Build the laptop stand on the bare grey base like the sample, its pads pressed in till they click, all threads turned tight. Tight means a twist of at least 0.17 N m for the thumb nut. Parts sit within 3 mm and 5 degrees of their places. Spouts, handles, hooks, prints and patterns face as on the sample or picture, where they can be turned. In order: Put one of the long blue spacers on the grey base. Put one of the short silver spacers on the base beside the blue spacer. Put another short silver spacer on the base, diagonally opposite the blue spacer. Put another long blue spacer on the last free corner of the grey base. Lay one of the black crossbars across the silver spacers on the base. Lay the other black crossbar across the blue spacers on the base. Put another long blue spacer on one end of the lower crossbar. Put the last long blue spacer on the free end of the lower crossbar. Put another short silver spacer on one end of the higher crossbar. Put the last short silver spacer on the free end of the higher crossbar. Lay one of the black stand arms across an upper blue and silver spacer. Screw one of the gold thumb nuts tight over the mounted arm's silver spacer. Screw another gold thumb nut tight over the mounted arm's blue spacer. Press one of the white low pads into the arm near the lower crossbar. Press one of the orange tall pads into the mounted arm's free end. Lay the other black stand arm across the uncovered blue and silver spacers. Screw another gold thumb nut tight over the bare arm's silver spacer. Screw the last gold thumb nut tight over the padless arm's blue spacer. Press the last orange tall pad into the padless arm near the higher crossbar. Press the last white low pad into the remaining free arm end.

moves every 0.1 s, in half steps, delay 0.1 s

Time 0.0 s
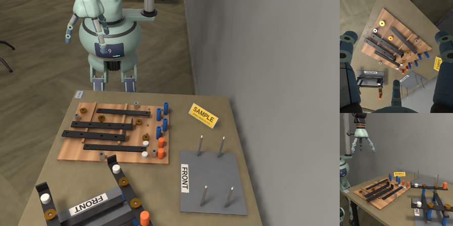C540 R435607462499600500599501512142t500418647i571541647m429541647e428511542

hold
R500492500
R501476498e500478500
R501460496498500499500e501456498
R500458494e500444494
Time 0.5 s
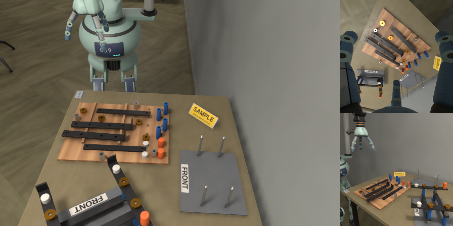C540 R435603462499600500599501512142t500418647i571541647m429541647e428509542

R499478498502500501500e500458492
R499492504e502478494
hold
R500500506
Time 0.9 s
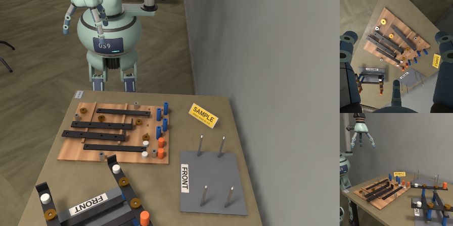C540 R435599462499600501599501512142t500418647i571541647m429541647e428500540

hold
hold
hold
B501502499
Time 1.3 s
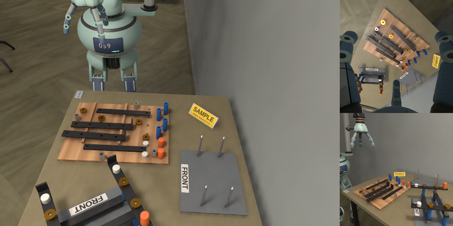C540 R435599462499600500599501512142t500418647i571541647m429541647e428501541

B502507498
B504512497
B507518495
B509523493
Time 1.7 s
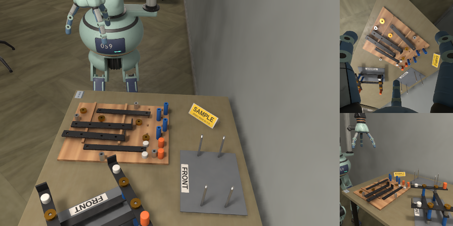C540 R438599461499600500599501511142t500418647i571541647m429541647e431501540

B510527492
B511530491
B512533491
B513535490
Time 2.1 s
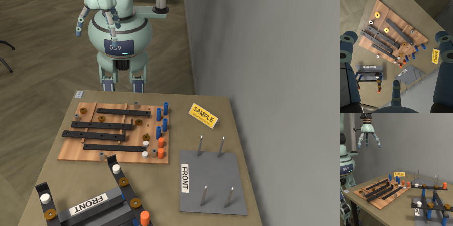C540 R448599458499600500600501509142t500418647i571541647m429541647e442501537

B513535490
B513535490
B514535490
B513534490
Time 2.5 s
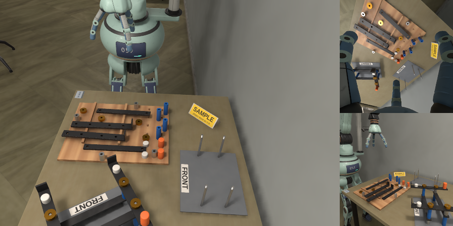C540 R462599453499600500600501505142t500418647i571541647m429541647e460501531

B511531491
B510528492
B509524493
B507519494
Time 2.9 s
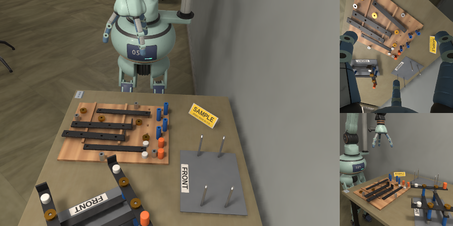C540 R472599448499600500600501503142t500418647i571541647m429541647e472501528

B505514496
B503509497
B503504499
B509503500
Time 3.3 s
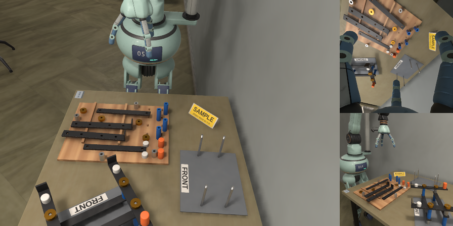C540 R475599447499600500600501502142t500418647i571541647m429541647e476501526

B523506500
B538511500
B547514500
B549514499
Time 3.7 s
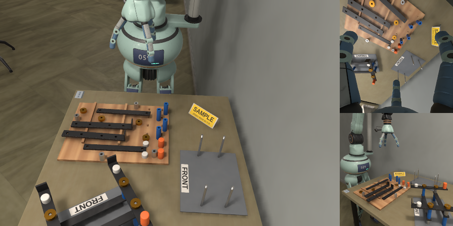C540 R478599436499600500600501502142t500418647i571541647m429541647e479500517

B544513499
B532509500
B516505500
hold
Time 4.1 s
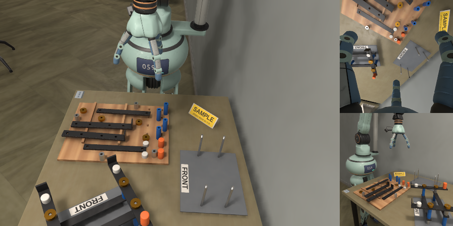C540 R484599417499600501600501502142t500418647i571541647m429541647e485500497

hold
hold
hold
hold
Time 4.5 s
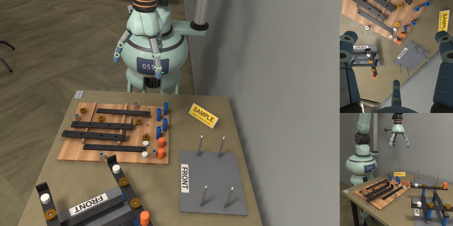C540 R484599419499600500600501502142t500418647i571541647m429541647e485501498

hold
hold
hold
hold
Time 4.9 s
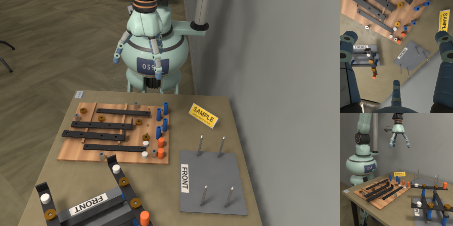C540 R484599419499600500600501502142t500418647i571541647m429541647e485501498

hold
hold
hold
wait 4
R503512509t500508500i493496500m507496500
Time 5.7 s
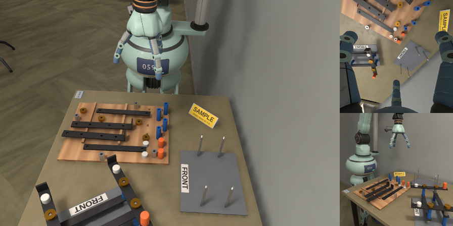C540 R484599418499600500600501502142t500418647i571541647m429541647e485501498

R507524519500502500500t500512500i490494500m510494500
R510530524t500511500i490495500m510495500
R510530522500504500500t500508499i491495499m509495499
R510528522t500506500i491495500m509495500
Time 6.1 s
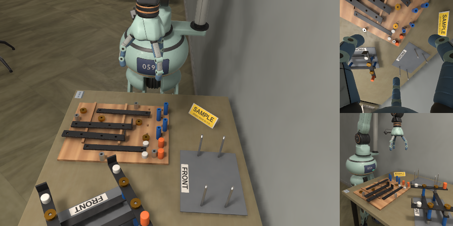C540 R485604422499600500600501500123t500430647i560535647m440535647e485500499

R510528522500502500500t500505500i491494500m509494500
R510530524500502500500t500506500i490494500m510494500
R510530524500504500500t500507500i490494500m510494500
R510530522t500508500i490494500m510494500
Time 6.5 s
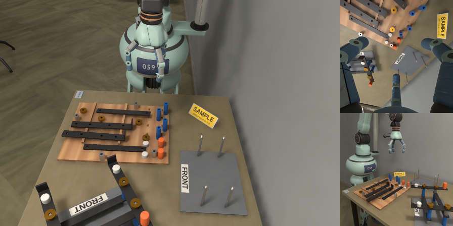C540 R488611427499600500600501498100t500438647i549528647m451528647e486500500

R510528522500502500500t500508500i490494500m510494500
R510528522500502500500t500508500i490494500m510494500
R508528521500504500500t500508500i489494500m511494500
R508530523t500508500i489494500m511494500
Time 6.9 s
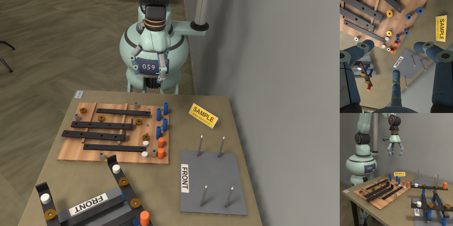C540 R490618433499600500600501496072t500449647i535520647m465520647e487500500

R510530524501502498500t500511500i489494500m511494500
R510530522501502498500t500512500i489494500m511494500
R510530522500502500500t500512500i495497500m505497500
R510530522500504500500t500512500i495497500m505497500
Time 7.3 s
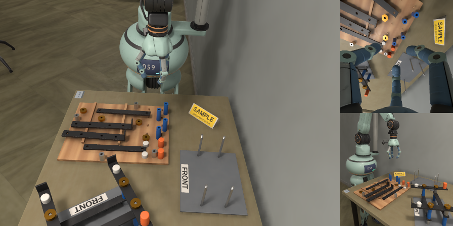C540 R492624437500600500600500494047t500461647i524514647m476514647e487500499

R508530521t500513500
R508530521500502500500t500503499i494496498m506496498
R508530521500502500500t500513495i481489491m519489491
R510530522500504500500t500505499i494497498m506497498
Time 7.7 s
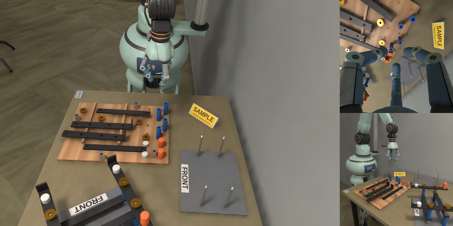C540 R494630442500600500600500492031t500472646i519511646m481511646e488501497

R510530522t500514495i487493493m513493493
R508532521500502500500t500497502i507504503m493504503
R508532521500502500500i510506504m490506504
R509532519500504500500
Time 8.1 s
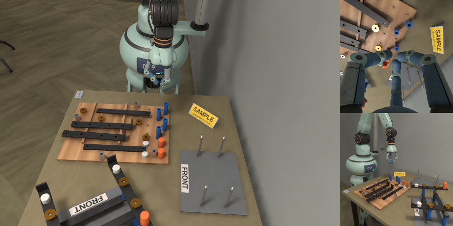C540 R496637446500600500599500490013t500481644i511506643m489506643e489502495

R508532521t500498502
R509530519500502500500t500500501
R509530519
R507532519500502500500
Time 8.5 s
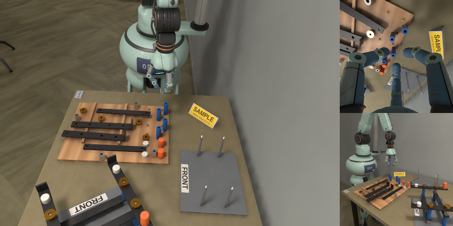C540 R498644451500600500599500488030t500477647i520512646m480512646e491504491

R507532519500504500500
R508532517
R508534517501502498500
R506534516501504498500
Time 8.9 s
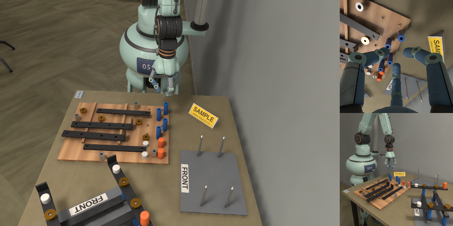C540 R500651455500600500599500486030t500477647i520512646m480512646e493507486

R506534514
R505536512500502500500
R504534507500502500500
R503520503
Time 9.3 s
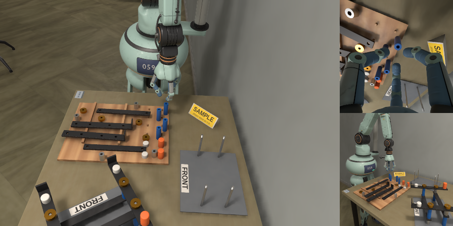C540 R501660458500600500599500484030t500477647i520512646m480512646e495513478

R501506502
hold
hold
R500512500
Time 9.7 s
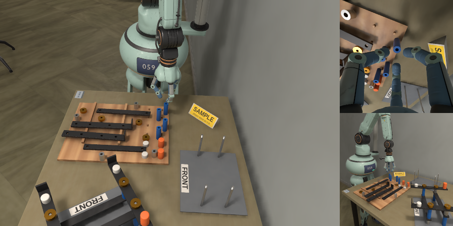C540 R501661458500600500599500484030t500477647i520512646m480512646e496513478

R502524501
R502534501
R500538500499500498500
R500536500
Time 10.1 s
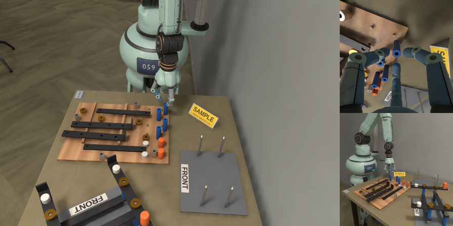C540 R502666458500600500599500484030t500477647i520512646m480512646e497517473

R500528500
R500514500
R500504500500500500500
hold
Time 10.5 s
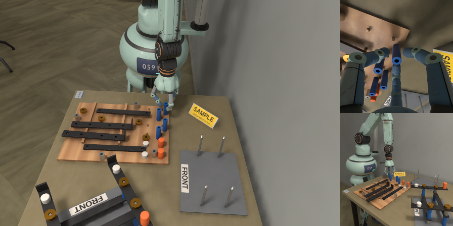C540 R502671458502600500599498483030t500477647i520512646m480512646e497522468

hold
Rt500505500i497498501m503498501
hold
Rt500505500i496497500m504497500
Rt500505500i495497500m505497500
Rt500505500i495497500m505497500
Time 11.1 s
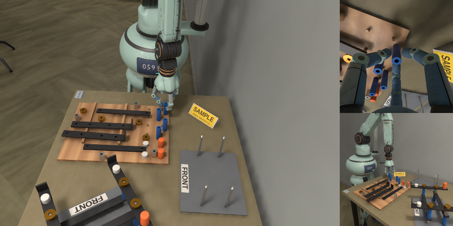C540 R502671458502600500599498484022t500482647i517510647m483510647e497522468

Rt500505500i495497500m505497500
Rt500501499i498499499m502499499
Rt500506497i491495495m509495495
Rt500512493i484491490m516491490
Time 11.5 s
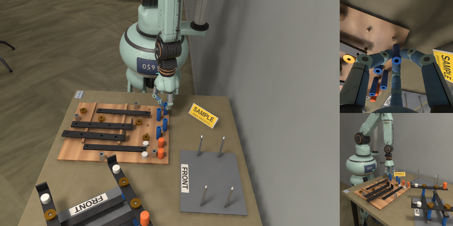C540 R502671458502600500599498484015t500485647i514508647m486508647e497522468

Rt500517491i479488486m521488486
Ri480489487
Rt500515492i481489488
hold
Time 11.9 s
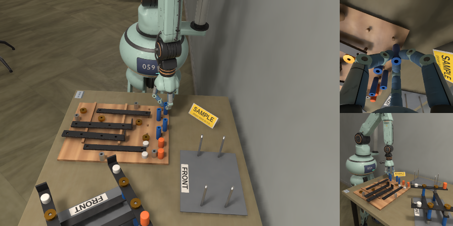C540 R502671458502600500599498484012t500487646i512507646m487507646e497522468

hold
R504482495
R512462489500502500500
R529454471
R545456453500502500500
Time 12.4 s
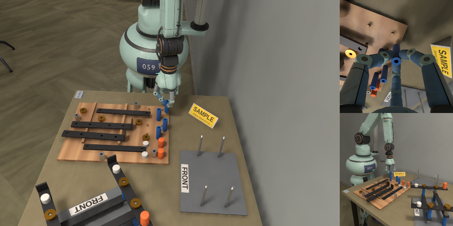C540 R504666456501600500598499483012t500487646i512507646m487507646e497519472

R557458442500504500500
R560458436
R561458435500502500500
R562458433500504500500
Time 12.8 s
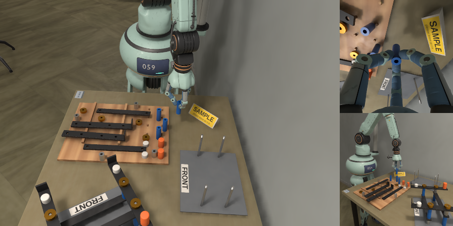C540 R517655441501600500598499481012t500487646i512507646m487507646e502515477

R563458435
R563458435499502498500
R561458435499504498500
R561460435
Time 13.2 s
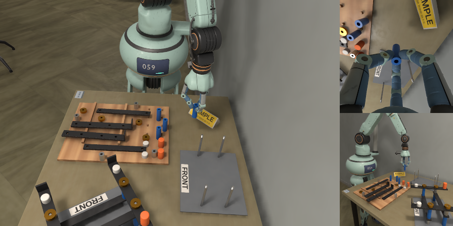C540 R531646427501600500597499478012t500487646i512507646m487507646e506516477

R563460433500502500500
R561460435500502500500
R558460438498504499500
R552464442
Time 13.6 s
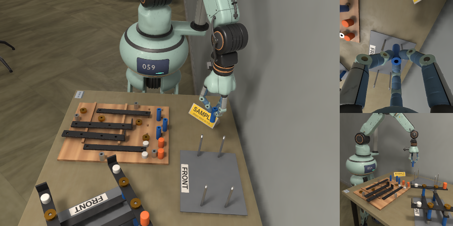C540 R542638414501600500597499476012t500487646i512507646m487507646e510520475

R545478453
R533492466500502500500m519488487
R516498480
R504500495
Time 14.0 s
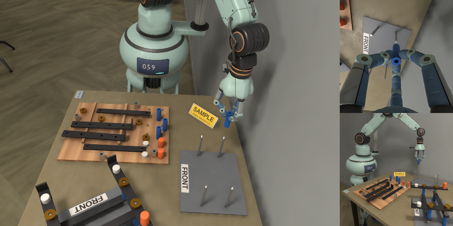C540 R551634405500600500597499474012t500487646i512507646m487507646e515526471

hold
hold
R500512500
R499524498
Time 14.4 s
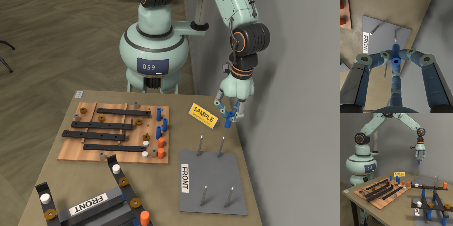C540 R551635405501600499597499474012t500487646i512507646m487507646e515527470

R499532498
R498536499
R498534499
R498528499
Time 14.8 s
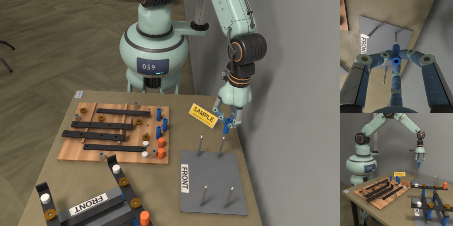C540 R551642404501600499597499474012t500487646i512507646m487507646e516530467

R500520500
R500512500
R501508498
R500510500
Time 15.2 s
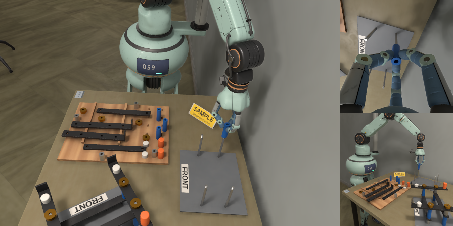C540 R551646404501600499597499474012t500487646i512507646m487507646e517532466

R500518500
R500526500
R500536500
R500546500
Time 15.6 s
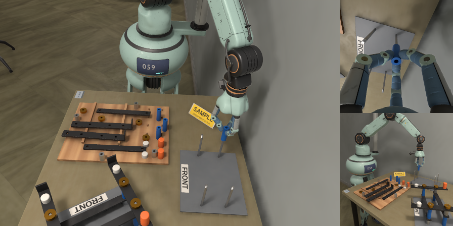C540 R551650404501600499597499474012t500487646i512507646m487507646e517534465

R500554500
R500560500
R500560500
R498554499
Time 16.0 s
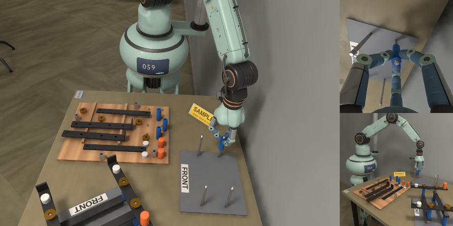C540 R551662404501600500597499474012t500487646i512507646m487507646e519540462

R500544500
R500532500
R500522500
R500514500
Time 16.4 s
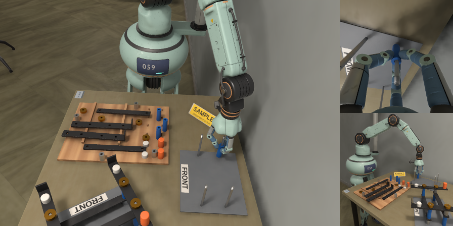C540 R551672404501600500597499474012t500487646i512507646m487507646e521547458

R500506500
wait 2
Rt500508497i490494495m510493495
Rt500499500i499500500m501500500
Rt500498500i502501500m498501500
Rt500496500i503502500m497502500
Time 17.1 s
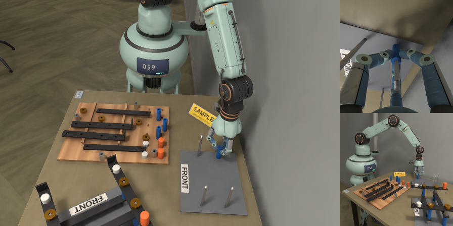C540 R551672404501600499597499474015t500485646i513508647m486508647e521548458

Rt500492499i507504499m493504499
Rt500492500i507504500m493504500
Rm495503500
hold
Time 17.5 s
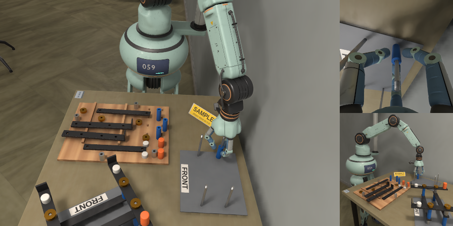C540 R551672404501600499597499474031t500477646i520512646m479512646e521548458

Ri501500500
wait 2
R500480500
R500456500
R500430500
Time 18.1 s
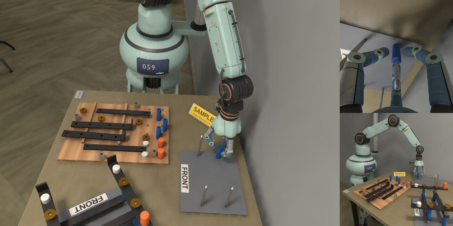C540 R551669404501600499597499474032t500476646i521512646m479512646e520545459

R499412502
R494406505
R486404511
R463426527
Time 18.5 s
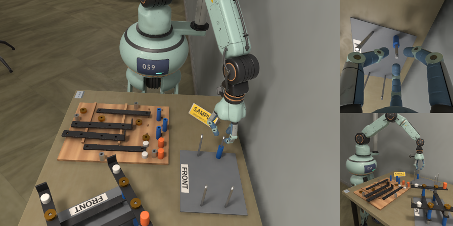C540 R550651405501600499597499474032t500476646i521512646m479512646e516532466

R439450545
R423482555
R418506557
R420524558501500502500
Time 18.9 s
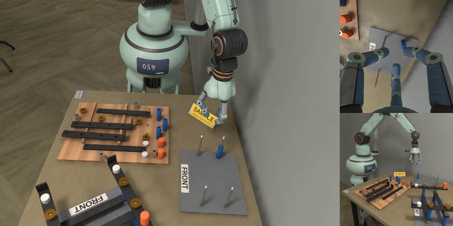C540 R536642415501600499597499474032t500476646i521512646m479512646e508519474

R420530558
R423530557
R420532558
R420532558
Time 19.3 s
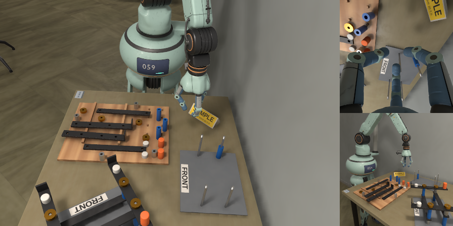C540 R519648428501600499597499474032t500476646i521512646m479512646e500515477

R423532557
R422532558
R420532558
R420532558
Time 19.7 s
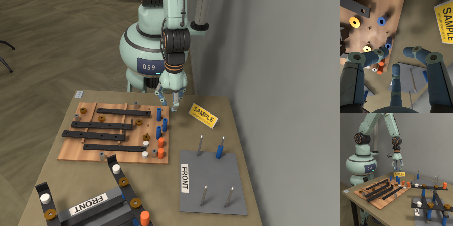C540 R502655441501600499597499475032t500476646i521512646m479512646e493514477

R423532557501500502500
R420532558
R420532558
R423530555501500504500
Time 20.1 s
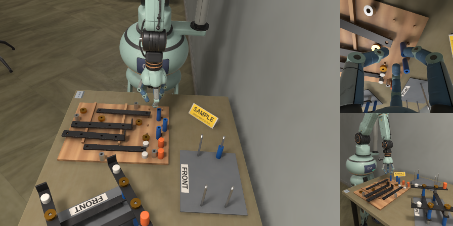C540 R487662452500600500597499475032t500476646i521512646m479512646e486515475

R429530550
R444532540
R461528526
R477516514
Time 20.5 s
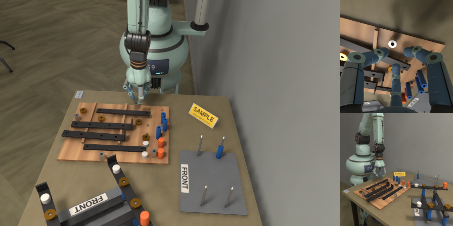C540 R472669464499600500597501475032t500476646i521512646m479512646e475521469

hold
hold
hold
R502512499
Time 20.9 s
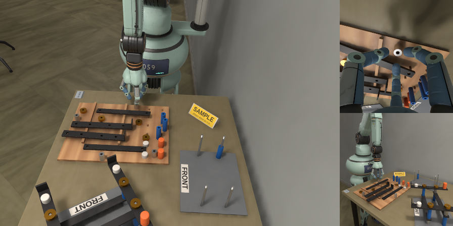C540 R470671465499600500597501475032t500476646i521512646m479512646e474521469

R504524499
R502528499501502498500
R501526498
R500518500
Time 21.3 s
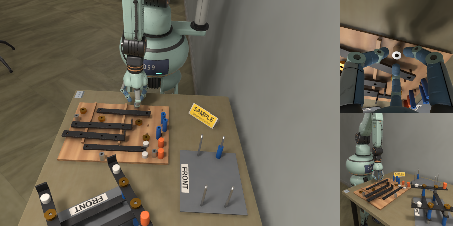C540 R471675465499600500597501474032t500476646i521512646m479512646e473525466

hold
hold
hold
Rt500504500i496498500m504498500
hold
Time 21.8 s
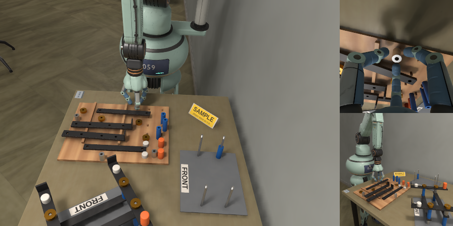C540 R471677465500600500596500474032t500476646i521512646m479512646e473527464

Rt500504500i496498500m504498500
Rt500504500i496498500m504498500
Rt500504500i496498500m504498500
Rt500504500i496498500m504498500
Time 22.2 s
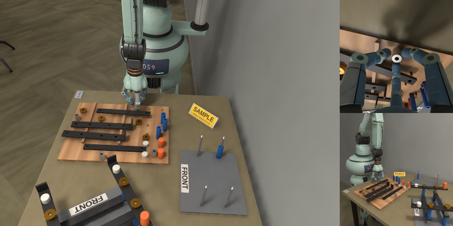C540 R471677465500600500596500474021t500482646i516509646m484510647e473527464

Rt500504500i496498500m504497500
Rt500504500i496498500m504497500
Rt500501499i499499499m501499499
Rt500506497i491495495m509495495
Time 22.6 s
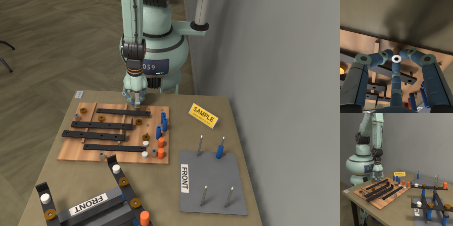C540 R471677465500600500597500474015t500485647i513508647m486508647e473527464

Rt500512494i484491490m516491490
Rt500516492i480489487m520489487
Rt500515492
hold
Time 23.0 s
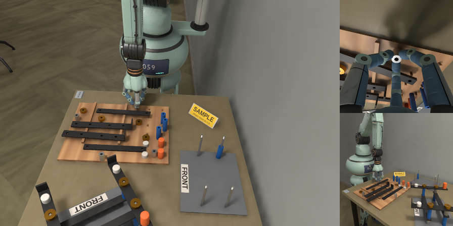C540 R471677465500600500597500474012t500486646i512507646m487507646e473527464

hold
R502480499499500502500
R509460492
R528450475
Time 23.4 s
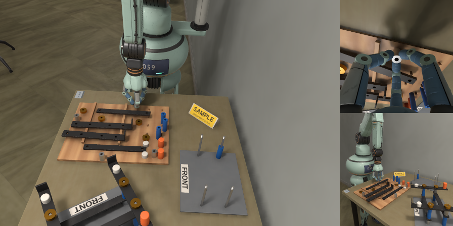C540 R471675464499600500596501474012t500486646i512507646m488507646e474526465

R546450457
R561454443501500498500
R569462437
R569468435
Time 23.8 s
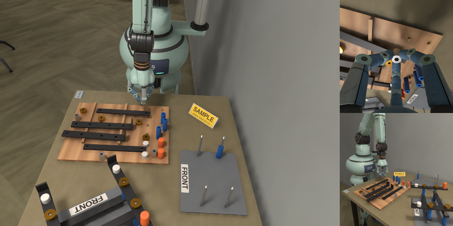C540 R480665456499600500596501474012t500486646i512507646m488507646e482517473

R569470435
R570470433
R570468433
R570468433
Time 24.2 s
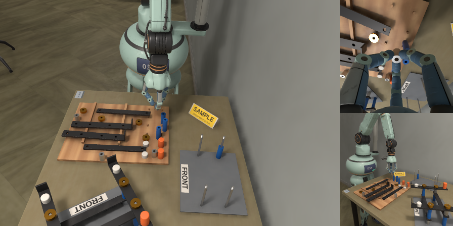C540 R494658441499600500596501474012t500486646i512507646m488507646e491515475

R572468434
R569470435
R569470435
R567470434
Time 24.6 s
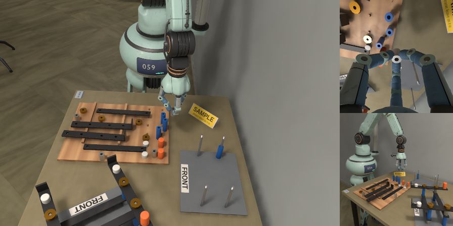C540 R511650425498600500596502474012t500486646i512507646m488507646e499517474

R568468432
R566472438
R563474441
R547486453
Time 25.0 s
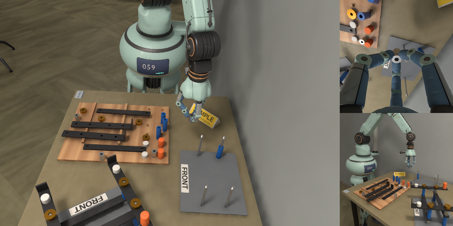C540 R524644412498600500596502474012t500486646i512507646m488507646e504521471

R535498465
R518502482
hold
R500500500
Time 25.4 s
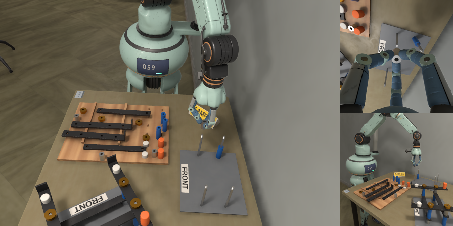C540 R532642404498600500596502474012t500486646i512507646m488507646e508526468

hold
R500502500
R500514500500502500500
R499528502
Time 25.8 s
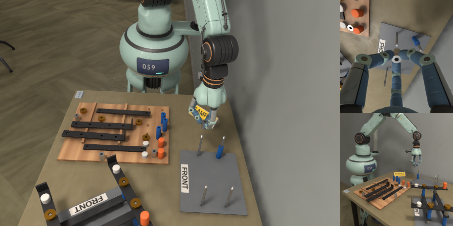C540 R532643404499600500596501473012t500486646i512507646m488507646e508526468

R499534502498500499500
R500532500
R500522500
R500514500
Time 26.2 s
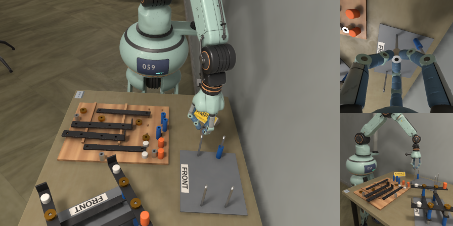C540 R532650405499600499596501473012t500486646i512507646m488507646e509529465

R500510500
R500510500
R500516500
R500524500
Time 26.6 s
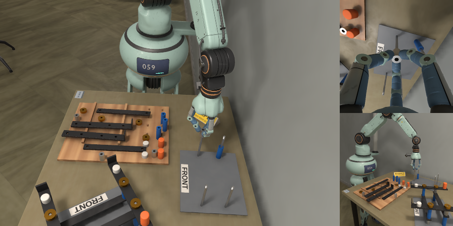C540 R532652405499600499596501473012t500486646i512507646m488507646e509530464

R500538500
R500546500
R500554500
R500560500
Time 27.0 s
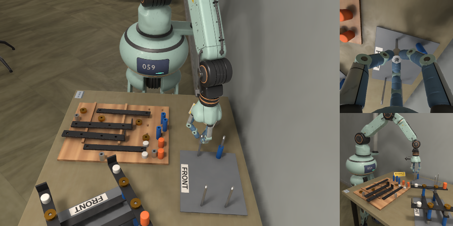C540 R532661405499600499596501473012t500486646i512507646m488507646e510535462

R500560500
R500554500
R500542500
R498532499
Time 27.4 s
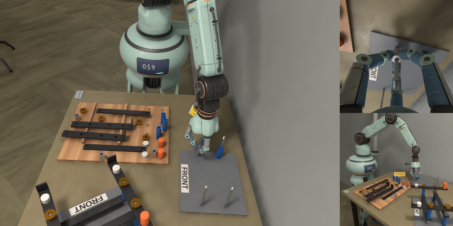C540 R532674405499600499596501473012t500486646i512507646m488507646e512544456

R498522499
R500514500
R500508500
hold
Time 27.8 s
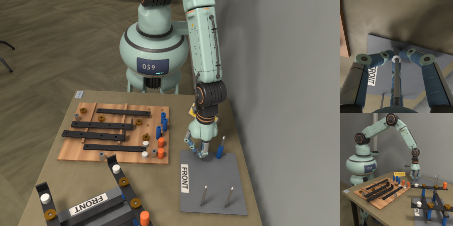C540 R532678404499600499596501473012t500486646i512507646m488507646e512547455

hold
Ri481491489m520490488
R499498502t500516491i478489486m523488485
R498500508t500520488i474486481m527486480
R496500513i473486481
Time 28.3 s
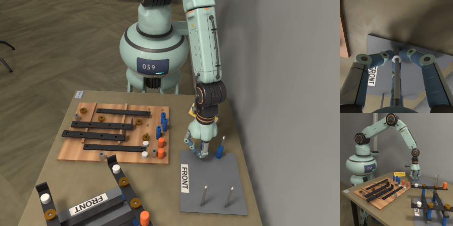C540 R532678405499600499596501473011t500487645i512507646m488508646e512546455

R494500519m528485479
R491500522
R491500524
R491500524
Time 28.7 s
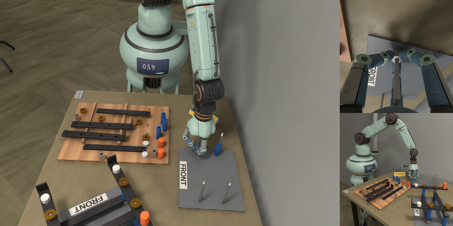C540 R530678409499600499596500473011t500487645i512507646m488508646e512544456

R493500525
R493500523
R494500521
R494500515
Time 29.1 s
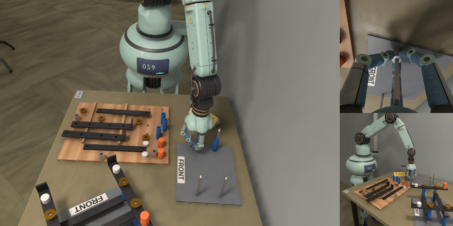C540 R529678414499600499596500473011t500487645i511507646m488508646e512542458

hold
R499500504
R499500502
hold
Rt500515492i479489487m522488486
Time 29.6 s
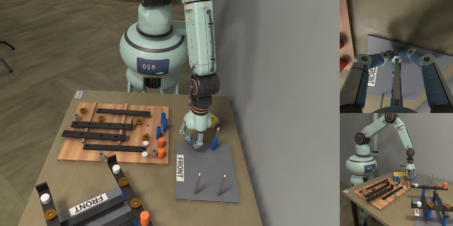C540 R529678415499600499596501473011t500487645i512507646m488508646e511541458

Rt500505497i492496496m508496496
Rt500499500i501500500m499500500
Rt500497500i502501500m497501500
Rt500495500i504502500m496502500
Rt500491501i508504500m493504500
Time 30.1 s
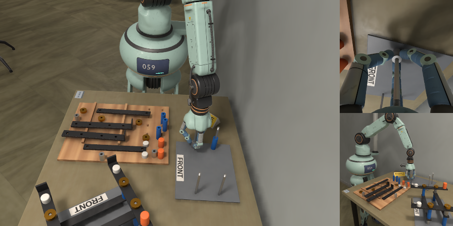C540 R528678415499600499596501473016t500484646i514508646m485509646e511541458

Rt500493501i507504500
Rm496502500
Ri502501500
Rt500499500
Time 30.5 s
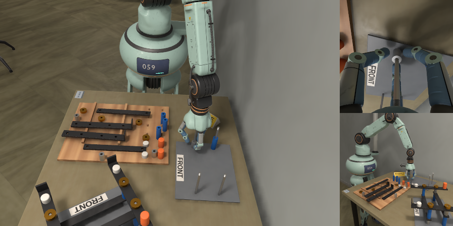C540 R528678415499600499596501473032t500476646i521512646m479512646e511541458

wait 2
R500480500
R500458500
R500438500
R500424500
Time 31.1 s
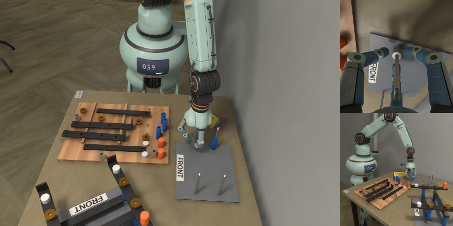C540 R528672415499600499596501473032t500476646i521512646m479512646e510535461

R502416501
R502418501
R500432500
R500454500
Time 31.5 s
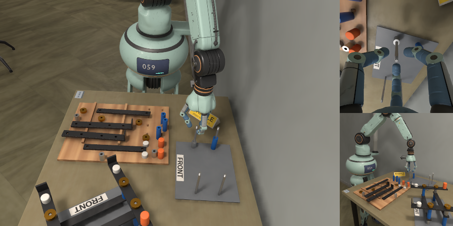C540 R529654415499600499596500473032t500476646i521512646m479512646e507524469

R500474500
hold
hold
hold
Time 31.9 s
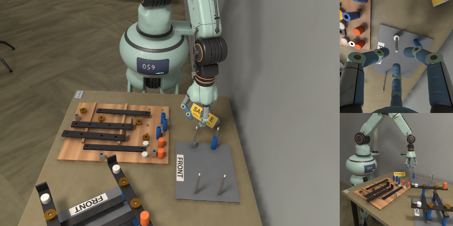C540 R529649415499600499596501473032t500476646i521512646m479512646e507523470

B504500500
B516500500
B529501500
B535501500
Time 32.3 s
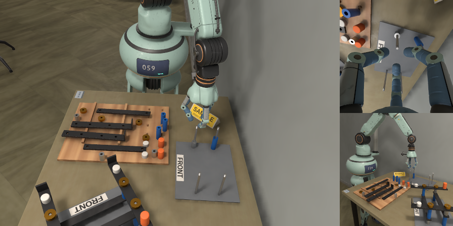C540 R529649410499600499596500473032t500476646i521512646m479512646e507523464

B530501500
B516501500
hold
hold
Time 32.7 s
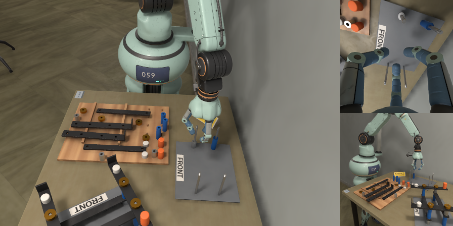C540 R529650400499600500596501473032t500476646i521512646m479512646e508523455

hold
hold
hold
hold
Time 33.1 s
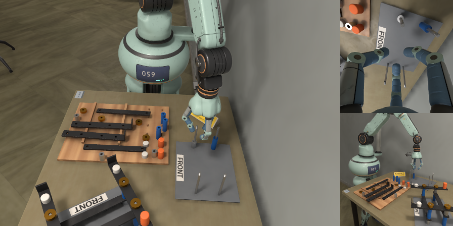C540 R529650401499600499596501473032t500476646i521512646m479512646e508523456

hold
R484494499
R464490496500502500500
R439500495500504500500
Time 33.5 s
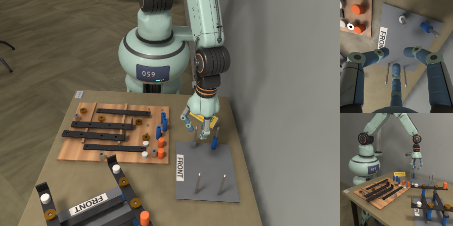C540 R526648401499600499596501473032t500476646i521512646m479512646e505522457

R418514495500506500500
R409522492500506500500
R405526491500506500500
R402526492500506500500
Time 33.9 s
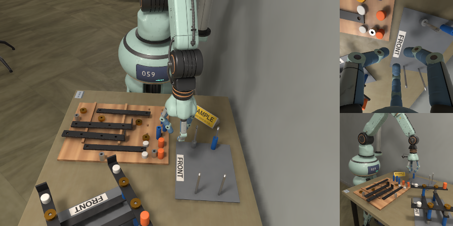C540 R509652400500600499595500469032t500476646i521512646m479512646e499522455

R400526492500506500500
R402526492499506502500
R404526493499506502500
R404526493500506500500
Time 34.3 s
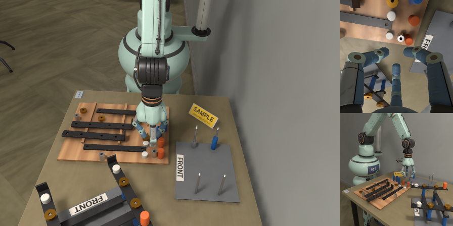C540 R485658398500600499593500464032t500476646i521512646m479512646e486526450

R405524491500506500500
R403526490499506502500
R402526492499506502500
R406526493500506500500
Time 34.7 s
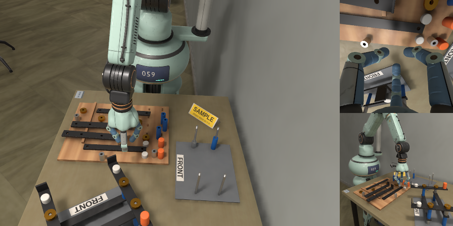C540 R467663396500600500592500460032t500476646i521512646m479512646e477529447

R412524493500506500500
R433524495
R457524496499504502500
R480516498
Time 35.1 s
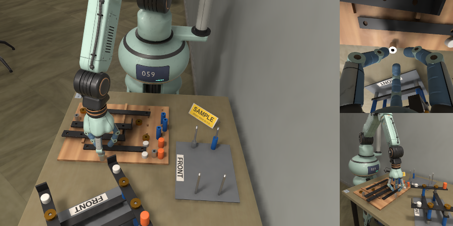C540 R449669395501600500590499457032t500476646i521512646m479512646e465537444

hold
hold
hold
R502512499
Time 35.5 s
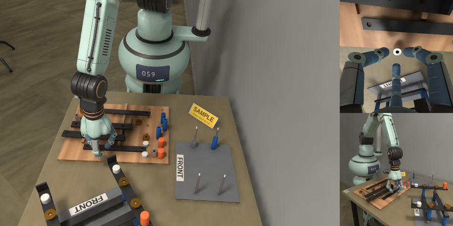C540 R449670395500600500590500456032t500476646i521512646m479512646e465537444

R502526499
R502534499
R502532501
R500518500
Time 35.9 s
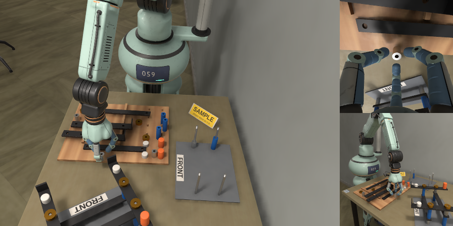C540 R449676395500600500590500456032t500476646i521512646m479512646e465540442

hold
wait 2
Rt500505500i497498500m504498500
hold
Rt500505500i496498500m504498500
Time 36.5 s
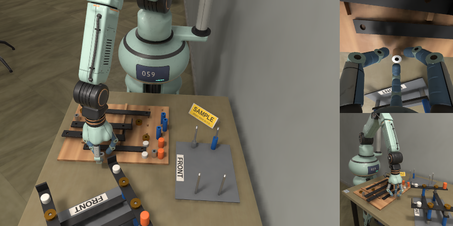C540 R449677395500600499590500456028t500478646i520511646m480511646e464542441

Rt500505500i496498500m504498500
Rt500505500m504498500
Rt500505500i496498500m504497500
Rt500505500i496498500m504497500
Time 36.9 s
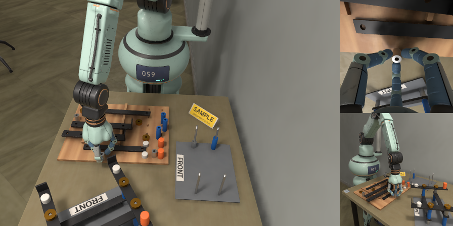C540 R449677395500600499590500456019t500484646i516509646m484509647e464542441

Rt500505500i496498500m504497500
R500500500502500501500t500503498i497498498m504497497
Rt500508495i489493493m512493493
Rt500514491i482489488m519489487
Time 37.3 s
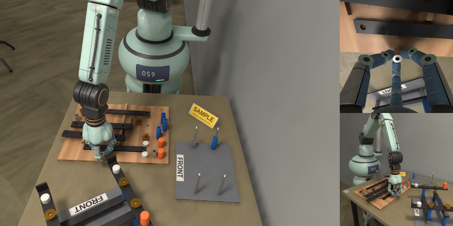C540 R449677395500600500590500456014t500487647i514509647m486508647e464542441

Rt500515492i481489488m519489488
hold
Ri481489488m518490489
hold
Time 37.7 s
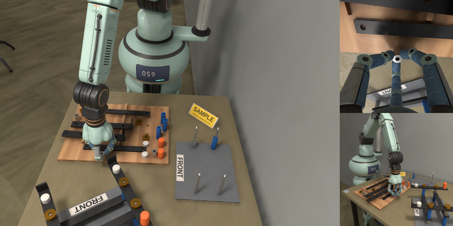C540 R449677395500600500590500456011t500488646i514508646m488507646e465542441

hold
R500478500
R502452501
R504424499
R512410495
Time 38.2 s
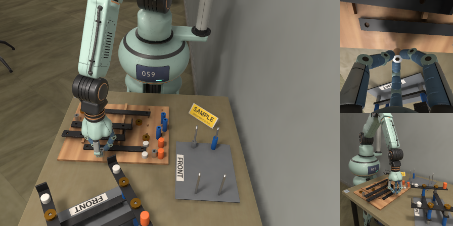C540 R449670395500600500590500456011t500488646i514508646m488507646e465538443

R533408489
R556420481
R577438471501500498500
R591456466
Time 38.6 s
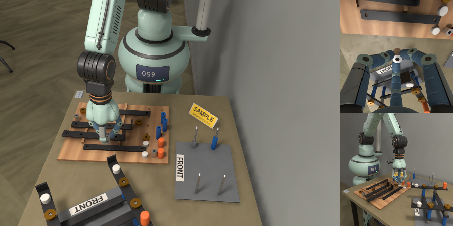C540 R458651392499600500590500456011t500488646i514508646m488507646e471527450

R598472466502500499500m518491489
R601480463
R600488465
R601490463
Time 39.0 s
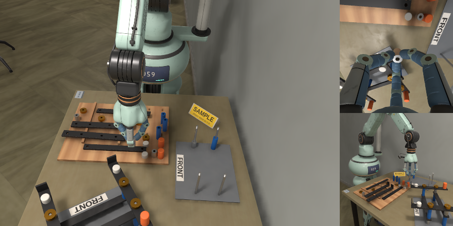C540 R479645384500600501590501456011t500488646i514508646m488507646e482526450

R602490463
R602490463
R600490465501500498500
R602490463
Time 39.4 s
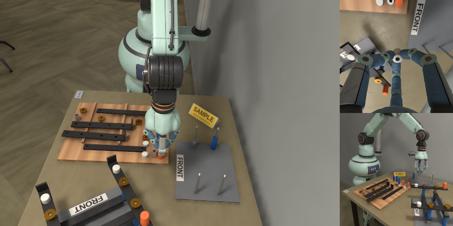C540 R504643375500600501590501456011t500488646i514508646m488507646e495532446

R598490464
R591492466
R572500475
R551508482
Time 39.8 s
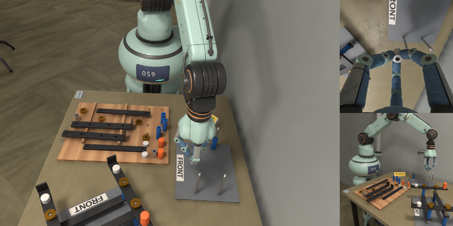C540 R524641368500600502590501456011t500488646i514508646m488507646e504540442

R526506489
R507502498501500498500
hold
hold
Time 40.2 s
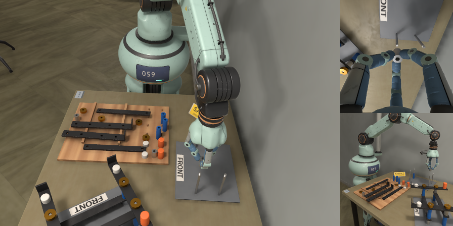C540 R527642366501600502590500456011t500488646i514508646m488507646e506542441

R500516500
R500530500m518492489
R500536500
R500534500
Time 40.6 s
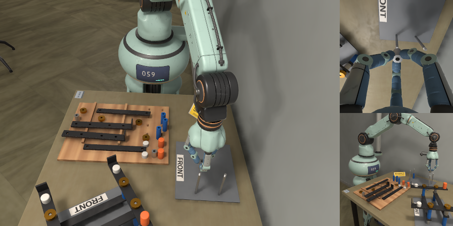C540 R527647366501600502590500456011t500488646i514508646m488507646e506545440

R500524500
R500514500
R500510500
R500512500
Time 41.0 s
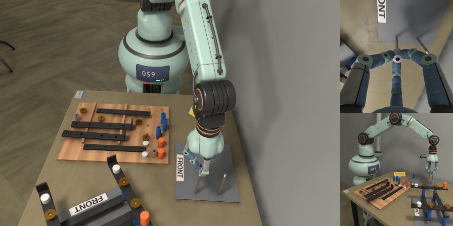C540 R527651366501600502590500456011t500488646i514508646m488507645e506547439

R500518500i480489487
R500524500
R500536500
R500546500
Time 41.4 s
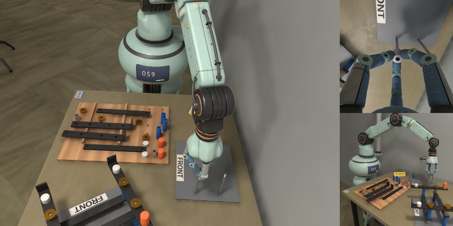C540 R527655366501600502590500456011t500488646i514508646m488507645e507549438

R500556500
R501560502
R502558501500502500500
R500554500
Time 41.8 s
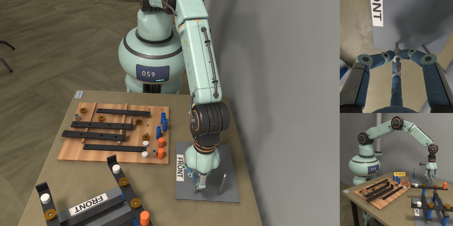C540 R527669366501600502590500455011t500488646i513508646m488507646e508558435

R500544500
R500532500
R500522500
R500514500
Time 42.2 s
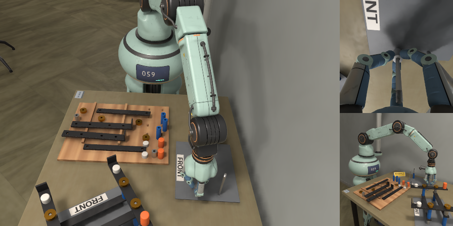C540 R527677366501600502589500455011t500488646i514508646m488507646e508563433

R500506500
hold
hold
R500500500t500507497i489494495m509496496
Rt500499500i499500500m501500500
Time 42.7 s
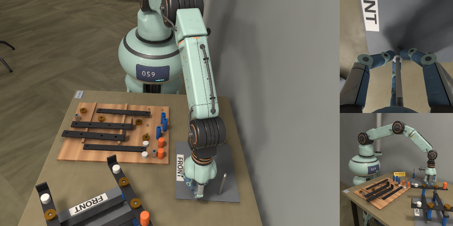C540 R527678366501600502589500455011t500488646i514508646m488507646e508564433

Rt500498500i502501500m498501500
Rt500496500i503502500m497502500
Rt500491500i507504500m493504500
Rt500491500i507504500m492504500
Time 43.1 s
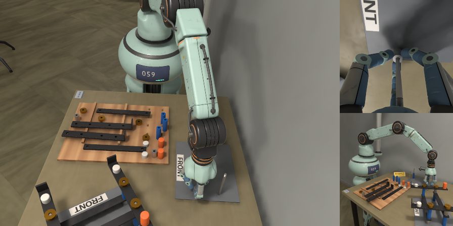C540 R527678366501600502589500455021t500483646i517510646m485510646e508564433

Ri503502500m495502500
hold
hold
hold
R500480500
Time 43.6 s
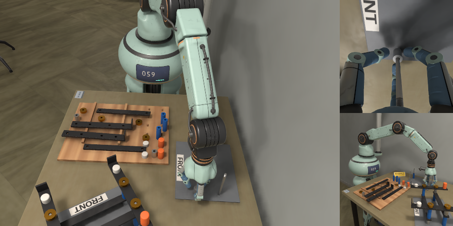C540 R527678366501600502589500455031t500477646i521512646m480512646e508564433

R500456500
R500432500
R500416500
R499404504
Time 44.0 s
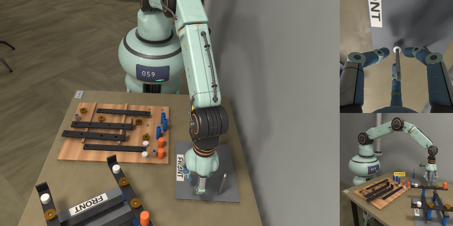C540 R527664366501600502589500455031t500477646i521512646m480512646e507554436

R495406509500502500500
R483422530500506500500
R469442556502508501500
R457474575501508502500
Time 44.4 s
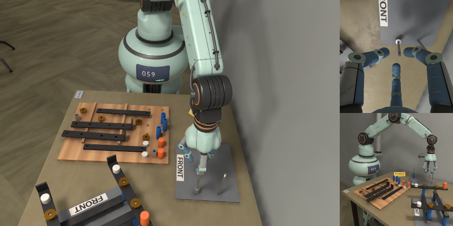C540 R524647373501600501588500452031t500477646i521512646m480512646e504538443

R452502584499508502500
R452518586500510500500
R452526584500510500500
R453532582502508501500
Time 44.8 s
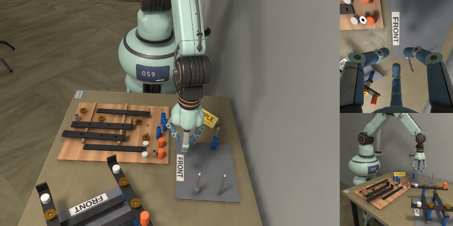C540 R515649389501600500585500447031t500477646i521512646m480512646e500527450

R451534581502508501500
R453532582499510502500
R453530580499510502500
R453532580500508500500
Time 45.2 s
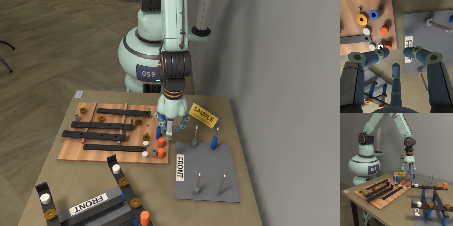C540 R503657410500600500580500440031t500477646i521512646m480512646e495520455

R458530571500508500500
R467530557501506502500
R479526537501504502500
R490518520
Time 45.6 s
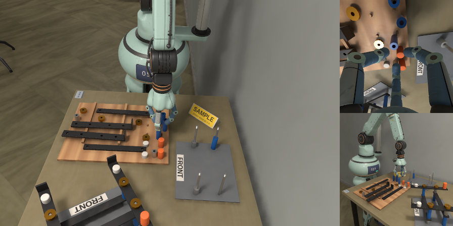C540 R496663422500600500578500437031t500477646i521512646m480512646e492520455

hold
hold
hold
R500514500
R502528501
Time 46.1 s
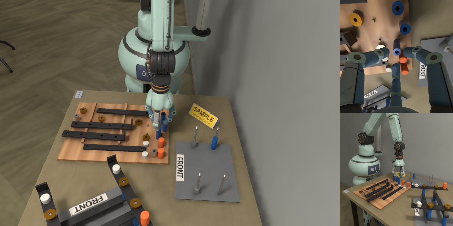C540 R496664423500600500577500437031t500477646i521512646m480512646e492521454

R502534501
R500530500
R500518500
hold
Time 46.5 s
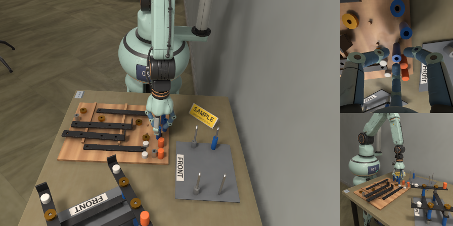C540 R496671423499600500577500437031t500477646i521512646m480512646e493526450

R500500500
hold
Rt500504500i496498500m503498500
hold
Ri496498500m503498500
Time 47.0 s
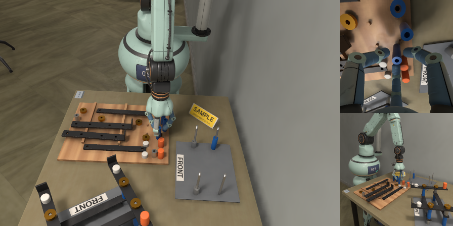C540 R496671423500600500577500437028t500479646i519511646m481511646e493526450

Rt500504500i496498500m504498500
Ri496498500
Rt500504500i496497500m504498500
Rt500504500i496497500m504498500
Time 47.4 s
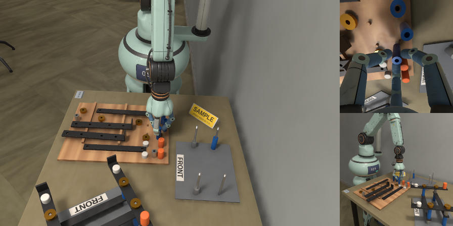C540 R496671423500600500577500437017t500484646i514508646m485509646e493526450

Ri496497500
Rt500501499i497498498m503498498
Rt500507496i489494493m510494494
Rt500513493i483490488m517490489
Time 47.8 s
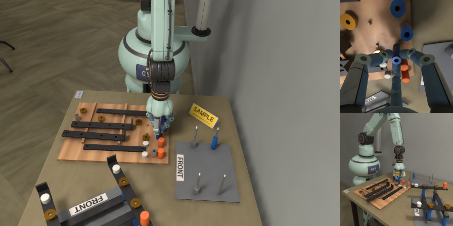C540 R496671423500600500577500437014t500485646i512507646m487507646e493526450

Rt500515492i481490488m519490488
hold
hold
R501478498t500513493
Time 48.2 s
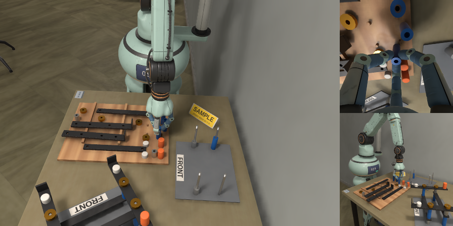C540 R496671423500600500577500437011t500486645i512506645m487507646e493526450

R506454495m518489488
R517434484
R530426467500502500500
R544432448
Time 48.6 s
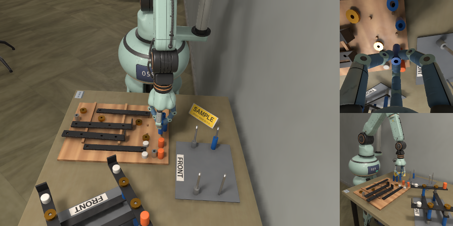C540 R500658419499600499577500436011t500486645i512506645m487507645e494518458

R556442437
R563452429
R568462426502502501500
R568470426i482492489
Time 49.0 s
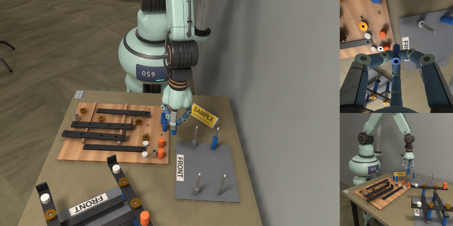C540 R513647404499600500576501435011t500486645i511506645m487507645e499518458

R568472426
R568472424498500499500
R568472424
R571472423
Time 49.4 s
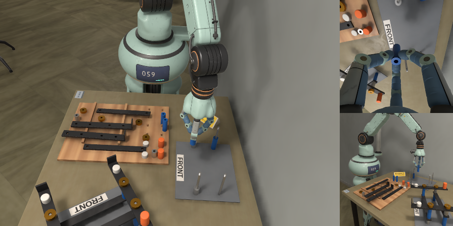C540 R527641388498600500576502435011t500486645i511506645m487507645e506526453

R568472424499502502500
R568474426
R562478431
R549488446
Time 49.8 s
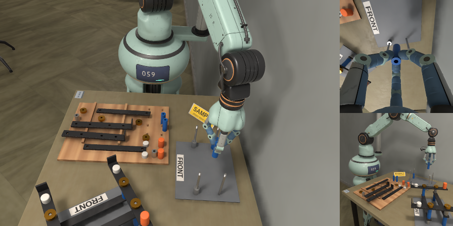C540 R542635371497600501576503435011t500486645i511506645m487507645e514539445

R535498460
R519500478i482493489m518489488
hold
hold
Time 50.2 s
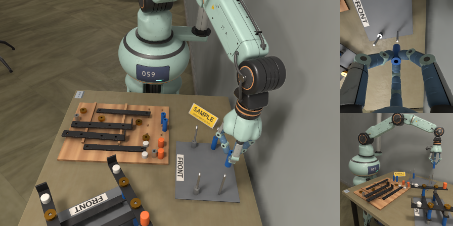C540 R546635366497600500575503434011t500486645i511506645m487507645e516546442

hold
R501510498
R501522498498500499500
R500530500
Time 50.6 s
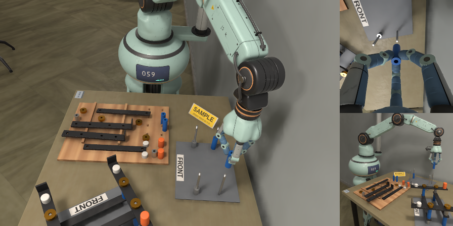C540 R546636366497600500576502434011t500486645i511506645m487507645e516546442

R500532500
R500532500
R500526500498502499500
R500518500
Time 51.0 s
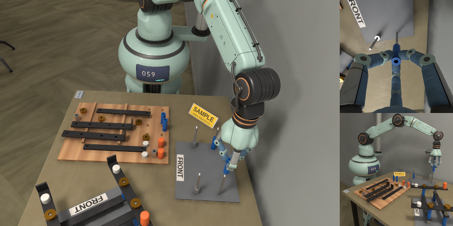C540 R547643366497600499575501434011t500486645i511506645m487507645e517549441

R500510500
R500510500
R500512500
R500518500
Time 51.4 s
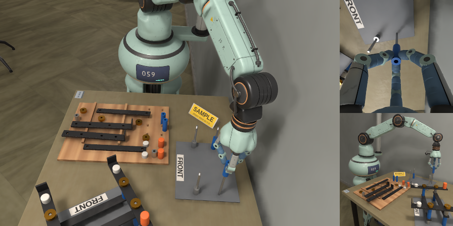C540 R546646366498600499575501434011t500486645i511506645m487507645e517550441

R500524500i482493490m519489488
R500536500
R500546500
R500554500
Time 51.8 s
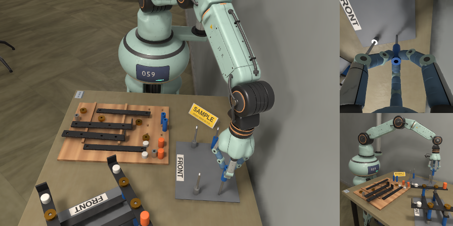C540 R547654366498600499575501434012t500486645i511507645m487507645e518554439

R500558500
R500558500
R500554500
R498544499
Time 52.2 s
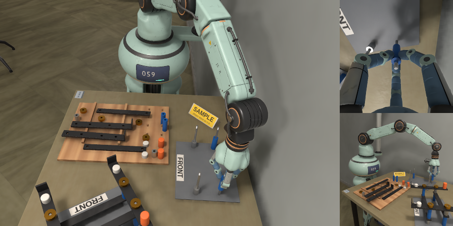C540 R547667366498600499575501434012t500486645i511507645m487507645e519562437

R499532498
R500524500
R500514500
hold
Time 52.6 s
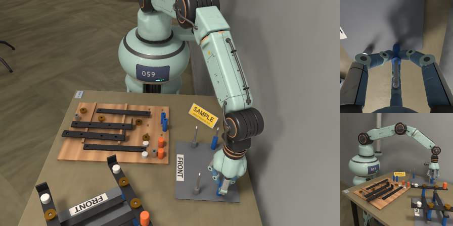C540 R547672366498600499575501434012t500486645i511507645m487507645e519565436

R500502500
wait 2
Rt500507497i491496496m510494495
Rt500499500i499500500m501500500
Rt500498500i502501500m498501500
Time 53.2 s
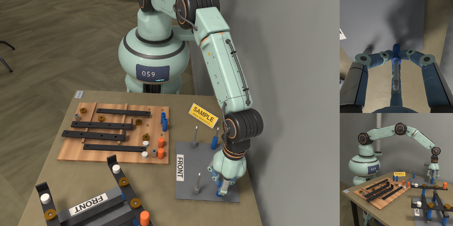C540 R547672366498600499575501434013t500486645i512507646m486508646e519566436

Rt500496500i503502500m497502500
Rt500493500i507504500m494503500
Rt500493501i507504500m494504500
hold
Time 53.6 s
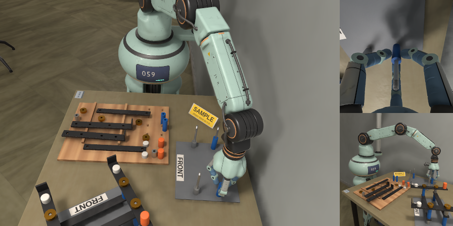C540 R546672366498600499575501434026t500479646i518510646m481510646e519566436

hold
Ri501501501m500500501
hold
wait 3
R500480500t500489500i509505500m491505500
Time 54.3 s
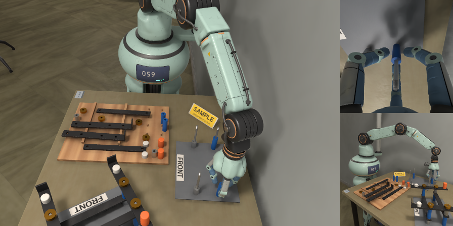C540 R546672366498600499575501434031t500477646i521512647m480512647e519566436

R500456500
R500430500
R497418503
R480424519501508498500
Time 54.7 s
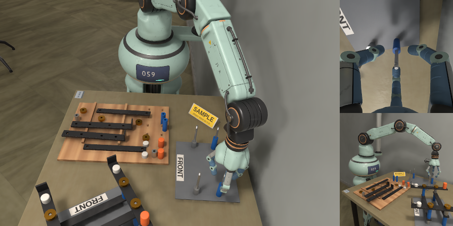C540 R546658366498600498575501434051t500466646i529517647m471517647e518556439

R459444540501516498500
R442470556501520498500
R431496565502522499500
R427510570503524497500
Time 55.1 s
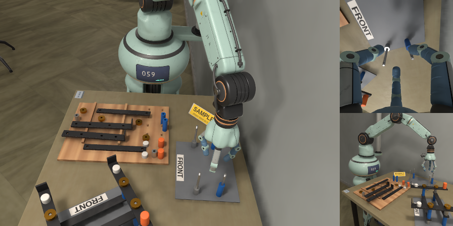C540 R535651378499600498565499424052t500466646i529517647m471517647e511538445

R428514568501522496500
R427516572501522498500
R427516572502524499500
R427514570503524497500
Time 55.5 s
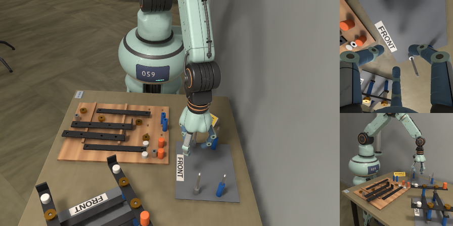C540 R521654391501600498553498415052t500466646i529517647m471517647e504530449

R427514570503522497500
R430514569502522499500
R429516571502522499500
R428514568503522497500
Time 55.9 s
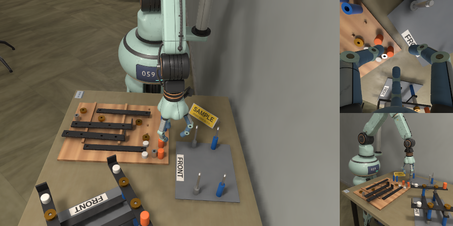C540 R504658409504600499535498406052t500466646i529517647m471517647e494521455

R425514570503524497500
R427514570502524499500
R429516571502522499500
R427516570502522499500
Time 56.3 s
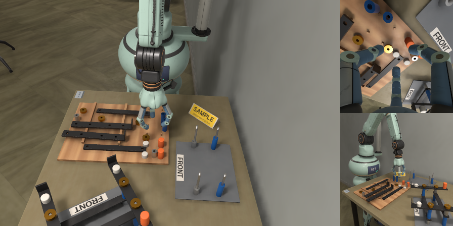C540 R490660422506600500520498402052t500466646i529517647m471517647e487518457

R428514568502522499500
R429516571505522506500
R432518570505522512500
R432522568507522512500
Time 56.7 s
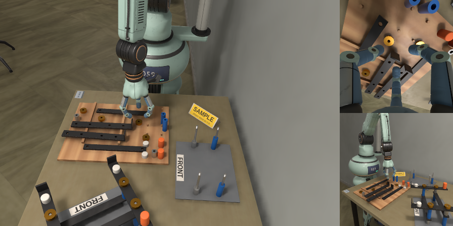C540 R472664440504600501501501400052t500466646i529517647m471517647e476517459

R441526560508520509500
R455532545507516506500
R471534529505512506500
R487522515
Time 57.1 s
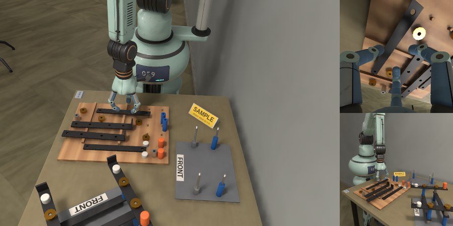C540 R463669449500600505489505401052t500466646i529517647m471517647e470520457

hold
hold
hold
R499508502
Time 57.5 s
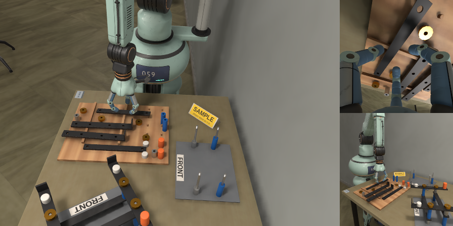C540 R462671451499600506488505401052t500466646i529517647m471517647e468522455

R499518502
R500524500
R502526501502500501500
R500524500
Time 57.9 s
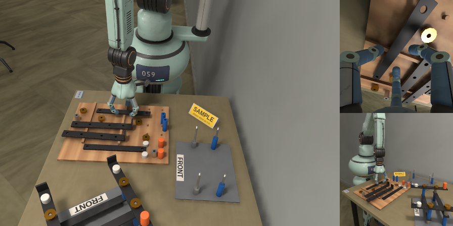C540 R462676451499600506488506401052t500466646i529517647m471517647e467527451

R500518500502500501500
R500510500
hold
hold
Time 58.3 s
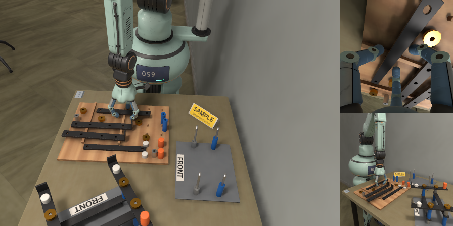C540 R462679451499600507488507401052t500466646i529517647m471517647e467529449

hold
Rt500506503i495497502m505497502
Rt500510500i489494497m511494497
Rt500515497i489494497
Rt500517494i489494496m511494496
Rt500516494i490494495m510494495
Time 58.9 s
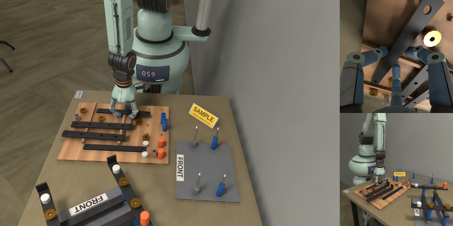C540 R462679451499600507488507401031t500476646i520512645m480512645e467529449

Rt500515494i490493495m510493495
Rt500515494i492492495m508493495
Ri494492496m506493496
Ri495492497
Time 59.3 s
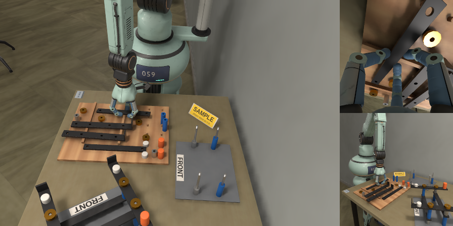C540 R462679451499600507488507401026t500479646i517513644m483513644e467529449

Rm505492497
hold
hold
R499492498500502500500
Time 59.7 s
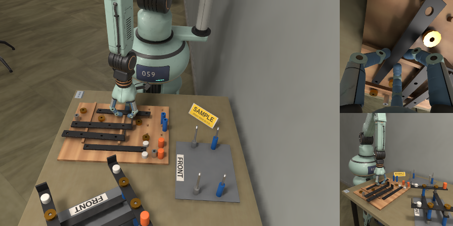C540 R462678451499600507488507401026t500479646i517513644m482513644e467529449

R501482496500504500500
R510470493500512500500
R522460483500520500500
R536456469502526501500
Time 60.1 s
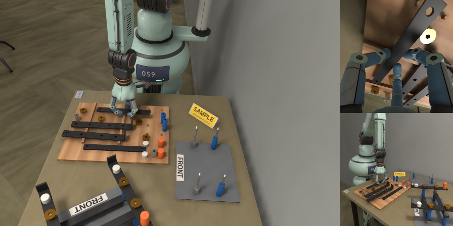C540 R463675450499600507483507402026t500480646i517513644m482513644e468526452

R550458458502530501500
R558464452502534501500
R561468447502536499500
R564474446501534498500
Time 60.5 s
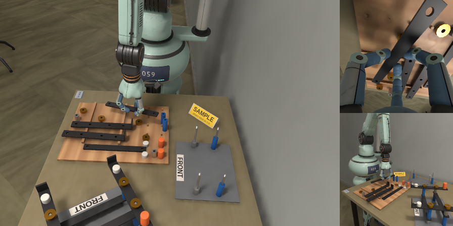C540 R474665440500600509458508409026t500480646i517513644m482513644e479518457

R564480446500534500500
R564480446502534501500
R564480446502534499500
R564480446502534499500
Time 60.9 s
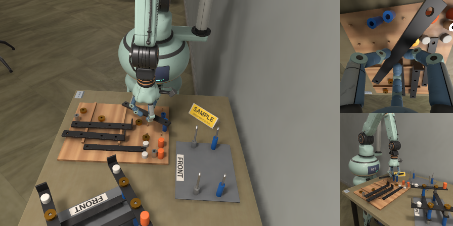C540 R486661430501600509439508421026t500480646i517513644m482513644e486518457

R564482446502534501500
R564480446502534501500
R564480446502536501500
R561480447502534499500
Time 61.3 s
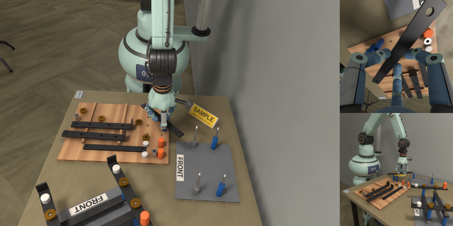C540 R502656416503599511419509442026t500480646i517513644m482513644e494520455

R561482447502532499500
R561480447502534501500
R563480448502534501500
R564480446502534501500
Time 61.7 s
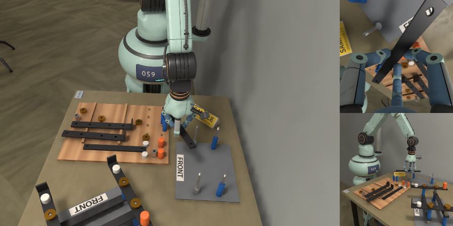C540 R516652405505599511407509465026t500480646i517513644m482513644e500524452

R564484446504534501500
R564486446504534501500
R561492449502532501500
R549506460502526501500
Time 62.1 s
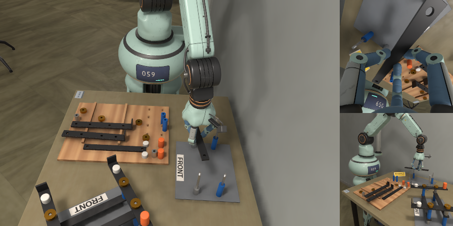C540 R528649394507599512401508487026t500480646i518513644m482513644e504530449

R533516472502520501500
R517512486
R504504495
hold
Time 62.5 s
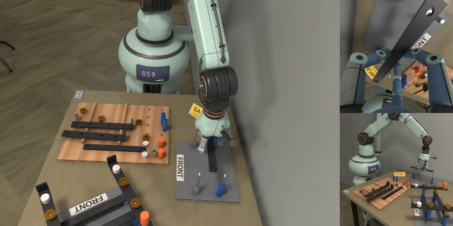C540 R536651387508599513400508502026t500480646i518513644m482513644e508536445

hold
R490502499
R479506500502500501500
R469508499
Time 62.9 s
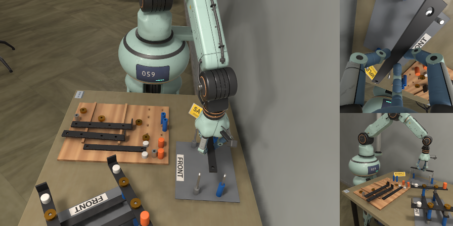C540 R534651387508599512400508502026t500480646i518513644m482513644e507536445

R465510500501500502500
R471512500501500502500
R482514499
R492512500502500501500
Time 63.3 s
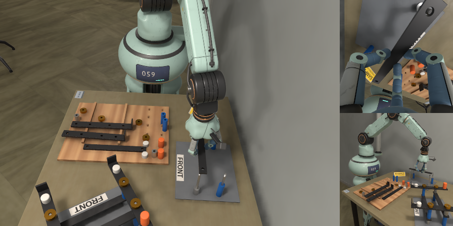C540 R528653387507599514400507502026t500480646i518513644m482513644e505537444

R498510499
R500508500
R500508500
hold
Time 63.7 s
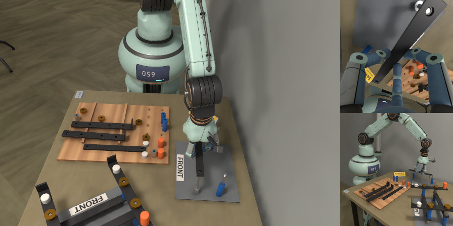C540 R527656387507599515400506503026t500480646i518513644m482513644e505539443

hold
hold
R502510501
R500524500
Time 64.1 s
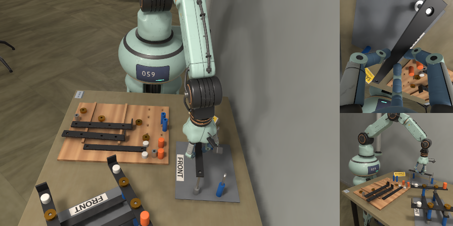C540 R527657387507599515400506503026t500480646i518513644m482513644e505540442

R500538500
R500546500
R500552500
R500550500
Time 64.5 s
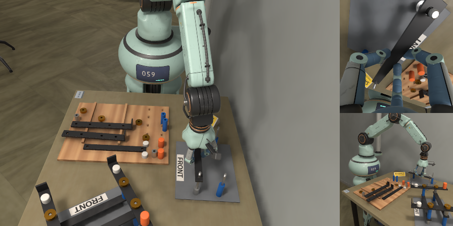C540 R527665387507599515400506503026t500480646i518513644m482513644e506546439

R500542500
R500532500
R500522500
R500514500
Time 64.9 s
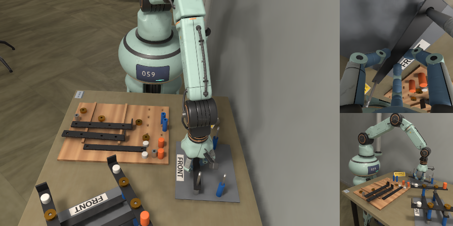C540 R527674387507599515400506502026t500480646i518513644m482513644e507551437

R500508500
hold
hold
hold
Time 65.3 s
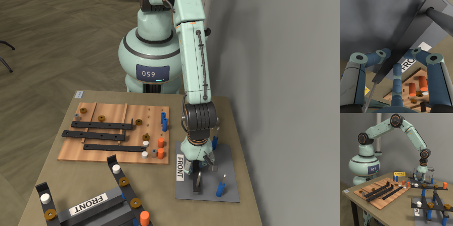C540 R527676387507599515400506502026t500480646i517513644m482513644e507552437

Rt500507497i497496498m503496498
Rt500499500i499500500m501500500
Rt500498500i502501500m498501500
Rt500496500i504502500m496502500
Rt500491500i508503501m492503501
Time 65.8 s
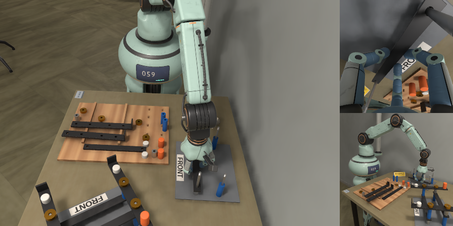C540 R527676387507599515400506502031t500477646i519514644m481514644e507552437

Rt500491500i509503502m491503502
Rt500494500i506501501m495501501
Ri503500501m497500501
hold
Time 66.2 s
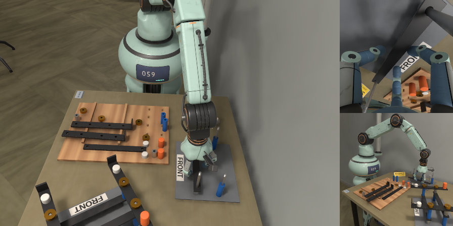C540 R527675387507599515400506502047t500468646i527516646m473516646e507552437

hold
Rt500497501i502501501m497501501
Rt500485504i513507504m487507504
Rt500468504i528516504m472516504
Rt500461501i537521500m463521500
Rt500466496i531518496m469518496
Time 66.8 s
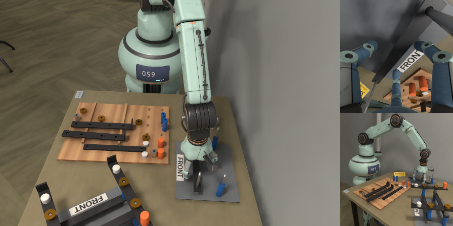C540 R527676387507599515400506502106t500438651i552531651m447530651e507552437

hold
Rt500491497
hold
hold
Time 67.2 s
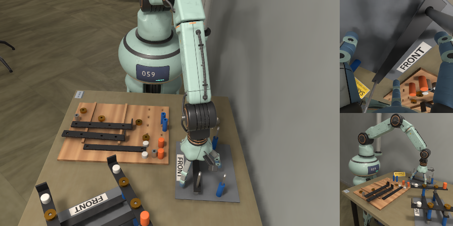C540 R527676387507599515400506502142t500419647i570541647m430541647e507552437

hold
R491484503500490500500t500513500i490494500m510494500
R479468506501478498500
R463468512501472498500t500511500i491494500m510494500
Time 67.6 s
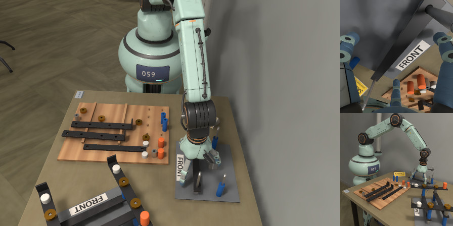C540 R525672388506599515400507494128t500428647i562536647m437536647e505548438

R454478516501468496500t500507500i491495500m509495500
R449484516501466496500t500505500i491495500m510495500
R447490518503466497500t500505500i491495500m510495500
R446494520503468497500t500505500i491495500m509495500
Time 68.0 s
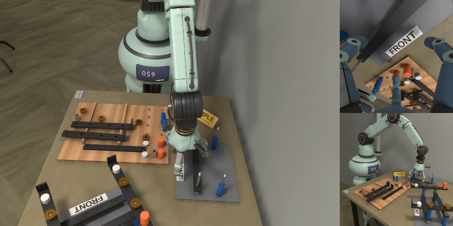C540 R514668392505598517405510470107t500436647i552530647m448530647e500543439

R447498518503468497500t500507500i491494500m509494500
R447496518501468496500t500508500i491494500m510494500
R447496518502468494500t500508500i491495500m508495500
R444496519504466495500t500508500i496498500m504498500
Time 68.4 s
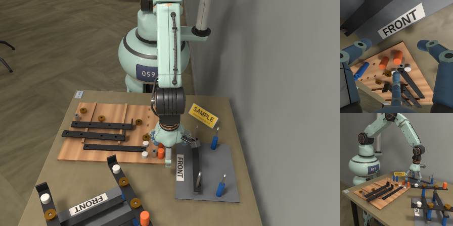C540 R502667396504598520416514448084t500445647i542524647m459524647e494540440

R447498518503468497500t500508500i496498500m503498500
R445496517501468496500t500508500
R447496518504468495500t500501500i494497499m505497499
R447496518504468495500t500507499i487493497m513493497
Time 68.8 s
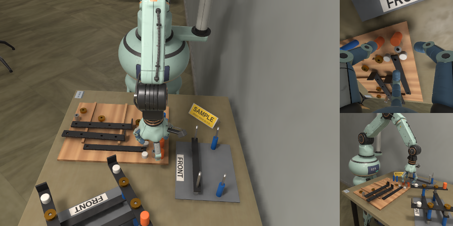C540 R491667400503597523432519429073t500453647i538522647m462522647e488538441

R447498518504468495500t500504499i496498499m504498499
R447498518504468495500t500511498i491495498m509495498
R447498518502468492500t500499500i507504501m492504501
R447498518502468492500
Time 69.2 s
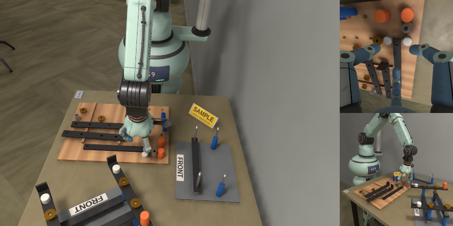C540 R479666404502597525452523415056t500461646i530517645m470517645e481537442

R446500520504468495500t500495501
R444502519504466495500
R445506517504466493500
R449512518504468493500
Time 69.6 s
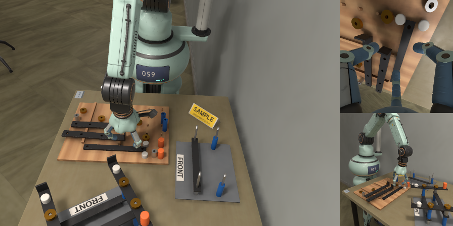C540 R468666408501596528473527407071t500456646i537522646m462522646e477536442

R451516517504470493500
R461526513502472492500
R472532509502476494500
R486522504501486498500
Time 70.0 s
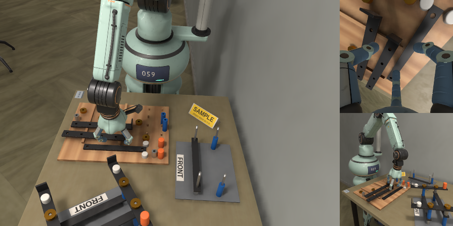C540 R459671412501595530496530405071t500456646i537522646m462522646e471539442

hold
hold
hold
R501508498
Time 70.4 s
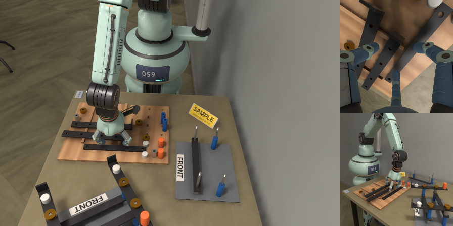C540 R458673412500595530500530405071t500456646i537522646m462522646e470541441

R502516499502500501500
R502520501
R500518500
R500510500
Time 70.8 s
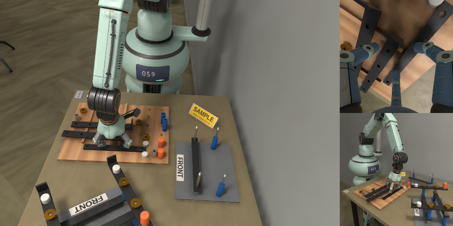C540 R458677412499595531500531405071t500456646i537522646m462522646e470544439

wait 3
R500502500
hold
R500502500
hold
Ri501501501m500501501
hold
R498502499
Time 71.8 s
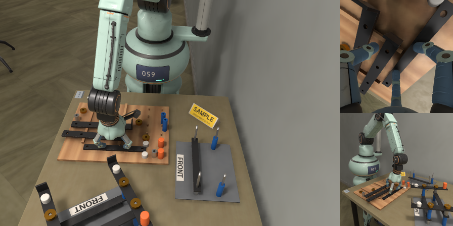C540 R458677412500595531500531405071t500456646i537521646m462521647e470545439

R493502496
R486502492i501502500
R481502488i501502500
R477502487
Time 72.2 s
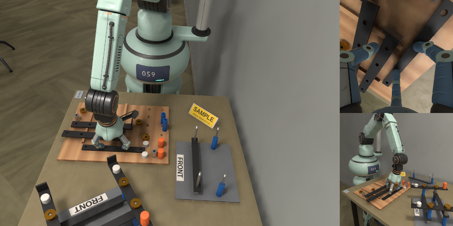C540 R456677410500595531500531405071t500456646i538522647m463521647e468546439

R473502486m499502500
R473504486
R475504486m498502500
R475502484i499502500
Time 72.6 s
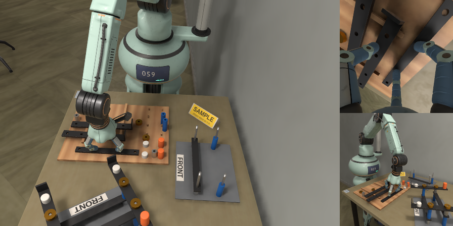C540 R450677407500595531500531405071t500456646i539521646m463521646e465548438

R475502484500500500500
R475504486
R479504487
R482502491
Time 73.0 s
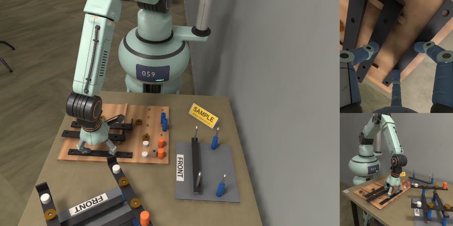C540 R445677404500595531500531405072t500456646i539522646m462522646e463550438

R489502495i499501501m498502501
hold
hold
Ri499501500
Rm498501500
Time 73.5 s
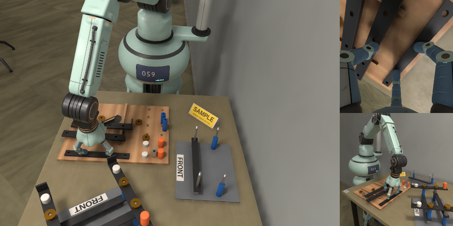C540 R444677404500595531500531405072t500456646i538522647m461522647e462551438

hold
R501504498498500499500t500505495i494496492m506497492
R500502492487500500500t500510491i490494486m510494487
R500500485479500500500t500511487m510494487
R501498484473500500500t500509495i497498499m505497499
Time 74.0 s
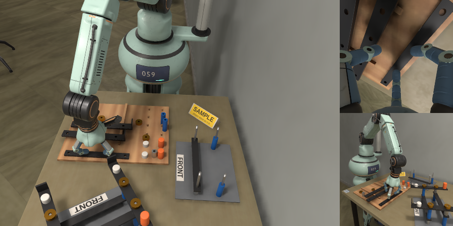C540 R444677402500597525500525403054t500464640i529517637m469518637e462550438

R501498484469500499500t500498500i500499497m501499497
R501498482471502500500t500498500i500499498
R501498484477502500500t500499497
R499498489485500500500t500504497i496498498m504498498
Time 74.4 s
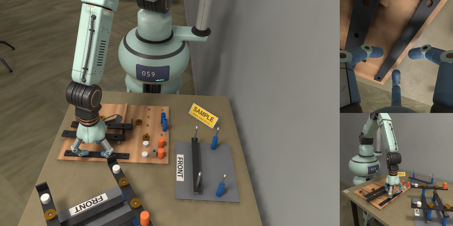C540 R444677397500600502499502400049t500466635i528516633m472516633e462543442

Rt500508496i490494495m510495495
Rt500501498i501501500m500501500
Rt500498499
R500502500
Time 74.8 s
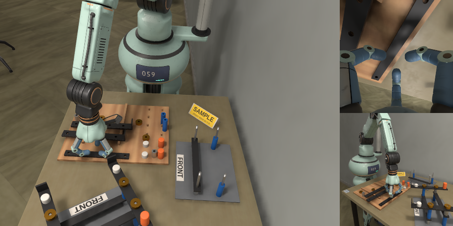C540 R444677397500600500500500400043t500470632i525514632m475515631e462542442

R499510502
R499518502
R500524500
R502528501
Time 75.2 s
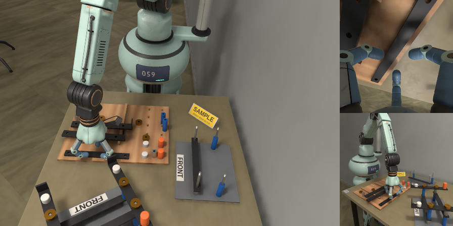C540 R444679397500600500500500400047t500468632i528516632m473516632e461543442

R502526501
R500520500
hold
R500502500500502500500
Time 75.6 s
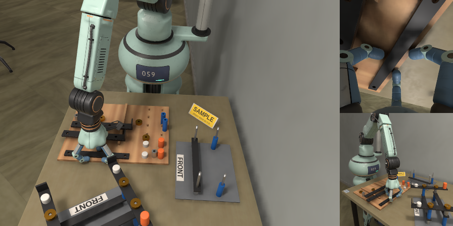C540 R444684397500600500500500400048t500468632i528516632m473516632e461547440

hold
hold
Rt500507500i494496500m506496500
Rt500512500i490494500m510494500
Rt500510500i490494500m510494500
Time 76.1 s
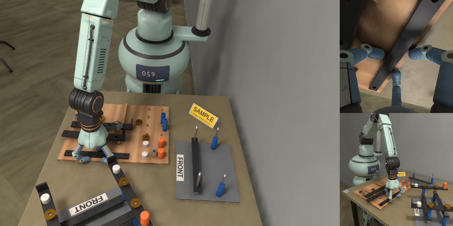C540 R444684397500600500499500400045t500469632i527516632m474516632e461548440

Rt500508500i490494500m510494500
Rt500500499i499499499m501499499
Rt500503497i497497496m503497496
Rt500506495i494495493m506495493
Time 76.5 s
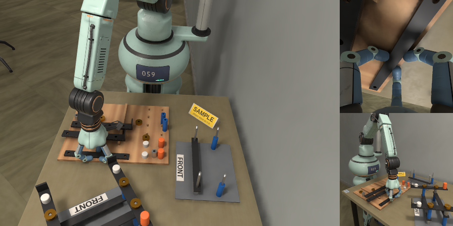C540 R444684397500600500499500400028t500476633i519511633m482512633e461548440

hold
Rt500508496i493494496m507493496
Ri495494498m505493498
Ri497494498m503493498
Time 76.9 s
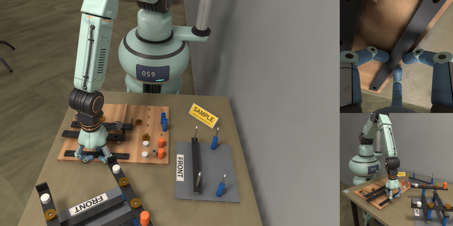C540 R444684397500600500499500400024t500477632i515511630m485511630e461548440

hold
hold
R500492500500496500500i498493498m502493497
R500480500500494500500
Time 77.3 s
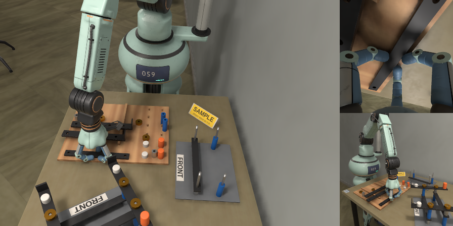C540 R444684397500600500499500400023t500477632i515511631m486511631e461548440

R498460499500488500500
R500442500501480498500t500508496i495495496m505495496
R500418500501472498500
R502404501500468500500
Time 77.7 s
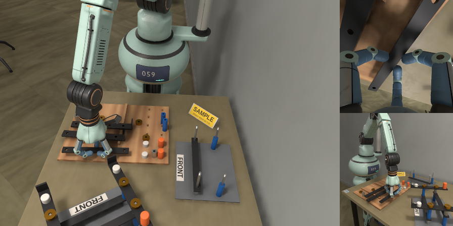C540 R444676397500600500509500400023t500477632i514511631m486511631e461541443

R508398500500464500500
R519398499501462498500
R547414497501464498500
R574438495501464498500
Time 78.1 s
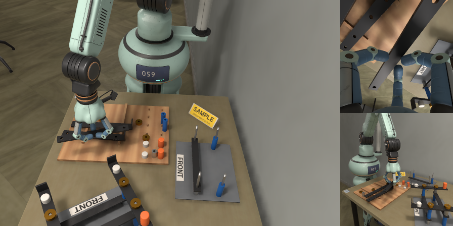C540 R447652397501600499537499407021t500477633i512511630m488511630e467524453

R596460493501462498500
R604478493501464498500
R604494493498464499500
R604502493499464498500
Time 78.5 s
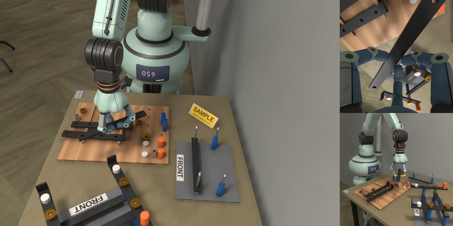C540 R465645395502600500559499419021t500477633i512511630m488511630e476520456

R606506494499464498500
R606506494499464498500
R608506494499464498500
R606504494499464498500
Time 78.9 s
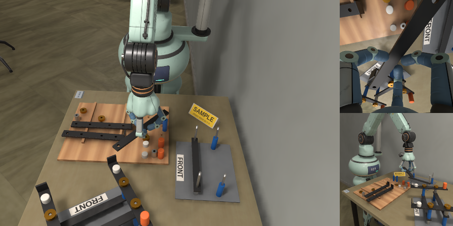C540 R488646394503600499579497439021t500477633i512511630m488511630e486520455

R606504494499462498500
R608504494499462498500
R606506494499464498500
R606508494499464498500
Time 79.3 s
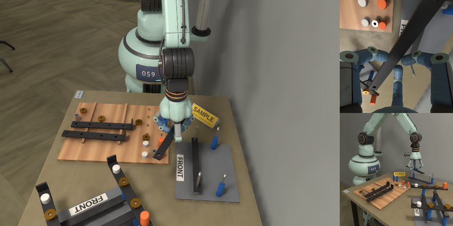C540 R512647392504600500593496463021t500477633i512511630m488511630e497523453

R602512494497464497500
R595516495496466499500
R572524496498474499500
R545526497499482498500
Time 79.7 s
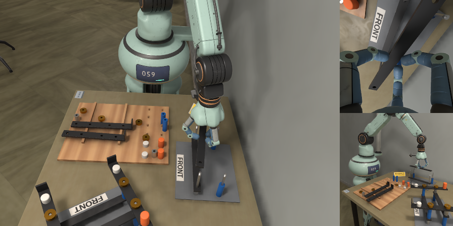C540 R536650391505600499600495492021t500477633i512511630m488511630e510530451

R521518498499490498500
hold
hold
hold
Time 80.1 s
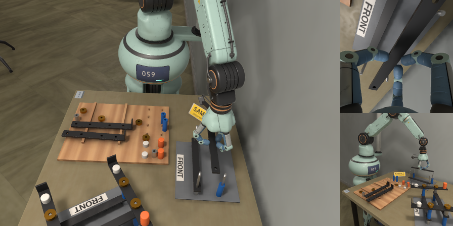C540 R540653390506600499600494498021t500477633i512511630m488511630e512532450

hold
R508502500
R521504500501500498500
R531506501
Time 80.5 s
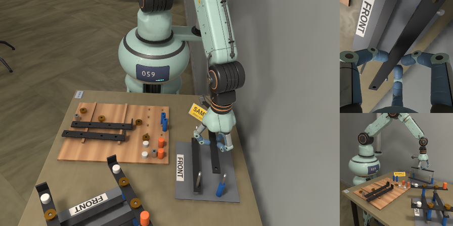C540 R542654390506600499600494498021t500477633i512511630m488511630e512532450

R533508501502500499500
R527512502503500497500
R517512499
R509512498
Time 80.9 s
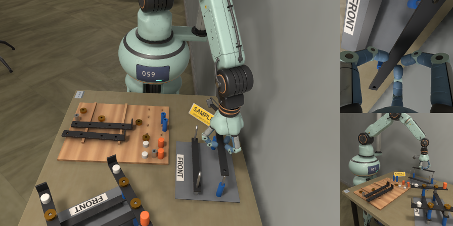C540 R548656390508600501600492498021t500477633i512511630m488511630e515535449

R502510501
R500508500
R500508500
hold
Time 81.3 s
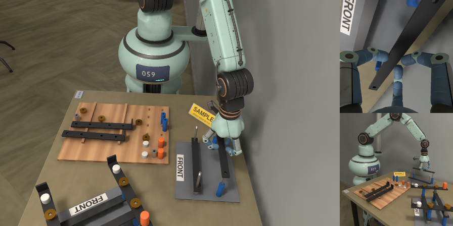C540 R549658390508600501600492498021t500477633i512511630m488511630e516537448

hold
hold
R500510500
R500522500
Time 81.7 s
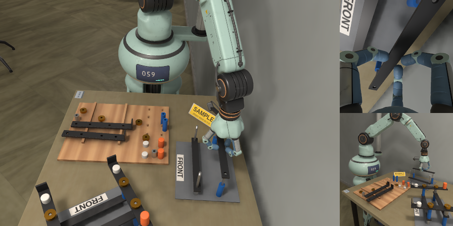C540 R549659390508600501600492498021t500477633i512511630m488511630e516537448

R500534500
R500540500
R500536500
R500530500
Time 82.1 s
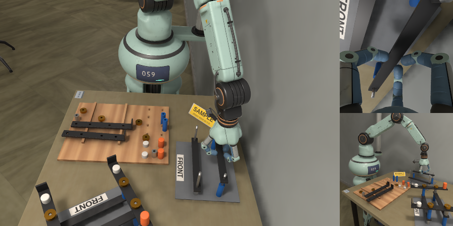C540 R549666390508600501600492498020t500477633i512511630m489511630e517541445

R500520500
R500514500
hold
hold
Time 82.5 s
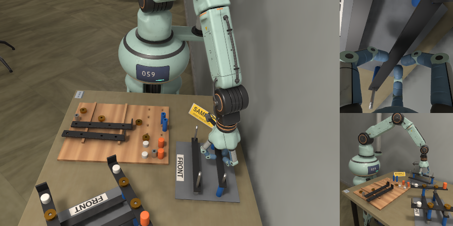C540 R549671390508600501600492498020t500477633i512511630m489511630e518545444

hold
hold
R500500500t500507496i499496498m501496498
Rt500500499i506500501m494500501
Rt500494500i513504503m487505503
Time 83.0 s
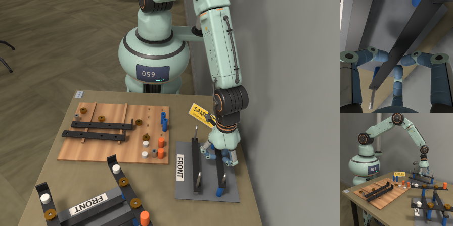C540 R549671390508600501600492498021t500477633i512511630m488511630e518545444

Rt500491501i515506503m485506503
Rt500492500i513505502m487504502
Rt500496500i507502501m493502501
Ri503500500
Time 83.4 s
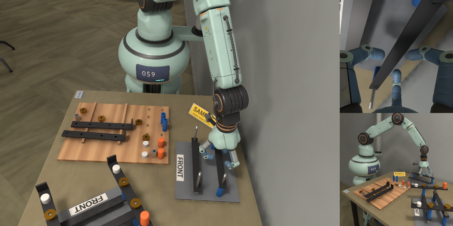C540 R549670390508600501600492498047t500468633i528516633m473516632e518545444

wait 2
Rt500498502i501501502m498501502
Rt500488510i511507510m489506510
Rt500471515i526516515m474515515
Rt500460512i535520512m466520512
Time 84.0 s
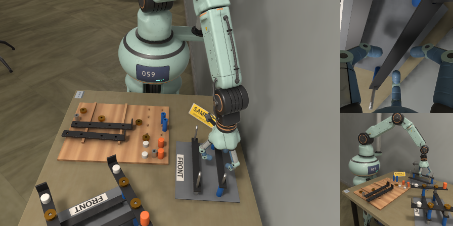C540 R549670390508600501600492498064t500460640i535520639m465520639e518545444

Rt500464503i530517504m470518504
Ri519511499m481511499
Rt500491498
Ri503502499
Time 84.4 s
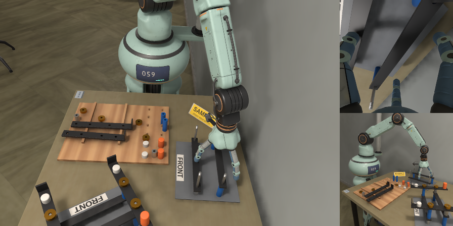C540 R549670390508600501600492498142t500419647i571541647m429541647e518545444

hold
hold
R500482500t500513500i490494500m511494500
R500464500499502502500
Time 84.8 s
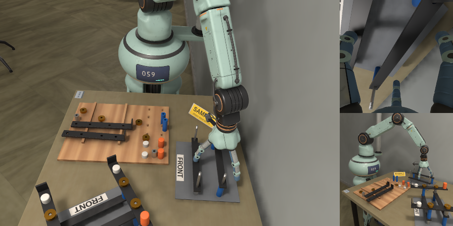C540 R549670390508600501600492498142t500419647i571541647m429541647e518545444

R499456502t500511499i490494499m509495499
R499456502499502502500t500506499i491495499m508495499
R498456501502502501500t500505500i490494500m509494500
R494456505502502501500t500505500i489494500m510494500
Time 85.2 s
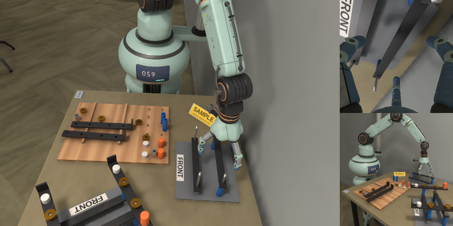C540 R548661390507600500600493496115t500434646i556533646m443533647e517539447

R488460511499504502500t500506500i489494500m510494500
R483462516499504502500t500507500i489494500m510494500
R477470520t500508500i489494500m510494500
R472478525501502502500t500508500i490494500m510494500
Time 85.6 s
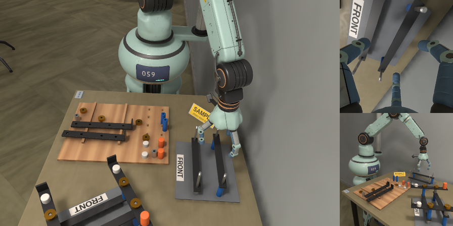C540 R546652393506600500600494494091t500441646i543525646m455526647e514532451

R469488528t500509500i490494500m510494500
R468494530501504502500t500509500i490494500m510494500
R468498530t500511500i490494500m511494500
R466502530500502500500t500512500i490494500m511494500
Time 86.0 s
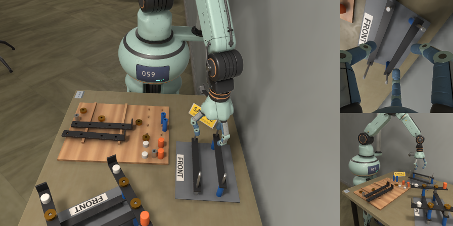C540 R538650400505600500600495492062t500454646i530517647m468518647e510524455

R467504528499502502500t500512500i490494500m511494500
R466508530501504502500t500512500i496497500m505497500
R468510530t500512500i496498500m505497500
R468510530499502502500i499500500m501499500
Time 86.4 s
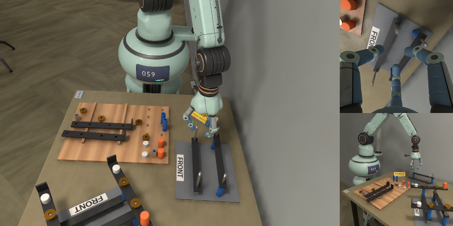C540 R531651407504600500599496490038t500470647i522513647m477513647e507521458

R469510528499502502500t500502499i493496498m507496498
R469512528t500504500i499499500m501499500
R468512530501504502500t500504499i496497498m505497498
R468512530t500503501i502501501m499501501
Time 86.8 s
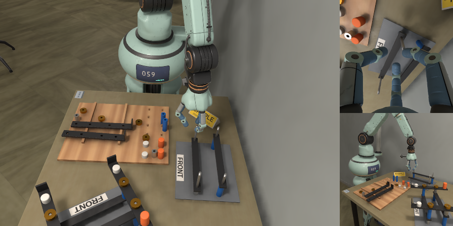C540 R524654414503600500599497488029t500475646i518510646m481511646e504519459

R469512528499502502500t500502499i497499499m503498499
R467512528499504502500t500500501i502502501m498502501
R468512530i502501501
R468512530
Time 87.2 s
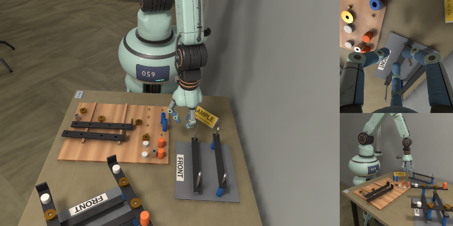C540 R517656420502600500599498485029t500476647i519511646m481511646e502517460

R469512528499502502500
R467512528501504502500m499500500
R469510528
R468512530499502502500
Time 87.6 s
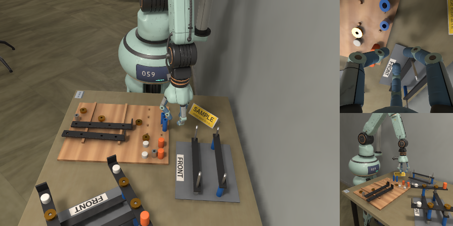C540 R510659426501600500599499484030t500476647i520511647m480512647e499517460

R468512530499504502500
R469514526
R472518525499502502500
R477522522499502502500
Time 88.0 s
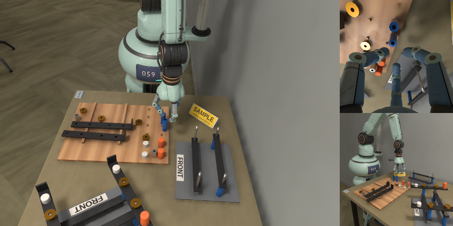C540 R504661432501600500598499482030t500476647i520511647m480512647e497516460

R486514513
hold
R500500500
hold
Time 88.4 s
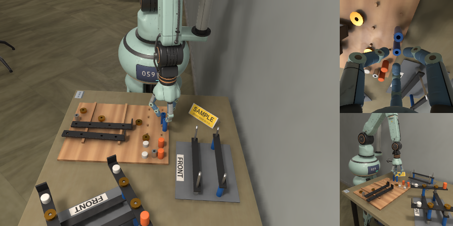C540 R501664434500600500598500481030t500476647i520511647m480512647e496518458

R500502500
R500514500
R500526500
R501532498
R501530498500502500500
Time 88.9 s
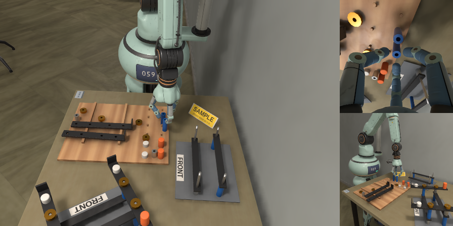C540 R502668434500600500598500481030t500476647i520511647m480512647e497521455

R500518500
R499506502
hold
hold
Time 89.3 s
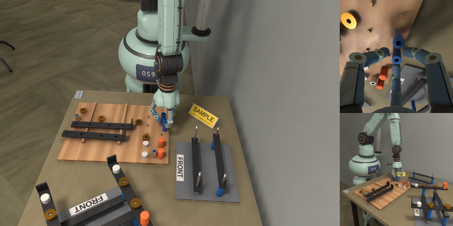C540 R502671434500600500598500481030t500476647i520511647m480512647e497523453

Rt500506500i495497500m504498500
hold
Rt500506500i495497500m504498500
Rt500506500i495497500m504497500
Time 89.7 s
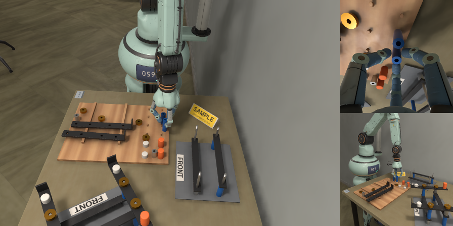C540 R502671434500600500598500481021t500482647i516509647m483510647e497523453

Rt500506500i495497500m504497500
Rt500506500i495497500m504497500
Rt500504498i496498498m504498498
Rt500509495i488493493m511494494
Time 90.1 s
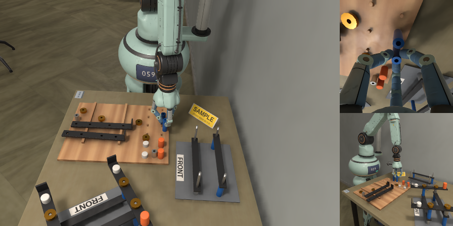C540 R502671434500600500598500481014t500486648i513508648m485508647e497523453

Rt500515491i481489487m519490488
Rt500516491i480488486m520488487
hold
hold
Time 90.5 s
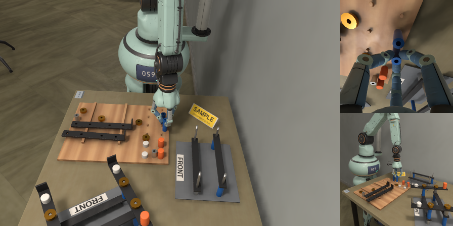C540 R502671434500600500598500481012t500487646i511507646m486508646e497523453

R502480499
R505458497i482488488
R515438490
R529428479502502501500
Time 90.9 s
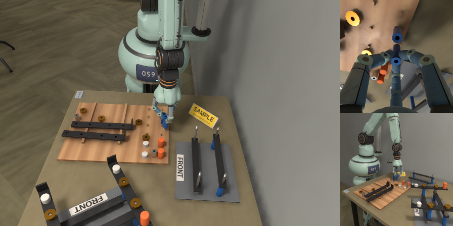C540 R502665434500600500598500481012t500487646i511507646m486508646e497520456

R544424469
R554426464502502501500
R562432460
R563436456501502498500
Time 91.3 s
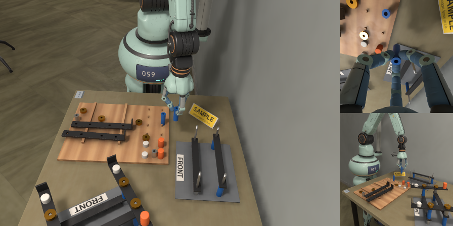C540 R512649427499600500598501479012t500487646i511507646m486508646e499511467

R562440458501504498500
R557446461
R547464468
R536480477i482487488m521490487
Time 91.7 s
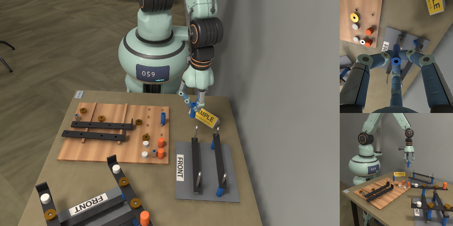C540 R525636418499600501597501477012t500487646i511507646m486508646e502509471

R519492487
hold
hold
hold
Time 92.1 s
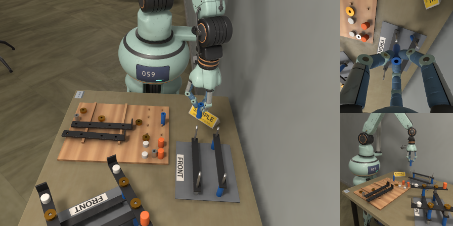C540 R529635415499600501597501477012t500487646i512507646m487508646e504510470

hold
R500510500m519488488
R500522500
R500530500
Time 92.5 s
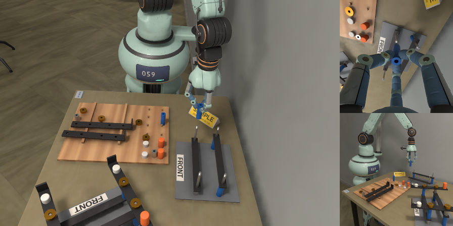C540 R529636415500600501597501477012t500487646i512507646m487508646e504510470

R500534500499502502500
R500532500
R500526500
R501516498
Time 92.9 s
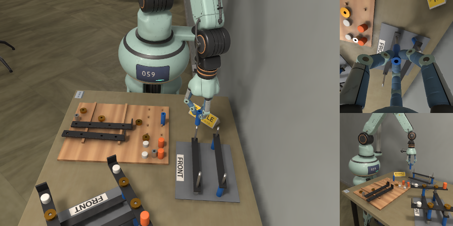C540 R529643415499600501597501476012t500487646i512507646m486508646e506513466

R500512500
R500510500
R500512500
R500516500
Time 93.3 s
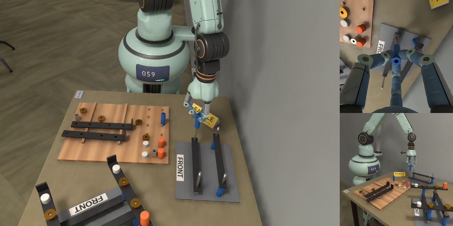C540 R529646415499600500597501476012t500487646i512507646m486508646e507515464

R500522500
R500532500
R500540500
R500546500
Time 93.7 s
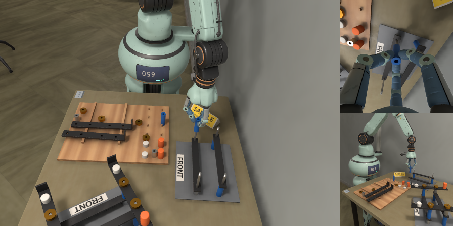C540 R529652415499600501597501477012t500487646i512507646m486508646e508518461

R500546500
R500538500
R500530500
R500520500
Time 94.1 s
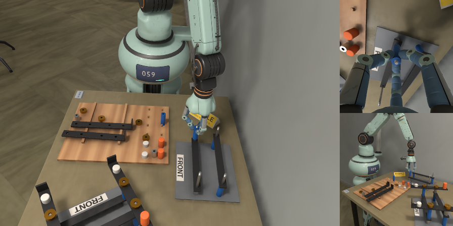C540 R529662415499600501597501476012t500487646i512507646m486508646e510524455

R499512502
R500506500
R500502500
hold
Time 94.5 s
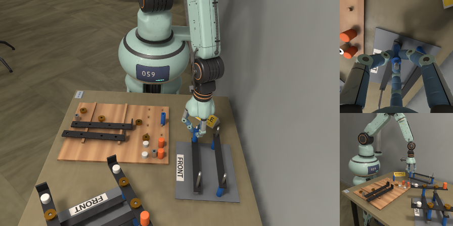C540 R529663415499600500597501476012t500487646i512507646m486508646e510525455

hold
Rt500512494i486491491m515491491
Rt500504498i495497497m505497497
Rt500499500i501500500m499500500
Rt500497500i503501500m497502500
Rt500495500i504502500m496502500
Rt500490500i508505500m492505500
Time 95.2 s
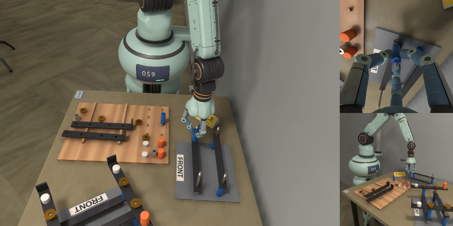C540 R529663415499600500597501477017t500485647i514508647m484509646e510525455

Ri507504500m494503500
Rt500495500m498502500
Ri502501500
hold
hold
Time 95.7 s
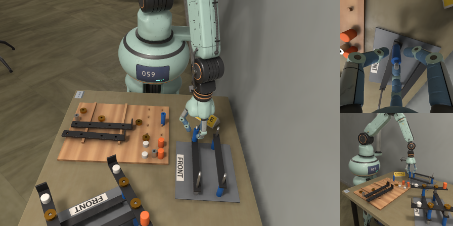C540 R529663415499600500597501477032t500476647i521512646m479512646e510525455

R500478500
R500452500
R497428503500502500500
R491416508500504500500
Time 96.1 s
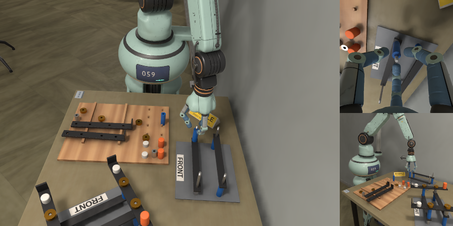C540 R529656415499600500597501476032t500476647i521512646m479512646e509522457

R472426525500508500500
R451448546500508500500
R437488559500508500500
R430522561500510500500
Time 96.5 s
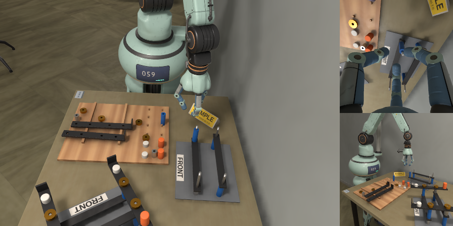C540 R519643424499600499596500471032t500476647i521512646m479512646e501509471

R430542561500510500500
R432552559502508501500
R440558555502508501500
R449562547500508500500
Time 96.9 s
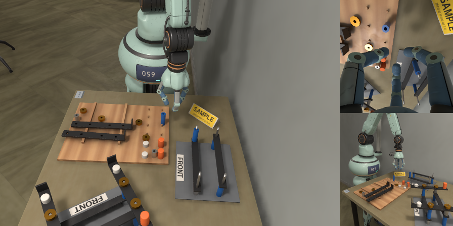C540 R505654437500600500593500464032t500476647i521512646m479512646e496510468

R463558533500506500500
R480546517500504500500
R492528506
hold
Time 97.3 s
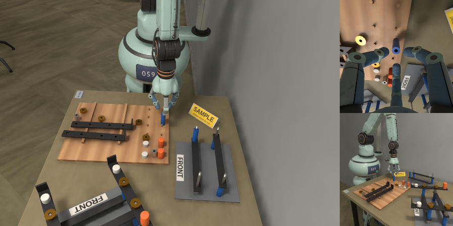C540 R500664442500600500592500461032t500476647i521512646m479512646e495516460

R500500500
hold
R500502500
R500514500
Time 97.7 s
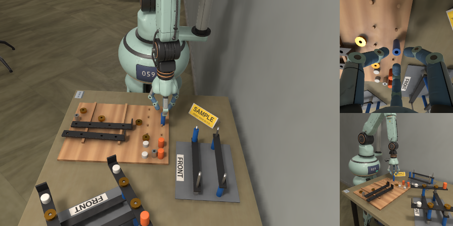C540 R500664442500600500592500461032t500476647i521512646m479512646e495516460

R500526500500502500500
R500532500
R500530500501500498500
R500518500
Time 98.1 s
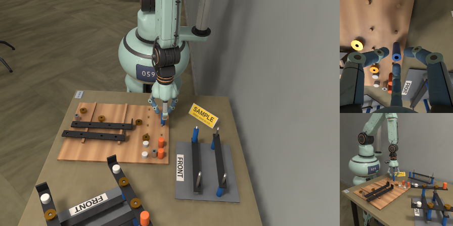C540 R500670443500600500592500460032t500476647i521512646m479512646e496520456

hold
hold
hold
Rt500505500i496498500m503498500
hold
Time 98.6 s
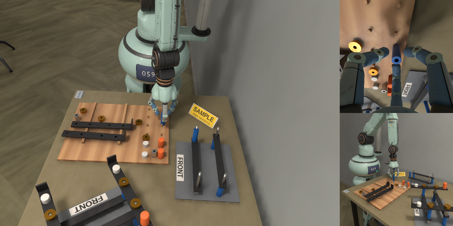C540 R500671442501600500592499460032t500476647i521512646m480512646e496522454

Rt500505500i496498500m503498500
Rt500505500i496497500m503498500
Rt500505500i496497500m503498500
Rt500505500i496497500m503498500
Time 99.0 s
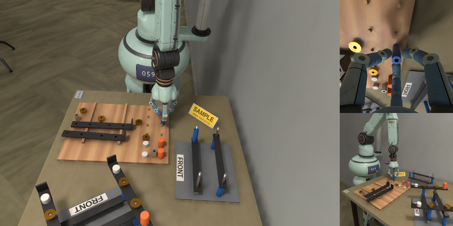C540 R500671442501600500592499460021t500483647i516509647m483510646e496522454

Rt500505500i495498500m503498500
Ri495498500m503498501
Rt500502499i498499499m500499500
Rt500507496i492494495m508495495
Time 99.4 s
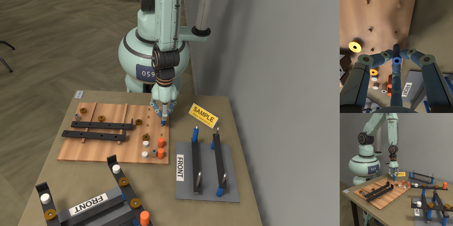C540 R500671442501600500592499460015t500486647i513508648m485509647e496522454

Rt500513493i485490490m516491490
Rt500516491i480487487m520489487
Rt500511494i487492492m514493492
hold
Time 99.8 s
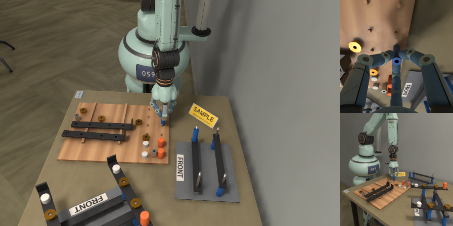C540 R500671442501600500592499460011t500488646i512506646m486508646e496522454

R501496498
R501476496
R503456490
R512442468
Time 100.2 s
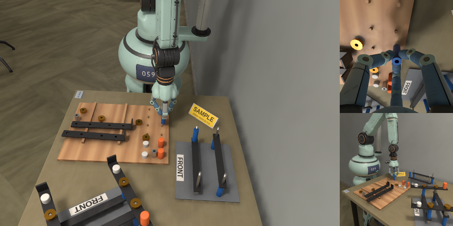C540 R500666441501600500592499460012t500488646i512507646m486508646e495518458

R521436442
R531440422
R534452412t500510495
R536460406
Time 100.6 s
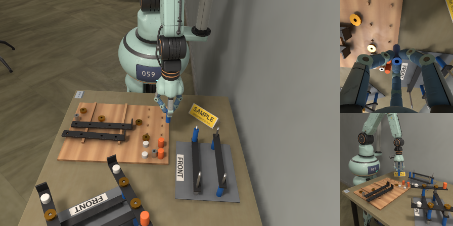C540 R506653426501600500592499460012t500488646i512507646m486508646e496513464

R536464404m513492492
R536466404
R535468404
R535468404
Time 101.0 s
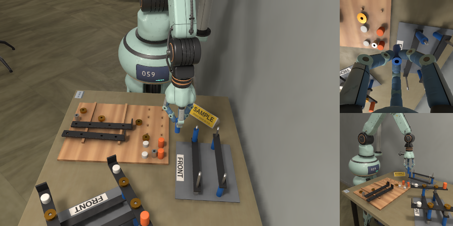C540 R512647407501600501592500460012t500488646i512507646m486508646e498516461

R537466402i487493493
R536468404t500511495i486493492m515492492
R536468406
R535468408
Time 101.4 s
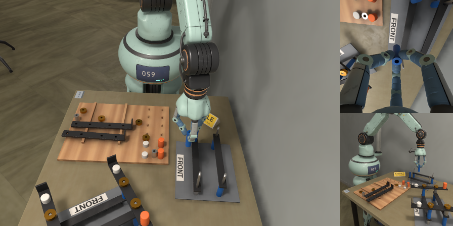C540 R520639386500600501592500460012t500488646i512507646m486508646e501523454

R532470412t500511494i486492492
R527484429
R520496447t500510495i487493493m514492493
R510500472m514492492
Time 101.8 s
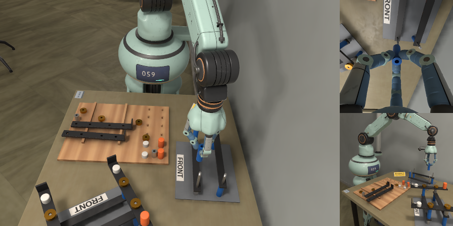C540 R527635368500600501592500460012t500488646i512507646m486508646e505537444

hold
hold
hold
R500510500
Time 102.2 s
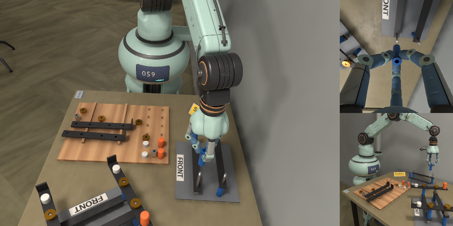C540 R527635367501600500592500460012t500488646i512507646m486508646e505538444

R500520500499500502500
R502530501
R502534501
R500532500
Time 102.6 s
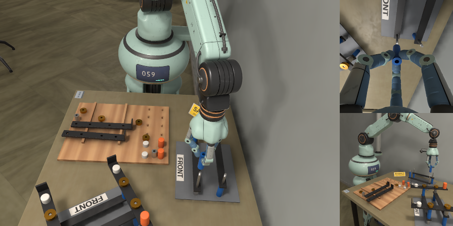C540 R527640367500600500592500460012t500488646i512507646m486508646e506540443

R500524500
R499518502
R500512500
R500508500
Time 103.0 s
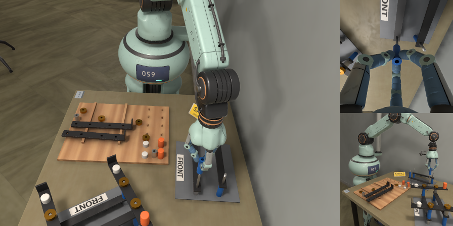C540 R527645367500600500592500460012t500488646i512507646m486508646e506542441

R500510500
R500516500
R500524500
R500534500
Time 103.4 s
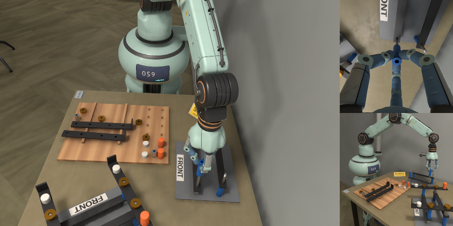C540 R527648367500600500592500460012t500488646i512507646m486508646e507544440

R500542500
R500544500
R499546502
R500538500
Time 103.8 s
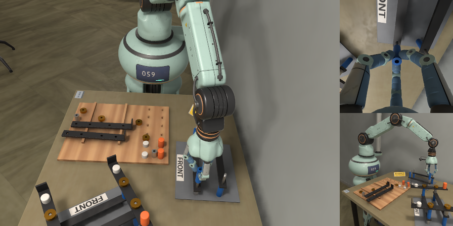C540 R527658367500600500592500460012t500488646i512507646m486508646e507549438

R500530500t499511494i485491491m517491490
R498520499t499513493i483490489m519490489
R498514499t499510495i487492492m515492492
Rt499510495i486492492m516491491
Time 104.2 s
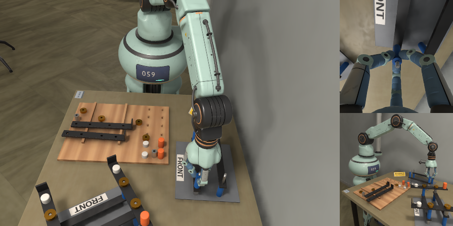C540 R527663367500600500592500460011t500488646i512507646m486509646e508552437

Rt499512494i484491490m517490490
Rt499510495i486492492m516491491
Rt499512494i484491490m517490490
Rt499509495i487492492m514492492
Rt500503499i495497498m505497498
Rt500499500i501501500m499501500
Rt500497500i503502500m497502500
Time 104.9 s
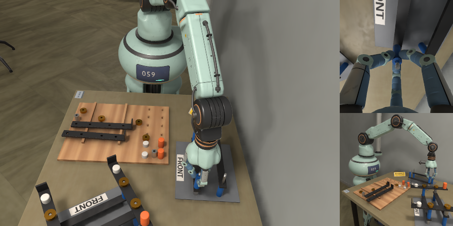C540 R527663367500600500592500460013t500488646i512508647m486509646e508553437

Rt500495500i504502500m496502500
Rt500489500i508504500m492504500
Rt500491500i506503500m494502500
R502500501m498501500
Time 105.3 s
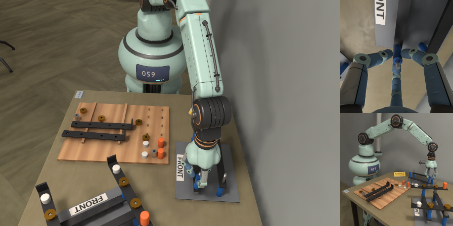C540 R527663367500600500592500460027t500479646i518511647m480512646e508553437

hold
hold
hold
R500478500
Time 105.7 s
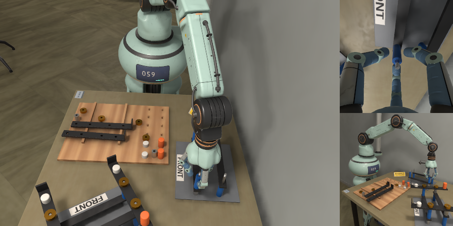C540 R527663367500600500592500460032t500476646i521512647m479512646e508553437

R499454502
R497430503500506500500
R490418507500512500500
R469420520500516500500
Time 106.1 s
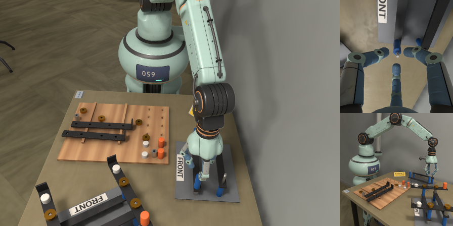C540 R527652367500600500591500457032t500476646i521512647m479512646e507547439

R446434536500520500500
R426464547500522500500
R416490552502522501500
R413510554502520501500
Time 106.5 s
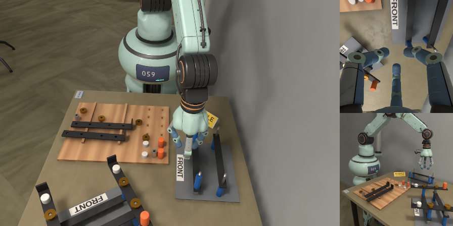C540 R514640376500600499583499444032t500476646i521512647m479512646e500532447

R415520554502520501500
R415524556502522501500
R417524555500522500500
R417524555500520500500
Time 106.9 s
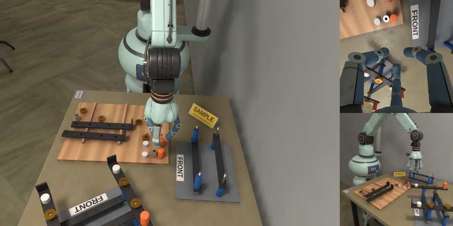C540 R495645388500600500573500432032t500476646i521512647m479512646e491524452

R415524554502520501500
R415524554502522501500
R415524554499522502500
R415524554499520502500
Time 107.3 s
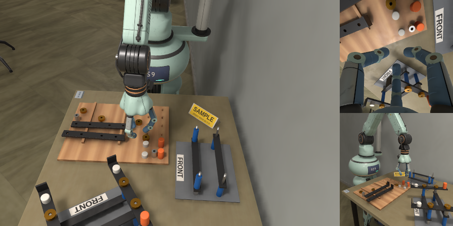C540 R477650400501600500561499421032t500476646i521512647m479512646e483520455

R417524555502520501500
R415526556502522501500
R415526556502522501500
R415524556499522502500
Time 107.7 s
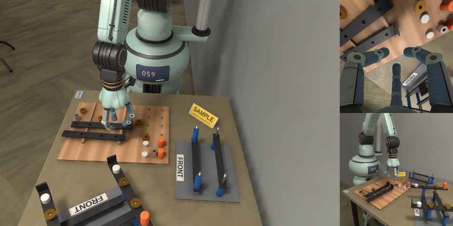C540 R459655413501600500548500412032t500476646i521512647m479512646e473519457

R415524554499522502500
R415524554502520501500
R415526554502520501500
R417524555499520502500
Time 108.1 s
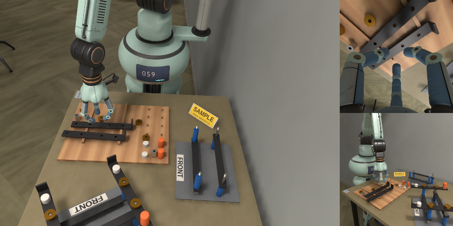C540 R440661425501600500533500406032t500476646i521512647m479512646e461520459

R415524556499522502500
R417524555502522501500
R423524550502520501500
R441526539499514502500
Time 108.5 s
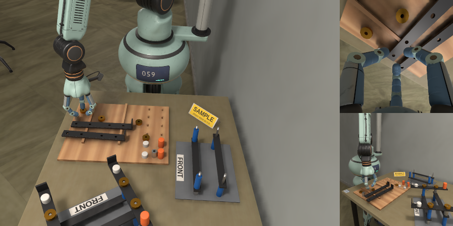C540 R420667438501600500515500401032t500476646i521512647m479512646e446525463

R462524524499510502500
R481516513
hold
hold
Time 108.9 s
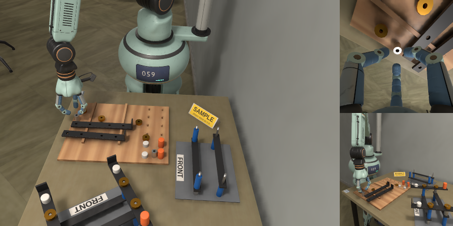C540 R415670442500600500511499401032t500476646i521512647m479512646e441527464

hold
R502514499
R504528499
R502532499
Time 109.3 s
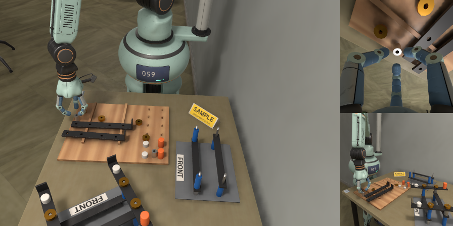C540 R416672442500600500511500401032t500476646i521512647m479512646e441528463

R501528498
R500518500
hold
hold
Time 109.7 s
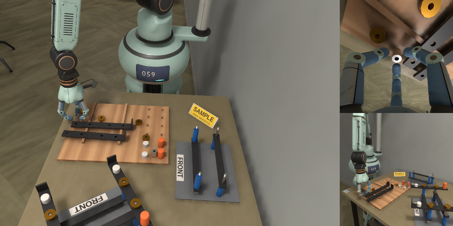C540 R416677442500600500511500401032t500476646i521512647m479512646e439533460

hold
Rt500504500i496497500m503498500
hold
Rt500504500i496497500
Rt500504500i496498500m503498500
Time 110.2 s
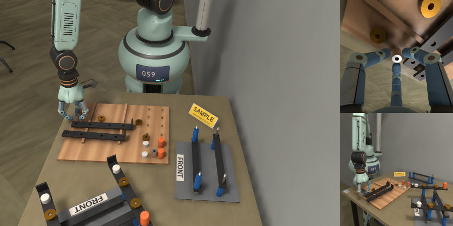C540 R416677442500600500511500401024t500480646i517510647m482511646e439533460

Rt500504500i496498500m503498500
Rt500504500i495498500m503498500
Rt500504501i495497500m503498501
Rt500504501i495497500m503498501
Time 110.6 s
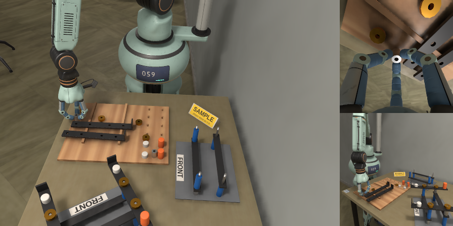C540 R416677442500600500511500401017t500484646i513508647m485509646e439533460

Rt500499500i500499499m504498500
Rt500504497i494496496m505497497
Rt500511494i486492491m512493492
Rt500513494i484491491m513492492
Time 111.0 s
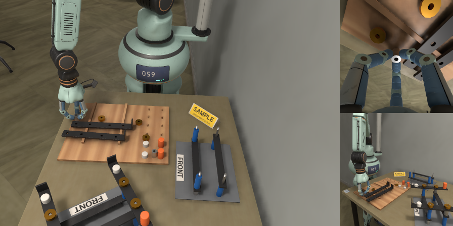C540 R416677442500600500511500401013t500485646i512507646m487508646e439533460

Ri485492492
Rm513492492
hold
hold
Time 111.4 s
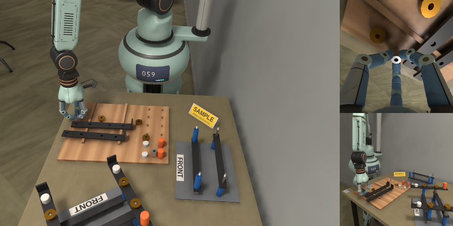C540 R416677442500600500511500401012t500486646i511506646m487508646e439533460

R504480499
R513460498
R542452492
R569458487502500501500
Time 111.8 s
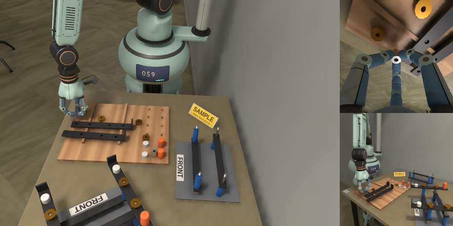C540 R420670441500600499511499401012t500486646i511506646m487508646e444527462

R587466482
R594474480
R597478481i485493492
R599478481t500512494i483492491m515491491
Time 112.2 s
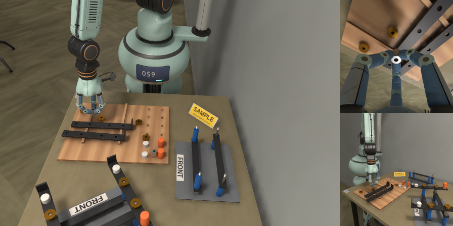C540 R440664436499600500511500401012t500486646i511506646m487508646e458520461

R599478481t500514493i482491489m517489490
R597480481t500515492i480490487m519488488
R598480479
R600480479
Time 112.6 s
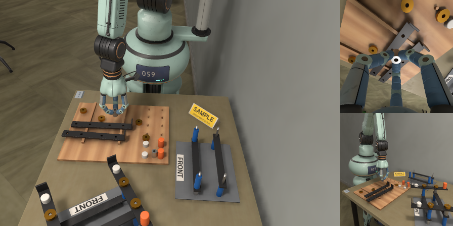C540 R461659432499600500511500401011t500487646i511506646m486507646e472515462

R599480481
R600480479
R599480481
R600478479
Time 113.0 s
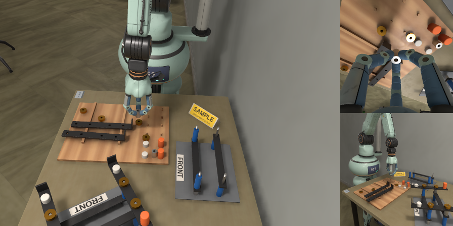C540 R480655428499600500511501401011t500487646i511506646m486507646e482513463

R597478481
R597480481
R599480481
R599480481
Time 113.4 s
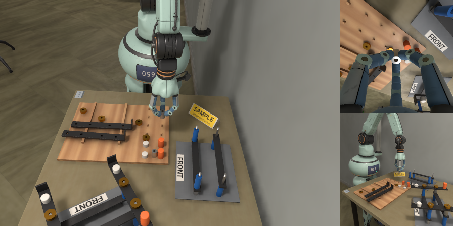C540 R505650423498600500511500401011t500487646i511506646m486507646e496512465

R597480481
R597480481
R599480481t500513494i483492491m517491490
R597480481t500511494i485494492m515492491
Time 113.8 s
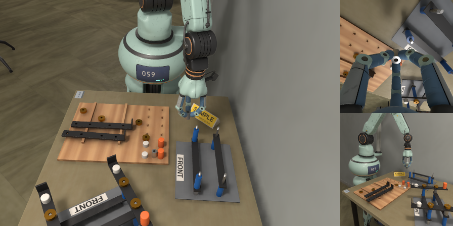C540 R523646419498600500511500401011t500487646i511506646m486507646e503513466

R595480480t500510495i486494493m514492492
R589484482t500511494i485493491m515491491
R569494487t500510495i486493492m514491492
R548504491
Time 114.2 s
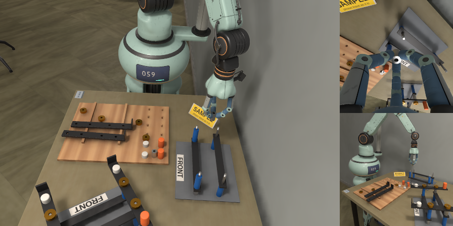C540 R543642415498600500511500401012t500487646i511507647m486508646e512516466

R526504495
Rm514492492
hold
hold
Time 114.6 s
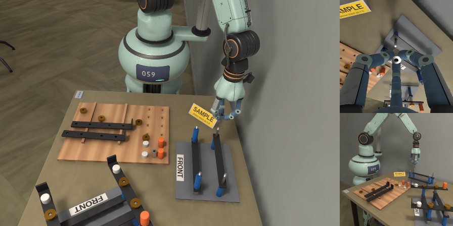C540 R548643414499600500511500401012t500487646i511507647m486508646e515518465

hold
R498514499
R498526501499500498500
R497532503
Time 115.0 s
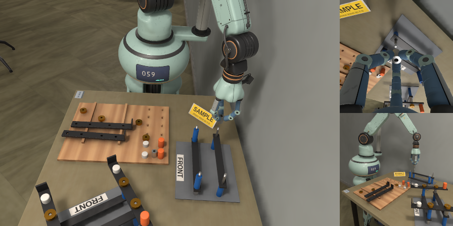C540 R548645414499600500511500401012t500487646i511507647m486508646e516518464

R497530503499500498500
R499522502
R500514500
R500510500
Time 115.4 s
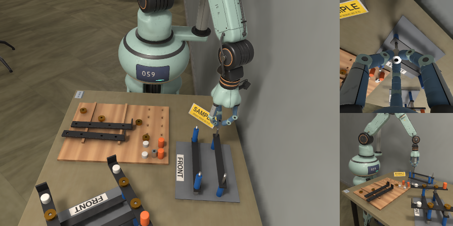C540 R548651415501600499511499401012t500487646i511507647m486508646e516521462

R500512500
R500516500
R498520499
R498526499
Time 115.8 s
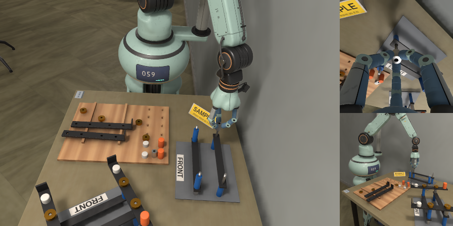C540 R547654415501600499511499401012t500487646i511507646m486508646e517523460

R500534500
R500532500t500511494i483493490m516490490
R500524500t500513494i481492489m518489489
R500516500t500511494i483493490m516490490
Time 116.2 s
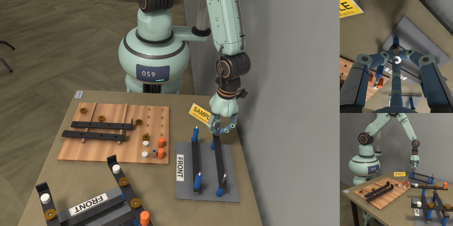C540 R548661415501600499511499401012t500487646i511507646m486508646e519527457

R498512499t500510495i485494492m514492492
hold
Ri484493491m515491491
R500500500t500512494i482492490m517490490
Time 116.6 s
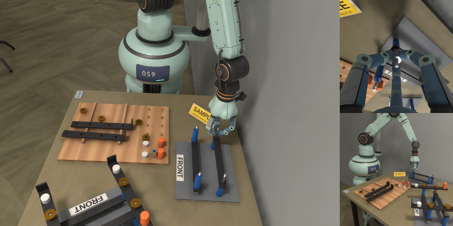C540 R547662415501600499511499401012t500487646i511507646m486508646e520528456

Rt500510495i485494492m514492492
Rt500507496i489495494m511494494
Rt500502499i496498498m504498498
Rt500499500i501500500m499500500
Rt500497500i503502500m498501500
Rt500495500i504503500m496502500
Rt500491500i509506500m492505500
Ri508504500m494503500
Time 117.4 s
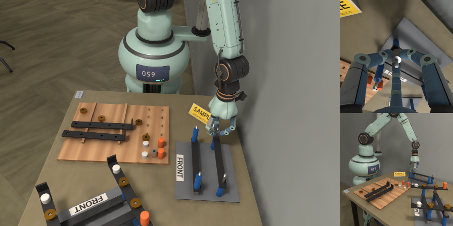C540 R547662415501600499511499401018t500483646i514508647m484509646e520528456

Rt500496500i505502500m498502500
hold
Rm501500500
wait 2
R500480500t500498500i502501500m498500500
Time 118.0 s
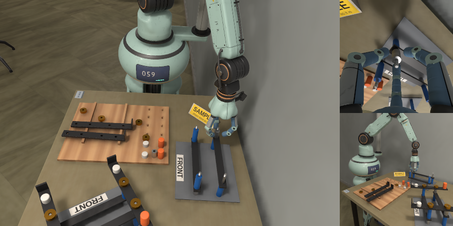C540 R547662415501600499511499401032t500476646i521512647m479512646e520528456

R498458499500498500500
R488444499500488500500
R474444496500480500500
R455462489500472500500
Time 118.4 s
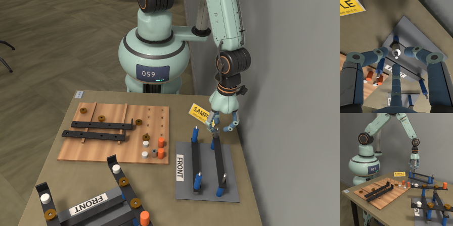C540 R546653414501600499517499401035t500474646i522513647m478512646e515521461

R438484484499468502500
R430500484501466502500
R428508483499464502500
R430514482500466500500
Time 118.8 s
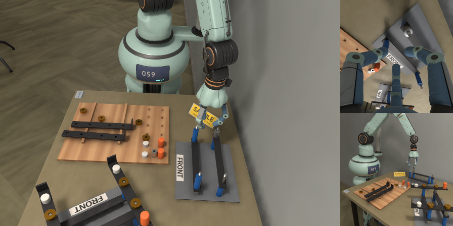C540 R534650412501600499537499407035t500474646i522513647m478512646e510519461

R430518484500466500500
R430520484499464502500
R432520484499466502500
R432520484499466502500
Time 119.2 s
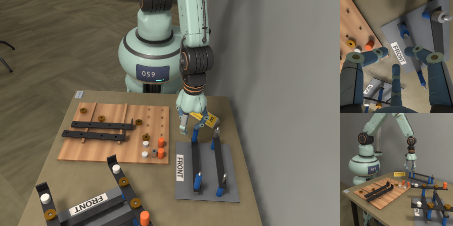C540 R517654408501600500563499422035t500474646i522513647m478512646e501521456

R434522485499466502500
R434526483499464502500
R434528483499464502500
R436534485499466502500
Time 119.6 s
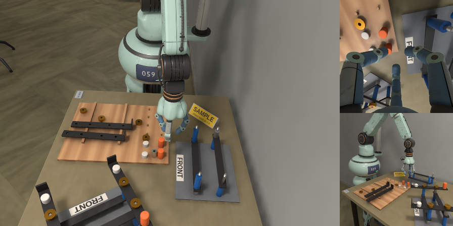C540 R502659404501600500581499442035t500474646i522513647m478512646e494524451

R443540487499468502500
R459540490499472502500
R476538495500478500500
R488524499500488500500
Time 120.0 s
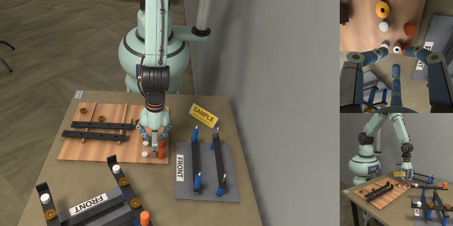C540 R491667402500600500592500461035t500474646i522513647m478512646e489531446

R496508499
hold
R502500501
hold
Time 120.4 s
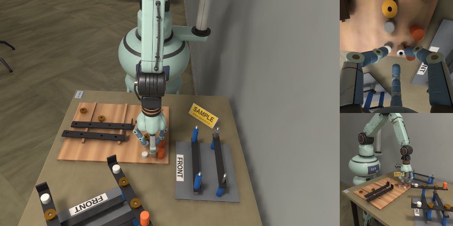C540 R490670402500600500593500465035t500474646i522513647m478512646e489532445

hold
R500514500
R500526500
R502532499
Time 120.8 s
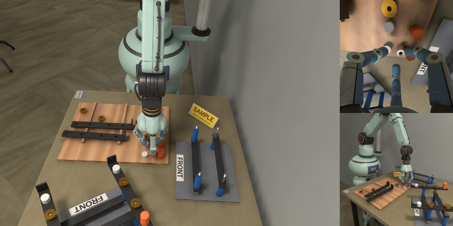C540 R491672402500600500593500464035t500474646i522513647m478512646e489534444

R502530499
R500518500
R499506502
hold
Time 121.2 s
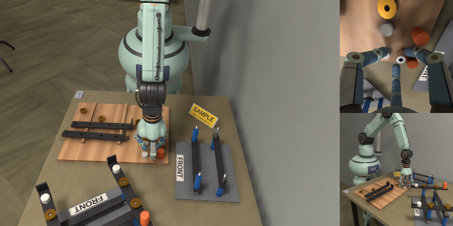C540 R491676402500600500593500464035t500474646i522513647m478512646e489537442

hold
Rt500504500i495497500m504498500
R502500499
Rt500504500m504498500
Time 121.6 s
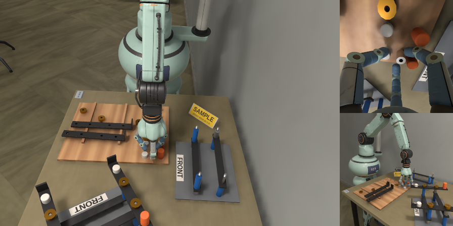C540 R491677402500600500593500464031t500476646i520512647m479512646e489537442

R502500499t500504500i495497500m504498500
R502500499t500504500i495497500m504498500
R502500499t500504500i495497500m504498500
R502500499t500504500i495497499m504498500
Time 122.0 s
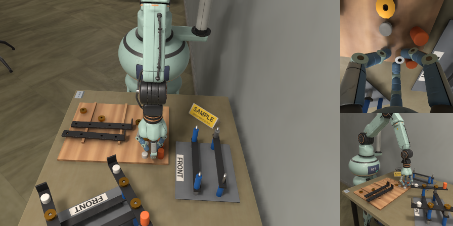C540 R491677402500600500593500464021t500481646i515509647m483509646e489537442

R502500499t500504500i499500499m500501500
Rt500504500
R502500501t500504500
Rt500504500
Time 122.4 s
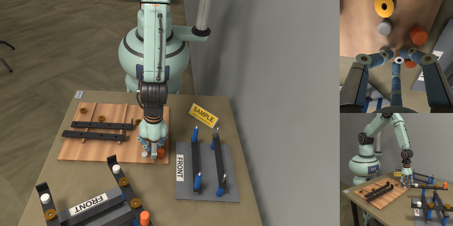C540 R492677401500600500593500464017t500486646i515508647m483510647e490537442

R500500500t500504500
Rt500504500
Rt500504500
Rt500504500
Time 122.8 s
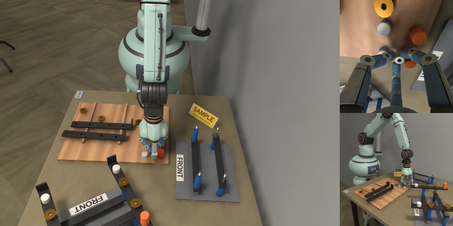C540 R492677401500600500593500464014t500491646i515508646m483510647e490537442

Rm501499500
Rt500505497i492495496m509494496
Rt500510493i484491491m517490491
Rt500513491i480488487m521488487
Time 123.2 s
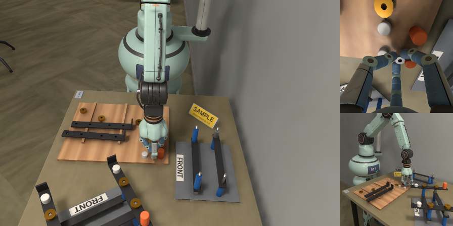C540 R492677401500600500593500464009t500495645i513507646m485508646e490537442

Ri481490488m520490488
Ri482491489
R500496500t500506496i487495493m514494493
R500478500
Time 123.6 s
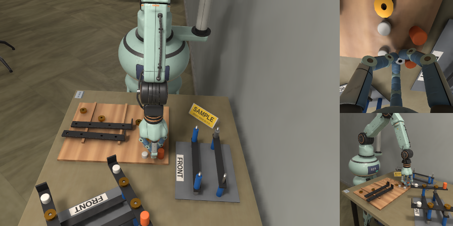C540 R492676401500600500593500464007t500496644i513506645m485508646e490537442

R500456500
R502432501498500499500
R507416496
R523414486498502499500
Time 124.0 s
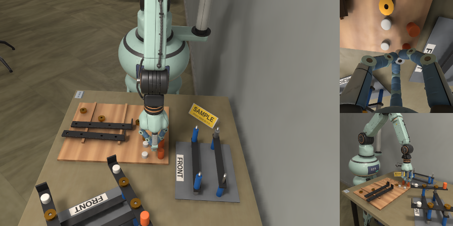C540 R492665401500600499593499464008t500495644i513506645m485508646e489530446

R541420475499502498500t500508496i486494493m515494492
R559434463t500507497i487495494m514495493
R570450454499500498500
R577466450499502498500t500508496i486494492m515494492
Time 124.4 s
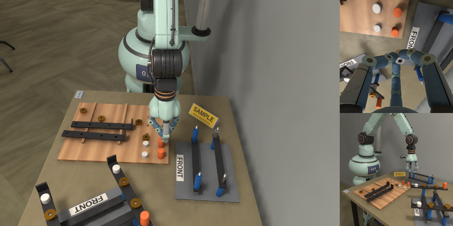C540 R502649395501600498593498464008t500495645i513506646m485508646e493522454

R580476448499502498500t500507496i486495493m514494493
R582482447
R582486447497502497500
R585488446i485494492m515494492
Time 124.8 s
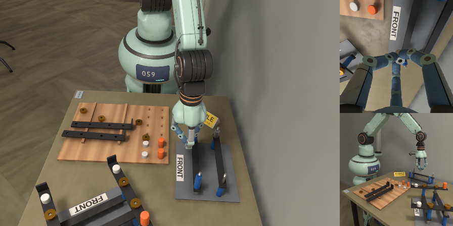C540 R522643382503600497592496462008t500495645i513507646m485508646e502528450

R582488449t500508495i484494491m516493491
R579488450497500497500t500506497i486495493m515495493
R572492454t500507496i485494492m516494492
R556500464t500506497i486495493m515495493
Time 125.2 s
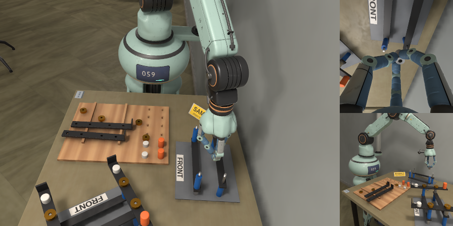C540 R539641371504600495592495462008t500495645i513507646m485508646e510537446

R541508475498502499500
R519506487
R505502497499500498500
hold
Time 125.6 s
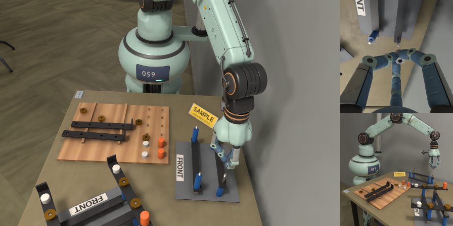C540 R545642367504600494592494461008t500495645i513507646m485508646e513542444

hold
R500516500
R499530498
R499536498502500499500
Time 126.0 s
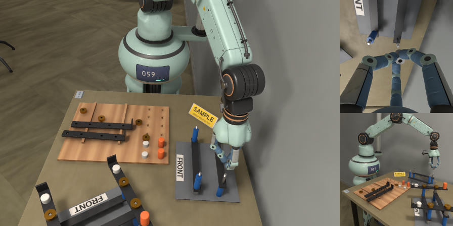C540 R544644367504600494592494461008t500495645i513507646m485508646e513542443

R501534498
R500524500
R500514500
R500510500
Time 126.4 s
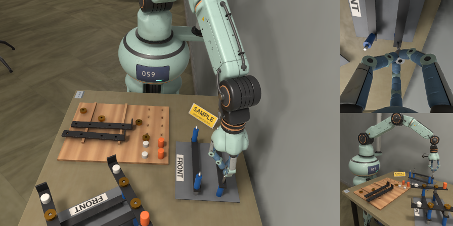C540 R544651367505600495592493461008t500495645i513507646m485508646e514547441

R500510500
R500516500
R500520500
R500528500
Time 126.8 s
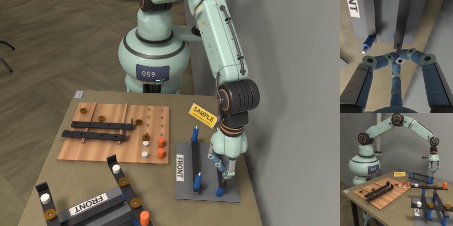C540 R544654367505600495592493461008t500495645i513507646m485508646e514548440

R500532500
R500530500
R500524500
R500518500t500506497i485496493m515495492
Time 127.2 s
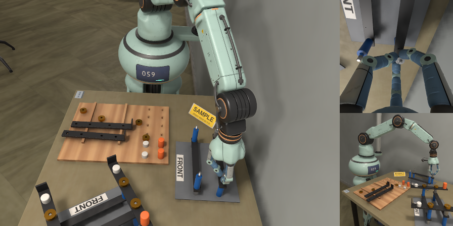C540 R544660367505600495592493461008t500495645i513507646m485508646e514551439

R500512500
R500506500
hold
hold
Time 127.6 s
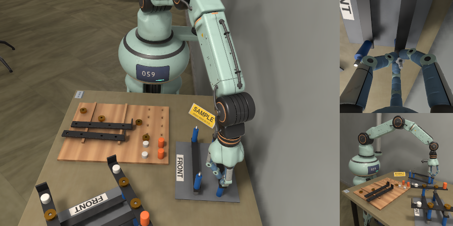C540 R544662367505600495592493461008t500495645i513507646m485509646e515553439

Rt500504497i488496494m512496494
Rt500501499i496499498m504499498
Rt500499500i501501500m499500500
Rt500497500i503502500m498501500
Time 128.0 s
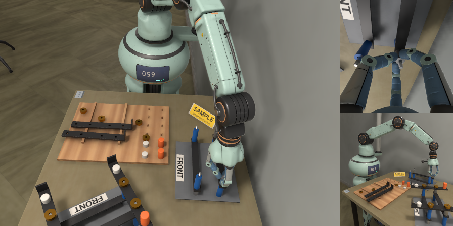C540 R544662367505600495592493461011t500494645i514507646m484509646e515553439

Rt500495500i504502500m496502500
Rt500483501i510506500m491506500
Rt500485501i508505500m492505500
Rt500489501i503502500m498502500
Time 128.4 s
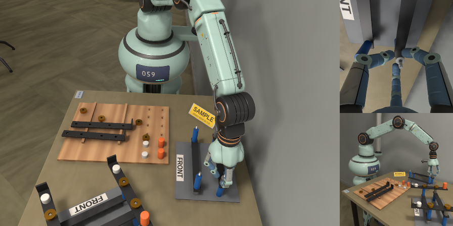C540 R544662367505600495592493461031t500480646i521512646m477513646e515553439

Ri499500501m503499501
hold
Rm502499500
hold
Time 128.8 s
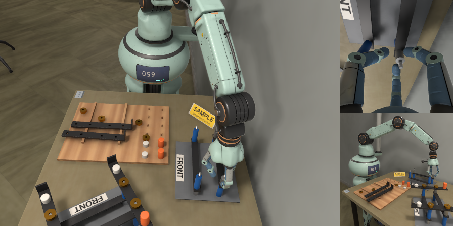C540 R544662367505600495592493461032t500476646i521512647m479513647e515553439

hold
R500478500t500488500i510506500m490506500
R498458501500502500500t500487500i511506500m489506500
R495454503500510500500
R493462504502518499500
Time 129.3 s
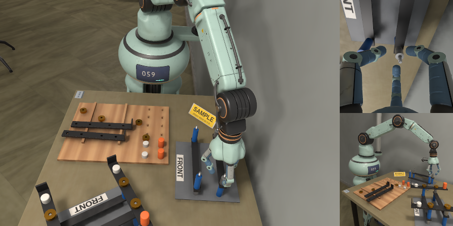C540 R544656367505600495591493459051t500465647i529517647m471517647e514549440

R485472508502526499500i502501500
R476482512502534499500
R469490514502536499500
R468494516502536499500
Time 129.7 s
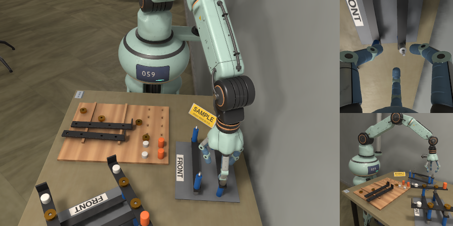C540 R540651369505600495580493441057t500463646i532518647m468518647e511543442

R468498516502536499500
R468500516502536499500
R468504516504536499500
R468504516504534499500
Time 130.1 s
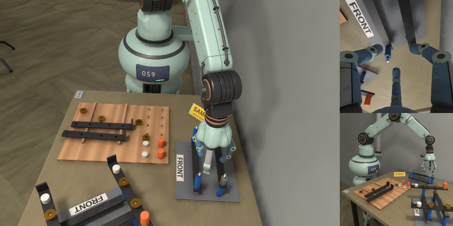C540 R533650373505600495561493421057t500463646i532518647m468518647e507538444

R468504516502534501500
R468504516502536501500
R468504516502536499500
R468504516502536499500
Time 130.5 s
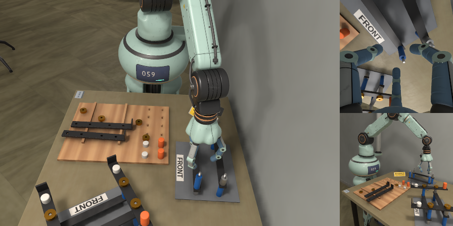C540 R526651376504600496537495407057t500463646i532518647m468518647e504535445

R468504516502536499500
R468504516502536499500
R468504518502536501500
R468504516502536501500
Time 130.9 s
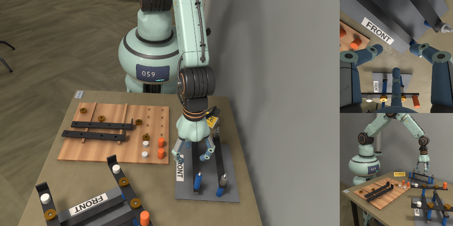C540 R519652380504600496511496401057t500463646i532518647m468518647e501532446

R468504516502536499500
R468504516502536499500
R468504516502536499500
R468504516502536501500
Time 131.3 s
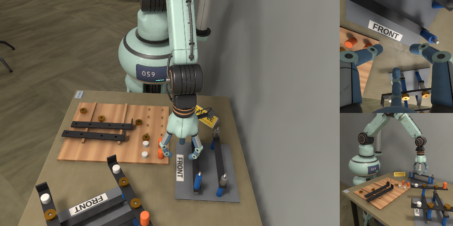C540 R512653383504600497483497401057t500463646i532518647m468518647e498530447

R468504516502536501500
R468506516502536499500
R468506516502536499500
R468504516502534501500
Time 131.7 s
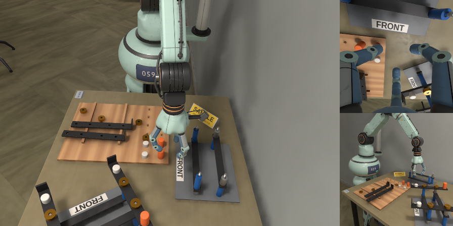C540 R505654387504600497457499410057t500463646i532518647m468518647e494528448

R468504516502536501500
R468504516502536499500
R468504516501536498500
R466504515502536501500
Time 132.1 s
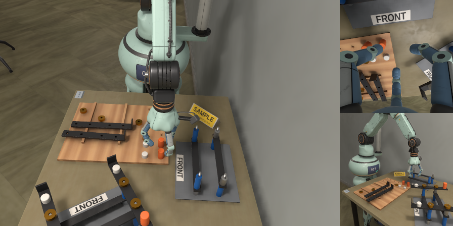C540 R499655390503600497434500425057t500463646i532518647m468518647e491527449

R468504516502536501500
R468506516502536501500
R468504516502536501500
R468504516502536501500
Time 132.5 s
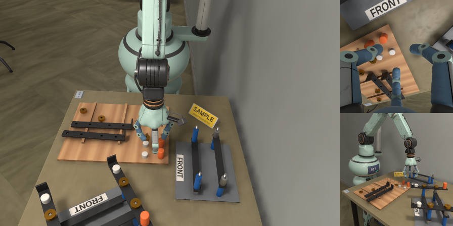C540 R492656394503600498418501443057t500463646i532518647m468518647e488526450

R468504516500536500500
R468504516501536498500
R468504516502536499500
R468504516502536501500
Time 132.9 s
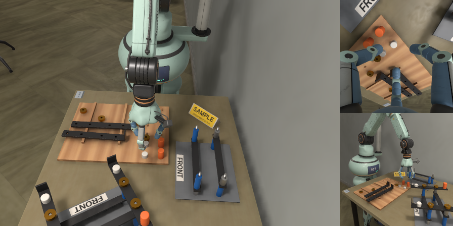C540 R484657398503600498404502472057t500463646i532518647m468518647e484524451

R468504516502534501500
R468504516502536501500
R468506516500536500500
R468506516500536500500
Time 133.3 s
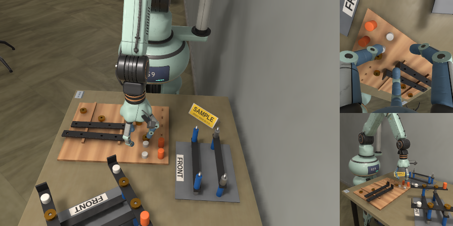C540 R478658401502600498400502495057t500463646i532518647m468518647e481524452

R468504516502536501500
R468504516502536501500
R468504516500536500500
R470504516500534500500
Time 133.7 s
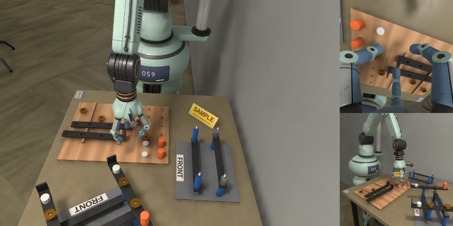C540 R471659405502600498403502526057t500463646i532518647m468518647e477523453

R483502509502520501500
hold
R500500500500500500500
hold
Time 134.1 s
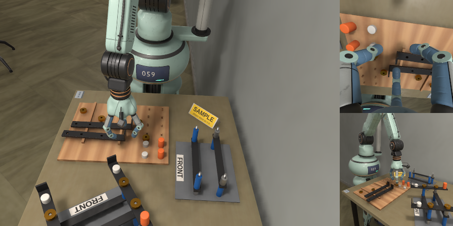C540 R468659406501600499407502538057t500463646i532518647m468518647e476523453

hold
R486502506500516500500
R473504513500530500500
R468504516502536501500
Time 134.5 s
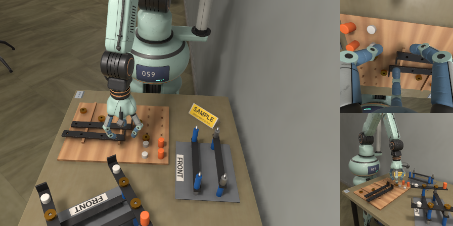C540 R466660407501600498409502542057t500463646i532518647m468518647e475523453

R468504516502536501500
R468506516500536500500
R468506516500536500500
R468506516502536501500
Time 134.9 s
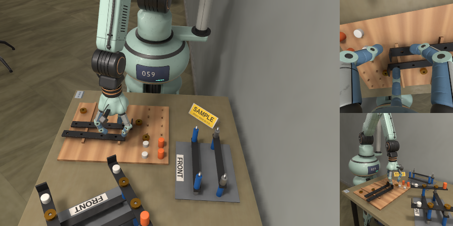C540 R458661411501600499426502568057t500463646i532518647m468518647e470523454

R468508516502536501500
R468508516500536500500
R468508516500536500500
R470510516500536500500
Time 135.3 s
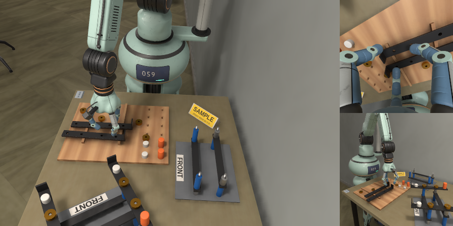C540 R452662414501600499447501585057t500463646i532518647m468518647e466524454

R470512516502536501500
R471512514502534501500
R471514514500536500500
R473518513500536500500
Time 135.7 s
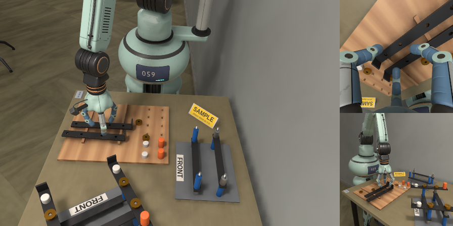C540 R446665417501600500469500595057t500463646i532518647m468518647e463525454

R475522514502536501500
R480526511502534501500
R486528506499528502500
R493518502499516502500
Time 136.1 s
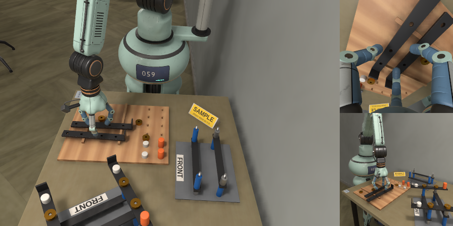C540 R441669420501600500496500600057t500463646i532518647m468518647e458528453

R498506499500506500500
hold
hold
R500506500
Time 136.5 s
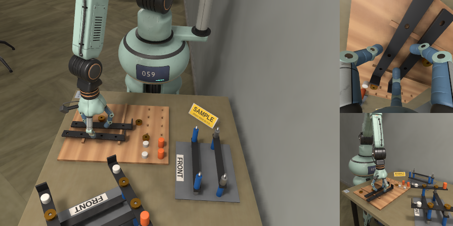C540 R440672421500600500504500600057t500463646i532518647m468518647e457530452

R500514500
R501522498
R501526498
R500524500
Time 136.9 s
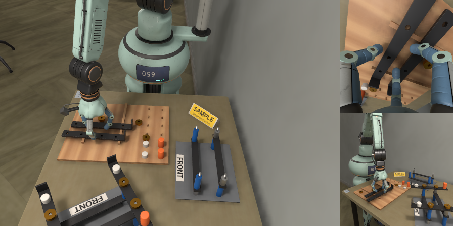C540 R440675420500600500504500600057t500463646i532518647m468518647e457533450

R500520500
R500510500
hold
hold
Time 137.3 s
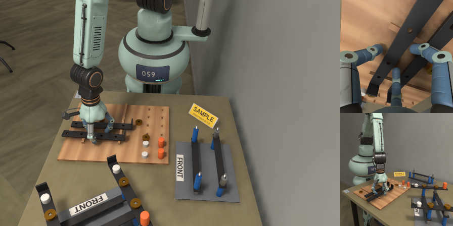C540 R440678420500600500504500600057t500463646i532518647m468518647e456535448

Rt500506503i495497502m505497502
Rt500509501i490495498m509495498
Rt500514498i489494497m511494497
Rt500517495i489494496m511494496
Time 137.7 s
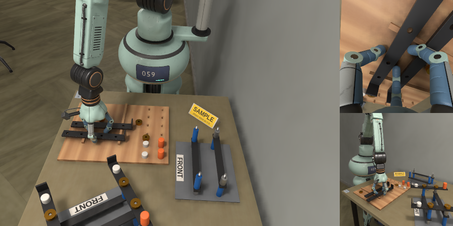C540 R440678420500600500504500600039t500472647i524514646m476514646e456535449

Rt500516496i490494496m510494496
Rt500515495i490492495m510492495
Rt500516494i492492496m508492496
R500500500
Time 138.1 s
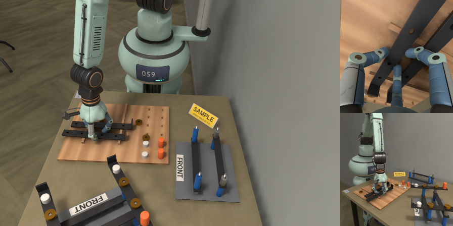C540 R440679420500600500504500600034t500476647i521515645m479515645e456535448

Rt500516494
Ri493491497m507491497
Ri494491497m506491497
hold
R500498500
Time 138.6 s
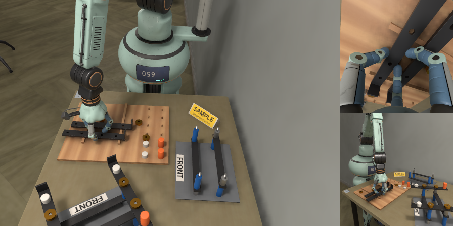C540 R440679420500600500504500600034t500477647i521516645m479516645e456535448

R500492500500496500500
R500480500500490500500
R500464500500478500500
R500452500500468500500
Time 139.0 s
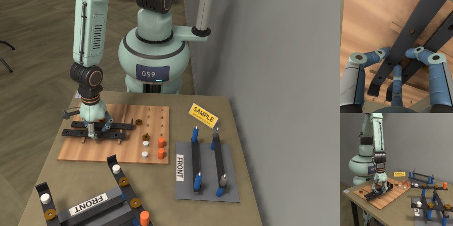C540 R440677420500600500500500600034t500477647i521516645m479516645e456534449

R500446500500464500500
R500444500500464500500
R502444499502462501500
R507444498502462501500
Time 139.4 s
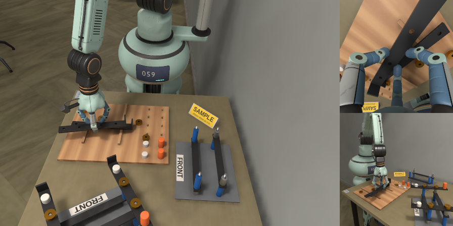C540 R440665420500600500475500597034t500477647i521516645m478516645e459525455

R514448494500464500500
R520452489500464500500
R529456486500462500500
R537462482500462500500
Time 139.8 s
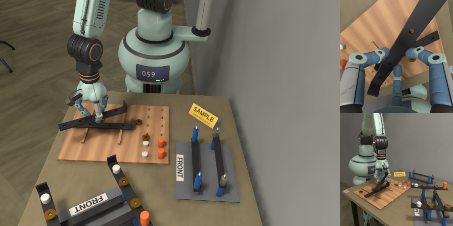C540 R443653418500600500445500584034t500477647i521516645m479516645e465517462

R541468481500462500500
R544474478501462498500
R547480476501464498500
R549484477502464501500
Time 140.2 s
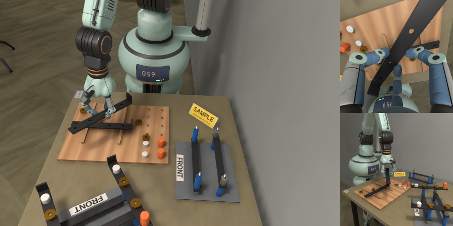C540 R451647415500600500426500567034t500477647i521516645m479516645e469514463

R549488475500462500500
R549490477501462498500
R549492477501462498500
R549494475500464500500
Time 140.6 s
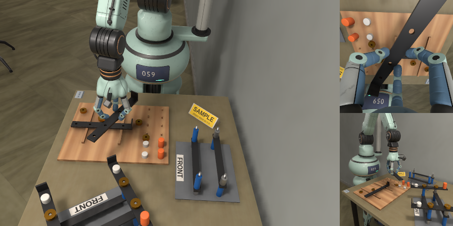C540 R462644409500600501410499543034t500477647i521516645m478516645e475514462

R551496475500464500500
R551494475501462498500
R549494475501462498500
R549494477499464498500
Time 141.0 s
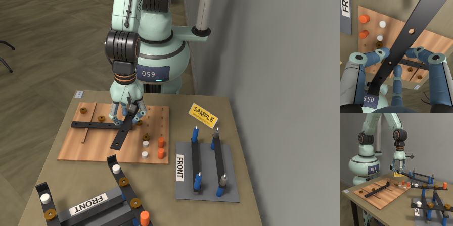C540 R474643403500600502401500513034t500477647i521516645m478516645e481516460

R551496475498462499500
R551494475500462500500
R551494475501462498500
R549494475501464498500
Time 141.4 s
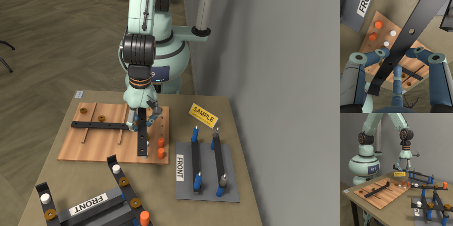C540 R485642398500600501401500484034t500477647i521516645m479516645e486517458

R549496477500462500500
R549496477500464500500
R551494475501464498500
R551494475499462498500
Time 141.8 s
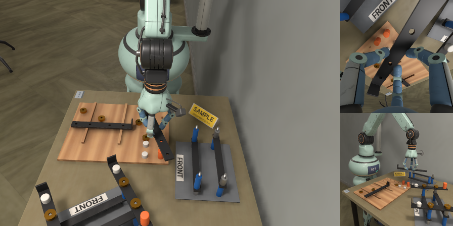C540 R496641392499600502410500457034t500477647i521516645m479516645e491520455

R549494477499462498500
R549494475501462498500
R549496477500464500500
R551496475500464500500
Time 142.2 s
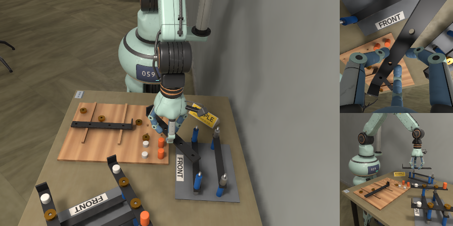C540 R506640387500600502426501433034t500477647i521516645m479516645e496524452

R549496475501462498500
R549498477501462498500
R551500475498462499500
R549504477498464499500
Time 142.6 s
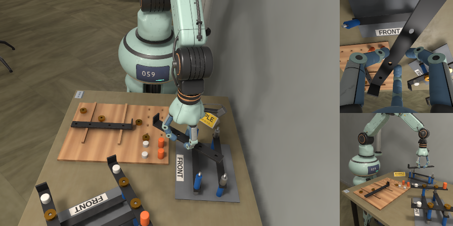C540 R517639381500600502448502415034t500477647i521516645m479516645e501528449

R549510477501464498500
R546516478501464498500
R544524479499462498500
R537532482498462499500
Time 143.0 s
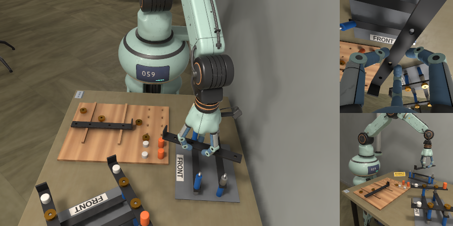C540 R528642376500600502474502404034t500477647i521516645m479516645e507536445

R525538486500466500500
R515540492501472498500
R507526496501484498500
hold
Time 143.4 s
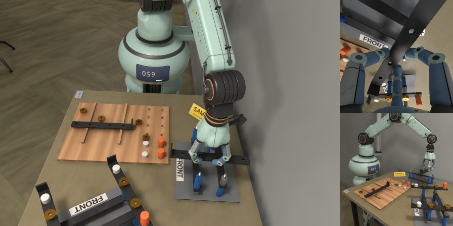C540 R533650373500600503497503400034t500477647i521516645m479516645e509542442

hold
R498498501498500499500
hold
R500498500
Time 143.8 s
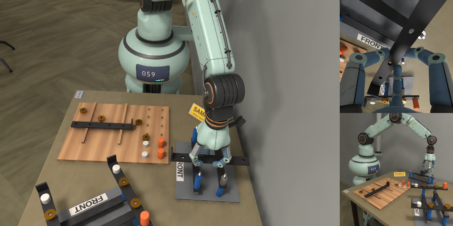C540 R533650373500600502498502400034t500477647i521516645m479516645e509542442

R501500498
R501502490501500502500
R499504481
R498506470
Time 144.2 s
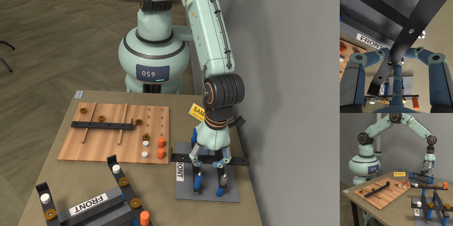C540 R533651372499600503498503400034t500477647i521516645m479516645e510544441

R498508464
R500512471500498500500
R501514482
R500512492
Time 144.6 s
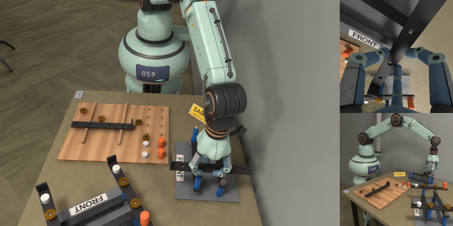C540 R533653366499600503498503400034t500477647i521516645m479516645e510550438

R501510498
R500508500
R500508500
hold
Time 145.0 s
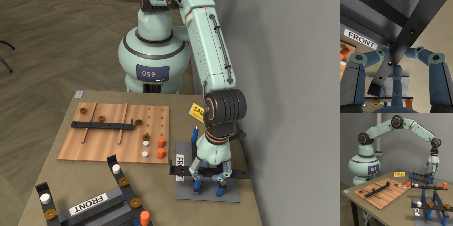C540 R533655365499600503499503400034t500477647i521516645m479516645e510553437

hold
hold
R500508500
R500514500
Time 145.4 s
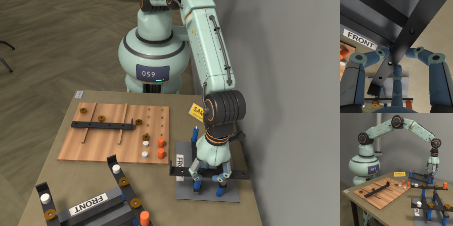C540 R533656365499600503499503400034t500477647i521516645m479516645e510553437

R500516500
R500512500
hold
hold
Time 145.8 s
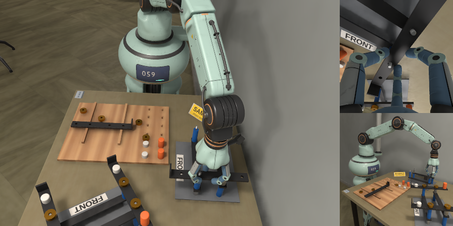C540 R533659365499600503499503400034t500477647i521516645m479516645e510556436

hold
R499500502t500508497i497495498m503495498
Rt500499500i499500500m501500500
Rt500498500i502501500m498501500
Rt500496500i504502500m496502500
Rt500487499i510504500m489504500
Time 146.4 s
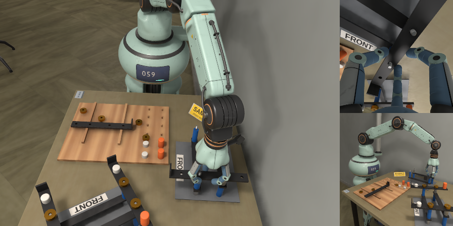C540 R533659365499600503499503400039t500475648i523517646m477517645e510555436

Rt500487499i513504501m487505501
Rt500491499i508502501m491502501
Ri502499501m499499501
hold
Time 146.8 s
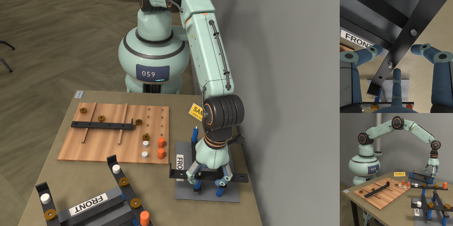C540 R533659365499600503499503400061t500462647i533520646m466521646e510555436

Rt500501500m502498500
hold
hold
hold
R500478500t500510500i495497499m508495500
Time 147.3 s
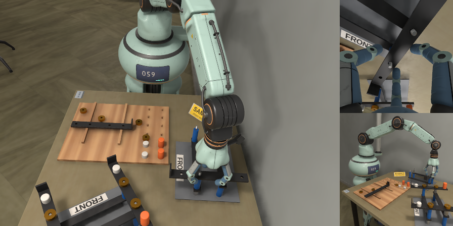C540 R533659365499600503499503400058t500463646i532519647m468519646e510555436

R496460505500496500500t500507500
R482466524500484500500i495497500m504498500
R467482542500472500500t500503500i496498500m503498500
R459494553500466500500i496498500
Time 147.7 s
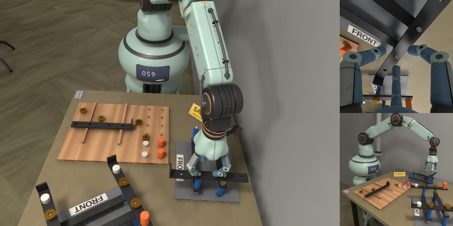C540 R530653369499600503507503400045t500470646i527516646m474515646e509549439

R457502554500464500500t500502499i497498499m504498499
R459506555500464500500t500508497i490494496m511494496
R458506557500464500500t500503499i496498499m504498499
R457504554500466500500t500507498i491495497m509495497
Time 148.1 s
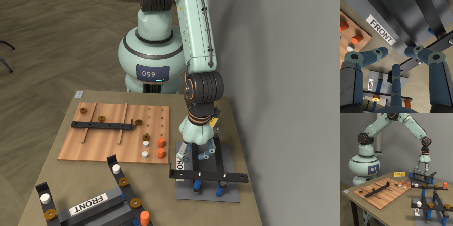C540 R520654382499600502537502407028t500477645i520512644m482510644e503535445

R456504556500466500500t500496502i504502502m494503502
R458506557500464500500
R459506555500464500500
R457506554502466501500m497502501
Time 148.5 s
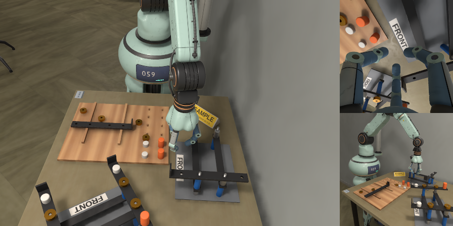C540 R511655395499600501561501421036t500473646i522513646m477513646e499527450

R459506555502466501500
R458506557500464500500
R459504555500464500500
R456504556500464500500
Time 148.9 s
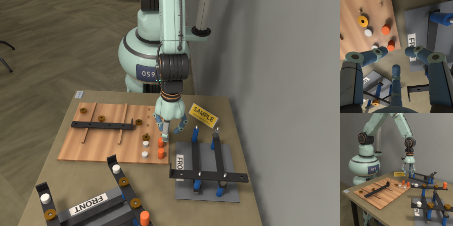C540 R502656407500600501580501439038t500473646i523513646m476514646e494521454

R456506556500466500500
R459506555500466500500
R459506555499464502500
R456506556501464502500
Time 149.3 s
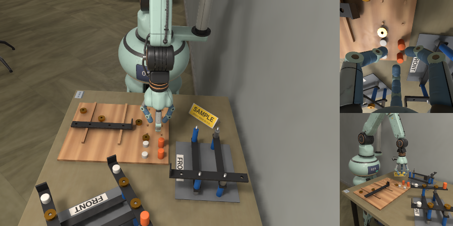C540 R493657419500600500593500463038t500473646i523513646m476514646e490517458

R457506554502464501500
R457506554500466500500
R458508557500466500500
R459512555499464502500
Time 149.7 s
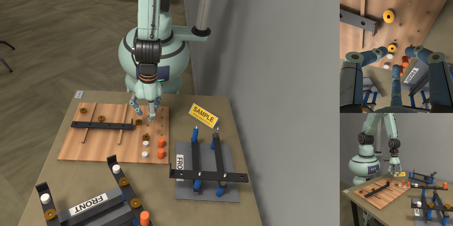C540 R485658430500600500599500485038t500473646i523513646m476514646e486515461

R459518553499464502500
R467524542502470501500
R476528531502476501500
R487518515499486502500
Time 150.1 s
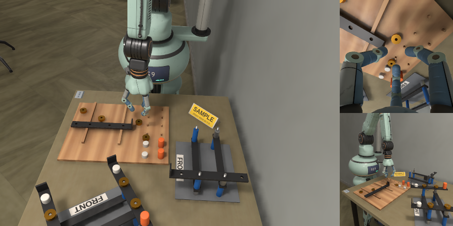C540 R476663440500600500599500511038t500473646i523513646m476514646e480516460

hold
R500500500500500500500
hold
hold
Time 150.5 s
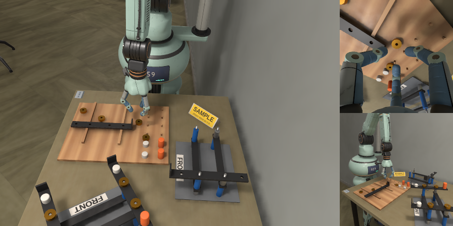C540 R476664441499600500599501513038t500473646i523513646m476514646e480516459

R500502500
R501514504e499514502
R500530506e502532509
R500540506e504544516
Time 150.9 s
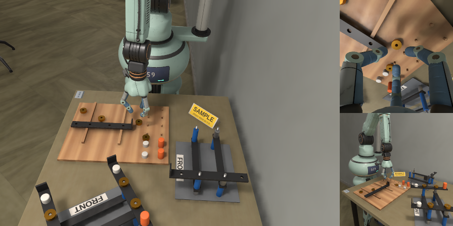C540 R476667442499600500599500513038t500473646i523513646m476514646e480517459

R500532500500500500500e503540520
R500520494e502526515
R501506490e502508509
hold
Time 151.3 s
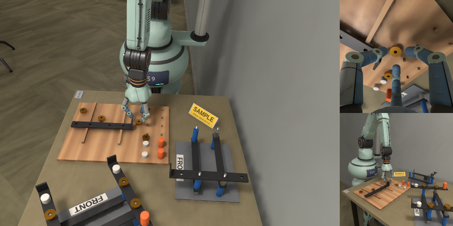C540 R476673441499600500599501513038t500473646i523513646m476514646e480526462

R501500498
hold
hold
R499514502498500499500
R498528501
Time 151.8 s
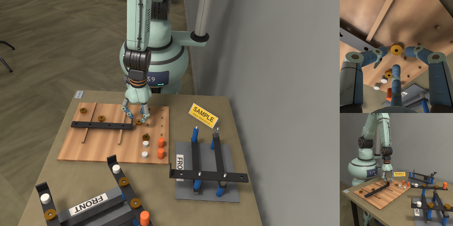C540 R476673441499600500599501513038t500473646i523513646m476514646e480526461

R498534501
R500530500
R500520500
hold
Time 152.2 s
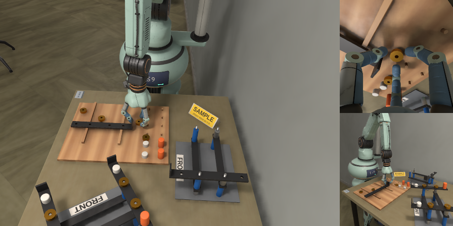C540 R476679441500600500599500513038t500473646i523513646m476514646e479531457

hold
hold
Rt500512500i491495500m510495500
hold
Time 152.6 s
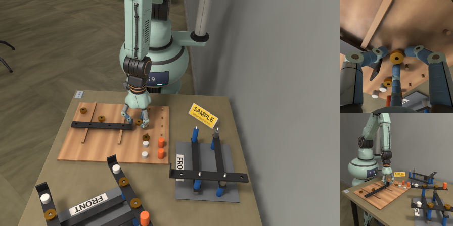C540 R476680441500600499599500513037t500473646i523513646m477513646e479532456

Rt500510500i490494500m510494500
Rt500502498i497498498m503498498
Rt500504497i494496496m507495496
Rt500507495i491495494m510494493
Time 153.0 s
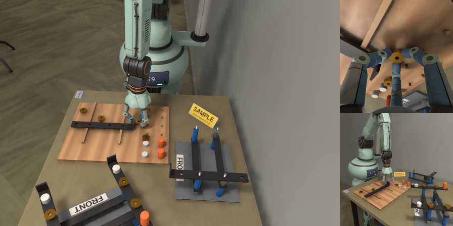C540 R476680441500600499599500513023t500481647i517510647m483510647e479531456

hold
hold
R502500501499498502500t500507497i490495496m509495496
hold
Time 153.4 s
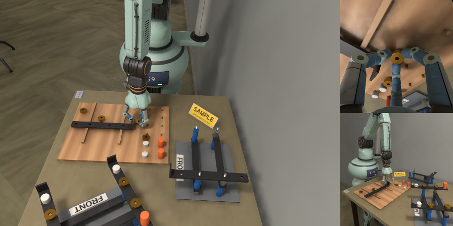C540 R476680441500600499599501513021t500482645i517509646m484509645e479532456

Ri490495495
Rt500508497m510495495
hold
R500496500i490494495m511494495
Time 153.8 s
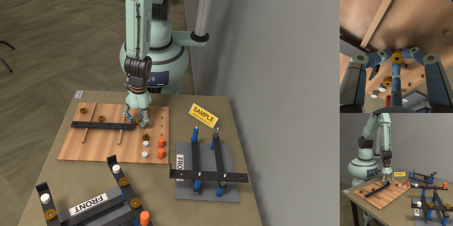C540 R476680441499600499599501514021t500482646i517510646m483509646e480531456

R500476500502498501500i489494495
R500452500502492501500i489493494
R500428500500482500500t500509496m512494494
R500408500500474500500
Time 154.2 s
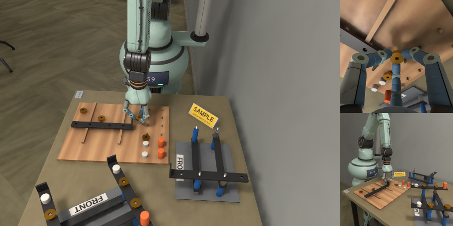C540 R476670441499600500598501521021t500482646i517509645m483509646e481524464

R500394500500470500500
R505394497502470501500
R520400481502468501500
R536412463502468499500
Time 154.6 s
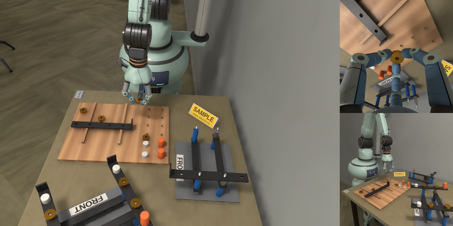C540 R477650441499600500592502540021t500482646i517509645m484509645e483513481

R554434443502468499500
R566458432502470501500
R573478423500470500500
R573490421501468498500
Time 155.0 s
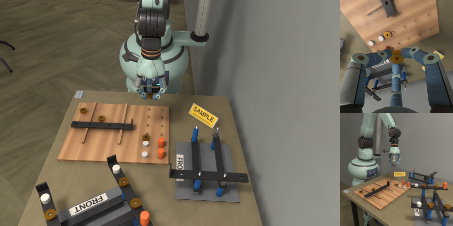C540 R491637426498600500578501563021t500482646i517509645m484509645e488511485

R576496420501468498500
R576500420501468498500
R575500422501468498500
R575500422498470499500
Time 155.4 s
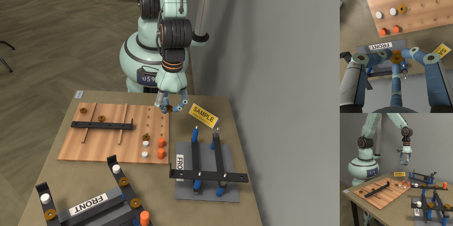C540 R505636410498600501563500578021t500482646i517509645m484509645e492516475

R576500420498470499500
R573500423501470498500
R575500422501468498500
R575502422499468498500
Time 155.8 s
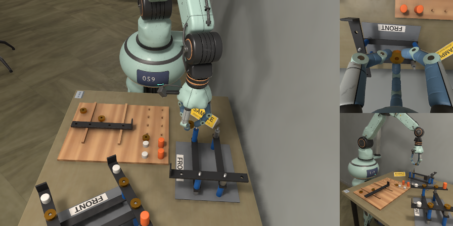C540 R521636393498600502543499590021t500482646i517509645m484509645e500526464

R575504422499468498500
R575506422498470499500
R573514423498470499500
R565522429499472498500
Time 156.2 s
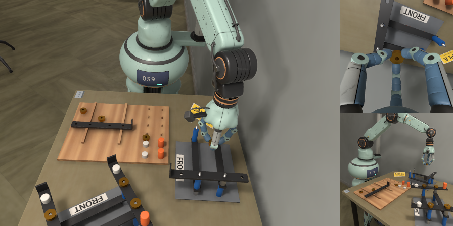C540 R539638374498600502517499598021t500482646i517509645m484509645e511546449

R546532449499476498500
R527536471498484499500
R512524487498492499500
R504508495
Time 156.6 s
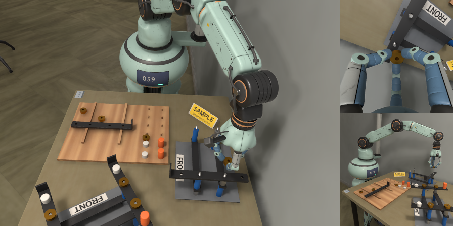C540 R547644366498600502504499600021t500482646i517509645m484509645e516560443

hold
hold
R498508499
R499520498
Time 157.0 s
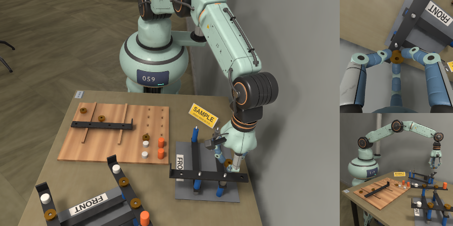C540 R547645366499600501504499600021t500482646i517509645m484509645e516560443

R499530498499500498500
R499534498
R499530498
R499526498
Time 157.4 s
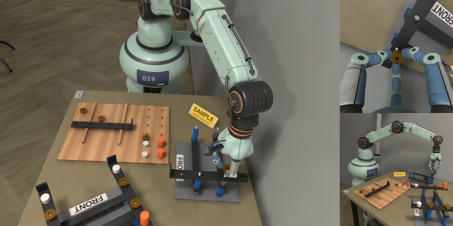C540 R546651365500600501504499600021t500482646i517509645m484509645e516562442

R500516500498500499500
R500510500
R500508500
R500508500
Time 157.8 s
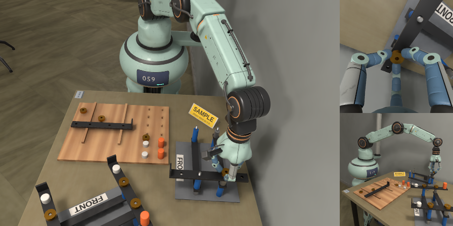C540 R546655365500600500504500600021t500482646i517509645m484509645e516564441

R500508500
R500506500
R498504499
hold
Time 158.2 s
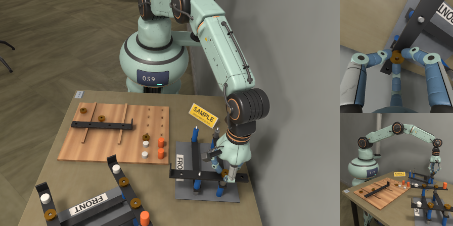C540 R546656365500600500504500600021t500482646i517509645m483510645e516564441

hold
R501502498500516500500t500508497i488494494m511494495
R499502498500536500500
R498502499502564501500t500507497i489494495m509494496
R498502499502590501500
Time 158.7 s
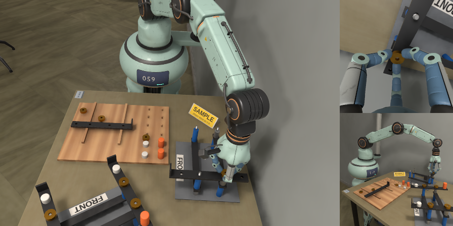C540 R546656365500600500524500597021t500483646i517510645m483510646e516564441

R498502499500600500500
R498502499500602500500
R499502498501606498500t500505498i490494495
R499502498501604498500
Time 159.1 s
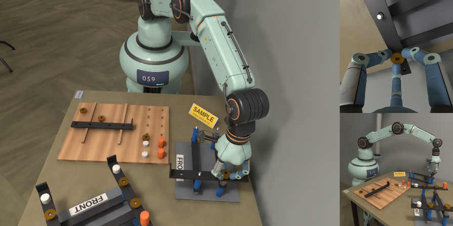C540 R546656365500600500584500555021t500483646i517510646m484510646e516564441

R499502498502604501500m508495496
R500502500502604501500
R500502500500606500500
R500502500501604498500
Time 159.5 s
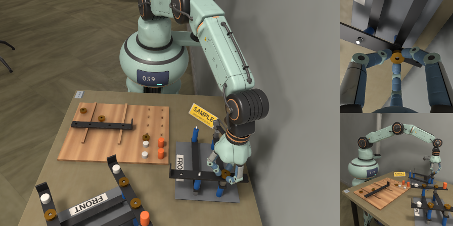C540 R546656365500600500598500479021t500482646i518509646m484510646e516564441

R500502500501604498500
R500502500500604500500
R500502500502602501500
R500502500502602499500
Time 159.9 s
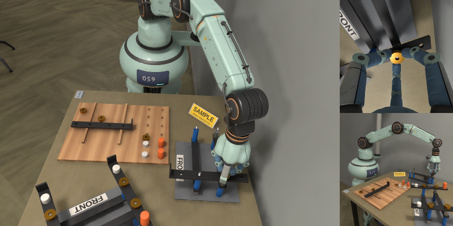C540 R546656366500600500546500411021t500482646i518509646m484510645e516564441

R500502500500604500500
R500502500500604500500
R500502500500604500500
R500502500500604500500
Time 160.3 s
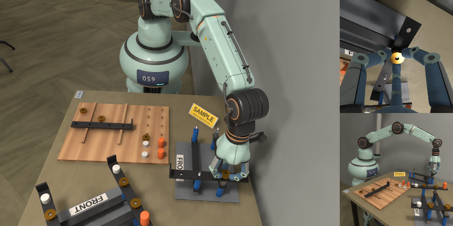C540 R546656366500600500479500402021t500482646i518509645m484510645e516564441

R501502498501606498500t500507497i489496495m507495497
R501502498501602498500
R498502499500604500500
R500502500502604501500
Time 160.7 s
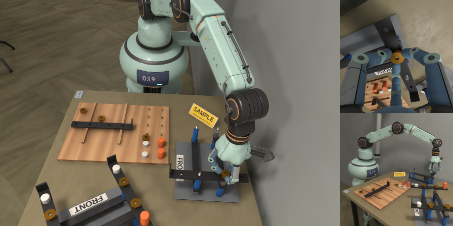C540 R546656366500600500411500454021t500482646i517509645m484509645e516564442

R500502500502606501500
R501502498500604500500
R500502500500602500500
R500502500500604500500
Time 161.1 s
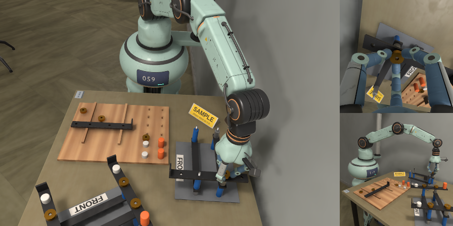C540 R546656365500600500405500530021t500482646i517510645m483509646e516564441

R499502498500604500500
R500502500501598498500
R500502500501560498500
R500502500502520501500
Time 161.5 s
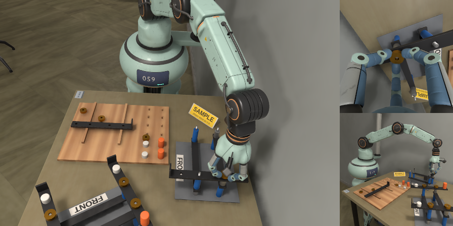C540 R546656365501600500441501581021t500482646i517510645m483509646e516564441

hold
hold
R498498499500498500500t500505498i493496497m507497497
R498496501500494500500t500502499i498499499m502499499
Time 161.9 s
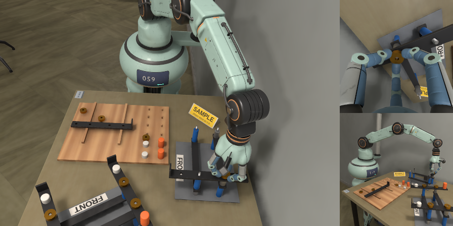C540 R546656365500600500444500583021t500482646i517510645m483509646e516565441

R498496501500480500500t500499500i501501500m499500500
R498496499500464500500t500497500i503502500m498502500
R500498500498434499500m498502500
R500500500498408499500i501501500
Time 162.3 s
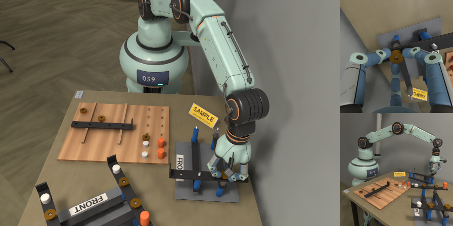C540 R546656365500600500428500569027t500479646i518511645m480509646e516564441

R500500500499396502500
R500500500499390502500t500498500i501500500m499501500
R500500500500392500500i501500501
R500500500498392499500t500498500
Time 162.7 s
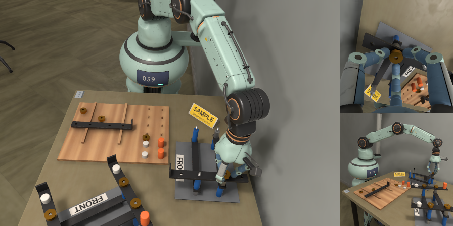C540 R546655365500600500401500487030t500477646i520511645m479511646e516564441

R500500500498392499500i501501501m500501500
R500500500500392500500m500501500
R500500500500394500500
R500500500500394500500i501500500
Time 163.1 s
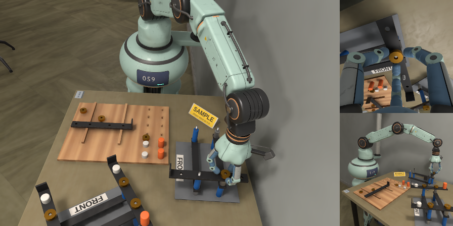C540 R546656365500600500433500425032t500476646i520512646m479512646e516564441

R500500500500392500500
R500500500498392499500
R500500500498390499500
R500500500499392502500
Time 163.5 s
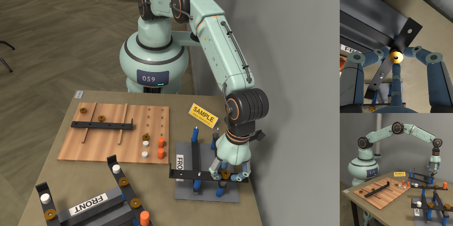C540 R546655365501600500518500402032t500476646i521512646m479512646e515564441

R500500500499392502500
R500500500500392500500
R500500500498390499500
R500500500498390499500
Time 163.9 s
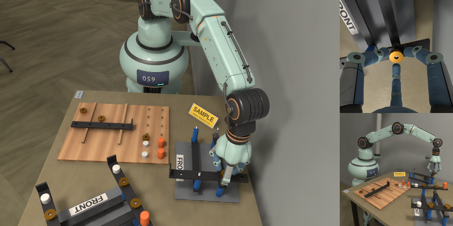C540 R546656365500600500584500446032t500476646i521512646m479512646e516564441

R500500500499392502500
R500500500499392502500
R500500500500392500500
R500500500500392500500
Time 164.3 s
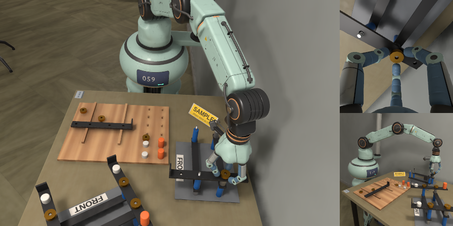C540 R546655365500600500599500514032t500476646i521512646m479512646e516564441

R500500500498392499500
R500500500498392499500
R500500500499392502500
R500500500499394502500
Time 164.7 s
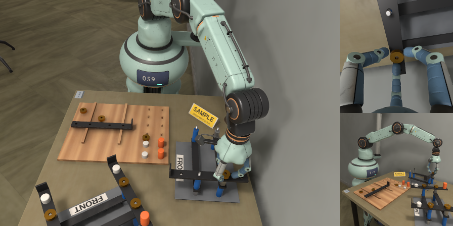C540 R546655365500600500557500582032t500476646i521512646m479512646e516564441

R500500500498390499500
R500500500498398499500
R499500502500438500500
hold
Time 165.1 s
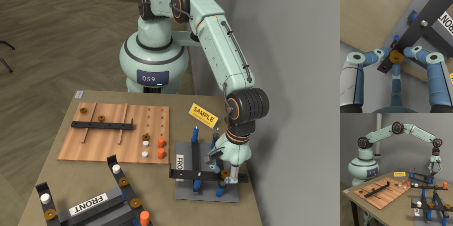C540 R546655365500600500486500599032t500476646i521512646m479512646e516564441

hold
R500500500500500500500
hold
Rt500505500i495497500m504497500
R500500500500502500500t500502500i499499500m501499500
Rt500504499i494497498m505497498
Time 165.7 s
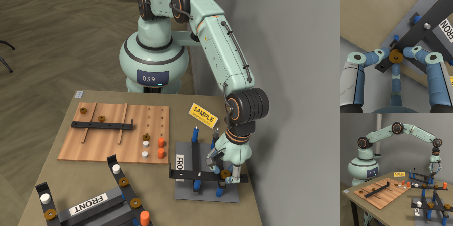C540 R546655365500600500482500598027t500479646i519511646m481511646e516564441

R500500500500504500500t500504500i496498500m504498500
R501500498500508500500
R501500498500518500500t500499500i499500500m500501500
R500502500500534500500t500502498i495497497m504497497
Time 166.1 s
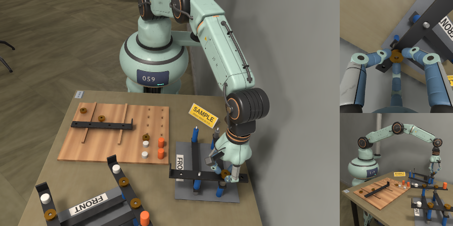C540 R546655365500600500489500599024t500481647i518510647m483511647e516564441

R500502500500566500500t500505497i491495495m508494495
R500500500500594500500t500507497i490495495m509494495
R500500500500606500500
R501500498501606498500
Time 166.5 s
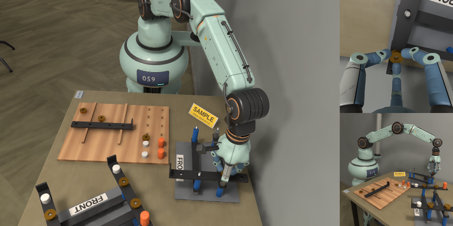C540 R546656365500600500541500591022t500481645i517509646m483510645e516564441

R501498498502606499500
R498498499502608501500
R500500500500608500500
R500500500500606500500
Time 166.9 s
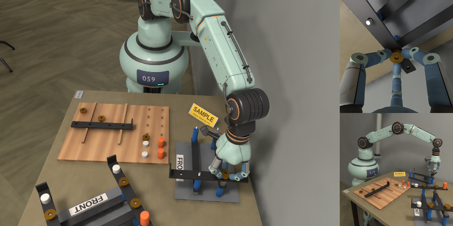C540 R546656365500600500594500533022t500481645i517509646m484511645e516564441

R499498498502608501500
R499500498502608499500
R500500500501606498500
R500498500500608500500
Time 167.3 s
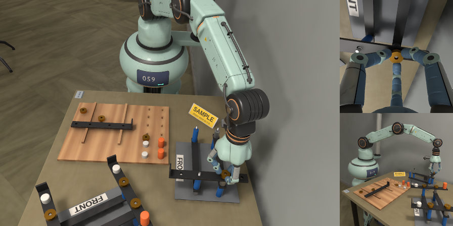C540 R546656365500600500589500454022t500481645i517509646m484511645e516564441

R500500500500608500500
R500500500500608500500
R498498499502610499500
R498500499502610499500
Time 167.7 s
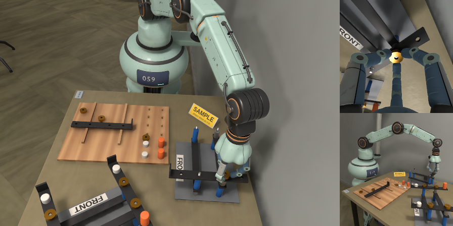C540 R546656365500600500517500401022t500481645i517509646m484510645e516564441

R500500500500606500500
R500500500500610500500
R500500500500608500500
R500500500500608500500
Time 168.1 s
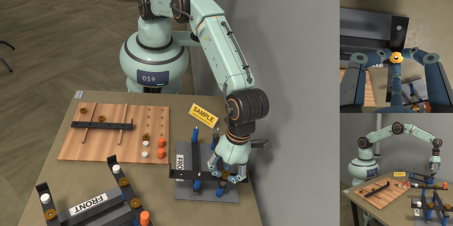C540 R546656365500600500449500414022t500481645i517509646m484510645e516564441

R500498500500608500500m507494497
R500498500502610499500
R500500500501610498500
R500500500500608500500
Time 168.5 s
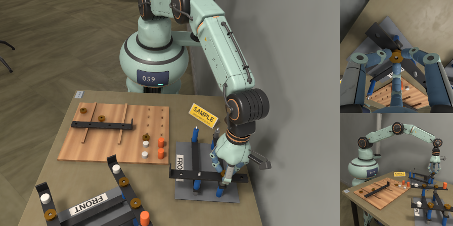C540 R546656365500600500402500478022t500481645i516509646m483510646e516564441

R500500500500608500500
R500500500502606501500
R500498500502608501500
R500500500500600500500
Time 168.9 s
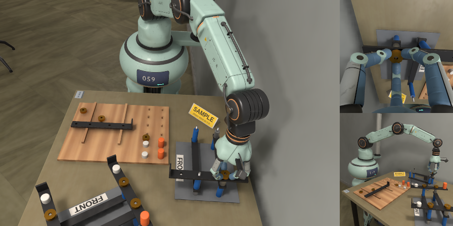C540 R546656365500600501423499564022t500481645i516509646m483510646e516565441

R500500500500562500500
R500500500500522500500
hold
hold
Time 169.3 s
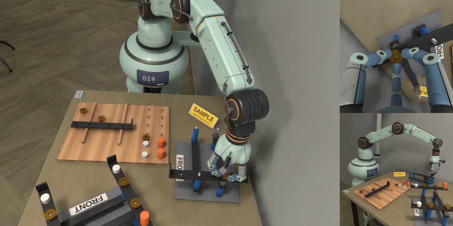C540 R546656365500600500444500583022t500481645i516510646m483510646e516564441

R502500501500496500500t500505498i494496497m506496497
R502500501500494500500t500502499i498499499m502499499
R502500501500482500500t500499500i501500500m499501500
R500500500500464500500t500497500i502501500m497501500
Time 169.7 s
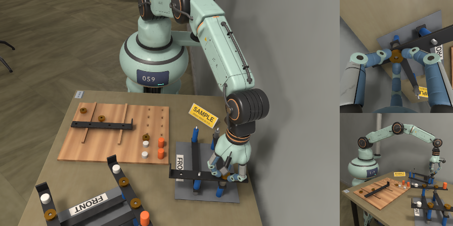C540 R546656365500600500439500579024t500481645i517510646m483511646e516564441

R500500500500434500500m498501500
R500500500498408499500
R500500500498396499500
R500500500500392500500t500499500i502501500m499500500
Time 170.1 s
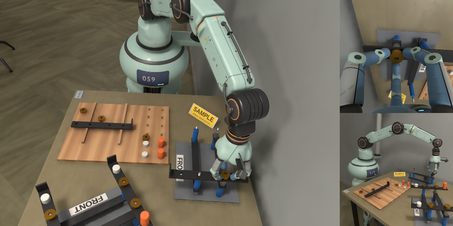C540 R546656365500600500407500537028t500478645i518511646m481511646e516564441

R500500500500392500500t500498501m499501501
R500500500498390499500
R500500500498392499500i501501501m499501501
R500500500499390502500t500499500m499500500
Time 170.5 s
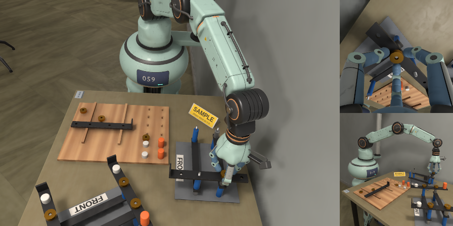C540 R546656365500600500414500449031t500476646i520512646m480512647e516564441

R500500500499394502500t500499500
R500500500500394500500i501500500
R500500500500390500500
R500500500498390499500
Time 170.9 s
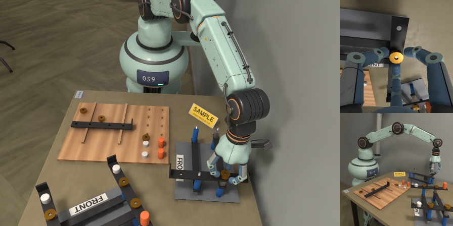C540 R546656365500600500468500405033t500475646i521512647m479512647e516564441

R500500500498392499500
R498500499500394500500
R500500500499394502500
R500500500499394502500
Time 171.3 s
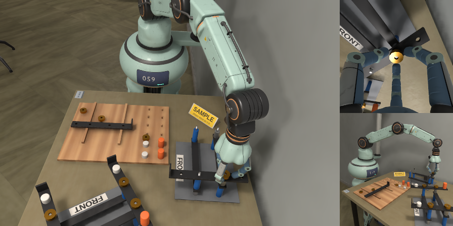C540 R546656365500600500548500412033t500475646i522512647m479512647e516564441

R500500500500392500500
R500500500500392500500
R500500500498392499500
R500500500498390499500
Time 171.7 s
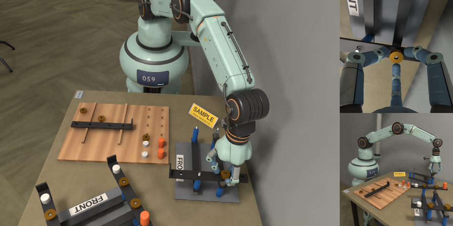C540 R546656365500600500599500484033t500475646i522512647m479512647e516564441

R500500500499392502500
R500500500499392502500
R500500500500392500500
R500500500498392499500
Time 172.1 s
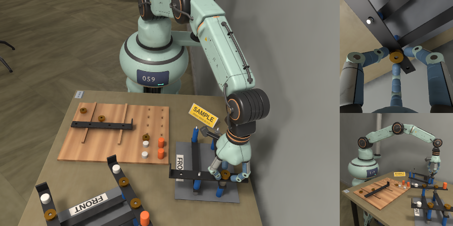C540 R546656365500600500585500553033t500475646i522512647m479512647e516564441

R500500500498394499500
R500500500500392500500
R500500500499392502500
R500500500498398501500
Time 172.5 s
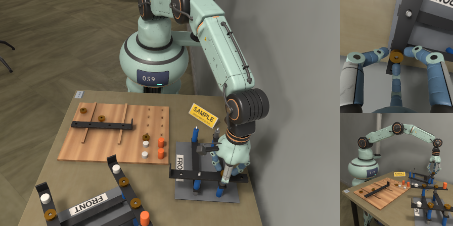C540 R546656365500600500510500600033t500475646i522512647m479512647e516564441

R500500500498438499500
R500500500500478500500
R500500500
R500500500500500500500
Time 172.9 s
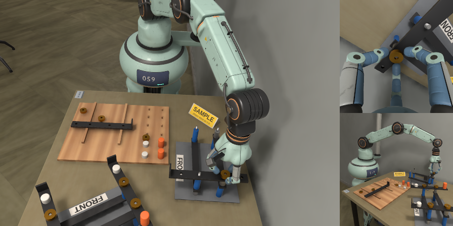C540 R546656365500600500482500598033t500475646i522512647m479512647e516564441

hold
R500500500t500505500i495497500m505497500
Rt500502500i498499499m502499499
R500500500500502500500t500504499i494496498m506497498
R500500500500504500500t500504500i496498500m504498500
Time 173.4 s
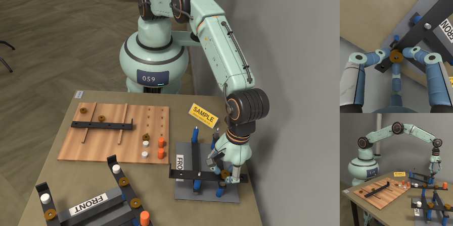C540 R546656365500600500482500598027t500478646i519511646m482511646e516564441

R500500500500508500500m503498501
R500500500500518500500t500500499i499500500m500499500
R500502500500534500500t500503498i495497497m504497497
R500502500501566498500t500506497i491495495m509495495
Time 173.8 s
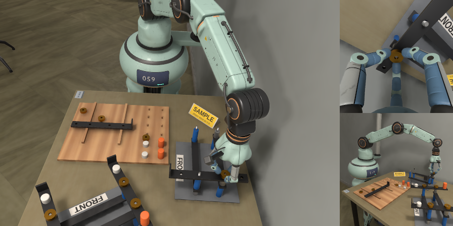C540 R546656365500600500497500600024t500479646i517510646m483510646e516564441

R500500500501594498500t500507497i490495495m509495495
R500500500502604501500
R500500500502606501500
R500500500500606500500
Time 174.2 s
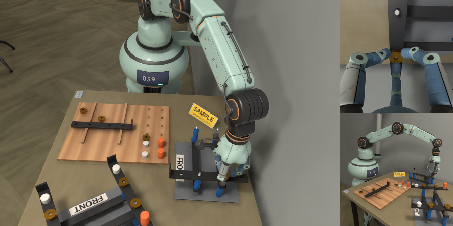C540 R546656365500600500566500575022t500481646i517509646m484510645e516564441

R500500500500610500500
R500498500502608499500i491496496
R500500500502606499500
R500500500500608500500
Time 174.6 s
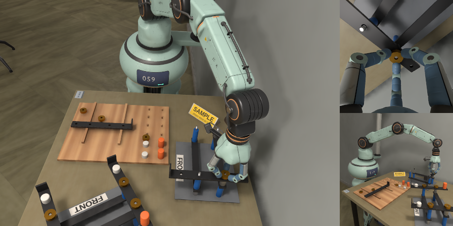C540 R546656365500600500599500514022t500481645i517509646m484510645e516564441

R500498500500608500500
R500500500500608500500
R500500500502610499500
R500498500502610499500
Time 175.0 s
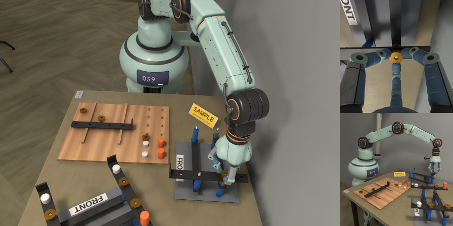C540 R546656365500600500571500430022t500481645i517509646m484510645e516564441

R500500500500608500500i490497496m508494496
R500500500500608500500
R500498500500608500500
R500500500502608499500
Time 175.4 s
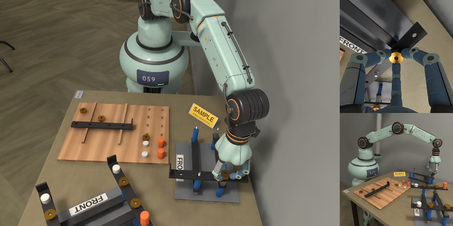C540 R546656365500600500509500400022t500481645i516509646m484509645e516564441

R500500500501610498500
R500500500500608500500
R500500500502606501500
R500500500502606501500
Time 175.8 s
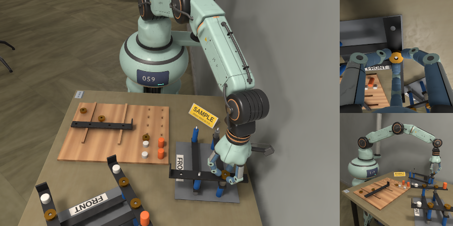C540 R546656365500600500426500433022t500481645i516510646m483509646e516565441

R499498502500608500500
R499498502500608500500m510495496
R500500500501608498500
R500500500501608498500
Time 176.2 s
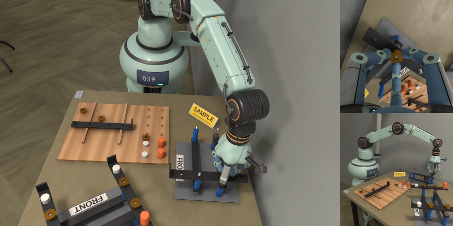C540 R546656365500600500400500498022t500481645i516510646m484509646e516564441

R500498500500608500500
R500500500502608501500
R502500501500600500500
R500500500500562500500
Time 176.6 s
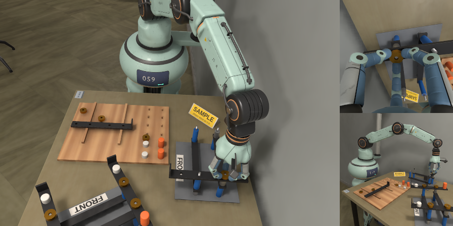C540 R546656365500600500429500571022t500481645i516509646m484510646e516564441

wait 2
R500498500500500500500
hold
Rt500504498i493497496m507496496
R502498501500498500500t500501500i497499499m503499499
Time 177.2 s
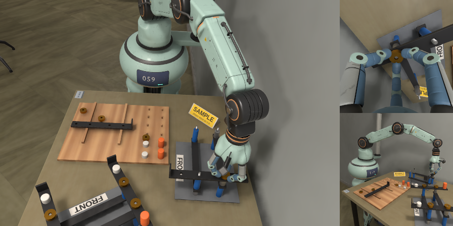C540 R546656365500600500444500583022t500481645i516509646m484510646e516564441

R502498501500494500500t500499500i501501500m499500500
R502498501500482500500t500497500i502501500m497501500
R500498500500464500500i502501500m498501500
R500500500500434500500
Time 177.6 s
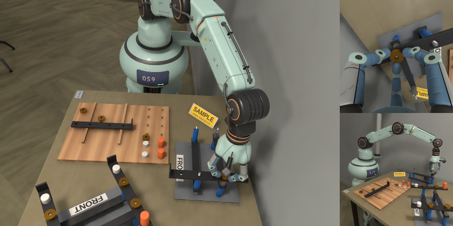C540 R546656365500600500432500573027t500478646i519511646m482511646e516564441

R499502502498408499500m499501500
R499502502498396499500i502501500m498501500
R500500500500392500500t500499500
R501500498499392502500
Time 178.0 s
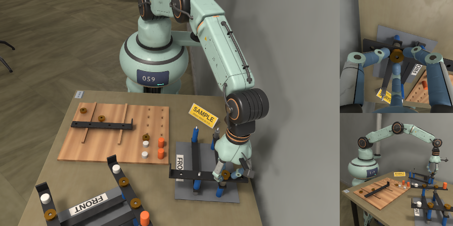C540 R546656365500600500400500508030t500477646i520512646m480512646e516564441

R500500500498392499500
R500500500498392499500t500499501
R498498499500392500500m499500501
R500500500499392502500
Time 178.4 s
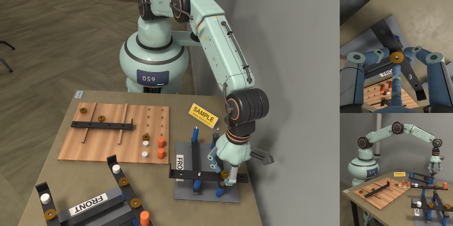C540 R546656365500600500420500440032t500476646i521512646m480512646e516564441

R500500500500394500500
R500500500500394500500
R500500500498394499500
R500500500498392499500
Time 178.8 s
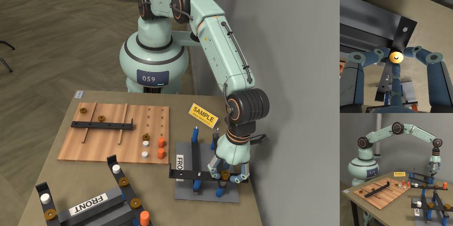C540 R546656365500600500498500400032t500476647i521512646m479512647e516564441

R500500500499392502500
R500500500499394502500
R500500500500394500500
R500500500500392500500
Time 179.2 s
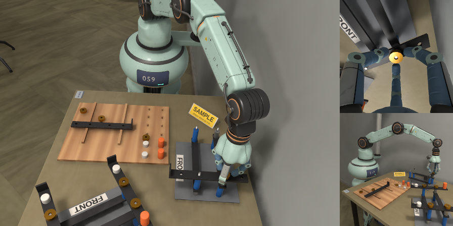C540 R546656365500600500571500430032t500476647i521512646m479512647e516564441

R500500500500390500500
R500500500498392499500
R500500500498392499500
R500500500499392502500
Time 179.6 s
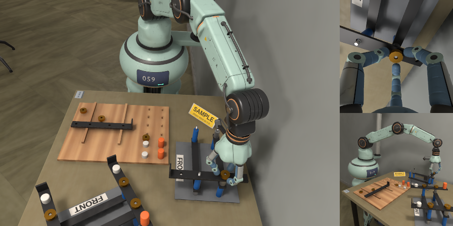C540 R546656365500600500600500504032t500476647i521512646m479512647e516564441

R500500500499392502500
R500500500498394499500
R500500500498392499500
R500500500500392500500
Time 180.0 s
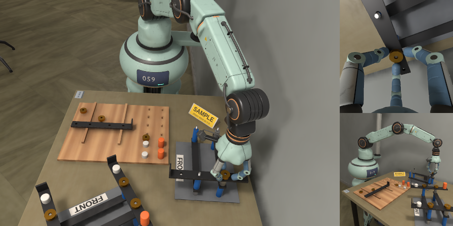C540 R546656365500600500565500576032t500476647i521512646m479512647e516564441

R500500500499392502500
R500500500498392501500
R500500500498400499500
R500500500500436500500
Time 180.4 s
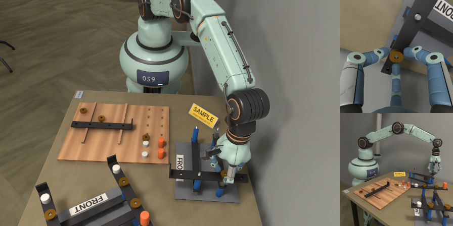C540 R546656365500600500501500600032t500476647i521512646m479512647e516564441

hold
R500500500500496500500
hold
hold
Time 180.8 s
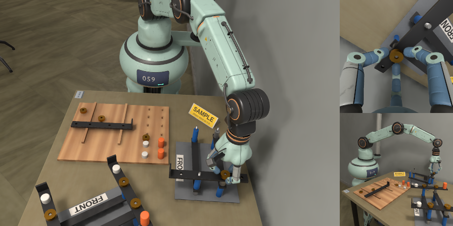C540 R546656365500600500482500598032t500476647i521512646m479512647e516564441

R500500500500502500500t500506500i496498500m505497499
R500500500500504500500t500510500i491495500
R500500500500504500500t500505500m505498500
R500500500500506500500t500499500i499499500m504498500
R500502500500518500500t500506497i495497497m506497497
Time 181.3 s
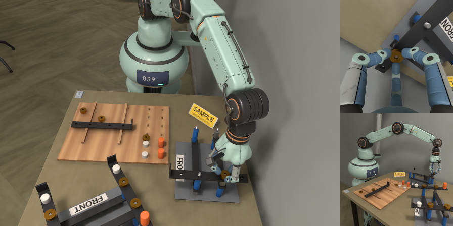C540 R546656365500600500484500599023t500480648i517510648m482510647e516564441

R500502500500536500500t500511495i490494494m510494494
R500500500500566500500t500512495i488494494m510494494
R500500500500592500500t500510496
R500500500502606499500t500511496i488493494m511494495
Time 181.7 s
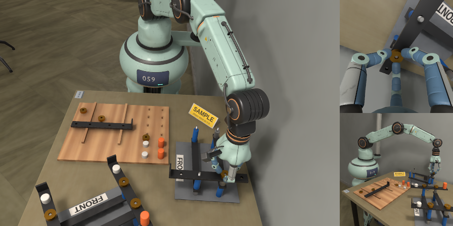C540 R546656365500600500522500598021t500481647i517509646m484509646e516564441

R500500500502608499500t500512495i486492493m512493494
R499500502500608500500t500513494i485491492m514492493
R501500502500608500500t500513494i484490491m515491492
R501500502502608499500
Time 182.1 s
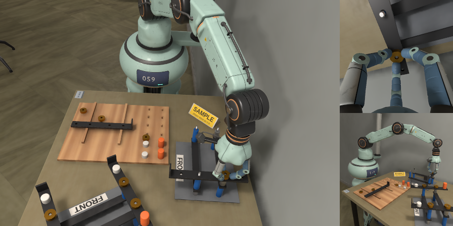C540 R546656365500600500586500551021t500482647i516509646m483509646e516564441

R500500500502608499500m515492492
R500500500502610501500
R500500500500608500500
R502500501500608500500
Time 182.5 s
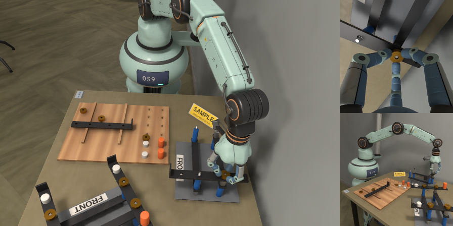C540 R546656365500600500598500483021t500482647i516509646m484509646e516564441

R502500501501606498500
R500500500501606498500
R500500500502608501500
R500500500502608501500
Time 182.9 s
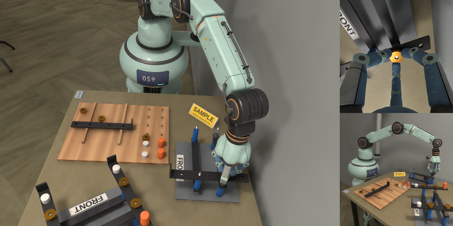C540 R546656365500600500555500416021t500482647i517509646m484509646e516564441

R500500500500608500500
R500500500501608498500
R501500498501608498500i483492491m513491493
R501500498500608500500
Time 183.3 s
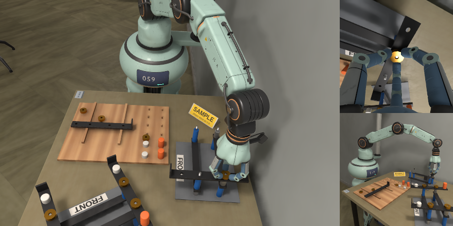C540 R546656366500600500477500403021t500482647i517508646m485510646e516564441

R501500498500610500500m511490493
R500500500500608500500
R500500500500482500500i481495491m509487494
Ri479497490m508485493
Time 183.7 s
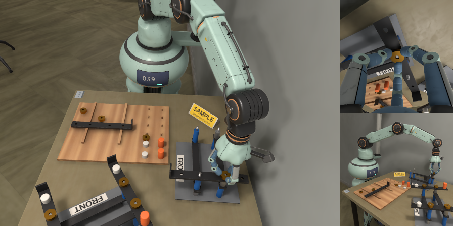C540 R546656365500600500415500448021t500482646i519505646m487513645e516564441

hold
hold
hold
R499500502500510500500m513487492
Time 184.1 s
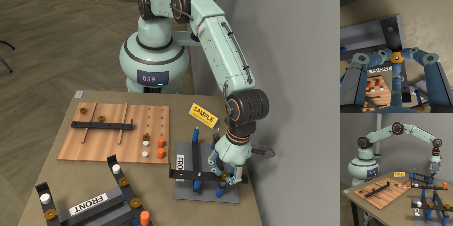C540 R546656365500600500431500427021t500482647i516509646m484510646e516564441

R499500502500520500500t501514493m514487491
R500500500500524500500i482493490
R500500500500524500500m514486491
R500500500500524500500i481494491m513485491
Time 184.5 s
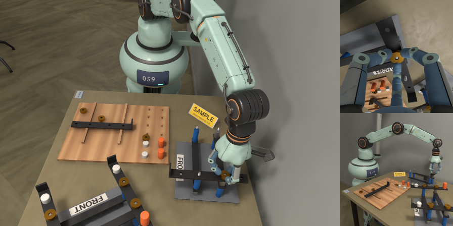C540 R546656365500600500421500439020t500483646i517507646m484511646e516564441

R500500500500524500500
R500500500500524500500i480496491m512483491
R500500500500522500500
R500500500500518500500t501513494i479498491m511482491
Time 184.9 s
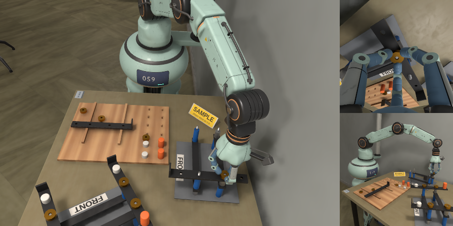C540 R546656365500600500413500451020t500483646i517506646m485512646e516564441

R500500500500512500500
R500500500500508500500t501513494i479499491m511481491
R500500500500508500500
R502500501500510500500i478500490
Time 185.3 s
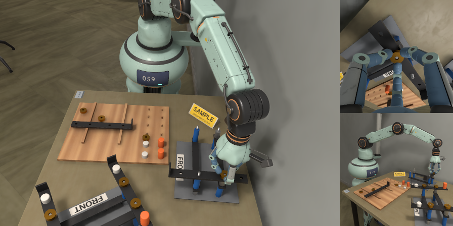C540 R546656365500600500409500459020t500483646i517507646m485512646e516564441

R502500501500510500500m510480490
R500500500501510498500
R500500500500498500500
hold
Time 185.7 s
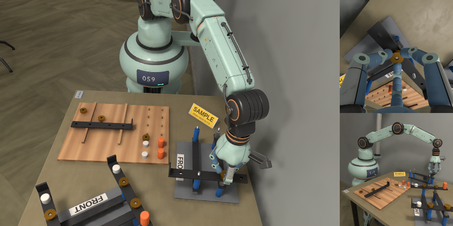C540 R546656365500600500408500462020t500483646i516507646m484511646e516564441

Ri478501490
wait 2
Rt501510495i483498492m511485492
Rt500504499i493500498m504494498
Rt500499500i501500500m499500500
Rt500497500i502502500m497501500
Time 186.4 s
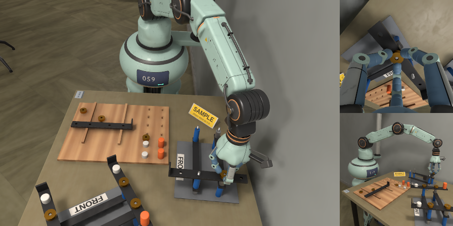C540 R546656365499600500408500461021t500483646i516508646m484511646e516564441

R500500500500502500500t500495500i504503500m496501500
Rt500491500i507506500m492502500
R500500500
Ri504503500m497501500
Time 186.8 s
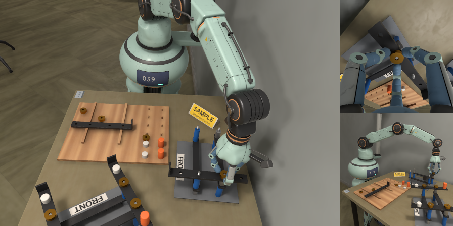C540 R546656365499600500408500461031t500477647i521510646m479513646e516564441

hold
hold
R497480503500498500500
R489462509500492500500
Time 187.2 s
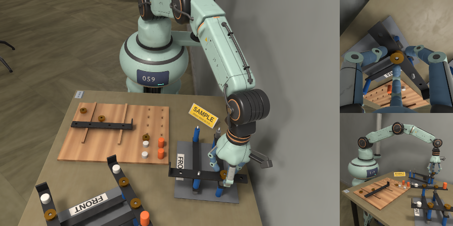C540 R546655366499600500408500461040t500472647i524513646m476514646e516563442

R465458525500486500500
R442468541500480500500
R427484551500476500500
R420500558500476500500
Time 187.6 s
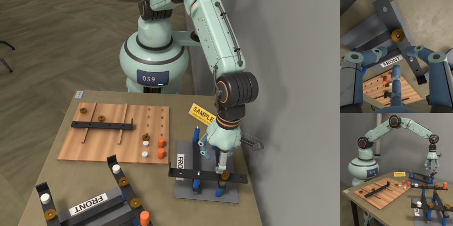C540 R535648374500600500414500448040t500472647i524513646m476514646e509547448

R420510560502476501500
R418516559502474501500
R418518559502474501500
R418518559499476502500
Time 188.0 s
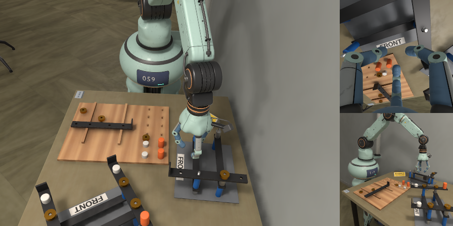C540 R517651387500600500426500433040t500472647i524513646m476514646e500536454

R418518559499476502500
R420516558502474501500
R420518560502474501500
R418518559501476502500
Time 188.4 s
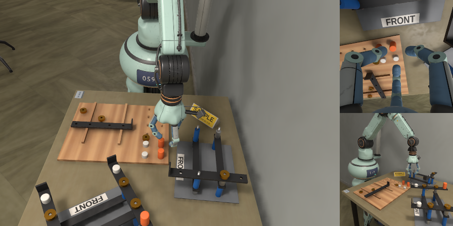C540 R502654398500600500438500421040t500472647i524513646m476514646e494530458

R418516557499476502500
R420518558500474500500
R418518559502474501500
R418518559501474502500
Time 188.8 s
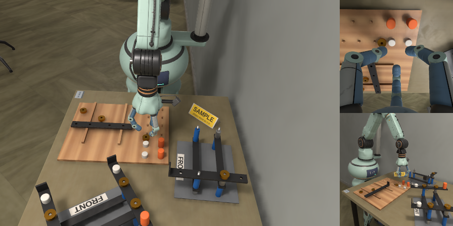C540 R482659413500600500457500410040t500472647i524513646m476514646e484525463

R420516558499476502500
R420516558500476500500
R418518559502474501500
R420518558501474502500
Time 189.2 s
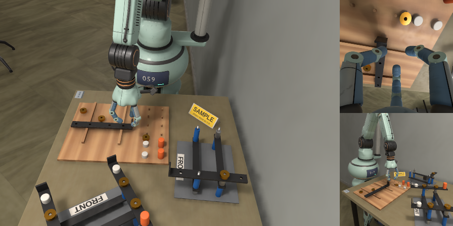C540 R464662426501600500475500403040t500472647i524513646m476514646e475523466

R420518558501474502500
R420520558501476502500
R421524556499476502500
R431528551499476502500
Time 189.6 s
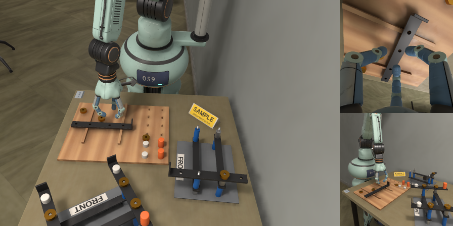C540 R450666438500600500490500400040t500472647i524513646m476514646e468523467

R447532539501480502500
R467532526502486501500
R486520511
R495508503
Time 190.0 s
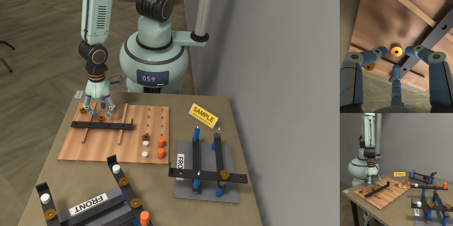C540 R440673445501600500503500400040t500472647i524513646m476514646e458528466

hold
hold
R501512496
R500526494499498502500
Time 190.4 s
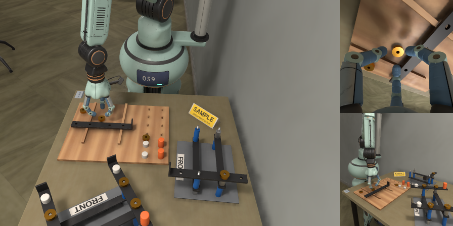C540 R439674445500600500503500400040t500472647i524513646m476514646e458529465

R499532496
R499528498501500502500
R500518500
hold
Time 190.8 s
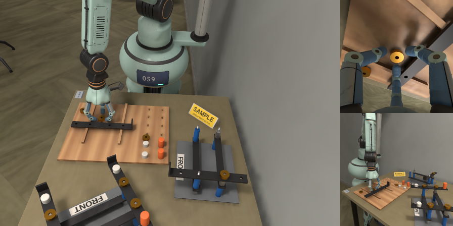C540 R439680444499600501504501400040t500472647i524513646m476514646e456533461

hold
hold
Rt500512500i490495500m510494500
hold
Rt500511500i490495500m510494500
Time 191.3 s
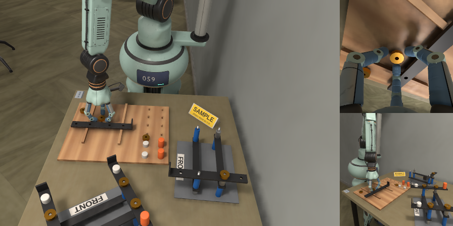C540 R439680444499600501504501400030t500478647i521511646m480512647e456533461

Rt500503500i500501500m500499500
Rt500504498i495497498m505497497
Rt500508495i490494494m511493493
Rt500511494i485491492m515491492
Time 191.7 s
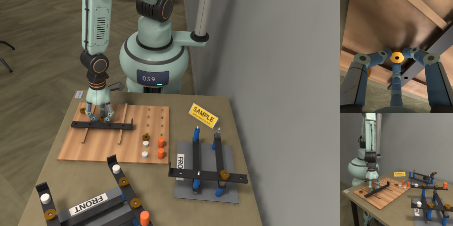C540 R439680444499600501504501400022t500482647i518510647m483510647e456533461

hold
Ri487493493m513492493
hold
hold
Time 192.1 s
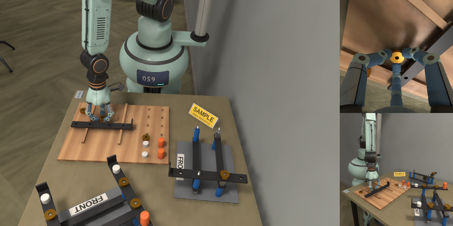C540 R439680444499600501504501400021t500483646i517510646m484510646e456533461

R501478498500494500500
R506456495500488500500
R517438484500480500500
R533432472500470500500
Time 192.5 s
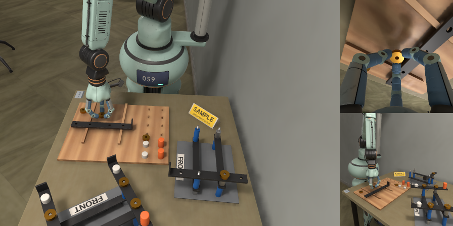C540 R441672443499600500513501401021t500483646i517510646m484510646e460527465

R547438460500464500500
R556452452501464498500
R562462445501464498500
R566472444501464498500
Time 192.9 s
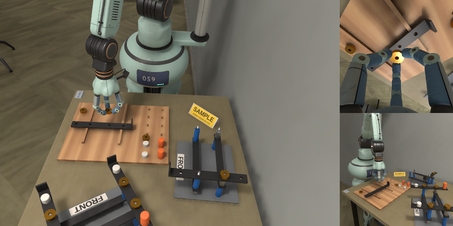C540 R451661434499600500536501407021t500483646i517510646m484510646e468522470

R568478441500464500500
R570482439500464500500
R569484441501464498500
R567484443501464498500
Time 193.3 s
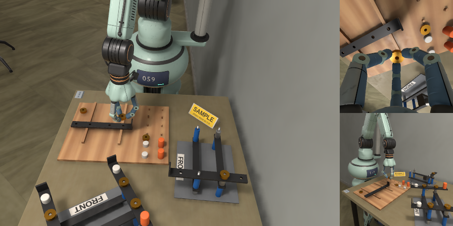C540 R467656420498600501563502422021t500483646i517510646m484510646e478522467

R569484441499464498500
R569486441499464498500
R568484441500464500500
R568484441500464500500
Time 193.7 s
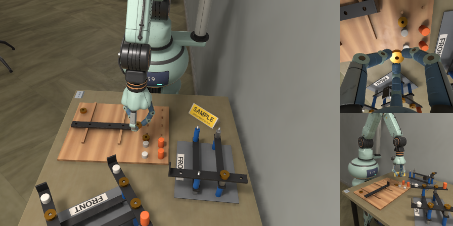C540 R480653408499600501579501439021t500483646i517510646m484510646e483524465

R569484441499466498500i487492493m513493493
R568484441499466498500
R568484441500464500500
R568484441500464500500
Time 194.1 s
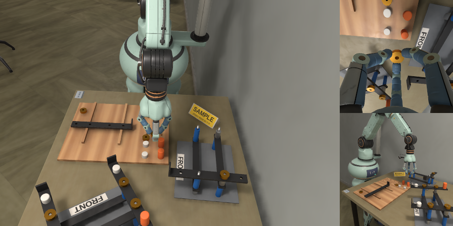C540 R495649395499600501593501462021t500483646i517509646m484510646e489528460

R569484441498464499500
R567484443499464498500
R567484443501464498500
R570484439500464500500
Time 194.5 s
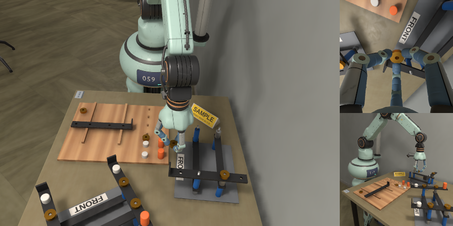C540 R512645380499600501600501493021t500483646i517509646m484510646e498537452

R567486443498466499500
R564488444498466499500
R551496455498472499500
R539504468499474498500
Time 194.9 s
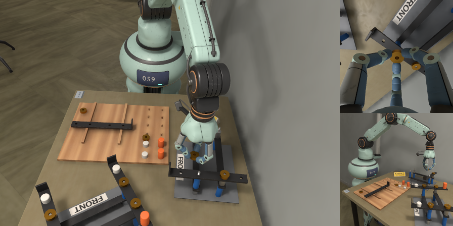C540 R524643369499600500599501515021t500483646i517509646m484510646e503545447

R520504483501454498500
R506502495500428500500
R500500500498416499500
R500500500498412499500
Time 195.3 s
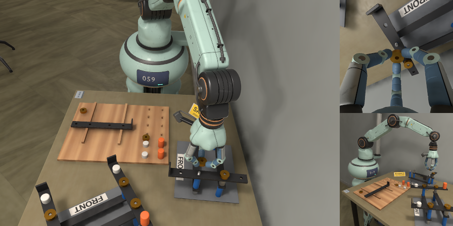C540 R527644366499600500579500561021t500483646i517509646m484510646e506551444

R500500500498414499500
R500500500500414500500
R500500500500414500500
R500500500500420500500
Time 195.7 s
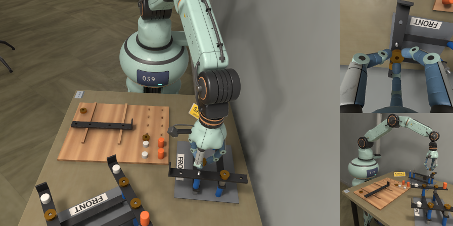C540 R528644366500600500526500597021t500483646i517509646m484510646e506551444

R500500500500450500500
R500500500500482500500
hold
hold
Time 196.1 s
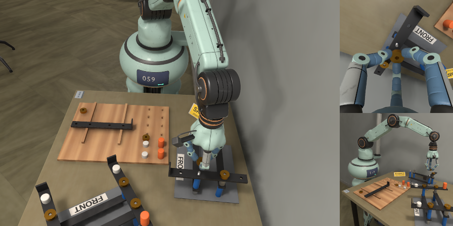C540 R528644366500600500503500600021t500483646i517509646m484510646e506551444

R500510500
R500520500
R500530500
R500536500498500499500i486493493m512493494
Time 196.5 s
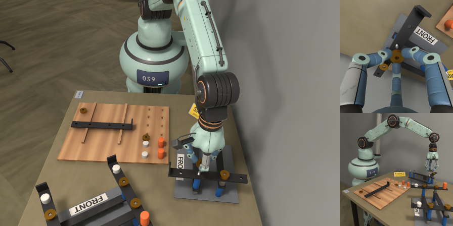C540 R528648366500600501504499600021t500483646i517509646m484510646e506553443

R500532500
R498526501
R498516499
R500512500
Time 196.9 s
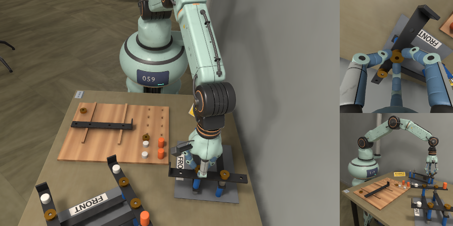C540 R527654366500600500504500600021t500483646i517510646m484510646e506555442

R500508500
R500506500
R500506500
R500506500
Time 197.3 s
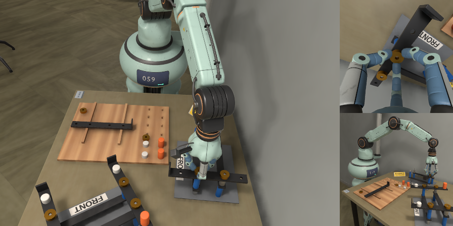C540 R527656366500600500504500600021t500483646i517510646m484510646e506556442

R500504500
hold
hold
R500504500500514500500
R501504498500536500500t500509496i488493494m511493495
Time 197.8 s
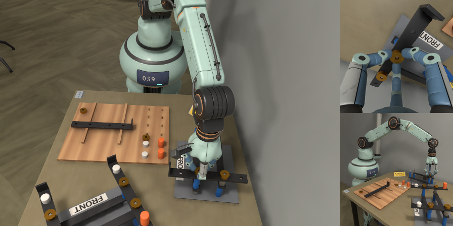C540 R527656366500600499505501600021t500483646i517510646m484510646e506556442

R501502498500566500500
R499504498502592501500t500508496i488494494m510493495
R499504498502606499500
R498502499501608498500
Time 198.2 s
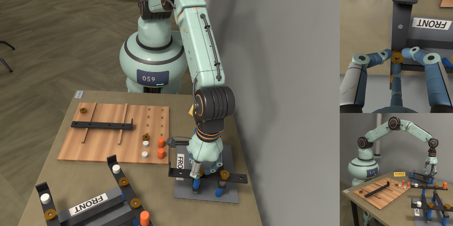C540 R527656366500600500556500583021t500483646i518510646m484510646e506556442

R498502499500608500500
R499504498500608500500
R499504498500606500500
R498502499501604498500t501507497m509494496
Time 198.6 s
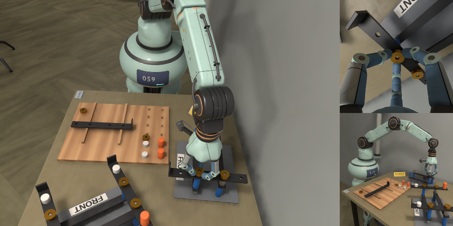C540 R527656366500600500600500507021t500483646i518510646m484510646e506556442

R498502499501606498500
R498502499500606500500
R498502499500608500500
R498502499501608498500
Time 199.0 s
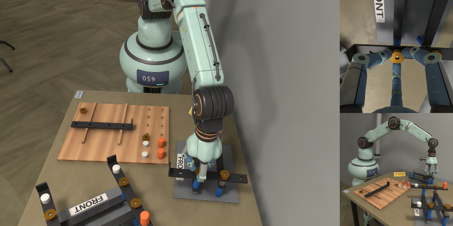C540 R527656366499600499581500441021t500483646i518510646m484510646e506556442

R498502499501606498500
R498502499501608498500
R498502499500608500500
R498502499502606501500
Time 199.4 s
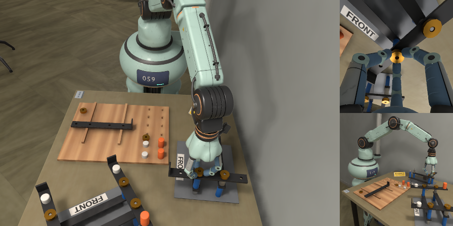C540 R527656366500600499503499400021t500482646i518509646m485510646e506555442

R500504500501606498500
R500504500501606498500
R500502500501606498500
R500502500500606500500
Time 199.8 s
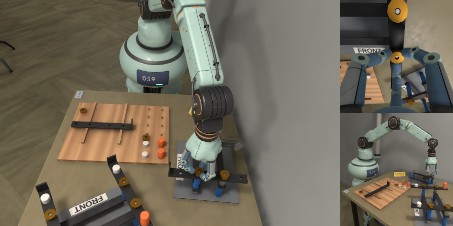C540 R527656367500600500431500427021t500482646i518509646m484509646e506555442

R500502500500608500500
R500502500501606498500
R500502500501606498500
R501502498502608501500
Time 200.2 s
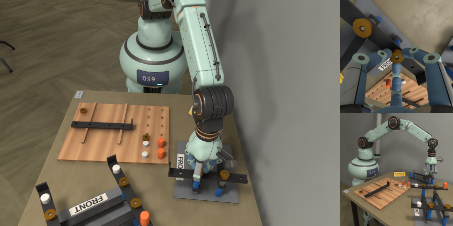C540 R527656367500600499401500490021t500482646i518509646m484509646e506555442

R501502498502606501500
R501502498500606500500
R501502498500606500500
R501502498500600500500
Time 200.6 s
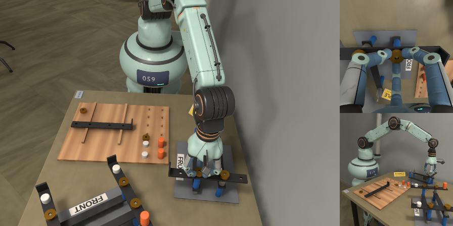C540 R527656366500600500423500564022t500482646i517509646m484510646e506556442

R501502498500562500500
R500502500500522500500
hold
hold
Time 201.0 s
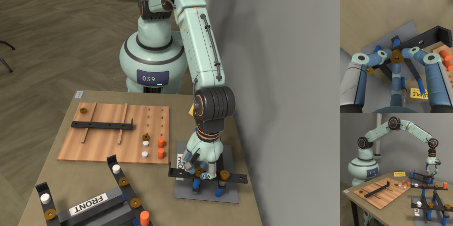C540 R527656366500600500453500588021t500482646i517509646m484510646e506556442

R498500499500496500500t501506498i491496496m507496497
R496498499500492500500t500502499i497499499m502499499
R496498499500482500500t500499500i501500500m499501500
R498498499500466500500t500497500i503501500m498502500
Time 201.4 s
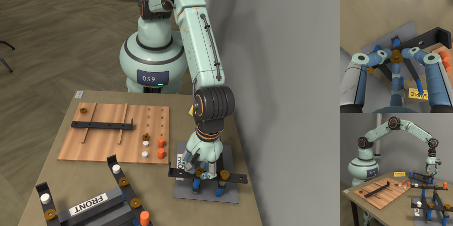C540 R527656366500600500447500585024t500481646i517510646m482510647e506556442

R498498499498434499500t500497500i504502500m498502500
R500498500498406499500
R500500500499394502500t500498500i501500500
R500500500499394502500
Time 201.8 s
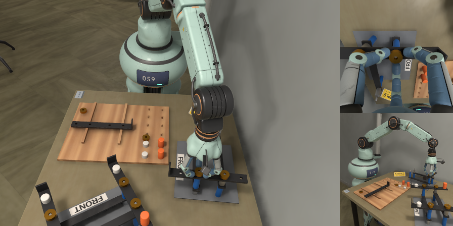C540 R527655366500600500407500538030t500478647i521512646m480512647e506555442

R500500500500392500500
R500500500500392500500t500499500i500500501m499500500
R500500500500392500500t500499500i500501501
R500500500499390502500t500499500
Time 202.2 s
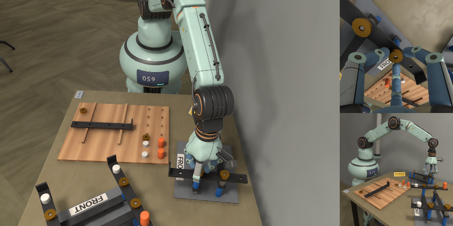C540 R527655366500600500405500467031t500477647i521511646m480512647e506556442

R500500500499392502500t500499500i500501500m499501500
R500500500500390500500
R500500500500392500500
R500500500500392500500
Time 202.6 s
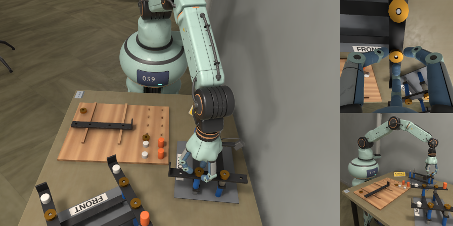C540 R527655366500600500468500405033t500475647i521512647m479512647e506556442

R500500500500390500500
R500500500500390500500
R500500500499390502500
R500500500498392501500
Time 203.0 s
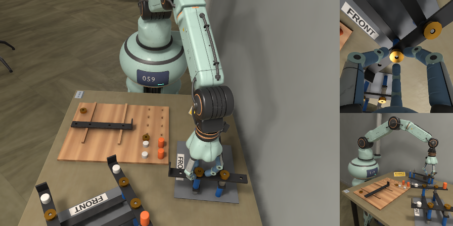C540 R527655366500600500538500408033t500475647i521512647m478513647e506556442

R502500501500392500500
R500500500500394500500
R501500498499392502500
R500500500499392502500
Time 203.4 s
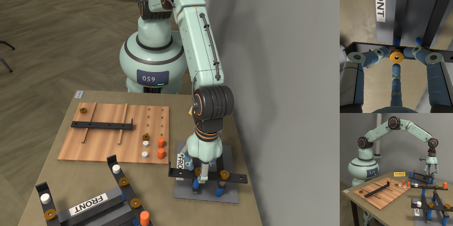C540 R527655366500600500593500465033t500475647i521512647m478513647e506555442

R500500500500392500500
R500500500500392500500
R500500500499392502500
R500500500499392502500
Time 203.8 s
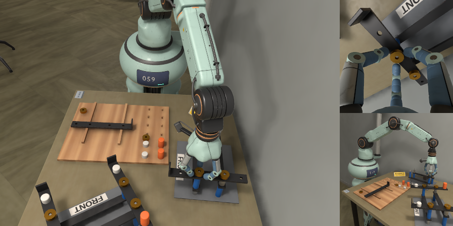C540 R527655366500600500585500552033t500475647i521512647m478513647e506556442

R500500500500390500500
R500500500500392500500
R500500500498392499500
R500500500498398499500
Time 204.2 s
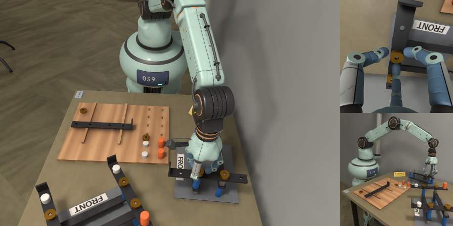C540 R527655366500600500529500596033t500475647i521512647m478513647e506556442

R500500500500438500500
R500500500500476500500
hold
hold
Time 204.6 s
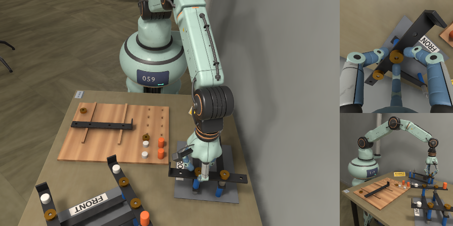C540 R527655366500600500491500600033t500475647i521512647m478513647e506556442

R500500500500502500500t500506500i495497500m505497500
R500500500500504500500t500502499i498499499m502499499
R500500500500504500500t500505498i494496497m507496497
R500500500500506500500t500505500i496498500m504497500
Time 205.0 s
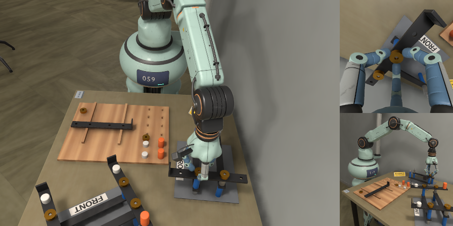C540 R527655366500600500493500600025t500479646i518510646m482511646e506556442

R500500500500518500500t500503501i500500501m499501501
R500500500500536500500t500498500m501500500
R500502500500566500500t500501498i495497497m505497497
R500502500500594500500t500503498i493496496m507495496
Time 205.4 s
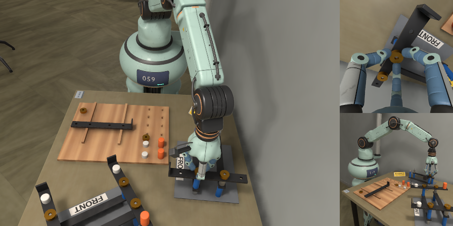C540 R527655366500600500514500599025t500480646i518510647m482511646e506555442

R500500500500606500500t500503499i495498498m505496498
R501500498501606498500t500503499i494498498m505496498
R501500498501608498500i493497497m507495497
R501500498502610499500t500504498i491496496m507495496
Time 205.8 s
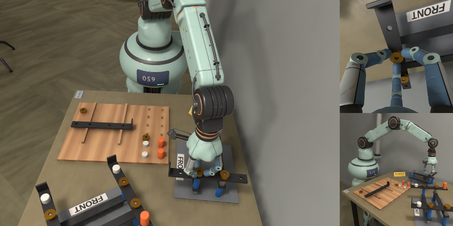C540 R527656366500600499585500552023t500481645i517509646m483511646e506555442

R501500498502610501500t500505498i490496495m508494496
R499500498500608500500
R499500498500606500500
R499498498501608498500
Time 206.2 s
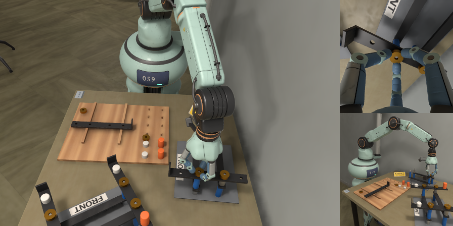C540 R527656366499600500596500473022t500481645i517509646m484510645e506556442

R499498498501610498500
R499500498500610500500
R498500499500608500500
R498498499501606498500
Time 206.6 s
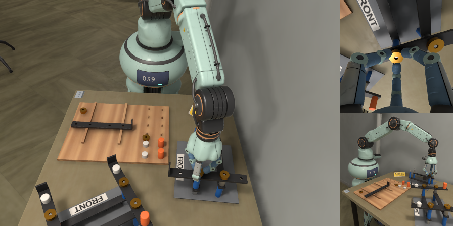C540 R527656366500600500546500411022t500481645i517509646m484510645e506556442

R498498499501608498500
R498500499500608500500
R500500500500610500500
R500500500500610500500
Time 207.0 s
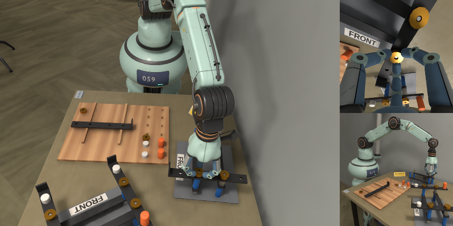C540 R527656366500600500467500406022t500481645i517509645m484510646e506556442

R498498499501608498500
R498498499501606498500
R500500500500608500500
R500500500500608500500
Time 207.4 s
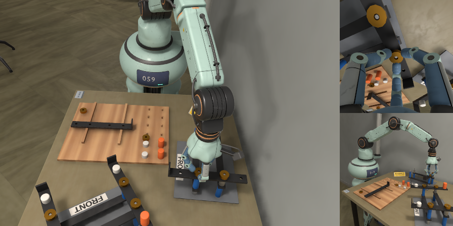C540 R527656366500600500408500460022t500481645i517509645m484510646e506556442

R499498502500608500500
R499498502501608498500
R500500500501608498500
R500500500500608500500
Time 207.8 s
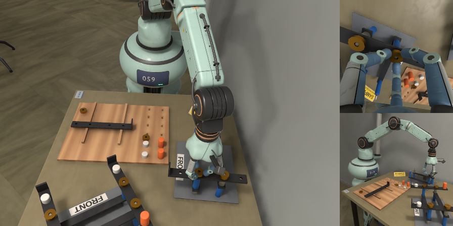C540 R527656366500600500408500539022t500481645i517509645m484510646e506556442

R500498500500608500500i491497496m508496496
R502498501500602500500
R500500500500562500500
hold
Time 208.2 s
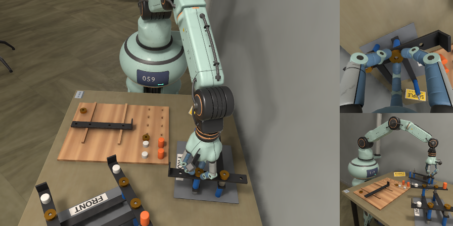C540 R527656366500600500450500587022t500481645i517509645m484510646e506556442

Rt500504498i492498497m506496497
R502498501500500500500
hold
Rt500503499i494498498m505497498
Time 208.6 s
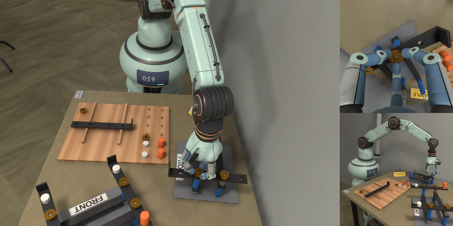C540 R527656366500600500454500589022t500481645i517509646m484510646e506556442

R500500500500498500500t500501499i498499499m502499499
R502500501500494500500t500499500i501500500m499501500
R501500502500482500500t500497500i502501500m498501500
R499500502500464500500t500498500
R500500500500434500500
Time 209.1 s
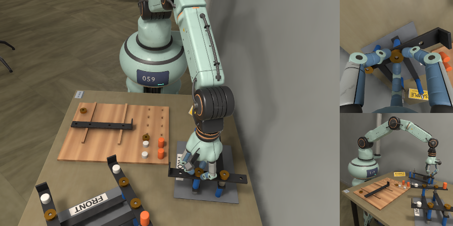C540 R527656366500600500445500583026t500479645i519510646m482511646e506555442

R500500500500408500500
R500500500499396502500m499500500
R500500500499392502500t500498500i501501500m498500500
R500500500500390500500
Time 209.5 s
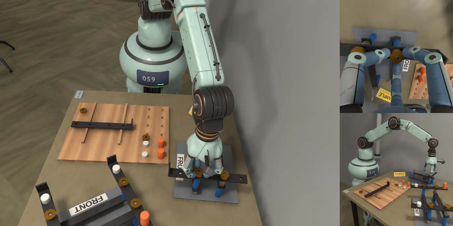C540 R527656366500600500408500539027t500478645i519510646m481512646e506556442

R500500500500392500500t500498501
R500500500500392500500i501501501m499501501
R500500500500392500500t500499501
R500500500500392500500
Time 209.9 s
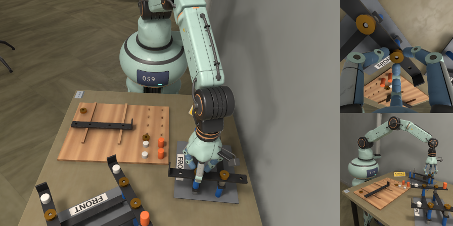C540 R527656366500600500413500450031t500476646i521511646m479512646e506556442

R500500500498392501500i500501500
R500500500498392501500
R500500500500394500500
R500500500502392501500
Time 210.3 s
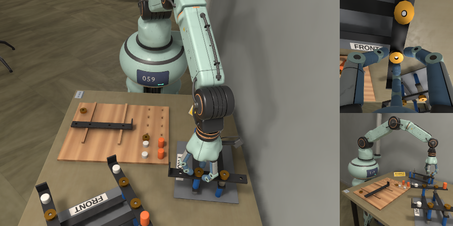C540 R527656366500600499467499406032t500476646i521512647m479513647e506555442

R500500500499392502500
R500500500499392502500
R500500500500392500500
R500500500500394500500
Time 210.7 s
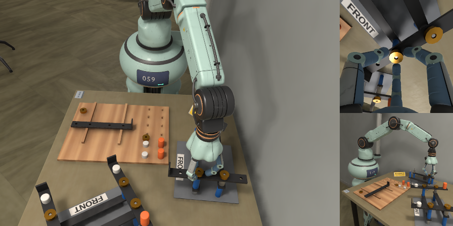C540 R527656366499600500547500412033t500476646i521512647m479513647e506556442

R500500500499394502500
R500500500499392502500
R500500500500390500500
R500500500500390500500
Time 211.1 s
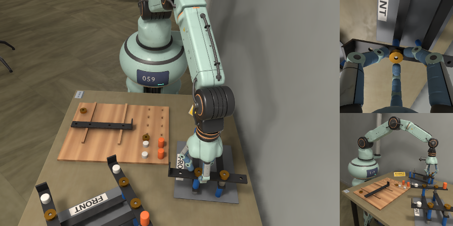C540 R527656366500600500599500483033t500476646i521512647m479513647e506556442

R500500500500394500500
R500500500498392501500
R500500500498392501500
R500500500500390500500
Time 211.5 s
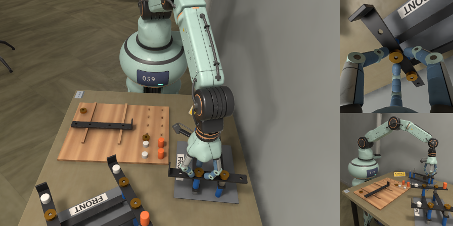C540 R527656366500600499580501560033t500476646i521512647m479513647e506555442

R500500500500394500500
R500500500499394502500
R500500500499398502500
R500500500500436500500
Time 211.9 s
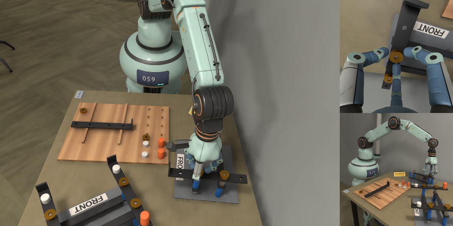C540 R527656366500600500512500599033t500476646i521512647m479513647e506556442

R500500500500478500500
hold
hold
Rt500510500i496497500m509494500
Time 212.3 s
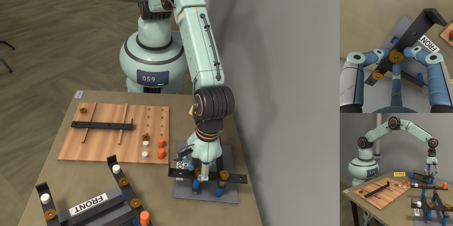C540 R527656366500600500493500600033t500476646i521512647m479513647e506556442

R500500500500502500500
R500500500500504500500t500505500i495497500m505497500
R500500500500508500500t500499499i495497500m500500499
R498500499500518500500t500505498i497498498m505496497
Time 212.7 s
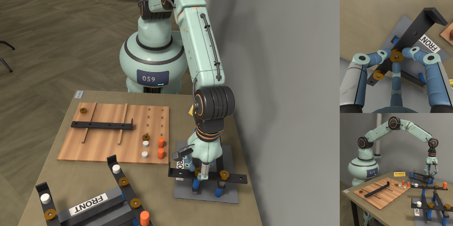C540 R527656366500600500494500600023t500481648i518510647m484510648e506556442

R500500500500536500500t500509496i493496496m510493495
R500500500500566500500t500510497i493496496m511493495
R500500500501592498500
R500500500501606498500i492496496
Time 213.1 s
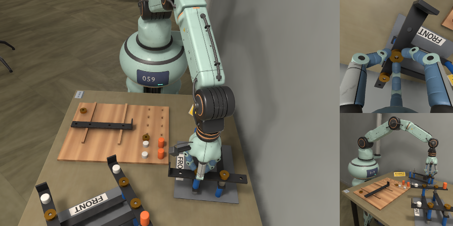C540 R527656366499600500523500597022t500481647i517510647m484509647e506556442

R499500502500606500500t500510496i491495496m511493495
R499500502500606500500t500511495i489494495m512492494
R499500502501608498500m513492493
R499500502502608499500
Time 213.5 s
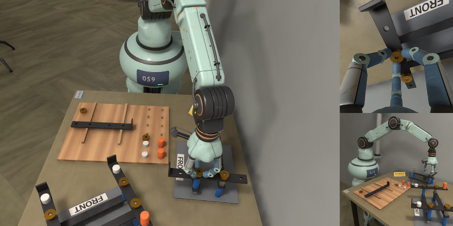C540 R527656366500600499590501543021t500482647i517510646m484509647e506555442

R501500502502610499500
R501500502501608498500
R502500501500606500500
R502500501500608500500
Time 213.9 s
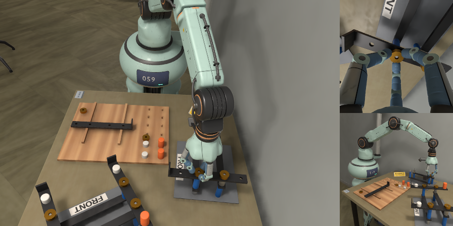C540 R527656366500600499593500463021t500482647i517510647m484509647e506556442

R502500501501608498500
R502500501501608498500
R502500501501606498500
R502500501501606498500
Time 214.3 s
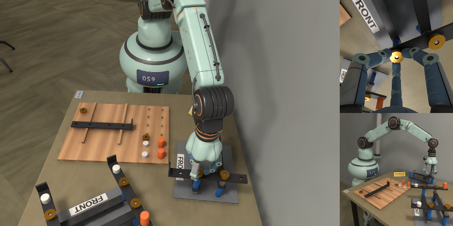C540 R527656366499600500537500407021t500482647i517510647m484509647e506556442

R500500500501608498500
R501500498500610500500
R501500498500606500500
R501500498501606498500
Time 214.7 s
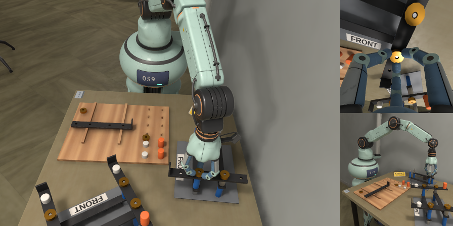C540 R527656366500600500467500406021t500482647i517510647m485509647e506556442

R501500498501610498500i489493494m513492494
R501500498500608500500
R501500498500608500500
R499500498500606500500
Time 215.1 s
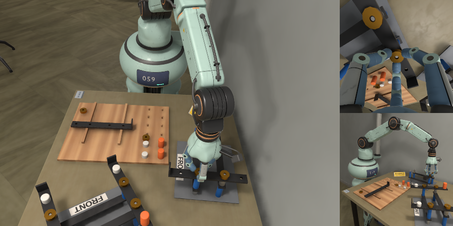C540 R527656366500600500405500469021t500482647i517510646m484509647e506556442

R499500498500608500500
R498500499500606500500
R498500499500608500500
R498500499500608500500
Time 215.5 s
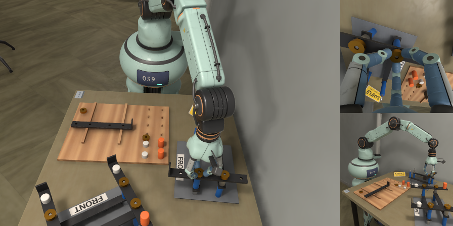C540 R527656366500600500412500548021t500481647i517509646m484509647e506556442

R498500499500600500500
R498500499500560500500
R498500499500522500500
hold
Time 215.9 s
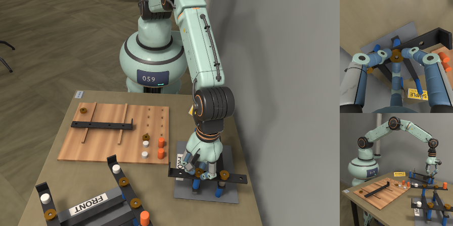C540 R527656366500600500451500587021t500482647i517509646m484509647e506556442

hold
R500498500t500508497i492495496m510494495
R500498500500492500500t500503499i497498499m503498499
R500498500500480500500t500499500i501500500m499500500
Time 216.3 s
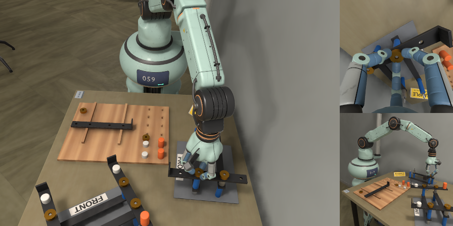C540 R527656366500600500452500588021t500481647i517510646m484509647e506556442

R498498499498464499500t500497500i503501500m497502500
R500500500498436499500t500495500i504502500m496502500
R500500500499408502500t500495499i505503500m495504499
R500500500499396502500i502501500
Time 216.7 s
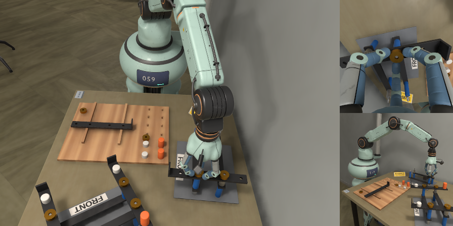C540 R527656366500600500418500557031t500476647i521512647m480511648e506556442

R500500500500394500500m498501499
R500500500500396500500m500500499
R500500500499394502500t500501500m501499500
R500500500499394502500
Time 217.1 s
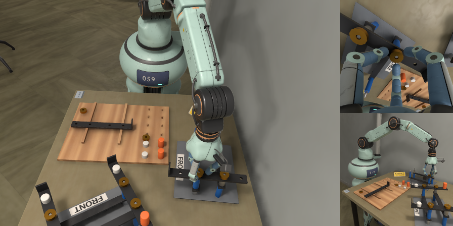C540 R527656366500600500402500481034t500475646i522512647m478513646e506556442

R500500500500392500500
R500500500500394500500
R500500500500394500500
R500500500500394500500
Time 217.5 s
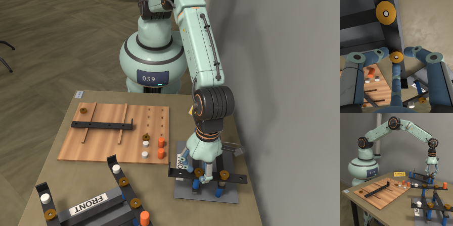C540 R527656366500600500445500416033t500476646i522512647m479512647e506556442

R500500500500394500500
R500500500499394502500
R500500500499396502500
R500500500500394500500
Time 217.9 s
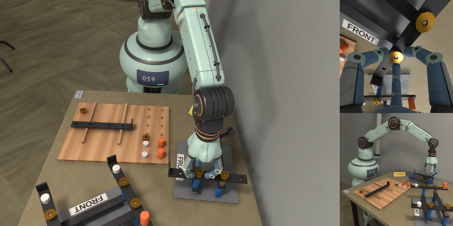C540 R527656366499600500512500401033t500476646i522512647m479512647e506556442

R500500500500392500500
R500500500500394500500
R500500500500394500500
R500500500498396501500
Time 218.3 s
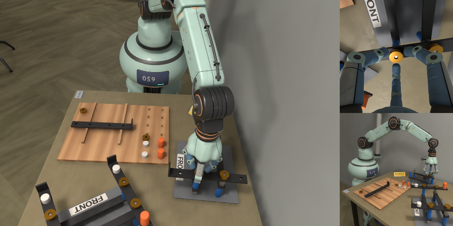C540 R527656366500600500580500440033t500476646i522512647m479512647e506556442

R500500500498396501500
R500500500500396500500
R500500500500394500500
R500500500499394502500
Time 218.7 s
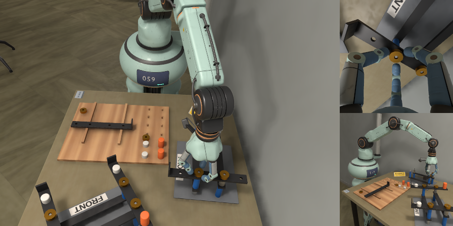C540 R527656366500600500599500515033t500476646i522512647m479512647e506556442

R500500500499396502500
R502500501499396502500
R500500500500394500500
R500500500500394500500
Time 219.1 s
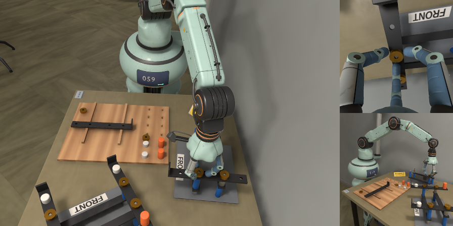C540 R527656366500600500558500581033t500476646i522512647m479512647e506556442

R500500500498402499500
R500500500498436499500
hold
hold
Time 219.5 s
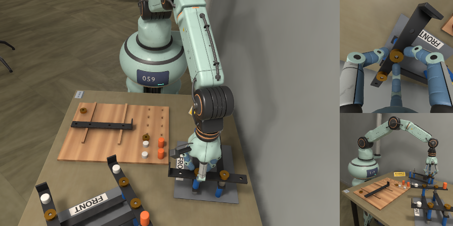C540 R527656366500600500505500600033t500476646i522512647m479512647e506556442

hold
Rt500510500i491495500m505497500
R500500500500502500500
R500500500500504500500t500505500i495497500m505497500
R500500500500508500500t500499499i499500499
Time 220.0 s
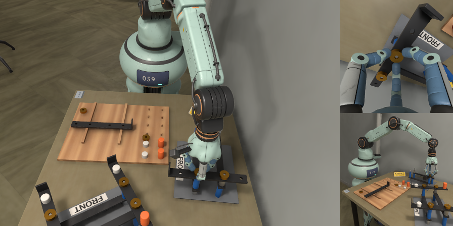C540 R527656366500600499506501600023t500481647i517510648m482510647e506555442

R502502501502518501500t500506497i491495496m507496497
R500500500502534501500t500512495i485492492m513493493
R500500500500564500500m511493494
R500500500500592500500i486492493
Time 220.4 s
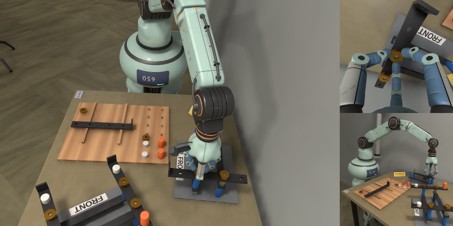C540 R527656366500600500520500598022t500482647i517509647m483510647e506556442

R499500502500602500500i486491493m512493494
R500500500500606500500t500513495i484490492m513493493
R500500500501604498500t500514494i483490491m515492492
R500500500501606498500t500515493i482489490m516491491
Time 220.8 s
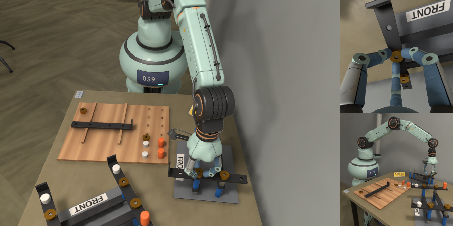C540 R527656366499600500580501559021t500482647i516509647m483509647e506556442

R501500502501606498500
R502500501500606500500t500514493
R502500501502606499500
R502500501501604498500
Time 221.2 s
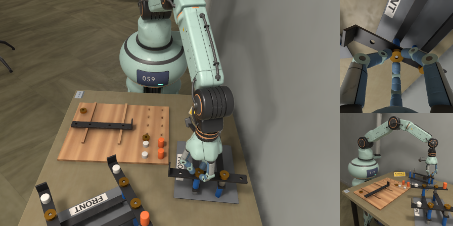C540 R527656366500600499599500483021t500482647i516509647m484509646e506556442

R502500501501608498500
R502500501501606498500
R500500500500604500500
R500500500500606500500
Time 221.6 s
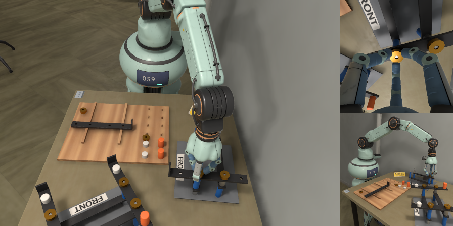C540 R527656366500600499549500413021t500482647i516509647m484509646e506556442

R500500500501606498500
R500500500501608498500
R500500500501604498500
R500500500501604498500t500510496i486492493m509493495
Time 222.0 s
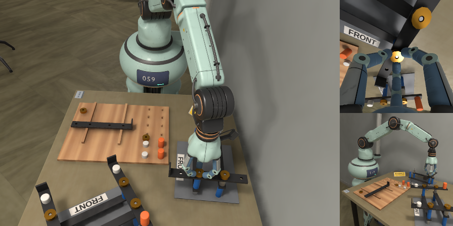C540 R527656366500600500471500404021t500482647i517508647m485510646e506556442

R501500498500606500500
R501500498500606500500i485494493
R501500498501606498500t500512495i482494491m509491495
R499500498501602498500t500513494i479493490m509489494
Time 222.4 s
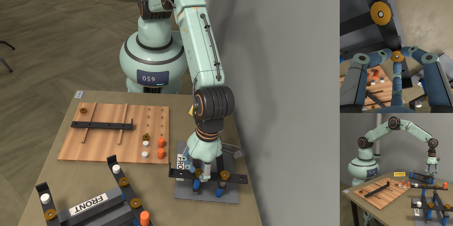C540 R527656366500600500417499444021t500482647i519507647m486511646e506556442

R500500500500478500500t501514494i478494490m509488494
Rt501513494i477497490m508486494
Rt501513494m510487493
R499502502t501513494i480492489m512489492
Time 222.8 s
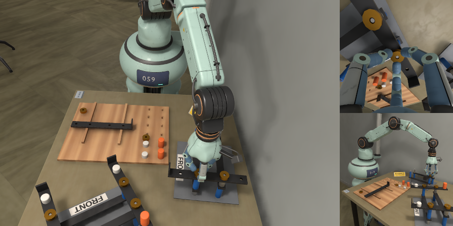C540 R527656366500600500412500453020t500483647i517508647m484509646e506556442

hold
R500502500500502500500t501514493i479491488m515488491
R500502500500510500500t501514493
R500502500500520500500t501514493
R500502500500524500500t501514493
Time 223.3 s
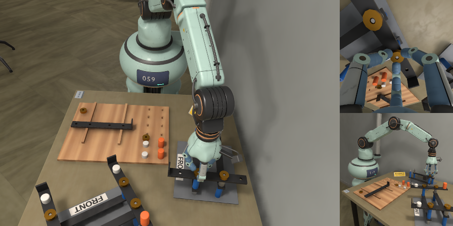C540 R527656366500600500410500457020t500483646i517508647m484510646e506556442

R500502500500524500500
R500502500500524500500
R500502500500524500500t501514494i478494489m514485491
R500502500500524500500
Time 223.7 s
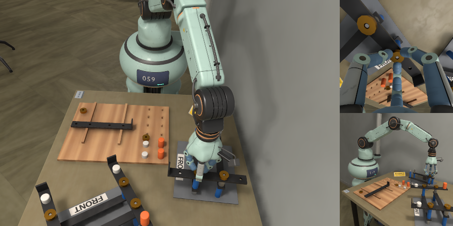C540 R527656366500600500404500473020t500484646i517506647m485512646e506556442

R500502500500524500500t501513494i477496489m513483491
R500502500500524500500
R500502500500524500500t501513494i475498489m511482491
R500502500500518500500t501513494i475499489m511481491
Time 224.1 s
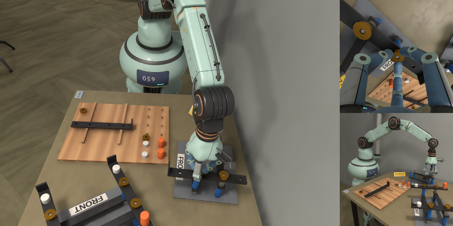C540 R527656366500600500401500488019t500484646i518505647m486512646e506556442

R500502500500512500500t501513494
R500502500500510500500t501513493i475500488m510480490
R500500500500500500500t501513493i474501488
Rt501513493m510479490
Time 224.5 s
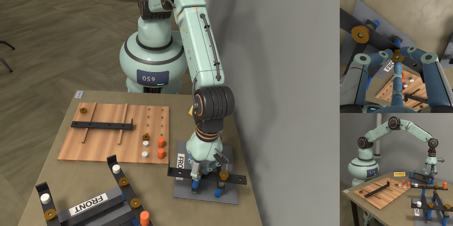C540 R527656366500600500400500498019t500484646i518505647m486512646e506556442

Rt501513494i474501488
Rt501512494
Rt502512494m510479490
Rt501508496i482499492m509486493
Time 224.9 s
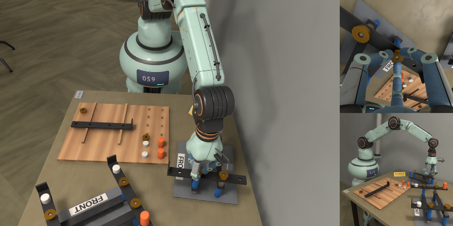C540 R527656366500600500400500495018t500485646i516506646m484511646e506556442

Rt501504498i492499497m505494497
Rt500499500i501500500m501500500
Rt500498500i502502500m498500500
Rt500496500i503503500m496501500
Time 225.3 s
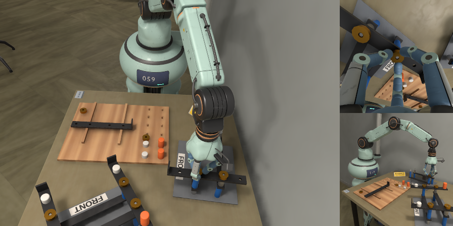C540 R527656367500600500400500496022t500483646i518506647m484514646e506556442

Rt500490500i507507500m491502500
Rt500490501i506507500m490502500
Ri504505500m495500500
Rm499499500
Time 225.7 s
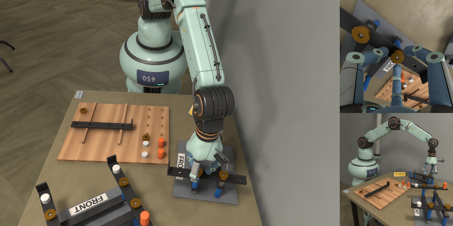C540 R527656366500600500400500496039t500473647i524512647m476515646e506556442

Ri500501500
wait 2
R497480503500496500500
R490464512500492500500
R471466533500484500500
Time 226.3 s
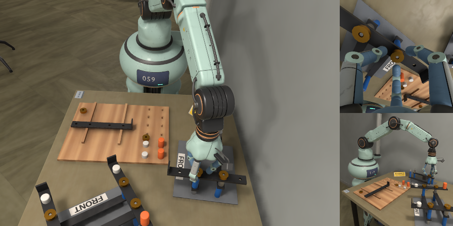C540 R527653367500600500400500494040t500472647i525514647m476514646e505552444

R451480554500478500500
R438500567500476500500
R436516575500474500500
R437524573502474501500
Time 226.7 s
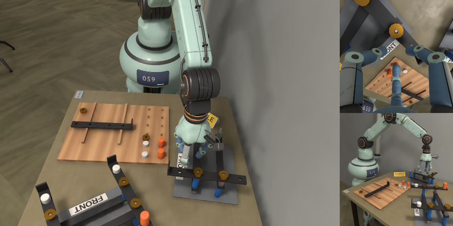C540 R518650377500600499402500480040t500472647i524514647m476514646e501541449

R437528573502472501500
R437532571502472501500
R437534571499474502500
R438534569499474502500
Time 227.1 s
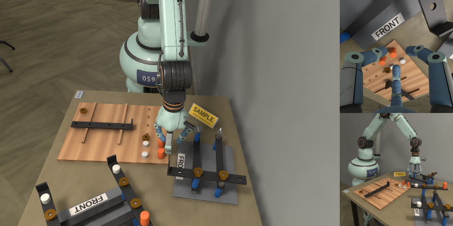C540 R504656393500600500408500460040t500472647i524514647m476514646e494533455

R440538568502474501500
R444544563502474501500
R451550554500476500500
R466548538500482500500
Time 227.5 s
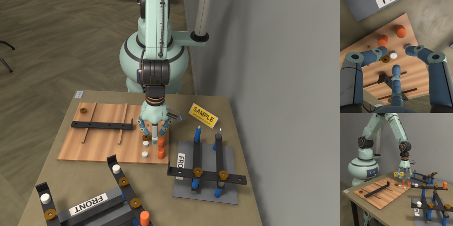C540 R490666410500600500419500441040t500472647i524514647m476514646e487531457

R481540522501488502500
R493524510501492502500
hold
R500500500
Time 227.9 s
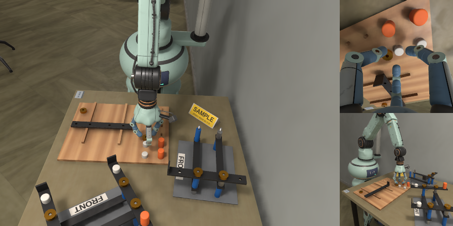C540 R486673414500600500425500434040t500472647i524514647m476514646e486533454

hold
R501502498
R501514498
R502526501
R502532501
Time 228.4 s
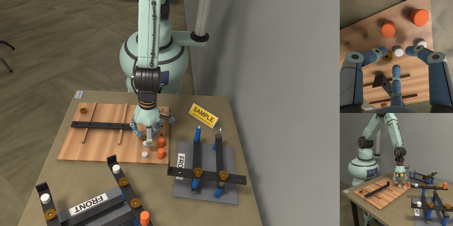C540 R486675414500600500425500434040t500472647i524514647m476514646e486535453

R500530500
R500518500
hold
hold
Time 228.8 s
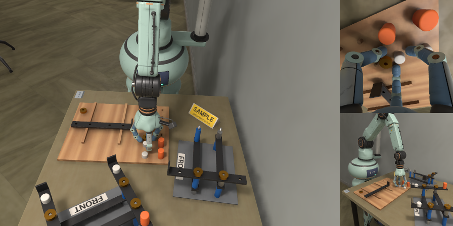C540 R486680414500600500425500434040t500472647i524514647m476514646e486538450

hold
R498500499t500506500i495498500m504498501
hold
R499500498t500506500i495497500m504497500
R497500497t500506500i495497500m505497500
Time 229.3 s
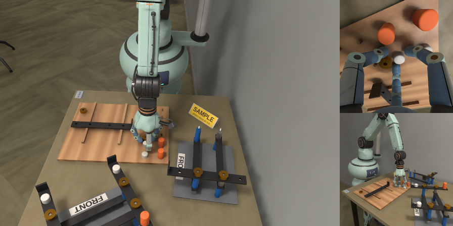C540 R486680414500600500425500434032t500477647i521512647m479513647e486538450

Rt500506500i495497500m505497500
R499500498t500506500i495497500m505497500
R499500498t500506500i495497500m506497500
Rt500506499i499499499m501499499
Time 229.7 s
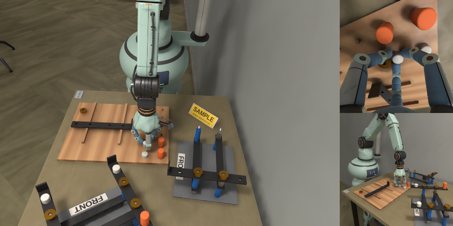C540 R486680414500600500425500434019t500484647i516509647m483509647e486538450

R498500499t500502499i497499498m503498498
Rt500507496i489494494m511494494
Rt500512493i482489490m519490490
Rt500516491i478487487m523488486
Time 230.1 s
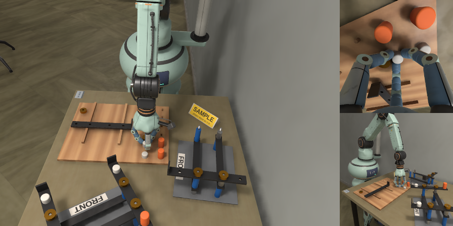C540 R485680413500600500425500434016t500487646i515508646m484509647e486538450

R500496500i479488487m522488487
R501480498500502500500
R501460496500506500500
R508440486501512498500
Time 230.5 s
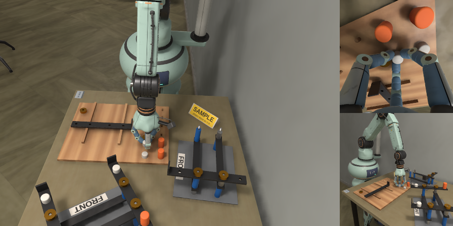C540 R486677413500600500424500435015t500487646i515508646m485508647e486535453

R518428474501516498500
R529428457500520500500
R537432444502522501500
R542442435502522499500
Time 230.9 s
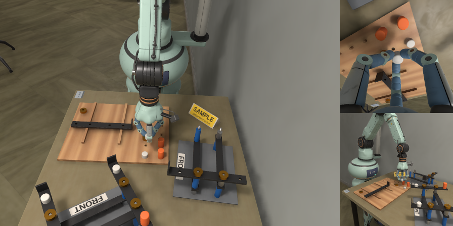C540 R490662406500600500416500446015t500487646i515508646m485508647e488529458

R543450431501520498500
R546456428501520498500
R549460427500522500500i479489487m522489487
R547464424500522500500
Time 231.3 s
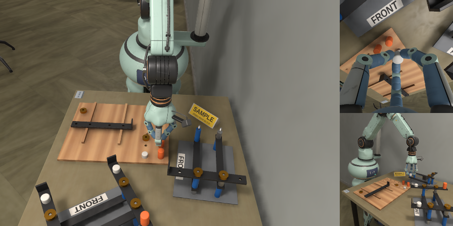C540 R499652392501600501409501458015t500487646i515508646m485508647e491531456

R550468423501522498500
R547476424501520498500
R546486430500518500500
R534506448500514500500
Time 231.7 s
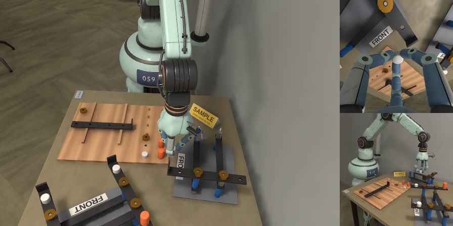C540 R509645376501600502404501474015t500487646i515508646m485508647e496540450

R520522468498510499500
R508518486498506499500
hold
R500500500
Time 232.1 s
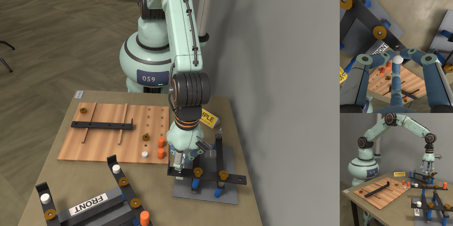C540 R514648368501600501402501482015t500487646i515508646m485508647e499548445

hold
R500502500i478490488m523490487
R501514502499500502500
R501526502501500504500
R501532502501500504500
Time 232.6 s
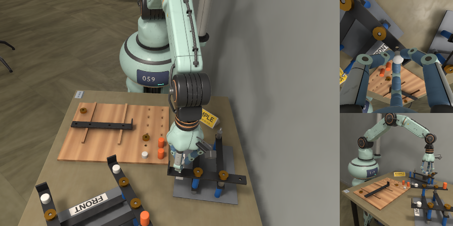C540 R514649368500600501402501482015t500488646i515508646m485509647e499549444

R502530501501500504500
R502522501
R500512500
R500508500
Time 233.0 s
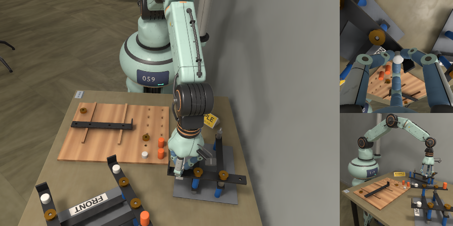C540 R514655368497600502402498482015t500488646i515508647m485509647e500552443

R500508500
Rt500513493i478490487
hold
hold
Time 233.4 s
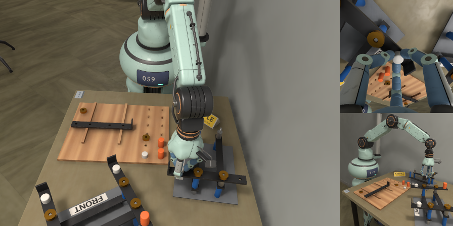C540 R514656368497600502402498482015t500488646i515508647m485509647e500553442

R500504500
R500508500
R500510500
R500514500
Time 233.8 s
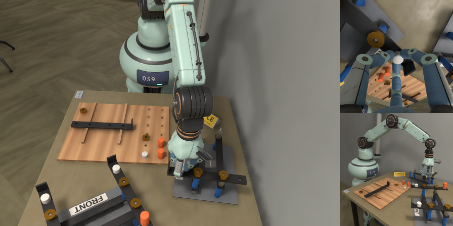C540 R514656368497600502402498482015t500488646i514508646m485509647e500553442

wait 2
R500516500
R500520500
hold
Rt500514493i480488488m521488488
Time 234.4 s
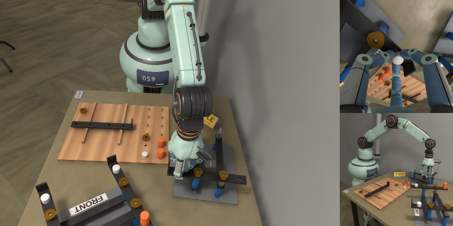C540 R514657368497600501402498482015t500488645i514508646m485509646e501553442

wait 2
R500522500
R500526500
hold
R500526500
hold
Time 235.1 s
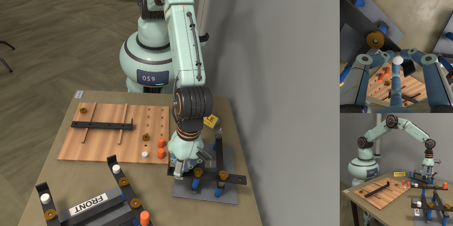C540 R514657368497600501402498482014t500488646i514508646m485508646e501554442

hold
R500508500
R500496500
R500496500
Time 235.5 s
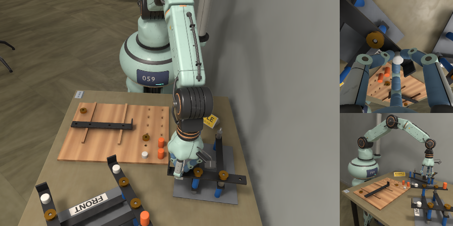C540 R514657368497600502402498482015t500487646i514508646m484508647e500553442

R500496500
hold
hold
R500500500
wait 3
Rt500509495i487493493m514493493
Rt500502499i498499499m503499499
Rt500498500i501501500m499501500
Rt500496500i503502500m497502500
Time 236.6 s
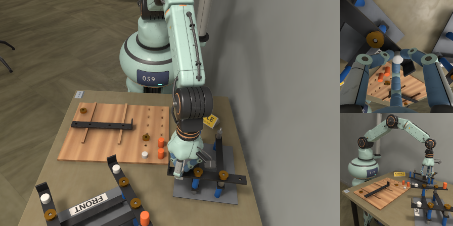C540 R514657368497600502402498482017t500486646i515509646m484508647e500553442

Rt500492500i505503500m495503500
Rt500493500i505503500m496503499
Ri502501500m499502499
hold
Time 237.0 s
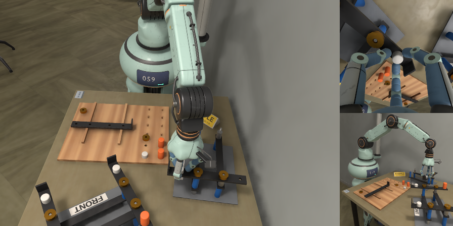C540 R514656368497600502402498482029t500479646i520511646m479511647e500553442

Rm501500500
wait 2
R499478502t500497500i502501500m498501500
R498454506500502500500
R490444528500504500500
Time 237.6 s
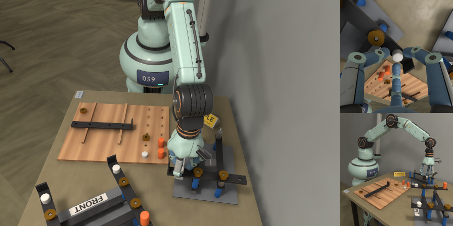C540 R514652368497600502402498482032t500476646i521512646m479512646e500550444

R482454555500506500500
R474480576498508499500
R468512587499510498500
R468532588501510498500
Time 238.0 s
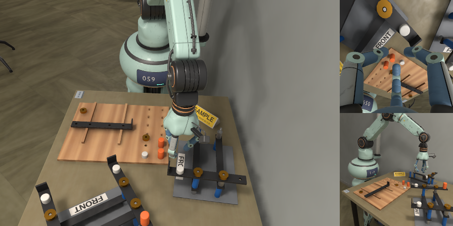C540 R510647381498600500401498487034t500475646i521512646m478513646e498538451

R468542587500508500500
R471548585500508500500
R471552583501508498500
R474556576501508498500
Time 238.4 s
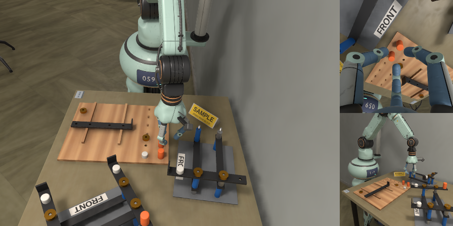C540 R503657402500600500400500494034t500475646i522512646m478513646e494529459

R476560566500508500500
R485556544500506500500
R491546524500504500500
R495528511
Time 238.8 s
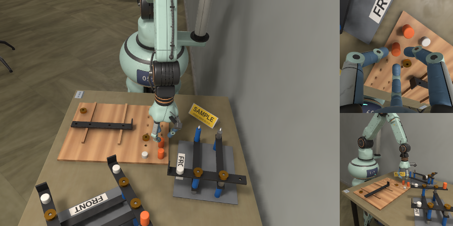C540 R499669413500600500400500499034t500475646i522512646m478513646e493531456

hold
hold
hold
R500510500
R500520500
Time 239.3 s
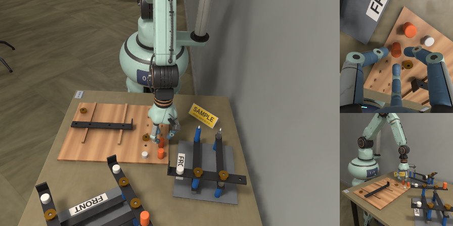C540 R499670413500600500400500499034t500475646i522512646m478513646e493532456

R501528498
R501532498
R500530500
R500522500
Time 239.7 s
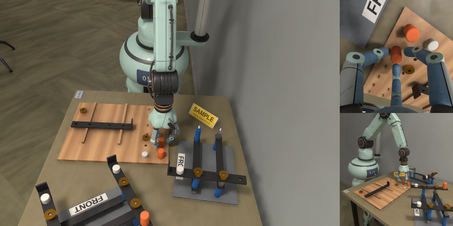C540 R499677413500600500400500499034t500475646i522512646m478513646e493537452

R500512500
hold
hold
Rt500504500i496498500m504498500
hold
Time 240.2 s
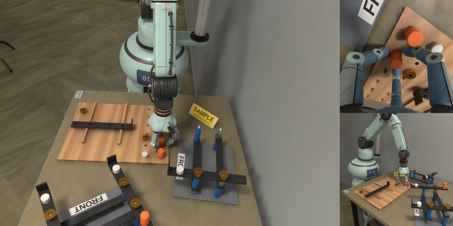C540 R499679413500600500400500499034t500475646i521512646m478513646e493538451

Rt500504500i496498500m504498500
Rt500504500i496498500m504498500
Rt500504500i496498500m504498500
Rt500504500i496498500m504497500
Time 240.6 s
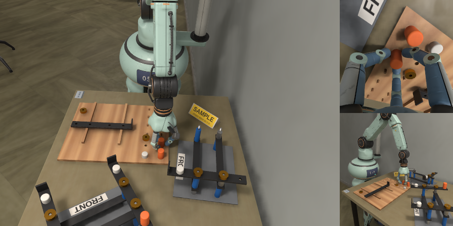C540 R499679413500600500400500499023t500480646i517510647m483510646e493538451

Rt500504500i496497500m504497500
Rt500502499i496498498m503498498
Rt500508496i489494494m511494494
Rt500514493i482490489m518490489
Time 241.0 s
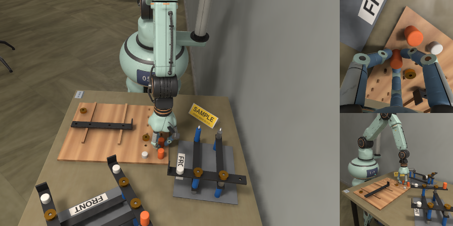C540 R499679413500600500400500499018t500483646i514508646m485509646e493538451

Rt500515492i481489488m519489488
hold
hold
R502480499
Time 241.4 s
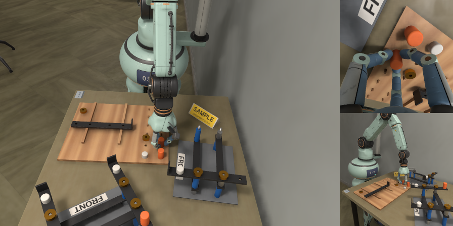C540 R499679413500600500400500499016t500484646i514508646m486508646e493538451

R508458494
R525442480
R544440465
R560444451502500499500
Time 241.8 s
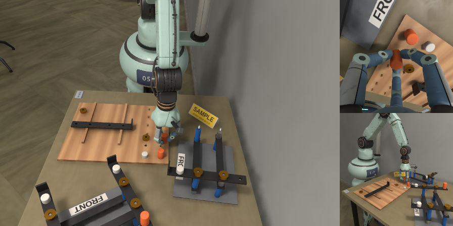C540 R504668409500600499400500499016t500484646i514508646m486508646e495532456

R569454443
R575462437
R577468437
R577470437
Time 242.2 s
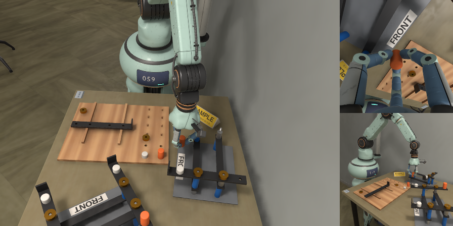C540 R520659396500600501400500499016t500484646i514508646m486508646e502535455

R577470435
R577472437
R576472439
R577472437
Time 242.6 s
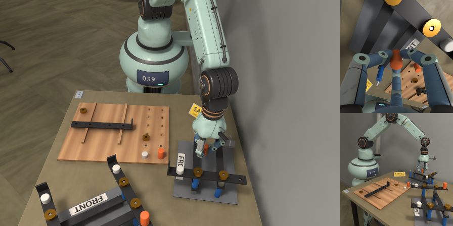C540 R534653383500600501400500499016t500484646i514508646m486508646e508541451

R575472437
R572472438
R568476441
R558486452
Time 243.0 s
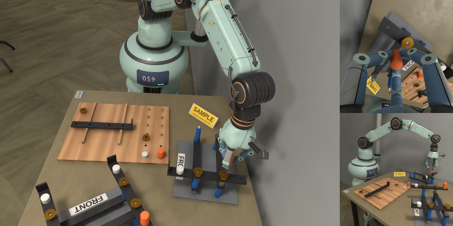C540 R552647368500600501400500499016t500484646i514508646m486508646e518560444

R541498466
R520502483497498497500
R506500493
hold
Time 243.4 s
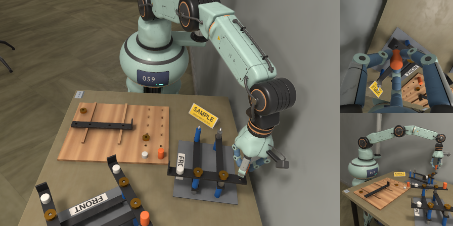C540 R557647364501600500400501499016t500484646i514508646m486508646e521569442

hold
R500514500
R499526502499502502500
R500532500
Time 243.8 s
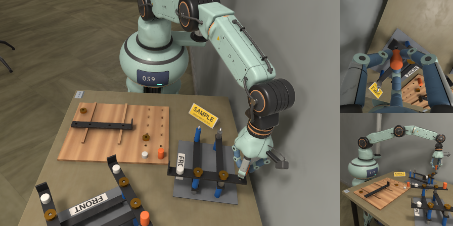C540 R557649364501600500400501499016t500484646i514508646m486508646e521570442

R502530499
R502520501
R499512502
R500508500
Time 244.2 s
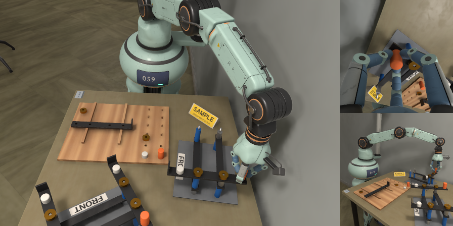C540 R558654364500600499400500500016t500484646i514508646m486508646e522572441

R500508500
hold
hold
hold
R500506500
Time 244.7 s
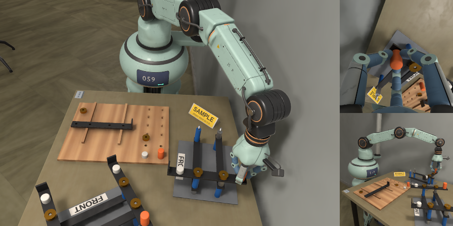C540 R558655364500600499400500500016t500484646i514508646m486508646e522573441

R500512500499498502500
R498518499
R498524499
R498524499
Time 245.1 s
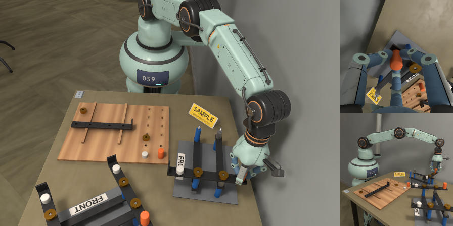C540 R558656364500600498400500499016t500484645i513507645m486508645e522573441

R500524500
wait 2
R500508500
R500496500
R500496500
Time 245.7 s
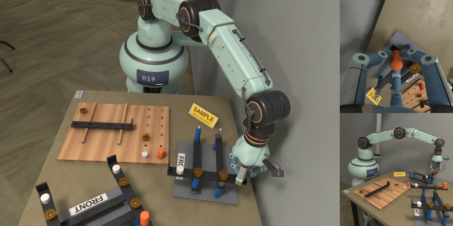C540 R558656364499600499400499499016t500484645i513507645m486508645e522573441

hold
hold
Rt500507497i490495495m510494495
Rt500501500i499500500m501500500
Rt500498500i502501500m498501500
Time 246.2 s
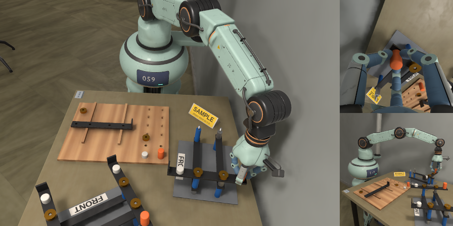C540 R558656364499600499400499499017t500483646i514508646m485508646e522573441

Rt500497500i502501500m498501500
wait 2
Ri502501500m499501500
Rt500499500i503502500m498501500
Rt500498500
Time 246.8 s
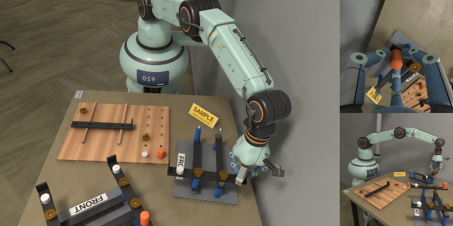C540 R558655364499600499400499499023t500480646i517509646m483510646e522573441

Rt500498501m498501501
hold
hold
R500478500t500488500i511507500m489506500
R496454501500502500500t500485500i513508501m487507500
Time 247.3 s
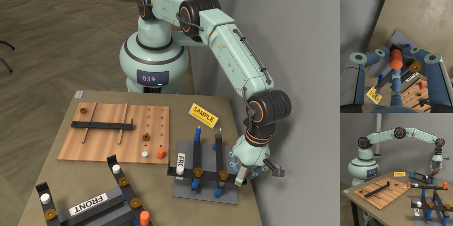C540 R558655364499600499400499499029t500477647i519511646m480511647e522572441

R480440511500512500500t500488500
R460442524502522499500i506503500
R436462540501528498500
R418490551500532500500
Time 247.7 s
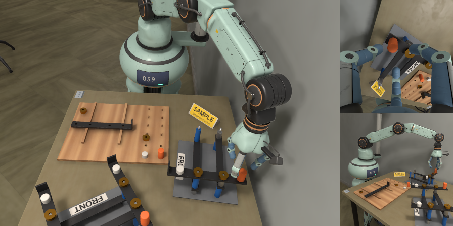C540 R552643367500600499400500510057t500463647i532518647m468518647e516555446

R411508555502534501500
R411518555502536501500
R411524553502534501500
R409524554502534501500
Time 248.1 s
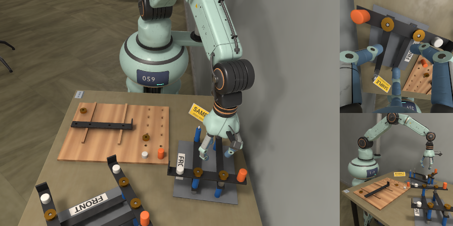C540 R535645378500600499405500532058t500463647i532518647m468518647e508542451

R411524553502534501500
R413524554502534501500
R413524556502534501500
R411524553499534502500
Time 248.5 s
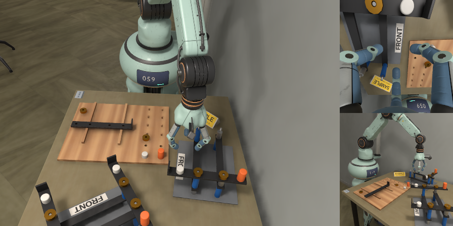C540 R516650390500600500417500555058t500463647i532518647m468518647e499533456

R411524553499534502500
R413524554502534501500
R414522552502534501500
R413524554502534501500
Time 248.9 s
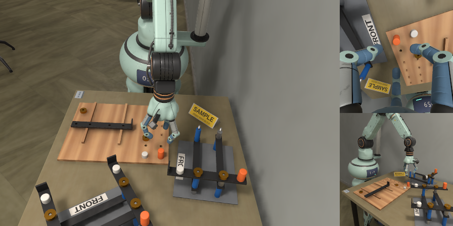C540 R497655402500600500434500575058t500463647i532518647m468518647e491528460

R411524553500534500500
R411524553500532500500
R413524554501532502500
R411524555501534502500
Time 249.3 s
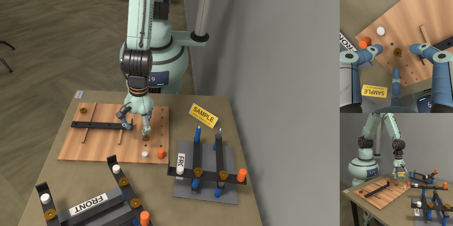C540 R478660414501600500455501589058t500463647i532518647m468518647e482525462

R411522553502534501500
R414522552502534501500
R416524552499534502500
R421524550499530502500
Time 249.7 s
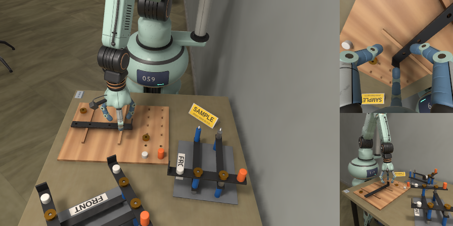C540 R456666427501600500483500599058t500463647i532518647m468518647e469526464

R437526538502524501500
R457524525502518501500
R478516512
R494506505499502502500
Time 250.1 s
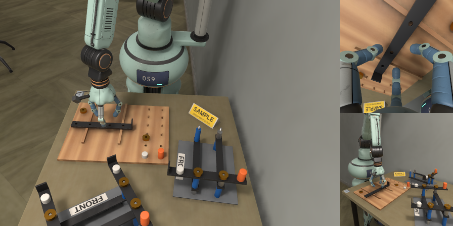C540 R445671434501600500498500600058t500463647i532518647m468518647e463528463

hold
hold
R501506498
R501516498
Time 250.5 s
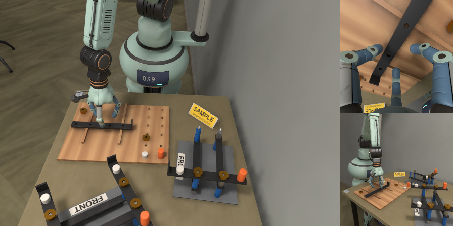C540 R444672435500600500499500600058t500463647i532518647m468518647e462529463

R502524499
R502526501
R500522500
R500520500
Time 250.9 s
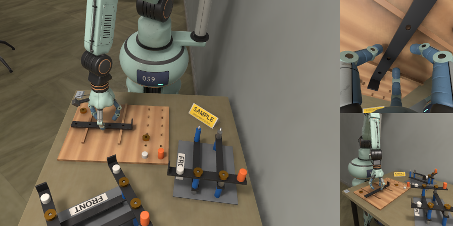C540 R444676434500600500499500600058t500463647i532518647m468518647e461532460

hold
hold
R500500500
hold
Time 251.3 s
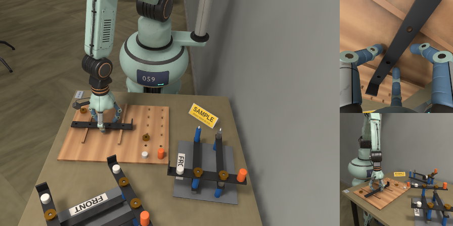C540 R445678434500600500499500600058t500463647i532518647m468518647e461534458

Rt500511500i493496500m507496500
Rt500507502i495497502m505498502
Rt500514498i489494497m511494497
Rt500515496i489494496m511494496
Rt500517494i489494496m511494496
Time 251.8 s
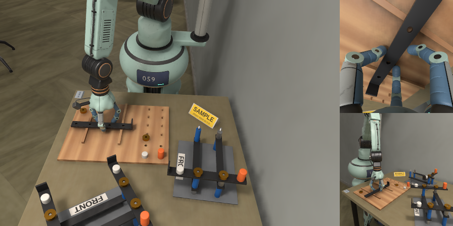C540 R445678434500600500499500600043t500472648i526515647m474515647e461534458

Rt500516494i490493496m510493496
Rt500517494i491491496m509491496
Rt500517493
Rm508490496
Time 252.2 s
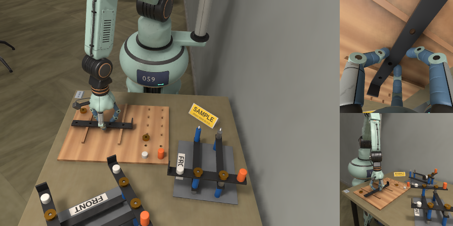C540 R445679434500600500499500600035t500477647i522516646m478516646e461534458

Ri492490496
Rm507490496
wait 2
R502490501500494500500
R506482500500486500500
R515474498500476500500
R524470497500468500500
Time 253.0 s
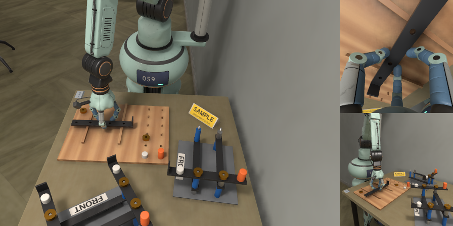C540 R446676434500600500492500600035t500478647i522516646m478516646e463531460

R530470496500464500500
R535474496500462500500
R539478495502462501500
R541482495502462499500
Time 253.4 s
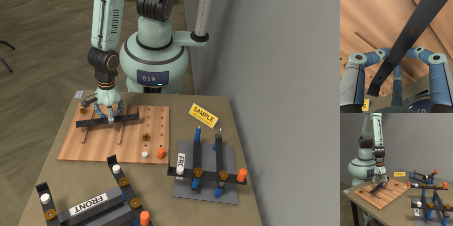C540 R452670433500600500465500594035t500478647i522516646m478516646e468527463

R542484493501462498500
R542484493500462500500
R541486495500462500500
R541486495501462498500
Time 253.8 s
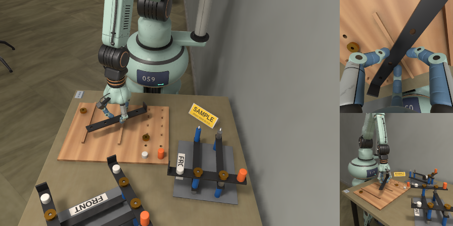C540 R460667432500600501442499582035t500478647i522516646m478516646e473525465

R541486495501464498500
R541486495500464500500
R541486495500462500500
R541486495501462498500
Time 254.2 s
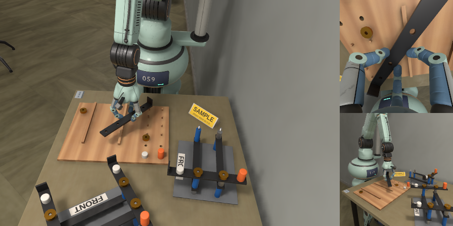C540 R469664431500600501422499562035t500478647i522516646m478516646e478522466

R542486493501464498500
R542486493500462500500
R541486495500462500500
R541486495501462498500
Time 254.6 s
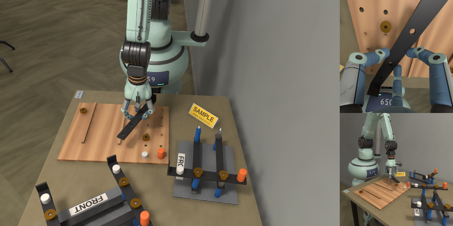C540 R479661430499600501406499534035t500478647i522516646m478516646e484520469

R541486495501462498500
R541486495501464498500
R542484493501464498500
R542484493500462500500
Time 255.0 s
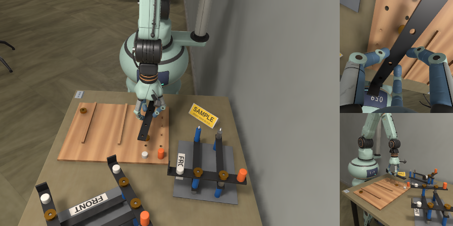C540 R488658429500600502400500506035t500478647i522516646m478516646e487519470

R542486493500462500500
R541488495501464498500
R541486495501464498500
R541484495501462498500
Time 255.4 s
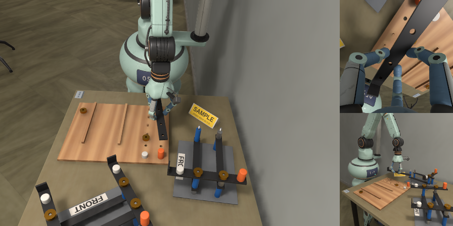C540 R497655427500600502403500477035t500478647i522516646m478516646e491518472

R541486495501462498500
R542486493499462498500
R541486495500462500500
R541486495500464500500
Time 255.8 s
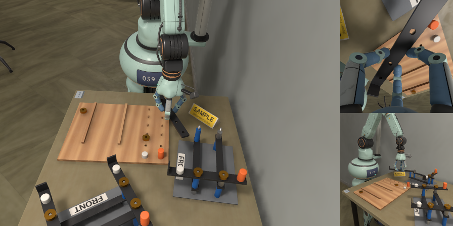C540 R506652426500600502413501451035t500478647i522516646m478516646e495518473

R543486496501462498500
R541486495501462498500
R542486493501462498500
R541488495501462498500
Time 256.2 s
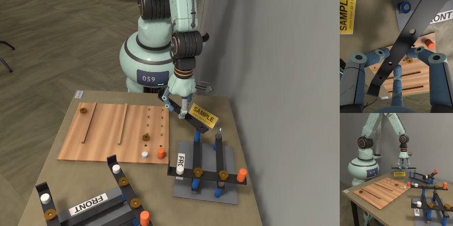C540 R515649425500600502431501428035t500478647i522516646m478516646e498518474

R543490496501464498500
R543490494500464500500
R542492493498462499500
R541494495501462498500
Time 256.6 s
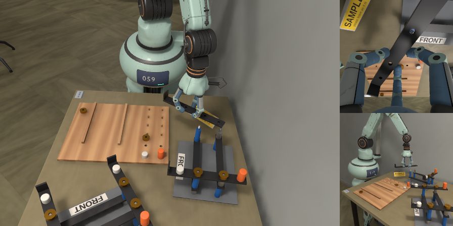C540 R525647424500600502454502411035t500478647i522516646m478516646e502518474

R543500496501464498500
R541506495501464498500
R535516496501464498500
R524524497501470498500
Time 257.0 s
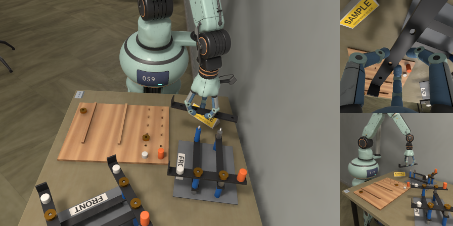C540 R533647423500600502477502403035t500478647i522516646m478516646e505520473

R513516498498482499500
hold
hold
hold
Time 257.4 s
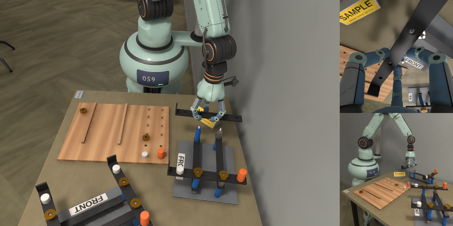C540 R536650422500600502492502400035t500478647i522516646m478516646e507522470

R498502491
R497504480
R496508470
R498510466
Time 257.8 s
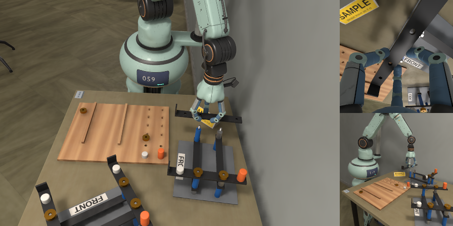C540 R536651419500600502492502400035t500478647i522516646m478516646e507524468

R500512473
R499514483
R498514493
R501510498
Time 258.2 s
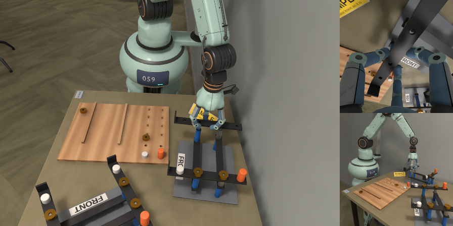C540 R535654414500600502492502400035t500478647i522516646m478516646e508527465

R500508500
R500506500
R500504500
hold
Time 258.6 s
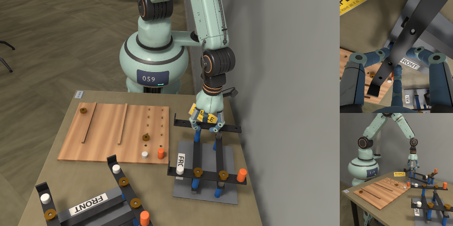C540 R535656414500600502492502400035t500478647i522516646m478516646e508528464

hold
hold
R500506500
R500514500
R500516500
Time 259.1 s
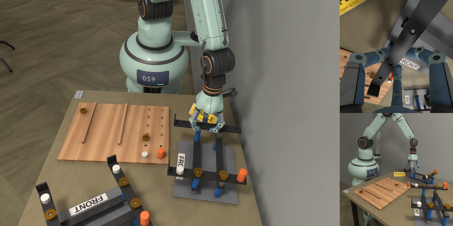C540 R535656414500600502492502400035t500478647i522516646m478516646e509528464

R500512500
hold
hold
hold
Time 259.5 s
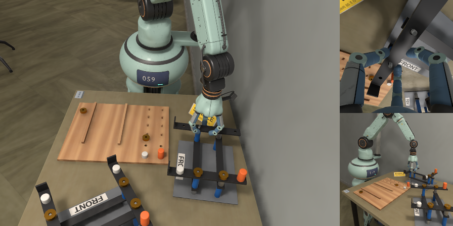C540 R535659414500600502492502400035t500478647i522516646m478516646e509530462

R500500500t500508497i496495498m504495498
Rt500499500i499500500m501500500
Rt500498500i502501500m498501500
Rt500496500i504502500m496502500
Rt500487499i510504500m490504500
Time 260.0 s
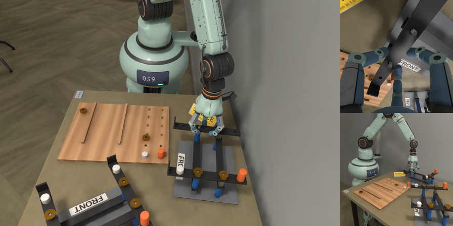C540 R535659414500600502492502400040t500475647i524518646m476518646e509530462

Rt500485499i513504500m487504500
Rt500490500i508502501m492502501
Ri502499500m498499500
hold
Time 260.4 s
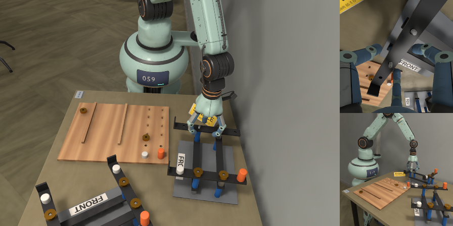C540 R535659414500600502492502400061t500461647i533520646m467520646e509530462

Ri499499500m501499500
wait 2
R500478500t500511500i491494500m509494500
R498458501500496500500t500505499i495497499m505497499
R480448503500482500500t500504500i497498500m503498500
R463452506500470500500t500504500i496498500m504498500
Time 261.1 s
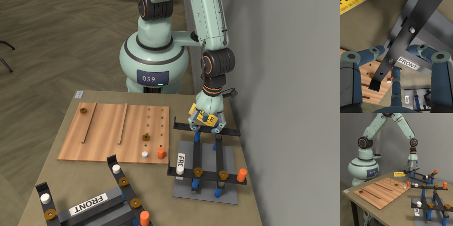C540 R535653414500600502495502400048t500468646i528516646m472516646e507525466

R448462506500466500500i497498501m503498501
R438476507500466500500t500504500i497498500m504498500
R431486507500464500500t500505498i494497498m506496498
R431492509500464500500t500512496i486492494m515492494
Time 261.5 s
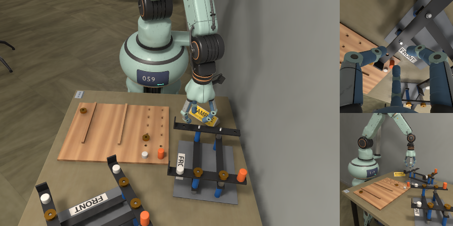C540 R523646416500600502521502402041t500472647i525515646m475514647e500520471

R431498509499464502500t500499500i500500501m500500501
R431500509498464501500t500496502i504502502
R431504509498464499500
R433506509500466500500m496502501
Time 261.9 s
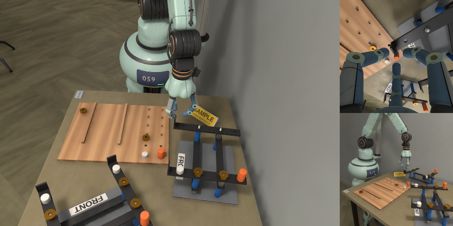C540 R507646418500600501546500411035t500473646i522513646m478513646e493517473

R433512507499464502500
R434518506499464502500
R438528507499464502500
R444538506499464502500
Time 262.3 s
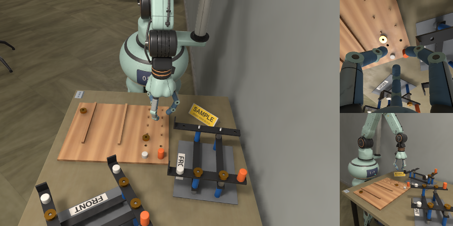C540 R495648420500600501566500425039t500473647i524514646m476514647e489517473

R457550506499464502500
R472560504499466502500
R487566502500464500500
R496566499500466500500
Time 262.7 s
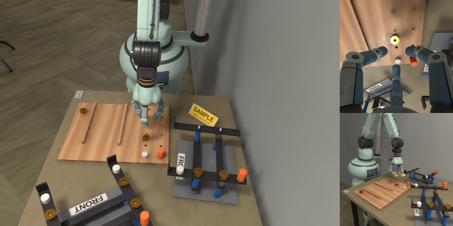C540 R485660421500600501585500448039t500473647i524514646m476514647e485524464

R498560499498470501500
R500550500498476501500
R502528501
R500510500500496500500
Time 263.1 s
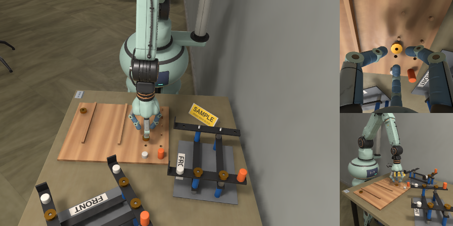C540 R484672421500600500594500466039t500473647i524514646m476514647e485530457

hold
hold
R500512500
R499526502
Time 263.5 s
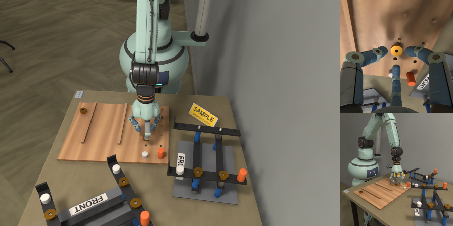C540 R484673421500600500595500467039t500473647i524514646m476514647e485532456

R499532502
R500530500
R500518500
hold
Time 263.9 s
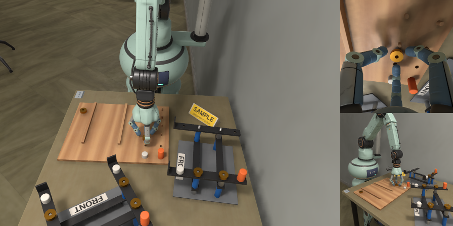C540 R484680421500600501595500467039t500473647i524514646m476514647e485536452

hold
Rt500507500i496497501m506497500
Rt500513500i490494501m511494500
Ri490494500m511494500
Rt500503499i496498498m504497498
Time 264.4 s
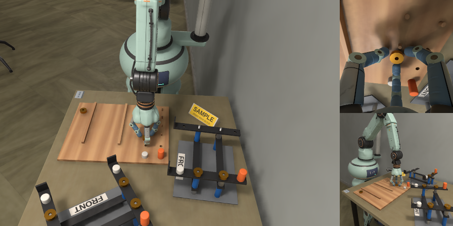C540 R484680421500600500595500467029t500479647i521512647m480512647e485536452

Rt500505496i492496495m508495495
Rt500510494i487493492m513492492
Rt500511495i487492493m514492493
hold
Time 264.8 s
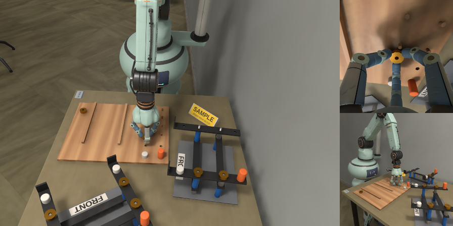C540 R484680421500600500595500467022t500482646i517510646m483510646e485536452

hold
R500480500500494500500i487493494
R500458500500486500500
R499444502498478499500
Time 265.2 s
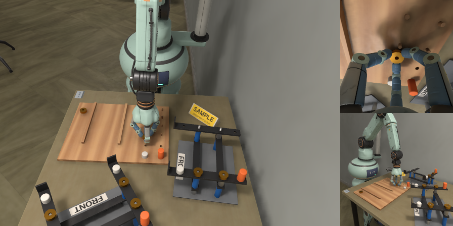C540 R484677421500600500596500470021t500482646i517509646m484510646e485533455

R499440502500470500500
R500436500500466500500
R502438499500464500500
R509440498500464500500
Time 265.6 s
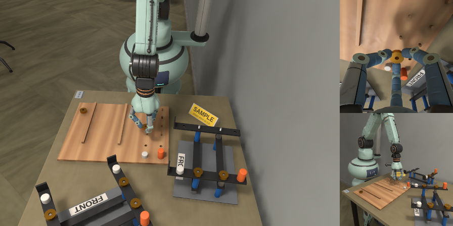C540 R484664421500600499600500493021t500482646i517509646m484510646e485524464

R517442499500464500500
R530448498500466500500
R541452495500464500500
R550462494500466500500
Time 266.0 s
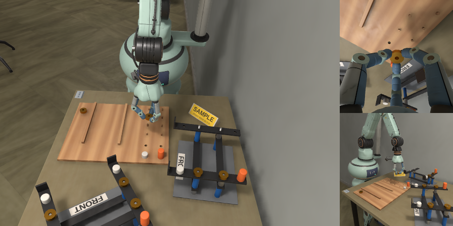C540 R489651421500600499598500520021t500482646i517509646m484510646e488517473

R554470493500466500500
R558478494501466498500
R560484495501464498500
R562488493500464500500m512491493
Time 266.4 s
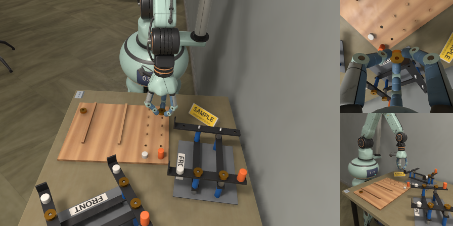C540 R501645419501600500589500545021t500482646i517509646m484510646e492516475

R562492493500466500500
R562496493498466499500
R562496493498464499500
R562496493501464498500
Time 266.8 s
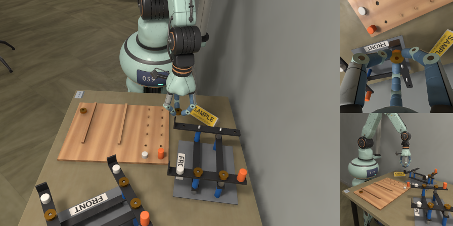C540 R513644418500600499576500564021t500482646i517510646m483509646e496517475

R562496493501466498500
R562498493498466499500
R560498495498466499500
R562496493500464500500
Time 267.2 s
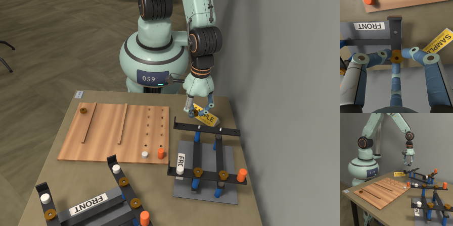C540 R527643416501600499557501582021t500482646i517510646m483509646e501519473

R562496493500466500500
R562498493499466498500i488492494m513493493
R560498493499466498500
R552504494500470500500
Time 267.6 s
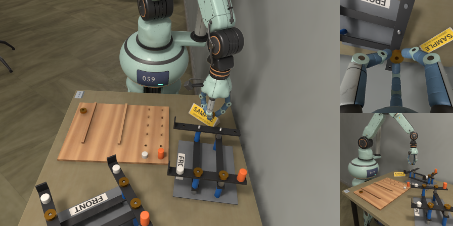C540 R542642414501600499530501596021t500482646i517509646m484509646e509522471

R541510495500472500500
R526508497498462499500
R508502500498450499500
R500500500498444499500
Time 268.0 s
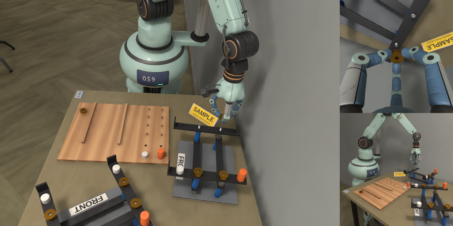C540 R550644414501600499503501600021t500482646i518509646m484510646e512525469

R498500499498446499500
R498500499500466500500i487493494m511492494
R500500500500490500500
hold
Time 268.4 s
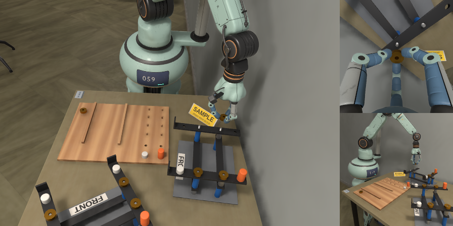C540 R550644414502600499472502596021t500482646i518509646m484510646e512524469

hold
R500510500
R500520500501500502500
R501532498
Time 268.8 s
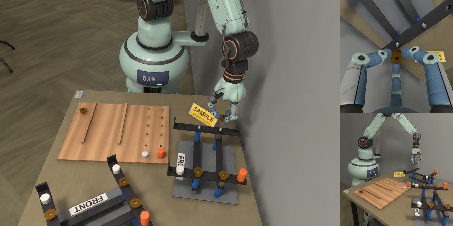C540 R550645414501600499472502596021t500482646i518509646m484509646e513526468

R501536498
R501532498
R500526500
R500518500501500502500
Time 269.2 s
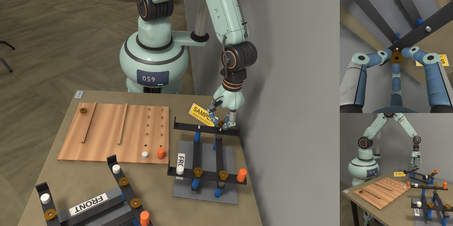C540 R550652413501600499472501596021t500482646i518509646m484509646e515529465

R500512500
R500508500500500500500
R500506500
R500506500
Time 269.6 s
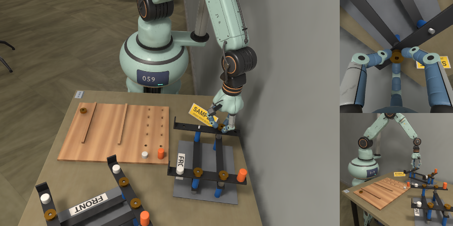C540 R550655413500600500472500596021t500482646i518509646m484509646e515531464

R500506500
R500504500
hold
hold
R500504500500516500500
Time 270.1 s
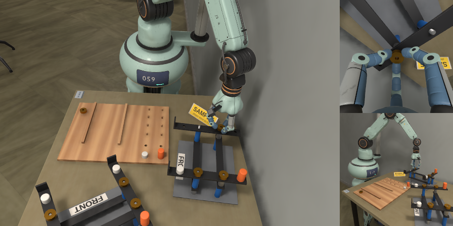C540 R550656413500600500472500596021t500482646i518509646m484509646e516531464

R500504500500536500500t500509496i489494495m510492495
R501504498500564500500m509492495
R501504498501592498500
R501504498502606499500
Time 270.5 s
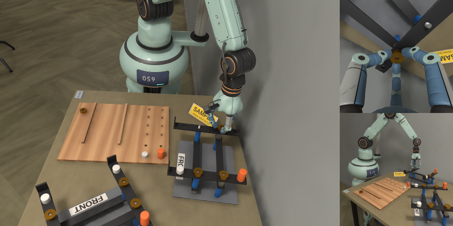C540 R550656413500600499508501600021t500483646i518509646m484509646e515531464

R501504498502606501500
R501504498500606500500
R500504500500606500500t500508496i489495495m508493496
R498504499501606498500
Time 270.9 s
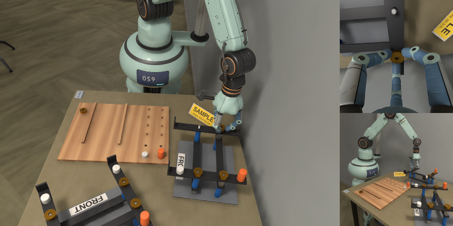C540 R550656413500600499570501571021t500483646i518509646m484509646e516531464

R499504498501606498500
R499502498502608499500
R501504498502608501500
R500504500500608500500
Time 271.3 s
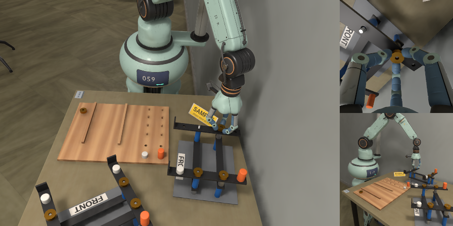C540 R549656413500600500599500490021t500482646i518509646m484509646e515531463

R500502500500608500500
R498504499501608498500
R498504499501606498500
R500502500500606500500
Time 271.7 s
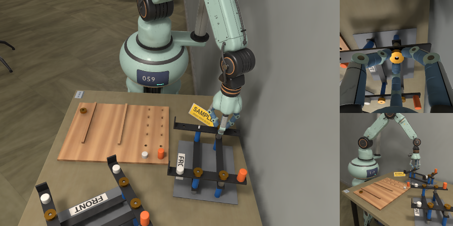C540 R549656413500600500562500422021t500482646i518509646m484509646e515531464

R500502500502608501500
R500504500502608499500
R500504500501608498500
R500502500500608500500
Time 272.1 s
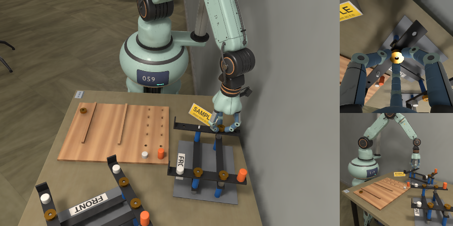C540 R549656414500600500487500401021t500482646i518509646m484509646e515531464

R500502500500608500500
R500504500500606500500
R500504500500606500500
R500502500501608498500
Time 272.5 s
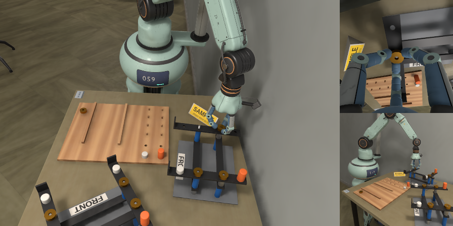C540 R549656414500600499420500440021t500482646i518509646m484509646e515531464

R500502500501608498500
R501504498502608501500
R502504499502608501500
R500502500500606500500
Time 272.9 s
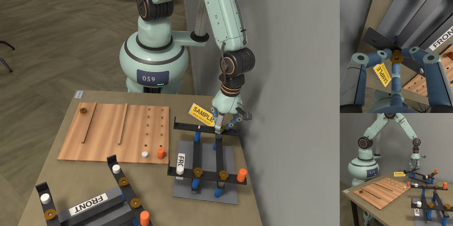C540 R549656414500600500401500516021t500482646i517509646m483509646e516531464

R500502500500600500500
R500504500500562500500t501509497i491495496m510495496
R500502500500522500500
R500502500
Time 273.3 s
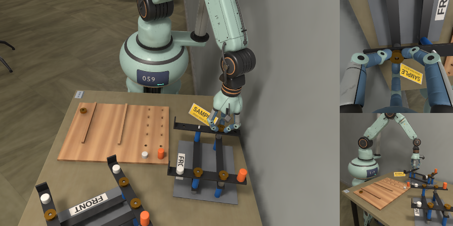C540 R550656414500600500426500567021t500482646i517509646m483509646e516531464

hold
Rt500506497i493496497m507495497
R498500499500498500500t500502499i497498499m502498499
R498496499500494500500t500499500i501500500m499500500
R499498498500482500500t500497500i503502500m497502500
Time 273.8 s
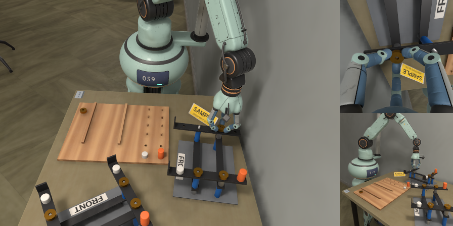C540 R550656413500600500426500567023t500481646i518510646m483510647e516531464

R499498498500464500500t500496500i504502500m497502500
R498498499500434500500
R500500500500406500500i501500500
R500500500500394500500t500498500i500501500
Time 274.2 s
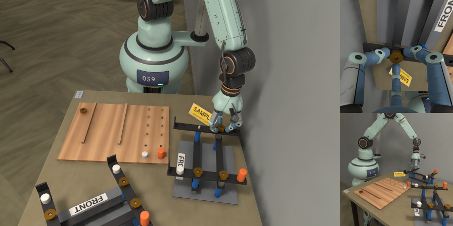C540 R549655413500600500403500525031t500477646i522511646m480512647e515531464

R500500500500392500500m499501500
R500500500498392501500
R500500500498392501500
R500500500500394500500
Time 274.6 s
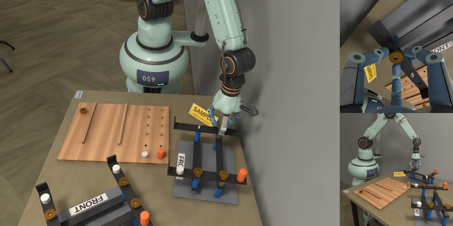C540 R549655413500600499411499455033t500476646i521512646m479512647e515531464

R500500500500394500500
R500500500500392500500
R500500500500390500500
R500500500499392502500
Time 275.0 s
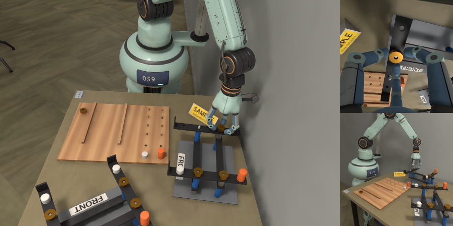C540 R549655413500600500470500404033t500476646i521512646m479512647e515530464

R500500500499392502500
R500500500500392500500
R500500500500392500500
R500500500500392500500
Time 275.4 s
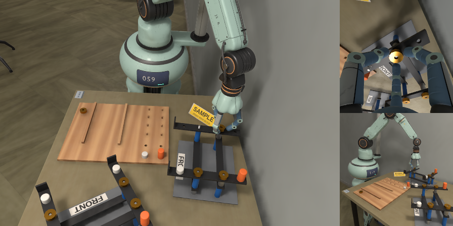C540 R549655413500600500558500418033t500476646i521512646m479512647e515531464

R500500500500390500500
R500500500498392499500
R500500500498392499500
R500500500499392502500
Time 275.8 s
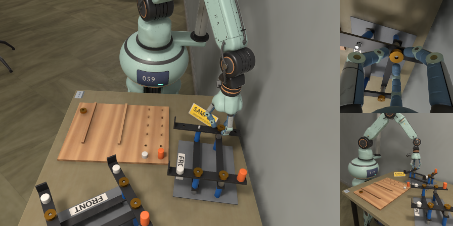C540 R549655413500600500597499477033t500476646i521512646m479512647e515530464

R500500500499392502500
R500500500500390500500
R500500500498392499500
R500500500498392499500
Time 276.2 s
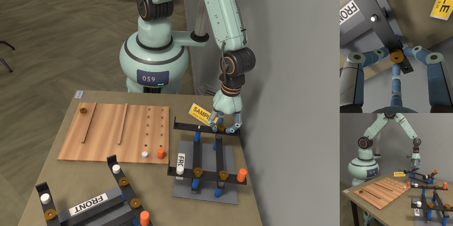C540 R549655413500600500584500555033t500476646i521512646m479512647e515531464

R500500500499390502500
R500500500499392502500
R500500500500394500500
R500500500498392499500
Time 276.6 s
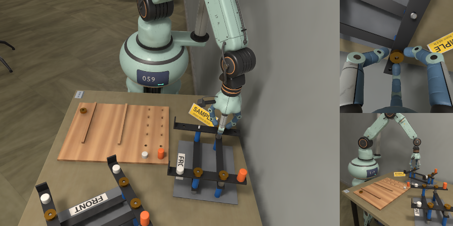C540 R549655413500600500517500599033t500476646i521512646m479512647e515531464

R500500500498400499500
R500500500500436500500
R500500500500478500500
hold
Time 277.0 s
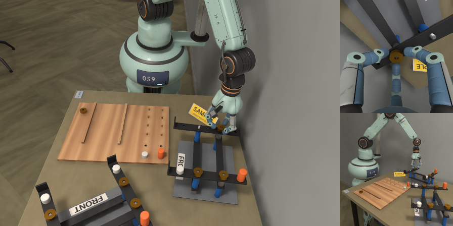C540 R549655413500600500460500592033t500476646i521512646m479512647e515531464

hold
Rt500510500i491495500m509495500
R500500500500502500500t500503499i496498498m504497498
R500500500500504500500t500503500i497498500m504498500
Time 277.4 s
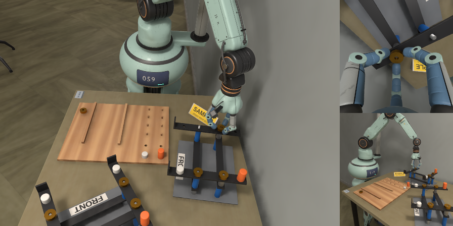C540 R549655413500600500460500592024t500481647i518510647m482510647e515530464

R500500500500508500500t500502499i498499499m503498499
R500500500500518500500t500506499i493496498m507496498
R500500500500534500500t500508497i489494495m510494495
R500500500500566500500t500506498i491496497m508495496
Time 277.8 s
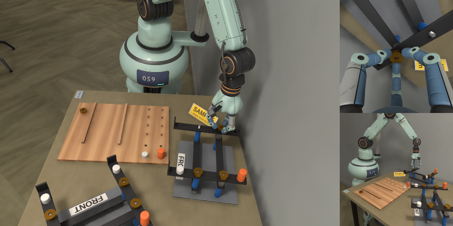C540 R549655413500600500470500595022t500481646i517509646m483510647e515530464

R500500500502594501500
R500500500502606501500i491496496m508494496
R500500500500610500500t500507497i490496495m509494495
R500500500500608500500t500508497i489495495m511493495
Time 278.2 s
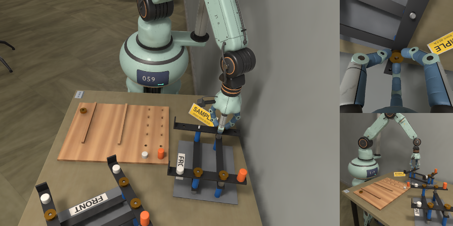C540 R549656413500600500547500588022t500482646i517509646m483510647e515531464

R501500498501608498500t500508496m511493494
R501500498501608498500
R500500500500608500500i488495495
R502500499500608500500
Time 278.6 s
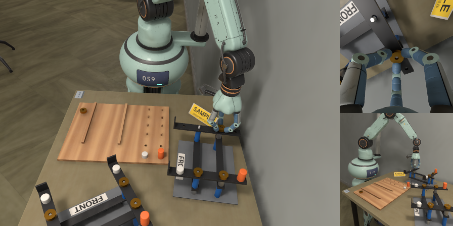C540 R549656413500600500596500527021t500482646i517509646m484510646e515531464

R501500498501610498500
R501500498501610498500
R501500498502606501500
R501500498502608501500
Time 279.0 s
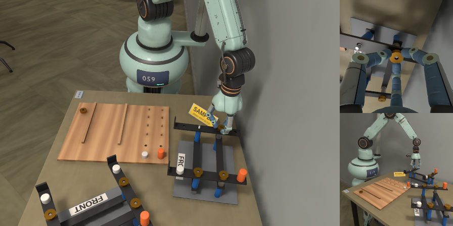C540 R549656413500600500585500447021t500482646i517509646m484510646e515531464

R501500498500608500500
R498500499501610498500
R498500499501608498500
R498500499500608500500t500508497i488496494m510493495
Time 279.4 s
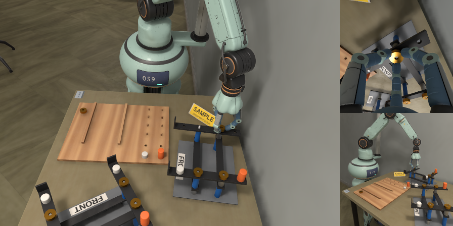C540 R549656413500600500531500405021t500481646i517509647m484510646e515531464

R500500500500610500500
R498500499500610500500
R498500499500608500500
R498500499500610500500
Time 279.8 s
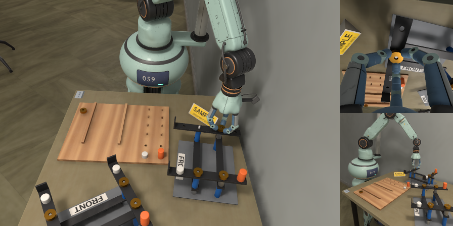C540 R549656413500600500451500413021t500481646i517509646m484509646e515531464

R500500500501608498500
R500500500501608498500
R498498499502608501500
R500500500502608501500
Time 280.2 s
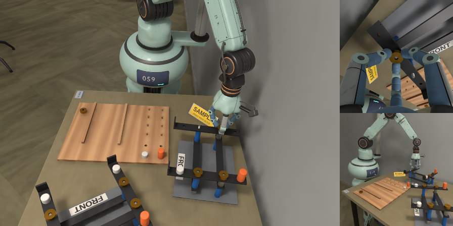C540 R549656413500600500403500476021t500481646i516509646m483509646e515531464

R500500500500608500500
R499498502500608500500
R500500500500600500500
R500500500500564500500
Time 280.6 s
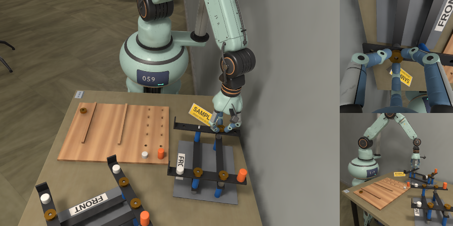C540 R549656413500600500421500561021t500482646i516509646m483509646e515531464

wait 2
R500500500500500500500
Rt500506497i491497496m508495496
R499500502500498500500t500502499i497499499m503498499
R501500502500494500500t500499500i501501500m499501500
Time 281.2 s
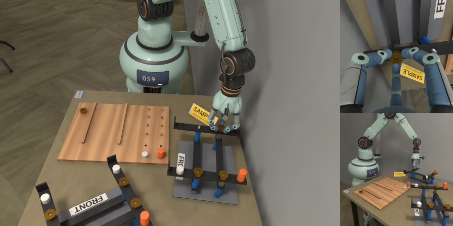C540 R549656413500600500427500568022t500481646i516509646m483509646e515531464

R502500501500482500500t500497500i503502500m497502500
R500500500500464500500t500496500i503502500m496502500
R500500500500434500500
R500500500500408500500m498501500
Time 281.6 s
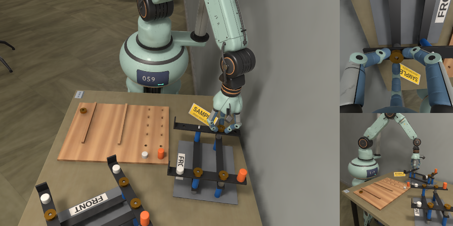C540 R549656413500600500418500557028t500478646i519511646m481511647e515531464

R500500500498396501500t500499500i501501500
R500500500498390499500t500499500m500501500
R500500500500392500500i501501500
R500500500499394502500
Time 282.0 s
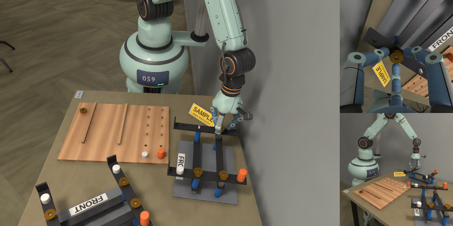C540 R549656413500600500403500475032t500476646i520512646m479512647e515531464

R500500500499392502500
R500500500500390500500
R500500500500390500500
R500500500500390500500
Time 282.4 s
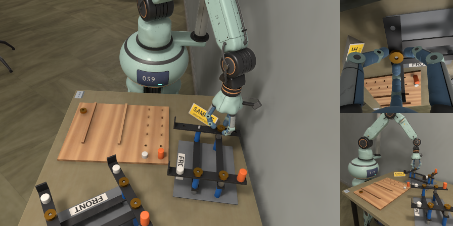C540 R549656413500600500452500412032t500476646i521513646m479512647e515531464

R500500500500394500500
R500500500500394500500
R500500500500394500500
R500500500498392499500
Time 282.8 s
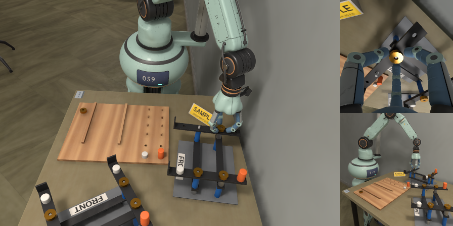C540 R549656413500600500531500405032t500476646i521513646m479512647e515531464

R500500500498392499500
R500500500499392502500
R500500500499392502500
R500500500500392500500
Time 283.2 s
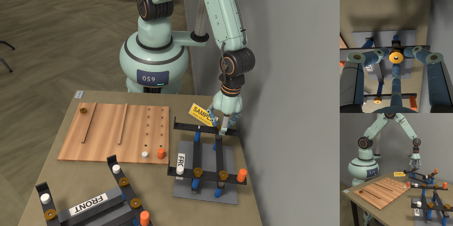C540 R549656413500600500590500457032t500476646i521513646m479512647e515531464

R500500500500394500500
R500500500498392501500
R500500500498392501500
R500500500500392500500
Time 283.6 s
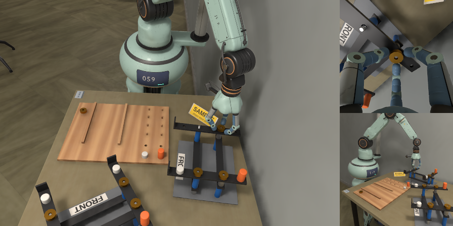C540 R549656413500600500597500526032t500476646i521513646m479512647e515531464

R500500500500392500500
R500500500500392500500
R500500500499392502500
R500500500498392501500
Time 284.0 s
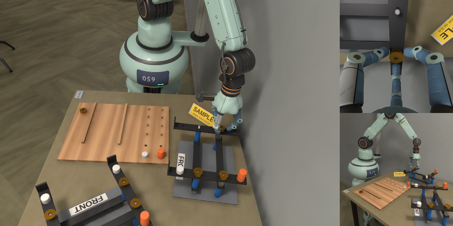C540 R549656413500600500537500593032t500476646i521513646m479512647e515531464

R500500500498394499500
R500500500500400500500
R500500500500438500500
R500500500500476500500
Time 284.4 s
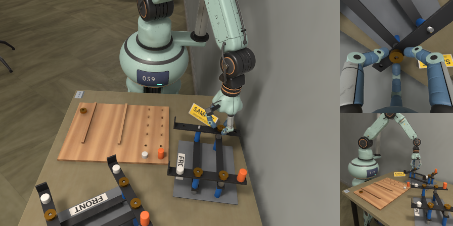C540 R549656413500600500464500593032t500476646i521513646m479512647e515531464

hold
hold
R500500500500502500500t500505500i495497500m505497500
R500500500500504500500t500501499i498499499m502499499
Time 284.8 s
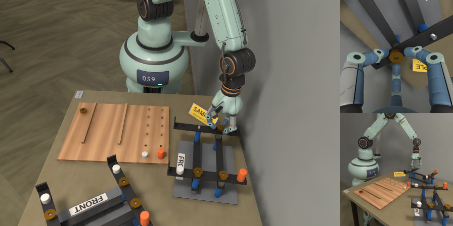C540 R549656413500600500460500592032t500476646i521513646m479512647e515531464

R500500500500504500500t500505498i494496497m507496497
R500500500500506500500t500504500i496498500m504497500
R500500500500518500500t500502501i498499501m499501501
R500500500500536500500t500498500i501500500m501500499
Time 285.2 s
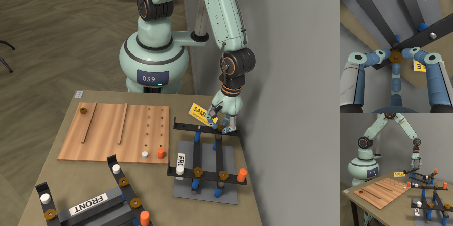C540 R549656413500600500465500594024t500480646i517510646m483510646e515531464

R500500500500566500500t500502498i496497497m505497497
R500500500500592500500t500503498i494497497m507495497
R500500500500606500500t500503499i495499498m504496498
R500500500501608498500t500503499i495499498m505496498
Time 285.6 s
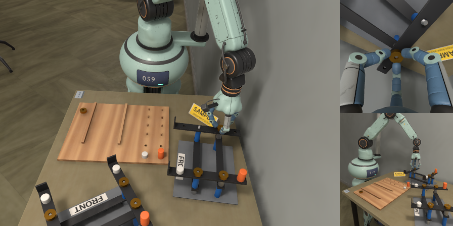C540 R549656413500600500519501598023t500480645i517509645m484510646e516531464

R500500500501610498500t500504498i494498497m506496497
R498500499502606501500t500505498i493497497m507496497
R500500500502608501500t500506498i492496497m508495496
R500500500501610498500
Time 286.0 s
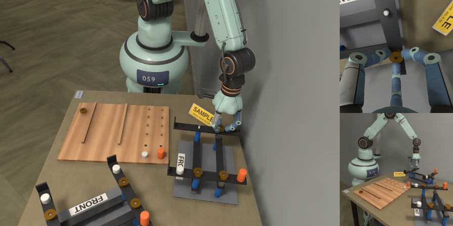C540 R549656413500600500585500553022t500480645i517509645m483509646e516531464

R500500500501608498500
R500500500502608501500i492497496
R500500500502608501500
R500500500500608500500
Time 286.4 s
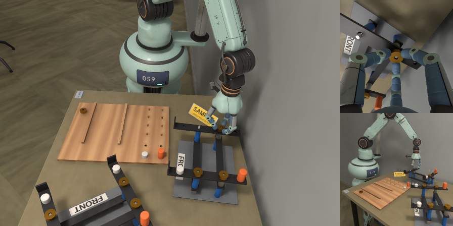C540 R549656413500600500597500475022t500480645i516509645m484509646e516531464

R500500500500608500500
R500500500501608498500
R500500500501608498500
R500498500500610500500
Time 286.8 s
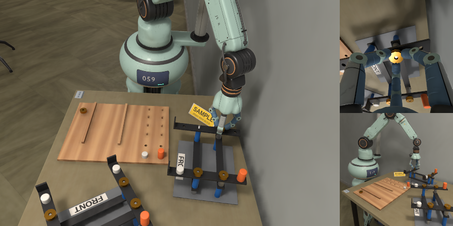C540 R549656413500600500549500413022t500480645i516509645m483509646e515531464

R500500500500608500500
R500500500501608498500
R500500500501608498500
R500500500500606500500
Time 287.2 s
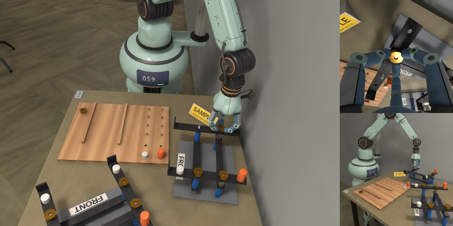C540 R549656413500600500469500405022t500480645i516509645m483509646e515531464

R502500501500606500500
R502500501501608498500
R500500500501608498500
R500500500500606500500
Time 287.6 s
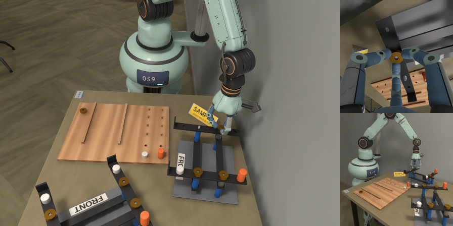C540 R549656413500600500409500458022t500481645i516510645m483509646e515531464

R500500500502606501500
R500500500500606500500
R500500500500608500500
R500498500501602498500
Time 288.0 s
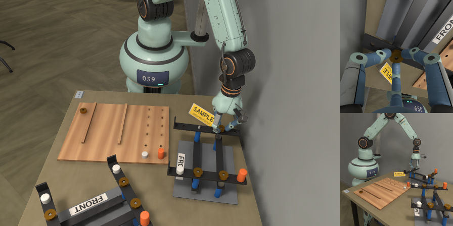C540 R549656413500600500403500526022t500481645i516510645m483509646e516531464

R500500500500562500500
R500500500500522500500
Ri493495497m509496496
hold
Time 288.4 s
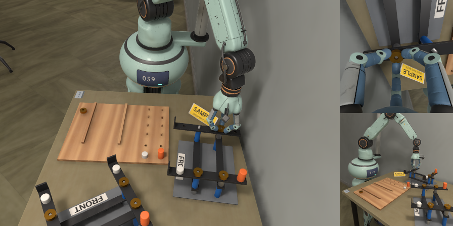C540 R549656413500600500427500568022t500481645i516510645m483509645e515531464

Rt500504498i495497498m507497497
R501498498500498500500t500501499i498499499m502499499
R501498498500494500500t500499500i501501500m499500500
R500498500500482500500t500498500i502501500m498501500
R500498500500464500500t500498500
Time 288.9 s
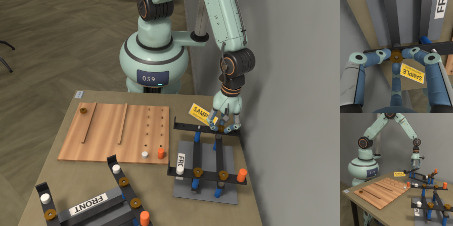C540 R549656413500600500426500567024t500480645i517510645m482510646e515531464

R500500500500434500500t500499500
R500500500499410502500
R500500500498398501500
R500500500500394500500m499501500
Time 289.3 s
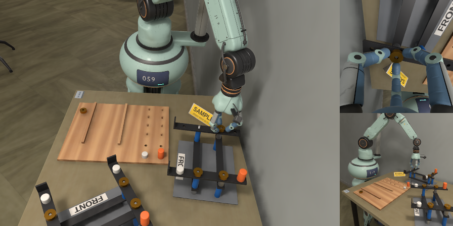C540 R549656413500600500402500517027t500478645i519511645m481510646e515531464

R500500500500392500500t500499501i501501501
R500500500500394500500
R500500500500396500500t500498501i502501501m499501501
R500500500500396500500
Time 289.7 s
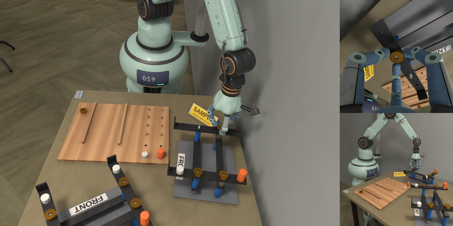C540 R549656413500600500414500449029t500477646i519511646m480511646e515531464

R500500500500394500500m499501500
R500500500498392499500t500499500m499500500
R500500500498396499500
R498500499499394502500i501500500m499500500
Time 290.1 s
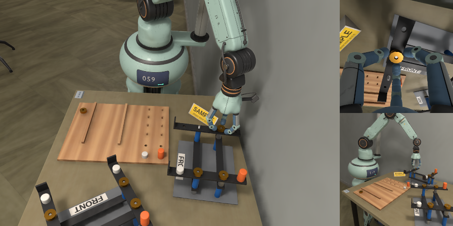C540 R550656413500600500476500403031t500476647i520512646m479512646e515531464

R500500500499392502500
R500500500500394500500
R500500500500394500500
R500500500500396500500
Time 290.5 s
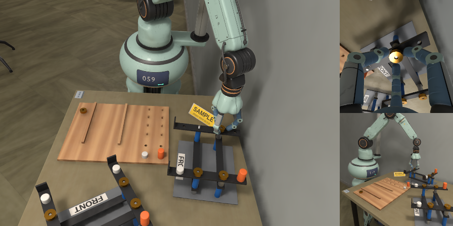C540 R549656413500600500562500422033t500475646i521512646m479512646e515531464

R500500500499394502500
R500500500498396501500
R500500500498392499500
R500500500500394500500
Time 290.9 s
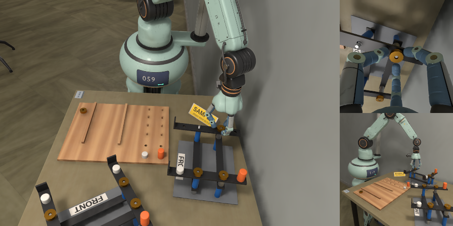C540 R549656413500600499599500489033t500475646i521512646m478512646e515531464

R500500500499394502500
R500500500499394502500
R500500500500394500500
R500500500500394500500
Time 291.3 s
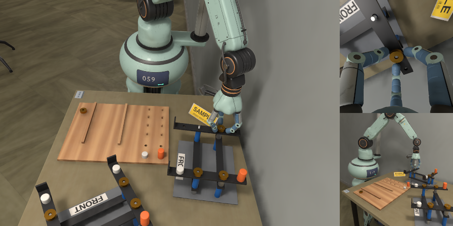C540 R549656413500600500583500556033t500475646i521512646m478512646e515531464

R500500500500394500500
R500500500498394499500
R500500500498394499500
R500500500499400502500
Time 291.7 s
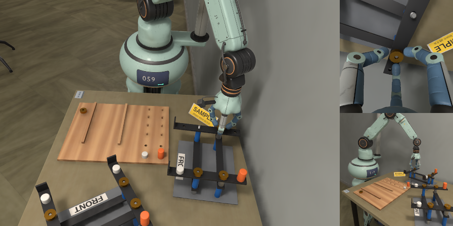C540 R549656413500600500518500598033t500475646i521512646m478512646e515531464

R500500500499438502500
R500500500500478500500
R500500500
hold
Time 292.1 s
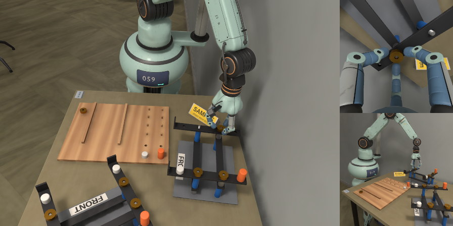C540 R549656413500600500470500595033t500475646i521512646m478512646e515531464

Rt500506500i495497500m505498500
Rt500502500i498499500m501500500
R500500500500502500500t500505498i493496497m507496497
R500500500500504500500t500505500i496498500m504498500
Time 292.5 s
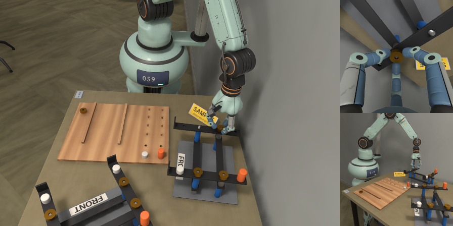C540 R549656413500600500471500596027t500479646i519510647m481511646e515531464

R500500500500508500500t500504501i500501501m503498501
R500500500500518500500t500499500i498499499m501499500
R500502500500534500500t500504497i491495495m507495496
R500502500500564500500t500509494i485491491m513492492
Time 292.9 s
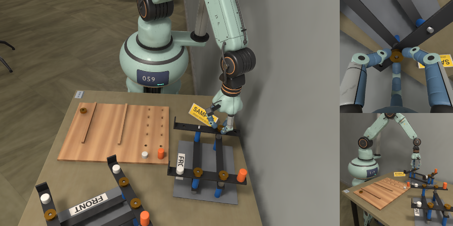C540 R549656413500600500485500599023t500481646i517510646m483510646e515531464

R500500500500592500500t500507497i489495495m509494495
R501500498500604500500t500507497i490495495m509494495
R501500498501606498500t500508496i488494494m510493494
R500500500501606498500t500509495i487492493m512492493
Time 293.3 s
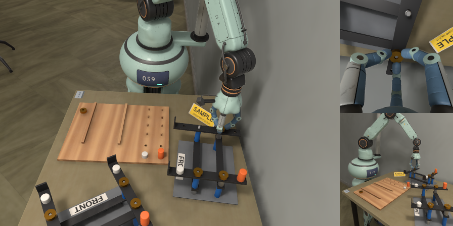C540 R549656413500600500556500583021t500481645i516509645m484510645e515531464

R500500500502606501500t500510495i486492492
R500500500502608501500t500510496i486492493
R500500500500606500500
R500500500500606500500
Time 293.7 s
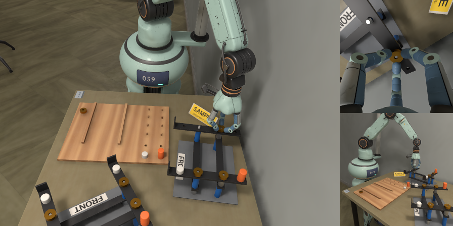C540 R549656413500600500598500518021t500481645i516509645m484510645e515531464

R500500500501606498500
R500500500501606498500
R500500500502606501500
R500500500502606501500
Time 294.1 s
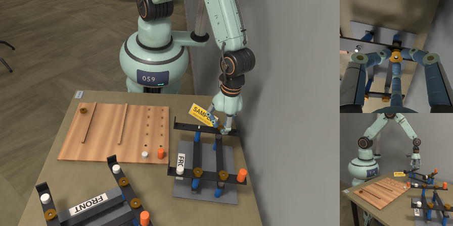C540 R549656413500600500587500450021t500481645i516509645m484510645e515531464

R500500500501606498500
R500500500501608498500
R500500500500606500500m511491493
R500500500500606500500
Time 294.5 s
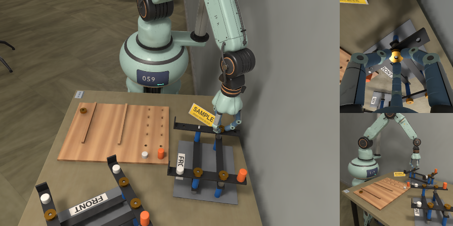C540 R549656413500600500515500401021t500481645i517508645m485510645e515531464

R500500500500604500500
R502500501501608498500
R502500501501602498500i484496493m509489494
R500500500500576500500
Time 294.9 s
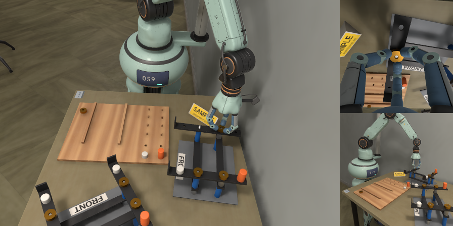C540 R549656413500600500441500419020t500482645i519506646m487510644e515531464

R500500500500472500500i481498492m506490496
Rt500508496i483500493m502493498
Rt500503499i489501496m498498501
Rt500502499i492500497m498501501
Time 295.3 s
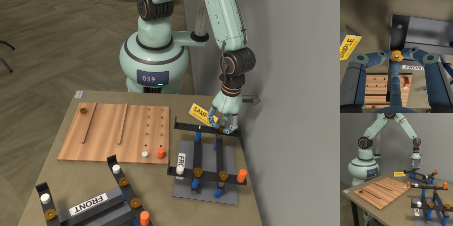C540 R550655413500600500452500412020t500482645i517509646m485506644e515531464

Rm499501501
R498504499500504500500i493499497m500501501
R498504499500514500500m501501500
R498502499500520500500i493498497
R500502500500524500500
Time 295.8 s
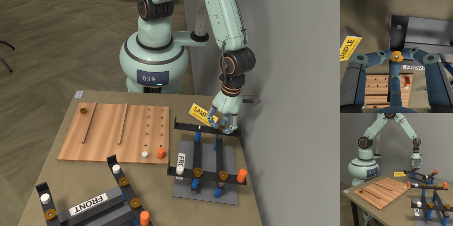C540 R550656413500600500446500416020t500482645i517509646m485507644e515531464

R500502500500524500500m500500501
R498502499500524500500
R498504499500524500500
R498504499500524500500
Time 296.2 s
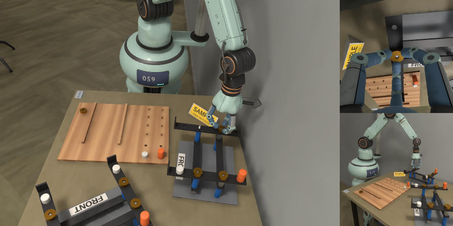C540 R550655413500600500433500426020t500482645i518508646m485509645e515531464

R500504500500524500500i492501497m499498500
R500504500500524500500
R498504499502524501500t501502499i492502498m499496500
R498504501502524501500t501502499
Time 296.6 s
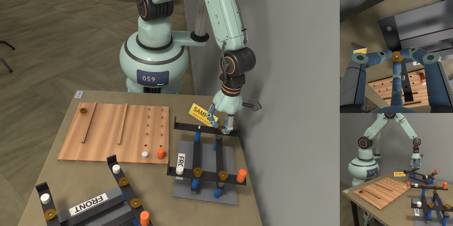C540 R550655413500600499421500439020t500482645i516507645m485510645e515531464

R499504502500524500500t501502499i494503499
R499504502500524500500m499495500
R499504502500524500500
R499504502500526500500t501501500i494504499m500493499
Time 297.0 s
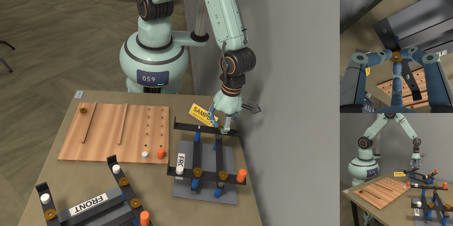C540 R550655413500600500412500453019t500482645i516507645m485511645e515531464

R499504504500526500500t501501500
R499504502502524499500i496502499
R499504502502524499500t501502499i498500499m499494499
R500506500500524500500t501502499
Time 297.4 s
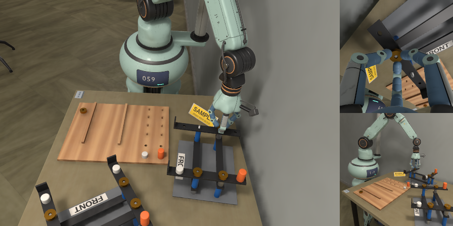C540 R549655413500600500405500469019t500482645i513510645m486510645e515530464

R502506501500522500500m498494500
hold
hold
R500506500500500500500m499497500
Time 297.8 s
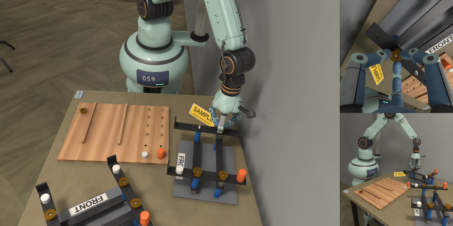C540 R549655413500600500402500480019t500482645i514509644m486510644e515531464

R499508502500496500500t500501500i499500500m499498500
R499508502500482500500t500499500i501500500m499500500
R500506500500466500500t500497500i502502500m497501500
R500506500499442502500t500498500
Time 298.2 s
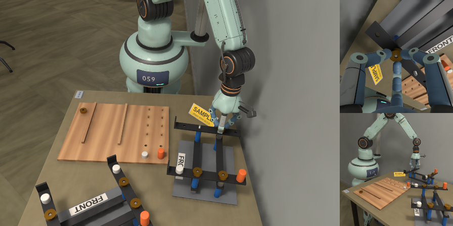C540 R549655413501600500404500471020t500481645i515509644m486510644e515530464

R500506500499420502500
R500504500500408500500
R499502502500406500500i502498501
R499502502499406502500
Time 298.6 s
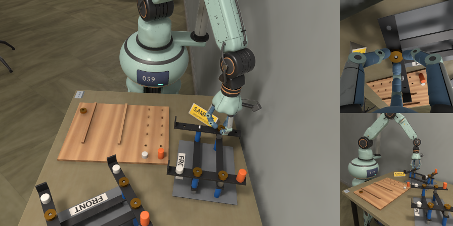C540 R549656413500600500437500422025t500478645i516512645m483511644e515531464

R500500500500406500500
R500500500500406500500
R500500500498408499500i499497499
R500500500498406499500
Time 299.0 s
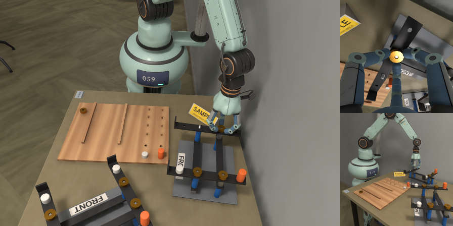C540 R549656413500600500504500400026t500479645i518512646m483511644e515531464

R500500500499414502500
R500500500499446502500
Ri498497499
hold
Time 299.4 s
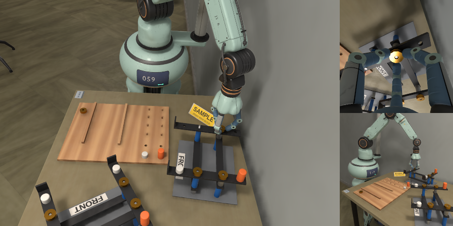C540 R549656413500600500551500414025t500479645i518511645m483511644e515531464

Ri498497499
Rt500503501i503500501m500499502
Rt500499501i501499501m497501502
R500500500500502500500t500502499i496497498m502498499
R500500500500504500500t500502498i493496497m504497497
R500500500500506500500i495497498m504497498
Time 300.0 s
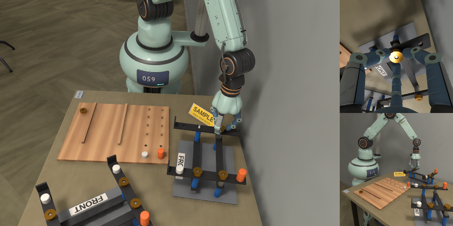C540 R549656413500600500551500414024t500479646i517511645m483510645e515531464

R500500500500518500500t500505499i494496498m504497499
R500500500500536500500t500506498i493495497m506497498
R500500500501564498500t500507498i491495496m507495497
R500500500501588498500i490496496
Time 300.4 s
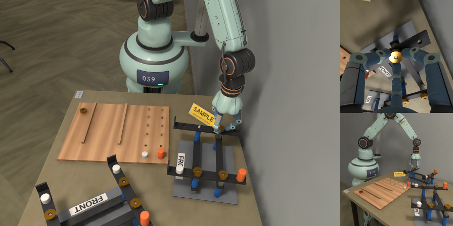C540 R549656413500600500532500405022t500480645i517508645m485511645e515531464

R500500500502598501500t500508497i487497495m506491496
R500500500500478500500i484499494
Ri481501493m504492497
Ri483499493
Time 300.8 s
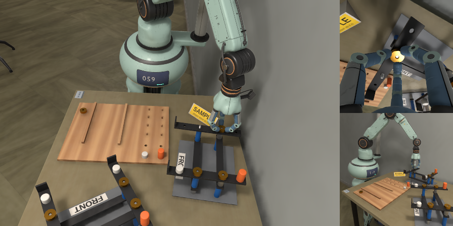C540 R549656413500600500514500401021t500481645i518508646m485508644e515531464

Rm508495496
R500502500500502500500
R500502500500504500500t500510496i483495492m512494494
R498502499500512500500t500511494i481494490m515492492
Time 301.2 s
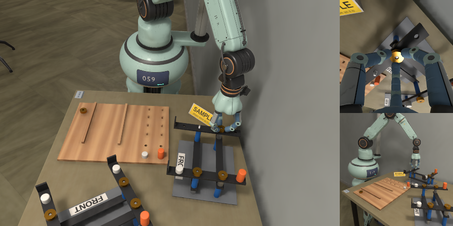C540 R549656413500600500515499401021t500482645i517509645m484508644e515531464

R498500499500520500500i480494490
R501500498500522500500
R501502498500524500500
R501502498500524500500t500511495
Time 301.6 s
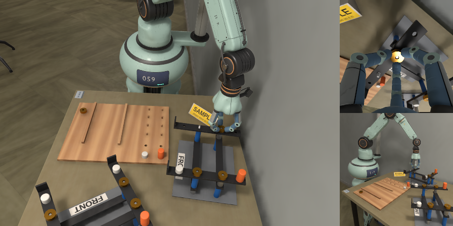C540 R549656413500600499502499400020t500482645i518508645m485509644e515531464

R500502500500524500500i478496489m513490492
R500502500501524498500
R500502500501524498500i477498489m512488492
R498502499500524500500
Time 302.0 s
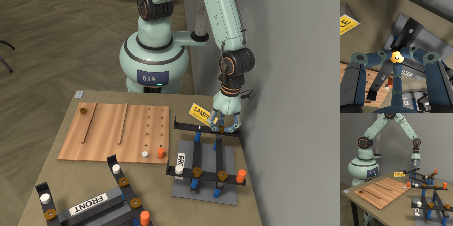C540 R549656413501600499484499401020t500483644i518506645m486511644e515531464

R498502499502522501500t501509496i476500490m511486492
R498502499502516501500
R498502499500512500500t501509496i476502490m510484492
R498502499500510500500
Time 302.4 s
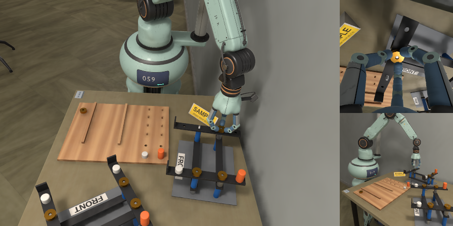C540 R549656413500600500470500404019t500483644i518505645m487512644e515531464

R500502500500510500500t501509496i475503489
R500502500500508500500
R500500500500498500500
Rt501506498i481504493m507485494
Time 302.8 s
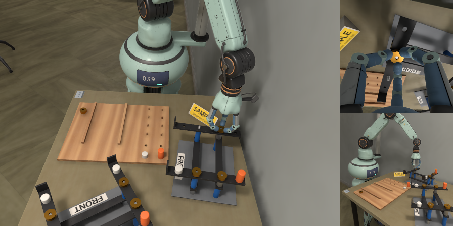C540 R549656413500600499467499406019t500483644i517505645m486512644e515531464

Rt501501500i488505497m502488497
Rt501499501i494505499m500492499
hold
R498502501500504500500
R498502501500512500500t501501499
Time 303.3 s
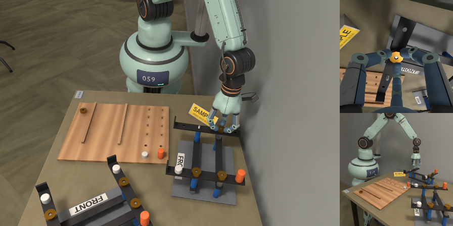C540 R549656413500600499468499405021t500481646i516507645m484511645e515530464

R499502502502520501500
R499502502502524501500i494505499
R499504502500524500500m502492497
R499504502500524500500i497502499
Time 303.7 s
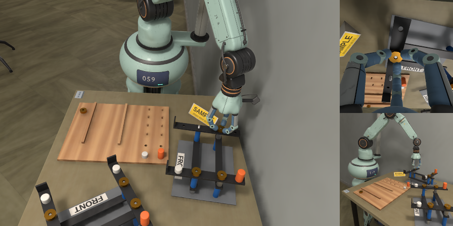C540 R549656413500600499455500411021t500481645i514510645m484511645e515531464

R499502502500524500500m501493498
R499502502500524500500i499499499
R501502502500524500500m500493499
R502502501502524501500
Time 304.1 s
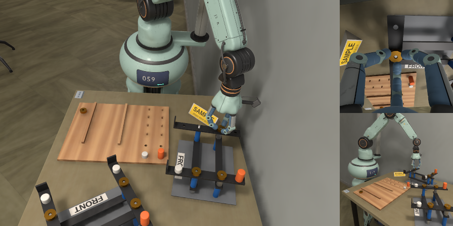C540 R549656413500600499440499420021t500480646i515510645m485510645e515530464

R502502501502524499500
R500502500501524498500i496499499m501498499
R500502500500524500500
R501502498500524500500
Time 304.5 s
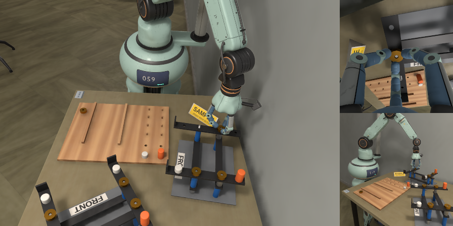C540 R549656413500600500426500433021t500480645i517509645m484507644e515531464

R501504498500524500500
R500504500500524500500
R500502500500522500500i495501499m503499499
R500502500500524500500
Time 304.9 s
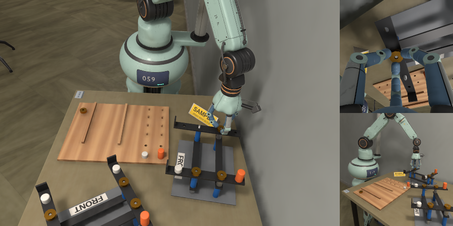C540 R549656413501600499415500447021t500480645i516508645m483508644e515531464

R499502502500524500500i495502499
R499504502500524500500m502497499
R499504502502520501500m502496499
R499502502502512501500i494504499m502495499
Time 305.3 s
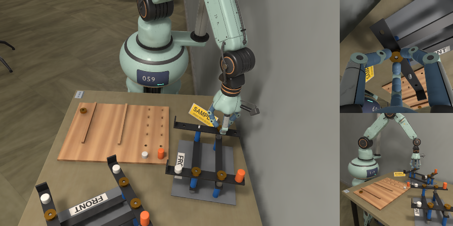C540 R549656413500600499408500462021t500481645i517507645m484510645e515531464

hold
hold
R499504502500498500500t500501500i497501499m501496499
R499504502500494500500t500501500i501498500m500499500
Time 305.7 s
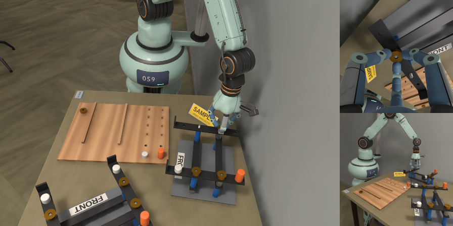C540 R549656413500600500407500463021t500481645i514511645m484510645e515531464

R499504502500482500500t500499500i503498500m498501500
R499504502500466500500t500498500i504499500m497502500
R499504502500436500500
R500502500500412500500m499501500
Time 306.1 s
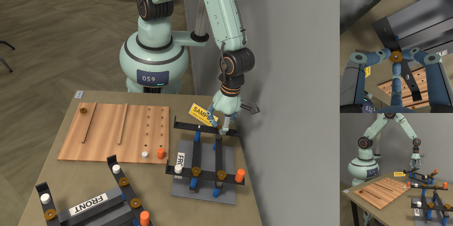C540 R549656413500600500421500439026t500478646i518510645m482511645e515531464

R500500500499400502500i501498500
R500500500498400501500i500499500
R500500500498398499500i501500500
R500500500500400500500
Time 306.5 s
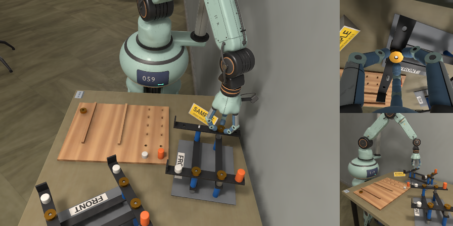C540 R549656413501600499484499401027t500478646i519509645m482511645e515531464

R500500500499398502500
R500500500499398502500
R500500500500400500500t500499500i501502501m499500501
R500500500500398500500
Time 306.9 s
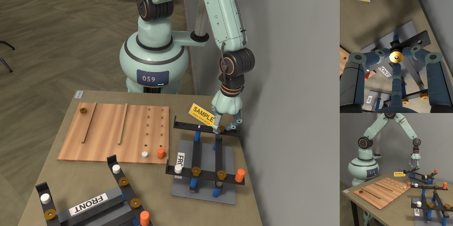C540 R549656413500600500549500413027t500478646i520510645m482511645e515531464

R500500500498398501500t500498500m499500501
R500500500498400501500t500498501m498500501
R500500500500400500500
R500500500500398500500i501501501m499501501
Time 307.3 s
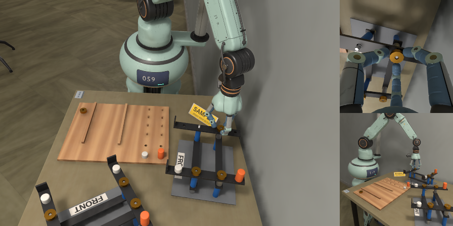C540 R549656413501600500598499480031t500476646i520511646m480512646e515531464

R500500500498400501500
R500500500498400501500i501501500m499501500
R500500500499398502500
R500500500499398502500
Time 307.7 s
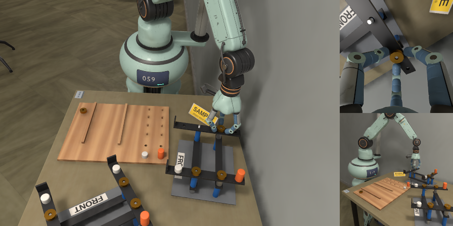C540 R549656413500600499589500545033t500476647i521512647m479512647e515531464

R500500500500400500500
R500500500500400500500
R500500500498398499500
R500500500498398501500
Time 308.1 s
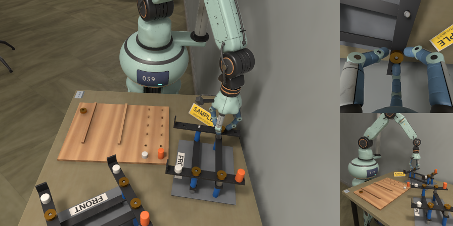C540 R549656413501600500524500597033t500476647i522512646m479513646e515531464

R500500500498398501500
R500500500500406500500
R500500500500442500500
R500500500500480500500
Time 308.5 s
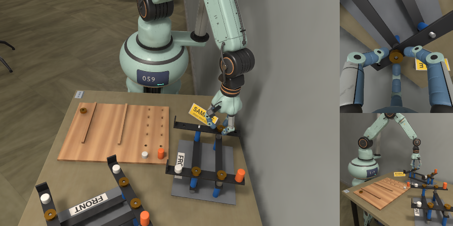C540 R549656413500600500465500594033t500476647i522512646m479513646e515531464

hold
hold
Rt500506500i495498500m505497500
R500500500500502500500t500502500i499500500m501499500
R500500500500504500500t500506498i493496497m507496497
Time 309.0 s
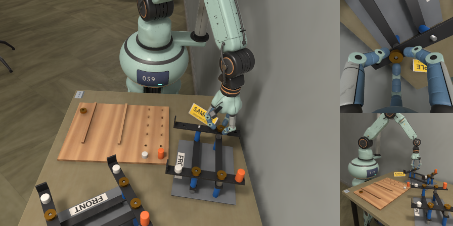C540 R549656413500600500461500592027t500479647i519511646m481511646e515531464

R500500500500508500500t500505500i496498500m504497500
R500500500500518500500i497498501m503498501
R500500500500534500500t500501499i499499499m501499499
R500502500500566500500t500506496i492496495m508494495
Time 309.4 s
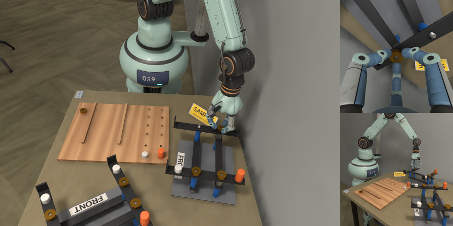C540 R549656413500600500471500596024t500481647i517510647m483511647e515531464

R498502499500594500500t500511494i486493492m513490492
R498502499501606498500t500512494i486494493m512488492
R500500500500490500500i485497494m510487493
Ri485501494m508485493
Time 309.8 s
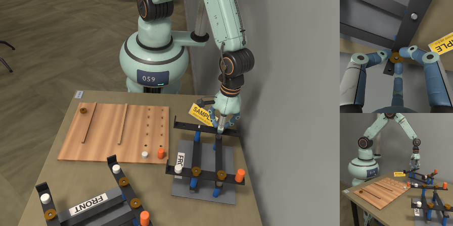C540 R549656413501600499527501596020t500482645i517504644m487514645e515531464

Rm509485493
Rm513487492
hold
R502500501500502500500t500511495i487498494m514486491
R502500501500510500500t500514494i483496492m517484489
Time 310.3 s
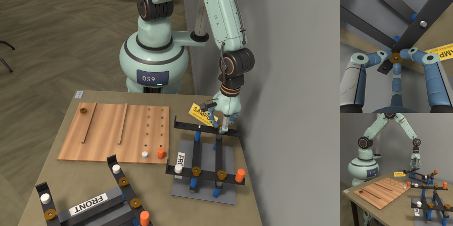C540 R549656413500600499505501600020t500482645i515507644m483511645e515531464

R502500501500518500500t500514493m517483488
R502500499500522500500
R502500499500524500500t500514493i483497492
R502500499500524500500
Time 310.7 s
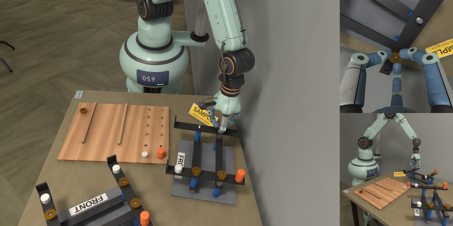C540 R549656413500600499520501598019t500482645i515506644m484512645e515531464

R500500500500522500500i482499491m515481488
R500500500500518500500
R500500500500514500500i481501492m514480489
R500500500500510500500
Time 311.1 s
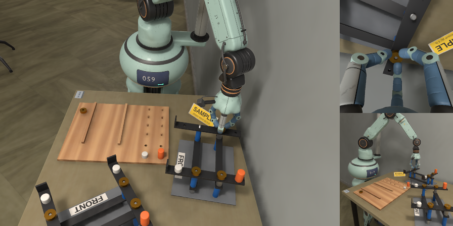C540 R549656413500600499532501595019t500482645i515505644m485512645e515531464

R500500500500508500500t500514493i481502492m513479488
R500502500500510500500
R498502499500510500500
R500500500500496500500i481503492m513478488
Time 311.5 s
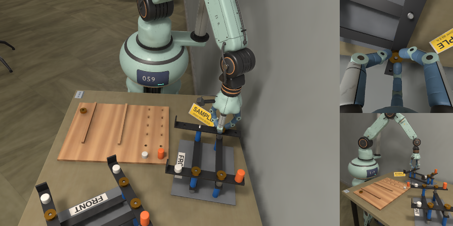C540 R549656413500600499537501593019t500482645i515505644m485512645e515531464

R500500500500494500500
hold
Ri481504492m514477487
hold
Rt500509496i490499496m511489493
Rt500502499i498500499m502498499
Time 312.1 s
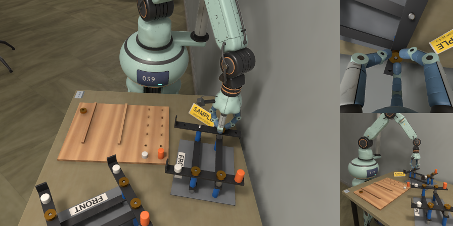C540 R550656413500600499534501594019t500482645i515506644m485511645e515531464

Rt500498500i501501500m499501500
Rt500496500i502503500m496501500
Rt500493500i505505500m494501500
Rt500493501i507507502m492501501
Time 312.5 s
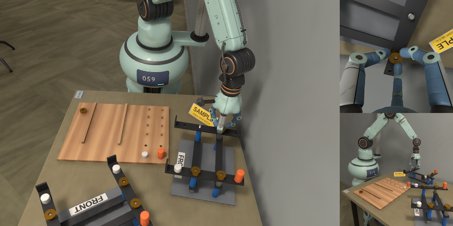C540 R549656413500600499535501594027t500478646i518508644m481514645e515531464

Rm495500501
Rm497500501
Ri501502501
Rt500499500
hold
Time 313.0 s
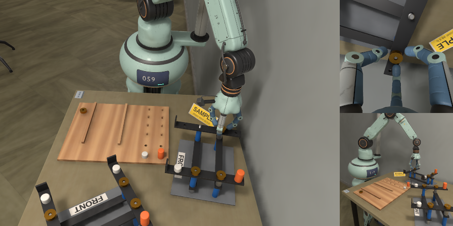C540 R549656413500600499535501594039t500472647i524514647m476514646e515531464

hold
R498476501500504500500
R491454503500508500500
R465442513500514500500
R436444519500520500500
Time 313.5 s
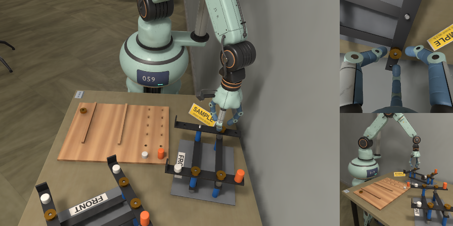C540 R548649414500600499539501592039t500472646i524514647m476514646e514528466

R414462525500522500500
R402486529502522501500
R399504531502524501500
R399512531502524501500
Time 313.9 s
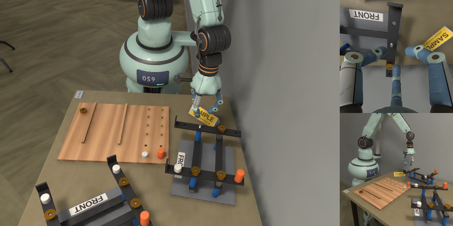C540 R528643420501600499554501584039t500472646i524514647m476514646e503518474

R397514532502524501500
R397516530499524502500
R395516532499524502500
R395516532499524502500
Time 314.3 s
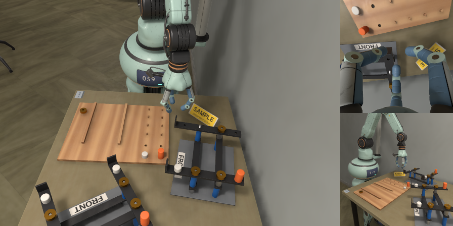C540 R506646427501600499568500573039t500472646i524514647m476514646e494515478

R397516532501524502500
R395516532501524502500
R395516530502522501500
R395516532499522502500
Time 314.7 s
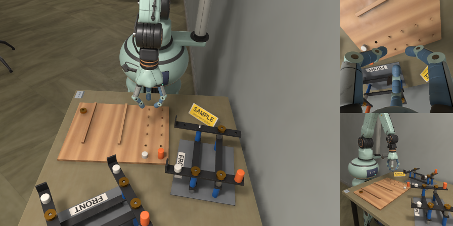C540 R483650434501600499581500559039t500472646i524514647m476514646e486513480

R397516532499524502500
R395516532501524502500
R395516530501524502500
R395516532501524502500
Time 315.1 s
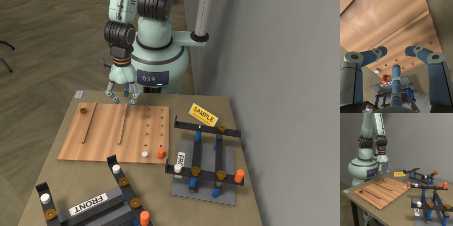C540 R458653442501600500591500542039t500472646i524514647m476514646e474514480

R395518532501524502500
R397518530499524502500
R397524530499524502500
R399532531501524502500
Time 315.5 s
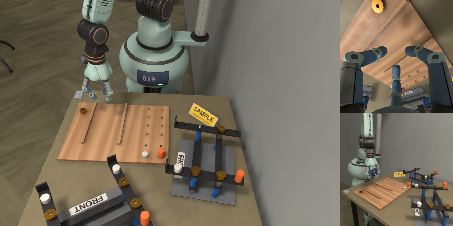C540 R438657449501600499596500527039t500472646i524514647m476514646e466516479

R409548525501522502500
R423560521502522501500
R450560514502518501500
R475550507499512502500
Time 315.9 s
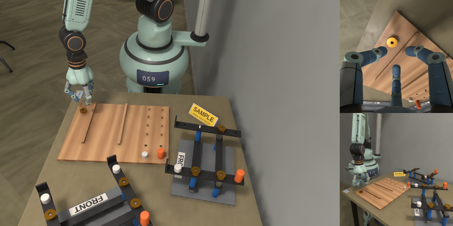C540 R420669455501600500600499509039t500472646i524514647m476514646e448526473

R491530502
R498510499
hold
hold
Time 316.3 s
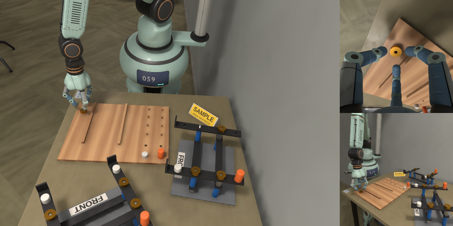C540 R418673455500600500600500506039t500472646i524514647m476514646e445529472

R501512498
R502526494
R500532494
R501530498
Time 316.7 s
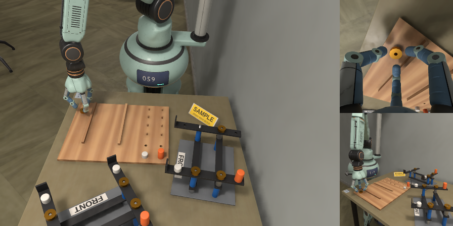C540 R419677454500600500600500507039t500472646i524514647m476514646e443533469

R500518500
hold
R500500500
hold
Rt500506500i495497500m504497500
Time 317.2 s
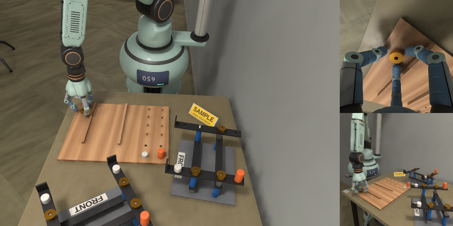C540 R419680454500600500600500506039t500472646i524514647m476514646e442534468

Rt500512500i489494500m510494500
Rt500512500i489494500
Rt500502499i497498499m502499499
Rt500503497i494497496m506497496
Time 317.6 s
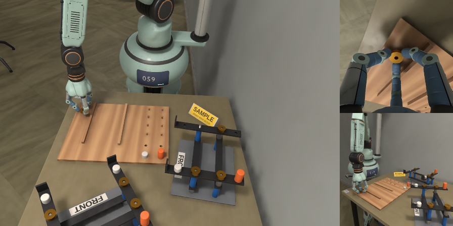C540 R419680454500600500600500507023t500481647i517510648m482511647e442534468

Rt500508495i489494493m511493493
Rm511494495
Rt500506498i493495497m508495497
hold
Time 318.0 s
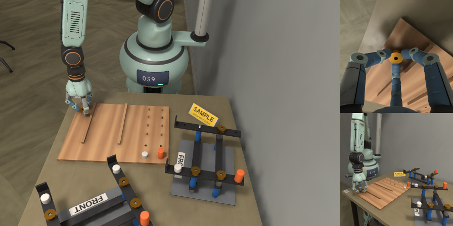C540 R419680454500600500600500507022t500481646i515509646m483510646e442534468

hold
R502480499500496500500
R509458497500492500500
R532444491500482500500
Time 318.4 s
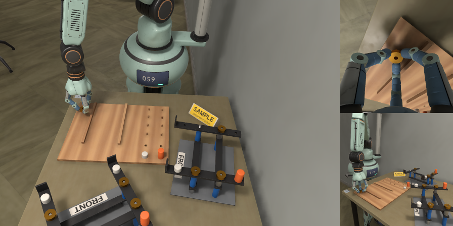C540 R419675454500600500600500509022t500481646i516509646m483510646e445531470

R557442483500472500500
R574448474500468500500t500507497i492495496
R586458471500466500500t500508497i490494495m509494496
R592468471500466500500t500509496i489494494m510493495
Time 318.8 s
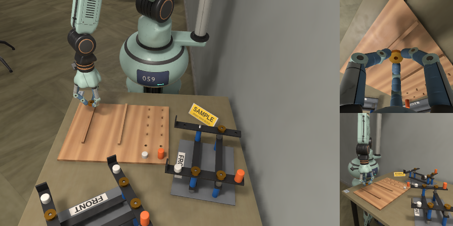C540 R432665450500600500596500529022t500481646i516509646m483510646e455523473

R593474469500466500500t500510496i489493494m511493494
R593476467501466498500
R594476469501468498500
R596476470499466498500
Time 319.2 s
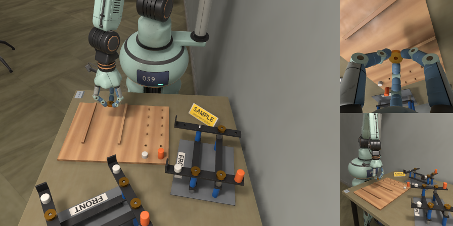C540 R452659443499600500585501552021t500481646i515509646m483509646e469518474

R597476468499466498500
R595476468501466498500
R595476468500466500500
R594478469499466498500
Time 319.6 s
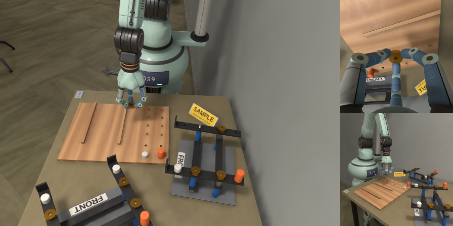C540 R475653435499600500566501575021t500481646i515509646m483509646e482515477

R594476469499466498500
R594476469501466498500
R595476468501466498500
R593478469501466498500
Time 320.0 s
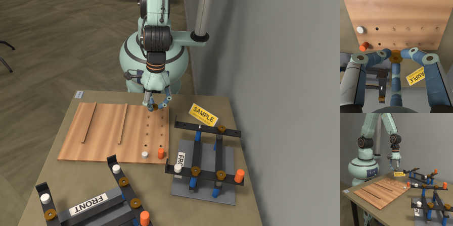C540 R494649429499600499548501588021t500481646i515509646m483509646e488514478

R594478469498466499500
R594478469498468499500
R594478469501468498500t500509496i492493495m509493495
R593482469501466498500t500510496i490492495m510492495
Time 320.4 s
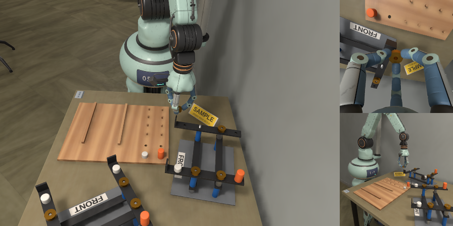C540 R514644422499600499524502597021t500481646i515509646m483509646e495515477

R583490472499470498500t500509496i492493495m509493495
R564504479498476499500t500508496i493494496m508494496
R541516487500484500500i492494496
R521514492501492498500t500509496m509494496
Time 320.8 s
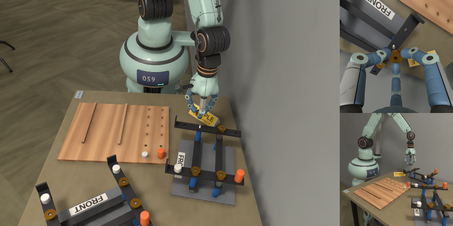C540 R530643417499600498503502600022t500480646i516508646m483509646e503519473

hold
hold
hold
R499510502
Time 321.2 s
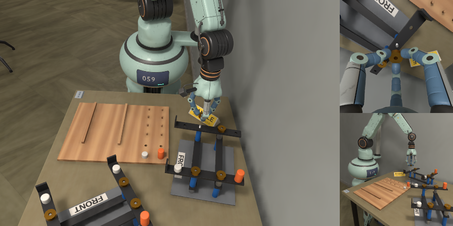C540 R532644416500600499501501600022t500481646i516508646m483509646e504520472

R499520502
R498530501502498501500
R498534501
R498532499
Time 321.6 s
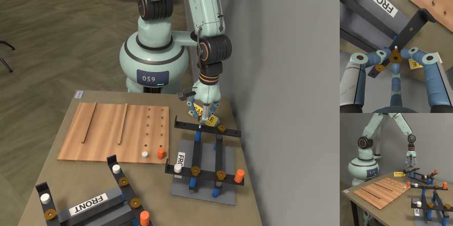C540 R532649416500600500500500600022t500481646i516508646m483509646e505522470

R500524500
R500516500
R500510500
R500508500
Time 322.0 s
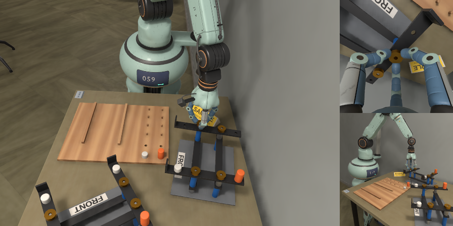C540 R532654416500600500500500600022t500481646i516508646m483509646e506525467

R500508500
R500508500
R500506500
Rt500510496i491493495m509492495
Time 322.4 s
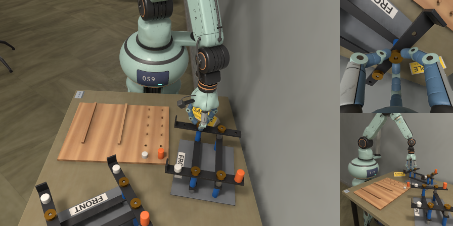C540 R532656416500600499501501600022t500481646i516508646m483509646e507526466

Ri490493494m510492494
R500504500i490493495
hold
R500504500500502500500i491493495m509493495
R500504500500516500500
R500504500502534499500t500509496i492494496m508493496
R500504500502564499500
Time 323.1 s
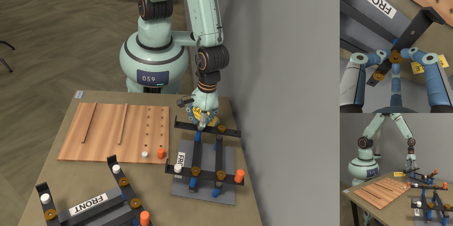C540 R532656416500600499509501600021t500481646i516508646m483509645e507526466

R500504500500590500500i493494496m507494496
R502504501500600500500
R502504501502602499500
R501504498502604499500
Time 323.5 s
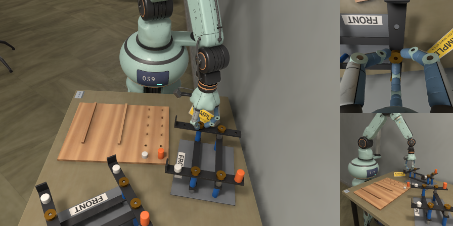C540 R532656416500600500575500566022t500481646i516508646m483509645e507526466

R501504498500604500500
R500504500500604500500
R500504500501602498500
R501504498502604499500t500508497i493495497m507493497
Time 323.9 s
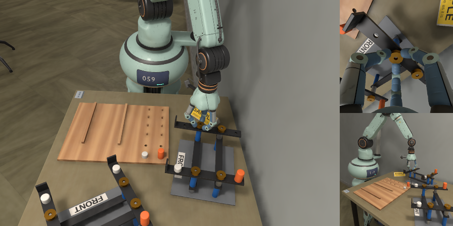C540 R532656416500600499600500495022t500481645i517508646m483509645e507526465

R501504498502604499500
R498504499501606498500
R498504499500602500500
R498504499500604500500
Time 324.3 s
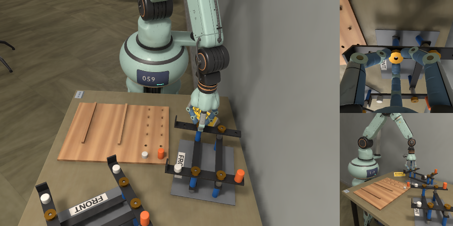C540 R532656416500600500568500427022t500481646i517508646m483509646e507526465

R498504499501606498500
R498504499501604498500
R498504499502604499500
R498504499502604499500
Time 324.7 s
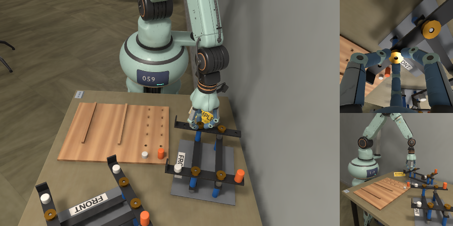C540 R532656416500600500497500400022t500481646i517508646m483509646e507526465

R498504499500602500500
R498504499500604500500
R500504500500604500500i491496496m506493496
R499504502500606500500
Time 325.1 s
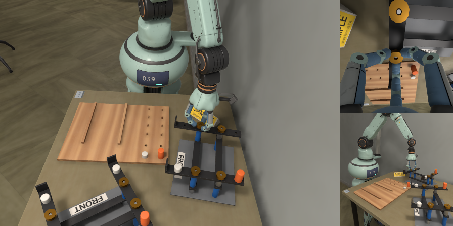C540 R531656416500600500428500430022t500480646i517508646m483509646e507526465

R498504501501606498500
R498504501501604498500
R499504502502604501500
R499504502502604501500
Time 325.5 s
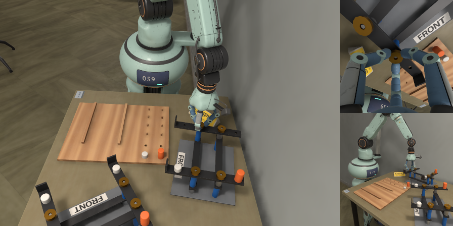C540 R531656416500600500400500491022t500480646i516508646m483508645e506526465

R499504502500604500500
R499504502500604500500i493495497m507494497
R499504502500596500500
R499504502500562500500
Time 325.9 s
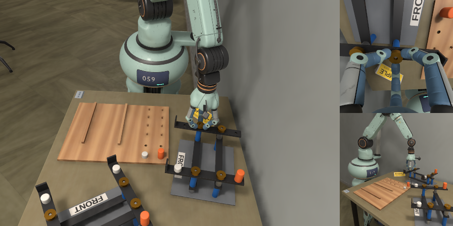C540 R531656416500600499423500563022t500480646i516508646m483508645e507526465

hold
R500504500502504501500
hold
hold
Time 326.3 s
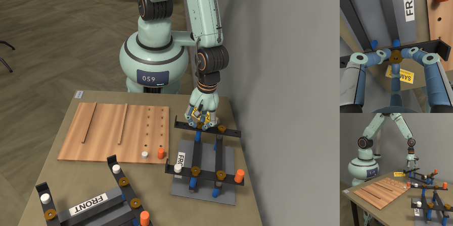C540 R531656416500600500435500576022t500481646i516509646m483508646e507526465

R500500500500498500500t500507497i495496497m506496497
R500498500500494500500t500502499i498499499m502499499
R501498498500482500500t500499500i501500500m499500500
R501500498500464500500t500497500i503501500m497501500
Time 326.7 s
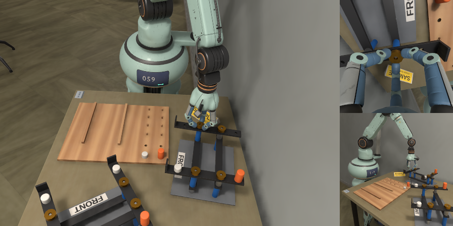C540 R531656416500600500430500572024t500480646i517510646m482509646e507526465

R500500500500434500500
R500500500500408500500
R500500500500396500500
R500500500498392499500t500499500i502502500m500501500
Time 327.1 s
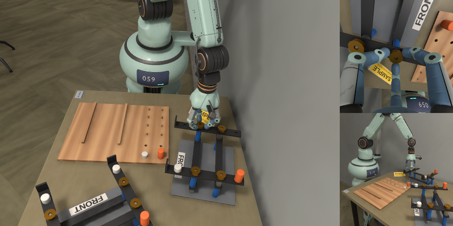C540 R531656416500600500402500518028t500477646i519510646m480510646e507526465

R500500500498390501500m499502501
R500500500499390502500t500499501i502502501
R500500500500392500500t500499501
R500500500500394500500
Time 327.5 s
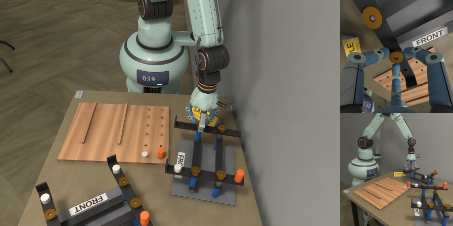C540 R531656416500600500420500440032t500476647i521512647m479512647e506526465

R500500500500392500500
R500500500499392502500
R500500500499392502500
R500500500500390500500
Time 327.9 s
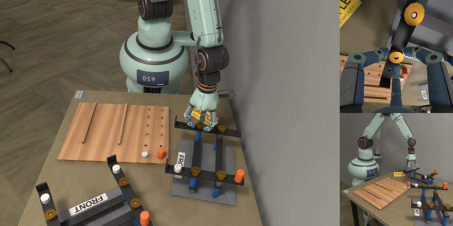C540 R531656416500600500478500402033t500476647i522512647m479512647e507526465

R500500500500390500500
R500500500500392500500
R500500500500394500500
R500500500498392499500
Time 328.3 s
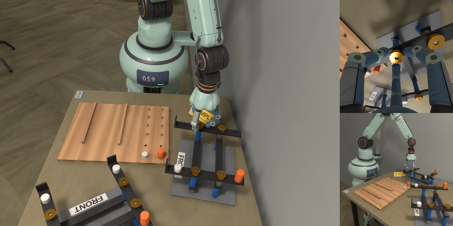C540 R531656416500600500564500423033t500476647i522512647m479512647e506526465

R500500500498392501500
R500500500499392502500
R500500500499392502500
R500500500500392500500
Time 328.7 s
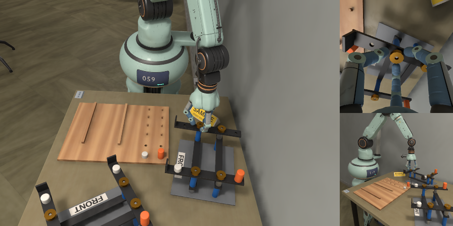C540 R531656416500600500600500495033t500476647i522512647m479512647e507526465

R500500500500394500500
R500500500499394502500
R500500500498392501500
R500500500500392500500
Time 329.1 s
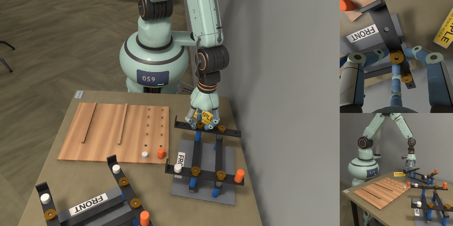C540 R531656416500600500573500568033t500476647i522512647m479512647e507526466

R500500500500390500500
R500500500500392500500
R500500500498394501500
R500500500498402501500
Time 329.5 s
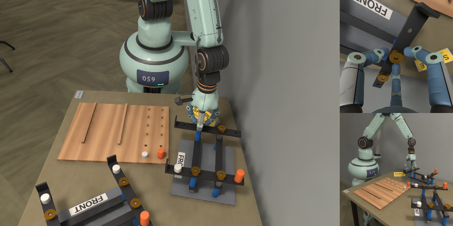C540 R531656416500600500510500600033t500476647i522512647m479512647e506526465

R500500500500438500500
R500500500500478500500
R500500500500496500500
hold
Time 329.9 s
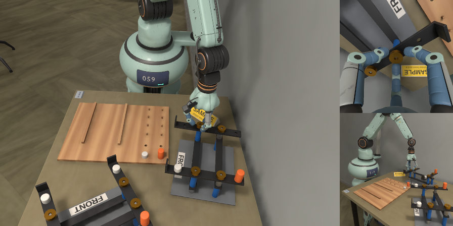C540 R531656416500600500472500596033t500476647i522512647m479512647e507526466

hold
R500500500500502500500t500506500i494497500m505498500
Ri491495500
R500500500500504500500t500506500i495497500m505498500
R500500500500508500500t500501500i499499500m505497500
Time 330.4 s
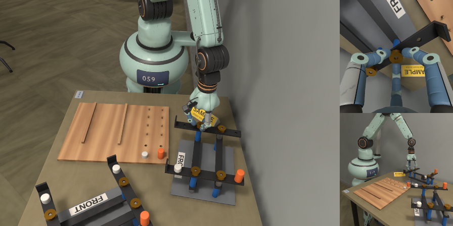C540 R531655416500600500473500596024t500480647i517510648m482510647e507526466

R500502500500518500500t500504498i495497497m503498498
R500502500500534500500t500507497i490495495m507495496
R500502500500566500500t500508497i489495495m507495496
R500500500501594498500t500507497i490495496
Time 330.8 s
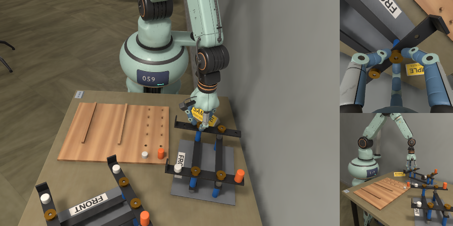C540 R531656416500600500503500600022t500481647i516509647m483510647e507526465

R500500500501604498500m508495496
R500500500500608500500t500508496i489494495m509494495
R500500500502610501500i488494494m511493494
R500500500502610499500t500509496i487493494
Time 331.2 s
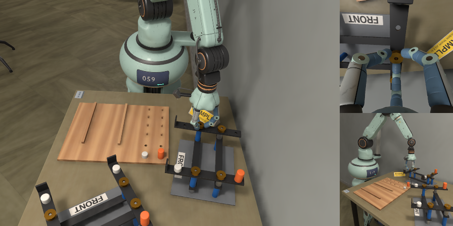C540 R531656416500600499566501575021t500482646i516509647m483510646e507526466

R501500498501608498500
R501500498500608500500
R501500498500608500500i487494494
R501500498500608500500
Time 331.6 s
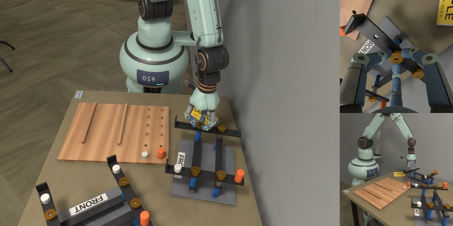C540 R532656416500600500600500502021t500482646i516509647m484510646e507526465

R500500500501606498500
R500500500501608498500
R499500498500608500500
R499500498500608500500
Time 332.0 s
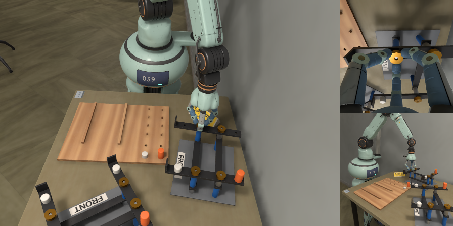C540 R532656416500600500571500429021t500482646i516509647m484510646e507526465

R498500499501608498500
R498500499501608498500
R498500499500606500500
R500500500502608501500
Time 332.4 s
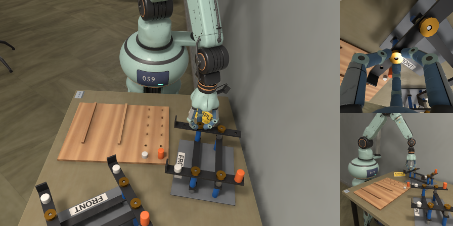C540 R532656416500600499488499401021t500482646i516509647m484510646e507526465

R500500500501610498500
R498500499501608498500
R498500501500606500500
R499500502502610501500
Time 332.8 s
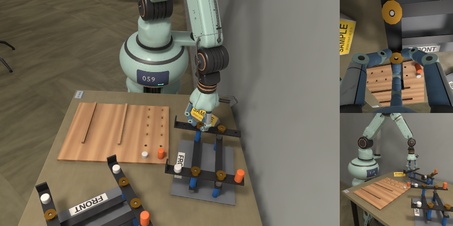C540 R532656416500600500426500433021t500482646i516509647m484510646e507526465

R499500502501610498500
R499500502500608500500
R499500502502608501500
R499500502502608499500
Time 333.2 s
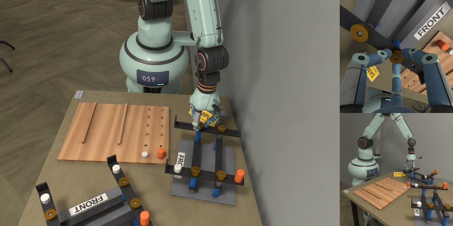C540 R531656416500600500402500518021t500482646i516509647m484510646e507526465

R499500502501610498500
R501500502500602500500
R501500502500562500500
R501500502500520500500
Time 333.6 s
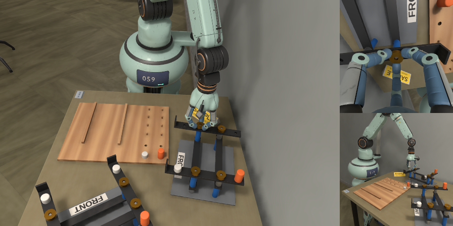C540 R531656416500600500433500574021t500482646i516509647m484510646e506526465

hold
Rt500508497i486495494
Rt500506497i489496495m508495496
Rt500502499i496499499m503498499
R502500501500494500500t500499500i501500500m499501500
R502500501500480500500t500497500i503501500m497502500
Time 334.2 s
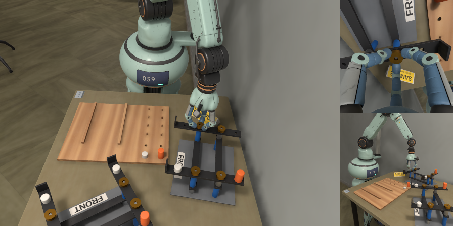C540 R531656416500600499436501577023t500481647i517509647m483510646e507526465

R502500501500462500500t500496500i504502500m496502500
R500500500500434500500m497502500
R500500500499408502500t500498500i503502500
R500500500499394502500t500499500
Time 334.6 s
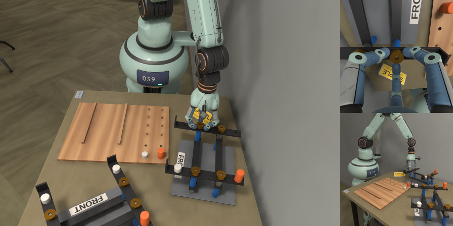C540 R532656416500600500417500555030t500477647i520511647m480512646e507526465

R500500500500390500500t500499500
R500500500500392500500i500500499
R500500500500392500500
R500500500500392500500
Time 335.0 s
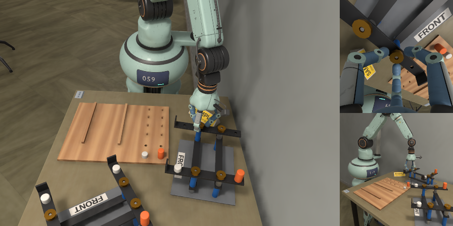C540 R532656416500600500402500478033t500476647i522512647m479512646e507526465

R500500500500394500500
R500500500498392499500
R500500500498392501500
R498500499499392502500
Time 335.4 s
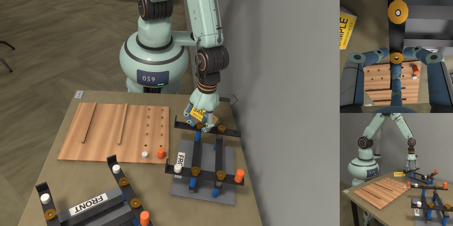C540 R532656416500600500458500409033t500476647i521512646m479513646e507526465

R500500500500392500500
R500500500500390500500
R500500500499392502500
R500500500499392502500
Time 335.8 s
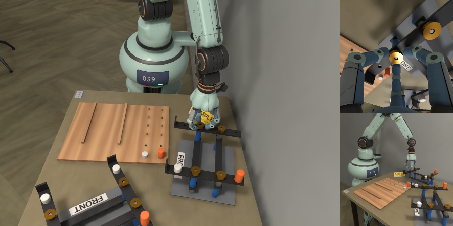C540 R531656416500600500538500408033t500476647i521512646m479513646e507526465

R500500500500392500500
R500500500500394500500
R500500500500392500500
R500500500498390501500
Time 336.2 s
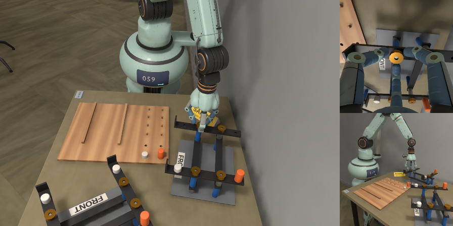C540 R531656416500600500593500463033t500476647i521512646m479513646e507526465

R500500500498390501500
R500500500500392500500
R500500500500394500500
R500500500499392502500
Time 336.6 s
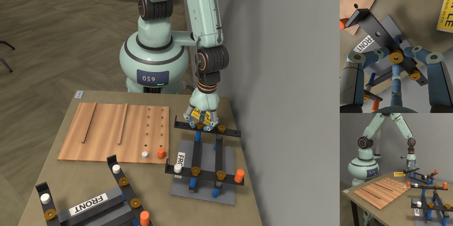C540 R531656416500600500594500534033t500476647i521512646m479513646e507526465

R500500500499392502500
R500500500500394500500
R500500500498392499500
R500500500498394499500
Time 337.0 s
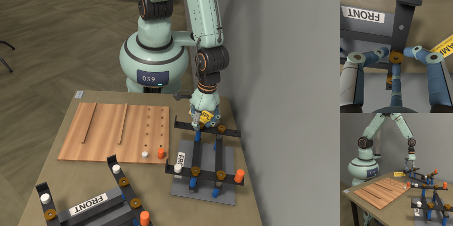C540 R531656416500600500530500595033t500476647i521512646m479513646e507526465

R500500500499400502500
R500500500499436502500
R500500500500478500500
hold
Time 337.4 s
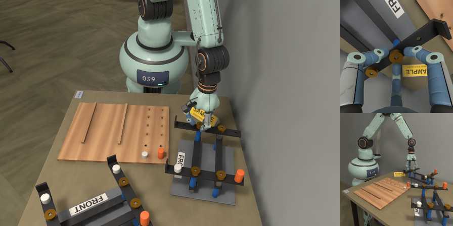C540 R531656416500600500474500597033t500476647i521512646m479513646e507526465

hold
Rt500506500i495498500m505497500
R500500500500502500500t500502500i499500500m501499500
R500500500500504500500t500505498i494497498m506496498
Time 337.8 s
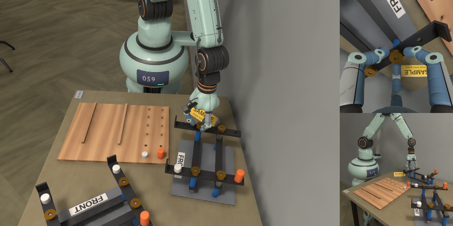C540 R531656416500600500473500596027t500479647i519511646m481511647e507526465

R500500500500508500500t500501500i496498500m504497500
R500500500500518500500t500500501
R500500500500534500500t500500501i501501501m500499500
R500500500500566500500t500504498i497498498m504497497
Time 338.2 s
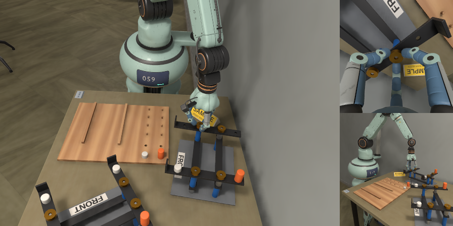C540 R531656416500600500483500599024t500479647i517510647m483510647e507526465

R501502498501594498500t500508496i493496496m508495495
R500502500501606498500t500509496i490495495m510494495
R500500500500606500500
R500500500502606501500t500507497
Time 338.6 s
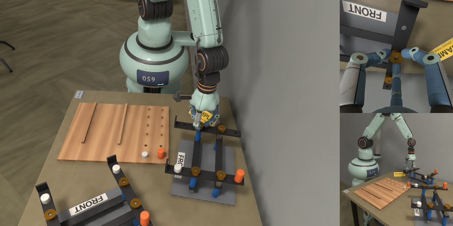C540 R532656416500600499558500581022t500481646i516510646m484510646e507526465

R500500500502608499500
R500500500500608500500
R500498500500608500500
R500498500501608498500
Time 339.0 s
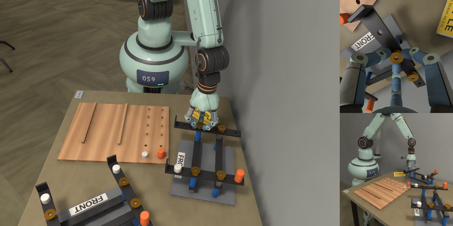C540 R532656416500600500599500514022t500481646i516510646m484509646e507526465

R500500500501610498500
R500500500500608500500
R500500500502608501500
R500500500501608498500
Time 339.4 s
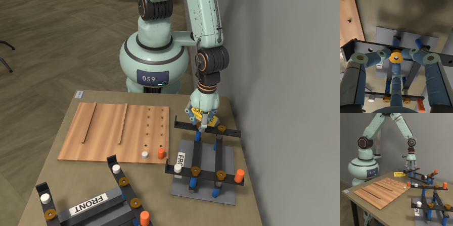C540 R531656416500600500578500437022t500481646i516510646m484509646e507526465

R500500500501608498500
R500498500501608498500
R500500500500608500500
R500500500500610500500
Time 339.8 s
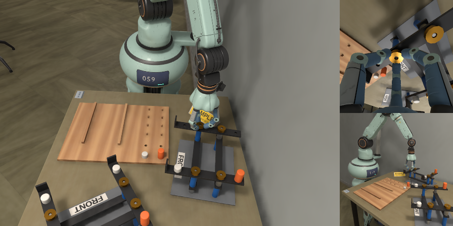C540 R531656416500600500507500400022t500481646i516510646m484509646e507526465

R500498500501608498500
R500500500501608498500
R500500500501610498500
R502498501500606500500
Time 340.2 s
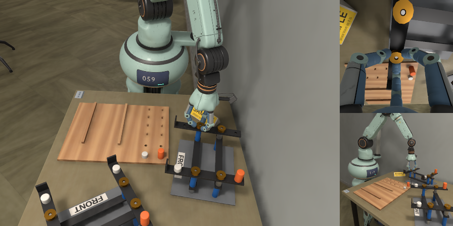C540 R531656416500600500440500420022t500481646i516510646m484509646e507526465

R500500500502608501500i492494496m509495496
R500500500501608498500
R500498500501608498500
R500500500500606500500
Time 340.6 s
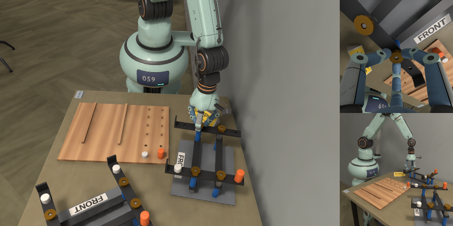C540 R531656416500600500400500497022t500480646i517509646m484510646e507526465

R501500498500610500500
R500498500500608500500
R500500500501600498500
R501500498501564498500
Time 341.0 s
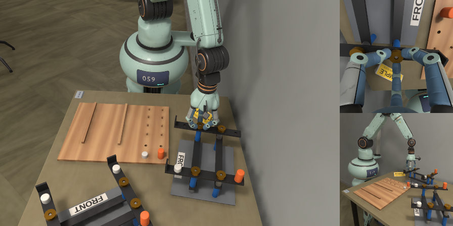C540 R532656416500600500429500570022t500480646i517509646m484510646e507526465

R500498500500522500500
Rt500505498i492496496m506496497
Ri493497497m505496497
Rt500503499i495498498m503497498
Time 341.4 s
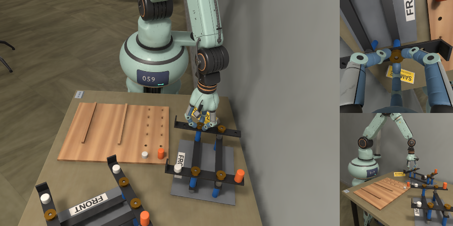C540 R532656416500600500436500577022t500480646i517509646m484510646e507526465

R501498498500498500500t500501499i499499499m502499499
R501498498500494500500t500499500i501500500m500501500
R500498500500482500500t500497500i503501500m498502500
R500498500500464500500
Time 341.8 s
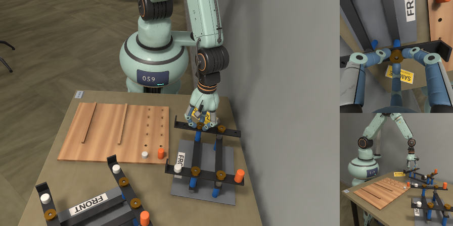C540 R532656416500600500433500574025t500479646i518510646m482511646e507526465

R500500500500434500500
R500500500500408500500
R500500500499394502500t500499500i501501500m499500500
R500500500499392502500m498500500
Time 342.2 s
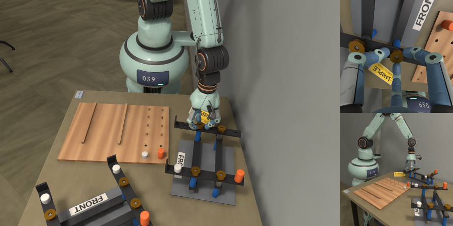C540 R532656416500600500402500518029t500477646i520511646m481512646e507526465

R500500500500394500500t500499500
R498500499500392500500i501501501
R498500499498392499500
R500500500500392500500
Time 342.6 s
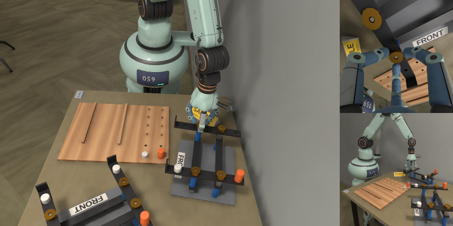C540 R531656416500600500419500441032t500476646i521512647m479512646e507526465

R500500500500392500500
R500500500500394500500m499501501
R500500500498392501500
R500500500498392501500
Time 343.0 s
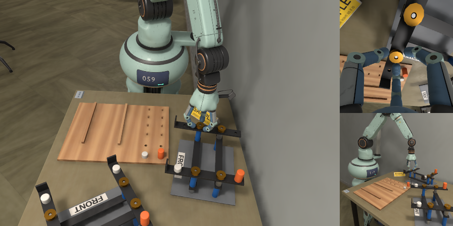C540 R531656416500600499488499401033t500476646i521512647m479512647e507526465

R500500500500392500500
R500500500500392500500
R500500500499392502500
R500500500499390502500
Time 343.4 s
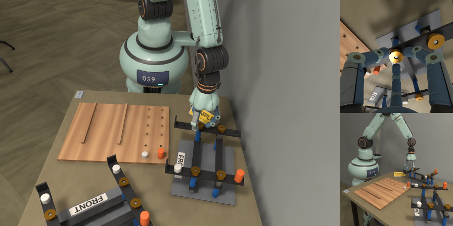C540 R531656416500600500564500423033t500476646i521512647m478513647e507526465

R500500500500392500500
R500500500500392500500
R500500500499392502500
R500500500498392501500
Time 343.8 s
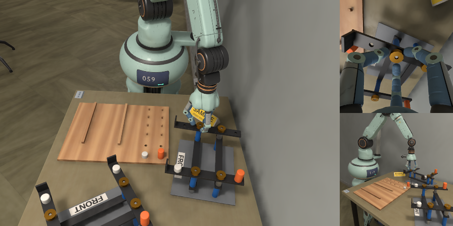C540 R531656416500600500600500494033t500476646i521512647m478513647e507526465

R500500500498392499500
R500500500500394500500
R500500500499392502500
R500500500499392502500
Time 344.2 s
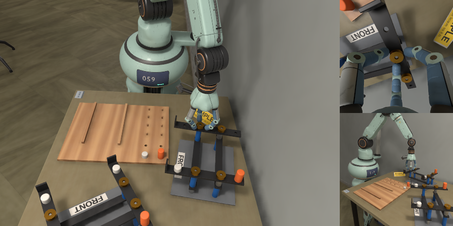C540 R531656416500600500573500568033t500476646i521512647m478513647e507526465

R500500500499390502500
R500500500500392500500
R500500500500394500500
R500500500498402499500
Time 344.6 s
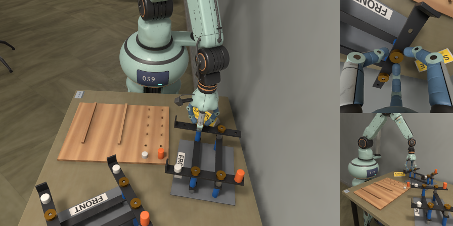C540 R531656416500600500501500600033t500476646i521512647m478513647e507526465

R500500500498436499500
R500500500500478500500
hold
R500500500500500500500
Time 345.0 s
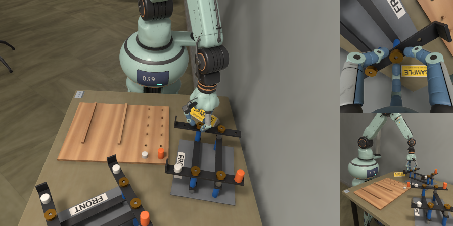C540 R531656416500600500472500596033t500476646i521512647m478513647e507526465

Rt500505501i495497500m505497500
Rt500510501
R500500500500502500500t500505500i495497500m505497500
R500500500500504500500m505497500
R500500500500508500500t500505498i495497498m505497498
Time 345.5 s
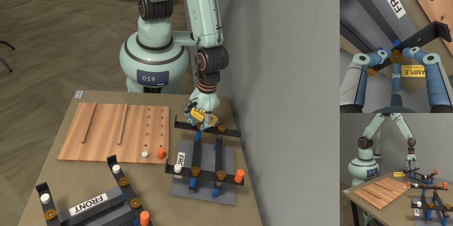C540 R531656416500600500473500596024t500481648i518510647m482511647e507526465

R500500500500518500500t500511496i489494495m510494495
R500502500500534500500t500515494i484491491m515491491
R500500500500566500500t500512495i487493493m512492493
R500500500500594500500t500511495
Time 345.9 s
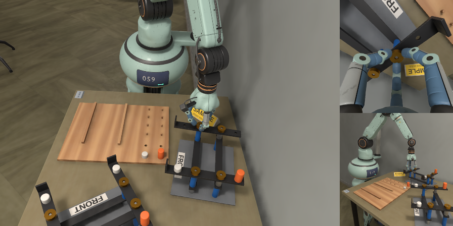C540 R531656416500600500493500600021t500482647i517510647m484510647e507526465

R500500500501606498500i487492493m511491493
R500500500501608498500t500513494i486491492m513490492
R500500500502608501500t500514493i484490491m515489491
R502500501502608501500
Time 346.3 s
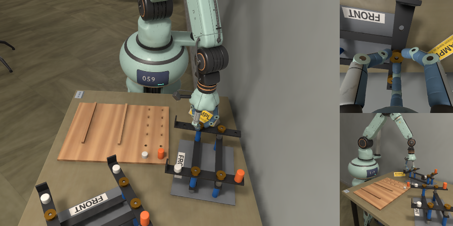C540 R531656416500600499558500581021t500483647i517510647m484510647e506526465

R502500501501606498500
R500500500501608498500
R500500500501608498500
R501500498500608500500
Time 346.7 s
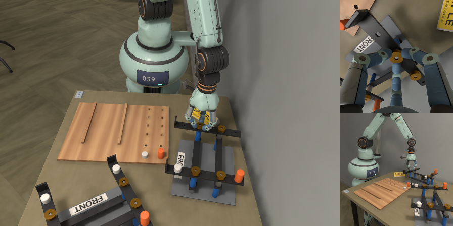C540 R531656416500600500600500503021t500483647i517510647m484510646e507526465

R501500498500610500500
R501500498501608498500
R500500500501608498500
R500500500501608498500
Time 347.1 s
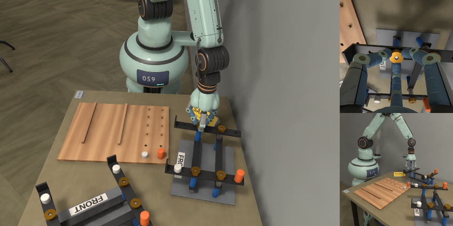C540 R531656416500600500578500437021t500482647i517510647m484510646e507526465

R501500498501608498500m514488491
R501498498500608500500
R501500498500608500500
R500500500501608498500t500513494i486492492m511489493
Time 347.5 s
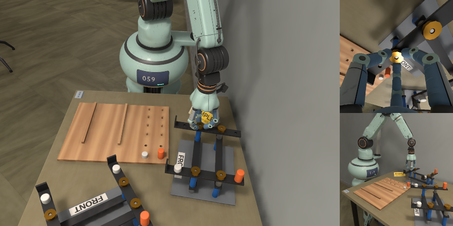C540 R531656416500600500497500400021t500482647i517509647m484510646e507526465

R500498500501606498500t500512495i487493493m509490494
R501500498500608500500t500511496i488494494
R501500498500610500500t500512495i486495493m508488494
R501500498501606498500t500513494i484495492m509487493
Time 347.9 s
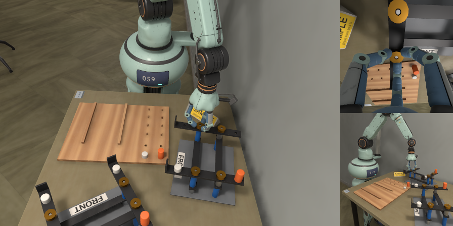C540 R531656416500600500426500433021t500482647i518507647m485511646e507526465

R500500500500496500500t500515493i481495491m510485492
Ri479496491
Rm510490494
Ri480492490m512493494
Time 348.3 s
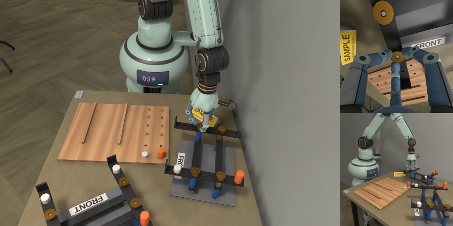C540 R532656416500600500421500439020t500483647i518509647m484506645e507526465

hold
Ri479491489m514492492
R500500500500506500500t501514493i479490488m515491491
R500500500500516500500i479490489m515492492
R500500500500522500500t501514493
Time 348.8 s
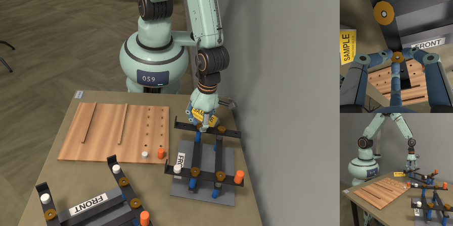C540 R532656416500600500419500442020t500484646i518509647m484507646e507526465

R500500500500524500500t501514493i479491489
R500500500500524500500
R498500499500524500500
R498500499500524500500t501514494i477494489m513489492
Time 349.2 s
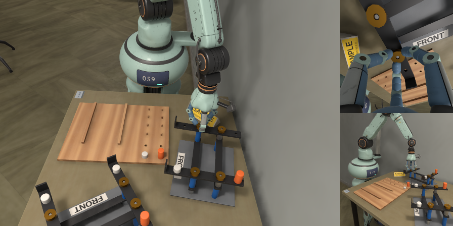C540 R532656416500600500411500455020t500484646i520508647m486509646e507526465

R500500500500524500500
R501500498500518500500t501514494i475496489m511488493
R499500498500512500500
R499500498500510500500t501513493i474497488m510487493
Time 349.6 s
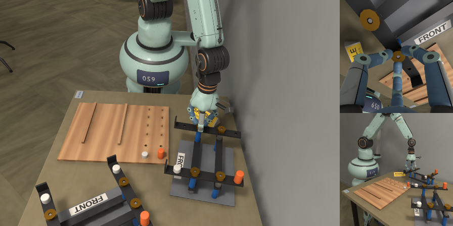C540 R532656416500600500405500470020t500484647i521506647m487511645e507526465

R500500500500498500500t501514493i473498488
Rt501514493m510486493
Rt502513494i473498488
Rt502513494
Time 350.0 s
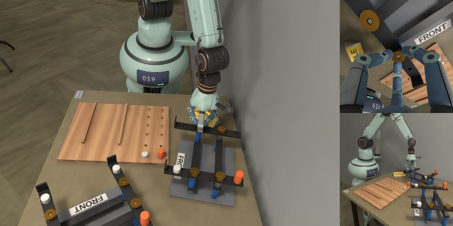C540 R532656416500600500405500469020t500484646i520507647m487510646e507526465

Rt502513493i473498487m510486492
Rt501509496i480497492m508492495
Rt500503499i494500498m502497499
Rt500499500i501501500m499501500
Rt500496500i502502500m497501500
Rt500493500i503503500m495502500
Rt500488499i505507499m490503500
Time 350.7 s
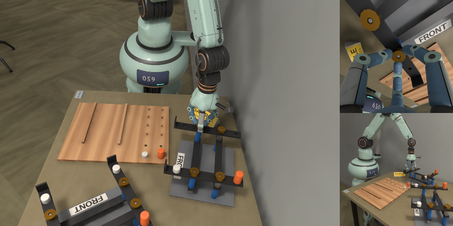C540 R532656416500600500405500470025t500481647i523508647m485512646e507526465

Rt500491500i503506500
Rt500495500i500503500
Rm498500501
hold
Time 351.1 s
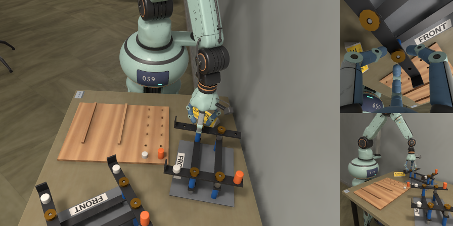C540 R532656416500600500405500470041t500472646i526514647m477514646e507526465

hold
Rt500501500i499500500
hold
R500496500i498500499m501499499
R497480497t500504499i493496498m507496498
R485464494500498500500t500501500i499500500m501499500
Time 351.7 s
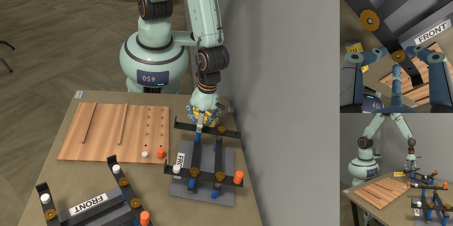C540 R531654416500600500405500470036t500473646i523513646m478513646e506525466

R461460482500496500500t500505499i493496498m507496498
R440464472500494500500t500499500i500500501m500500501
R421474462500492500500t500505498i493496497m506496497
R414484458500492500500t500499501i503502501m497502501
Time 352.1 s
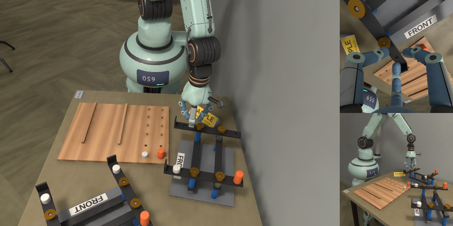C540 R519647410500600500406500466028t500476646i519511646m482511646e499522468

R414498458502492501500
R420516462499492502500
R432546468499492502500i502501501
R452570478499492502500
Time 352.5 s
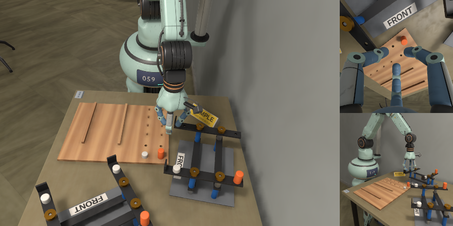C540 R502651402500600500408500460033t500475647i521513646m479512646e493526462

R475584486499494502500
R493582496500494500500
R500566500498494499500
R500546500
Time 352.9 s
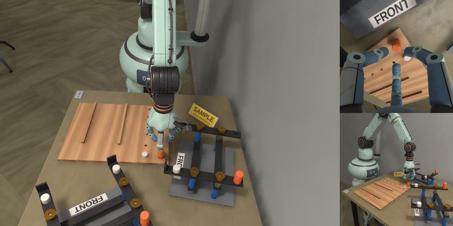C540 R499667400500600500410500456034t500475647i522513647m479512646e492536453

R499526502
hold
hold
R502500501
R502508501
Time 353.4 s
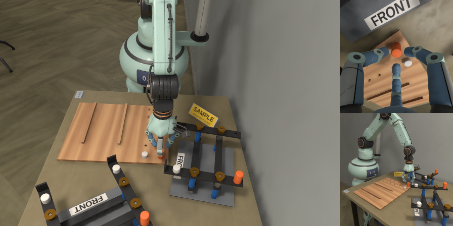C540 R499671401500600500410500456034t500475647i522513647m479512646e493537451

R502518499
R501528498
R500534500500498500500
R500530500
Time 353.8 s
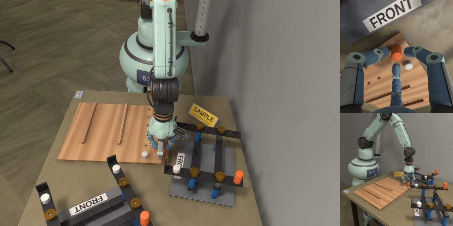C540 R499674401500600500410500456034t500475647i522513647m479512646e493540449

R500522500
R500512500
hold
hold
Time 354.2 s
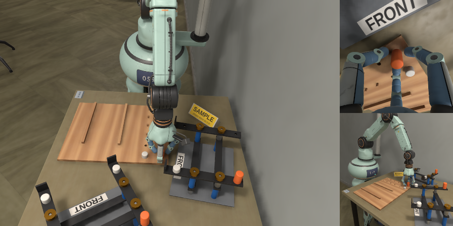C540 R499679400500600500411500455034t500475647i522513647m479512646e493543447

Rt500505500i495497500m504498500
hold
Rt500505500i495497500m504497500
Rt500505500i495497500m504497500
Rt500505500i495497500m504497500
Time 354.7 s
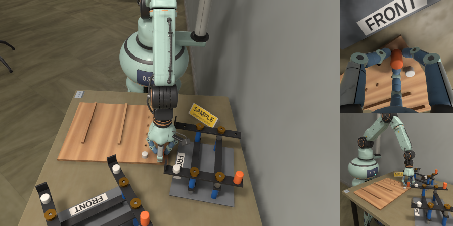C540 R499679401500600500411500455023t500480647i517510647m483510646e493543447

Rt500505500i495497500m504498500
Rt500503499i496498498m503498499
Rt500509495i488493493m511494494
Rt500515492i481489488m518490489
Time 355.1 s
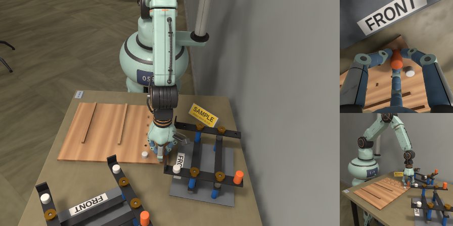C540 R499679401500600500411500455018t500483647i515509647m484509647e493543447

Rt500516491i480488487m520488487
hold
Rm519489488
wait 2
R500484500500494500500
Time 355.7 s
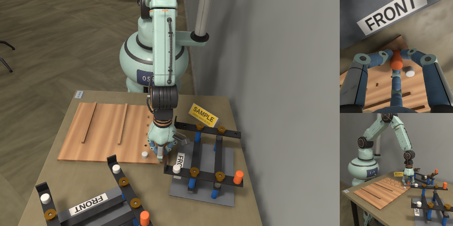C540 R499679401500600500411500455016t500484646i513508646m486508646e493543447

R500468500500486500500
R502460501500476500500
R502460501502466501500
R500460500502462501500
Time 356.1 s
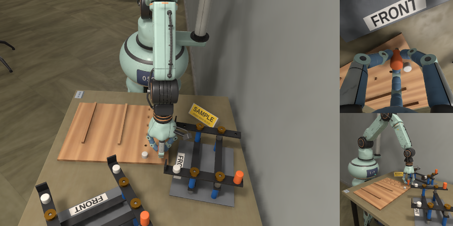C540 R499674401500600500416500446016t500484646i513508646m486508646e493539450

R500460500500462500500
R504462501500464500500
R508462500500462500500
R514464502500462500500
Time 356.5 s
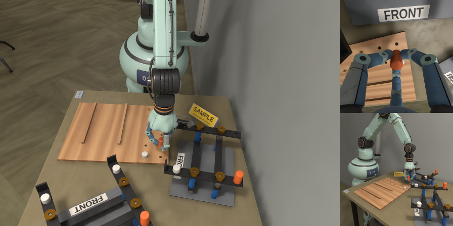C540 R500665401500600500435500424016t500484646i513508646m486508646e493534454

R518466503500464500500
R522470504500464500500
R524472503500464500500
R528474504502462501500
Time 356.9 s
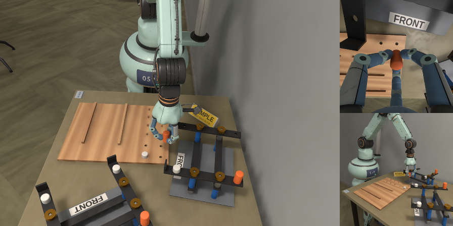C540 R504657401500600500462500408016t500484646i513508646m486508646e494529459

R532478505502462501500
R536482506500462500500
R536484506500464500500
R536486506501464498500
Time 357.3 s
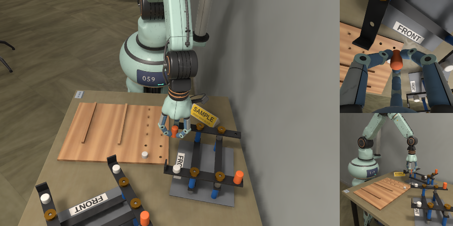C540 R510653402500600500486500401016t500484646i513508646m486508646e497527461

R536488504501464498500
R536490504500464500500
R538490505500462500500
R538492505500462500500
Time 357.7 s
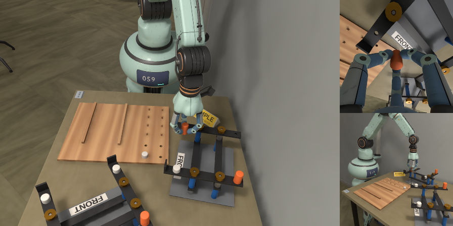C540 R519650403500600501518501402016t500484646i513508646m486508646e501526463

R538494505500462500500
R540496507501464498500
R538496507501464498500
R538496507498462499500
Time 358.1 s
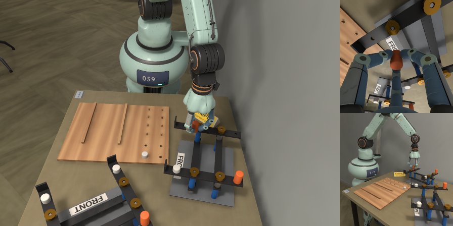C540 R528648405500600501545501411016t500484646i513508646m486508646e504527464

R538496505498462499500
R540496506500464500500
R540498507500464500500
R538498507501462498500
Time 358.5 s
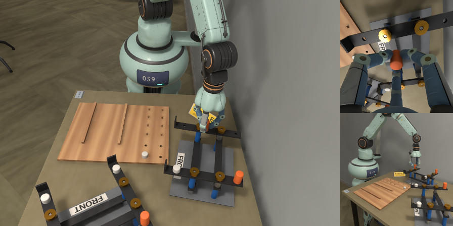C540 R536647406500600500568500427016t500484646i513508646m486508646e508527464

R538496507501462498500
R538496505500464500500
R538496505500464500500
R538496505500462500500
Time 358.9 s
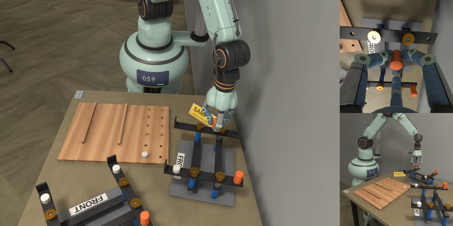C540 R545647407500600501586500449016t500484646i513508646m486508646e512528465

R538496507500462500500t500515493i481487488m519488488
R538496507498464499500
R540496507499464498500
R540498507501462498500
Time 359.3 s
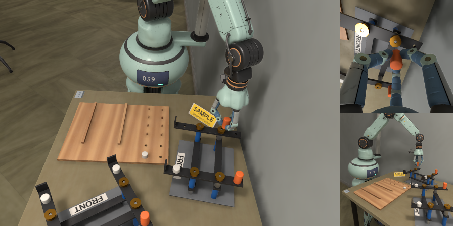C540 R552646408500600500596500472016t500484646i514508646m486508646e514529465

R538500505500464500500
R536504504500466500500
R530508505500470500500
R518508503500482500500
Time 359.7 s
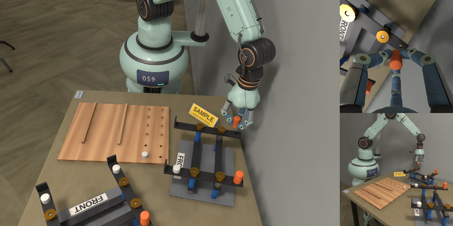C540 R561646410500600501600500502016t500484646i514508646m486508646e520532465

hold
hold
hold
R500512500500500500500
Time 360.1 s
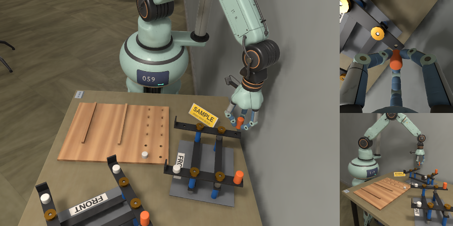C540 R562647410500600501600500507016t500484646i514508646m486508646e520532465

R500526500499498502500
R499532502501500502500
R499528502501500502500
R500518500
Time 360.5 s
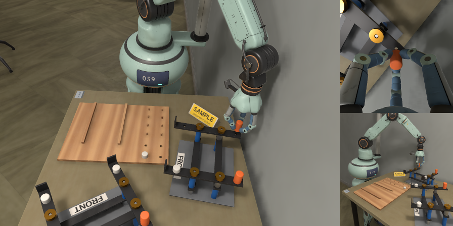C540 R562652410499600501600501507016t500484646i514508646m486508646e521534463

R500512500
R500508500
R500508500
hold
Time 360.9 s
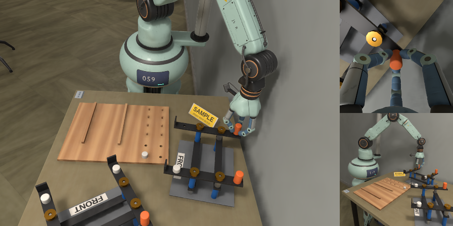C540 R562655410499600501600501508016t500484646i514508646m486508646e522536462

hold
hold
R500506500
R500512500499500502500
R500518500
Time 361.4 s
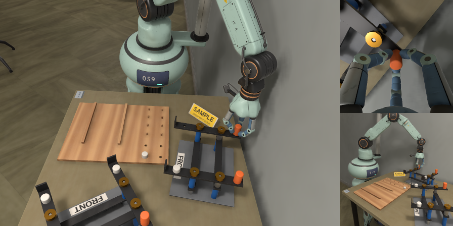C540 R562656410499600501600501508016t500484646i514508646m486508646e523537462

R500526500
Rt500516492i480489488m518490489
R500524500
hold
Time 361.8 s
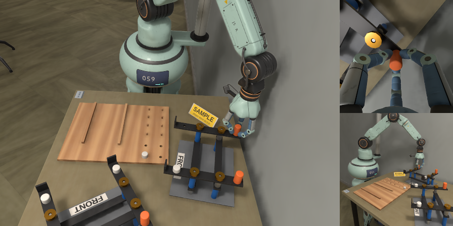C540 R562656410498600501600502508015t500484646i514508646m486508645e523537461

hold
R500508500
R500496500
R500494500
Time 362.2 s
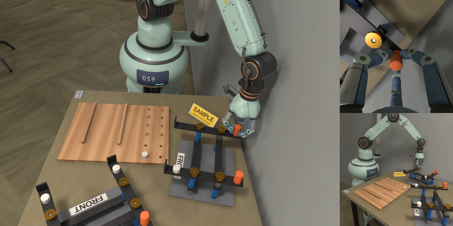C540 R562656410498600501600502508016t500484646i513508646m486508645e523537461

hold
hold
R500500500
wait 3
Rt500509496i488493493m512493494
Rt500502499i498499499m502499499
Rt500498500i501501500m499501500
Rt500496500i503502500m497502500
Rt500496500i503502500m497502500
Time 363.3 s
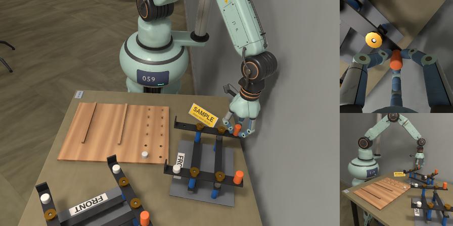C540 R562656410498600501600502508019t500483646i515509647m485509646e523537462

hold
Rt500498500i503501500m499500500
Rm499500500
Rt500499500
Rt500499500
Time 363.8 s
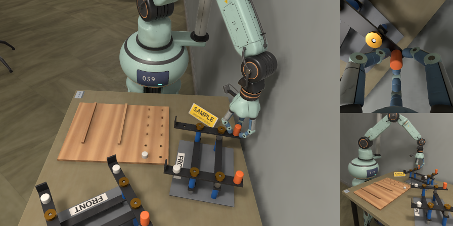C540 R562656410498600501600502508028t500478646i519511647m481511646e523537462

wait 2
R500476500t500497500i502501500m497502500
R496452499
R476444497500502500500t500498500i502501500
R448450493500504500500
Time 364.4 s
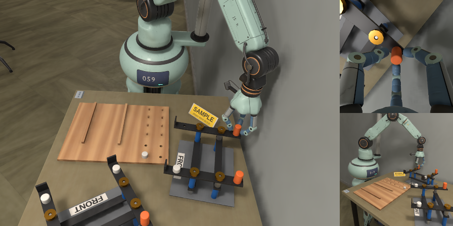C540 R561649410498600501600502508032t500475646i521512647m479512646e520532464

R422472489500506500500
R404496486500506500500
R396510484500506500500
R398514485500506500500
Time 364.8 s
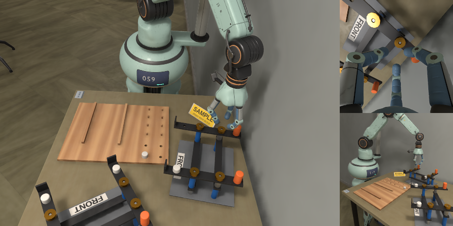C540 R543645408499600501600501503034t500475646i521512647m478513646e509527466

R398516487500506500500
R396516486498506499500
R396516486500506500500
R398516487499506502500
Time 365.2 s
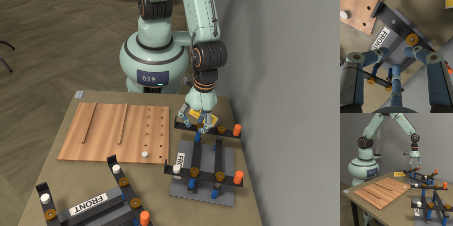C540 R521648405500600501600500499034t500475646i521512647m478513646e500525464

R398520485499508502500
R400524487500506500500
R402536486500506500500
R410548486498506501500
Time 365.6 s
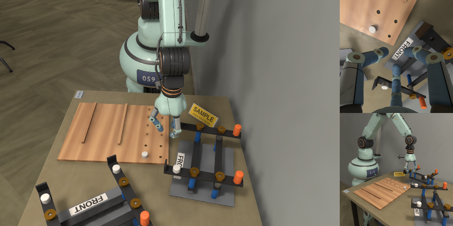C540 R499653402500600501600500494034t500475646i521512647m478513646e490528460

R432564490498506501500
R454576495499506502500
R476570497499504502500
R494554500500504500500
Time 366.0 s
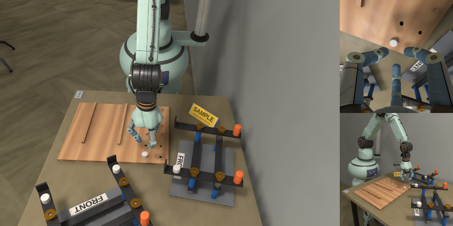C540 R486666400500600501599500490034t500475646i521512647m478513646e486534454

R499530502
R500508500
hold
hold
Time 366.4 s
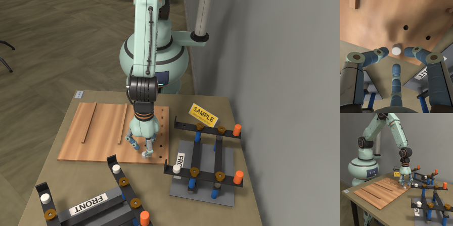C540 R485673400500600501599500488034t500475646i521512647m478513646e485539450

R500514500
R500528500
R500532500
R501528498498500501500
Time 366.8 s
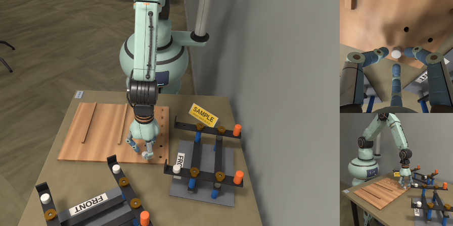C540 R485677400500600501599500488034t500475646i521512647m478513646e485542448

R500518500
hold
hold
Rt500505500i496498500m503498500
hold
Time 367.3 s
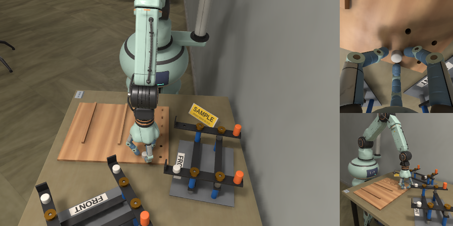C540 R485680400500600500599500488034t500475646i521512647m478513646e486543447

Rt500505500i496498500
Rt500505500i496497500m503498500
Rt500505500i496497500m503498500
Rt500505500i496497500m503498500
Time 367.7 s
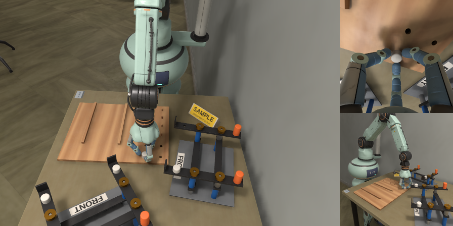C540 R485680400500600500599500488022t500482647i517509647m482511646e486543447

Rt500505500i495497500m503498500
Rt500499500i499500500m501499501
Rt500506497i492495496m507496497
Rt500512494i485491491m515492492
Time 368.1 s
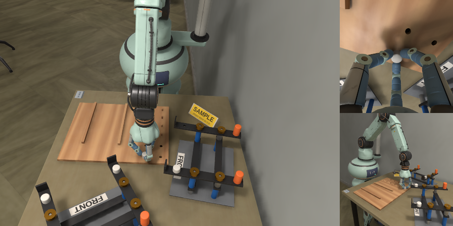C540 R485680400500600500599500488019t500484647i515509648m483510647e486543447

Rt500517491i479488486m520489487
Ri480488487m519489488
Rt500513494i484490490m516491491
Rt500510495i487492492m513493493
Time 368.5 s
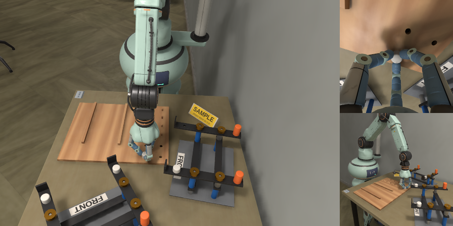C540 R485680400500600500599500488015t500486646i513508646m485509646e486543447

hold
R500496500
R500478500500504500500
R500454500500512500500
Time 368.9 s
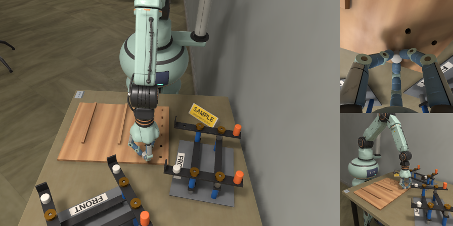C540 R485679400500600500599500488015t500486646i513508646m485509646e486543447

R502428501501522498500
R507412504501532498500
R518410509502536501500t500511494i485491491m514492492
R532414518502538501500t500513493i484490490m516491491
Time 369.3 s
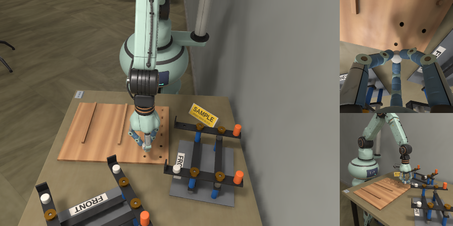C540 R486663401500600499595500469015t500486646i513508646m485509646e486531457

R551424525500538500500t500514493i482489489m518490490
R563440533500536500500i481489488m519489489
R574454539502538499500
R580466540502538499500
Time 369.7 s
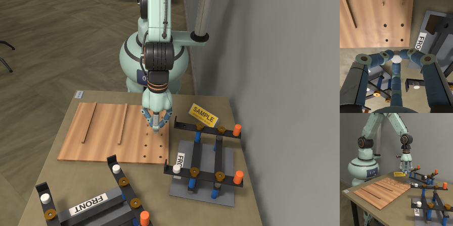C540 R498647407499600499583500444015t500486646i513508646m485509646e492521468

R583478543502538499500
R579492542501536498500
R562512531500530500500
R535528516502520501500
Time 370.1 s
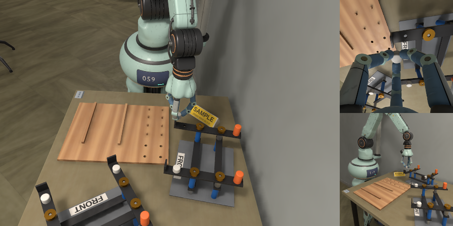C540 R514643415499600500566500425015t500486646i513508646m485509646e496518473

R515522506501512498500t500512494i484490491m516491491
R504508501t500510495i487492493m513492493
hold
R500500500
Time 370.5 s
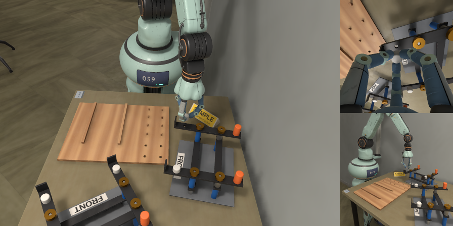C540 R518647417499600500558500418015t500486646i513508646m485509646e499519472

R500502500
R500514500
R499524502502500501500
R499530502
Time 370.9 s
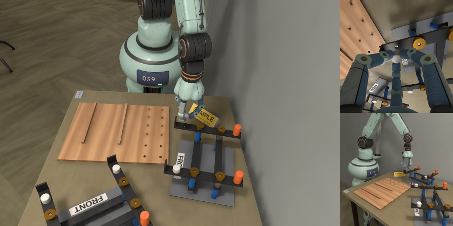C540 R518649417500600500558500419015t500486646i513508646m485509646e499521470

R500528500
R500520500
R500512500
R500506500
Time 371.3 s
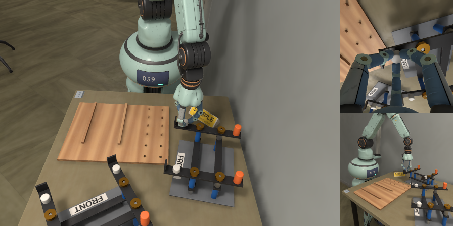C540 R518654417499600501558501419015t500486646i513508646m485509646e500523467

R500506500
hold
R500502500
hold
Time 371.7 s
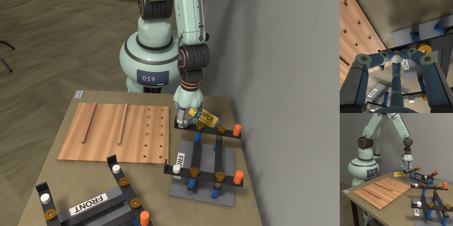C540 R518655417499600501558501419015t500486646i514508646m485509646e500523466

hold
R500506500
R500514500
R500520500i486491492m514492492
R500526500t500512494i484491490m516491491
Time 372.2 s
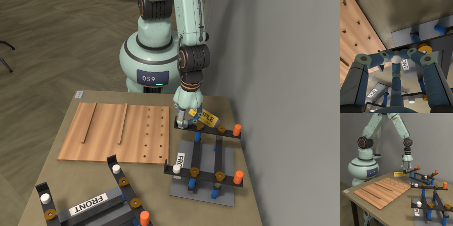C540 R518656417500600500558500419015t500486646i513507646m485509645e501524466

Rt500514493i481490489m517490491
R498522499t500515492i481490488m518490490
Rt500515493
Ri481489489
R500518500
R500506500
R500496500
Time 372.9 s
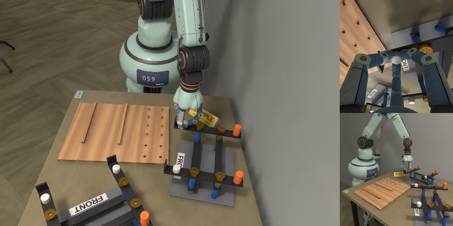C540 R518657418499600500558501419015t500486645i513507645m485509645e501524466

R500494500
Rt500512494i483491491m515491492
Rt500514493i481489489m517490490
Rt500515492i480489488m518489489
R500500500
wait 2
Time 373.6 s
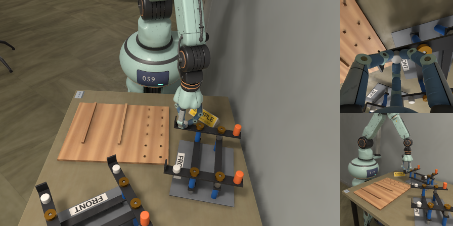C540 R518656418499600501558501419017t500485646i514508647m484509646e501524466

hold
Rt500513494i483490490m516491491
Rt500505498i493496497m507496497
Rt500499500i501500500m499500500
Rt500497500i502501500m498501500
Rt500496500i504502500m496502500
hold
Rt500497500i503502500m498501500
Rt500497500m501500500
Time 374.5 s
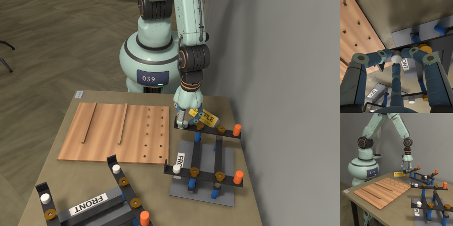C540 R518656418499600501558501419026t500480646i518510647m480511646e501524466

Rt500497500i502501500m501500501
Ri501501500m500500501
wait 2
R500480500
R500458500
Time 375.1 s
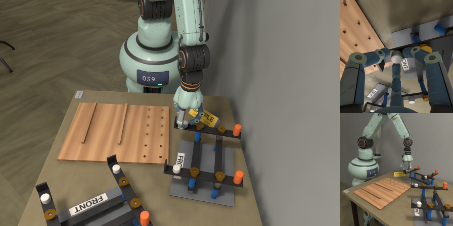C540 R518656418499600501558501419028t500478646i519511647m481511647e501524466

R498438499
R496426501501500498500
R482422505
R464424508
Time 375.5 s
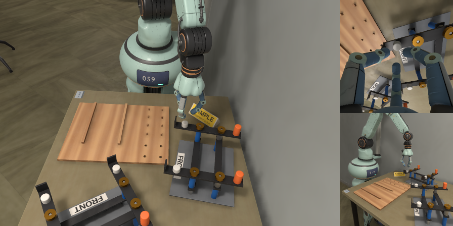C540 R518641418500600501558500419028t500478646i519511647m481511647e498518474

R445440511
R435460514
R442476512500500500500
R456486508
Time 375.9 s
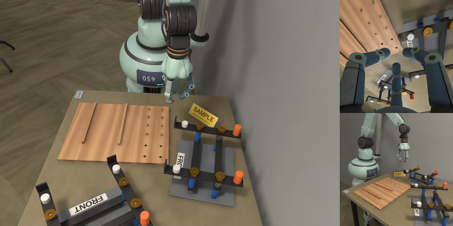C540 R506630420501600501558500418028t500478646i519511647m481511647e492511484

R476494505
hold
hold
hold
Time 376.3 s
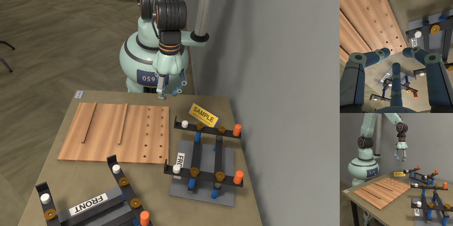C540 R501628422501600500558500419028t500478646i519511647m481511647e490510487

hold
hold
hold
hold
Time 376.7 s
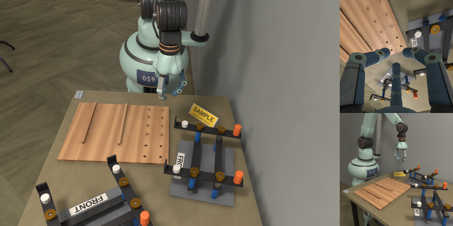C540 R501628421501600501558500419028t500478646i519511647m481511647e490510487

hold
hold
hold
hold
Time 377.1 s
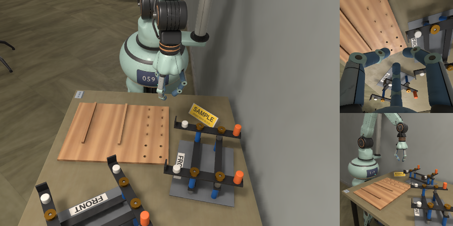C540 R501628421500600501558500419028t500478646i519511647m481511647e490510487

done
